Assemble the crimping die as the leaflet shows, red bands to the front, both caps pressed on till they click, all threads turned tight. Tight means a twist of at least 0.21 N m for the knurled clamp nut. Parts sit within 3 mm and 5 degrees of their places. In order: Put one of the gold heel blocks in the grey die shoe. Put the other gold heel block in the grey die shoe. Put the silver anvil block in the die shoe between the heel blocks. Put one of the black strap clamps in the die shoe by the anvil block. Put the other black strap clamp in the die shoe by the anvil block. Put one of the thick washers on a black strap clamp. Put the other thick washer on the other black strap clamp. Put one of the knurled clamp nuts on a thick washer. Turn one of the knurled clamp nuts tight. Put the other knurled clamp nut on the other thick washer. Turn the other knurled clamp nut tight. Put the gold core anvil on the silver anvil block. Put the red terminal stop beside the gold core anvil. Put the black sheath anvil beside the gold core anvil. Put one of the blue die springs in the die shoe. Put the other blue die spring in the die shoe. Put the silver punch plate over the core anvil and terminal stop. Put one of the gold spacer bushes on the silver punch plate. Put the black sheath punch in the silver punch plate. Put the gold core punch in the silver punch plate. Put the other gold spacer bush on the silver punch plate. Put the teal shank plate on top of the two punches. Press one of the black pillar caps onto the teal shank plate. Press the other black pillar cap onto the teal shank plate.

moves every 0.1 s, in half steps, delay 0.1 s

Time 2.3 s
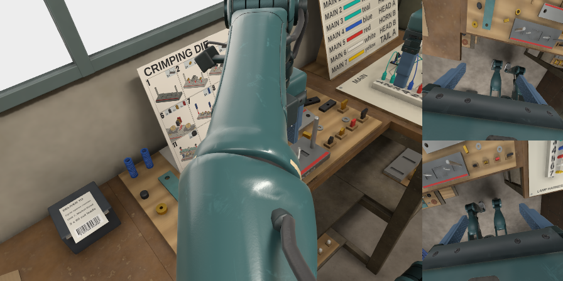C543 R590592382499600500580501560110e663551398 L507586328500600500581500559110e498543254

hold
B504502500
B515506501
B530512502
B543517502
B552520502
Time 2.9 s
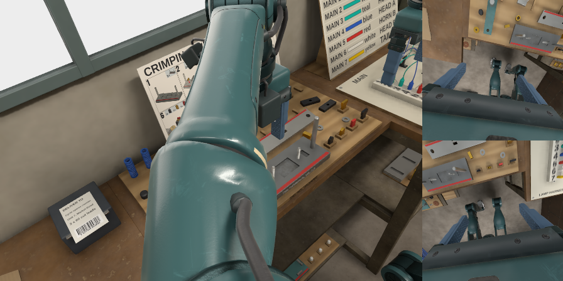C543 R580592388499600500580501560110e653551404 L497586333500600500580500560110e488543259

B555521503
B552520503
B545518503
B533513502
B519507501
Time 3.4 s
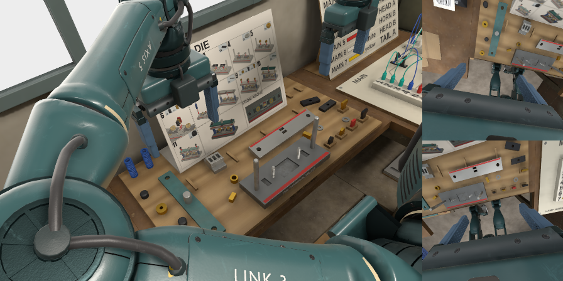C543 R556592402499600500579500561110e629551418 L474587347501600500580500560110e466543272

hold
hold
hold
hold
hold
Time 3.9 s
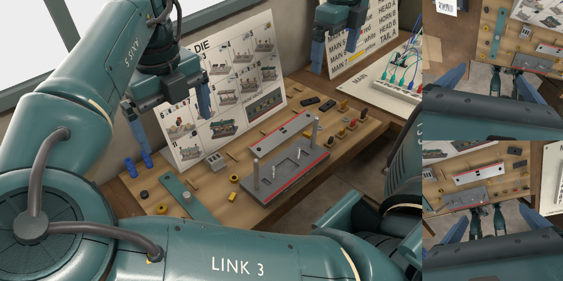C543 R555592403499600500579501561110e628551419 L473586347500600500580500560110e465543273

hold
hold
R491512511502536501460 L509514510502478501460
R484522522505570503460 L520528517503452503460
R483526526507586502460 L528540525504426505460e509484516
R485524521507586502460e490488495 L531544526504410507460e513476523
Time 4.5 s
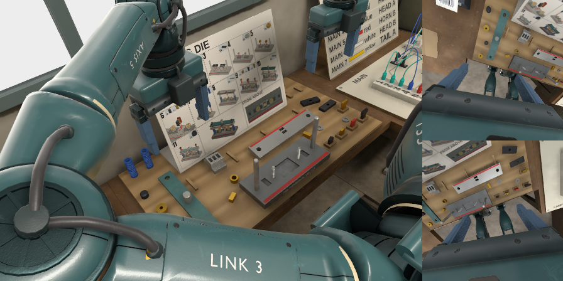C543 R553595406498600503594501533091e626551419 L475590349499600501564500576092e466542275

R488526516507588502460e488486493 L530542524505400509460e517470530
R491532513508592500460e486488496 L527540521503396510460e521470535
R495536512508598498460e482490495 L523538520501396510463e513484544
R498538507508602498465e478490496 L522538516499396511500e511488551
R499538504507604496500e476492497 L521540515498396509500e507496552
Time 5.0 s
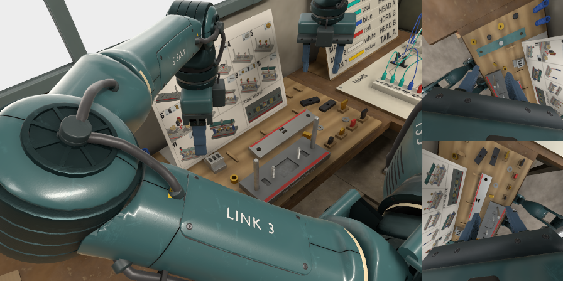C543 R550603409504600508588501452046e622548418 L483601355490599497480501598047e470536286

R501540502505604494500e474494495 L520544511497396509500e508500554
R501538502505604494500 L517548509494396508500e502514554
R501536502504604493500 L517550507493396506500e498520551
R500536500502604493500 L519552507493396504500e493528546
R501538496500604492500 L519554507490396503500e491532540
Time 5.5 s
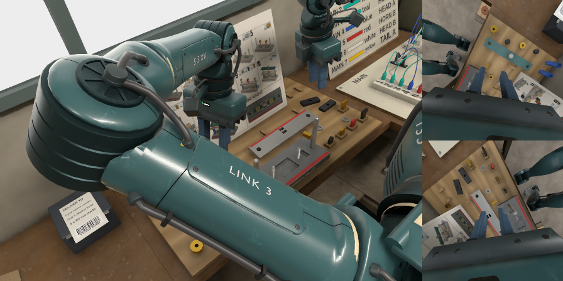C543 R550613410515599503514500401025e615547417 L488613358492598482410500543033e470539299

R501538496498604492500 L516558506490396501500e484542532
R499538496498604492500 L516562506491396498500e482544522
R497538497496604493500 L514566506491396498500e474552510
R496538495496604493500 L514572506491396497500e473554502
R494540495494604495500 L512578507492400494500e468566491
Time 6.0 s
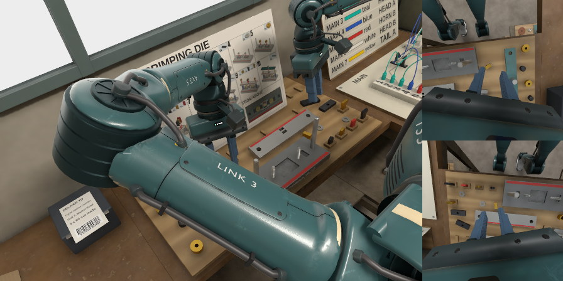C543 R550623409515597483429499430025e614550418 L492629359513596475412500453033e465551305

R494540495493604498500e527524513 L510580505494408493500e470562484
R493544498491604498500e536532516 L506570505496432495500e480548487
R494548500492604500500e543538516 L503554503499458498500e487536491
R492552500492604500500e544538514 L502530501500480500500e490526495
R492554500492600502500e546542513 Le495510497
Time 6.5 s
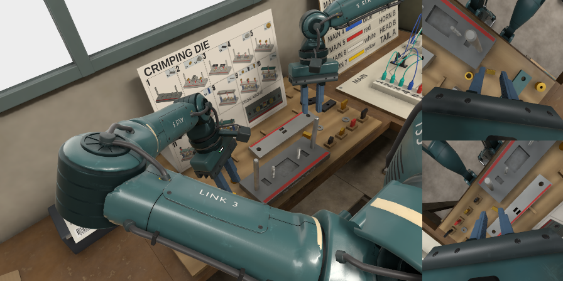C543 R548634409494595471401499516025e623558422 L494646360530594485455500410033e460563302

R494554502494582502500e534536511
R496548501497560503500e525532507
R498530501498534501500
hold
R498500501
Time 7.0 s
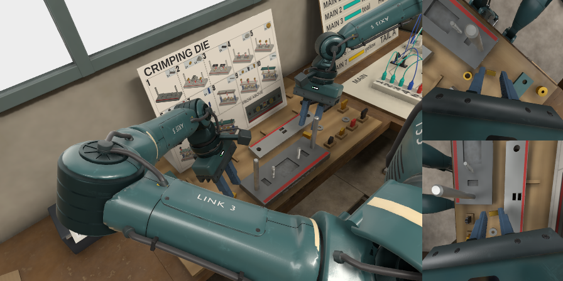C543 R547645409477594474425499566025e629564423 L494647360531594485456500410033e460564302

hold
L498502501
L500516500499504498500
L502528499499506498500
L502526499500506500500
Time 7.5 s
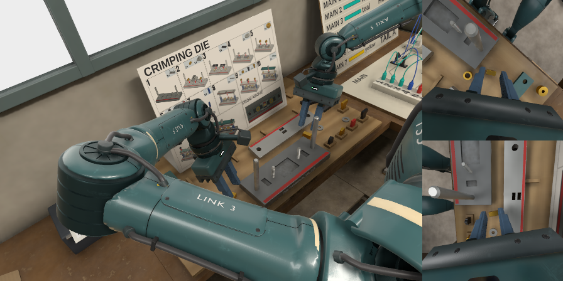C543 R547645409477594474424499566025e628564423 L494649360531594484455500411033e460565303

L500518500
L500516500
L500518500
hold
L500504500500500500467
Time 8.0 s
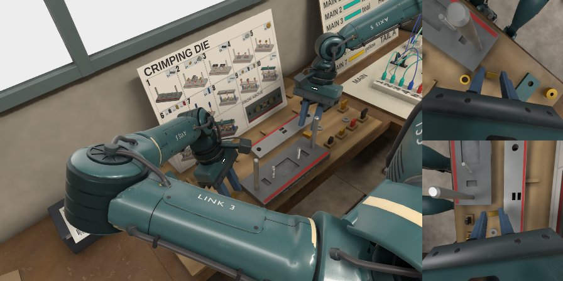C543 R546645409477594474424499565025e628564423 L494653360530594484453500412033e460567304

hold
hold
hold
L500496500
L500482500
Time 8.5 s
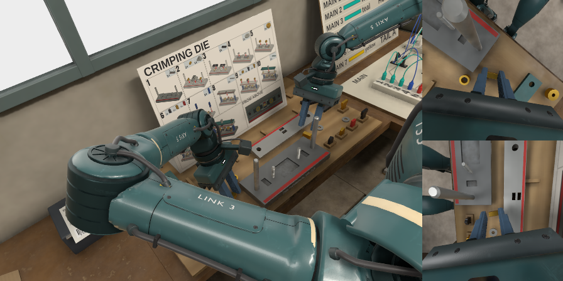C543 R546645409477594474424499565025e628564423 L494654360530594484453500412023e460567304

L501468504
L506464513
L516468525
L535470540500510500500
L549474546500528500500
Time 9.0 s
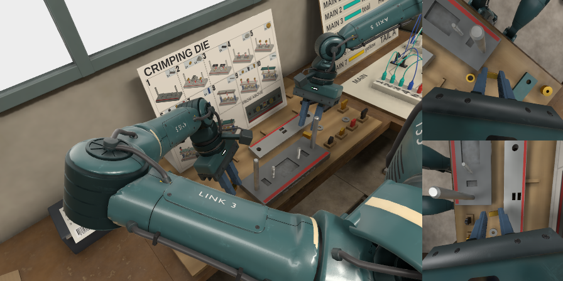C543 R546645409477594474424499565025e628564423 L496647363530594484453500412023e461564305

L543482533500558500500e535492567
L529490512500586500500
L519492501502600499500
L518492499500602500500
L518492497500602500500
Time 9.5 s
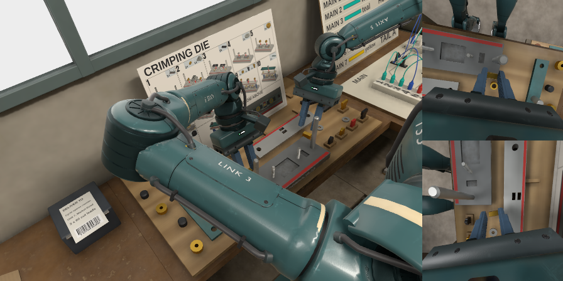C543 R546645409477594474424499565025e628564423 L505643369517594471413501451023e469563320

L518494497500604500500
L520498496500602500500e528488529
L522500496500600500500e526486525
L521506494500594500500e520490519
L519514494500584500500e515496514
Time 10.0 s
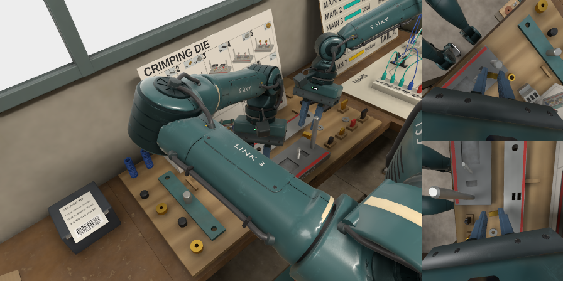C543 R546645409477594474424499565025e628564423 L510642368487594469408500539023e476561329

L515526495500564500500
L510532497500544500500
L504522499499522498500
hold
L500502500
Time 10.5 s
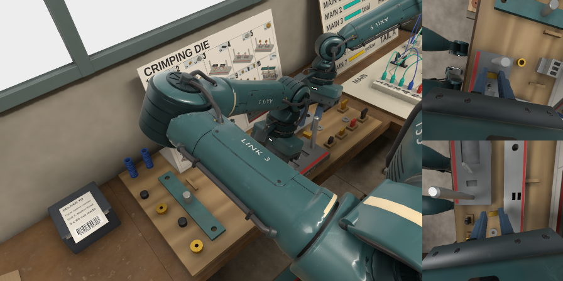C543 R546645409477594474424499565025e628564423 L513647367474594479440501580023e478563332

hold
hold
hold
R499514498500502500500 L500504500
R499528498500504500500e499520504 L501510502501500502500
R501528498e502526506 L501514502
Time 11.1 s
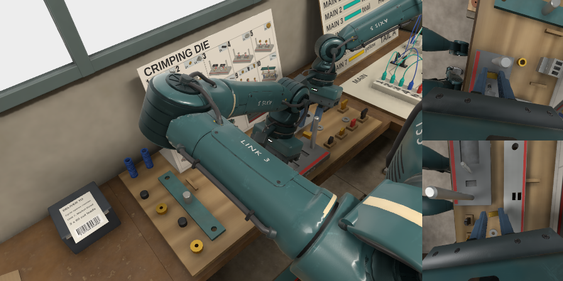C543 R546647409477594475425499566025e628564424 L513648367474594479440501580023e478563332

R500520500e504526505 L502512499
R500516500e503516503 L500508500
R500518500e501510502
hold
R500504500
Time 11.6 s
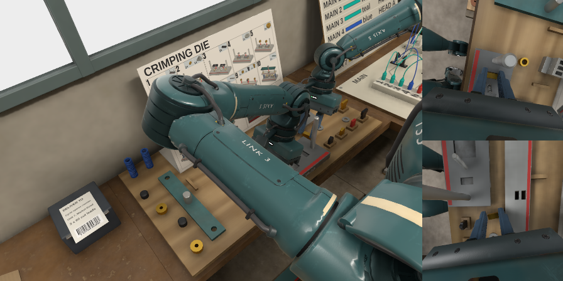C543 R546652409476594475426499567025e628570425 L513650367473594479440500580023e479564333

hold
hold
R500500500500500500475 L500500500500500500510
L500500500500500500505
hold
hold
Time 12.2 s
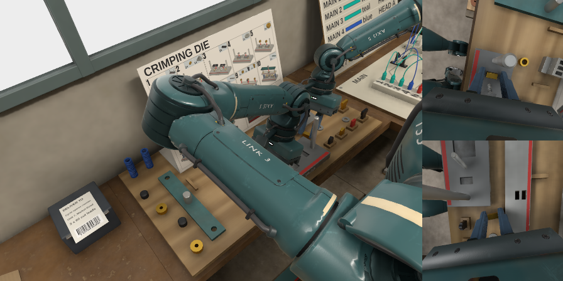C543 R546652409476594475426499567023e628570425 L513650367473594479440500580029e479564333

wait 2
R500490500500498500500 L500490500
R499474498500494500500 L500472500500502500500
R494466495501478502500 L498464507501506498500
R486468489500456500500 L496468516501512498500
R481480485499430498500 L489478539503532495500
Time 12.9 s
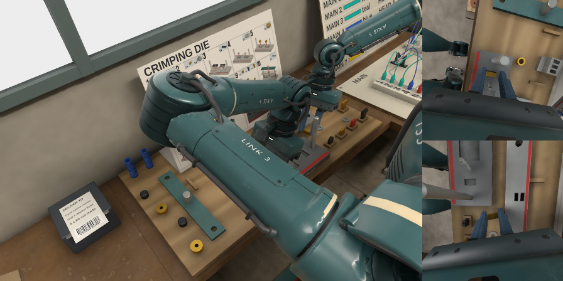C543 R546648408478594474421499562023e628568424 L513646368473594480441500581028e478562331

R479486479500408500500 L478484567505562488500
R480492477500396500500 L466488581505584482521
R482494476500392500500 L457492580504598480500e474512476
R487496477500394500500 L449494565502602479500
R492496479500398500500 L442492549498600480500
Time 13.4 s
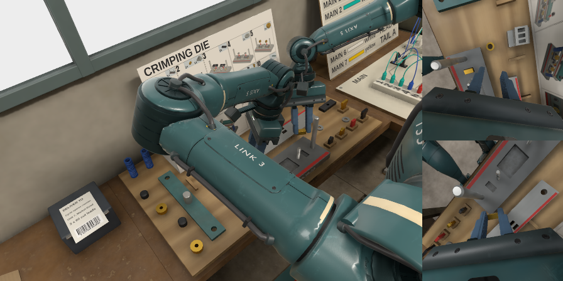C543 R541645403504594466401499487023e611571424 L507641384479598498494501600039e475563328

R494496481500400500500e439496483 L434492532494596481500
R497494482500400500500e444490481 L428494517491596484500
R499494482500400500500 L425494506490590486500
R500496479500398500500 L436500496491568490500
R502496479500394500500 L452510493494544493500
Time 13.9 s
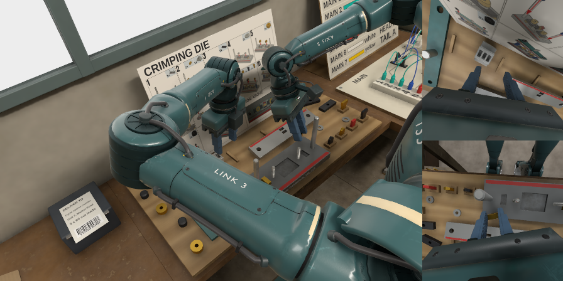C543 R540643398529594483450500414023e596571420 L489640392497600503571500570049e467569320

R503494476500392500500 L474520495497524497500
R503496474500394500500 L489522499498512499500
R505502474498406501500
R508508477498424501500e489486491 L500504500
R506516486500450500500e492492494 L500500500
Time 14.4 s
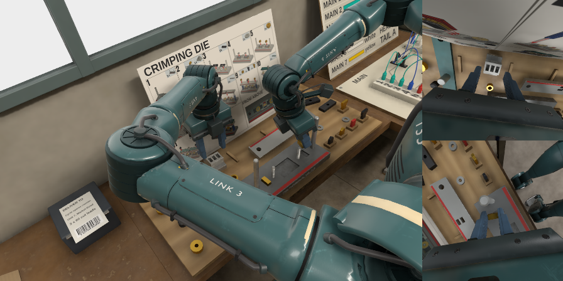C543 R541643391529594515545501411023e588568416 L483643391501600500585500553049e466573319

R502520493500474500500e493506498
R501516498498490501500
hold
R500500500500500500500
hold
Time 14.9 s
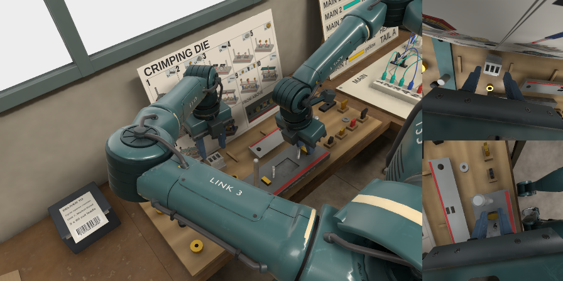C543 R542646389526594520561501421023e587568416 L483644391501600500585500553049e466573319

L500504500
R500504500 L500516500
R501508502 L499528498500502500500
R501512502 L499536498
R500514500 L500534500
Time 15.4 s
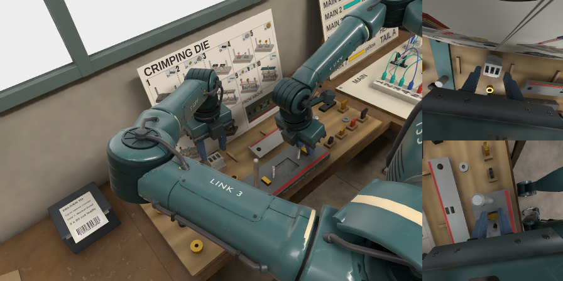C543 R542647390526594521561501421023e587569416 L483647390501600500585500552049e466575319

L500528500
L500522500
hold
hold
L498500501
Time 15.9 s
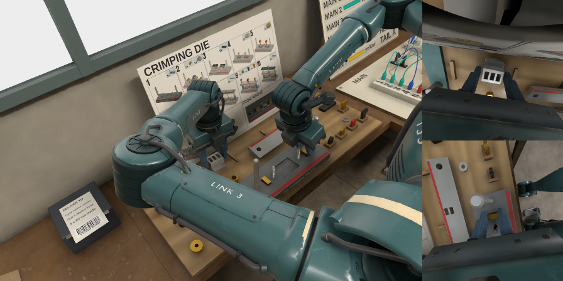C543 R542648390526594521561501420023e587569416 L483653390501600500585500552049e466578320

hold
R499500498500500500510 L500500500500500500460
R499500498500500500505 L500500500500500500460
L500500500500500500460
L500500500500500500490
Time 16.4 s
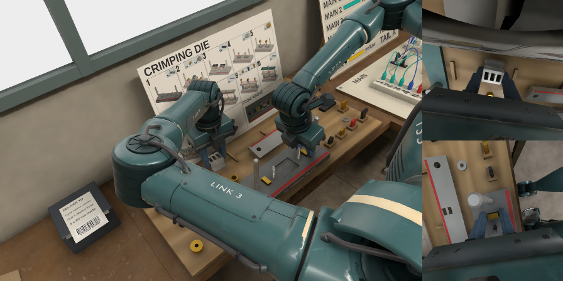C543 R542649389526594521561500420028e587570416 L483653390501600500585500552040e466578320

R501494502 L500500500500500500490
R501478502 L500500500500500500490
R500458500
R499436498
R500416500500500500503 L500496500
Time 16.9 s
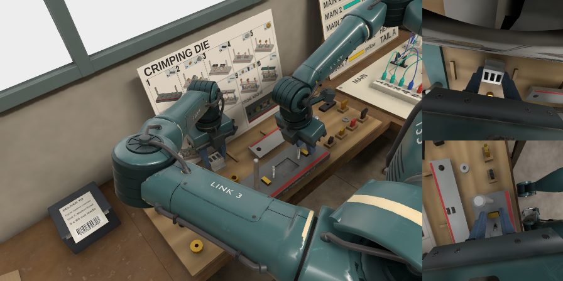C543 R542645389526594521561501420028e588568416 L483653390501600500585500552040e466578320

R501398504 L500480500
R504392507499500502500 L502462499
R511414517 L505456503502496501500
R520448534497500503500 L512464507501488502500
R532482557493500506500 L535474519500474500500
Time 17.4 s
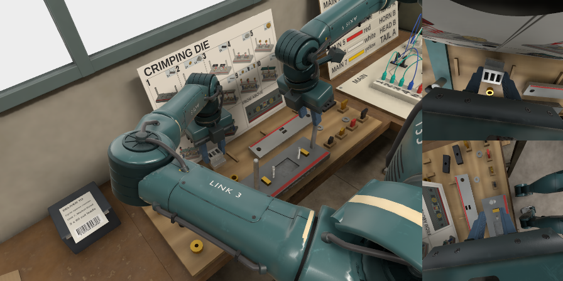C543 R543621391525595520561501421031e595556416 L483647390500600500585500553040e466575319

R542506577492500509500e590510529 L559482528500456500500e525484536
R554526597489498514500 L582490530500432500500e534482544
R559538607486498517500 L594492522500412500500e535482542
R564544615485500519500 L597494509502404499500e531482534
R563546613487500519500 L591494491502402499500e526478525
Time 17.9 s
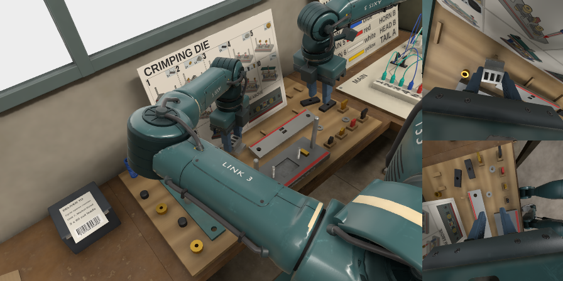C543 R554623412515598512562500421031e619560423 L499643396500600500551500586040e472571328

R559550607488498516500 L584494473499402498500
R553556595489498514500 L582494459499404498500
R540564571493500511500 L576494442500408500500
R526568546496500507500 L568496434500416500500
R511562524 L547502442499438498500
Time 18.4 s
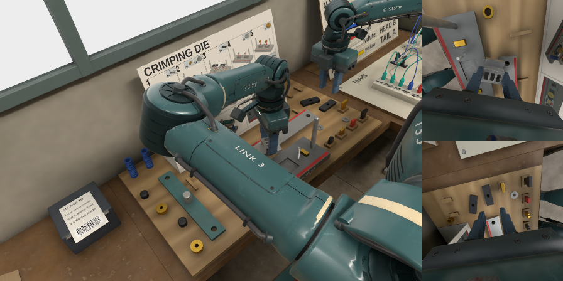C543 R568636438501600501562500421031e641572423 L521643388500600500469500595040e477565331

R503550510501500502500 L528510460499464498500
R501528502 L513516480500482500500
R502510499 L505518490500492500500
L503512495
hold
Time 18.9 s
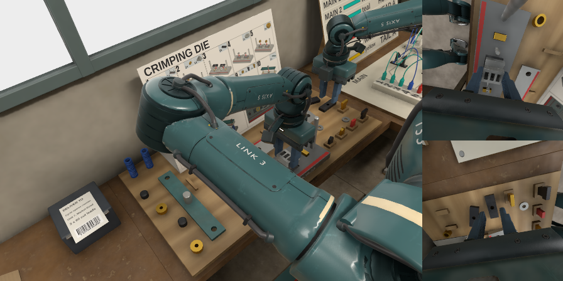C543 R570647441499600501562501422031e642577423 L529646379501600500440500580040e477564331

hold
R500502500 L501498502
R498514499 L499502502
R498526499 L498508501e506498505
R500528500 L499512498
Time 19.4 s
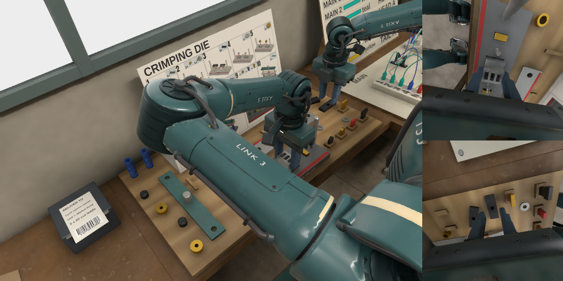C543 R569649441499600501562501422031e642577423 L528647379501600500440500580040e477564331

R500522500 L500510500
R500518500 L500506500
R500516500
R500512500
hold
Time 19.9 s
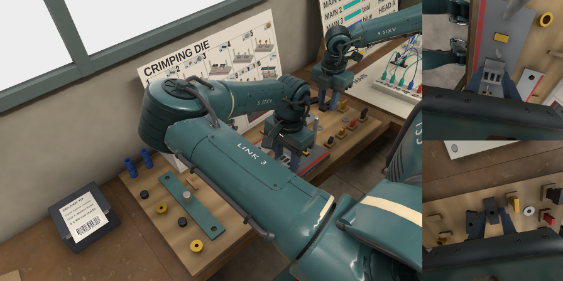C543 R569654441499600501562501422031e641580424 L528649379501600500440501580040e477565331

hold
hold
R500498500500500500469 L500502500501500502510
L500502500501500502504
hold
hold
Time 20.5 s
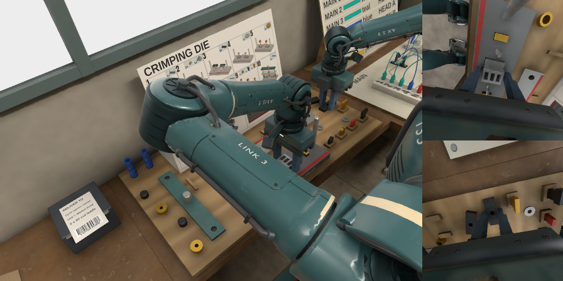C543 R569654441499600501562501422022e641580424 L528649379500600500440500580050e477564331

hold
hold
hold
hold
R500490500 L500488500
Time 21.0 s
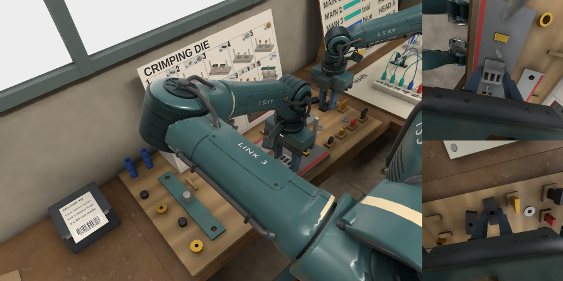C543 R569654441499600501562501422022e641580424 L528649379500600500440500580044e477564331

R500472500e506486498 L500470500
R498460499e506480498 L498454501500498500500
R493462498e496478499 L496450501500496500500
R475472493e482488503 L490458501500492500500
R450476486e461494508 L478472502500488500500
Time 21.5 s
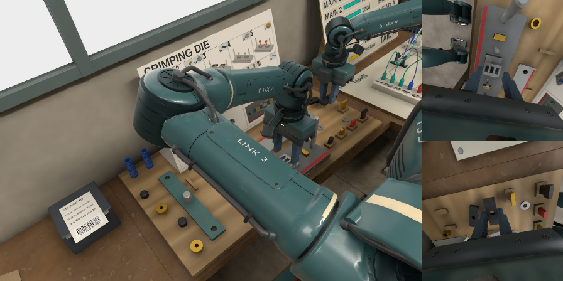C543 R568647441499600501562501422022e641576424 L528640379500600500439500579044e477560330

R422478471500502500500e432486510 L447486505500470500500
R399482455 L404502506499440498500
R392478440 L376506504499414498493
R400478424 L372508497500400500500
R417480412 L380508488501394502500
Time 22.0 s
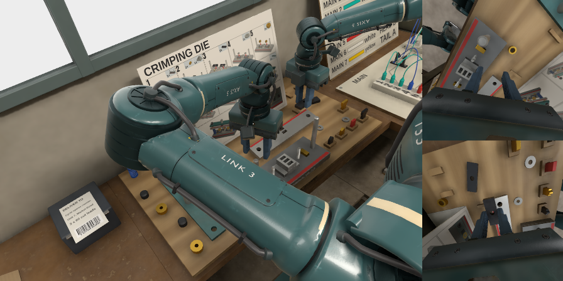C543 R544641427499600501561501421022e619573425 L504639380501600500405501532037e468560317

R434480399 L388508481501394502500e474494449
R454478388 L392508474500394500500
R472478379e452476487 L396506466500394500500
R489480380498502501500e463476488 L396506460500394500500
R502484389e469480488 L394506452501394502500
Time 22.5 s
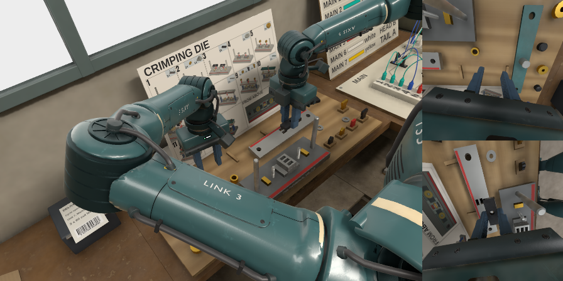C543 R533636398499600501561501421022e604569422 L475641373501600500419501441037e461559303

R510492414 L395508442501398502500e474522426
R510502443 L396508433500404500500e475530422
R507512469 L412510435500424500500e479534431
R504520484 L437514450498450501500e488528452
R501518496 L464518471498474501500
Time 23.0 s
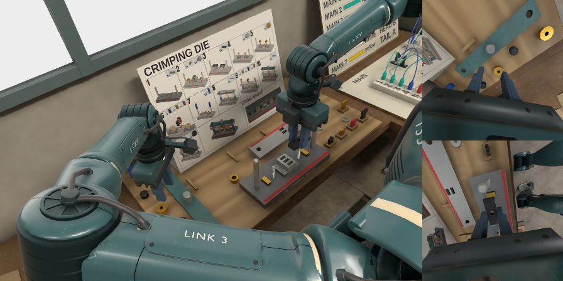C543 R535637385499600500561501420022e600567421 L453643359500600501478501403037e457564288

L484524488500488500500
L494522495501496502500
L499512498
hold
hold
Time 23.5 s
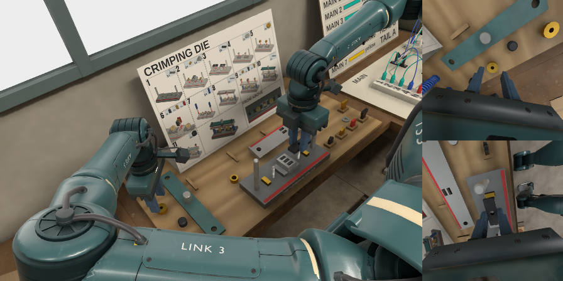C543 R535639384499600500561500420022e600568421 L449647356500600500486500401037e456568284

hold
R500504500
R500508500
R500512500
R500516500
R500520500
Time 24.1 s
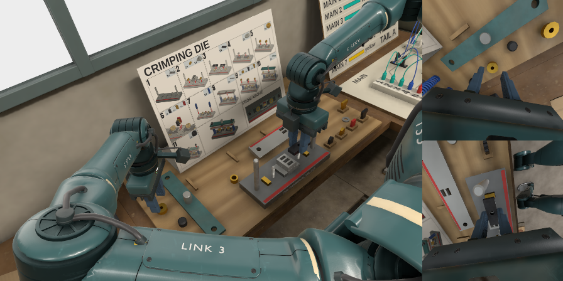C543 R535640384499600500561500420022e600569421 L449647356500600500486500401037e456568284

R500522500
R500516500
hold
hold
hold
R500504500
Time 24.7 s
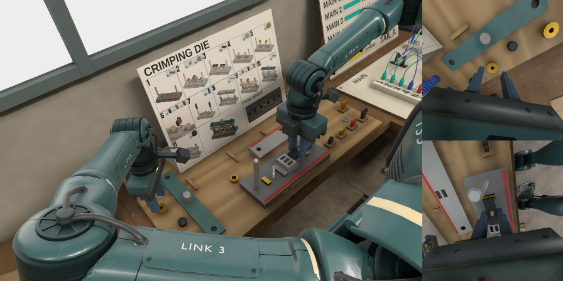C543 R535644384499600500561500420022e599571421 L449647356500600500486500401037e456568284

R500510500
R500516500
R500516500
hold
R500502500500500500510
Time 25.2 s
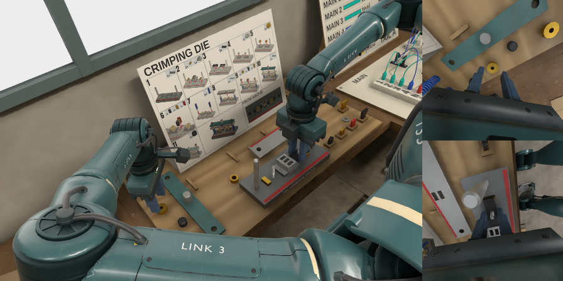C543 R535647384499600500561500420022e598573421 L449647356500600500486500401037e456568284

R500500500500500500504
hold
hold
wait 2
R500498500
R500482500
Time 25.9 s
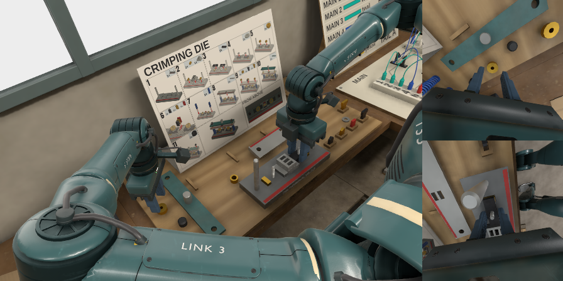C543 R535647384499600500561500420026e598573421 L449647356500600500486500401037e456568284

R500464500
R500454508
R500456521500502500500
R499466546500506500500
R501480573500508500505
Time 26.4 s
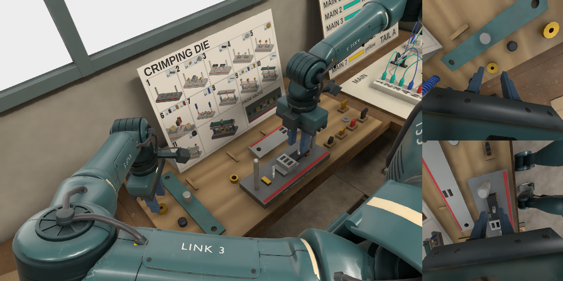C543 R535639386499600500560501420026e601569422 L449647356500600500486500401037e456568284

R506492603500514500500
R513500621500518500500
R526506630500522500500
R538506628500522500500e555506509
R552506624502522499500e556504506
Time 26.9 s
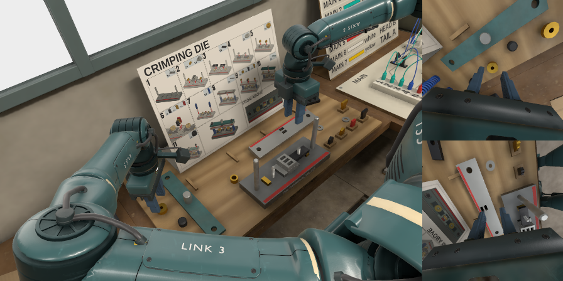C543 R538637412499600500549500413031e612571424 L449647356500600500486500401037e456568284

R560506618502522499500e556506504
R571508610500522500500e561512503
R574510599500518500500e554508500
R562518575502512499500e544512499
R544528549502508499500e531516499
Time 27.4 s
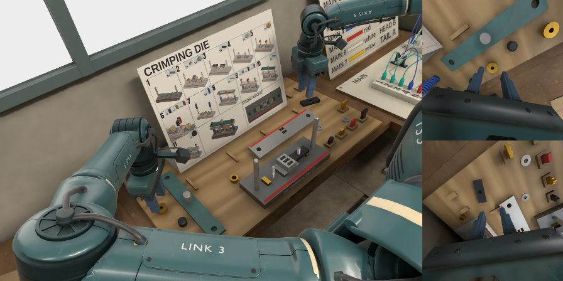C543 R554639442499600500532500405031e627573425 L449647356500600500486500401037e456568284

R525538526e513516500
R512540511
R502526501
R500510500
hold
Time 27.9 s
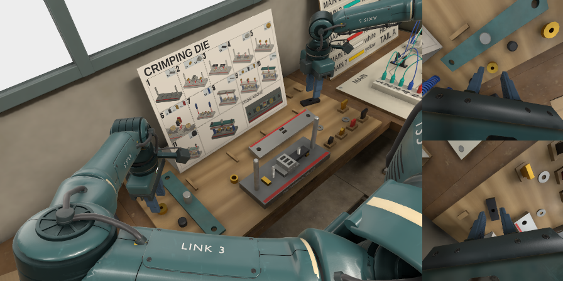C543 R560647450499600500528500404031e630576425 L449647356500600500486500401037e456568284

R500500500500502500500
hold
hold
R500514500500498500500
R500528500
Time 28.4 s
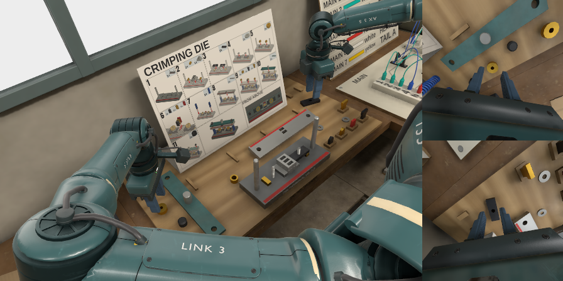C543 R560647450499600500528501404031e630577425 L449647356500600500486500401037e456568284

R500530500
R500520500
R500518500
R500518500
R500512500
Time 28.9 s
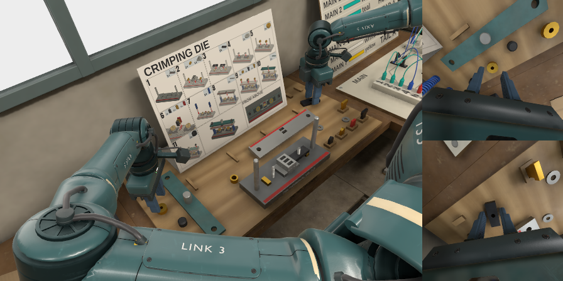C543 R560654450499600500528500404031e629579426 L449647356500600500486500401037e456568284

R500504500500500500469
hold
hold
hold
R500496500
R500480500
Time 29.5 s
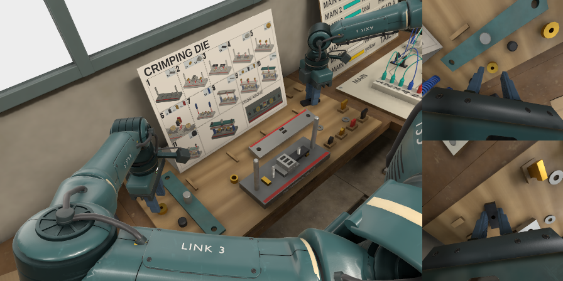C543 R560654450499600500528501404022e629580426 L449647356500600500486500401037e456568284

R499462498
R496456493 L500500500
R491462484500498500500
R477472459500496500500
R463480432500492500500
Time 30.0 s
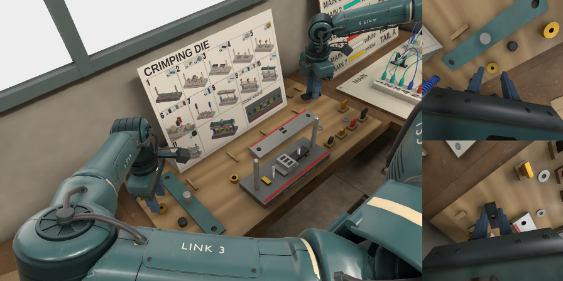C543 R559646447499600500529501404022e630576425 L449647356500600500486500401037e456568284

R447482401500488500500
R435480382500484500500e452480500
R431480373500482500500e439476497
R431482373498480501500e425478493
R432482372498480501500e417486489
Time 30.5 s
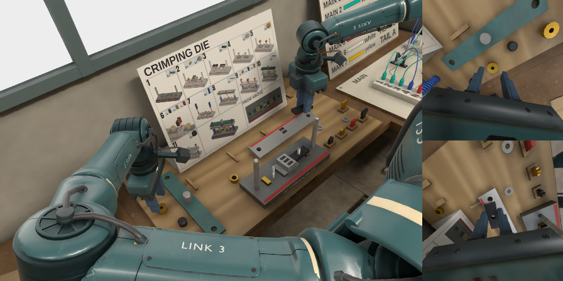C543 R544641419499600501541501409022e616571425 L449647356500600500486500401037e456568285

R432480372500480500500e409486483
R432480372500480500500e403486475
R431480374498482501500
R435482382498484501500
R444484396498488501500
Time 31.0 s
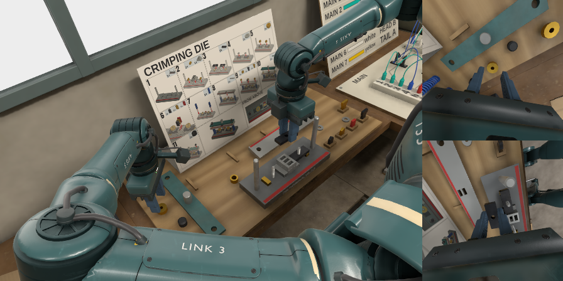C543 R527636386499600500556500417022e591568418 L449647356500600500486500401037e456568284

R461494424500492500500
R476504455501496502500
R488516481
R496522493
R499516498
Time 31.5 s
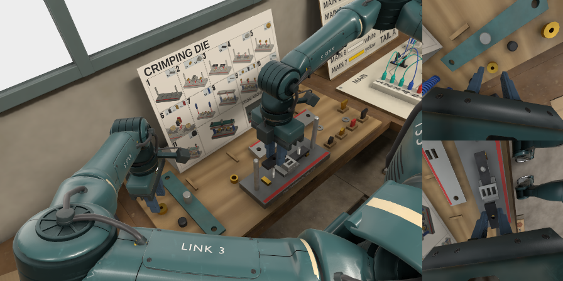C543 R519637372499600500561501420022e581569413 L449647356500600500486500401037e456568284

hold
hold
R500504500500498500500
R500508500
R500512500
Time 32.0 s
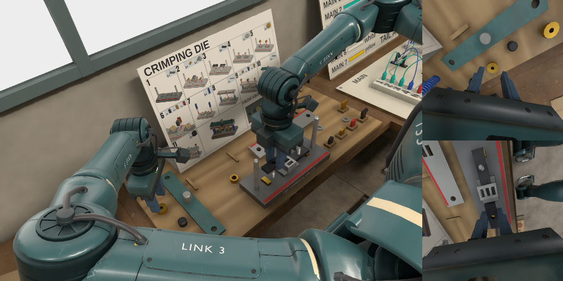C543 R519639371499600500561501421022e581570413 L449647356500600500486500401037e456568284

R500514500
R500520500
R500524500
R500516500
R500506500
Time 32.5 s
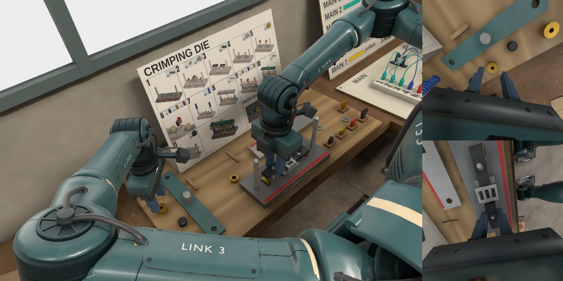C543 R519644372499600500561500421022e581572413 L449647356500600500486500401037e456568284

hold
hold
R500504500
R500510500
R500516500
R500516500
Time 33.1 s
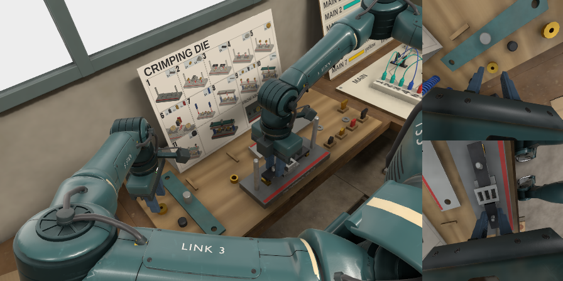C543 R519646372499600500561501421022e580573413 L449647356500600500486500401037e456568284

hold
R500504500500500500510
R500500500500500500504
R500496500
R500480500
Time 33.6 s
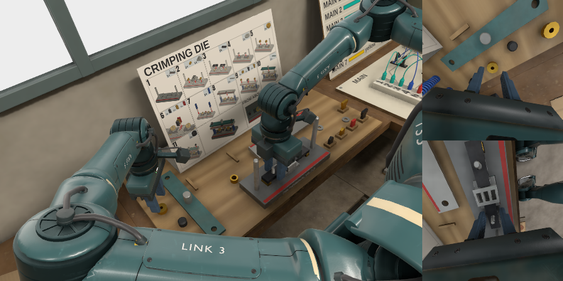C543 R519647371499600500561500421026e580574413 L449647356500600500486500401037e456568284

R501462502500498500500
R503454510500494500500
R507456523500488500500
R519468549500476500500
R531482574500460500505
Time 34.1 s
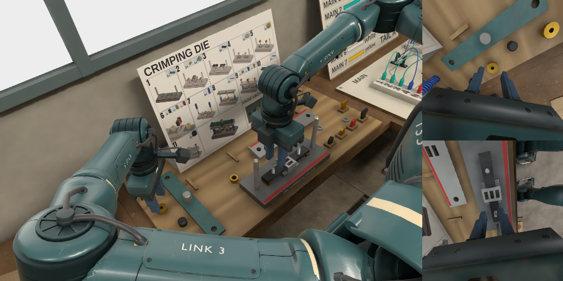C543 R521637376499600500568501427026e585570415 L449647356500600500486500401037e456568284

R547496601500438500500e578500537
R563506613500418500500e593506539
R579510612500408500500
R594512603501404498500
R605512592501408498500
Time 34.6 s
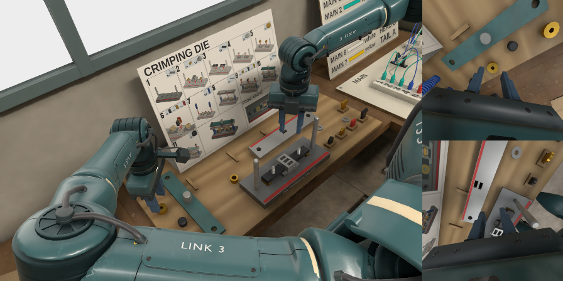C543 R538638404498600500599502488031e611572424 L449647356500600500486500401037e456568285

R605514579500418500500
R590522557500438500500
R565532537499460498500
R537540518501478498500
R517542507502488499500
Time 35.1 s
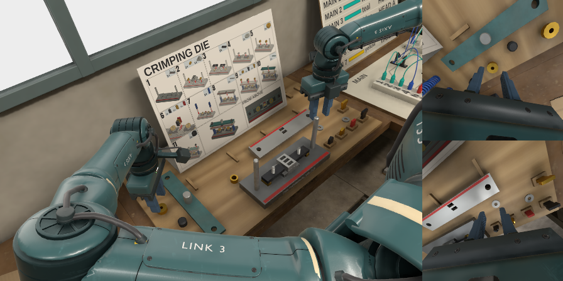C543 R558645417499600500593501536031e632577425 L449647356500600500486500401037e456568284

R504528501
R500510500
hold
hold
R498514501e492498500
R498528501
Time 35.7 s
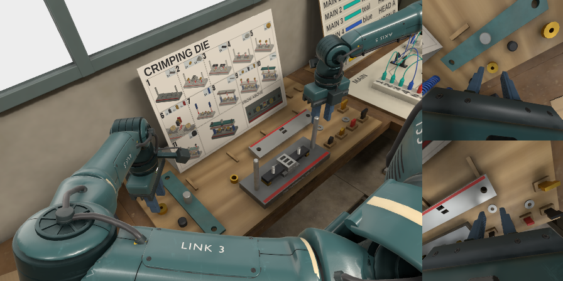C543 R558648418499600501592501538031e633578425 L449647356500600500486500401037e456568285

R500532500
R502526499
R500516500
R500506500498500501469
hold
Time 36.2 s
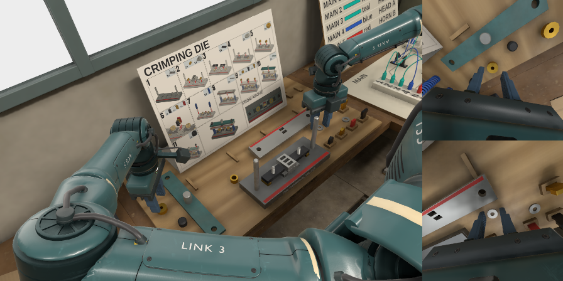C543 R558655418499600501592501538030e631580425 L449647356500600500486500401037e456568284

R500500500500500500500
hold
R499498498
R500482500
R500464500
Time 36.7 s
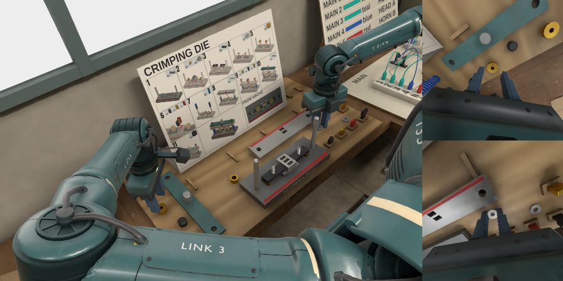C543 R558655418499600500592501538019e631580425 L449647356500600500486500401037e456568284

R495458497500502500500
R486464494500504500500
R464472484500510500500
R443476469499520498500
R416478450500532500500
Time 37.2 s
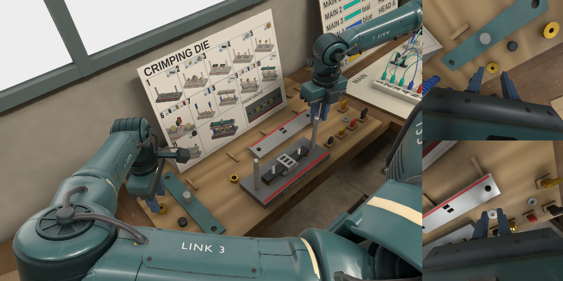C543 R553645415499600500594501533019e625576426 L449647356500600500486500401037e456568284

R400478432500542500500e389482492
R399476415500550500500
R407474405501554502500
R418474395501556502500
R429476390501552502500
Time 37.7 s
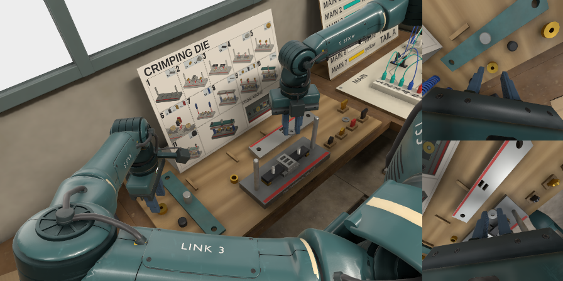C543 R530639395499600500600501493019e597572421 L449647356500600500486500401037e456568284

R444480396500544500500
R460484410498532501500
R477494436498520501500e457490473
R487506464499510502500
R495516485500506500500
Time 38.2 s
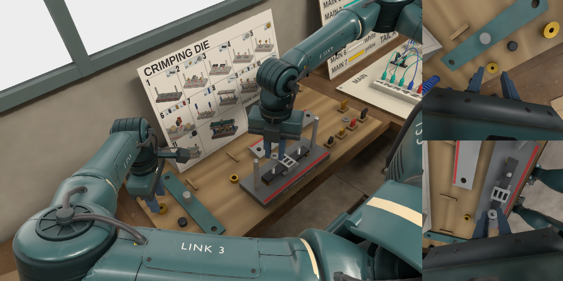C543 R519636373499600500593500464019e582570413 L449647356500600500486500401037e456568284

R498520494
R499516498
hold
hold
hold
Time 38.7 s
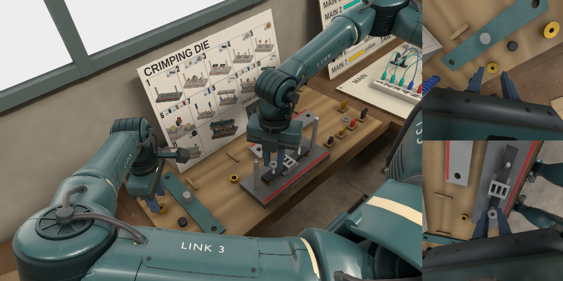C543 R518639371499600500592500462019e580571412 L449647356500600500486500401037e456568285

hold
R500504500
R500508500
R500512500
R500512500
R500510500
hold
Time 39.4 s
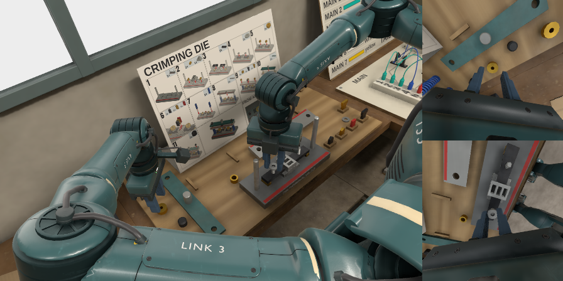C543 R518641371500600500592500462019e580572412 L449647356500600500486500401037e456568285

hold
hold
R500506500
R500514500
R500518500
R500516500
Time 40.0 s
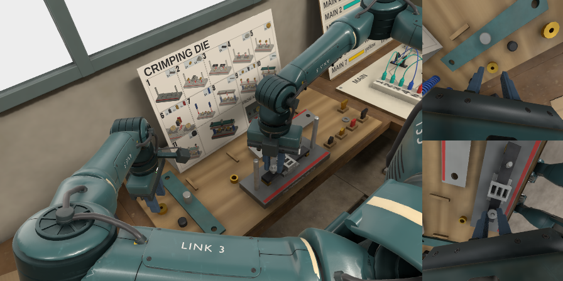C543 R518644371500600500592500462019e580574412 L449647356500600500486500401037e456568285

R500510500
R500504500501500502510
R500500500501500502507
hold
hold
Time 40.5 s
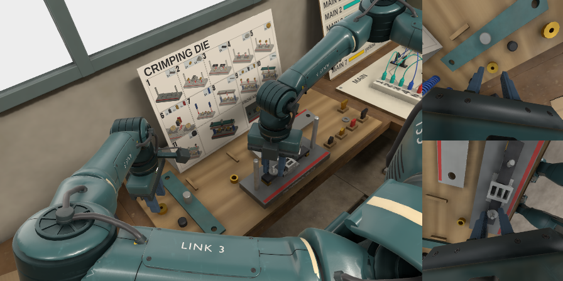C543 R518645371499600500592501462026e580575412 L449647356500600500486500401037e456568285

R500498500
R500484500
R501468502
R500468508500498500500
R501478516498496499500
R504490541499490498500
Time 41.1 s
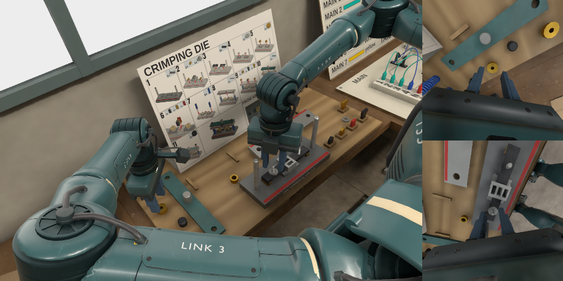C543 R518640372499600500593501463026e581572413 L449647356500600500486500401037e456568285

R510494568500484500505
R520500596500474500500
R533506616500466500500
R544510620500458500500
R557510614500454500500
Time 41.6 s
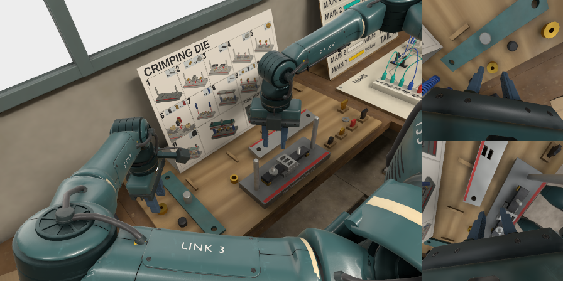C543 R523640394499600500599501483031e596574421 L449647356500600500486500401037e456568284

R571508604500452500500
R584508592502450499500e596502521
R598508575502450499500e603500515
R608508560502450499500e613498508
R616508545500454500500
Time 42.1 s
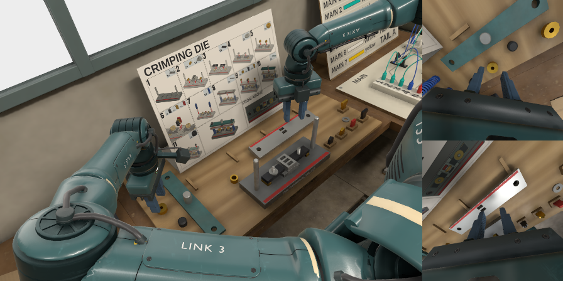C543 R541641416499600500598501522031e616575425 L449647356500600500486500401037e456568284

R618508531500456500500
R618506519499462498500
R611506508499468498500
R586510501499478498500
R558516499500488500500
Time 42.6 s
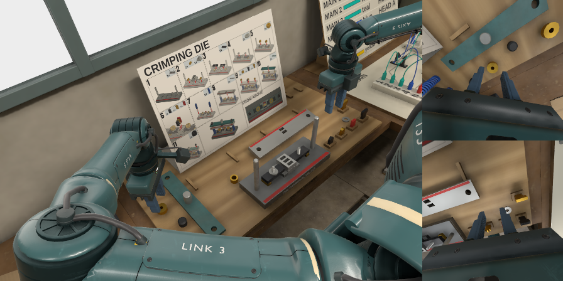C543 R574644424498600500582501557031e651578421 L449647356500600500486500401037e456568284

R529524498500494500500
R510524499
R502516499
R500506500
hold
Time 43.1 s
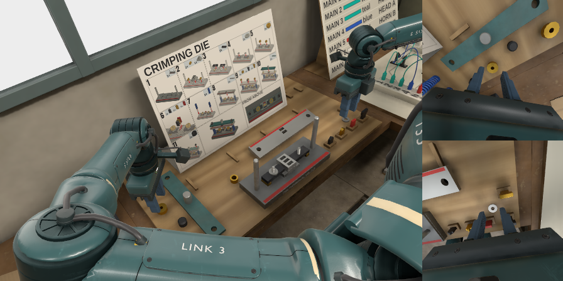C543 R579648424498600500580501561031e654580419 L449647356500600500486500401037e456568284

R500500500
R500502500
R500514500
R498528501
R498532501
R500526500
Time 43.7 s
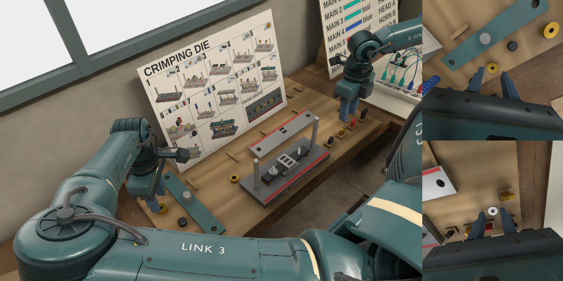C543 R579653424498600500580501561031e653581420 L449647356500600500486500401037e456568284

R502516501
R502506499500500500469
hold
hold
hold
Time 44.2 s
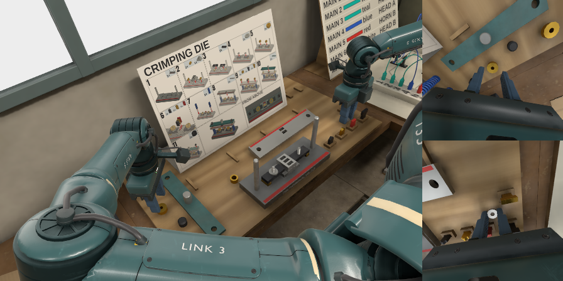C543 R579655424498600500580501561020e653582420 L449647356500600500486500401037e456568284

R500498500
R498484501
R496468501e498482501 Le500500500
R488464502
R471470500
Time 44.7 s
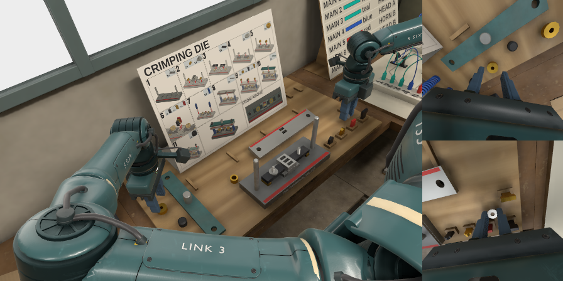C543 R578651424498600500580501560019e653580420 L449647356500600500486500401037e456568284

R439476497
R407476490499498498500
R386476476502496499500
R382474460502488499500
R395474444501456502500
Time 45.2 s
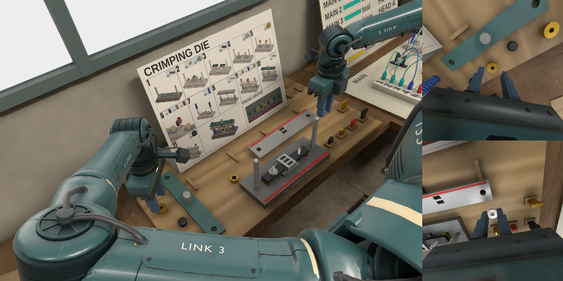C543 R558644421499600501578500562019e636577425 L449647356500600500486500401037e456568284

R412474428498422501500e404486500
R432474414500404500500e417482494
R446474403501404502500e428480490
R461478397501416502500
R475482401498430501500
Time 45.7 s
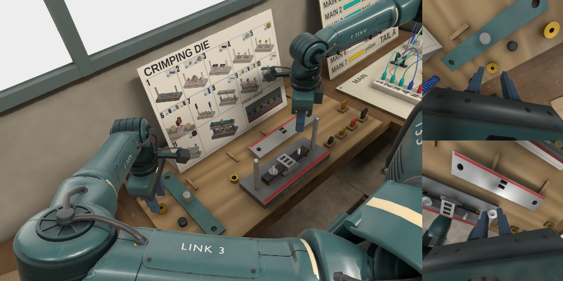C543 R538637397499600501512499599019e608572424 L449647356500600500486500401037e456568284

R488494424498452499500
R494504454498472501500
R498516478500488500500
R499520490500496500500
R501514496
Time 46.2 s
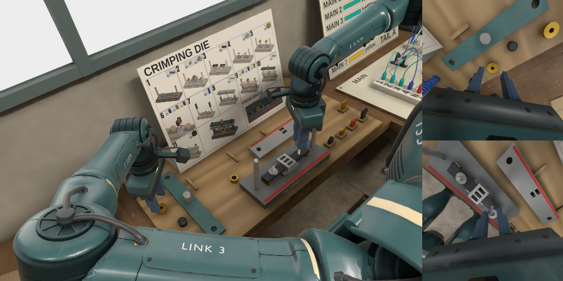C543 R536638385499600500487500599019e602573422 L449647356500600500486500401037e456568284

hold
R501500502500500500500
hold
hold
R500506500 L500514500
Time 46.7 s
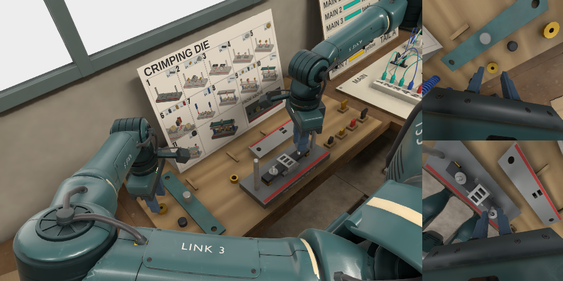C543 R536639385499600500487500599019e602574422 L449647356500600500486500401037e456568284

R500510500 L500528500
R500514500 L500532500
R500512500 L500526500
R500508500 L500522500
L500518500
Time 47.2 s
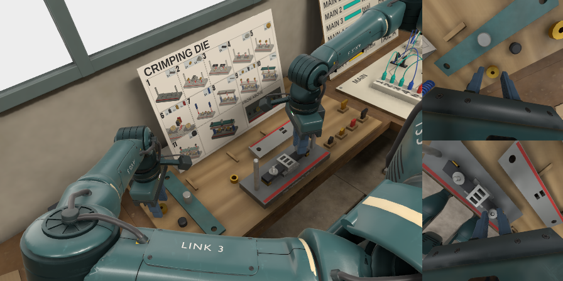C543 R536642385499600500487500599019e601575422 L449653356500600500486500401037e455570286

L500510500
L500504500
hold
hold
R500508500
R502514499
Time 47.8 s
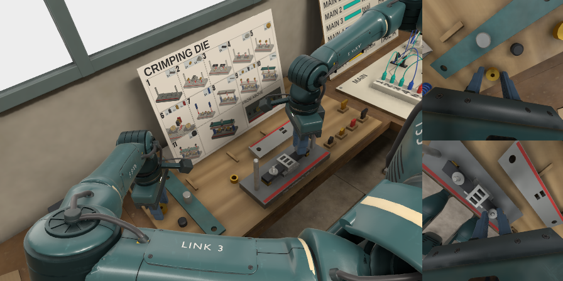C543 R536642385499600500487500599019e601575422 L449655356500600500486500401037e455571286

R502518499
R500516500
R500512500
R500504500500500500510 L500500500500500500463
R500500500500500500507
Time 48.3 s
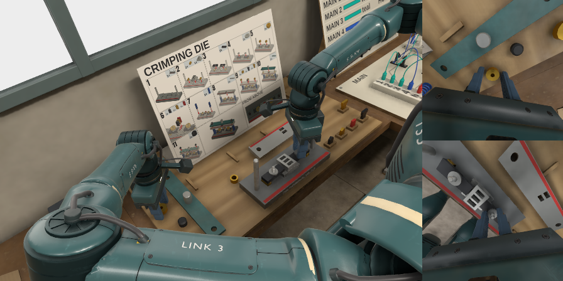C543 R536645385499600500487500599019e601577423 L449655356500600500486500401037e455571286

hold
hold
R500496500 L500498500
R500482500 L500482500
R499468504500502500500 L501464504
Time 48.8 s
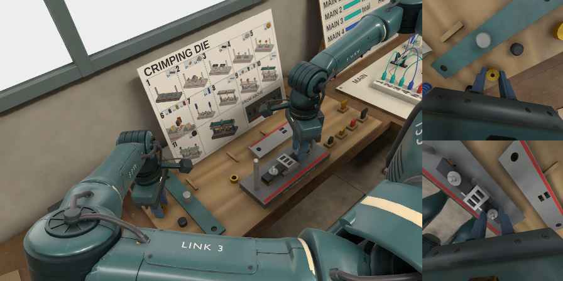C543 R536645385499600500487500599026e601576423 L449655356500600500486500401027e455571286

R500466513500504500500 L508454512499498498500
R502474529500508500500 L518456526
R508480562500522500500 L538462551500494500500e509478545
R518484595500536500500 L557468573501492502500e516474568
R534484613500550500500 L580476585500490500500e523478583
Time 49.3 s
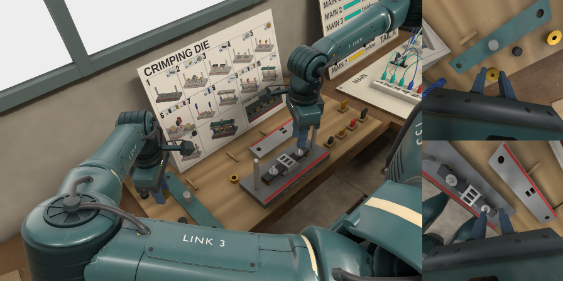C543 R537638394499600500498500600026e608574424 L455644363500600500489500401027e457566294

R550484612500558500500 L594482583500488500500
R567484591500558500500 L605484571500488500500
R580486564500556500500e592488500 L612484554500488500500
R595486532502556499500e598490494 L618484531502486499500
R609484507502556499500e612496485 L620482512502486499500
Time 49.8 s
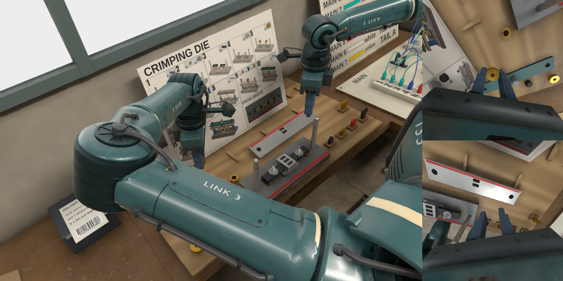C543 R553634417499600500547501589026e632572425 L481640381500600500500500400027e465561312

R616486482500554500500e618500475 L622484490500488500500
R611488467499548498500e610506469 L622486474499488498500
R586498466499534498500e581510471 L610486463499490498500
R555508473499520498500 L594490459499492498500
R529518485499510498500 L567498467499494498500
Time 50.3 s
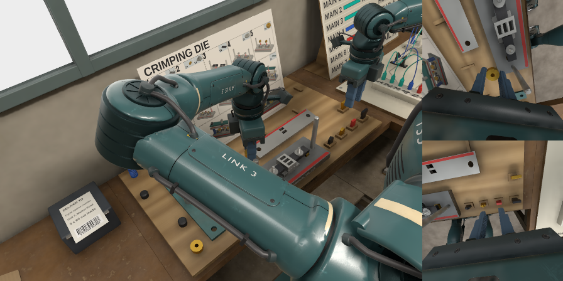C543 R578631413498600501577501564026e654573419 L509636377500600500509500400027e470555318

R512522492 L542508479
R501516498 L518516490
L507520496500500500500
L501514498
hold
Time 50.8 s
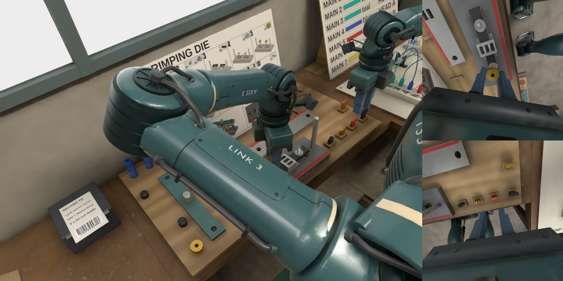C543 R581635411499600501579500561026e657575418 L519639372501600500512500401027e473554320

hold
L500500500
L500502500
L500506500
L500510500
L500512500
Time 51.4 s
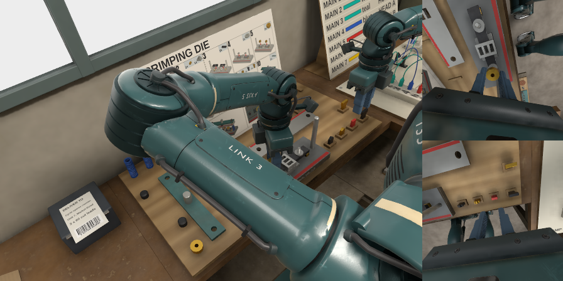C543 R581635411499600501579500561026e657575418 L519640372501600500512500401027e472554321

L500514500
L500514500
L500512500
hold
L500502500
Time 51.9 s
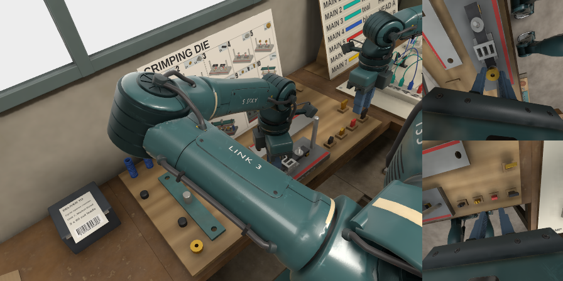C543 R581635411499600501579500561026e657575418 L519643372501600500512500401027e472556322

hold
hold
L500500500500546500500
L500500500500592500500
L500500500500616500500e493514498
L500500500500616500500
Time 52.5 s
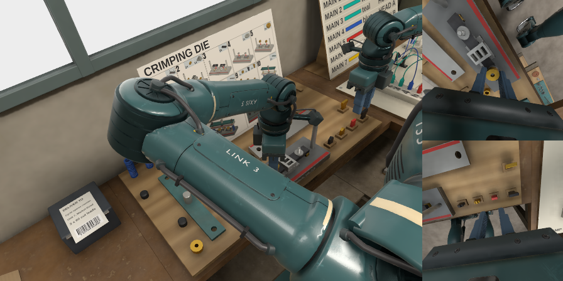C543 R581635411499600501579500561026e657575418 L519643372501600500471500404027e472558322

L500500500500618500500
L500500500500618500500
L500500500500618500500e496512499
L500500500500616500500
L500500500500616500500
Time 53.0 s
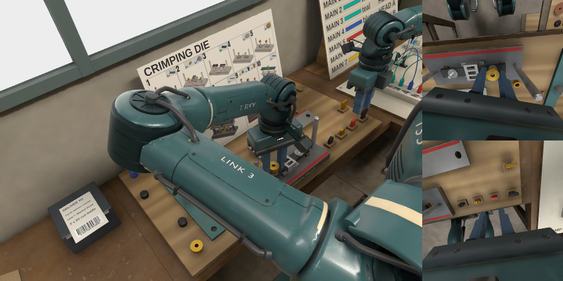C543 R581635411499600501579500561026e657575418 L519643372501600500401501487027e470562321

L500500500500618500500
L500500500500618500500e498508501
L500500500500618500500
L500500500500618500500
L500500500500618500500
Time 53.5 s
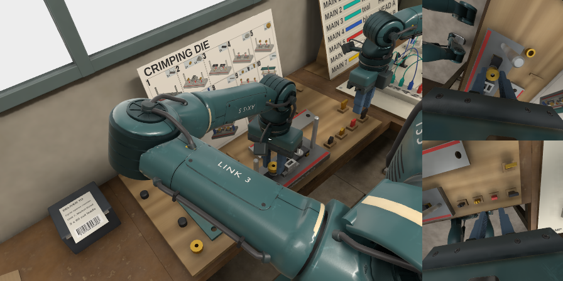C543 R581635411499600501579500561026e657575418 L519643372501600500432500573027e469564321

L500500500500618500500e498506499
L500502500500618500500
L500502500500616500500
L500502500500616500500
L500502500500618500500
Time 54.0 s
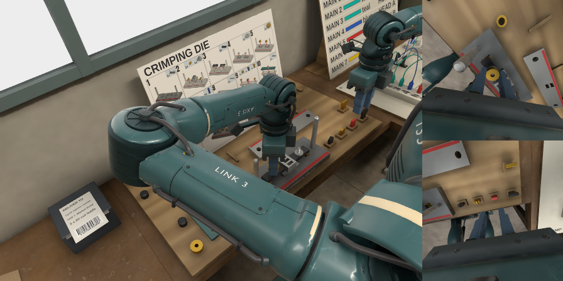C543 R581635411499600501579500561026e657575418 L519643372501600500529500596027e468567320

L500502500500618500500e501506502
L500502500500618500500
L500502500500618500500
L500502500500618500500
L500502500500618500500e500502500
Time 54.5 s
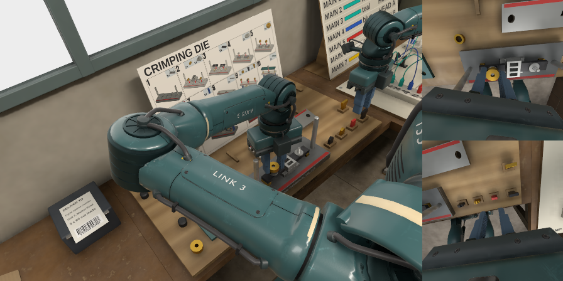C543 R581635411499600501579500561026e657575418 L519644372501600500599499512027e467570320

L500502500500618500500
L500502500500610500500
L500502500500570500500
L500502500500528500500
hold
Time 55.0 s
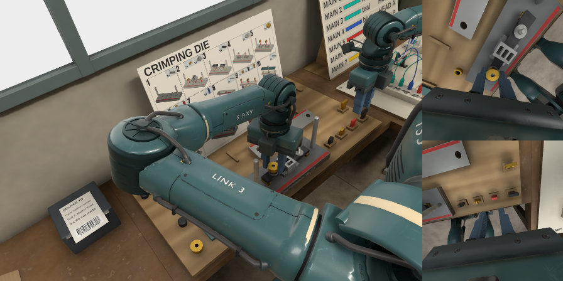C543 R581635411499600501579500561026e657575418 L519644372501600500582499443027e467571320

hold
L500502500500500500510
L500502500500500500506
hold
hold
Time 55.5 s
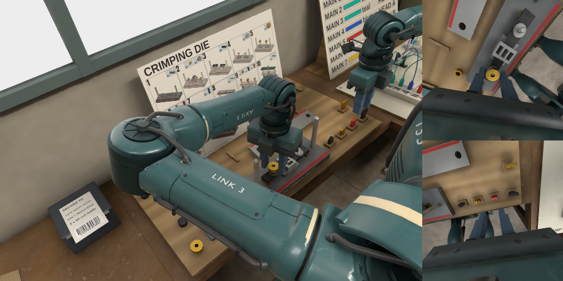C543 R581635411499600501579500561026e657575418 L519644372501600500581499442033e467571320

L501498502500492500500
L501498502500452500500
L500500500500410500500
L500500500500388500500e502490501
L500500500500382500500
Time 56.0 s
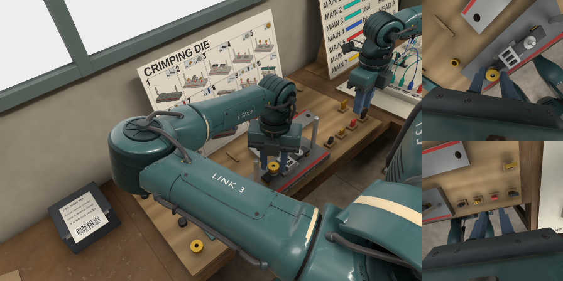C543 R581635411499600501579500561026e657575418 L519644372501600500598499480033e467571320

L500500500500382500500
L499502498500382500500
L498500501500382500500e502488499
L500500500500380500500
L500500500500380500500
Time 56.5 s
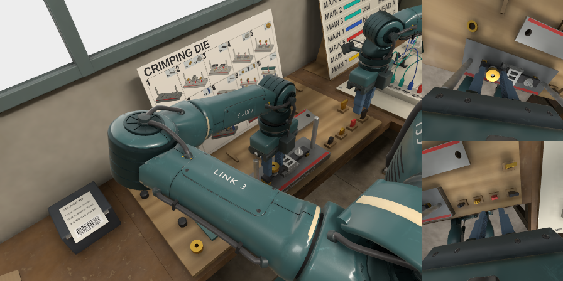C543 R581635411499600501579500561026e657575418 L519644372501600500557500582033e468568321

L500500500500382500500
L500498500500382500500e502488499
L500500500500382500500
L500500500500382500500
L500500500500382500500e505490503
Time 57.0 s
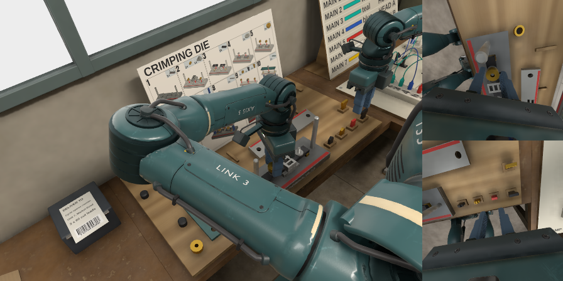C543 R581635411499600501579500561026e657575418 L519644372501600500466500594033e468566321

L500500500500382500500
L500500500500382500500
L500500500500382500500e504486501
L500500500500382500500
L500500500501380502500
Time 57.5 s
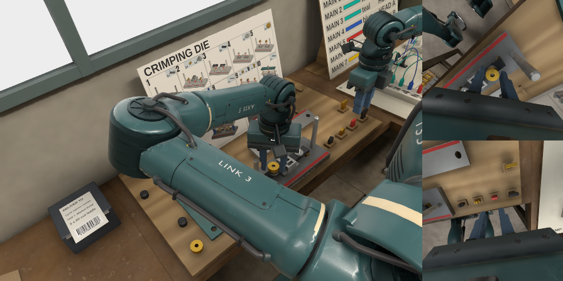C543 R581635411499600501579500561026e657575418 L519644372501600500401501517033e469564321

L500500500500380500500
L500500500500382500500e507484502
L500500500500382500500
L500500500500382500500
L500500500500382500500
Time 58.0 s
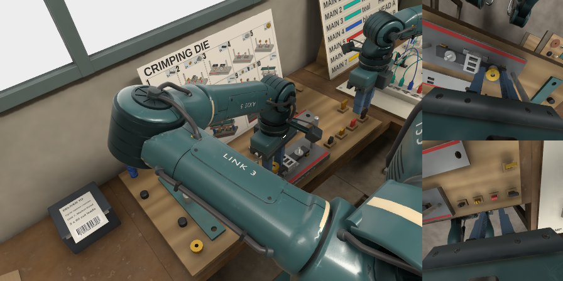C543 R581635411499600501579500561026e657575418 L519644372501600500437500422033e471560321

L500500500500382500500e512480505
L500498500500390500500
L500500500500428500500
L500500500500470500467
hold
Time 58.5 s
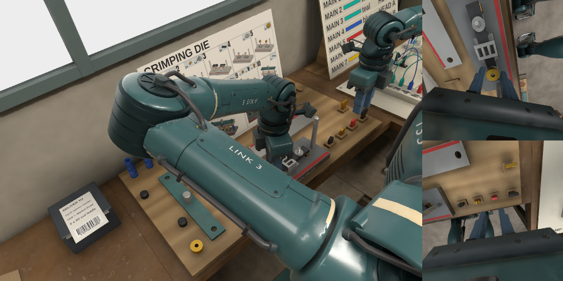C543 R581635411499600501579500561026e657575418 L519644372501600500516500401033e472556322

hold
hold
L500500500500510500500
L500500500500548500500
L500500500500590500500
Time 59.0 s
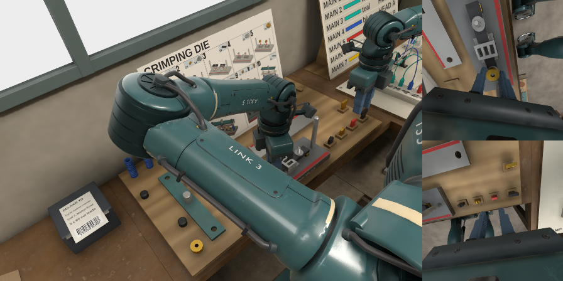C543 R581635411499600501579500561026e657575418 L519644372501600500511500401027e472556322

L501500502500614500500
L500500500500618500500
L500500500500618500500e496512499
L500500500500618500500
L500500500500618500500
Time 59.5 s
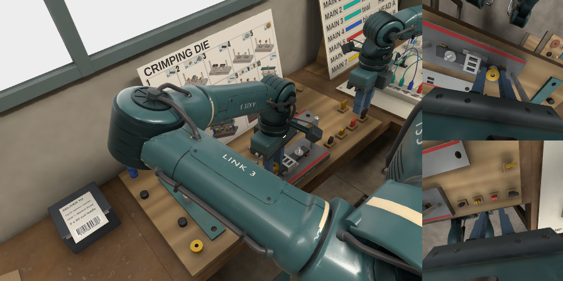C543 R581635411499600501579500561026e657575418 L519644372501600500416501445027e470561321

L500500500500620500500
L500500500500620500500
L500500500500618500500e498508501
L500500500500618500500
L500500500500618500500
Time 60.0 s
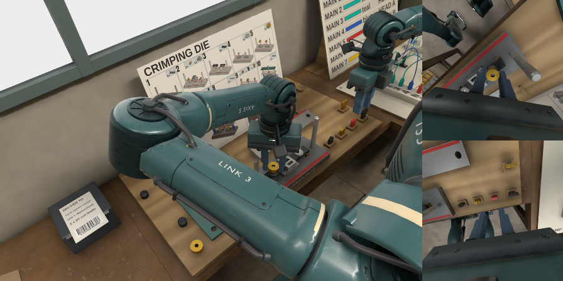C543 R581635411499600501579500561026e657575418 L519644372501600500407501537027e469564321

L500500500500618500500
L500500500500620500500e498506499
L500500500500620500500
L500500500500618500500
L500500500500618500500
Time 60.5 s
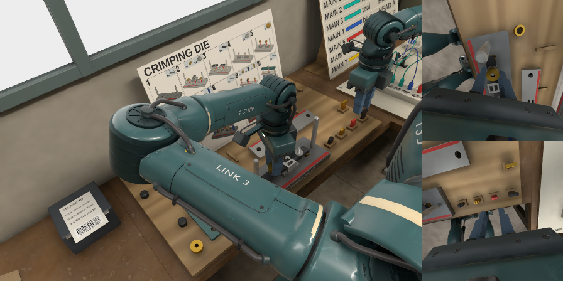C543 R581635411499600501579500561026e657575418 L519644372501600500487500599027e468566321

L500500500500618500500e498506499
L500500500500620500500
L500500500500620500500
L500500500500618500500
L501500502500618500500e501504502
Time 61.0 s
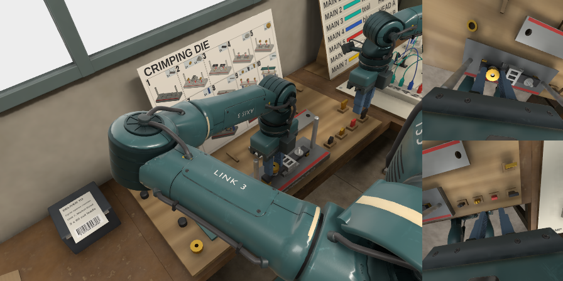C543 R581635411499600501579500561026e657575418 L519644372501600500580500560027e467569320

L501500502500618500500
L501500502500620500500
L501500502500618500500
L501500502500610500500e501504502
L501500502500572500500
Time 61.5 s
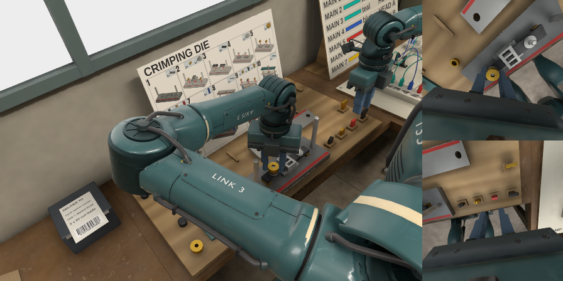C543 R581635411499600501579500561026e657575418 L519644372501600500592499461027e467571320

L501500502500530500500
hold
hold
L501500502500498500510
L501500502500498500506
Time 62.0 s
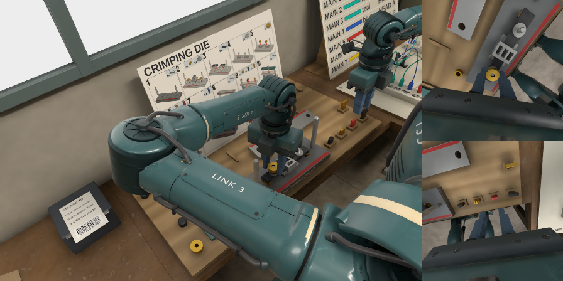C543 R581635411499600501579500561026e657575418 L519644372500600500581499441027e467571320

hold
L499500498500500500500
L499500498500492500500
L500500500500454500500
L500500500500410500500
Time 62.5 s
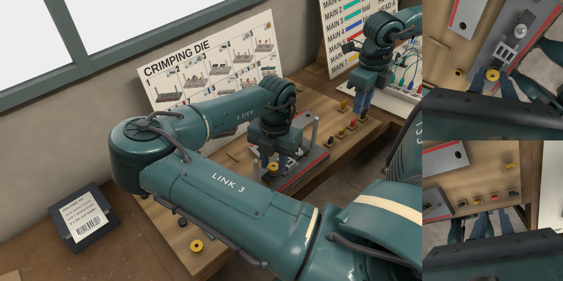C543 R581635411499600501579500561026e657575418 L519644372500600500588500452033e467571320

L500500500500386500500e502492501
L500500500500382500500
L500500500500382500500
L500500500500382500500e502488499
L500500500500382500500
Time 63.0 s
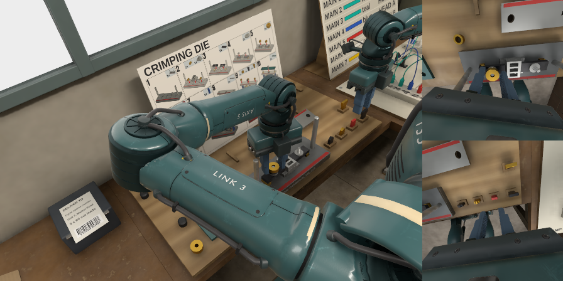C543 R581635411499600501579500561026e657575418 L519644372501600500591500542033e467570320

L500500500500382500500
L500500500500382500500
L500500500500380500500
L500500500500380500500e502488499
L500500500500382500500
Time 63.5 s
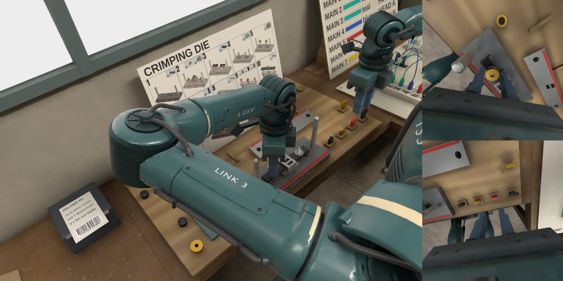C543 R581635411499600501579500561026e657575418 L519644372501600500497500600033e468567321

L500500500500382500500
L500500500500382500500
L500500500501382502500e505486503
L500500500501382502500
L500500500500382500500
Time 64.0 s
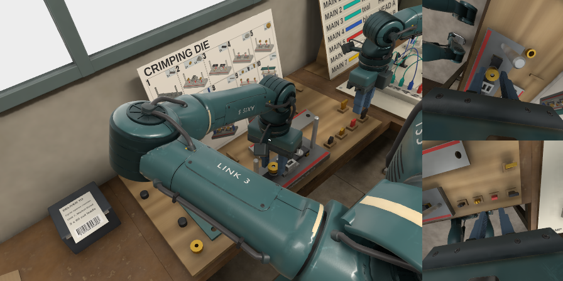C543 R581635411499600501579500561026e657575418 L519644372500600500412500547033e469565321

L500500500502382499500
L500500500500382500500e507482502
L500500500500382500500
L500500500500382500500
L500500500500380500500
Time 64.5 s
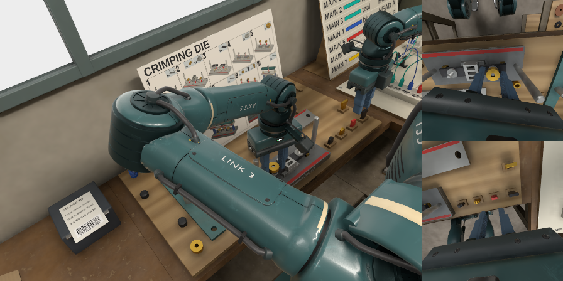C543 R581635411499600501579500561026e657575418 L519644372501600500415500447033e470561321

L500500500500380500500
L500500500500382500500e509482503
L500500500500382500500
L500498500500390500500
L500500500500428500500
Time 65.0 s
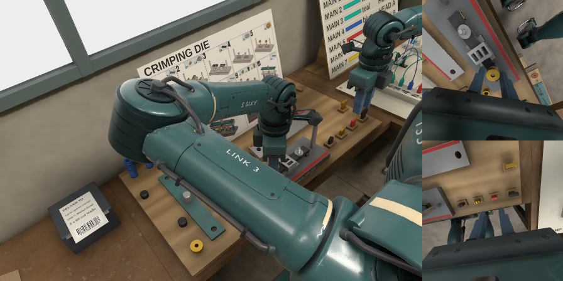C543 R581635411499600501579500561026e657575418 L519644372501600500504500400033e472557322

L500500500500472500467
hold
hold
hold
L500500500500508500500
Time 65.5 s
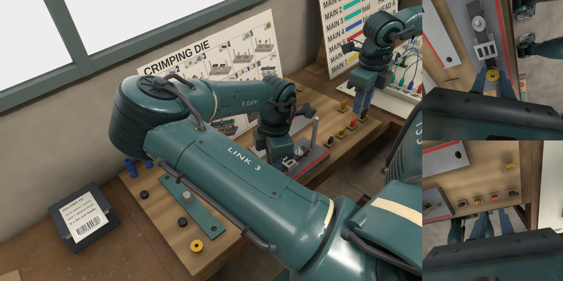C543 R581635411499600501579500561026e657575418 L519644372500600500516500401027e472557322

L500500500500546500500
L500500500500590500500
L500500500500614500500
L500500500500618500500e496512499
L500500500500618500500
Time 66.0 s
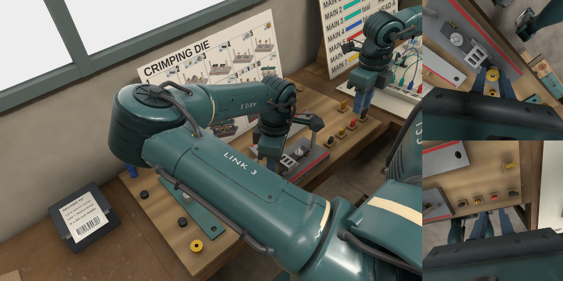C543 R581635411499600501579500561026e657575418 L519644372500600500454500411027e471560322

L500500500500618500500
L500500500500618500500
L500500500500618500500
L500500500500620500500e498510501
L500500500500620500500
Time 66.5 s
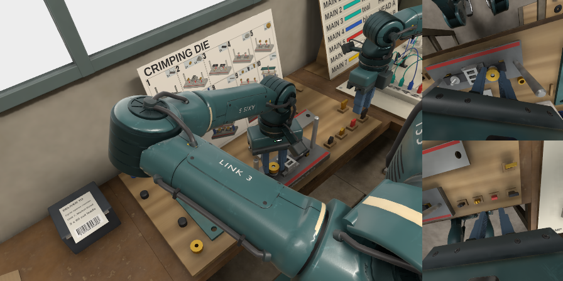C543 R581635411499600501579500561026e657575418 L519644372501600500400501495027e469564321

L500500500500618500500
L500500500500618500500
L500500500500618500500e498504499
L500500500500618500500
L500500500500618500500
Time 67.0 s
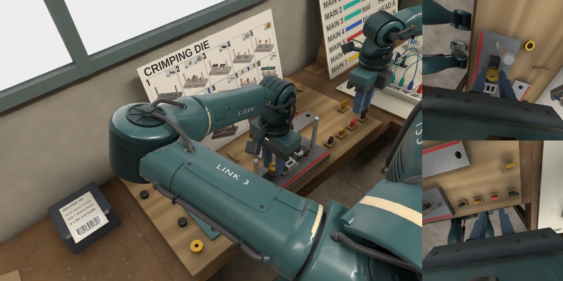C543 R581635411499600501579500561026e657575418 L519644372501600500456500590027e468566321

L500500500500620500500
L500500500500620500500
L500500500500618500500e501506502
L500500500500618500500
L500500500500618500500
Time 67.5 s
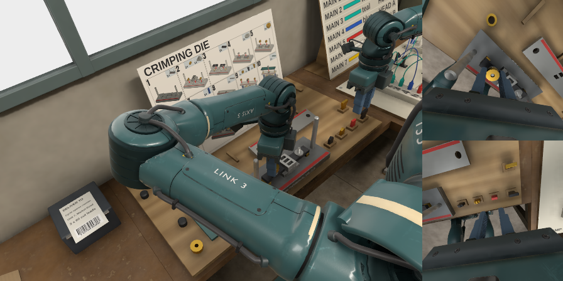C543 R581635411499600501579500561026e657575418 L519644372501600500557500582027e468569320

L500500500500618500500
L500500500500618500500e500502500
L500500500500620500500
L500500500500620500500
L500500500500618500500
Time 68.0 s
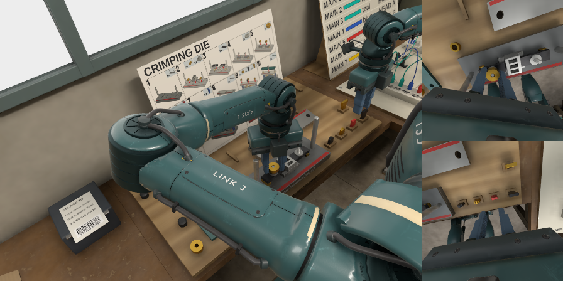C543 R581635411499600501579500561026e657575418 L519644372501600500600499490027e467571320

L500500500500610500500
L501500502500572500500
hold
hold
L500500500500500500500
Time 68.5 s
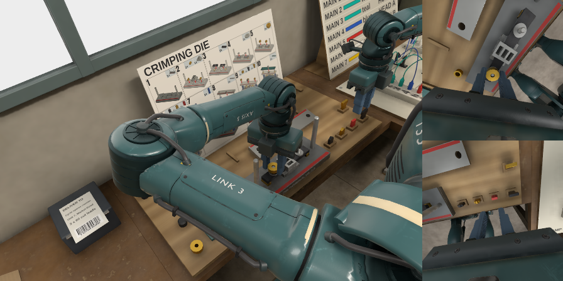C543 R581635411499600501579500561026e657575418 L519644372501600500581499442027e467572320

L500500500500500500510
L500500500500500500506
hold
hold
L500500500500492500500e502492501
L500500500500454500500e502490501
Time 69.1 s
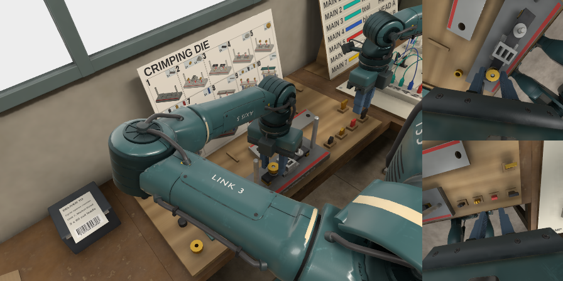C543 R581635411499600501579500561026e657575418 L519644372501600500581499441033e467572320

L500500500500410500500
L500500500500386500500
L500500500500382500500
L500500500500382500500e502492501
L500500500500382500500
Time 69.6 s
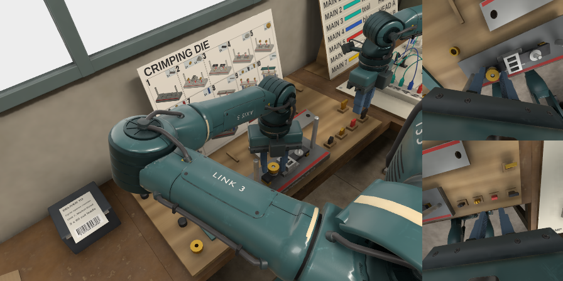C543 R581635411499600501579500561026e657575418 L519644372501600500599499511033e467571320

L500500500500382500500
L500500500500382500500e502488499
L500500500500382500500
L500500500500380500500
L500500500500380500500
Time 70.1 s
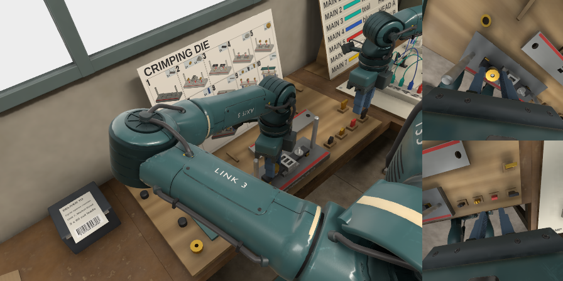C543 R581635411499600501579500561026e657575418 L519644372501600500539500592033e468568321

L500500500500382500500
L500500500500382500500e505488503
L500500500500382500500
L501498502500382500500
L500500500500382500500
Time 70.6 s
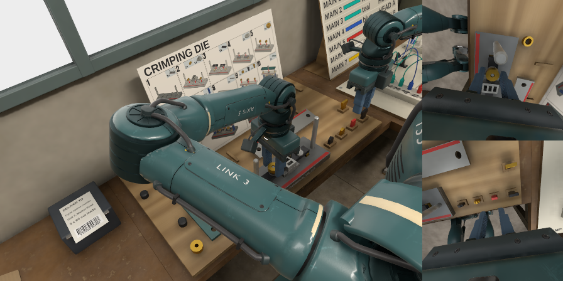C543 R581635411499600501579500561026e657575418 L519644372501600500439501579033e468566321

L500500500501382502500e505488503
L500500500501382502500
L500500500500382500500e507484502
L500500500500382500500
L500500500500382500500
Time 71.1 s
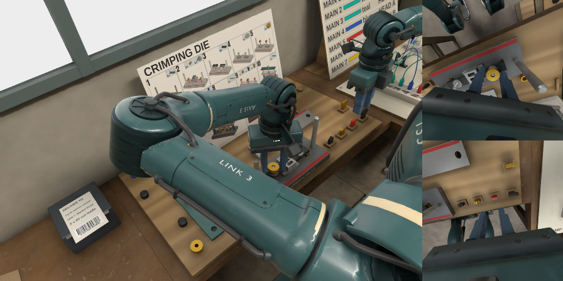C543 R581635411499600501579500561026e657575418 L519644372500600500401500486033e470563321

L500500500500380500500
L500500500500380500500
L500498500500382500500e509480503
L500500500500382500500
L500500500500390500500
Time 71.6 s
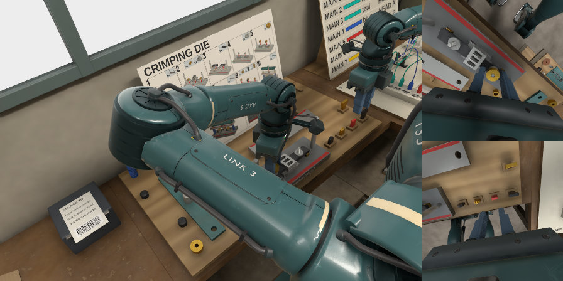C543 R581635411499600501579500561026e657575418 L519644372501600500464500407033e471560322

L500500500500428500500
L500500500500472500467
hold
hold
hold
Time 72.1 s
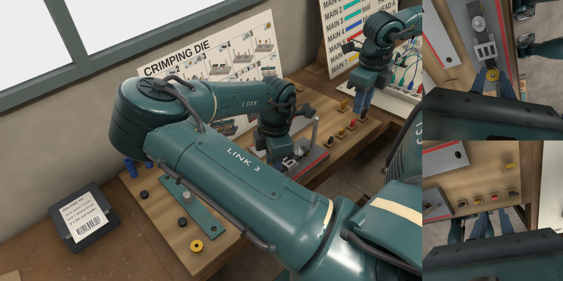C543 R581635411499600501579500561026e657575418 L519644372501600500516500401027e472558322

L500500500500508500500
L500500500500546500500
L500500500500590500500
L500500500500614500500
L500500500500618500500e496512499
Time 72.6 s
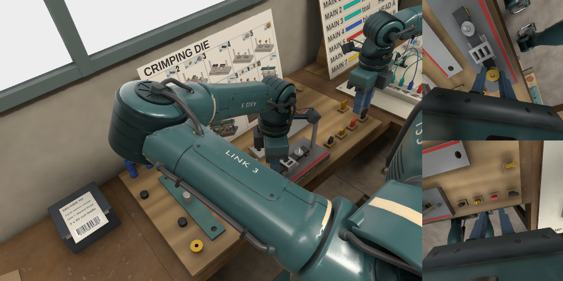C543 R581635411499600501579500561026e657575418 L519644372501600500474500403027e471560322

L500500500500618500500
L500500500500618500500
L501500502500618500500
L501500502500618500500e496510499
L501500502500618500500
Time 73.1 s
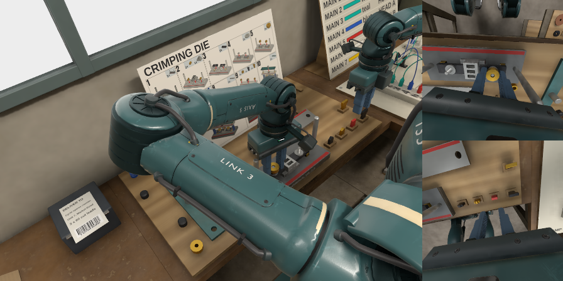C543 R581635411499600501579500561026e657575418 L519644372501600500403500475027e469564321

L501500502500620500500
L501500502500620500500
L501500502500618500500e495510497
L501500502500618500500
L501500502500618500500e498504499
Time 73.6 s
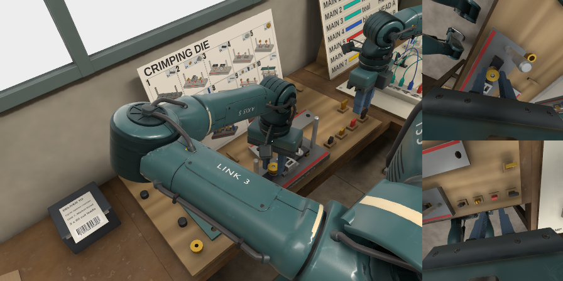C543 R581635411499600501579500561026e657575418 L519644372500600500423500564027e469566321

L501500502499618498500
L501500502499618498500
L500500500500620500500
L500500500500620500500e497502497
L500500500500618500500
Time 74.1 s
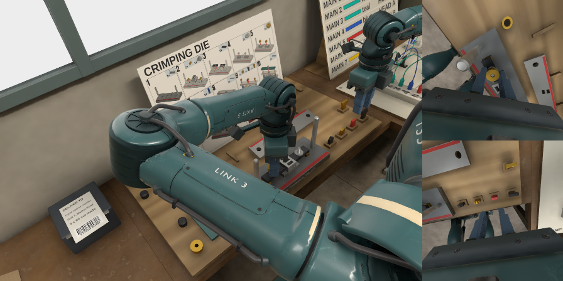C543 R581635411499600501579500561026e657575418 L519645372500600500529500596027e468569321

L500500500500618500500
L500500500500618500500
L500500500500618500500
L500500500500618500500e500502500
L500500500500620500500
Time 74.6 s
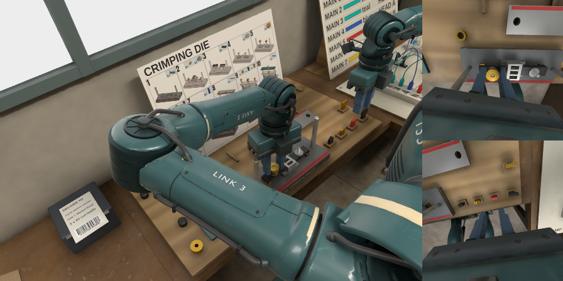C543 R581635411499600501579500561026e657575418 L519645372501600500597499522027e467571320

L500500500500620500500
L500500500500610500500
L500500500500572500500
hold
hold
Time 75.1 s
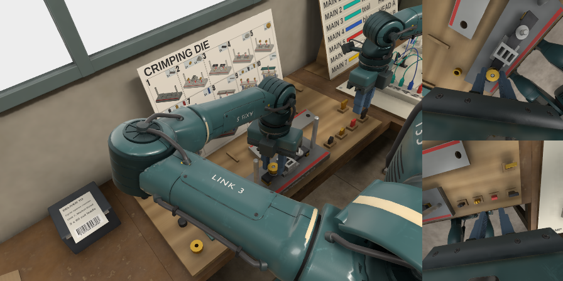C543 R581635411499600501579500561026e657575418 L519645372501600500582499443027e467572320

hold
L500500500500500500510
L500500500500500500506
hold
hold
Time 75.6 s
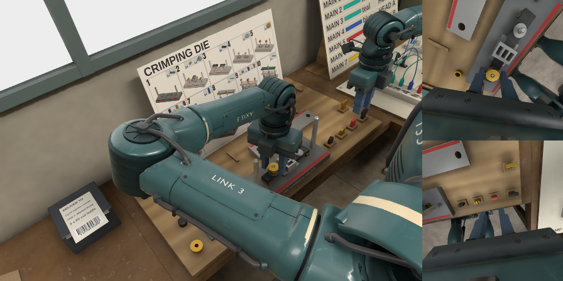C543 R581635411499600501579500561026e657575418 L519645372501600500581500441033e467572320

L500500500500474500500
L500500500500430500500e502490501
L500500500500396500500
L500500500500384500500
L500500500500382500500
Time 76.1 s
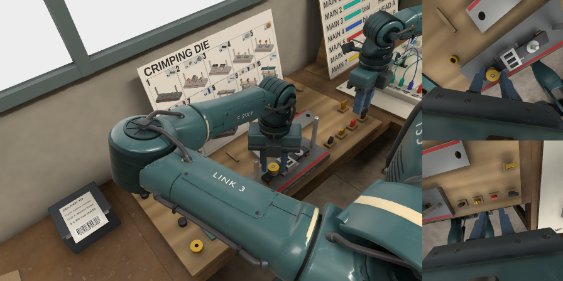C543 R581635411499600501579500561026e657575418 L519645372501600500600499501033e467571320

L500500500500382500500e502490501
L500500500500382500500
L500500500500382500500
L500500500500380500500
L500500500500380500500e502492501
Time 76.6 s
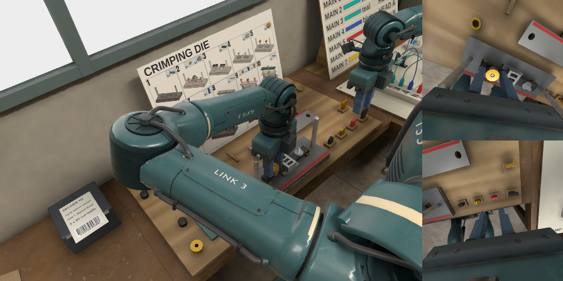C543 R581635411499600501579500561026e657575418 L519645372500600500549500587033e468569321

L500500500500382500500
L500500500502382499500
L500500500502382499500e502488499
L500500500500382500500
L500500500500382500500
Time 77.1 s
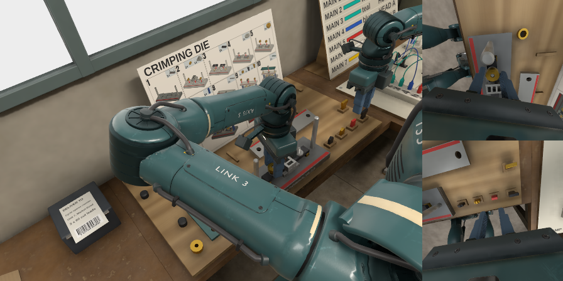C543 R581635411499600501579500561026e657575418 L519645372500600500448500585033e468567321

L500500500500382500500
L500500500500382500500e504486501
L500500500500382500500
L500500500500382500500
L500500500500380500500
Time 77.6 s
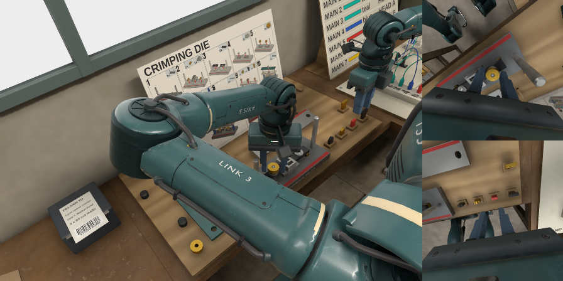C543 R581635411499600501579500561026e657575418 L519645372500600500400501507033e469564321

L500500500500380500500e504484501
L500500500500382500500
L500500500500382500500
L500500500500382500500
L501498502500382500500
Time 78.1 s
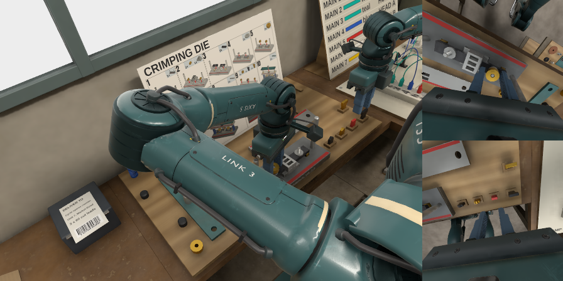C543 R581635411499600501579500561026e657575418 L519645372501600500445500416033e470562322

L500500500500382500500e512480505
L500500500500406500500
L500500500500452500500
L500500500500486500467
hold
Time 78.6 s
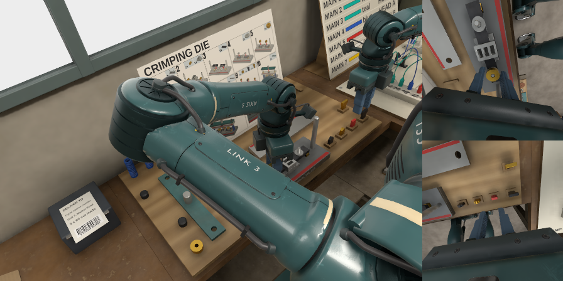C543 R581635411499600501579500561026e657575418 L519645372501600500516500401030e472558322

hold
hold
L500500500500528500500
L500500500500574500500
L500500500500608500500
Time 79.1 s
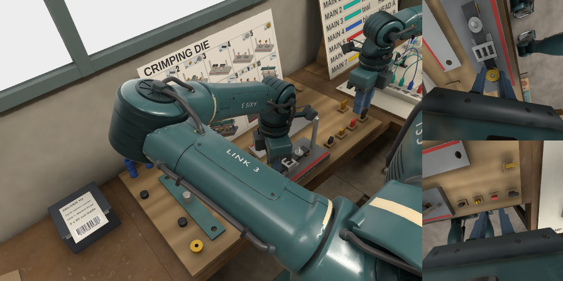C543 R581635411499600501579500561026e657575418 L519645372501600500493500400027e471559322

L500500500500622500500
L500500500500624500500
L500500500500624500500e495508497
L500500500500622500500
L500500500500622500500
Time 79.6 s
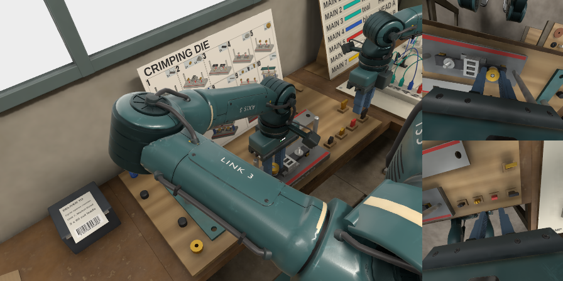C543 R581635411499600501579500561026e657575418 L519645372501600500408501460027e470563321

L500500500500624500500
L500500500500624500500
L500500500500624500500e498508499
L500500500500622500500
L500500500500622500500
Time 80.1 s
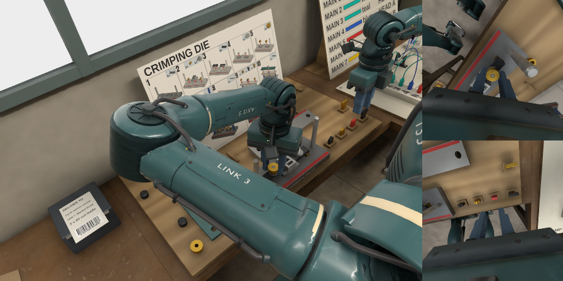C543 R581635411499600501579500561026e657575418 L519645372501600500416501555027e469566321

L500500500500624500500
L500500500500624500500e498504499
L500500500500624500500
L500500500500624500500
L500500500500624500500
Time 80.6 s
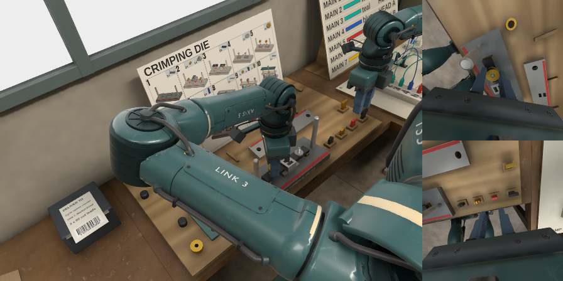C543 R581635411499600501579500561026e657575418 L519645372501600500521500598027e468569321

L500500500500624500500
L500500500500624500500e500502500
L500500500500598500500
L500500500500552500500
L500500500500516500500
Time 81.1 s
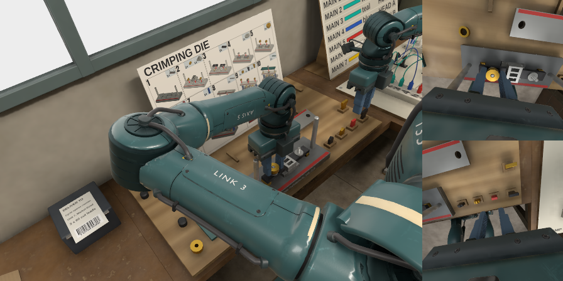C543 R581635411499600501579500561026e657575418 L519645372501600500588499548027e467570320

hold
hold
L500500500500534500500
L500500500500560500500
L500500500500548500500
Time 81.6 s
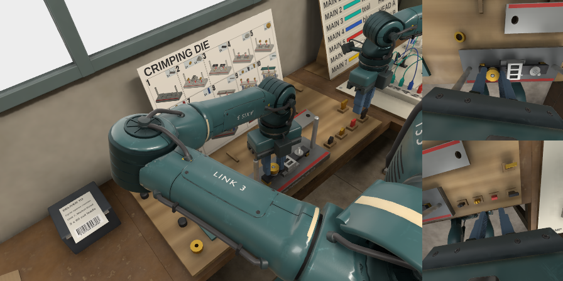C543 R581635411499600501579500561026e657575418 L519645372501600500596499527026e467571320

hold
hold
hold
L500500500500538500500
L500500500500564500500
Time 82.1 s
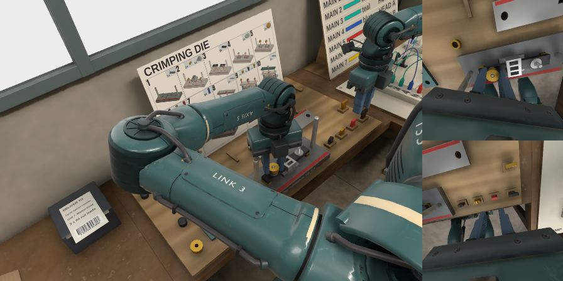C543 R581635411499600501579500561026e657575418 L519645372501600500599499511025e467571320

L500500500500552500500
hold
hold
L500500500501504502500
hold
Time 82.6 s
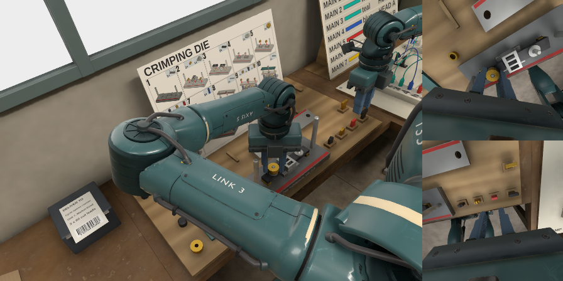C543 R581635411499600501579500561026e657575418 L519645372501600500599499489027e467572320

hold
L500500500500502500510
L500500500500502500507
hold
hold
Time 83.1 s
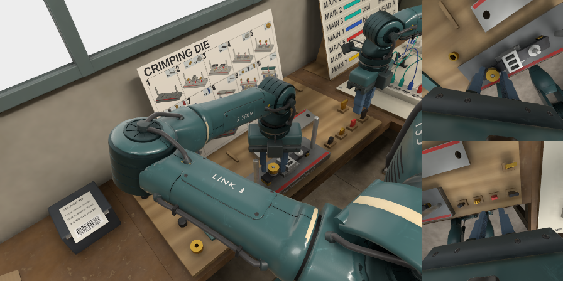C543 R581635411499600501579500561026e657575418 L519645372501600500599499488034e467572320

L500496500
L500480500
L500458500
L500434500e504462493
L499420498498498501503e505452490
L496412499500486500500
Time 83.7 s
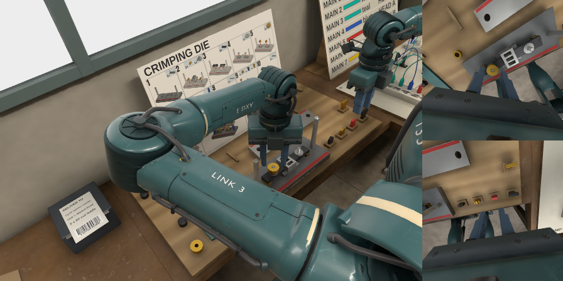C543 R581635411499600501579500561026e657575418 L519635372501600500599499488034e467564318

L489418497500470500500
R500500500 L475442493500452500500
L465470488500438500500
L455494482500420500500e484488459
L450508479500406500500e483492457
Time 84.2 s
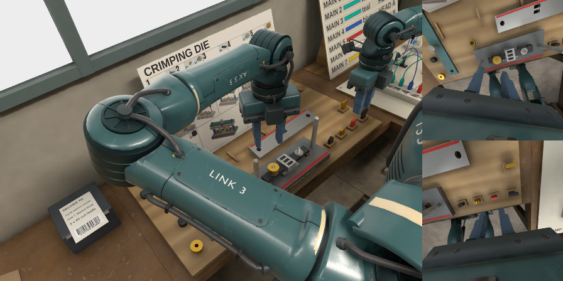C543 R581635411499600501579500561026e657575418 L514620370500600501597500526037e465558311

L450514479500398500500e485492458
L454518478499394498500e486498460
L458520479500394500500e487498462
L460520477500394500500e489498464
L463518475500392500500
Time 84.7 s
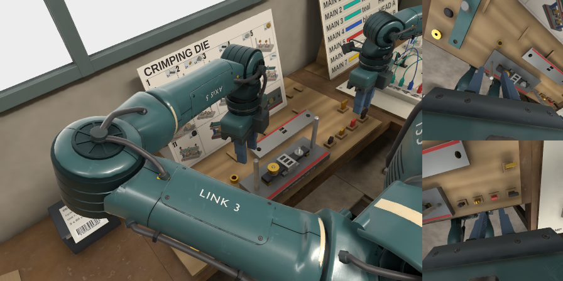C543 R581635411499600501579500561026e657575418 L501624365500600500537500593037e462557300

L465518475500392500500
L466516477500394500500
L466516477500394500500e494496466
L467518474500392500500
L469518474500392500500
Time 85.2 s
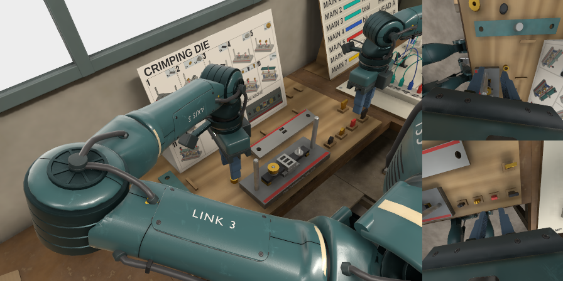C543 R581635411499600501579500561026e657575418 L493628359500600500454500589037e460557293

L471518471500394500500
L471516471500394500500e496500466
L472516469500392500500e498498465
L472516469500392500500e498502465
L473518466500392500500e497508463
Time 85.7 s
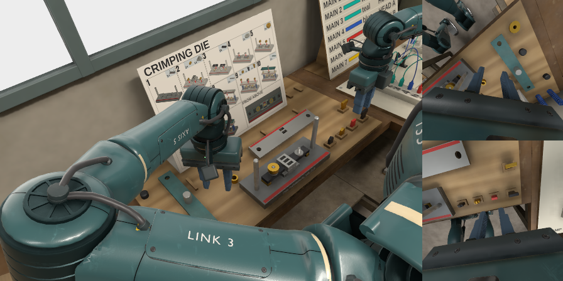C543 R581635411499600501579500561026e657575418 L485632352500600500401500513037e458557284

L473518466500394500500e494520458
L474518462500394500500e493530454
L473520458500392500500
L472522456500392500500e497538447
L472524454500394500500
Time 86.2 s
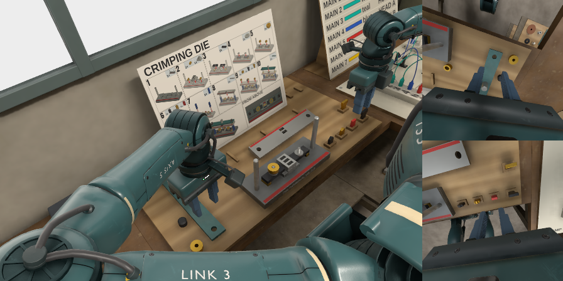C543 R581635411499600501579500561026e657575418 L477638341500600501440501420037e457565269

L474526449498400501500
L476528449498412501500e506538442
L485534465500440500500e504534459
L492534481500468500500e502522485
L497522497500488500500
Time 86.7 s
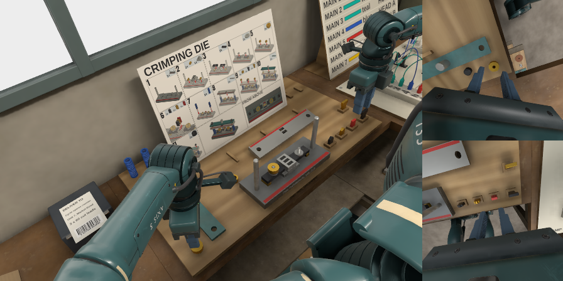C543 R581635411499600501579500561026e657575418 L472645330500600500509500400037e458573258

L498508501500496500500
hold
hold
L500514500
L501528502
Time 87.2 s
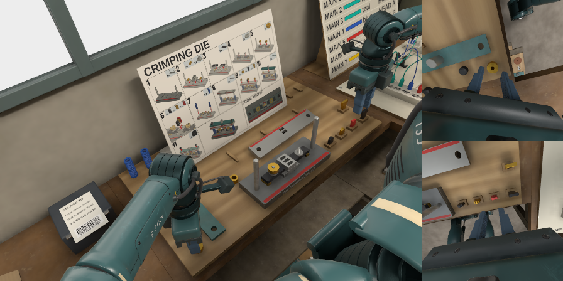C543 R581635411499600501579500561026e657575418 L472648330500600500512500401037e457574258

L500530500
L501524502
L502522499
L500518500
L499512498
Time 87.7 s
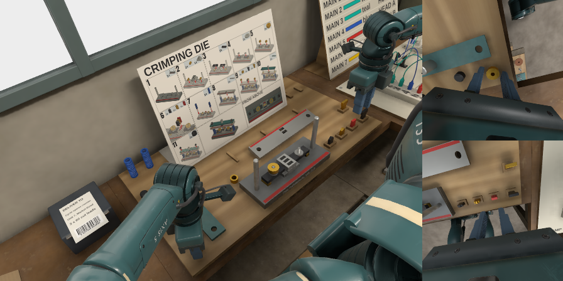C543 R581635411499600501579500561026e657575418 L472654330500600500512500401037e457575260

L500504500500500500464
hold
hold
hold
L500496500
L500482500
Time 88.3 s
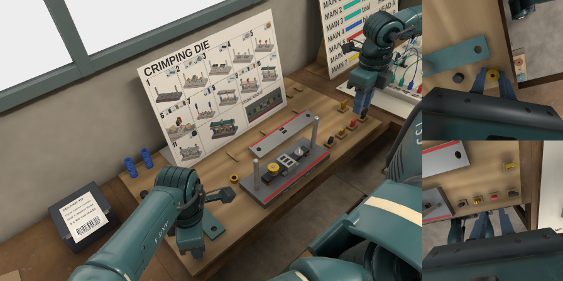C543 R581635411499600501579500561026e657575418 L472655330500600500512500401027e457576260

L499468502
L502466512
L504472526
L507480558
L514482590
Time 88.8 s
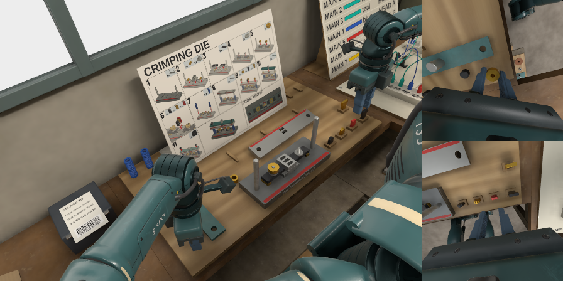C543 R581635411499600501579500561026e657575418 L472649332500600500512500401027e457574261

L526484615e494470627
L538482626e505472636
L554480624e517478635
L569480617e528484627
L581480603
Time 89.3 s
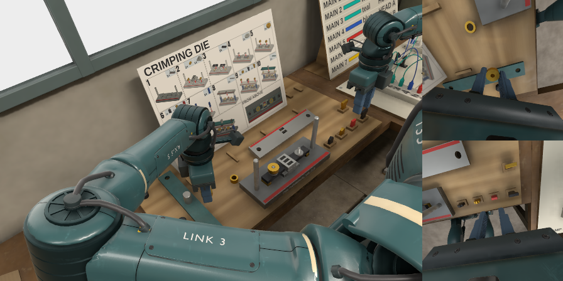C543 R581635411499600501579500561026e657575418 L482644364500600499512499401027e458566299

L591480588
L603480572
L611480558
L621482543
L626482529
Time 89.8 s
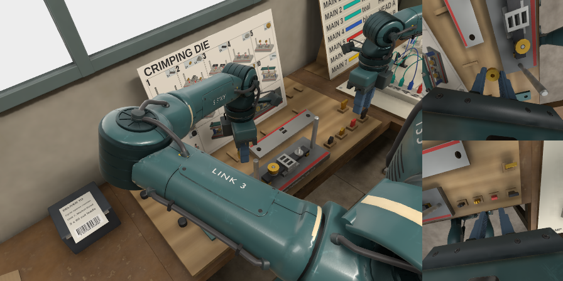C543 R581635411499600501579500561026e657575418 L508639383500600500512500401027e471564324

L624484515e561480563
L612488506
L582496501
L552506499
R500500500 L525516499
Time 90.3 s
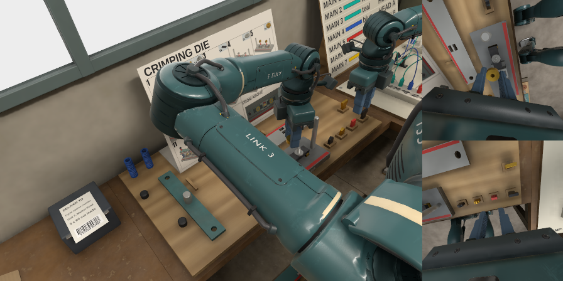C543 R581635411499600501579500561026e657575418 L535636386500600500512500401027e483561336

L510520499
L502514499
L500506500
hold
L500500500
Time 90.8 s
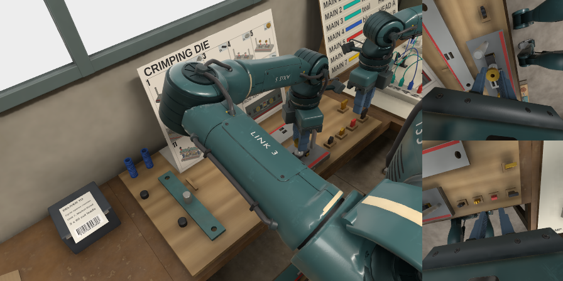C543 R581635411499600501579500561026e657575418 L538640386501600500512500401027e484563337

L500500500
L500504500
L500508500
L500512500
L500514500
L500514500
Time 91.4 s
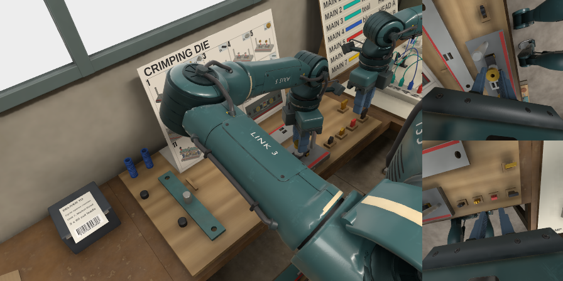C543 R581635411499600501579500561026e657575418 L538641386500600500512500401027e484564337

L500514500
hold
hold
hold
L500500500500546500500
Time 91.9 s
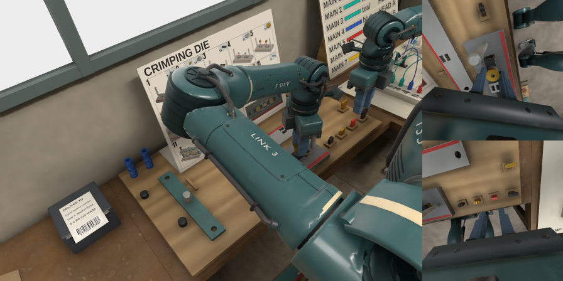C543 R581635411499600501579500561026e657575418 L538644386500600500512500401027e484565338

L500500500500594500500
L500500500500618500500
L500500500500618500500
L500500500500618500500
L500500500500618500500
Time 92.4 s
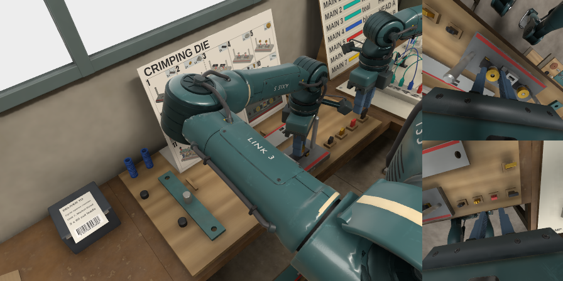C543 R581635411499600501579500561026e657575418 L538644386500600500442500418027e483568338

L500500500500620500500
L500500500500620500500
L500500500500620500500
L500500500500618500500e500502500
L501500502500618500500
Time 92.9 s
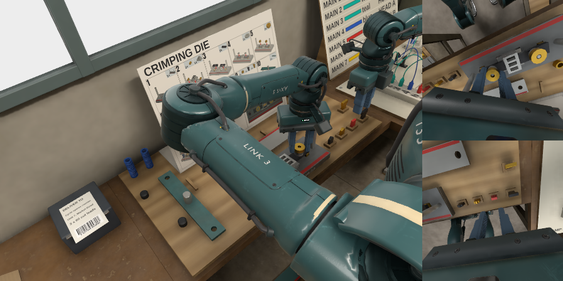C543 R581635411499600501579500561026e657575418 L538644386501600500402501521027e482571337

L501500502500620500500
L500500500500620500500
L500500500500620500500
L500500500500618500500
L500500500500618500500
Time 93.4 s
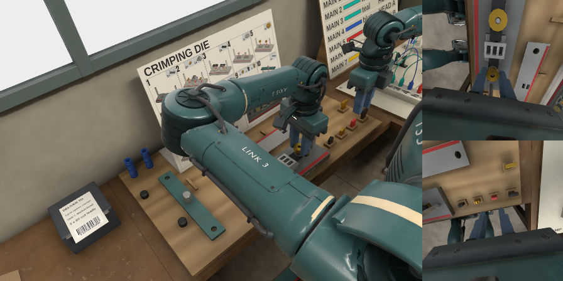C543 R581635411499600501579500561026e657575418 L538644386501600500471500596027e481574337

L500500500500620500500
L500500500500620500500
L500500500500620500500
L500500500500618500500e500500500
L500500500500618500500
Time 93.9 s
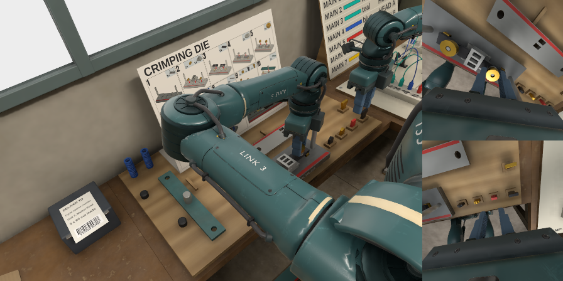C543 R581635411499600501579500561026e657575418 L538644386501600500570499572027e481576337

L500500500500620500500
L500500500500620500500
L500500500500620500500
L500500500500620500500
L500500500500612500500
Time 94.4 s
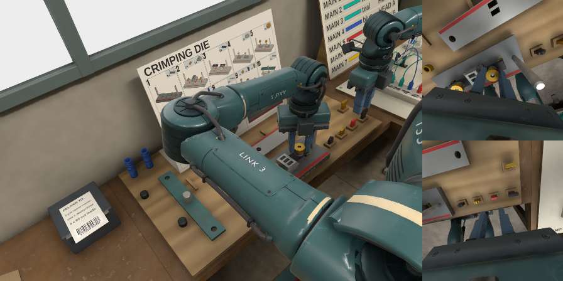C543 R581635411499600501579500561026e657575418 L538644386501600500597499474027e481577337

L500500500500572500500
hold
hold
L500500500500500500500
L500500500500500500510
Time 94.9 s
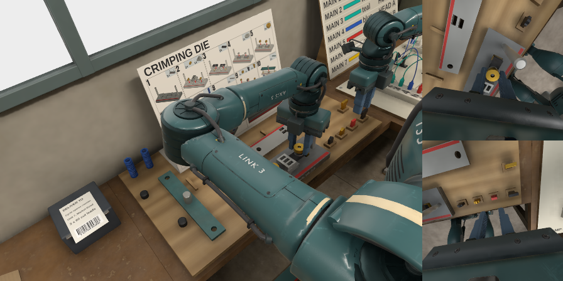C543 R581635411499600501579500561026e657575418 L538644386501600500577499436027e481578337

L500500500500500500506
hold
hold
L500500500500492500500
L500500500500454500500
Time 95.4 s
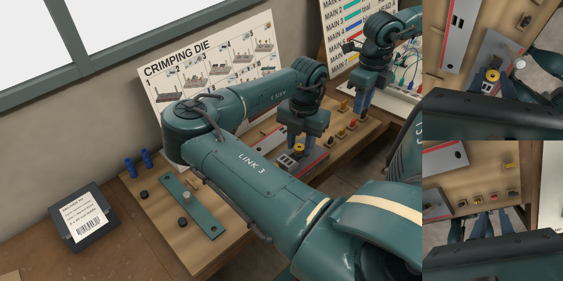C543 R581635411499600501579500561026e657575418 L538644386501600500578499438033e481578337

L500500500500410500500e502490501
L500500500500386500500
L500500500500382500500
L500500500500382500500
L500500500500380500500
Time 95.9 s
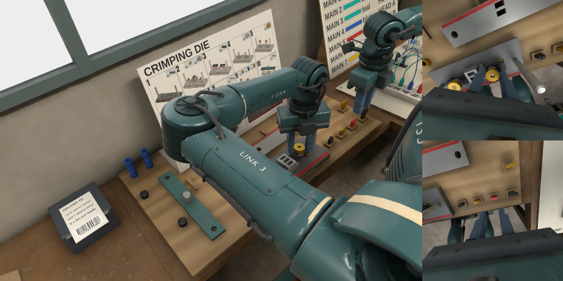C543 R581635411499600501579500561026e657575418 L538644386501600500597499526033e481576337

L500500500500380500500
L500500500500380500500
L500500500500382500500e505488503
L500500500500382500500
L500500500500382500500
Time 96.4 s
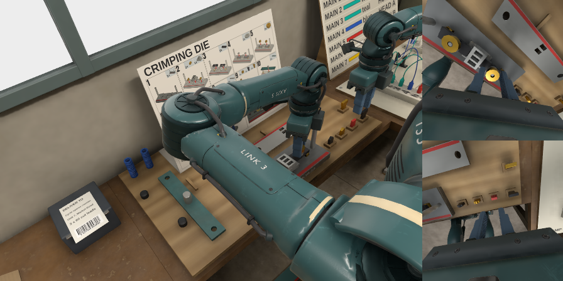C543 R581635411499600501579500561026e657575418 L538644386501600500524500597033e481574337

L500500500500380500500
L500500500500380500500
L500500500500380500500
L500500500500382500500
L500500500500382500500
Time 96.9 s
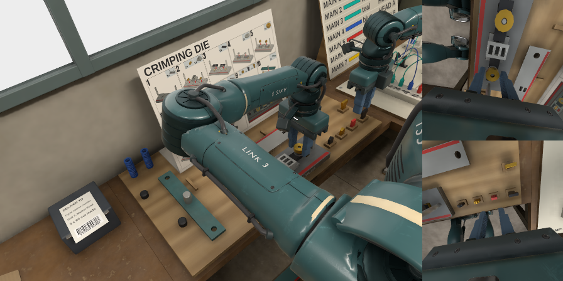C543 R581635411499600501579500561026e657575418 L538644386501600500427501568033e482573337

L500500500501380502500
L500500500501380502500e504484501
L500500500500382500500
L500498500500382500500
L500500500500380500500
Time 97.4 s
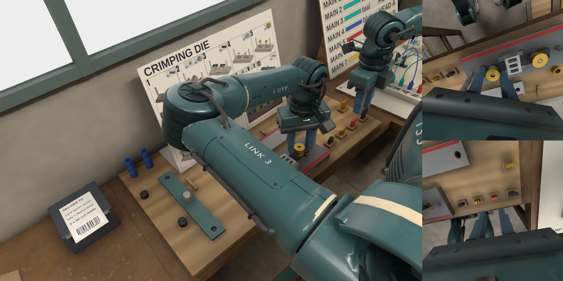C543 R581635411499600501579500561026e657575418 L538644386501600500402501480033e482571338

L500500500500380500500
L500500500500382500500
L500500500500390500500e507484502
L500500500500428500500
L500500500500470500467
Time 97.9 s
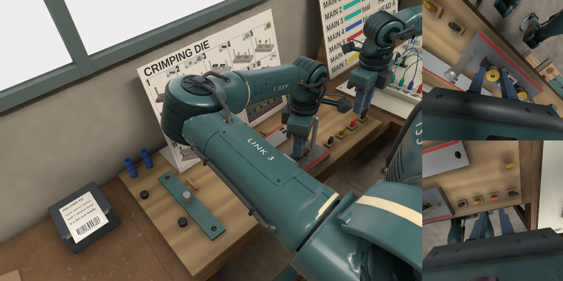C543 R581635411499600501579500561026e657575418 L538644386501600500465500406033e483568338

hold
hold
hold
L500500500500508500500
L500500500500548500500
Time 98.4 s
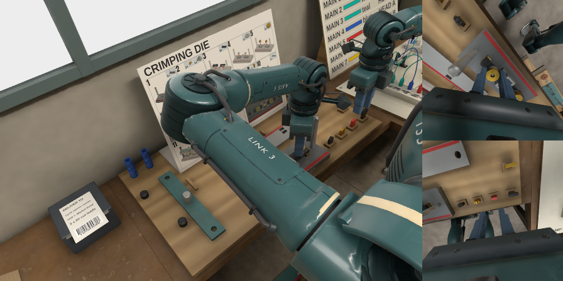C543 R581635411499600501579500561026e657575418 L538644386501600500469500405026e483567338

L500500500500592500500
L500500500500614500500
L500500500500618500500
L500500500500620500500
L500500500500620500500
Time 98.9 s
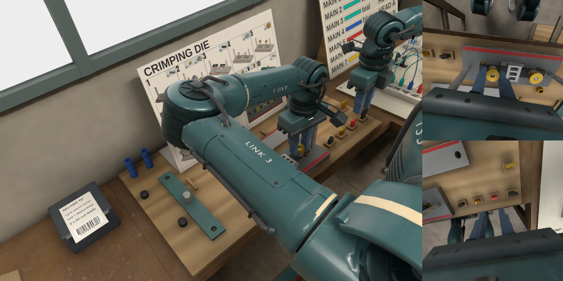C543 R581635411499600501579500561026e657575418 L538644386501600500405500469026e482571338

L500500500500618500500
L500500500500618500500e498504499
L500500500500620500500
L500500500500620500500
L500500500500620500500
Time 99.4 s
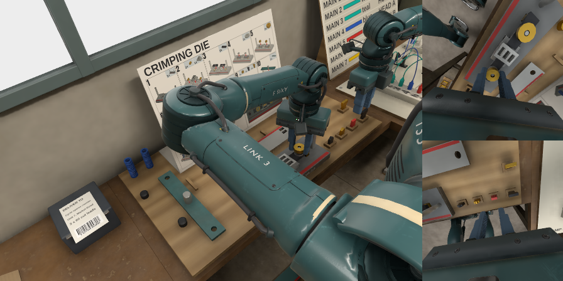C543 R581635411499600501579500561026e657575418 L538644386500600500427500568026e482573338

L500500500500620500500
L500500500500620500500
L500500500500618500500
L500500500500618500500
L500500500500620500500
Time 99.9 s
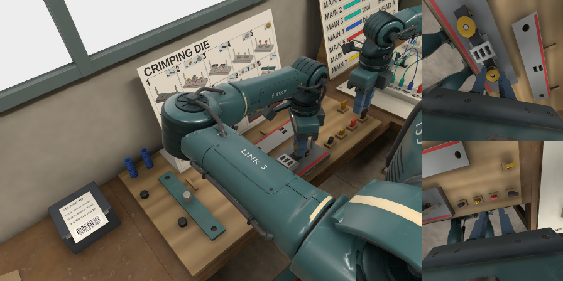C543 R581635411499600501579500561026e657575418 L538644386500600500524500597026e481575337

L500500500500620500500e500500500
L500500500500620500500
L500500500500620500500
L500500500500620500500
L500500500500618500500
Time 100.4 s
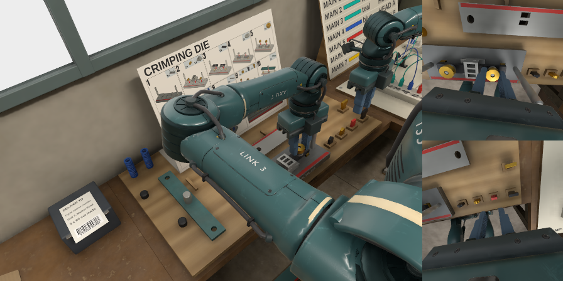C543 R581635411499600501579500561026e657575418 L538644386501600500597499526026e481576337

L501500502500618500500
L501500502500620500500
L500500500500612500500
L500500500500572500500
hold
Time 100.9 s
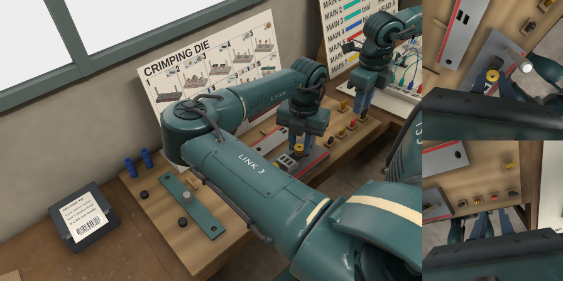C543 R581635411499600501579500561026e657575418 L538644386501600500578499438025e480578337

L500500500501506502500
hold
L500500500500500500500
L500500500500500500510
L500500500500500500508
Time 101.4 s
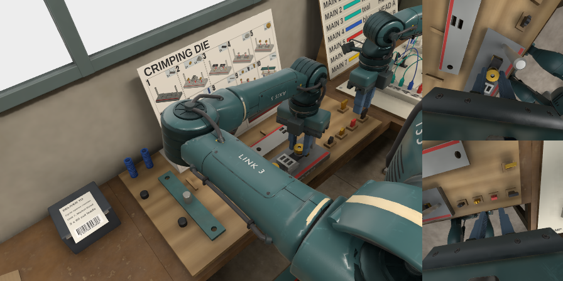C543 R581635411499600501579500561026e657575418 L538644386501600500577499436025e481578337

hold
hold
L500500500500492500500
L500500500500452500500
L500500500500410500500e502490501
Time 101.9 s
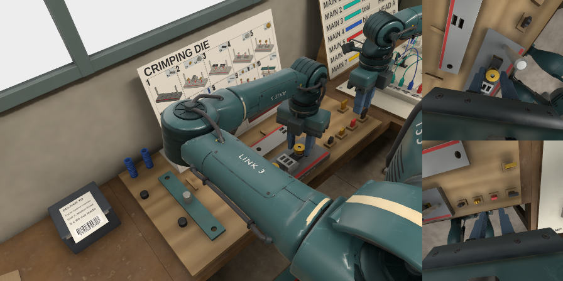C543 R581635411499600501579500561026e657575418 L538644386501600500580499440033e481578337

L500500500500386500500
L500500500500382500500
L500500500500382500500
L500500500500382500500
L500500500500382500500
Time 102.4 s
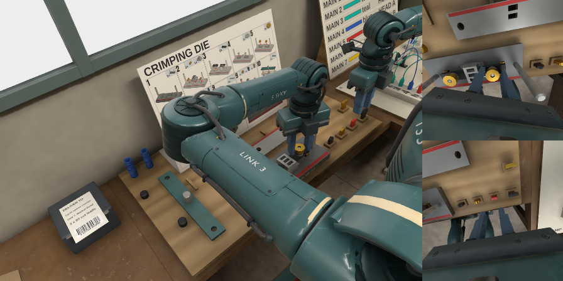C543 R581635411499600501579500561026e657575418 L538644386500600500589500545033e481576337

L500500500500382500500
L500500500500382500500e505488503
L500500500500380500500
L500500500500380500500
L500500500500382500500
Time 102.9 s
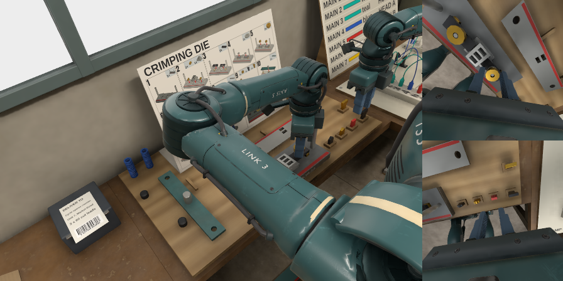C543 R581635411499600501579500561026e657575418 L538644386500600500505500600033e481574338

L500500500502382499500
L500500500502382499500
L500500500500382500500
L500500500500382500500
L500500500500382500500e505488503
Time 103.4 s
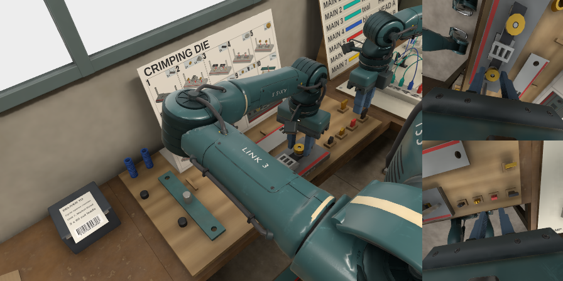C543 R581635411499600501579500561026e657575418 L538644386501600500415501553033e482573338

L500500500500382500500
L500500500500382500500
L500500500500382500500
L500500500500380500500
L500500500500380500500e504486501
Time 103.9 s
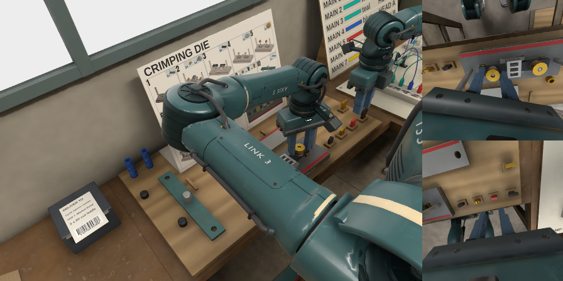C543 R581635411499600501579500561026e657575418 L538644386501600500407501462033e482571338

L500500500500382500500
L500498500500382500500
L500500500500382500500
L500500500500390500500
L500500500500428500500
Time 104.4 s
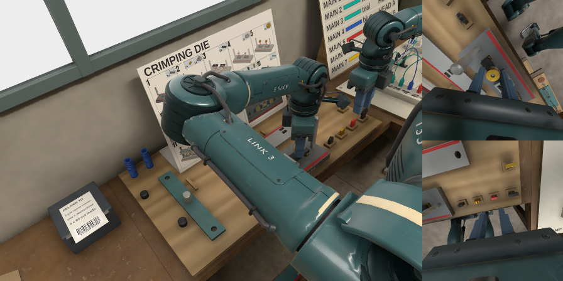C543 R581635411499600501579500561026e657575418 L538644386501600500496500400033e483567338

L500500500500472500467
hold
L500500500
L500500500500500500500
L500500500500508500500
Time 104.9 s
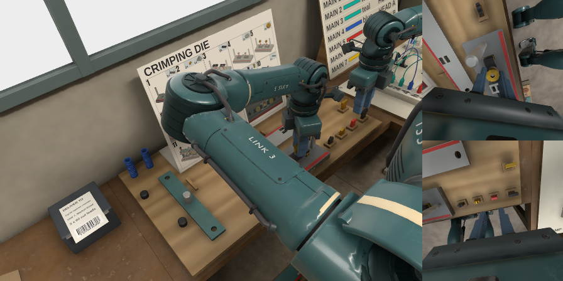C543 R581635411499600501579500561026e657575418 L538644386501600500509500400025e483567338

L500500500500546500500e502498501
L500500500500590500500
L500500500500614500500
L500500500500618500500
L500500500500618500500
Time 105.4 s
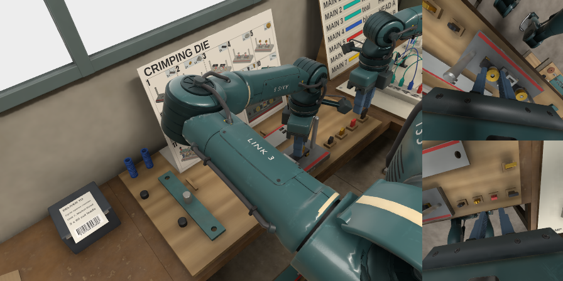C543 R581635411499600501579500561026e657575418 L538644386501600500448500414025e483568338

L500500500500618500500
L500500500500618500500
L500500500500618500500
L500500500500618500500
L501500502500620500500
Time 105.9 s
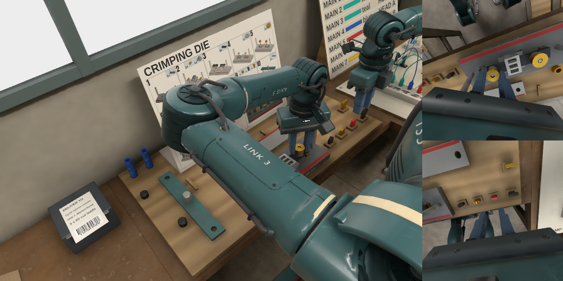C543 R581635411499600501579500561026e657575418 L538644386501600500401501513025e482572337

L501500502500620500500
L501500502500618500500e500500500
L500500500500618500500
L500500500500618500500
L500500500500618500500
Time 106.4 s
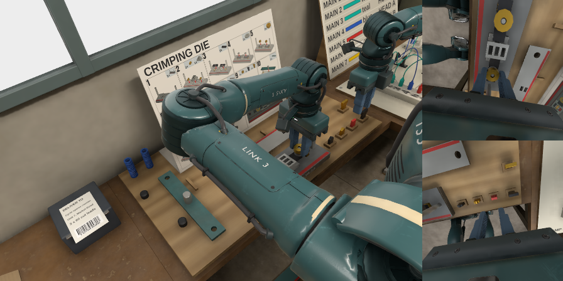C543 R581635411499600501579500561026e657575418 L538644386501600500463500593025e481574337

L500500500500618500500
L501500502500620500500
L500500500500620500500
L500500500500618500500
L500500500500618500500
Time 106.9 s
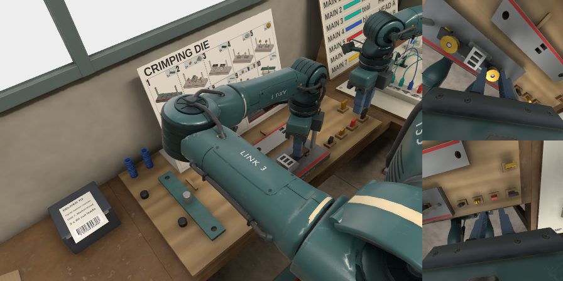C543 R581635411499600501579500561026e657575418 L538645386501600500563500578025e481576337

L500500500500618500500
L500500500500618500500
L500500500500618500500e500498500
L500500500500620500500
L500500500500620500500
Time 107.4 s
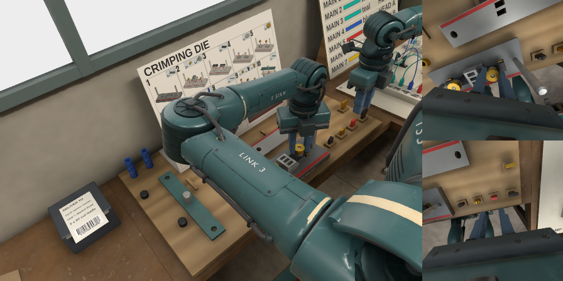C543 R581635411499600501579500561026e657575418 L538645386501600500599499484025e481577337

L500500500500610500500
L500500500500572500500
hold
hold
hold
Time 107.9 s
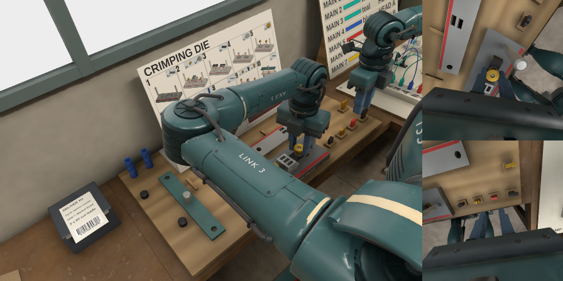C543 R581635411499600501579500561026e657575418 L538645386501600500577499436025e481578337

L500500500500500500510
L500500500500500500508
hold
hold
L500500500500474500500
L500500500500430500500
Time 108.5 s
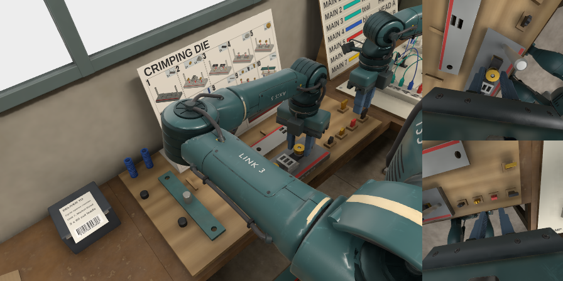C543 R581635411499600501579500561026e657575418 L538645386501600500578499437033e481578337

L500500500500396500500
L500500500500384500500
L500500500500382500500e502492501
L500500500500382500500
L500500500500382500500
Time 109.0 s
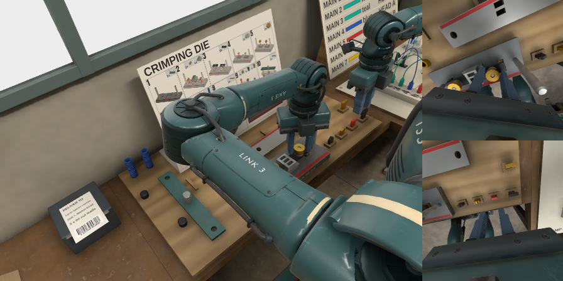C543 R581635411499600501579500561026e657575418 L538645386501600500597500525033e481577337

L500500500500382500500
L500500500500380500500
L501500502500380500500e505488503
L500500500500382500500
L500500500500382500500
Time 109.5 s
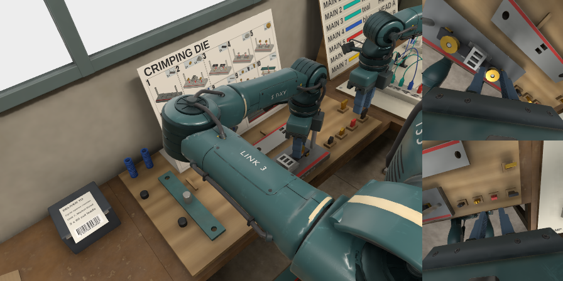C543 R581635411499600501579500561026e657575418 L538645386501600500525500597033e482575338

L500500500500382500500
L500500500500382500500
L500500500500382500500
L500500500500382500500
L500500500501382502500
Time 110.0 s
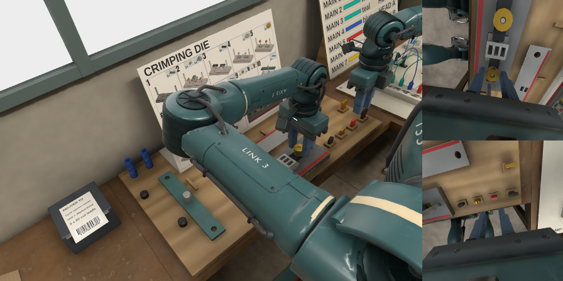C543 R581635411499600501579500561026e657575418 L538645386501600500429501570033e482573338

L500500500501382502500
L500500500500382500500
L500500500500380500500e502484499
L500500500500380500500
L500498500500382500500
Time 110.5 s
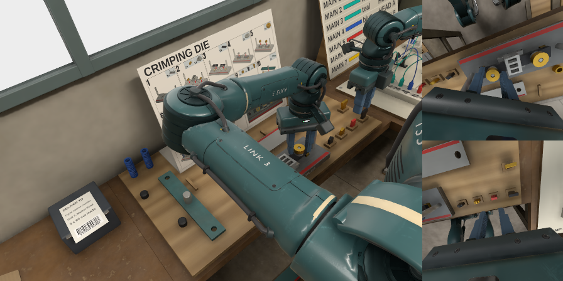C543 R581635411499600501579500561026e657575418 L538645386501600500404501472033e482570338

L500500500500382500500
L500500500500382500500
L500500500500382500500
L500500500500382500500
L500500500500406500500
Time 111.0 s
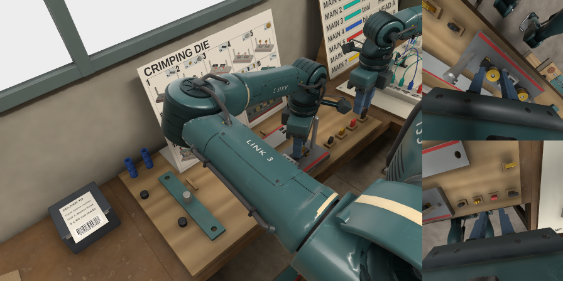C543 R581635411499600501579500561026e657575418 L538645386501600500477500403033e483568338

L502500499500452500500
L500500500500486500467
L500500500
hold
hold
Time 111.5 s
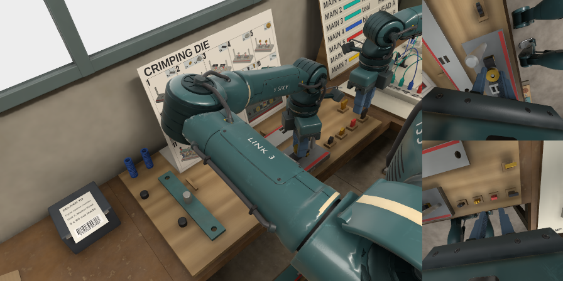C543 R581635411499600501579500561026e657575418 L538645386501600500509500400025e483568338

L500500500500526500500
L500500500500570500500
L500500500500606500500
L500500500500618500500e501508502
L500500500500618500500
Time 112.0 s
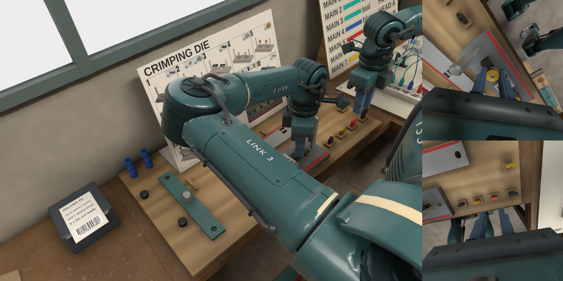C543 R581635411499600501579500561026e657575418 L538645386501600500457500410025e483569338

L500500500500618500500
L501500502500618500500
L501500502500618500500
L501500502500618500500
L501500502500618500500
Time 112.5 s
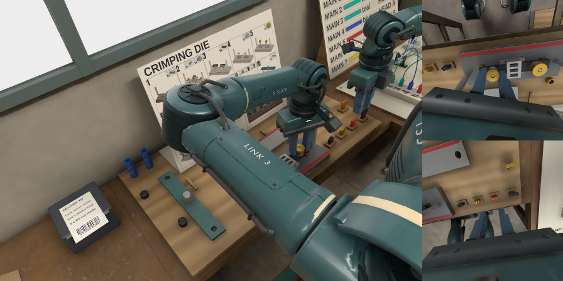C543 R581635411499600501579500561026e657575418 L538645386501600500402501482025e482572338

L501500502500620500500
L501500502500620500500e500502500
L501500502500618500500
L501500502500618500500
L501500502500618500500
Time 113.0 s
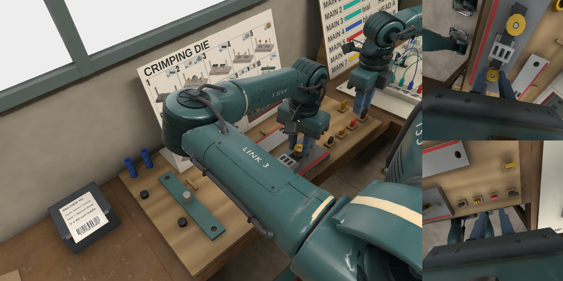C543 R581635411499600501579500561026e657575418 L538645386500600500444500583025e482574338

L501500502500618500500
L501500502500618500500
L500500500500620500500
L500500500500620500500
L500500500500618500500
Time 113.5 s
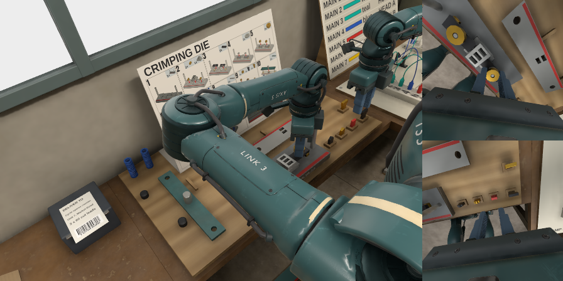C543 R581635411499600501579500561026e657575418 L538645386501600500545500589025e481576337

L500500500500618500500e500500500
L500500500500618500500
L500500500500618500500
L500500500500618500500
L500500500500620500500
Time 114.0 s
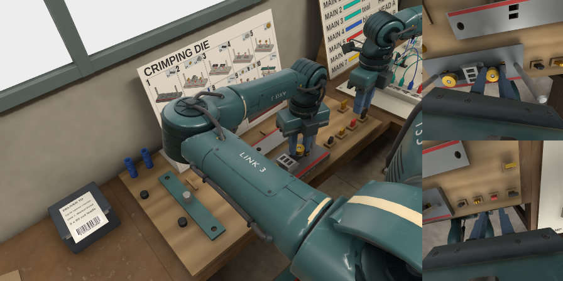C543 R581635411499600501579500561026e657575418 L538645386501600500600499505025e481577337

L500500500500620500500
L500500500500594500500
L500500500500548500500
hold
hold
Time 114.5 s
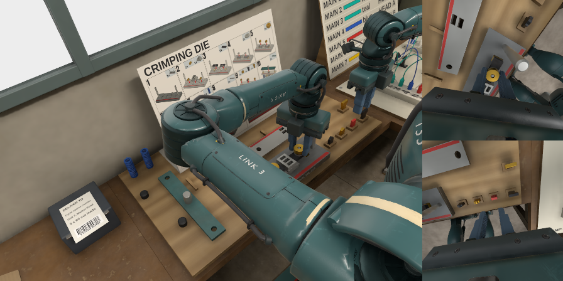C543 R581635411499600501579500561026e657575418 L538645386501600500577499436025e481578337

L500500500500500500510
L500500500500500500508
hold
hold
L500500500500492500500
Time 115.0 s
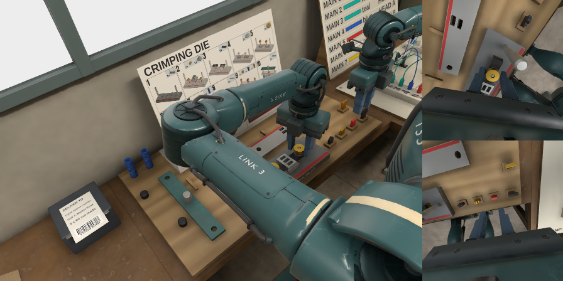C543 R581635411499600501579500561026e657575418 L538645386501600500577499436033e481578337

L500500500500452500500
L500500500500410500500e502488501
L500500500500388500500
L500500500500382500500
L500500500500380500500
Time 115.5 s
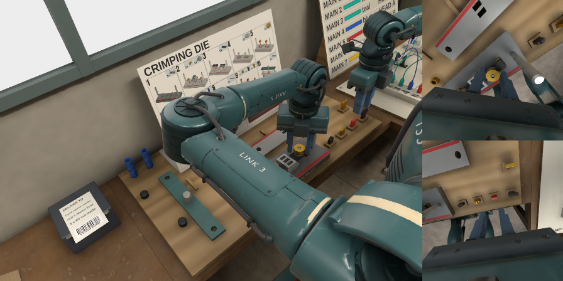C543 R581635411499600501579500561026e657575418 L538645386501600500600499493033e481577337

L500500500500382500500
L500500500500382500500
L500500500500382500500
L500500500500382500500
L500500500500382500500
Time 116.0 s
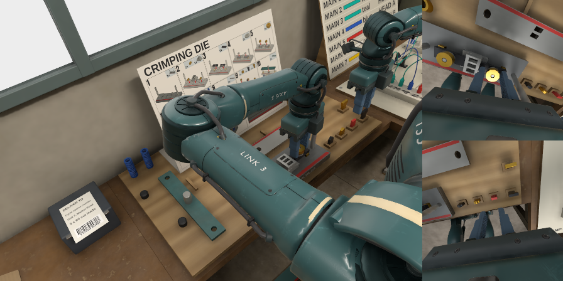C543 R581635411499600501579500561026e657575418 L538645386500600500563500578033e481576337

L500500500500382500500e499488498
L500500500500382500500
L500500500500382500500
L500500500502380499500
L500500500502380499500
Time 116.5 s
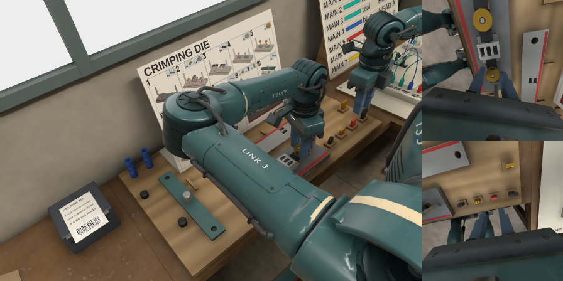C543 R581635411499600501579500561026e657575418 L538645386501600500454501589033e481574338

L500500500500382500500
L500500500500382500500
L500500500500382500500e502486499
L500500500500382500500
L500500500500382500500
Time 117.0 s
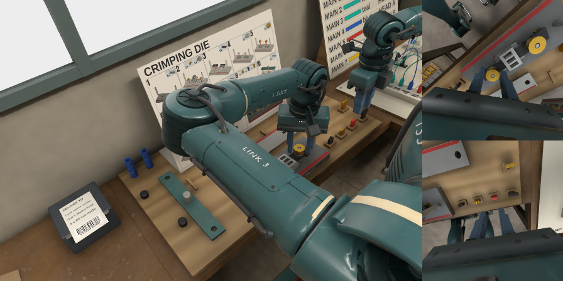C543 R581635411499600501579500561026e657575418 L538645386501600500401501514033e482573338

L500500500500382500500
L500500500500382500500
L500500500500382500500
L500500500500380500500e504484501
L500500500500380500500
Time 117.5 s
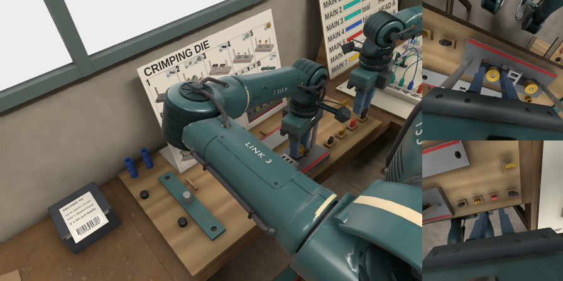C543 R581635411499600501579500561026e657575418 L538645386500600500448500415033e483569338

L500498500500390500500
L500500500500430500500
L500500500500472500467
hold
hold
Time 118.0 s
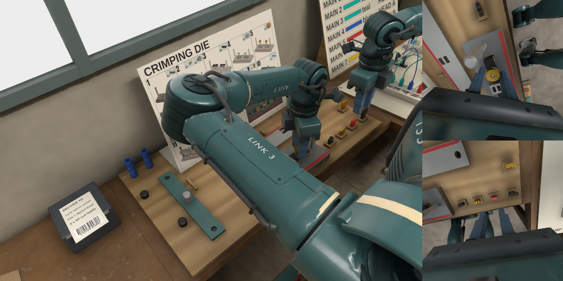C543 R581635411499600501579500561026e657575418 L538645386500600500509500400026e483568338

hold
L501500502500508500500
L500500500500548500500
L500500500500592500500
L500500500500616500500
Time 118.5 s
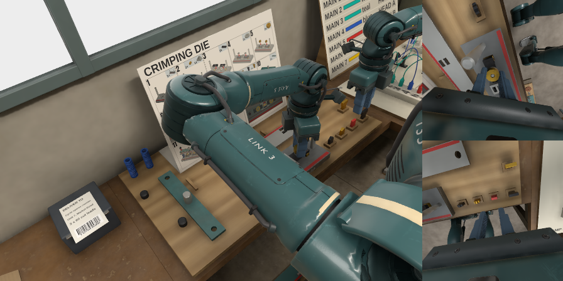C543 R581635411499600501579500561026e657575418 L538645386500600500496500400025e483568338

L500500500500620500500
L500500500500620500500
L500500500500620500500
L500500500500620500500
L500500500500620500500
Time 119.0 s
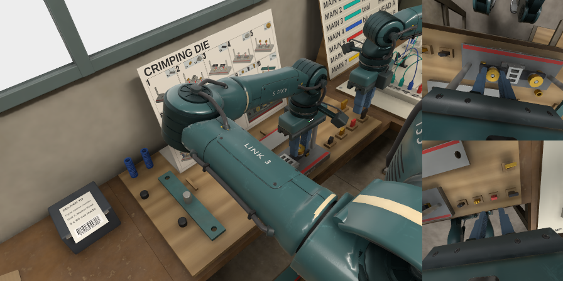C543 R581635411499600501579500561026e657575418 L538645386501600500407501464025e482572338

L500500500500620500500
L500500500500620500500e500502500
L500500500500620500500
L500500500500620500500
L500500500500620500500
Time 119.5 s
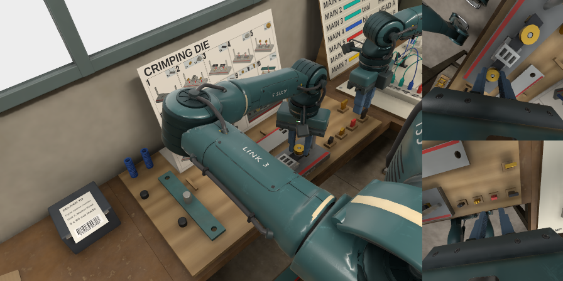C543 R581635411499600501579500561026e657575418 L538645386501600500423501564025e481574337

L500500500500620500500
L500500500500620500500
L500500500500620500500
L500500500501622502500
L500500500501622502500
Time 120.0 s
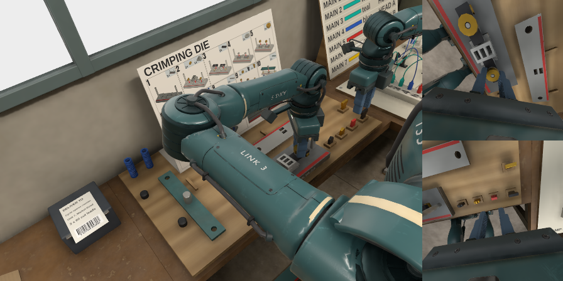C543 R581635411499600501579500561026e657575418 L538645386501600500509500600025e481576337

L500500500500622500500
L500500500500622500500e500500500
L500500500500622500500
L500500500500616500500
L500500500500576500500
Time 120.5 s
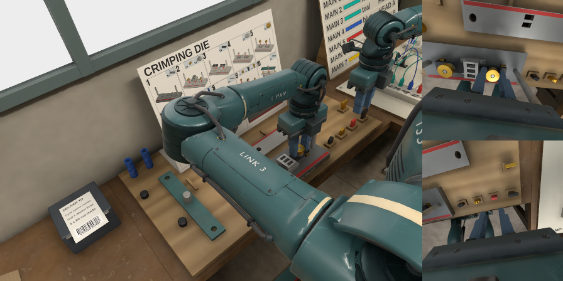C543 R581635411499600501579500561026e657575418 L538645386501600500595499531028e481577337

L501500502500532500500
L500500500
hold
L500500500500500500510
L500500500500500500506
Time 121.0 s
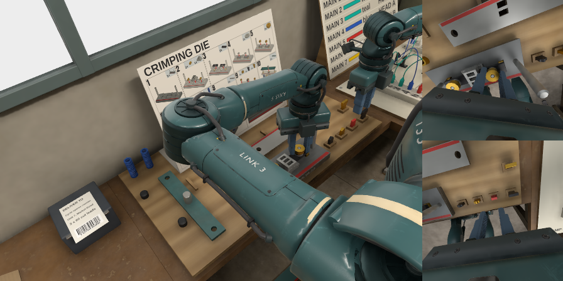C543 R581635411499600501579500561026e657575418 L538645386501600500600499508027e481577337

R498500499 L500496500
R482504495 L500480500
R463510488 L498462501
R454516485 L492458500500498500500
R454520485 L479464500502496499500
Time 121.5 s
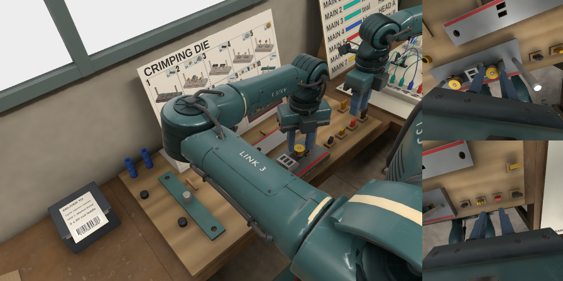C543 R578636410499600501579500561026e653575420 L538641386501600500600499508033e481575337

R468526491 L449472497504490501500
R484530494 L414476492504484501497
R497520497 L385476484507474502500
L368474477509468503500e435480407
R500500500 L359472469511462503500
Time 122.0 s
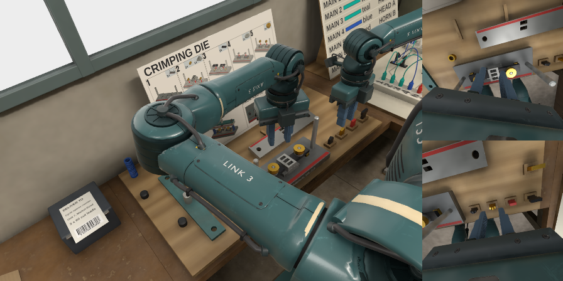C543 R571642407499600500579500561026e644576423 L521634385500600504598499520030e471572326

L359472467512458505500
L357474468512456507500
L357474470511454509500
L355472477511454509500
L355472483511454509500
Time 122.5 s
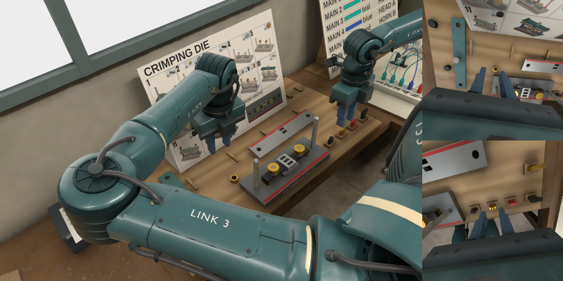C543 R571642407499600500579500561026e644576423 L480626376491599514581500558030e457569297

L355472496512454511500e494494464
L354474508510456512500e500488485
L361480525508460512500
L373490536505466511500
L394510544505472509500
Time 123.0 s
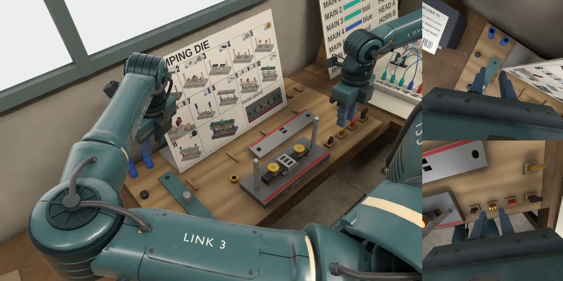C543 R571642407499600501579500561026e644577423 L443620378476596516554500584030e457568295

L416530546502478508500
L443548538502486506500
L464556527502492506500
L482558516501494504500
L495552510
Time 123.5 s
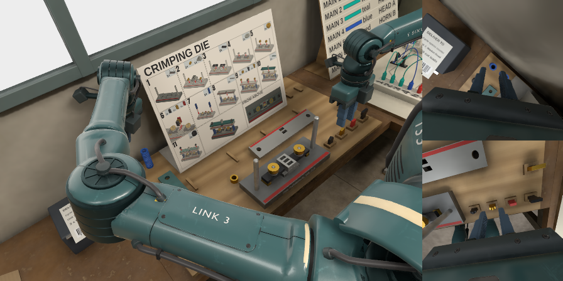C543 R571642407499600501579500561026e644576423 L427628386470594513540500591030e459573305

L499532504
L501514502
hold
hold
hold
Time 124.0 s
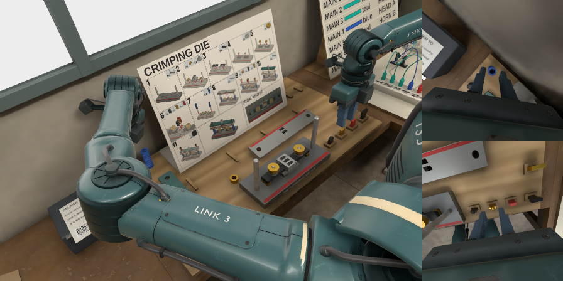C543 R571642407499600500579500561026e644576423 L426635387469594513539500592030e460576307

hold
L502498499
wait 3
R500514500
R500530500e494502502
R500538500e492510502
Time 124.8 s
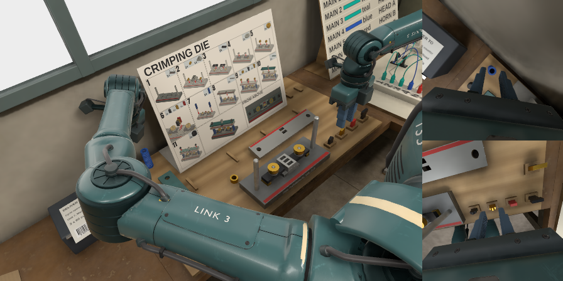C543 R571645407499600500579500561026e644577423 L426635387469594513539500592030e460576307

R498534501e497510503
R500528500
R500520500
R500512500
R500504500500500500474
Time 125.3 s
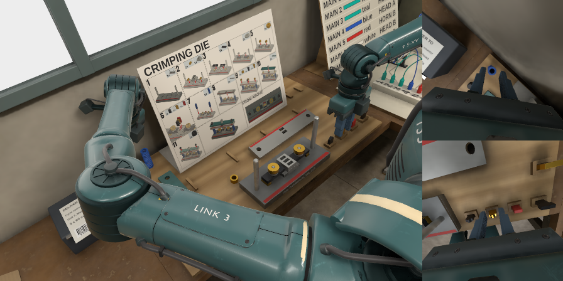C543 R571651407499600500579500561026e643579423 L426635387469594513539500592030e460576307

hold
R500500500
hold
R500496500
R500480500
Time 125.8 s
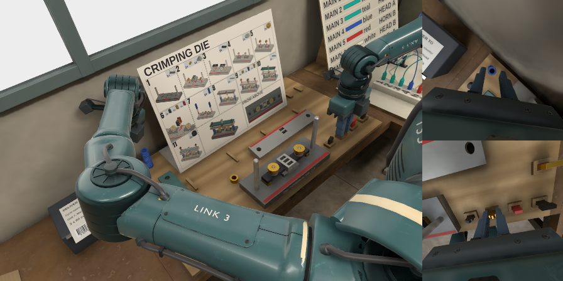C543 R571651407499600500579500561015e643579423 L426635387469594513539500592030e460576307

R498464501
R492460502
R480466504
R449472505
R413474503
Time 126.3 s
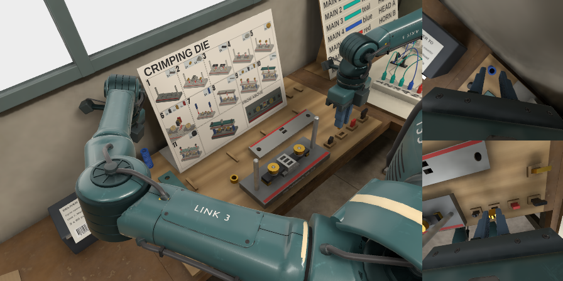C543 R568643408499600500579500561015e642577423 L426635387469594513539500592030e460576307

R385472493
R375470475e373478502
R383470450e372476490
R397470427e389480483
R419474403e399482476
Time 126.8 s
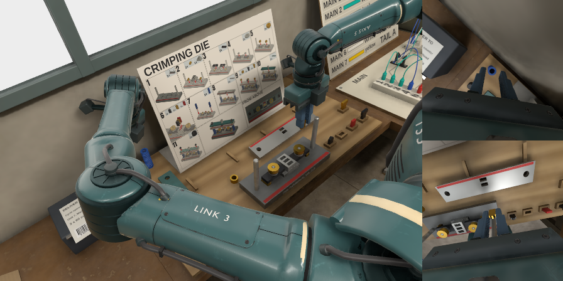C543 R537635399500600500579500561015e608571424 L426635387469594513539500592030e460576307

R439480395
R460496410
R479514435
R492530465
R497534484
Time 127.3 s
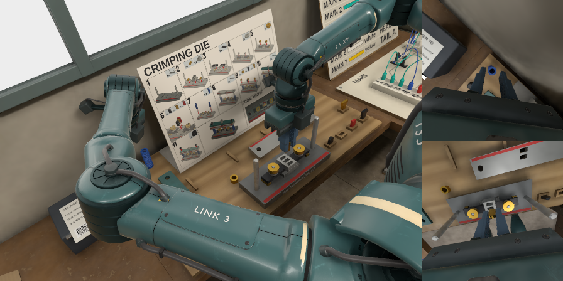C543 R527636379499600500579500561015e591571418 L426635387469594513539500592030e460576307

R498524494
hold
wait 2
R502504499
R502508499
R502512499
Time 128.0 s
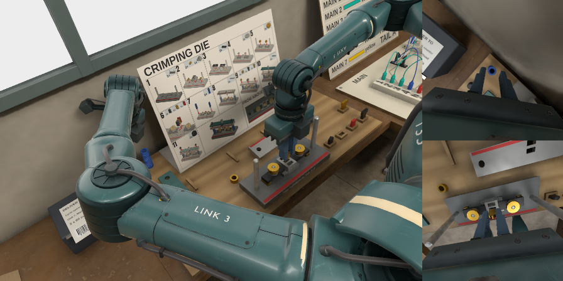C543 R527639378499600500579501561015e590573418 L426635387469594513539500592030e460576307

R500512500
hold
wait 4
R501500498
hold
hold
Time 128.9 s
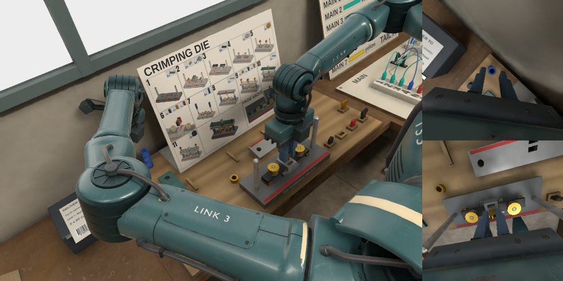C543 R527641378499600500579501561015e590573418 L426635387469594513539500592030e460576307

R501508498
R501514498
R501512498
R503506497498500501510
R503502497498500501505
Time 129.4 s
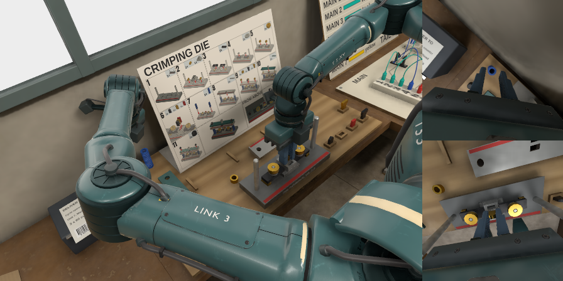C543 R527643378499600500579501561020e590575418 L426635387469594513539500592030e460576307

R500498500
R498480501
R499464502
R501458504
R502464508
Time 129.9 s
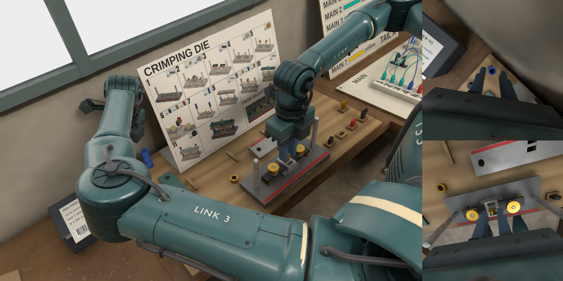C543 R528638378499600500579501561020e591572418 L426635387469594513539500592030e460576307

R504474520
R510484539
R522494573
R534502600500500500505
R552508612e582504523
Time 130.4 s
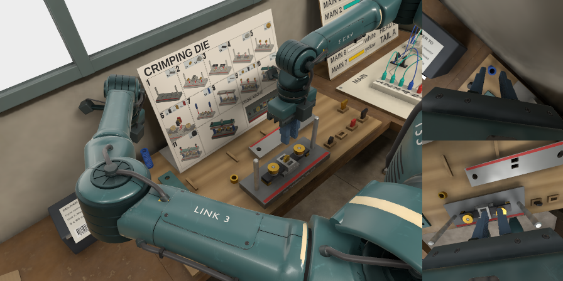C543 R532634392498600500579501561024e602571422 L426635387469594513539500592030e460576307

R567510605
R583508590
R598508575
R613508556
R622510537
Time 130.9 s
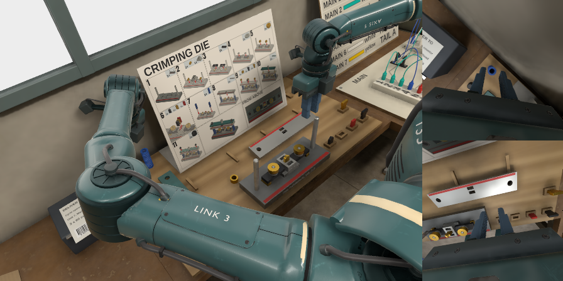C543 R554636414498600500579502561025e630573425 L426635387469594513539500592030e460576307

R620508516
R612506504e608506470
R584510496
R555516494
R528522496
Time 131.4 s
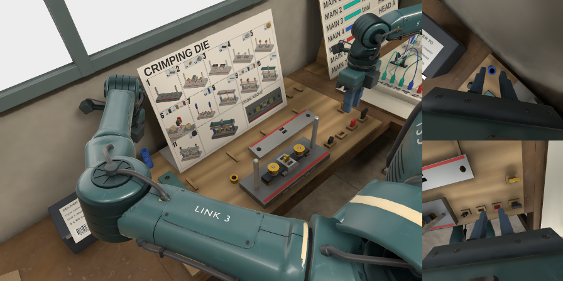C543 R579639416498600500579501561025e655576419 L426635387469594513539500592030e460576307

R512524498
R504516499
R500506500
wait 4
R498500501
hold
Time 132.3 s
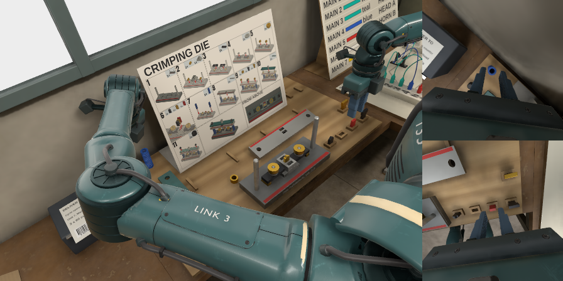C543 R580642416499600500579501561025e656577418 L426635387469594513539500592030e460576307

hold
hold
R500514500
R501528502
R501536502
R500536500
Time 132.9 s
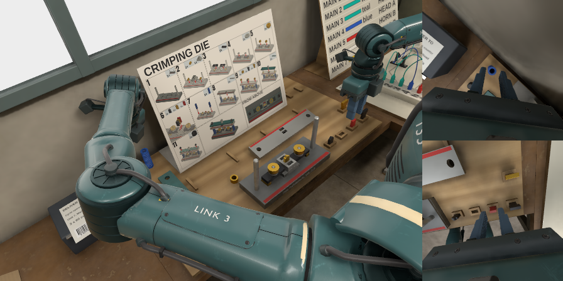C543 R580645416499600500579501561025e655578419 L426635387469594513539500592030e460576307

R499530498
R500522500
hold
R500504500500500500475
hold
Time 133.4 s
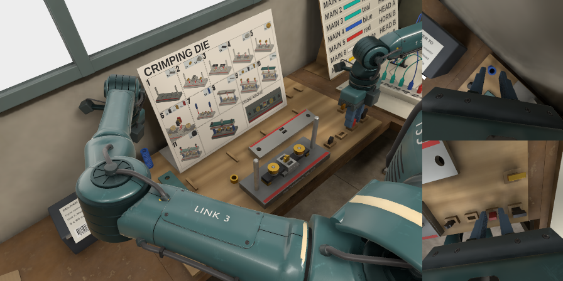C543 R580652416499600500579501561025e655581419 L426635387469594513539500592030e460576307

hold
hold
R500496500
R500478500
R498462501
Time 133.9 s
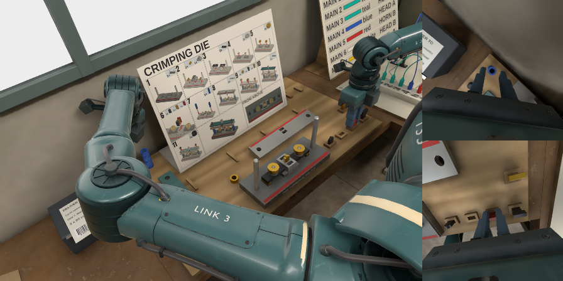C543 R580651416499600500579501561015e655581419 L426635387469594513539500592030e460576307

R492460502
R480468504
R446476508e446482520
R411480510e409478529
R382484504
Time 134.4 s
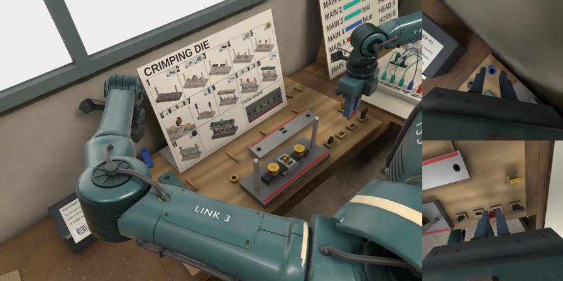C543 R573642417499600500579501561015e645576423 L426635387469594513539500592030e460576307

R368484492
R369484468
R377482445
R390482420e380486488
R406482401e387484479
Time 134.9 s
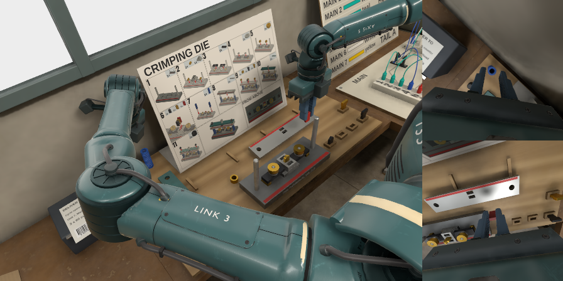C543 R543639411499600500579501561015e617574425 L426635387469594513539500592030e460576307

R427484390e400486474
R445488391e414490471
R465496412
R480506439
R493516469
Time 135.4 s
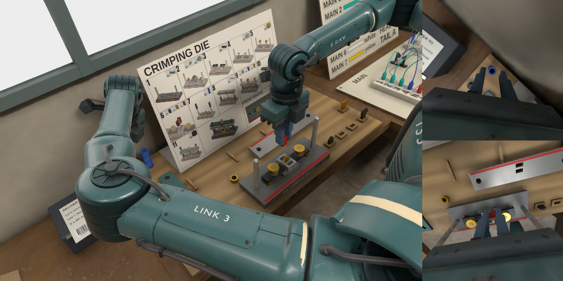C543 R526635385499600500579501561015e593571419 L426635387469594513539500592030e460576307

R498520488
R501516498500500500500
hold
hold
hold
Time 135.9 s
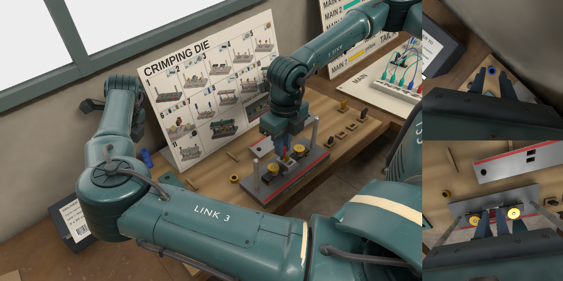C543 R525639381499600500579501561015e590573418 L426635387469594513539500592030e460576307

R500504500
R500508500
R500512500499502498500
R500512500
R500508500500500500500
hold
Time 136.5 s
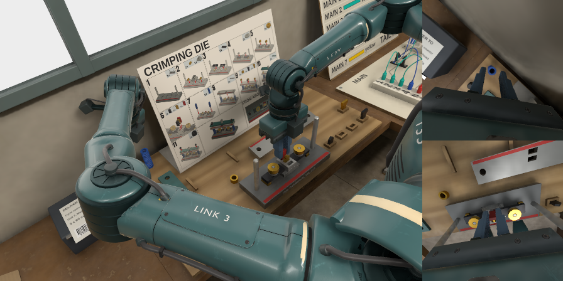C543 R525641381499600500580501560015e590574418 L426635387469594513539500592030e460576307

hold
R500508500
R500514500
R500512500
R500504500500500500510
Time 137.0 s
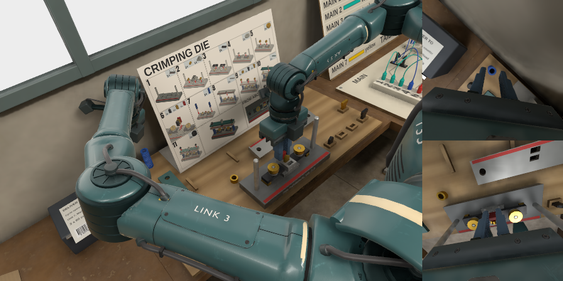C543 R525643381499600500580501560015e590575418 L426635387469594513539500592030e460576307

R500500500500500500505
hold
hold
R500496500
R500480500
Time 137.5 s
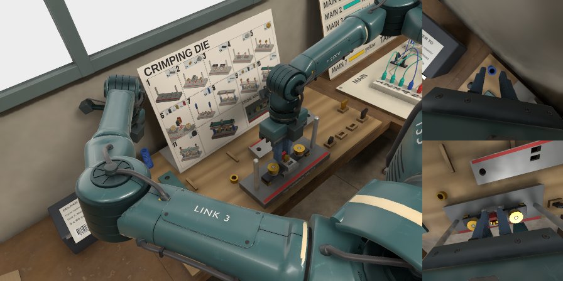C543 R525643381499600500580501560020e590575418 L426635387469594513539500592030e460576307

R500462500
R500444500
R504436499498500499500
R510448497497500497500
R525466494494500495500
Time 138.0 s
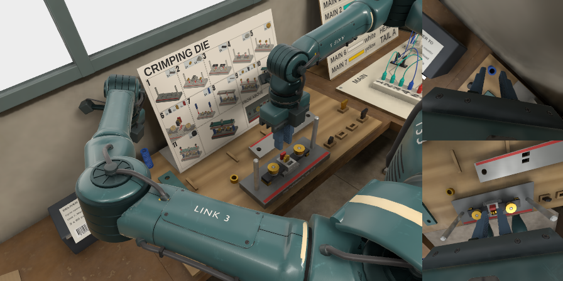C543 R525631381500600499580501560020e591570418 L426635387469594513539500592030e460576307

R564478491484500488500
R603480494473500479505
R624480517461498468500e593518531
R623478542454498464500e600524526
R601484566454500466500e580530518
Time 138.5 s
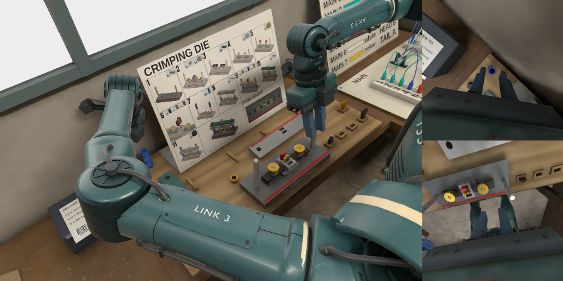C543 R547625382517596478579500561025e605570423 L426635387469594513539500592030e460576307

R573496576462500470500e551530510
R545514568473498479500e526524505
R526532551483498486500e505528503
R513554530493500492500e494532502
R504568513496500495500e492530500
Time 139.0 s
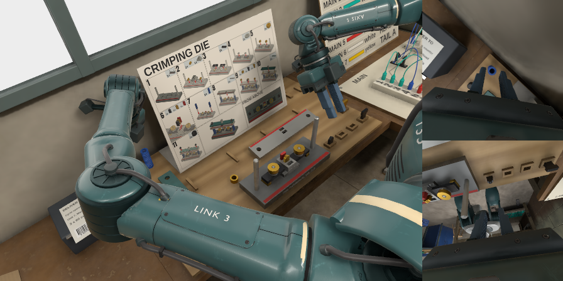C543 R561628398534582454579501561025e618577426 L426635387469594513539500592030e460576307

R501566504
R501554502
R500530500
hold
hold
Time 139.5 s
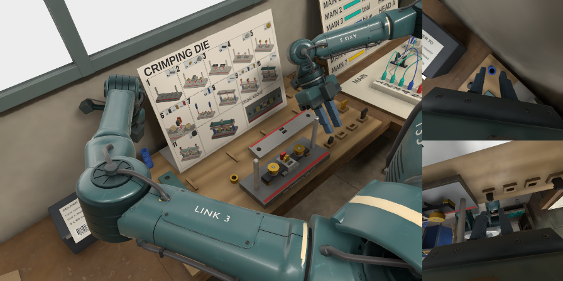C543 R561640399535581454579501561025e617584426 L426635387469594513539500592030e460576307

R500500500
R500502500
R500514500
R500528500500502500500
R500536500
R501536502
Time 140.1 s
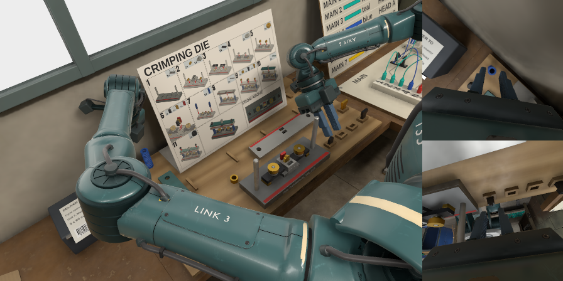C543 R561645399535581453580501560025e616586425 L426635387469594513539500592030e460576307

R500530500
R500522500
R500512500
R500504500500500500475
hold
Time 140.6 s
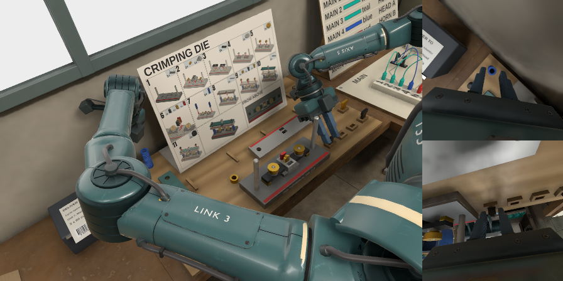C543 R561650399535581453580501561021e616589425 L426635387469594513539500592030e460576307

hold
hold
R500496500
R500482500
R500462500
R500442500
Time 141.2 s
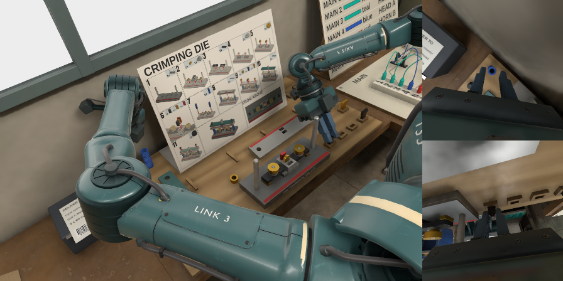C543 R561649399535581453580501561015e616588425 L426635387469594513539500592030e460576307

R500428500
R498414499e504456501 Le500500500
R495408491
R487424477
R476450461
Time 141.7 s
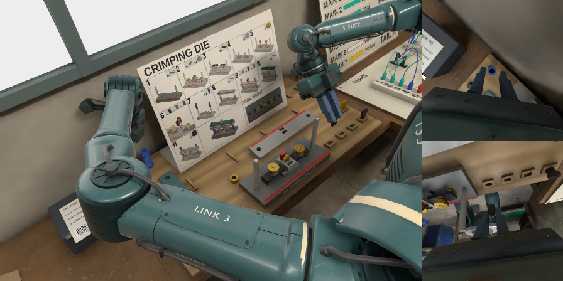C543 R561627398535582454580501561015e617578426 L426635387469594513539500592030e460576307

R453476441
R430492425e425494487
R408502423e401498477
R396508431e390502466
R401518448e401510463
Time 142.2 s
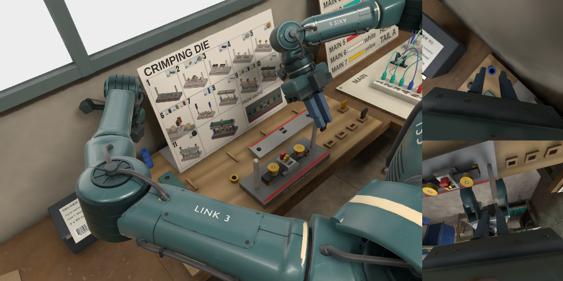C543 R544623381536581454579500561015e596576421 L426635387469594513539500592030e460576307

R419528468
R450540486
R475552495
R492552500
R498546501
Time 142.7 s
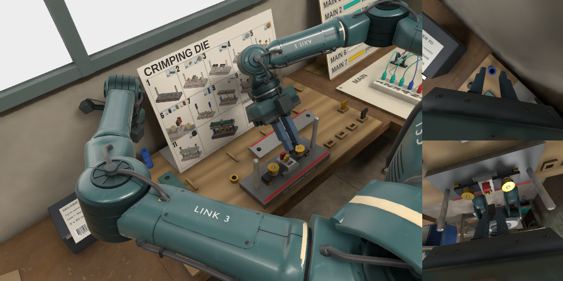C543 R529632375535581453579501561015e584582415 L426635387469594513539500592030e460576307

R501528502
R500512500
hold
R500500500
L500504500
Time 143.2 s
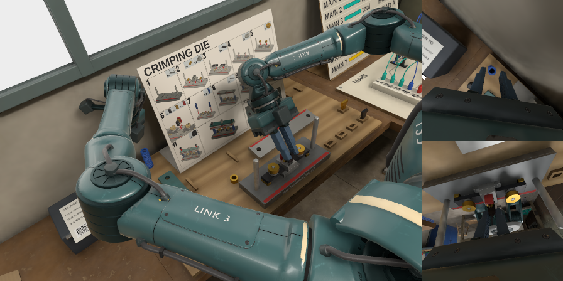C543 R529637375535581453580501561015e584584415 L426635387469594513539500592030e460576307

R500504500 L500516500
R500508500 L500530500
R500512500 L500544500
R500512500 L500548500
R500508500 L500540500
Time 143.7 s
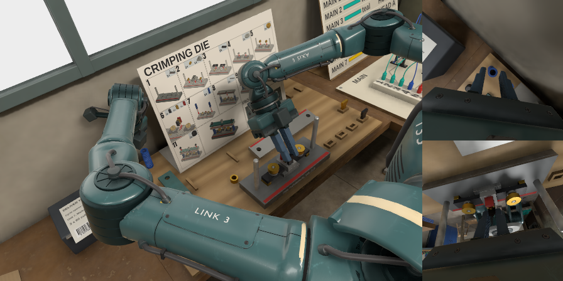C543 R529639375535581453580501561015e584585415 L426642387469594513539500592030e460578307

L500526500
hold
L500504500
hold
hold
R500508500
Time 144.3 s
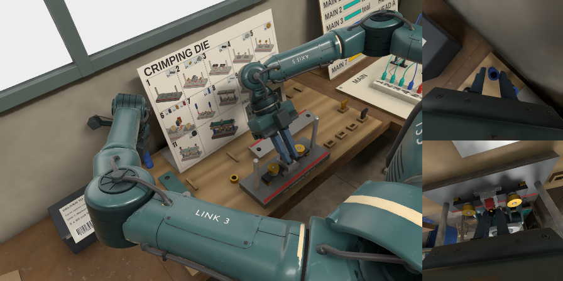C543 R529640375535581453580501561015e584586415 L426647387469594513539500592030e460581308

R500514500
R500512500
R500506500500502500510 L500500500502498499470
R500506500500502500505
L500500500500500500500
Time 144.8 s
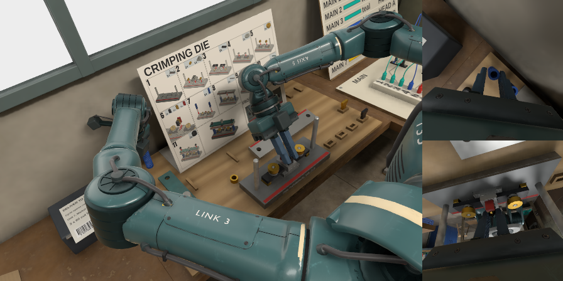C543 R529641375535581453580501560022e584587415 L426647387469594514538499592021e460581307

hold
R500496500 L500496500
R500480500 L501480502
R500462500 L501462502
R499450502502508501500e509468508 L501450498
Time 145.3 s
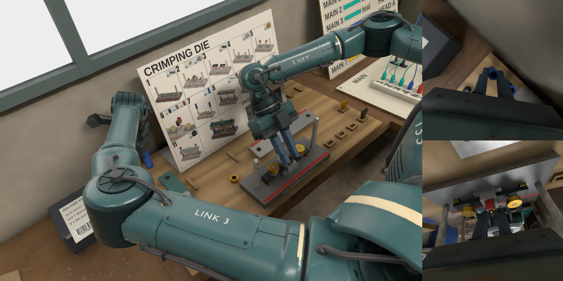C543 R529638375535581453580501560020e584585415 L426643387469594513539500592020e460580307

R497450505502518501500 L507446494
R496462514505536503500 L520454482
R496480522505554503500 L539464470
R495492531509578503500e574484532 L568468448
R493498538513594502535e591476531 L595466434
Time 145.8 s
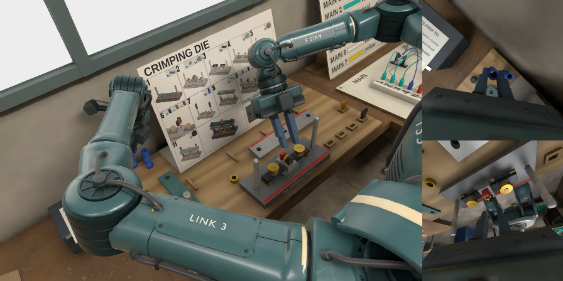C543 R528630378518583448594501533020e591580419 L432633383468594514539500592020e458575302

R491500540515602500500e591472525 L613462431
R491502540512604498500e580466516 L621462437
R491502540511606497500e569462508 L624462446
R496500541513606494500e552454501 L626462454e505468490
R497500540510604491500e529446493 L631462465
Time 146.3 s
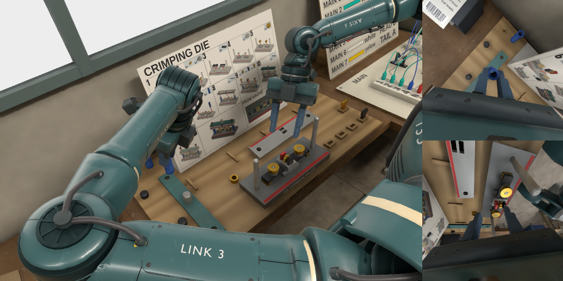C543 R526630389475589463583501445052e612572424 L461623367468594514539500592020e456569288

R499500540507604489500e513438488 L635462476
R502500541507606488500e497442484 L636464488
R503500539504606486500e482448482 L634464495
R505500538500606485500e471450479 L620468504
R507500538498606486500 L600474508
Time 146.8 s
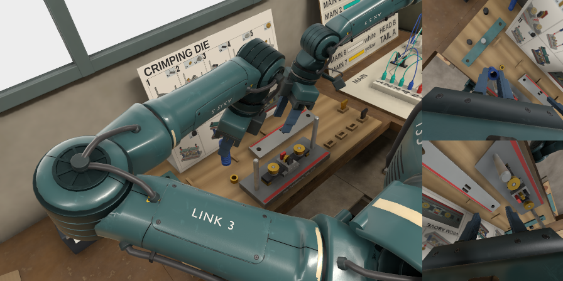C543 R527630400467594501496499400055e614555421 L498612362468594513539500592020e462557302

R508500535496606487500 L569490508
R508500533494606487500 L539502505
R510502533492606488500e461478480 L518514503
R509500531490604488500e463482482 L507520502
R511500528487604491500e471490488 L502516501
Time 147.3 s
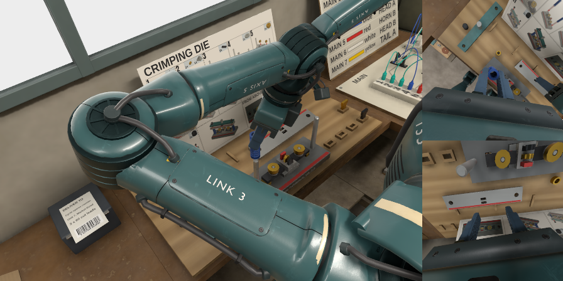C543 R529631408485598516422499437055e606550417 L508613363469594513539500592020e466554309

R509500529486604496500
R509502531487604498500
R507500531487604500500
R505500532486606502500
R506500534487602504500
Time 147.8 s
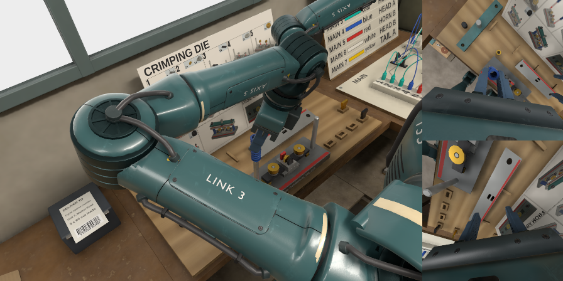C543 R531630416501600507406499535055e601550415 L508614363469594513539500592020e466555310

R504506534489588505500
R502510529493570506500
R501520518497546503500
R500524508499526502500e496506501
R499518502e496502499
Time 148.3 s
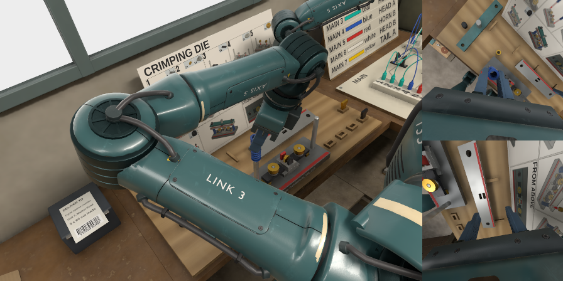C543 R532633422500600500438500578055e602551417 L508614363469594513539500592020e466555310

R500506500
R500500500500500500500
hold
hold
L502504499
L502510499
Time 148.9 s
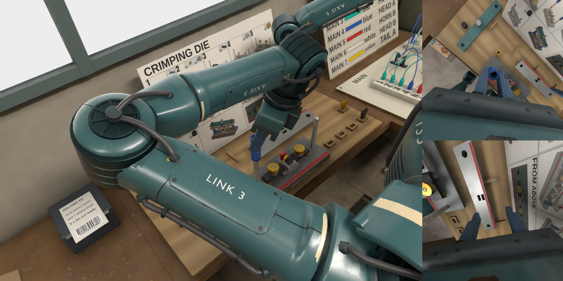C543 R532635423499600500440499580055e602552416 L508614363469594513539500592020e466555310

L502514499
L502518499
L502538499
L502562499
L502574499
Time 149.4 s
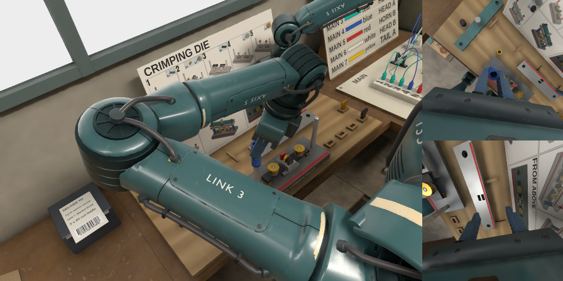C543 R532635423499600500440499580055e602552416 L508623363468594513539500592020e465560312

L502574499
L502574499
L502570499
L502550499
L502528499
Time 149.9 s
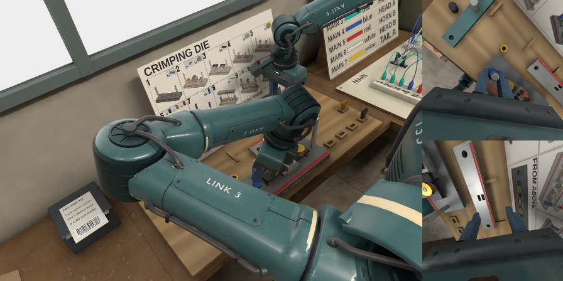C543 R531635423499600500440499580055e602552416 L508640363469594513539500592020e465569316

hold
hold
hold
L502500499500500500510
L502500499500500500505
hold
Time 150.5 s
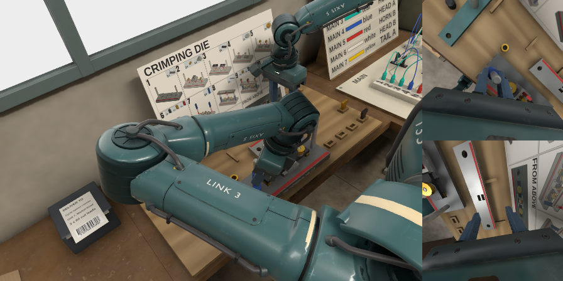C543 R532635423499600500440499580055e602552416 L509641363469594513539500592027e465570316

hold
L498496501
L498480501
L500460500
L500442500500498500500
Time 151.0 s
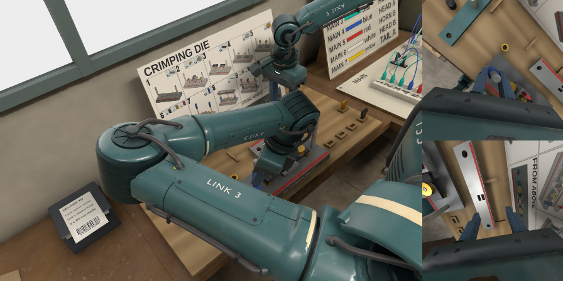C543 R532635423499600500440499580055e602552416 L509639363469594513539500592025e465568315

L496432501499496498500
L484440503498490494500e499466477
L469458507497480490500
L437478513495460483500
L408492515496440472505
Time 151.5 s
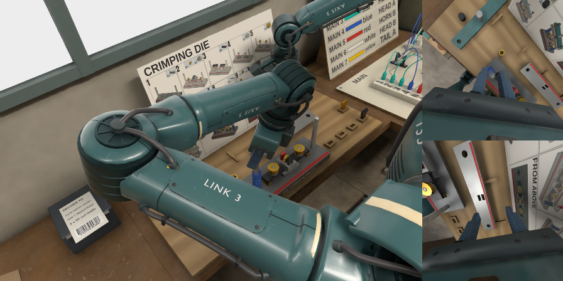C543 R532635423499600500440499580055e602552416 L505626364471595510532500595025e464562311

L391502514499422463500
L391506514504412459500
L396506515511408459500
L399504518518408461500
L401504525525408463500e487526441
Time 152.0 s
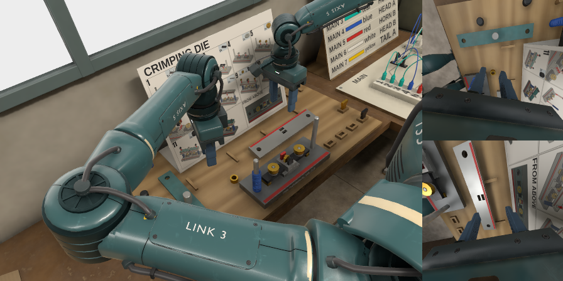C543 R532635423499600500440499580055e602552416 L480625368501600501464499593030e457570295

L400502534530408468500e490522447
L399502545534410475500e493524456
L398500556536412481500e496522472
L400502570538416489500e498518492
L403504581538422493500e500514513
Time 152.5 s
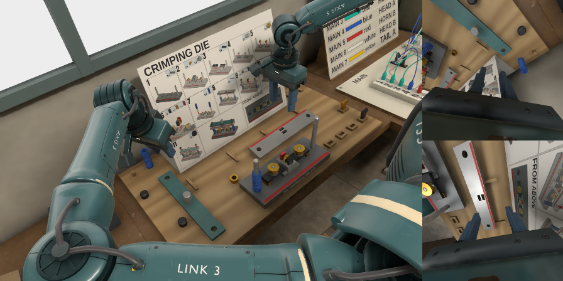C543 R532635423499600500440499580055e602552416 L453626378514593535407500537030e454576284

L425514577531440499500
L452526562521460502500
L477536540511478503500
L491538519507490502500
L498526509503496503500
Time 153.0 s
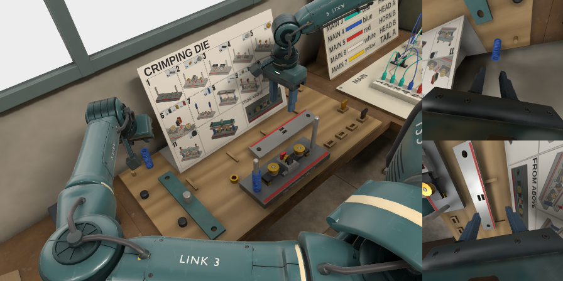C543 R532635423499600500440499580055e602552416 L436632394494581558401501488030e455581289

L503510503
hold
hold
L500514500
L500532500
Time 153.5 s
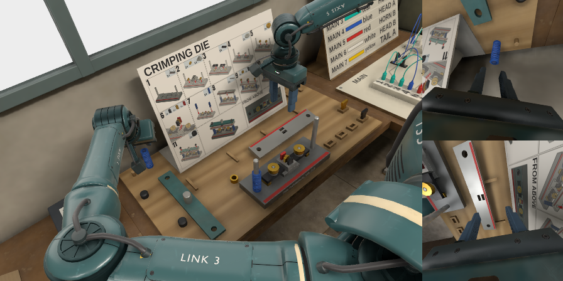C543 R532635423499600500440499580055e602552416 L436634395492581558401500487030e455582289

L500554500
L500564500
L500552500
L499530498
L499512498
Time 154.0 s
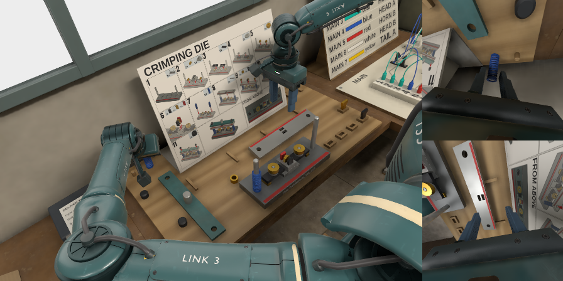C543 R532635423499600500440499580055e602552416 L436646395492581558401500487030e455587290

L500504500500500500470
hold
hold
hold
L500496500
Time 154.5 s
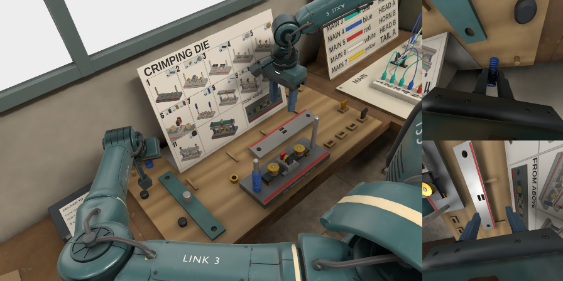C543 R532635423499600500440499580055e602552416 L436648395492581558401500487019e455587291

L500478500
L500458500
L501448498
L508450491
L524458476
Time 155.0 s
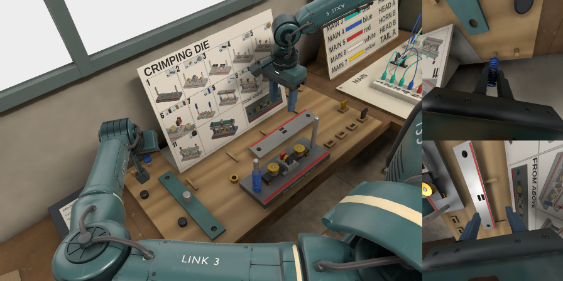C543 R532635423499600500440499580055e602552416 L436640394492581558401500487019e455584289

L543468456e497476449
L567476438e497480428
L588478430e501482427
L606476437
L618476448
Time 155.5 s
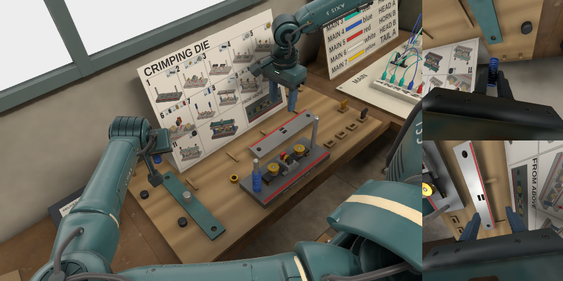C543 R531635423499600500440499580055e602552416 L449632383492581559401499487019e454579276

L626474468
L630472486
L633472506
L635472520e501472585
L636470536e507468613
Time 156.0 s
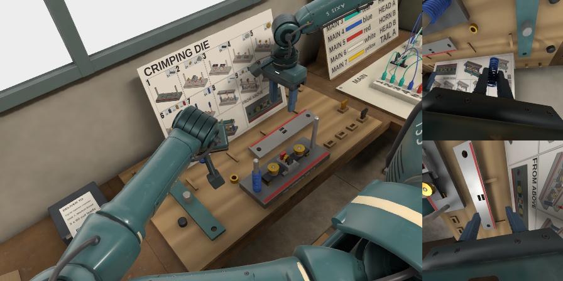C543 R532635423499600500440499580055e602552416 L485625376492581558401500487019e454575280

L637470545e518466630
L636472549e534468640
L636470551e551464641
L636470549e566466637
L635470545e580468626
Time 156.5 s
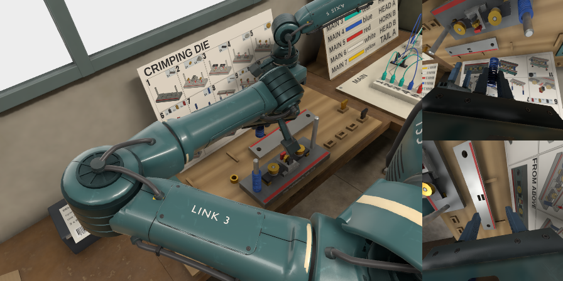C543 R532635423499600500440499580055e601552416 L520617388493581558401500488019e465566315

L627472533e582472607
L611476523e577476583
L577488512e553486553
L545502505e532496530
L519514501
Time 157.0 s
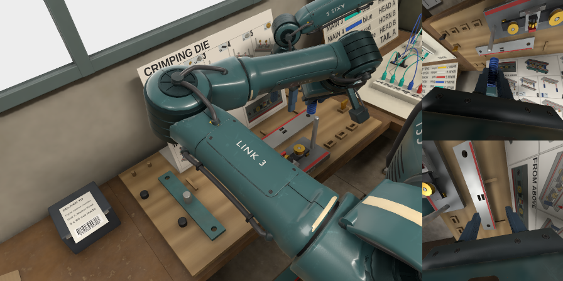C543 R532635423499600500440499580055e602552416 L547612394493581558401500488019e482561335

L508522500
hold
L502506499
hold
hold
L498504501
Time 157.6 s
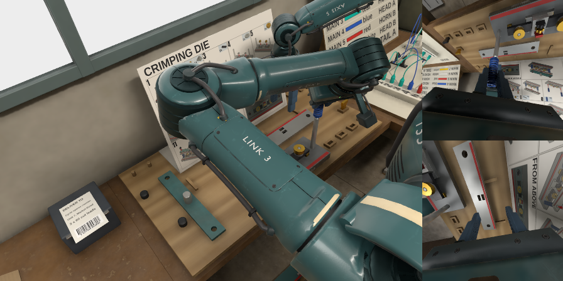C543 R532635423499600500440499580055e602552416 L549615394493581558401500488019e483563336

L496508499499500498500
L498512499
L500518500
L500538500
L500560500
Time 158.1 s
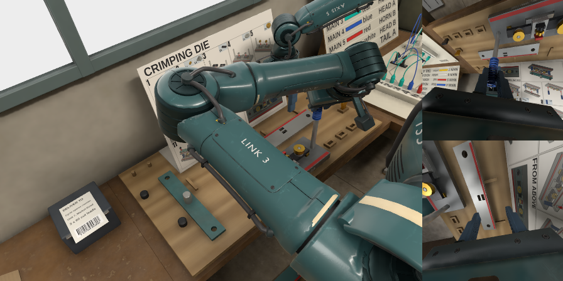C543 R532635423499600500440499580055e602552416 L549618394494581558401501488019e482566336

L500574500
L500574500e505536511
L500574500
L500570500
L500550500
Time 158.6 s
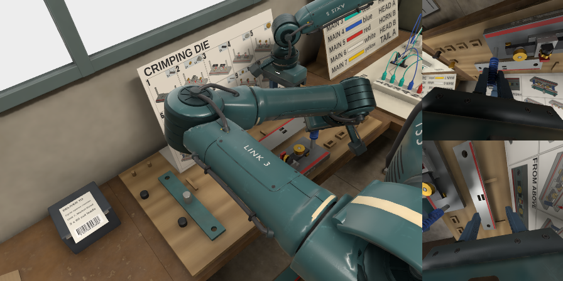C543 R532635423499600500440499580055e602552416 L549637394494581558401501488019e483576339

L501526502
L500508500
hold
hold
hold
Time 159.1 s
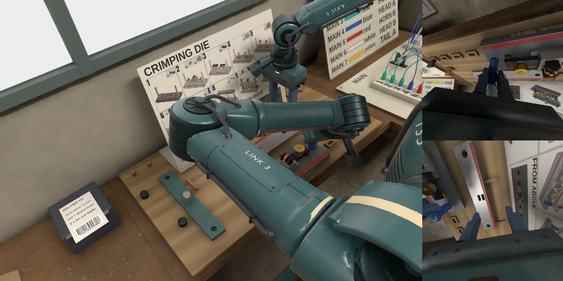C543 R532635423499600500440499580055e602552416 L549642394494581558401501488019e483578339

L501500502500500500510
L501500502500500500506
hold
hold
L499498498
L499480498
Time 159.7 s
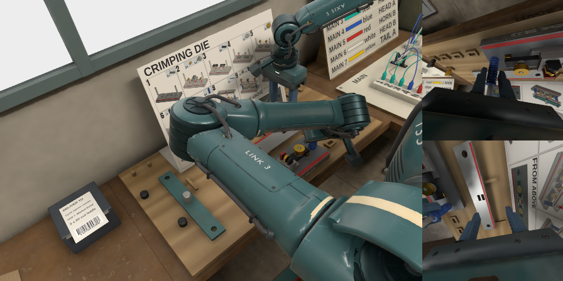C543 R532635423499600500440499580055e602552416 L549642394494581558401501488025e483578339

L500460500
L500436500
L500420500e495450489
L498408499500502500500e493442483
R499502498501500502500 L492410494498508501505e486448475
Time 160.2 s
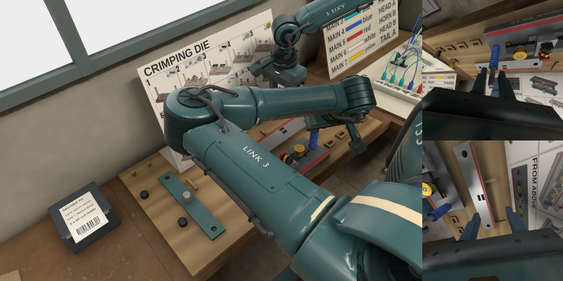C543 R532635423499600500440499580055e602552416 L549628394494581558401501488025e482568337

R500508485506500507500 L481434485496514499500e472464462
R502514470514500511500 L465462475492522500500
R502520458521500515500 L441490455485542500500
R501526456524500518500 L417506437480560502500
R500528466519500513500e496492495 L408512431476572505500
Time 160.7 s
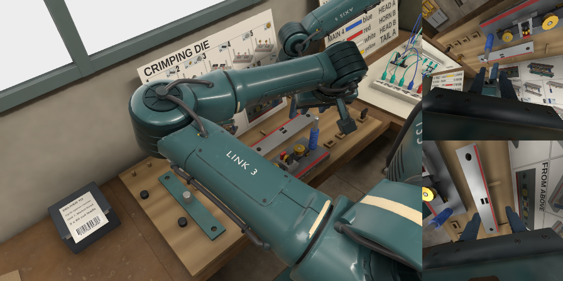C543 R532638418492599509440488579055e603548415 L542616389504585553400500506030e472564325

R501528483509500508500e498518509 L413512432476576509500
R501526496503500503500e502526514 L418514435475580514500
Re500516508 L410516431476584518500
R499504498 L403516427477590521500
L393514421479594527500
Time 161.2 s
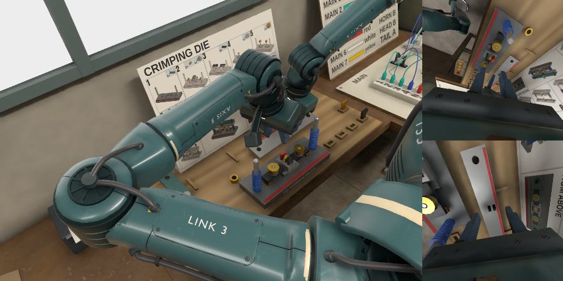C543 R532644413485597518441477578055e602550416 L516619369523595522432500573030e457571296

L384516420483596532500
L383524422488588531500
L391534430493576527500
L418546449496554520500
L449554469498534513500
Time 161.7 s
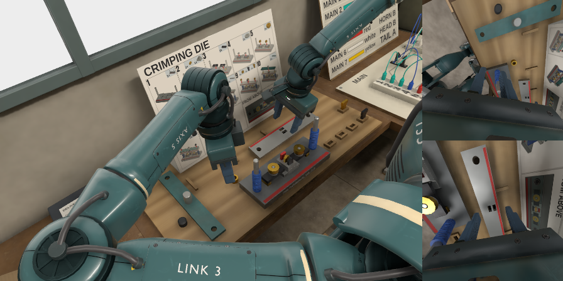C543 R532644413485597518441477578055e602550416 L488626350506600501501499600030e454576280

L475556487498518509500
L488550495500510506500
L495530497
L498510501501502502500
L500502500
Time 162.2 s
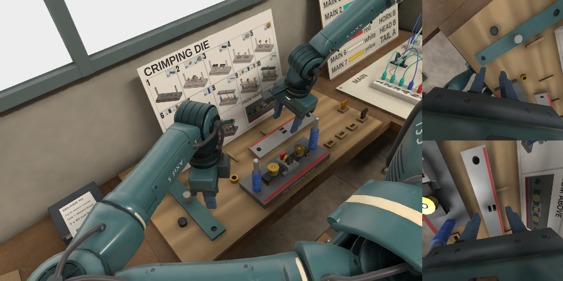C543 R532644413485597518441477578055e602550416 L483637347501600500513500599030e454580278

Le500494500
L500500500
hold
R500504500
R500516500e502520508
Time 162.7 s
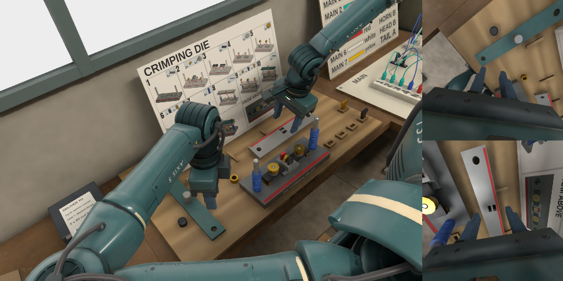C543 R532644413485597518441477578055e602550416 L483637348500600500514500599030e454579278

R500528500e503538516
R500530500e503538516
R500526500e500530513
R500522500e501526510
R501520502e503526510
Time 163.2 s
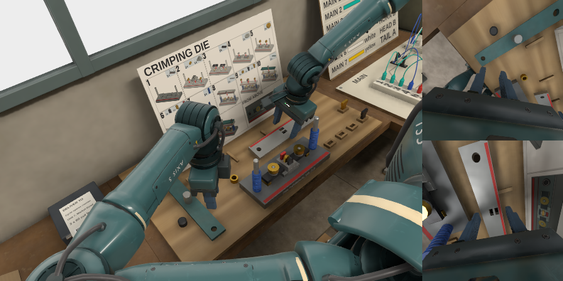C543 R532650413485597518441477578055e602558419 L483636348500600500514500599030e454579278

R500512500
R500504500500500500460
R499500498500500500460
R500500500500500500460
R500500500500500500490
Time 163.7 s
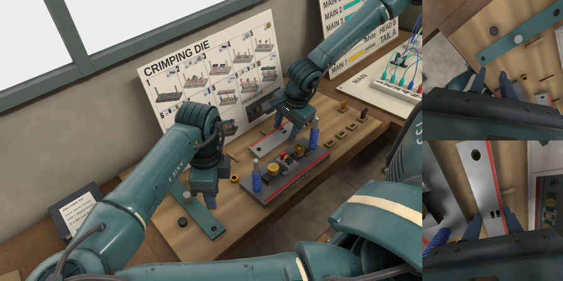C543 R532652413485597518441477578046e602560420 L483637348500600500514500599030e454579278

R500498500500500500490
R500482500500500500490e509504503
R500462500500496500500e521504506
R495434497500476500500
R496412493498452499500
R492404486497428497500
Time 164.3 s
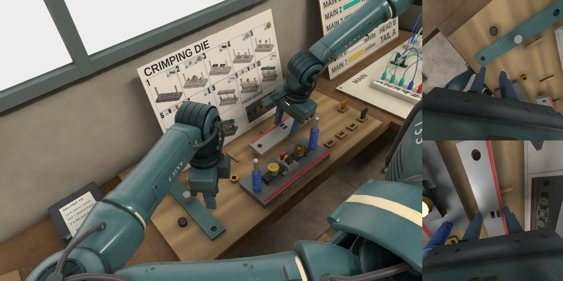C543 R532644412485598515432478571046e608559421 L483637348500600500514500599030e454579278

R488410481497414497500
R484424475499410496500
R484438474499412496500
R486452469500410494500
R488460466500408494500
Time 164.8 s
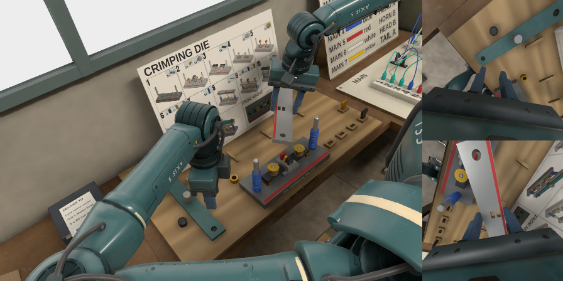C543 R529626407483599500401483504046e610557421 L483637348500600500514500599030e454579278

R487466464503408495500
R489472464503408495500e471500494
R492478465505408496500e469500493
R493482462505406496500e469502493
R495486462505404496500e468502491
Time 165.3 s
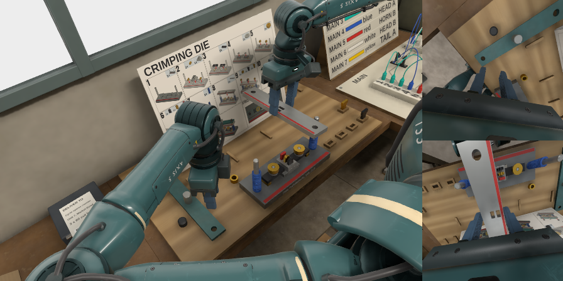C543 R526620398491599493426489434046e604558420 L483637348500600500514500599030e454579278

R496488459505402496500e468504491
R498488457506402498500e472504492
R501488454506402500500e474500491
R504488451507404502500e479500492
R505490448507408502500e481498491
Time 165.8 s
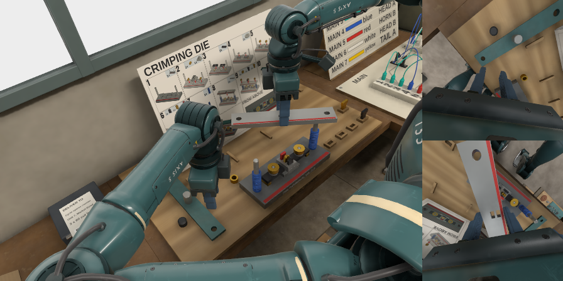C543 R526618386500600496513496401046e595559417 L483637348500600500514500599030e454579278

R506496457505428503500e485496492
R507502467502452501500
R506510484501474502500
R503514491500484500500
R501510498
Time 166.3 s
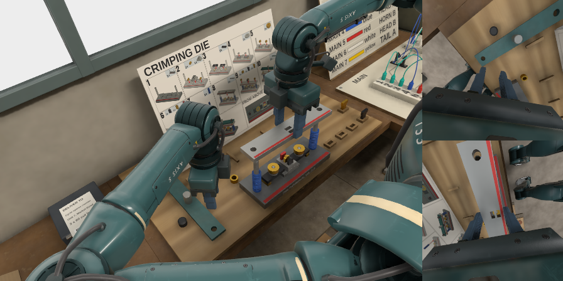C543 R527619378499600500558500418046e593560416 L483637348500600500514500599030e454579278

hold
hold
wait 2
R500498500500498500500
R500502500
R500506500
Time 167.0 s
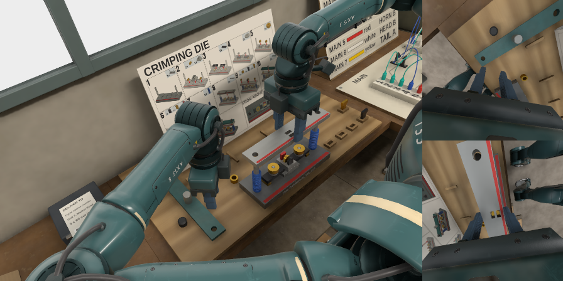C543 R527622378500600500561500421046e592561416 L483637348500600500514500599030e454579278

R502512499
R502532499
R500552500
R500542500
R500520500
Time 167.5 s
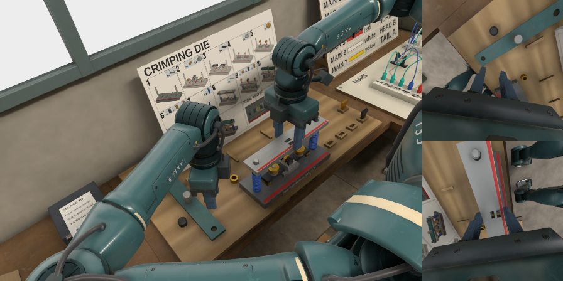C543 R527631378500600500561500421046e591566417 L483637348500600500514500599030e454579278

R500502500
hold
R500494500
hold
R502500499502500499510
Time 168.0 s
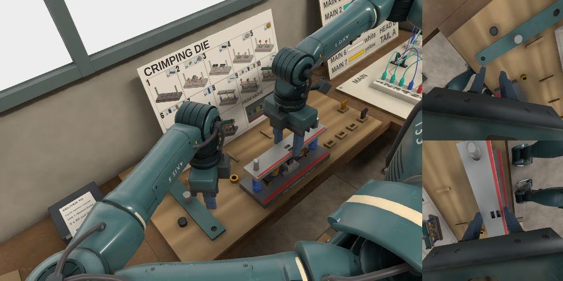C543 R527633378500600499561500421046e591567417 L483637348500600500514500599030e454579278

R502500499502500499504
R502498499500500500500 L502500501
R500482500 L507504517
R500464500500502500500 L513508536
R506452505500506500500 L520514554
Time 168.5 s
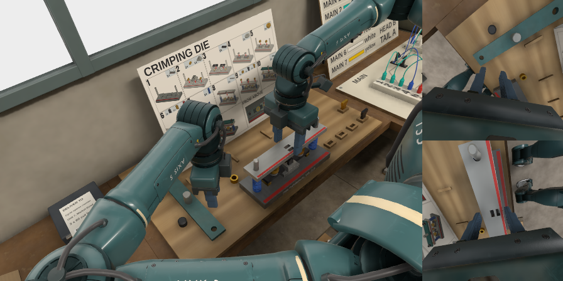C543 R527629378499600500561501420050e591565417 L484637351500600500514500599030e454579282

R513450509500510500500 L527518569
R529454519500516500500 L534520586e516500595
R542464529500524500483e552474512 L537522595
R568482546500540500500 L531522583e523510585
R590496563500558500500 L522522558e517518557
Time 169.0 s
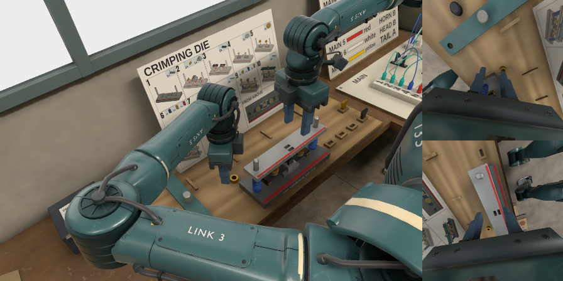C543 R536619384499600500544501410035e603559420 L492643372500600500514500599030e459580305

R607512572499572498500 L511530530e509518529
R610516576499582498500 L504526513502500499500
R611520577499588498500 L501520502
R611518579500588500500
R613518579500586500500
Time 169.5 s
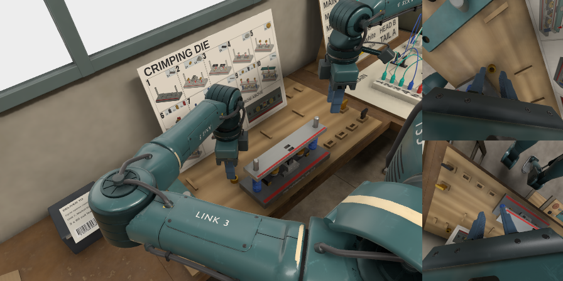C543 R564623404499600500473500404033e638564422 L494648376501600500514500599030e460583309

R610520576500582500500e626532467
R600528570499570498500
R587538562501556498500
R564548546501538498500
R542554529501524498500
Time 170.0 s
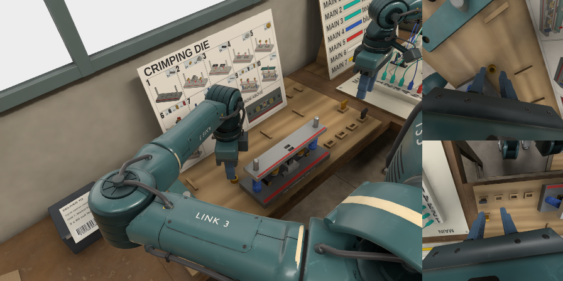C543 R588631421498600500425499433033e664573414 L494648376501600500514500599030e460583309

R519554515501514498500 L500500500
R508548506500508500500
R502528501
R501510502
hold
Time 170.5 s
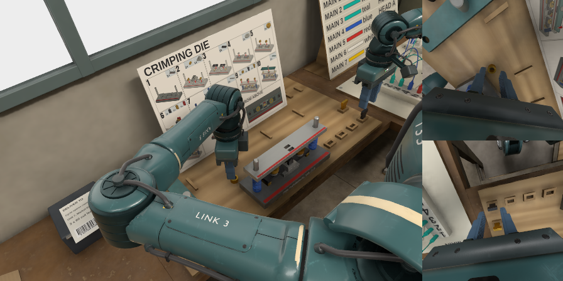C543 R591641423499600500421499439033e666576413 L494648376501600500514500599030e460583309

hold
L502514499
L502528499
L502532499
L500524500
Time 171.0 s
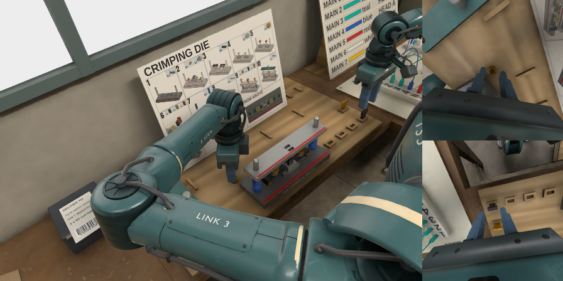C543 R591641423499600500421499439033e666576413 L494652376501600500514500599030e460585309

L500520500
L500518500
L500512500
L500504500500500500470
hold
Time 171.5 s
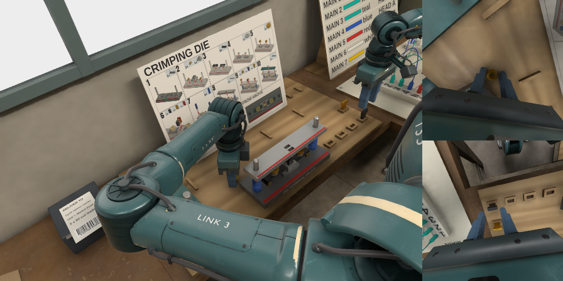C543 R591641423499600500421499439033e666576413 L494656376501600500514500599030e460587309

hold
hold
L500496500
L500482500
L500462500
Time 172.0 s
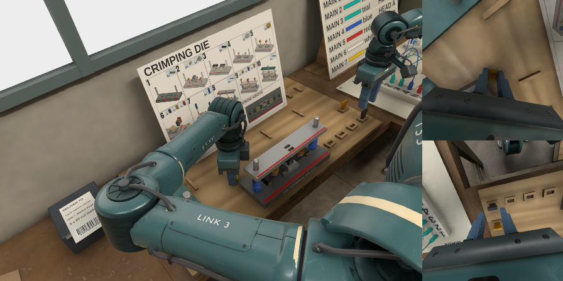C543 R591641423499600500421499439033e666576413 L494655376501600500514500599020e460587309

L500440500
L503422497
L510400491
L518386484
L527398473
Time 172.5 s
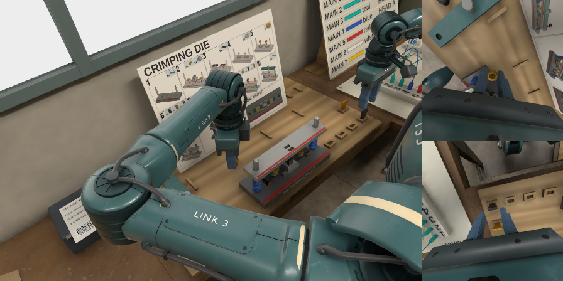C543 R590641423499600500421499439033e666576413 L496636374501600501514499599020e460580308

L537426464
L546452459e502466491
L546470459e503474495
L534488469
L518502484
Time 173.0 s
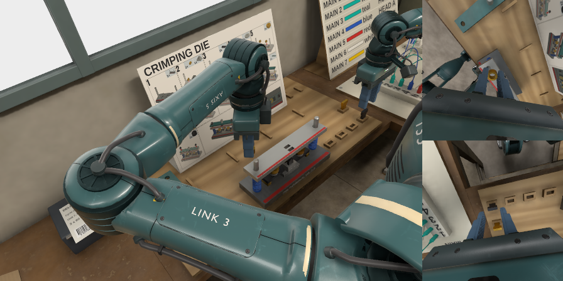C543 R591641423499600500421499439033e666576413 L506620364500600500514500599020e460570305

L507514494
L503518497
L501514498
hold
hold
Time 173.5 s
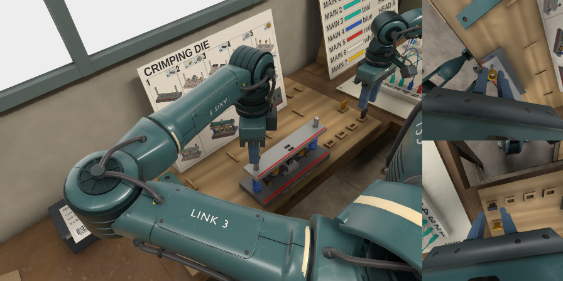C543 R591641423499600500421499439033e666576413 L507623363501600500514500599020e459571305

hold
R500514500 L501504502
R500528500500502500500 L501510502
R500532500 L502514499
R502526499 L502516499
R500520500 L500526500
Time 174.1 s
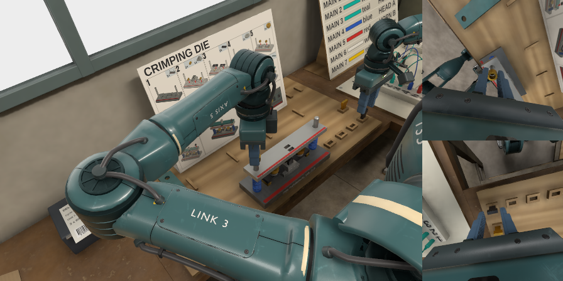C543 R590646423499600500420499439033e665577413 L508625364501600500514500599020e459572305

R500518500 L500536500
R500512500 L500532500
L500520500
L500508500
L500504500
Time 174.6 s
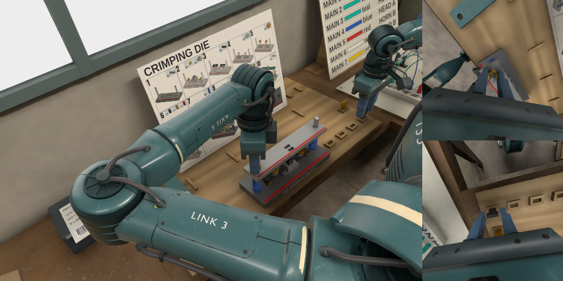C543 R591649423499600500420499439033e665578414 L508632364501600500514500599020e459575305

hold
hold
R500500500500500500467 L500500500500500500510
L500500500500500500505
hold
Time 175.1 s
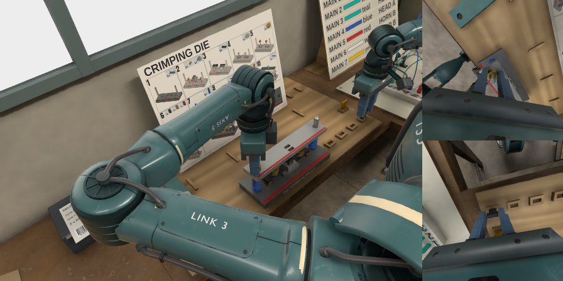C543 R591649423499600500420499439024e665578414 L508632364501600500514500599026e459576305

hold
R500496500 L500496500
R500480500 L500478500
R498464501 L498462501
R496456501e499482498 L496462499500502500500
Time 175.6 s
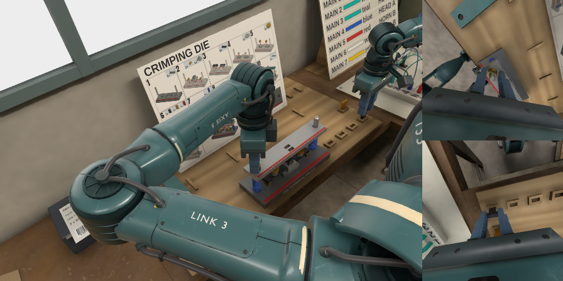C543 R590645423498600500420499439023e665577413 L507628364501600500514500599025e459574305

R490458501 L489476499500506500500
R465462502 L475492499500510500500
R439470504 L455504497500518500524
R407474503 L421522492500540500500
R382474496 L389536492500562500500
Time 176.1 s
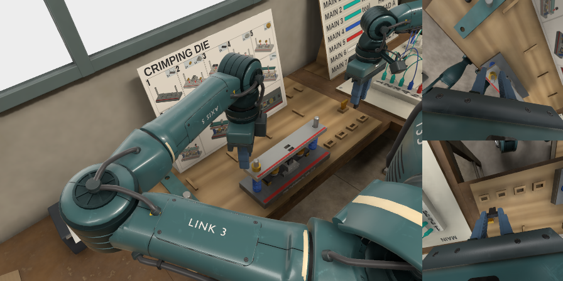C543 R582637423499600500420499439023e659573416 L501626363501600500524500597031e458573302

R370472483 L367546490500576500500e485524436
R372472469 L367546490500580500500
R384472453e382470510 L389540492501564502500
R396470439 L419534493501544502500
R409470425 L453534497501524502500
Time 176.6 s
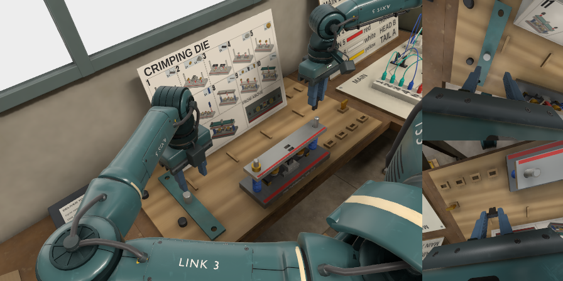C543 R550629416499600500420499439023e628566424 L470637361501600500575499567049e455579288

R421472411 L481534499500510500500
R433472395 L496522501
R445472385
R458476387e426472470
R470482400500500500500e436472469
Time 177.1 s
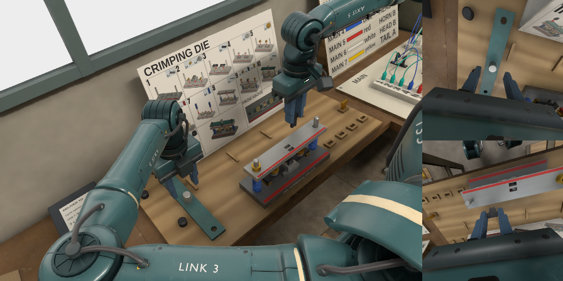C543 R532622390499600500421499439023e604559420 L466642361501600500579499561049e454582286

R482492426
R493504454
R498516480
R500520492 L500500500
hold
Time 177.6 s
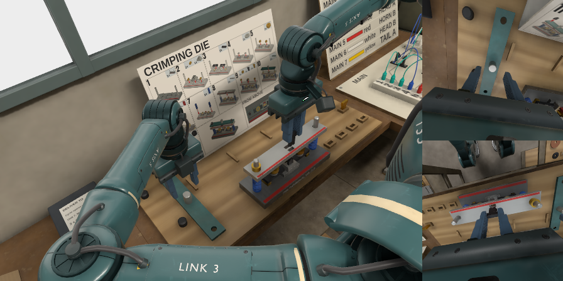C543 R529623376499600500420499439023e593556415 L466642361501600500579499561049e454582286

R500504500
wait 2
R500506500
R500510500
R500512500
R500510500
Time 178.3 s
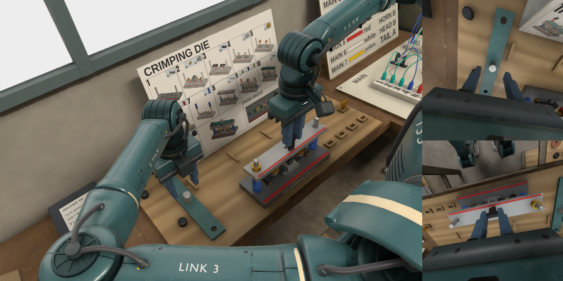C543 R529625375499600500420499439023e592557415 L466642361501600500579499561049e454582286

R500506500
hold
hold
R500512500
R500524500
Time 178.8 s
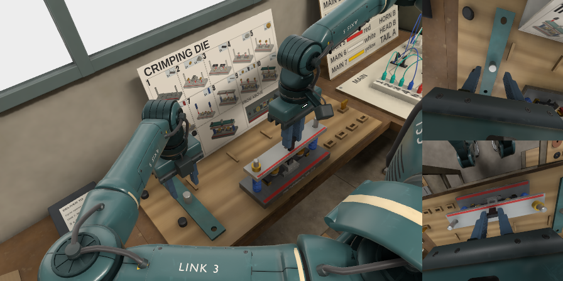C543 R529626376499600500420499439023e592558415 L466642361501600500579499561049e454582286

R500528500
R500520500
R500510500
R500502500500498500510
R500500500500498500505
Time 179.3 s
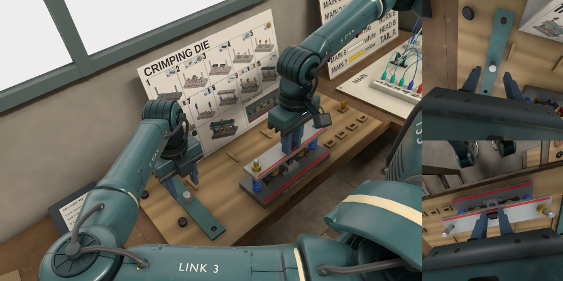C543 R529631376499600500421499439026e591560416 L466642361501600500579499561049e454582286

R500500500500500500500
hold
R500496500
R500480500
R501464502
R502456508
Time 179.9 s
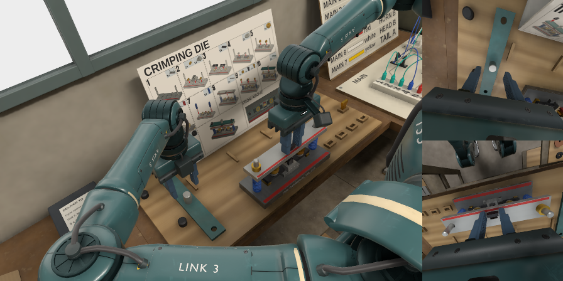C543 R529629376499600500421499439028e592559416 L466642361501600500579499561049e454582286

R505458515
R510468533
R516484554500500500505
R532504584
R547520609
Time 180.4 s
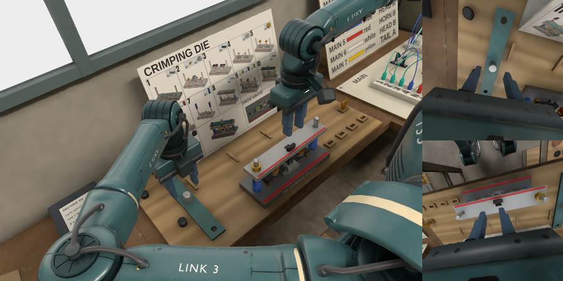C543 R531621382499600500421499439030e598557417 L466642361501600500579499561049e454582286

R560528618
R570530615e596524521
R578530608e600522514
R587528601e596524507
R595528595e602528501
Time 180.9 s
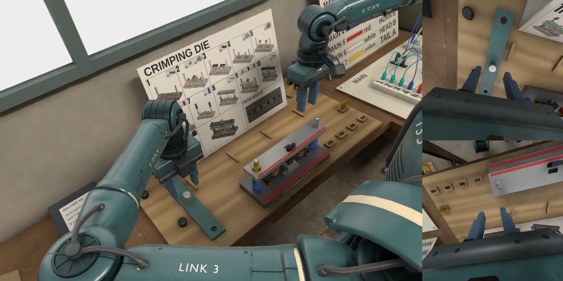C543 R549628414499600500421499439033e626565424 L466642361501600500579499561049e454582286

R601528587e602526492
R604528575e596526486
R601526564e592526481
R582526544e570520481
R557524529
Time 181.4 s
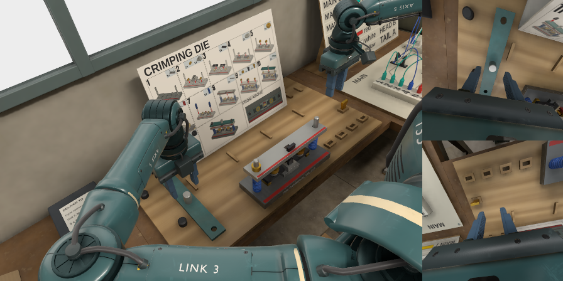C543 R572634432498600500421499439033e647570421 L466642361501600500579499561049e454582286

R527524515
R512526505
R502518501
R500508500
hold
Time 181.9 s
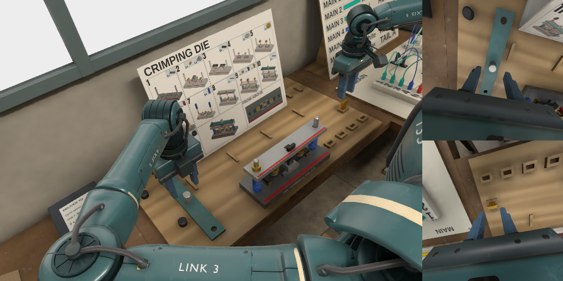C543 R580640437499600500421499439033e653573419 L466642361501600500579499561049e454582286

hold
R500514500
R500528500
R500530500500502500500
R500524500
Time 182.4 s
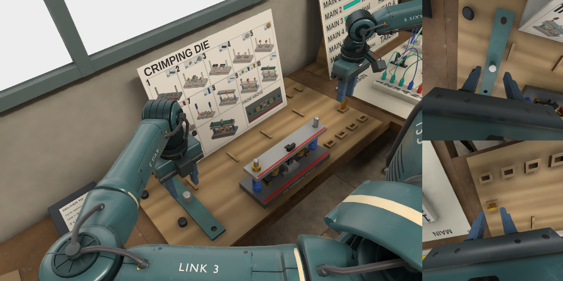C543 R580644437499600500421499439033e653574419 L466642361501600500579499561049e454582286

R500520500
R500520500
hold
R500504500500500500467
hold
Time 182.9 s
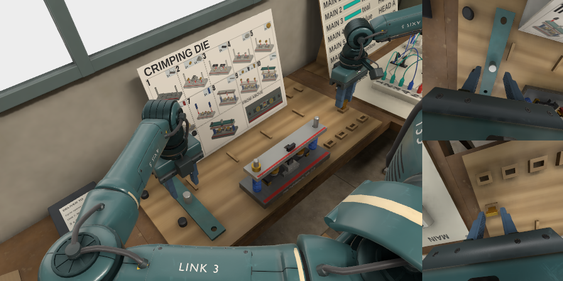C543 R580649437499600501420499440028e652576420 L466642361501600500579499561049e454582286

hold
hold
R500496500
R500480500
R500460500
R495442497
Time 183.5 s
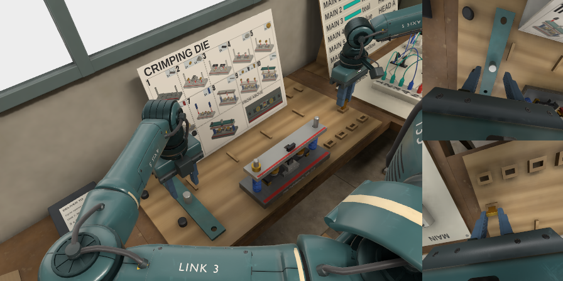C543 R580646437499600501420499440023e653575420 L466642361501600500579499561049e454582286

R488434493
R466432485
R444436475e455466511
R417452460e428464517
R398466445e405466518
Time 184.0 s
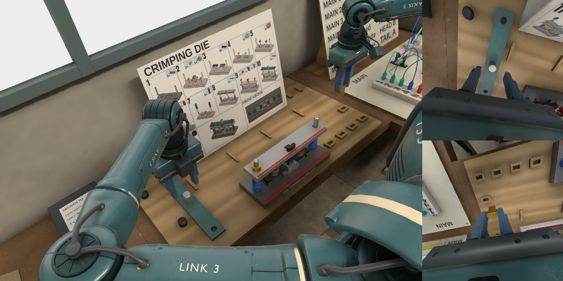C543 R574631433499600501420499440023e648570421 L466642361501600500579499561049e454582286

R390478426e396472515
R391480416e393474507 L500500500500502500500
R397482406e391476499
R404482397e393476490
R414484388e399476482
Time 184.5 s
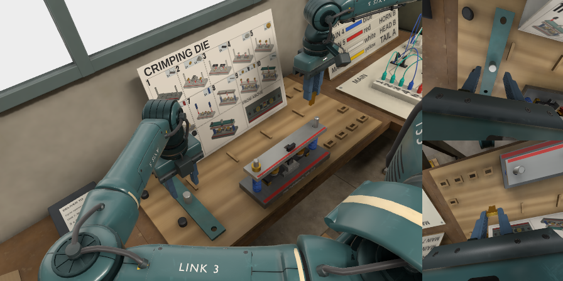C543 R544624411499600500420500440023e616561423 L466642361501600500580499560049e454582286

R424482385
R439484387
R453486397
R469496424
R482504453
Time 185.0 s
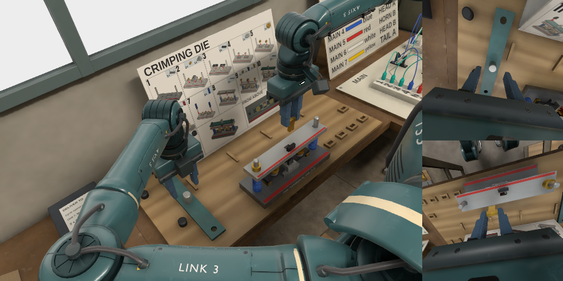C543 R528620383499600500420500440023e595556416 L466642361501600500580499560049e454582286

R491516478
R497522490500498500500
R499516498
hold
hold
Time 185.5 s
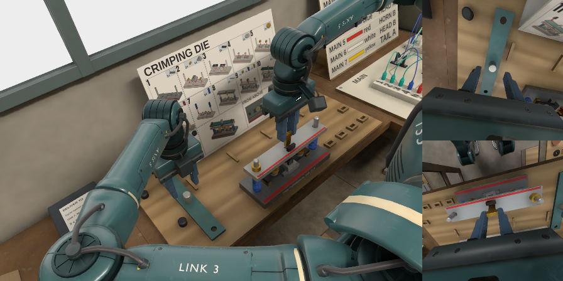C543 R526624379499600500421500439023e592557415 L466642361501600500580499560049e454582286

hold
R500504500
R500510500
R500512500
R500512500
hold
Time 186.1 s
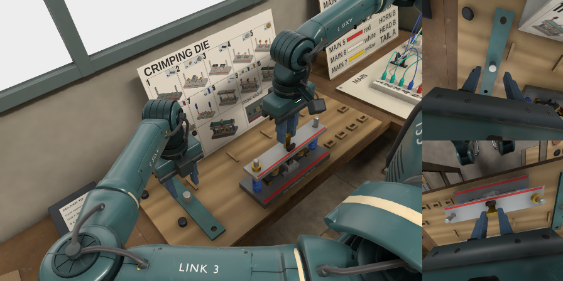C543 R526625379499600500421500439023e592558415 L466642361501600500580499560049e454582286

hold
hold
R500500500498500501500
hold
hold
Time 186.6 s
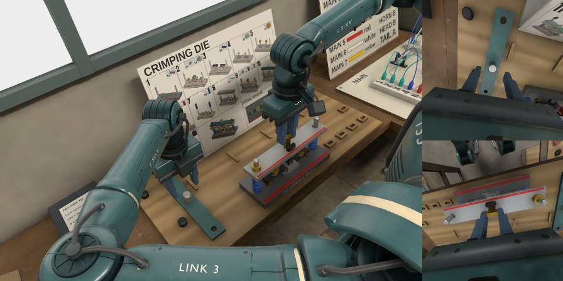C543 R526626379499600500421499439023e592559415 L466642361501600500580499560049e454582286

R500512500
R500524500
R500526500
R500520500
hold
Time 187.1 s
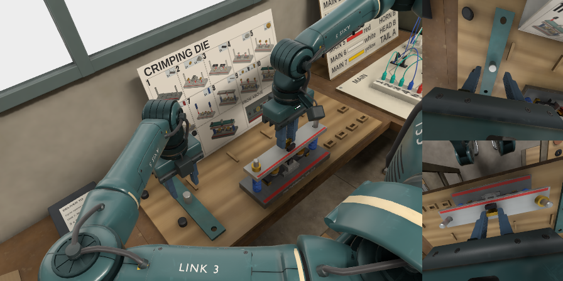C543 R526630379499600499421499439023e591561416 L466642361501600500580499560049e454582286

R500504500500500500510
R500500500500500500505
R500496500
R500472500
R501452504
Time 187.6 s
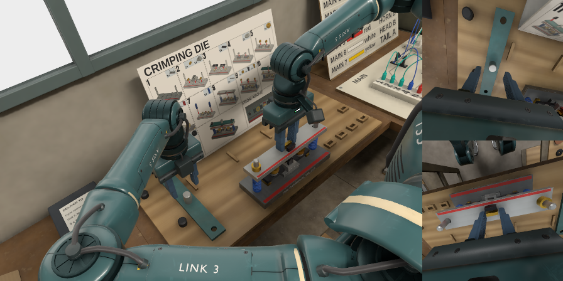C543 R526631379499600499421499439028e591561416 L466642361501600500580499560049e454582286

R504462520502496501500
R510490541506490505500
R517510564509482508500
R521514585511476509503e559508524
R526518609512472513500e575514526
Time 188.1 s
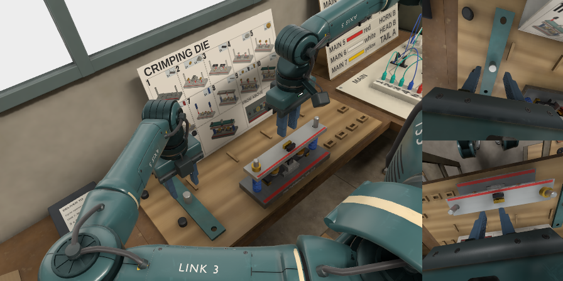C543 R529626389495600504427499432028e601560419 L466642361501600500580499560049e454582286

R532520626513466515500e592520527
R536522633513464517500
R534520636514464519500
R534522634513464521500
R533520632512464519500
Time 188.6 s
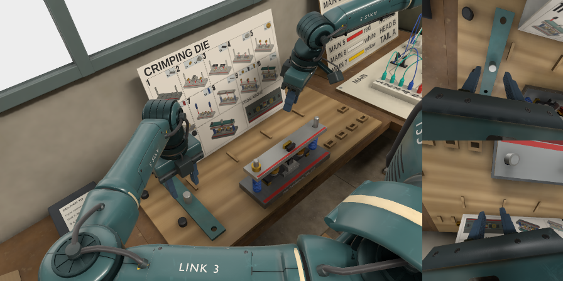C543 R536630418480597511448499415031e621565424 L466642361501600500580499560049e454582286

R530518622510466518500
R524518610508470519500
R522518594507474517500
R518516580506478513500
R506516563503482510500
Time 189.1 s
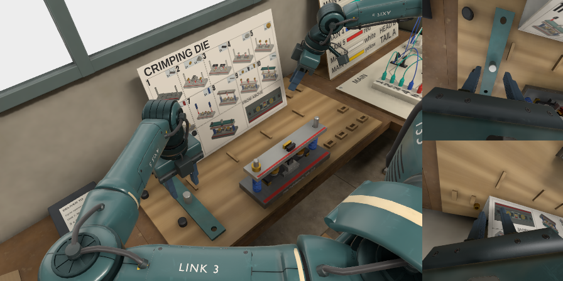C543 R543635451460591510476500403031e638577424 L466642361501600500580499560049e454582286

R495516547502486508500
R483516534502490506500
R476516526502492506500e474506504
R470518517e466508506
R469516514501498504500e470508503
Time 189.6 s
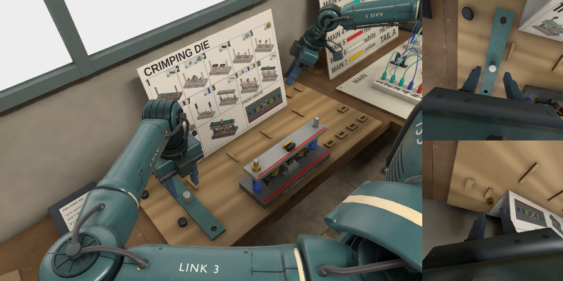C543 R541639461454588506485500401031e634580425 L466642361501600500580499560049e454582286

R477514507e480506502
R490514503e490506501
R498514501e497508503
R502522499
R500516500
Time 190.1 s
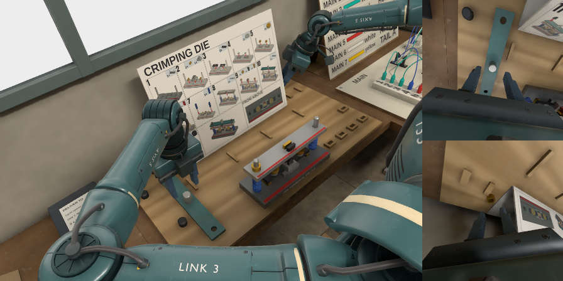C543 R537643462452588506486500401031e629582426 L466642361501600500580499560049e454582286

hold
hold
hold
R502514499
R502528499
R500532500
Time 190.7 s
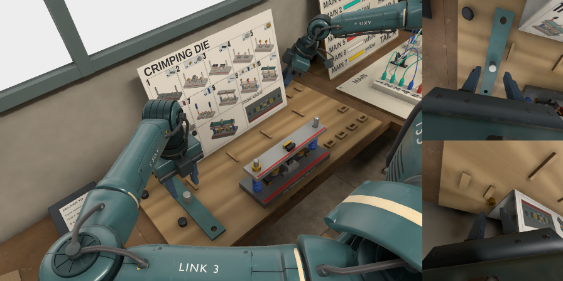C543 R537645462452588506486500401031e629583426 L466642361501600500580499560049e454582286

R500524500
R500520500
R500518500
hold
R500504500500500500469
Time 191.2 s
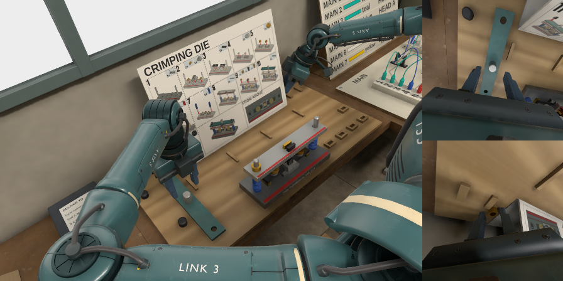C543 R537652463452588506486500401031e628586426 L466642361501600500580499560049e454582286

hold
hold
hold
R500498500
R500484500
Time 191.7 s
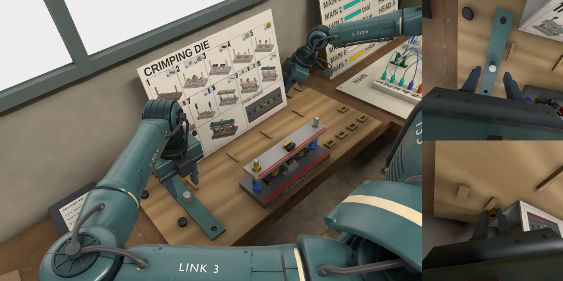C543 R537653463452588506486500401019e628586426 L466642361501600500580499560049e454582286

R503468497
R512462492500498500500
R530466487500496500500
R558470472500492500500
R582468454500486500500
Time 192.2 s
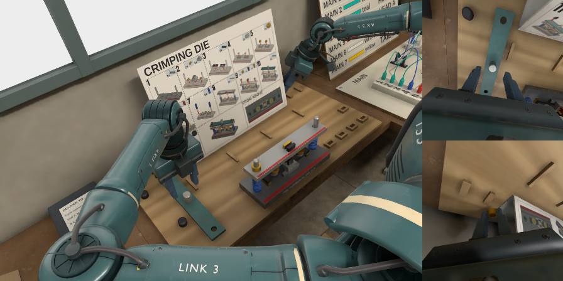C543 R540646461452588506488500401019e633583425 L466642361501600500580499560049e454582286

R594464436500482500500
R595460426498480501500
R585458414498478499500
R570456406498476499500e581488457
R545456399498476499500
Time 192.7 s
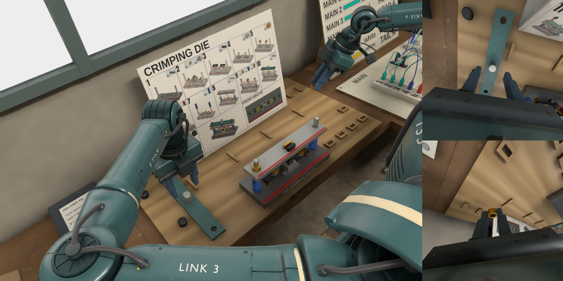C543 R564635442452588499504501400019e662580415 L466642361501600500580499560049e454582286

R521456396498476501500
R494456391500476500500
R471454390500476500500
R446456389499478498500
R431458393498478499500e428466538
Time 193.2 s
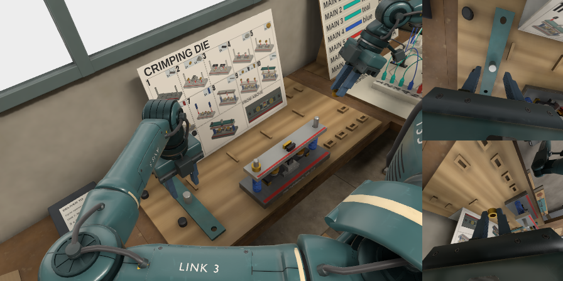C543 R565624415453588489525501403019e664577414 L466642361501600500580499560049e454582286

R426466405498480501500
R431474423498486501500
R448488447498492501500
R468502470500494500500
R486514488
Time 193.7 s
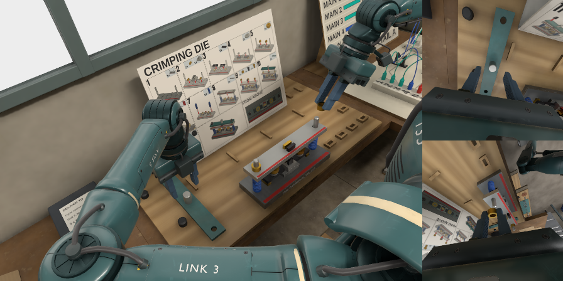C543 R549618395456588482537500407019e646571422 L466642361501600500580499560049e454582286

R494518495
R499512498
R500506500
hold
hold
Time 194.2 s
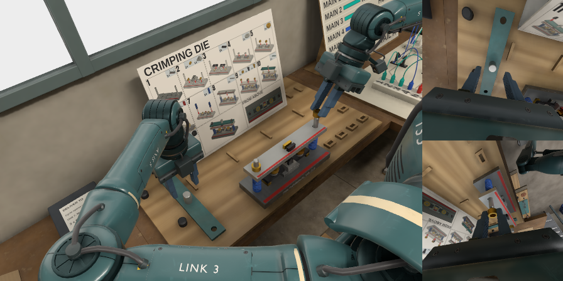C543 R547621394456588482538500408019e645572422 L466642361501600500580499560049e454582286

R500504500 L500514500
R500508500 L500532500
R500512500 L500556500
R500516500 L500566500
R500528500 L502554499
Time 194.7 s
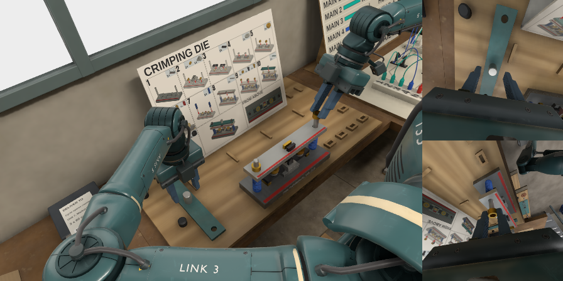C543 R547622394456588482538500408019e644573422 L466648361501600500580499560049e454585287

R500536500 L500532500
R500532500
R500520500 L500504500
R500508500501500502500
hold
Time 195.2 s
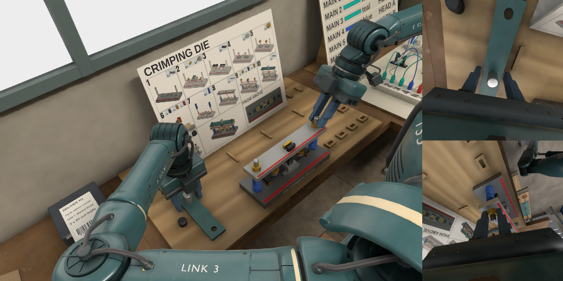C543 R547629394456588482538500408019e644575423 L466656361501600500580499560049e455588287

hold
R500500500
R500500500500500500510 L500500500500498500460
R500500500500500500506 L500500500500498500460
L500500500500500500460
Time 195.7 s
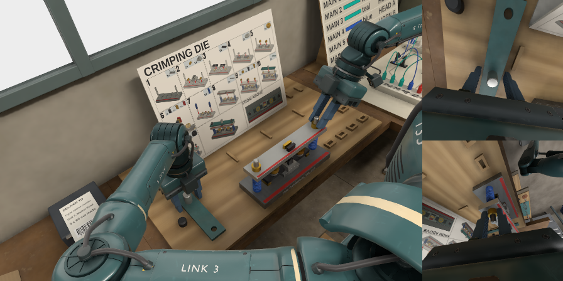C543 R547630394455588482538501408028e645576423 L466656361501600500579499561040e455588287

L500500500500500500490
R500498500 L500496500500500500490
R500482500 L500480500500500500490
R500466500 L500458500
R503464503499500498500e497478497 L500430500
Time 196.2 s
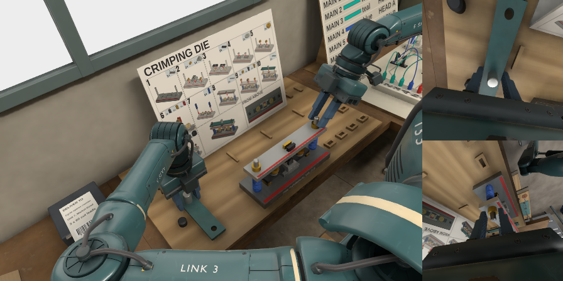C543 R547627394456588482538501408025e645575422 L466655361501600500579499561040e455588287

R503472510501500496500 L500408500
R506482519503500495500 L503390503501496502500
R508492533503500491500 L510384505501490502500e502454506
R518506568510500478500 L530398510500480500500e503454511
R526516601516500464500 L551424516500466500500
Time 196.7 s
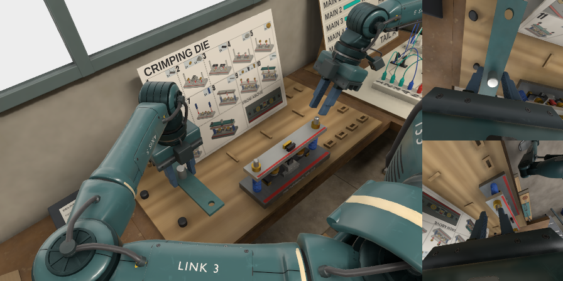C543 R549622399461591484538500408025e645572422 L467630361500600500576500565040e455579286

R534520619518500455500 L585452525500444500500
R534522621519500453500 L610470534500422500500
R529528596516500464500 L624482536500408500500
R520536565512500476500e470496505 L624488536500402500500
R511542536507500488500 L626492537502400499500
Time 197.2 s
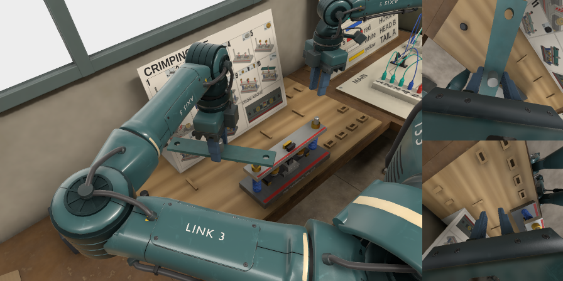C543 R556629428496600498538500408025e634569424 L495621369500600499515501599040e459571303

R505540515504500493500 L629492539502400499500e543472589
R502528506 L624494538500410500500e552470589
R500512500 L615492535499424498500e556474583
L587496526501448498500e543488560
L555504517502470499500e528498538
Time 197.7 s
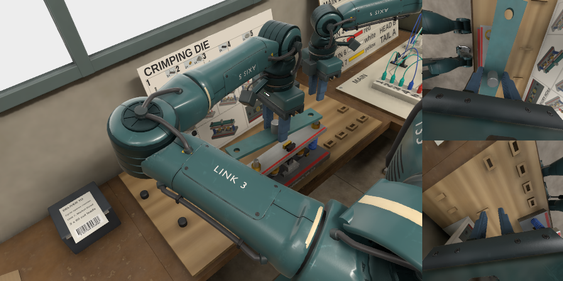C543 R557635430499600500538500408025e632571424 L523620377501600499448501585040e469565322

L526514509502486499500e514502519
L511520503500494500500e505508509
L504514499e501508504
L502504499500498500500e500502500
Le499496498
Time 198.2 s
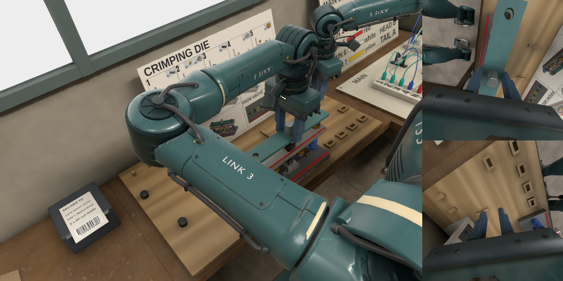C543 R556635430499600500538500408025e632571424 L529624379501600500440501580040e473566327

hold
hold
L498500501
L498506501
L500510500
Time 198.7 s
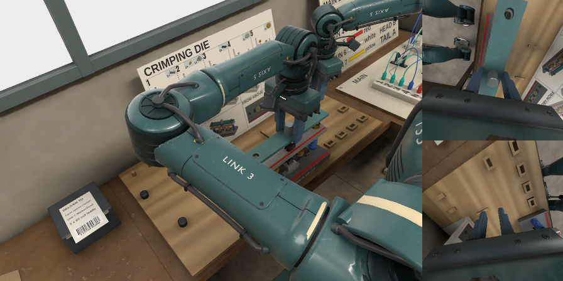C543 R556635430499600500538500408025e632571424 L528625379501600500439501579040e473567327

L502510499
L502510499
L500512500
L500512500
L500510500
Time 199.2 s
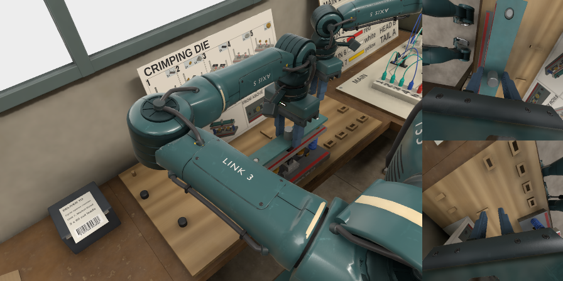C543 R556635430499600500538500408025e632571424 L528628379501600500439501579040e473568328

L500504500
hold
hold
L500500500500500500510
L500500500500500500504
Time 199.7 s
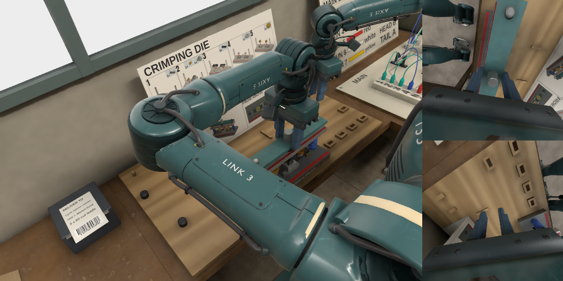C543 R556635430499600500538500408025e632571424 L528630379501600500439501579041e473569328

hold
hold
L499492498
L499474498
L500452500
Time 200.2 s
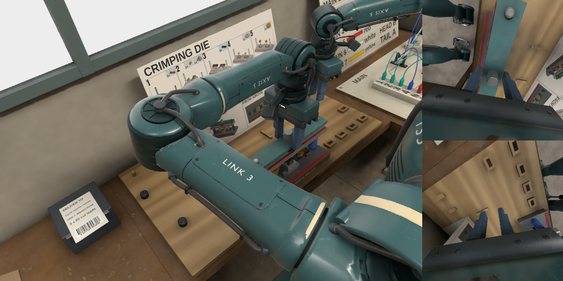C543 R556635430499600500538500408025e632571424 L528628379501600500439501579044e473569328

L500432500
L500434500
L494454500
L485478498
L476494497500502500500
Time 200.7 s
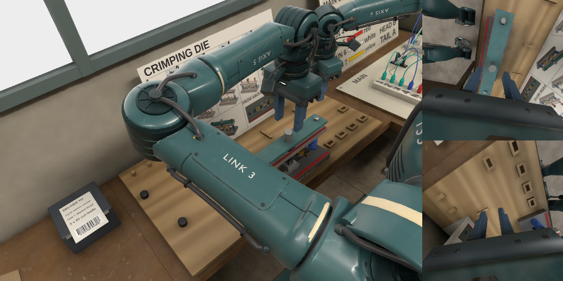C543 R557635430499600500538500408025e632571424 L528615379501600500439500579044e474562326

L450508494500504500500
L412526491500506500500
L381538486500508500486e450526431
L368544483500510500500
L368542485500512500500
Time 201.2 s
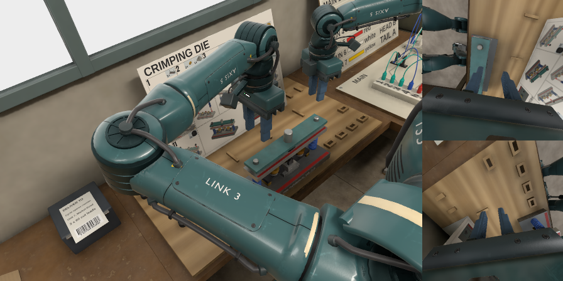C543 R556635430499600500538500408025e632571424 L507620377501600500443500583036e466566316

L370542485500512500500
L370542485501512502500
L370542485501514502500
L368542485498514501500
L368542485500512500500
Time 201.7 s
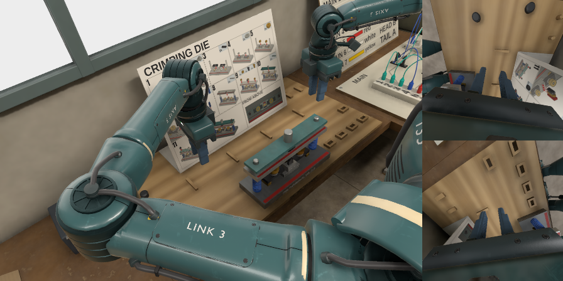C543 R557635430499600500538500408025e632571424 L470632373501600500454501589030e457576298

L370542485501510502500e494514479
L375540485501510502500
L390536487501508502500
L414534490501506502500
L444532496501504502500
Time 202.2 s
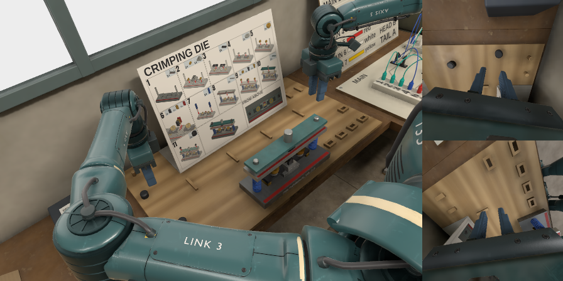C543 R557635430499600500538500408025e632571424 L442642369501600500461501592030e456579295

L473530500
L492526500
L498514501
hold
hold
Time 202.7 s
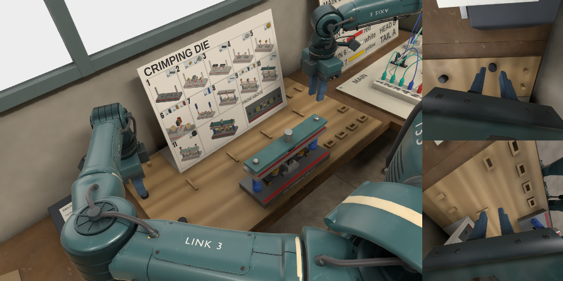C543 R557635430499600500538500408025e632571424 L436648369500600500462500593030e456583297

L500514500
L500528500
L500534500
L501528502
L502522499
L500518500
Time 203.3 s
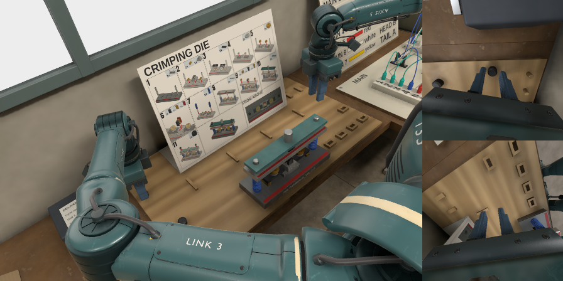C543 R556635430499600500538500408025e632571424 L436653369500600500462500593030e456585297

L500512500
L500506500500500500470
hold
hold
hold
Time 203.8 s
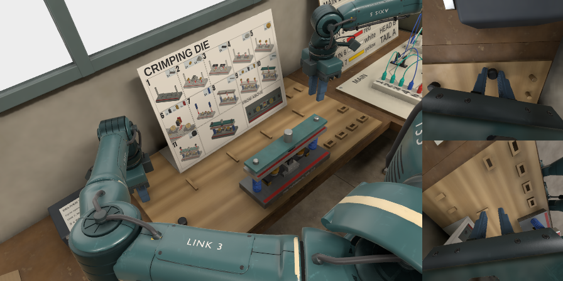C543 R557635430499600500538500408025e632571424 L436656369500600500462500593021e456586297

L500496500
L500480500
L504462499
L520456498
L543458498
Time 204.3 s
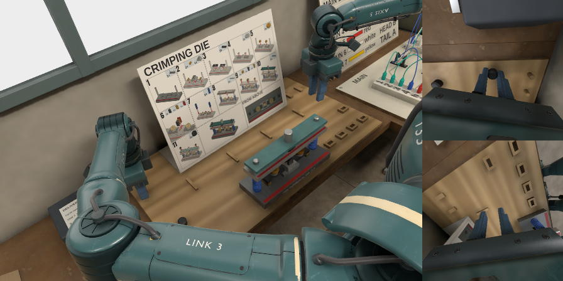C543 R556635430499600500538500408025e632571424 L437652368500600500462500592020e456585297

L578456495
L607450493
L627446493
L635444491499500498500e501468496
L638444492
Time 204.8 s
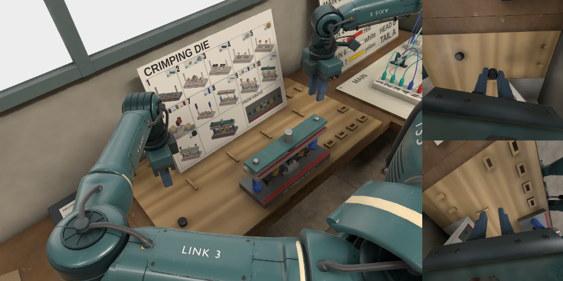C543 R557635430499600500538500408025e632571424 L458640367499600500462499592020e455579292

L637444490
L638444492
L635444491
L620452491
L598462494
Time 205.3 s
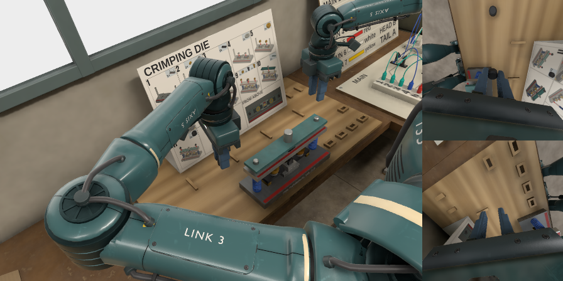C543 R556635430499600500538500408025e632571424 L493625365500600501462499593020e457571298

L564480498e514478531
L533498498
R500500500 L513514500
L506520500
L502514501
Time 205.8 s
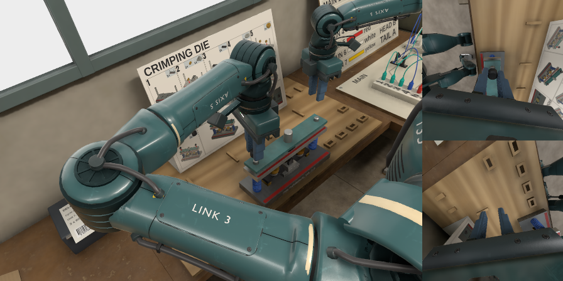C543 R556635430499600500538500408025e632570424 L508621363500600500462500592020e460567305

hold
L500500500
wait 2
L500504500
L500510500
L500514500
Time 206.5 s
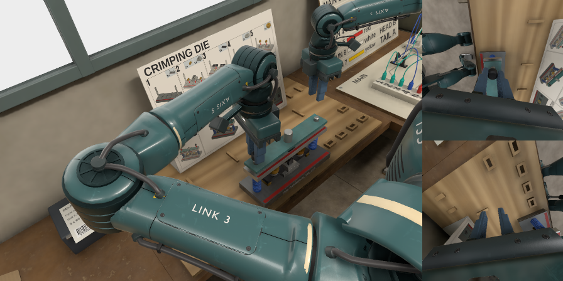C543 R557635430499600500538500408025e632570424 L508624363501600500462500593020e460568305

L500514500
L500516500
L500518500
L500516500
L500514500
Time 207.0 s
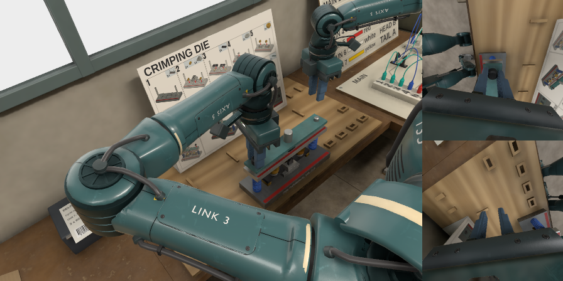C543 R557635430499600500538501408025e632570424 L508627363500600500462500593020e460570305

L502514499
L502512499
L502504499
L502494499
L502492499
hold
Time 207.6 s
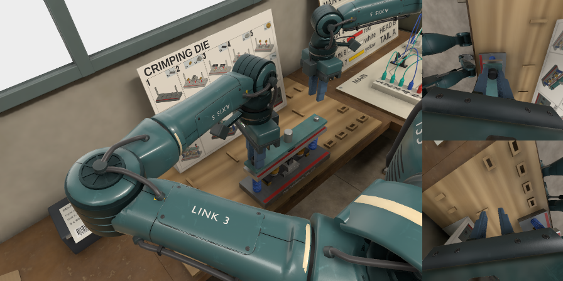C543 R556635430499600500538500408025e632571425 L508627363500600500462500592020e460570305

hold
hold
L502492499500500500510
L502492499500500500505
hold
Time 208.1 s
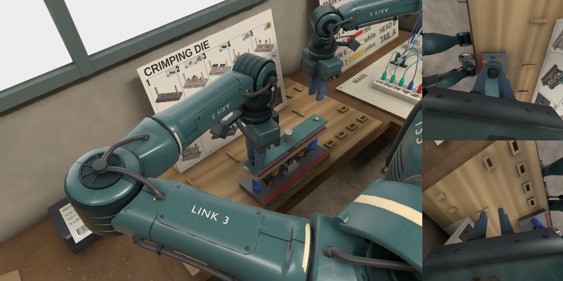C543 R557635430499600500538500408025e632570424 L508626363500600500462500592029e460570305

hold
L498498501
L500480500
L500464500
L496466499
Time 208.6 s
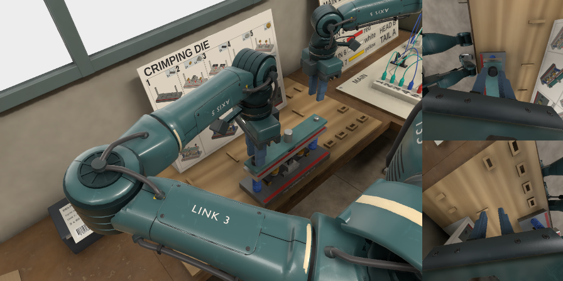C543 R557635430499600500538500408025e632570424 L508623363500600500462500592025e460569305

L491478497
L486492496
L479502492
L448524480
L417544468500500500505
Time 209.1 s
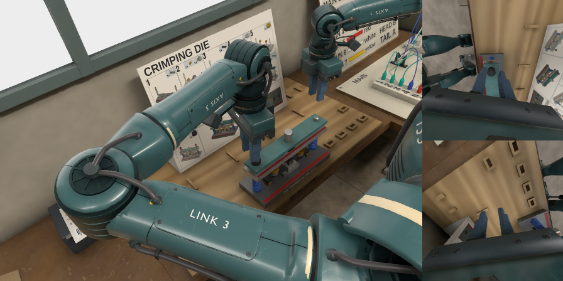C543 R557635430499600500538500408025e632570424 L502621361500600500462500593025e458569300

L396558460e478530413
L387562457
L382562456
L386562455
L403556462
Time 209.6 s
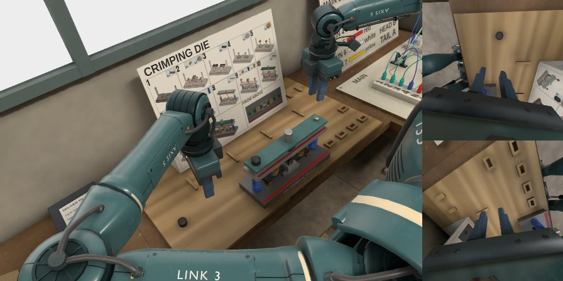C543 R557635430499600500538500408025e632571424 L476635352501600500462500593030e454576281

L427548472
L456542484
L479538492
L495524497
hold
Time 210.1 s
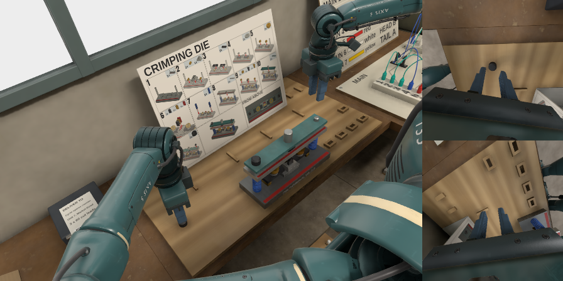C543 R557635430499600500538500408025e632571424 L463647346500600500462500593030e454582272

hold
hold
L499514502
L499528502
L500532500
L502528499
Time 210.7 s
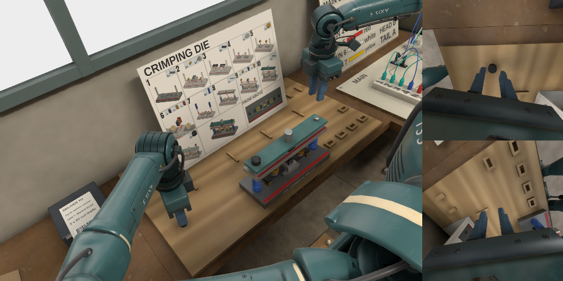C543 R557635430499600500538500408025e632571424 L463650347500600500462500592030e454583272

L500524500
L500520500
L500512500
L500504500500500500470
hold
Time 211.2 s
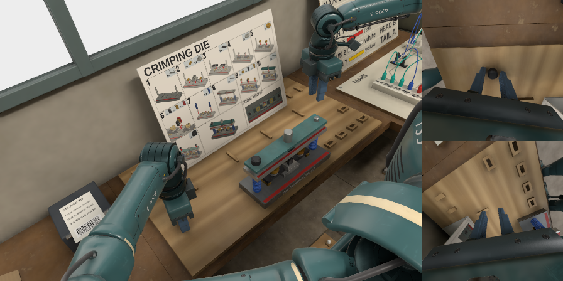C543 R557635430499600500538500408025e632571424 L463656346500600500462500593030e454585273

hold
hold
L500496500
L501482502
L501466504
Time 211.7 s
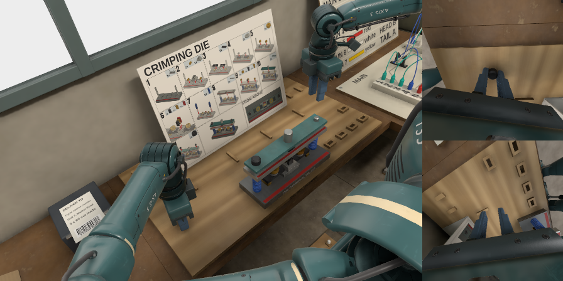C543 R557635430499600500538500408025e632571424 L463655346500600500462500593020e454584273

L505462515e497482511
L509468531e499482532
L521472565
L534472594
L550470612
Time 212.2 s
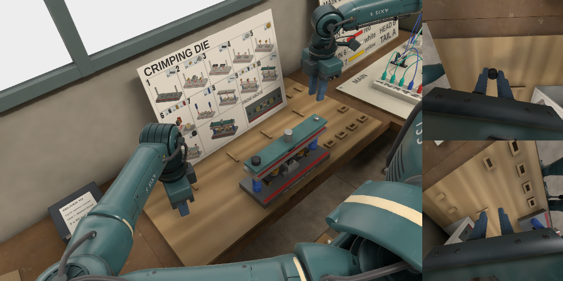C543 R557635430499600500538501408025e632570424 L465647353500600500462500592020e454581279

L562466615
L574464614
L582464605e540482611
L590462592e547474603
L598460577e550478589
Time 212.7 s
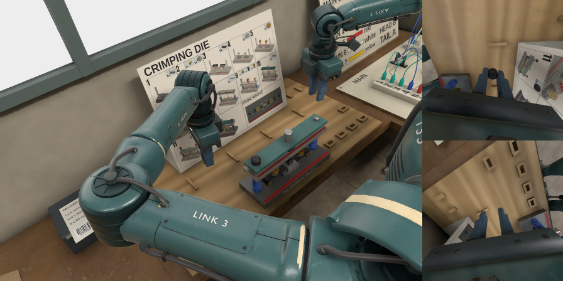C543 R557635430499600500538500408025e632570425 L482639382500600499462501592020e461578310

L606464562e554482582
L615460551
L623464534
L630462522
L633464506
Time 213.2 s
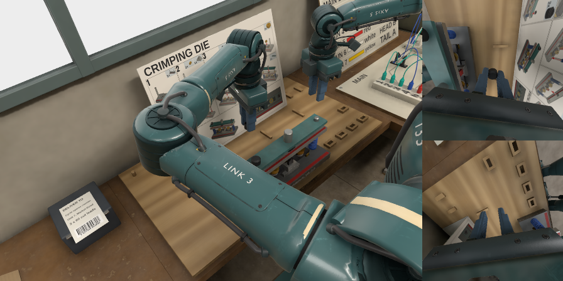C543 R557635430499600500538500408025e632571424 L510629397500600500462500592020e475573331

L632466496
L621470487
L606476483
L576488483
L547502488
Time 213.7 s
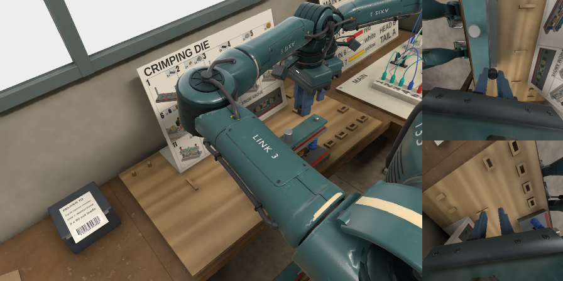C543 R557635430499600500538500408025e632571424 L545620395500600500462500593020e491567343

L520514496
L508520498
L502516499
hold
hold
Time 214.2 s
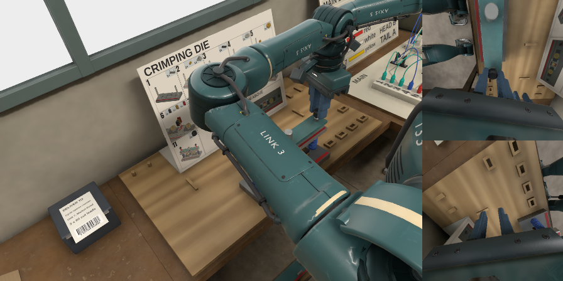C543 R557635430499600500538500408025e632571424 L549623394501600500462500593020e492568344

hold
L500504500
L500508500
L500514500
L500514500
L500516500
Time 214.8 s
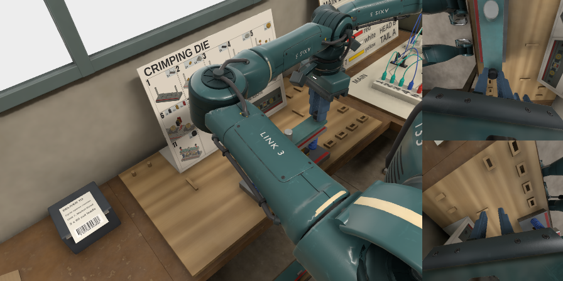C543 R557635430499600500538500408025e632571424 L549625394501600500462500593020e492569344

L500516500
L500516500
L500516500
L500516500
hold
L500504500
L502494499
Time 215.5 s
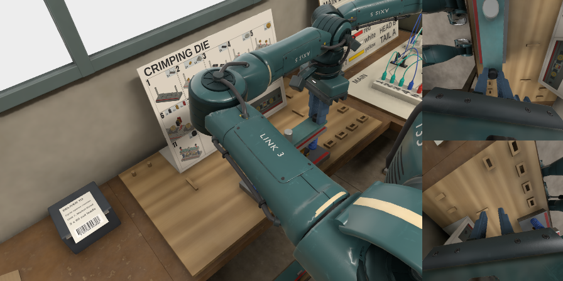C543 R557635429499600500538501408025e632571424 L549627394500600500462500593020e492570344

L502492499
hold
hold
hold
L502492499500500500510
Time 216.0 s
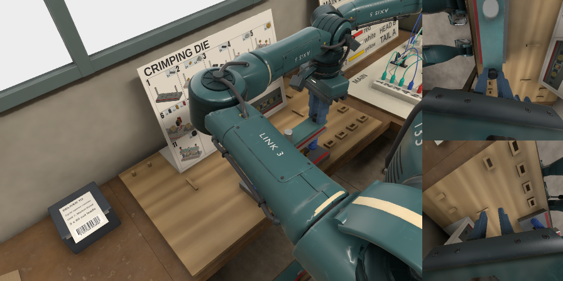C543 R556635430499600500538500408025e632571424 L549627394500600500462500593020e492570344

L502492499500500500505
hold
hold
L498500501
L498484501
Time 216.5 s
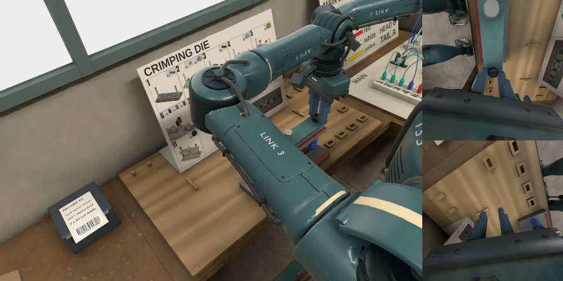C543 R557635430499600500538500408025e632571424 L549626394500600500462500593025e492569344

L498466501
L494460495
L488466487
L471474471
L451478454500500500520
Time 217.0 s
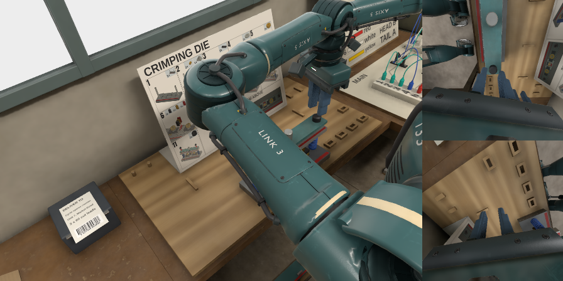C543 R557635430499600500538500408025e632571424 L546618392500600500462500593025e489565342

L427478432
L411476418
L404474410
L403474408
L403474408e428498386
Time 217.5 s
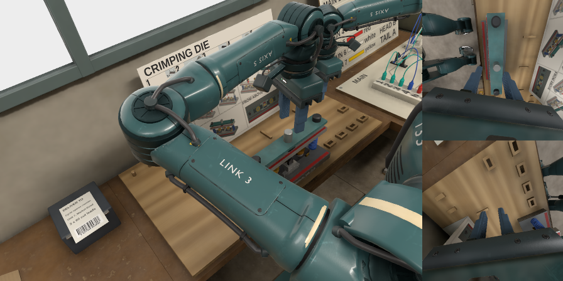C543 R557635430499600500538500408025e632571424 L524611371501600501462500593045e469564320

L402474408e439500379
L402474408e450504375
L405476412e463510375
L418478422e475510388
L432484435
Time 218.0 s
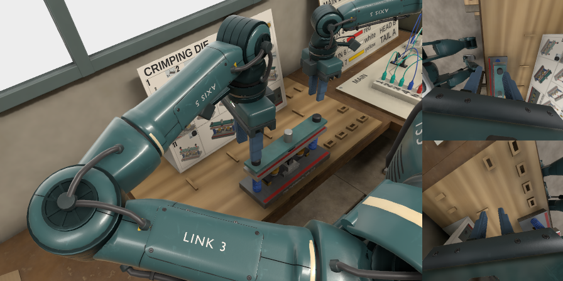C543 R557635430499600500538500408025e632571424 L501605351500600501462499592045e458565294

L456494459
L475506480
L489518493
L496522495
L499516498
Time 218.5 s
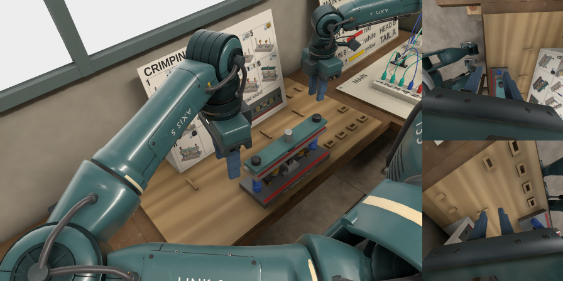C543 R557635430499600500538500408025e632570424 L493606343500600500462500593045e455568280

hold
hold
hold
hold
hold
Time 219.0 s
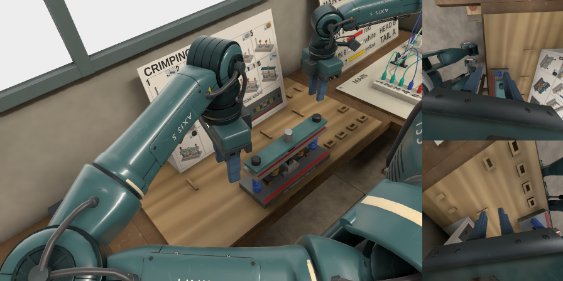C543 R557635430499600500538500408025e632570424 L493608343500600500462500593045e455569280

hold
hold
hold
hold
hold
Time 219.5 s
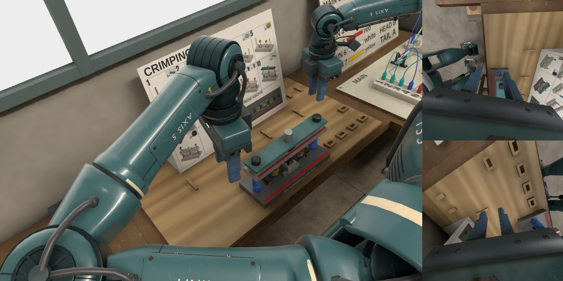C543 R557635430499600500538500408025e632570424 L493608343500600500462500593045e455569280

done
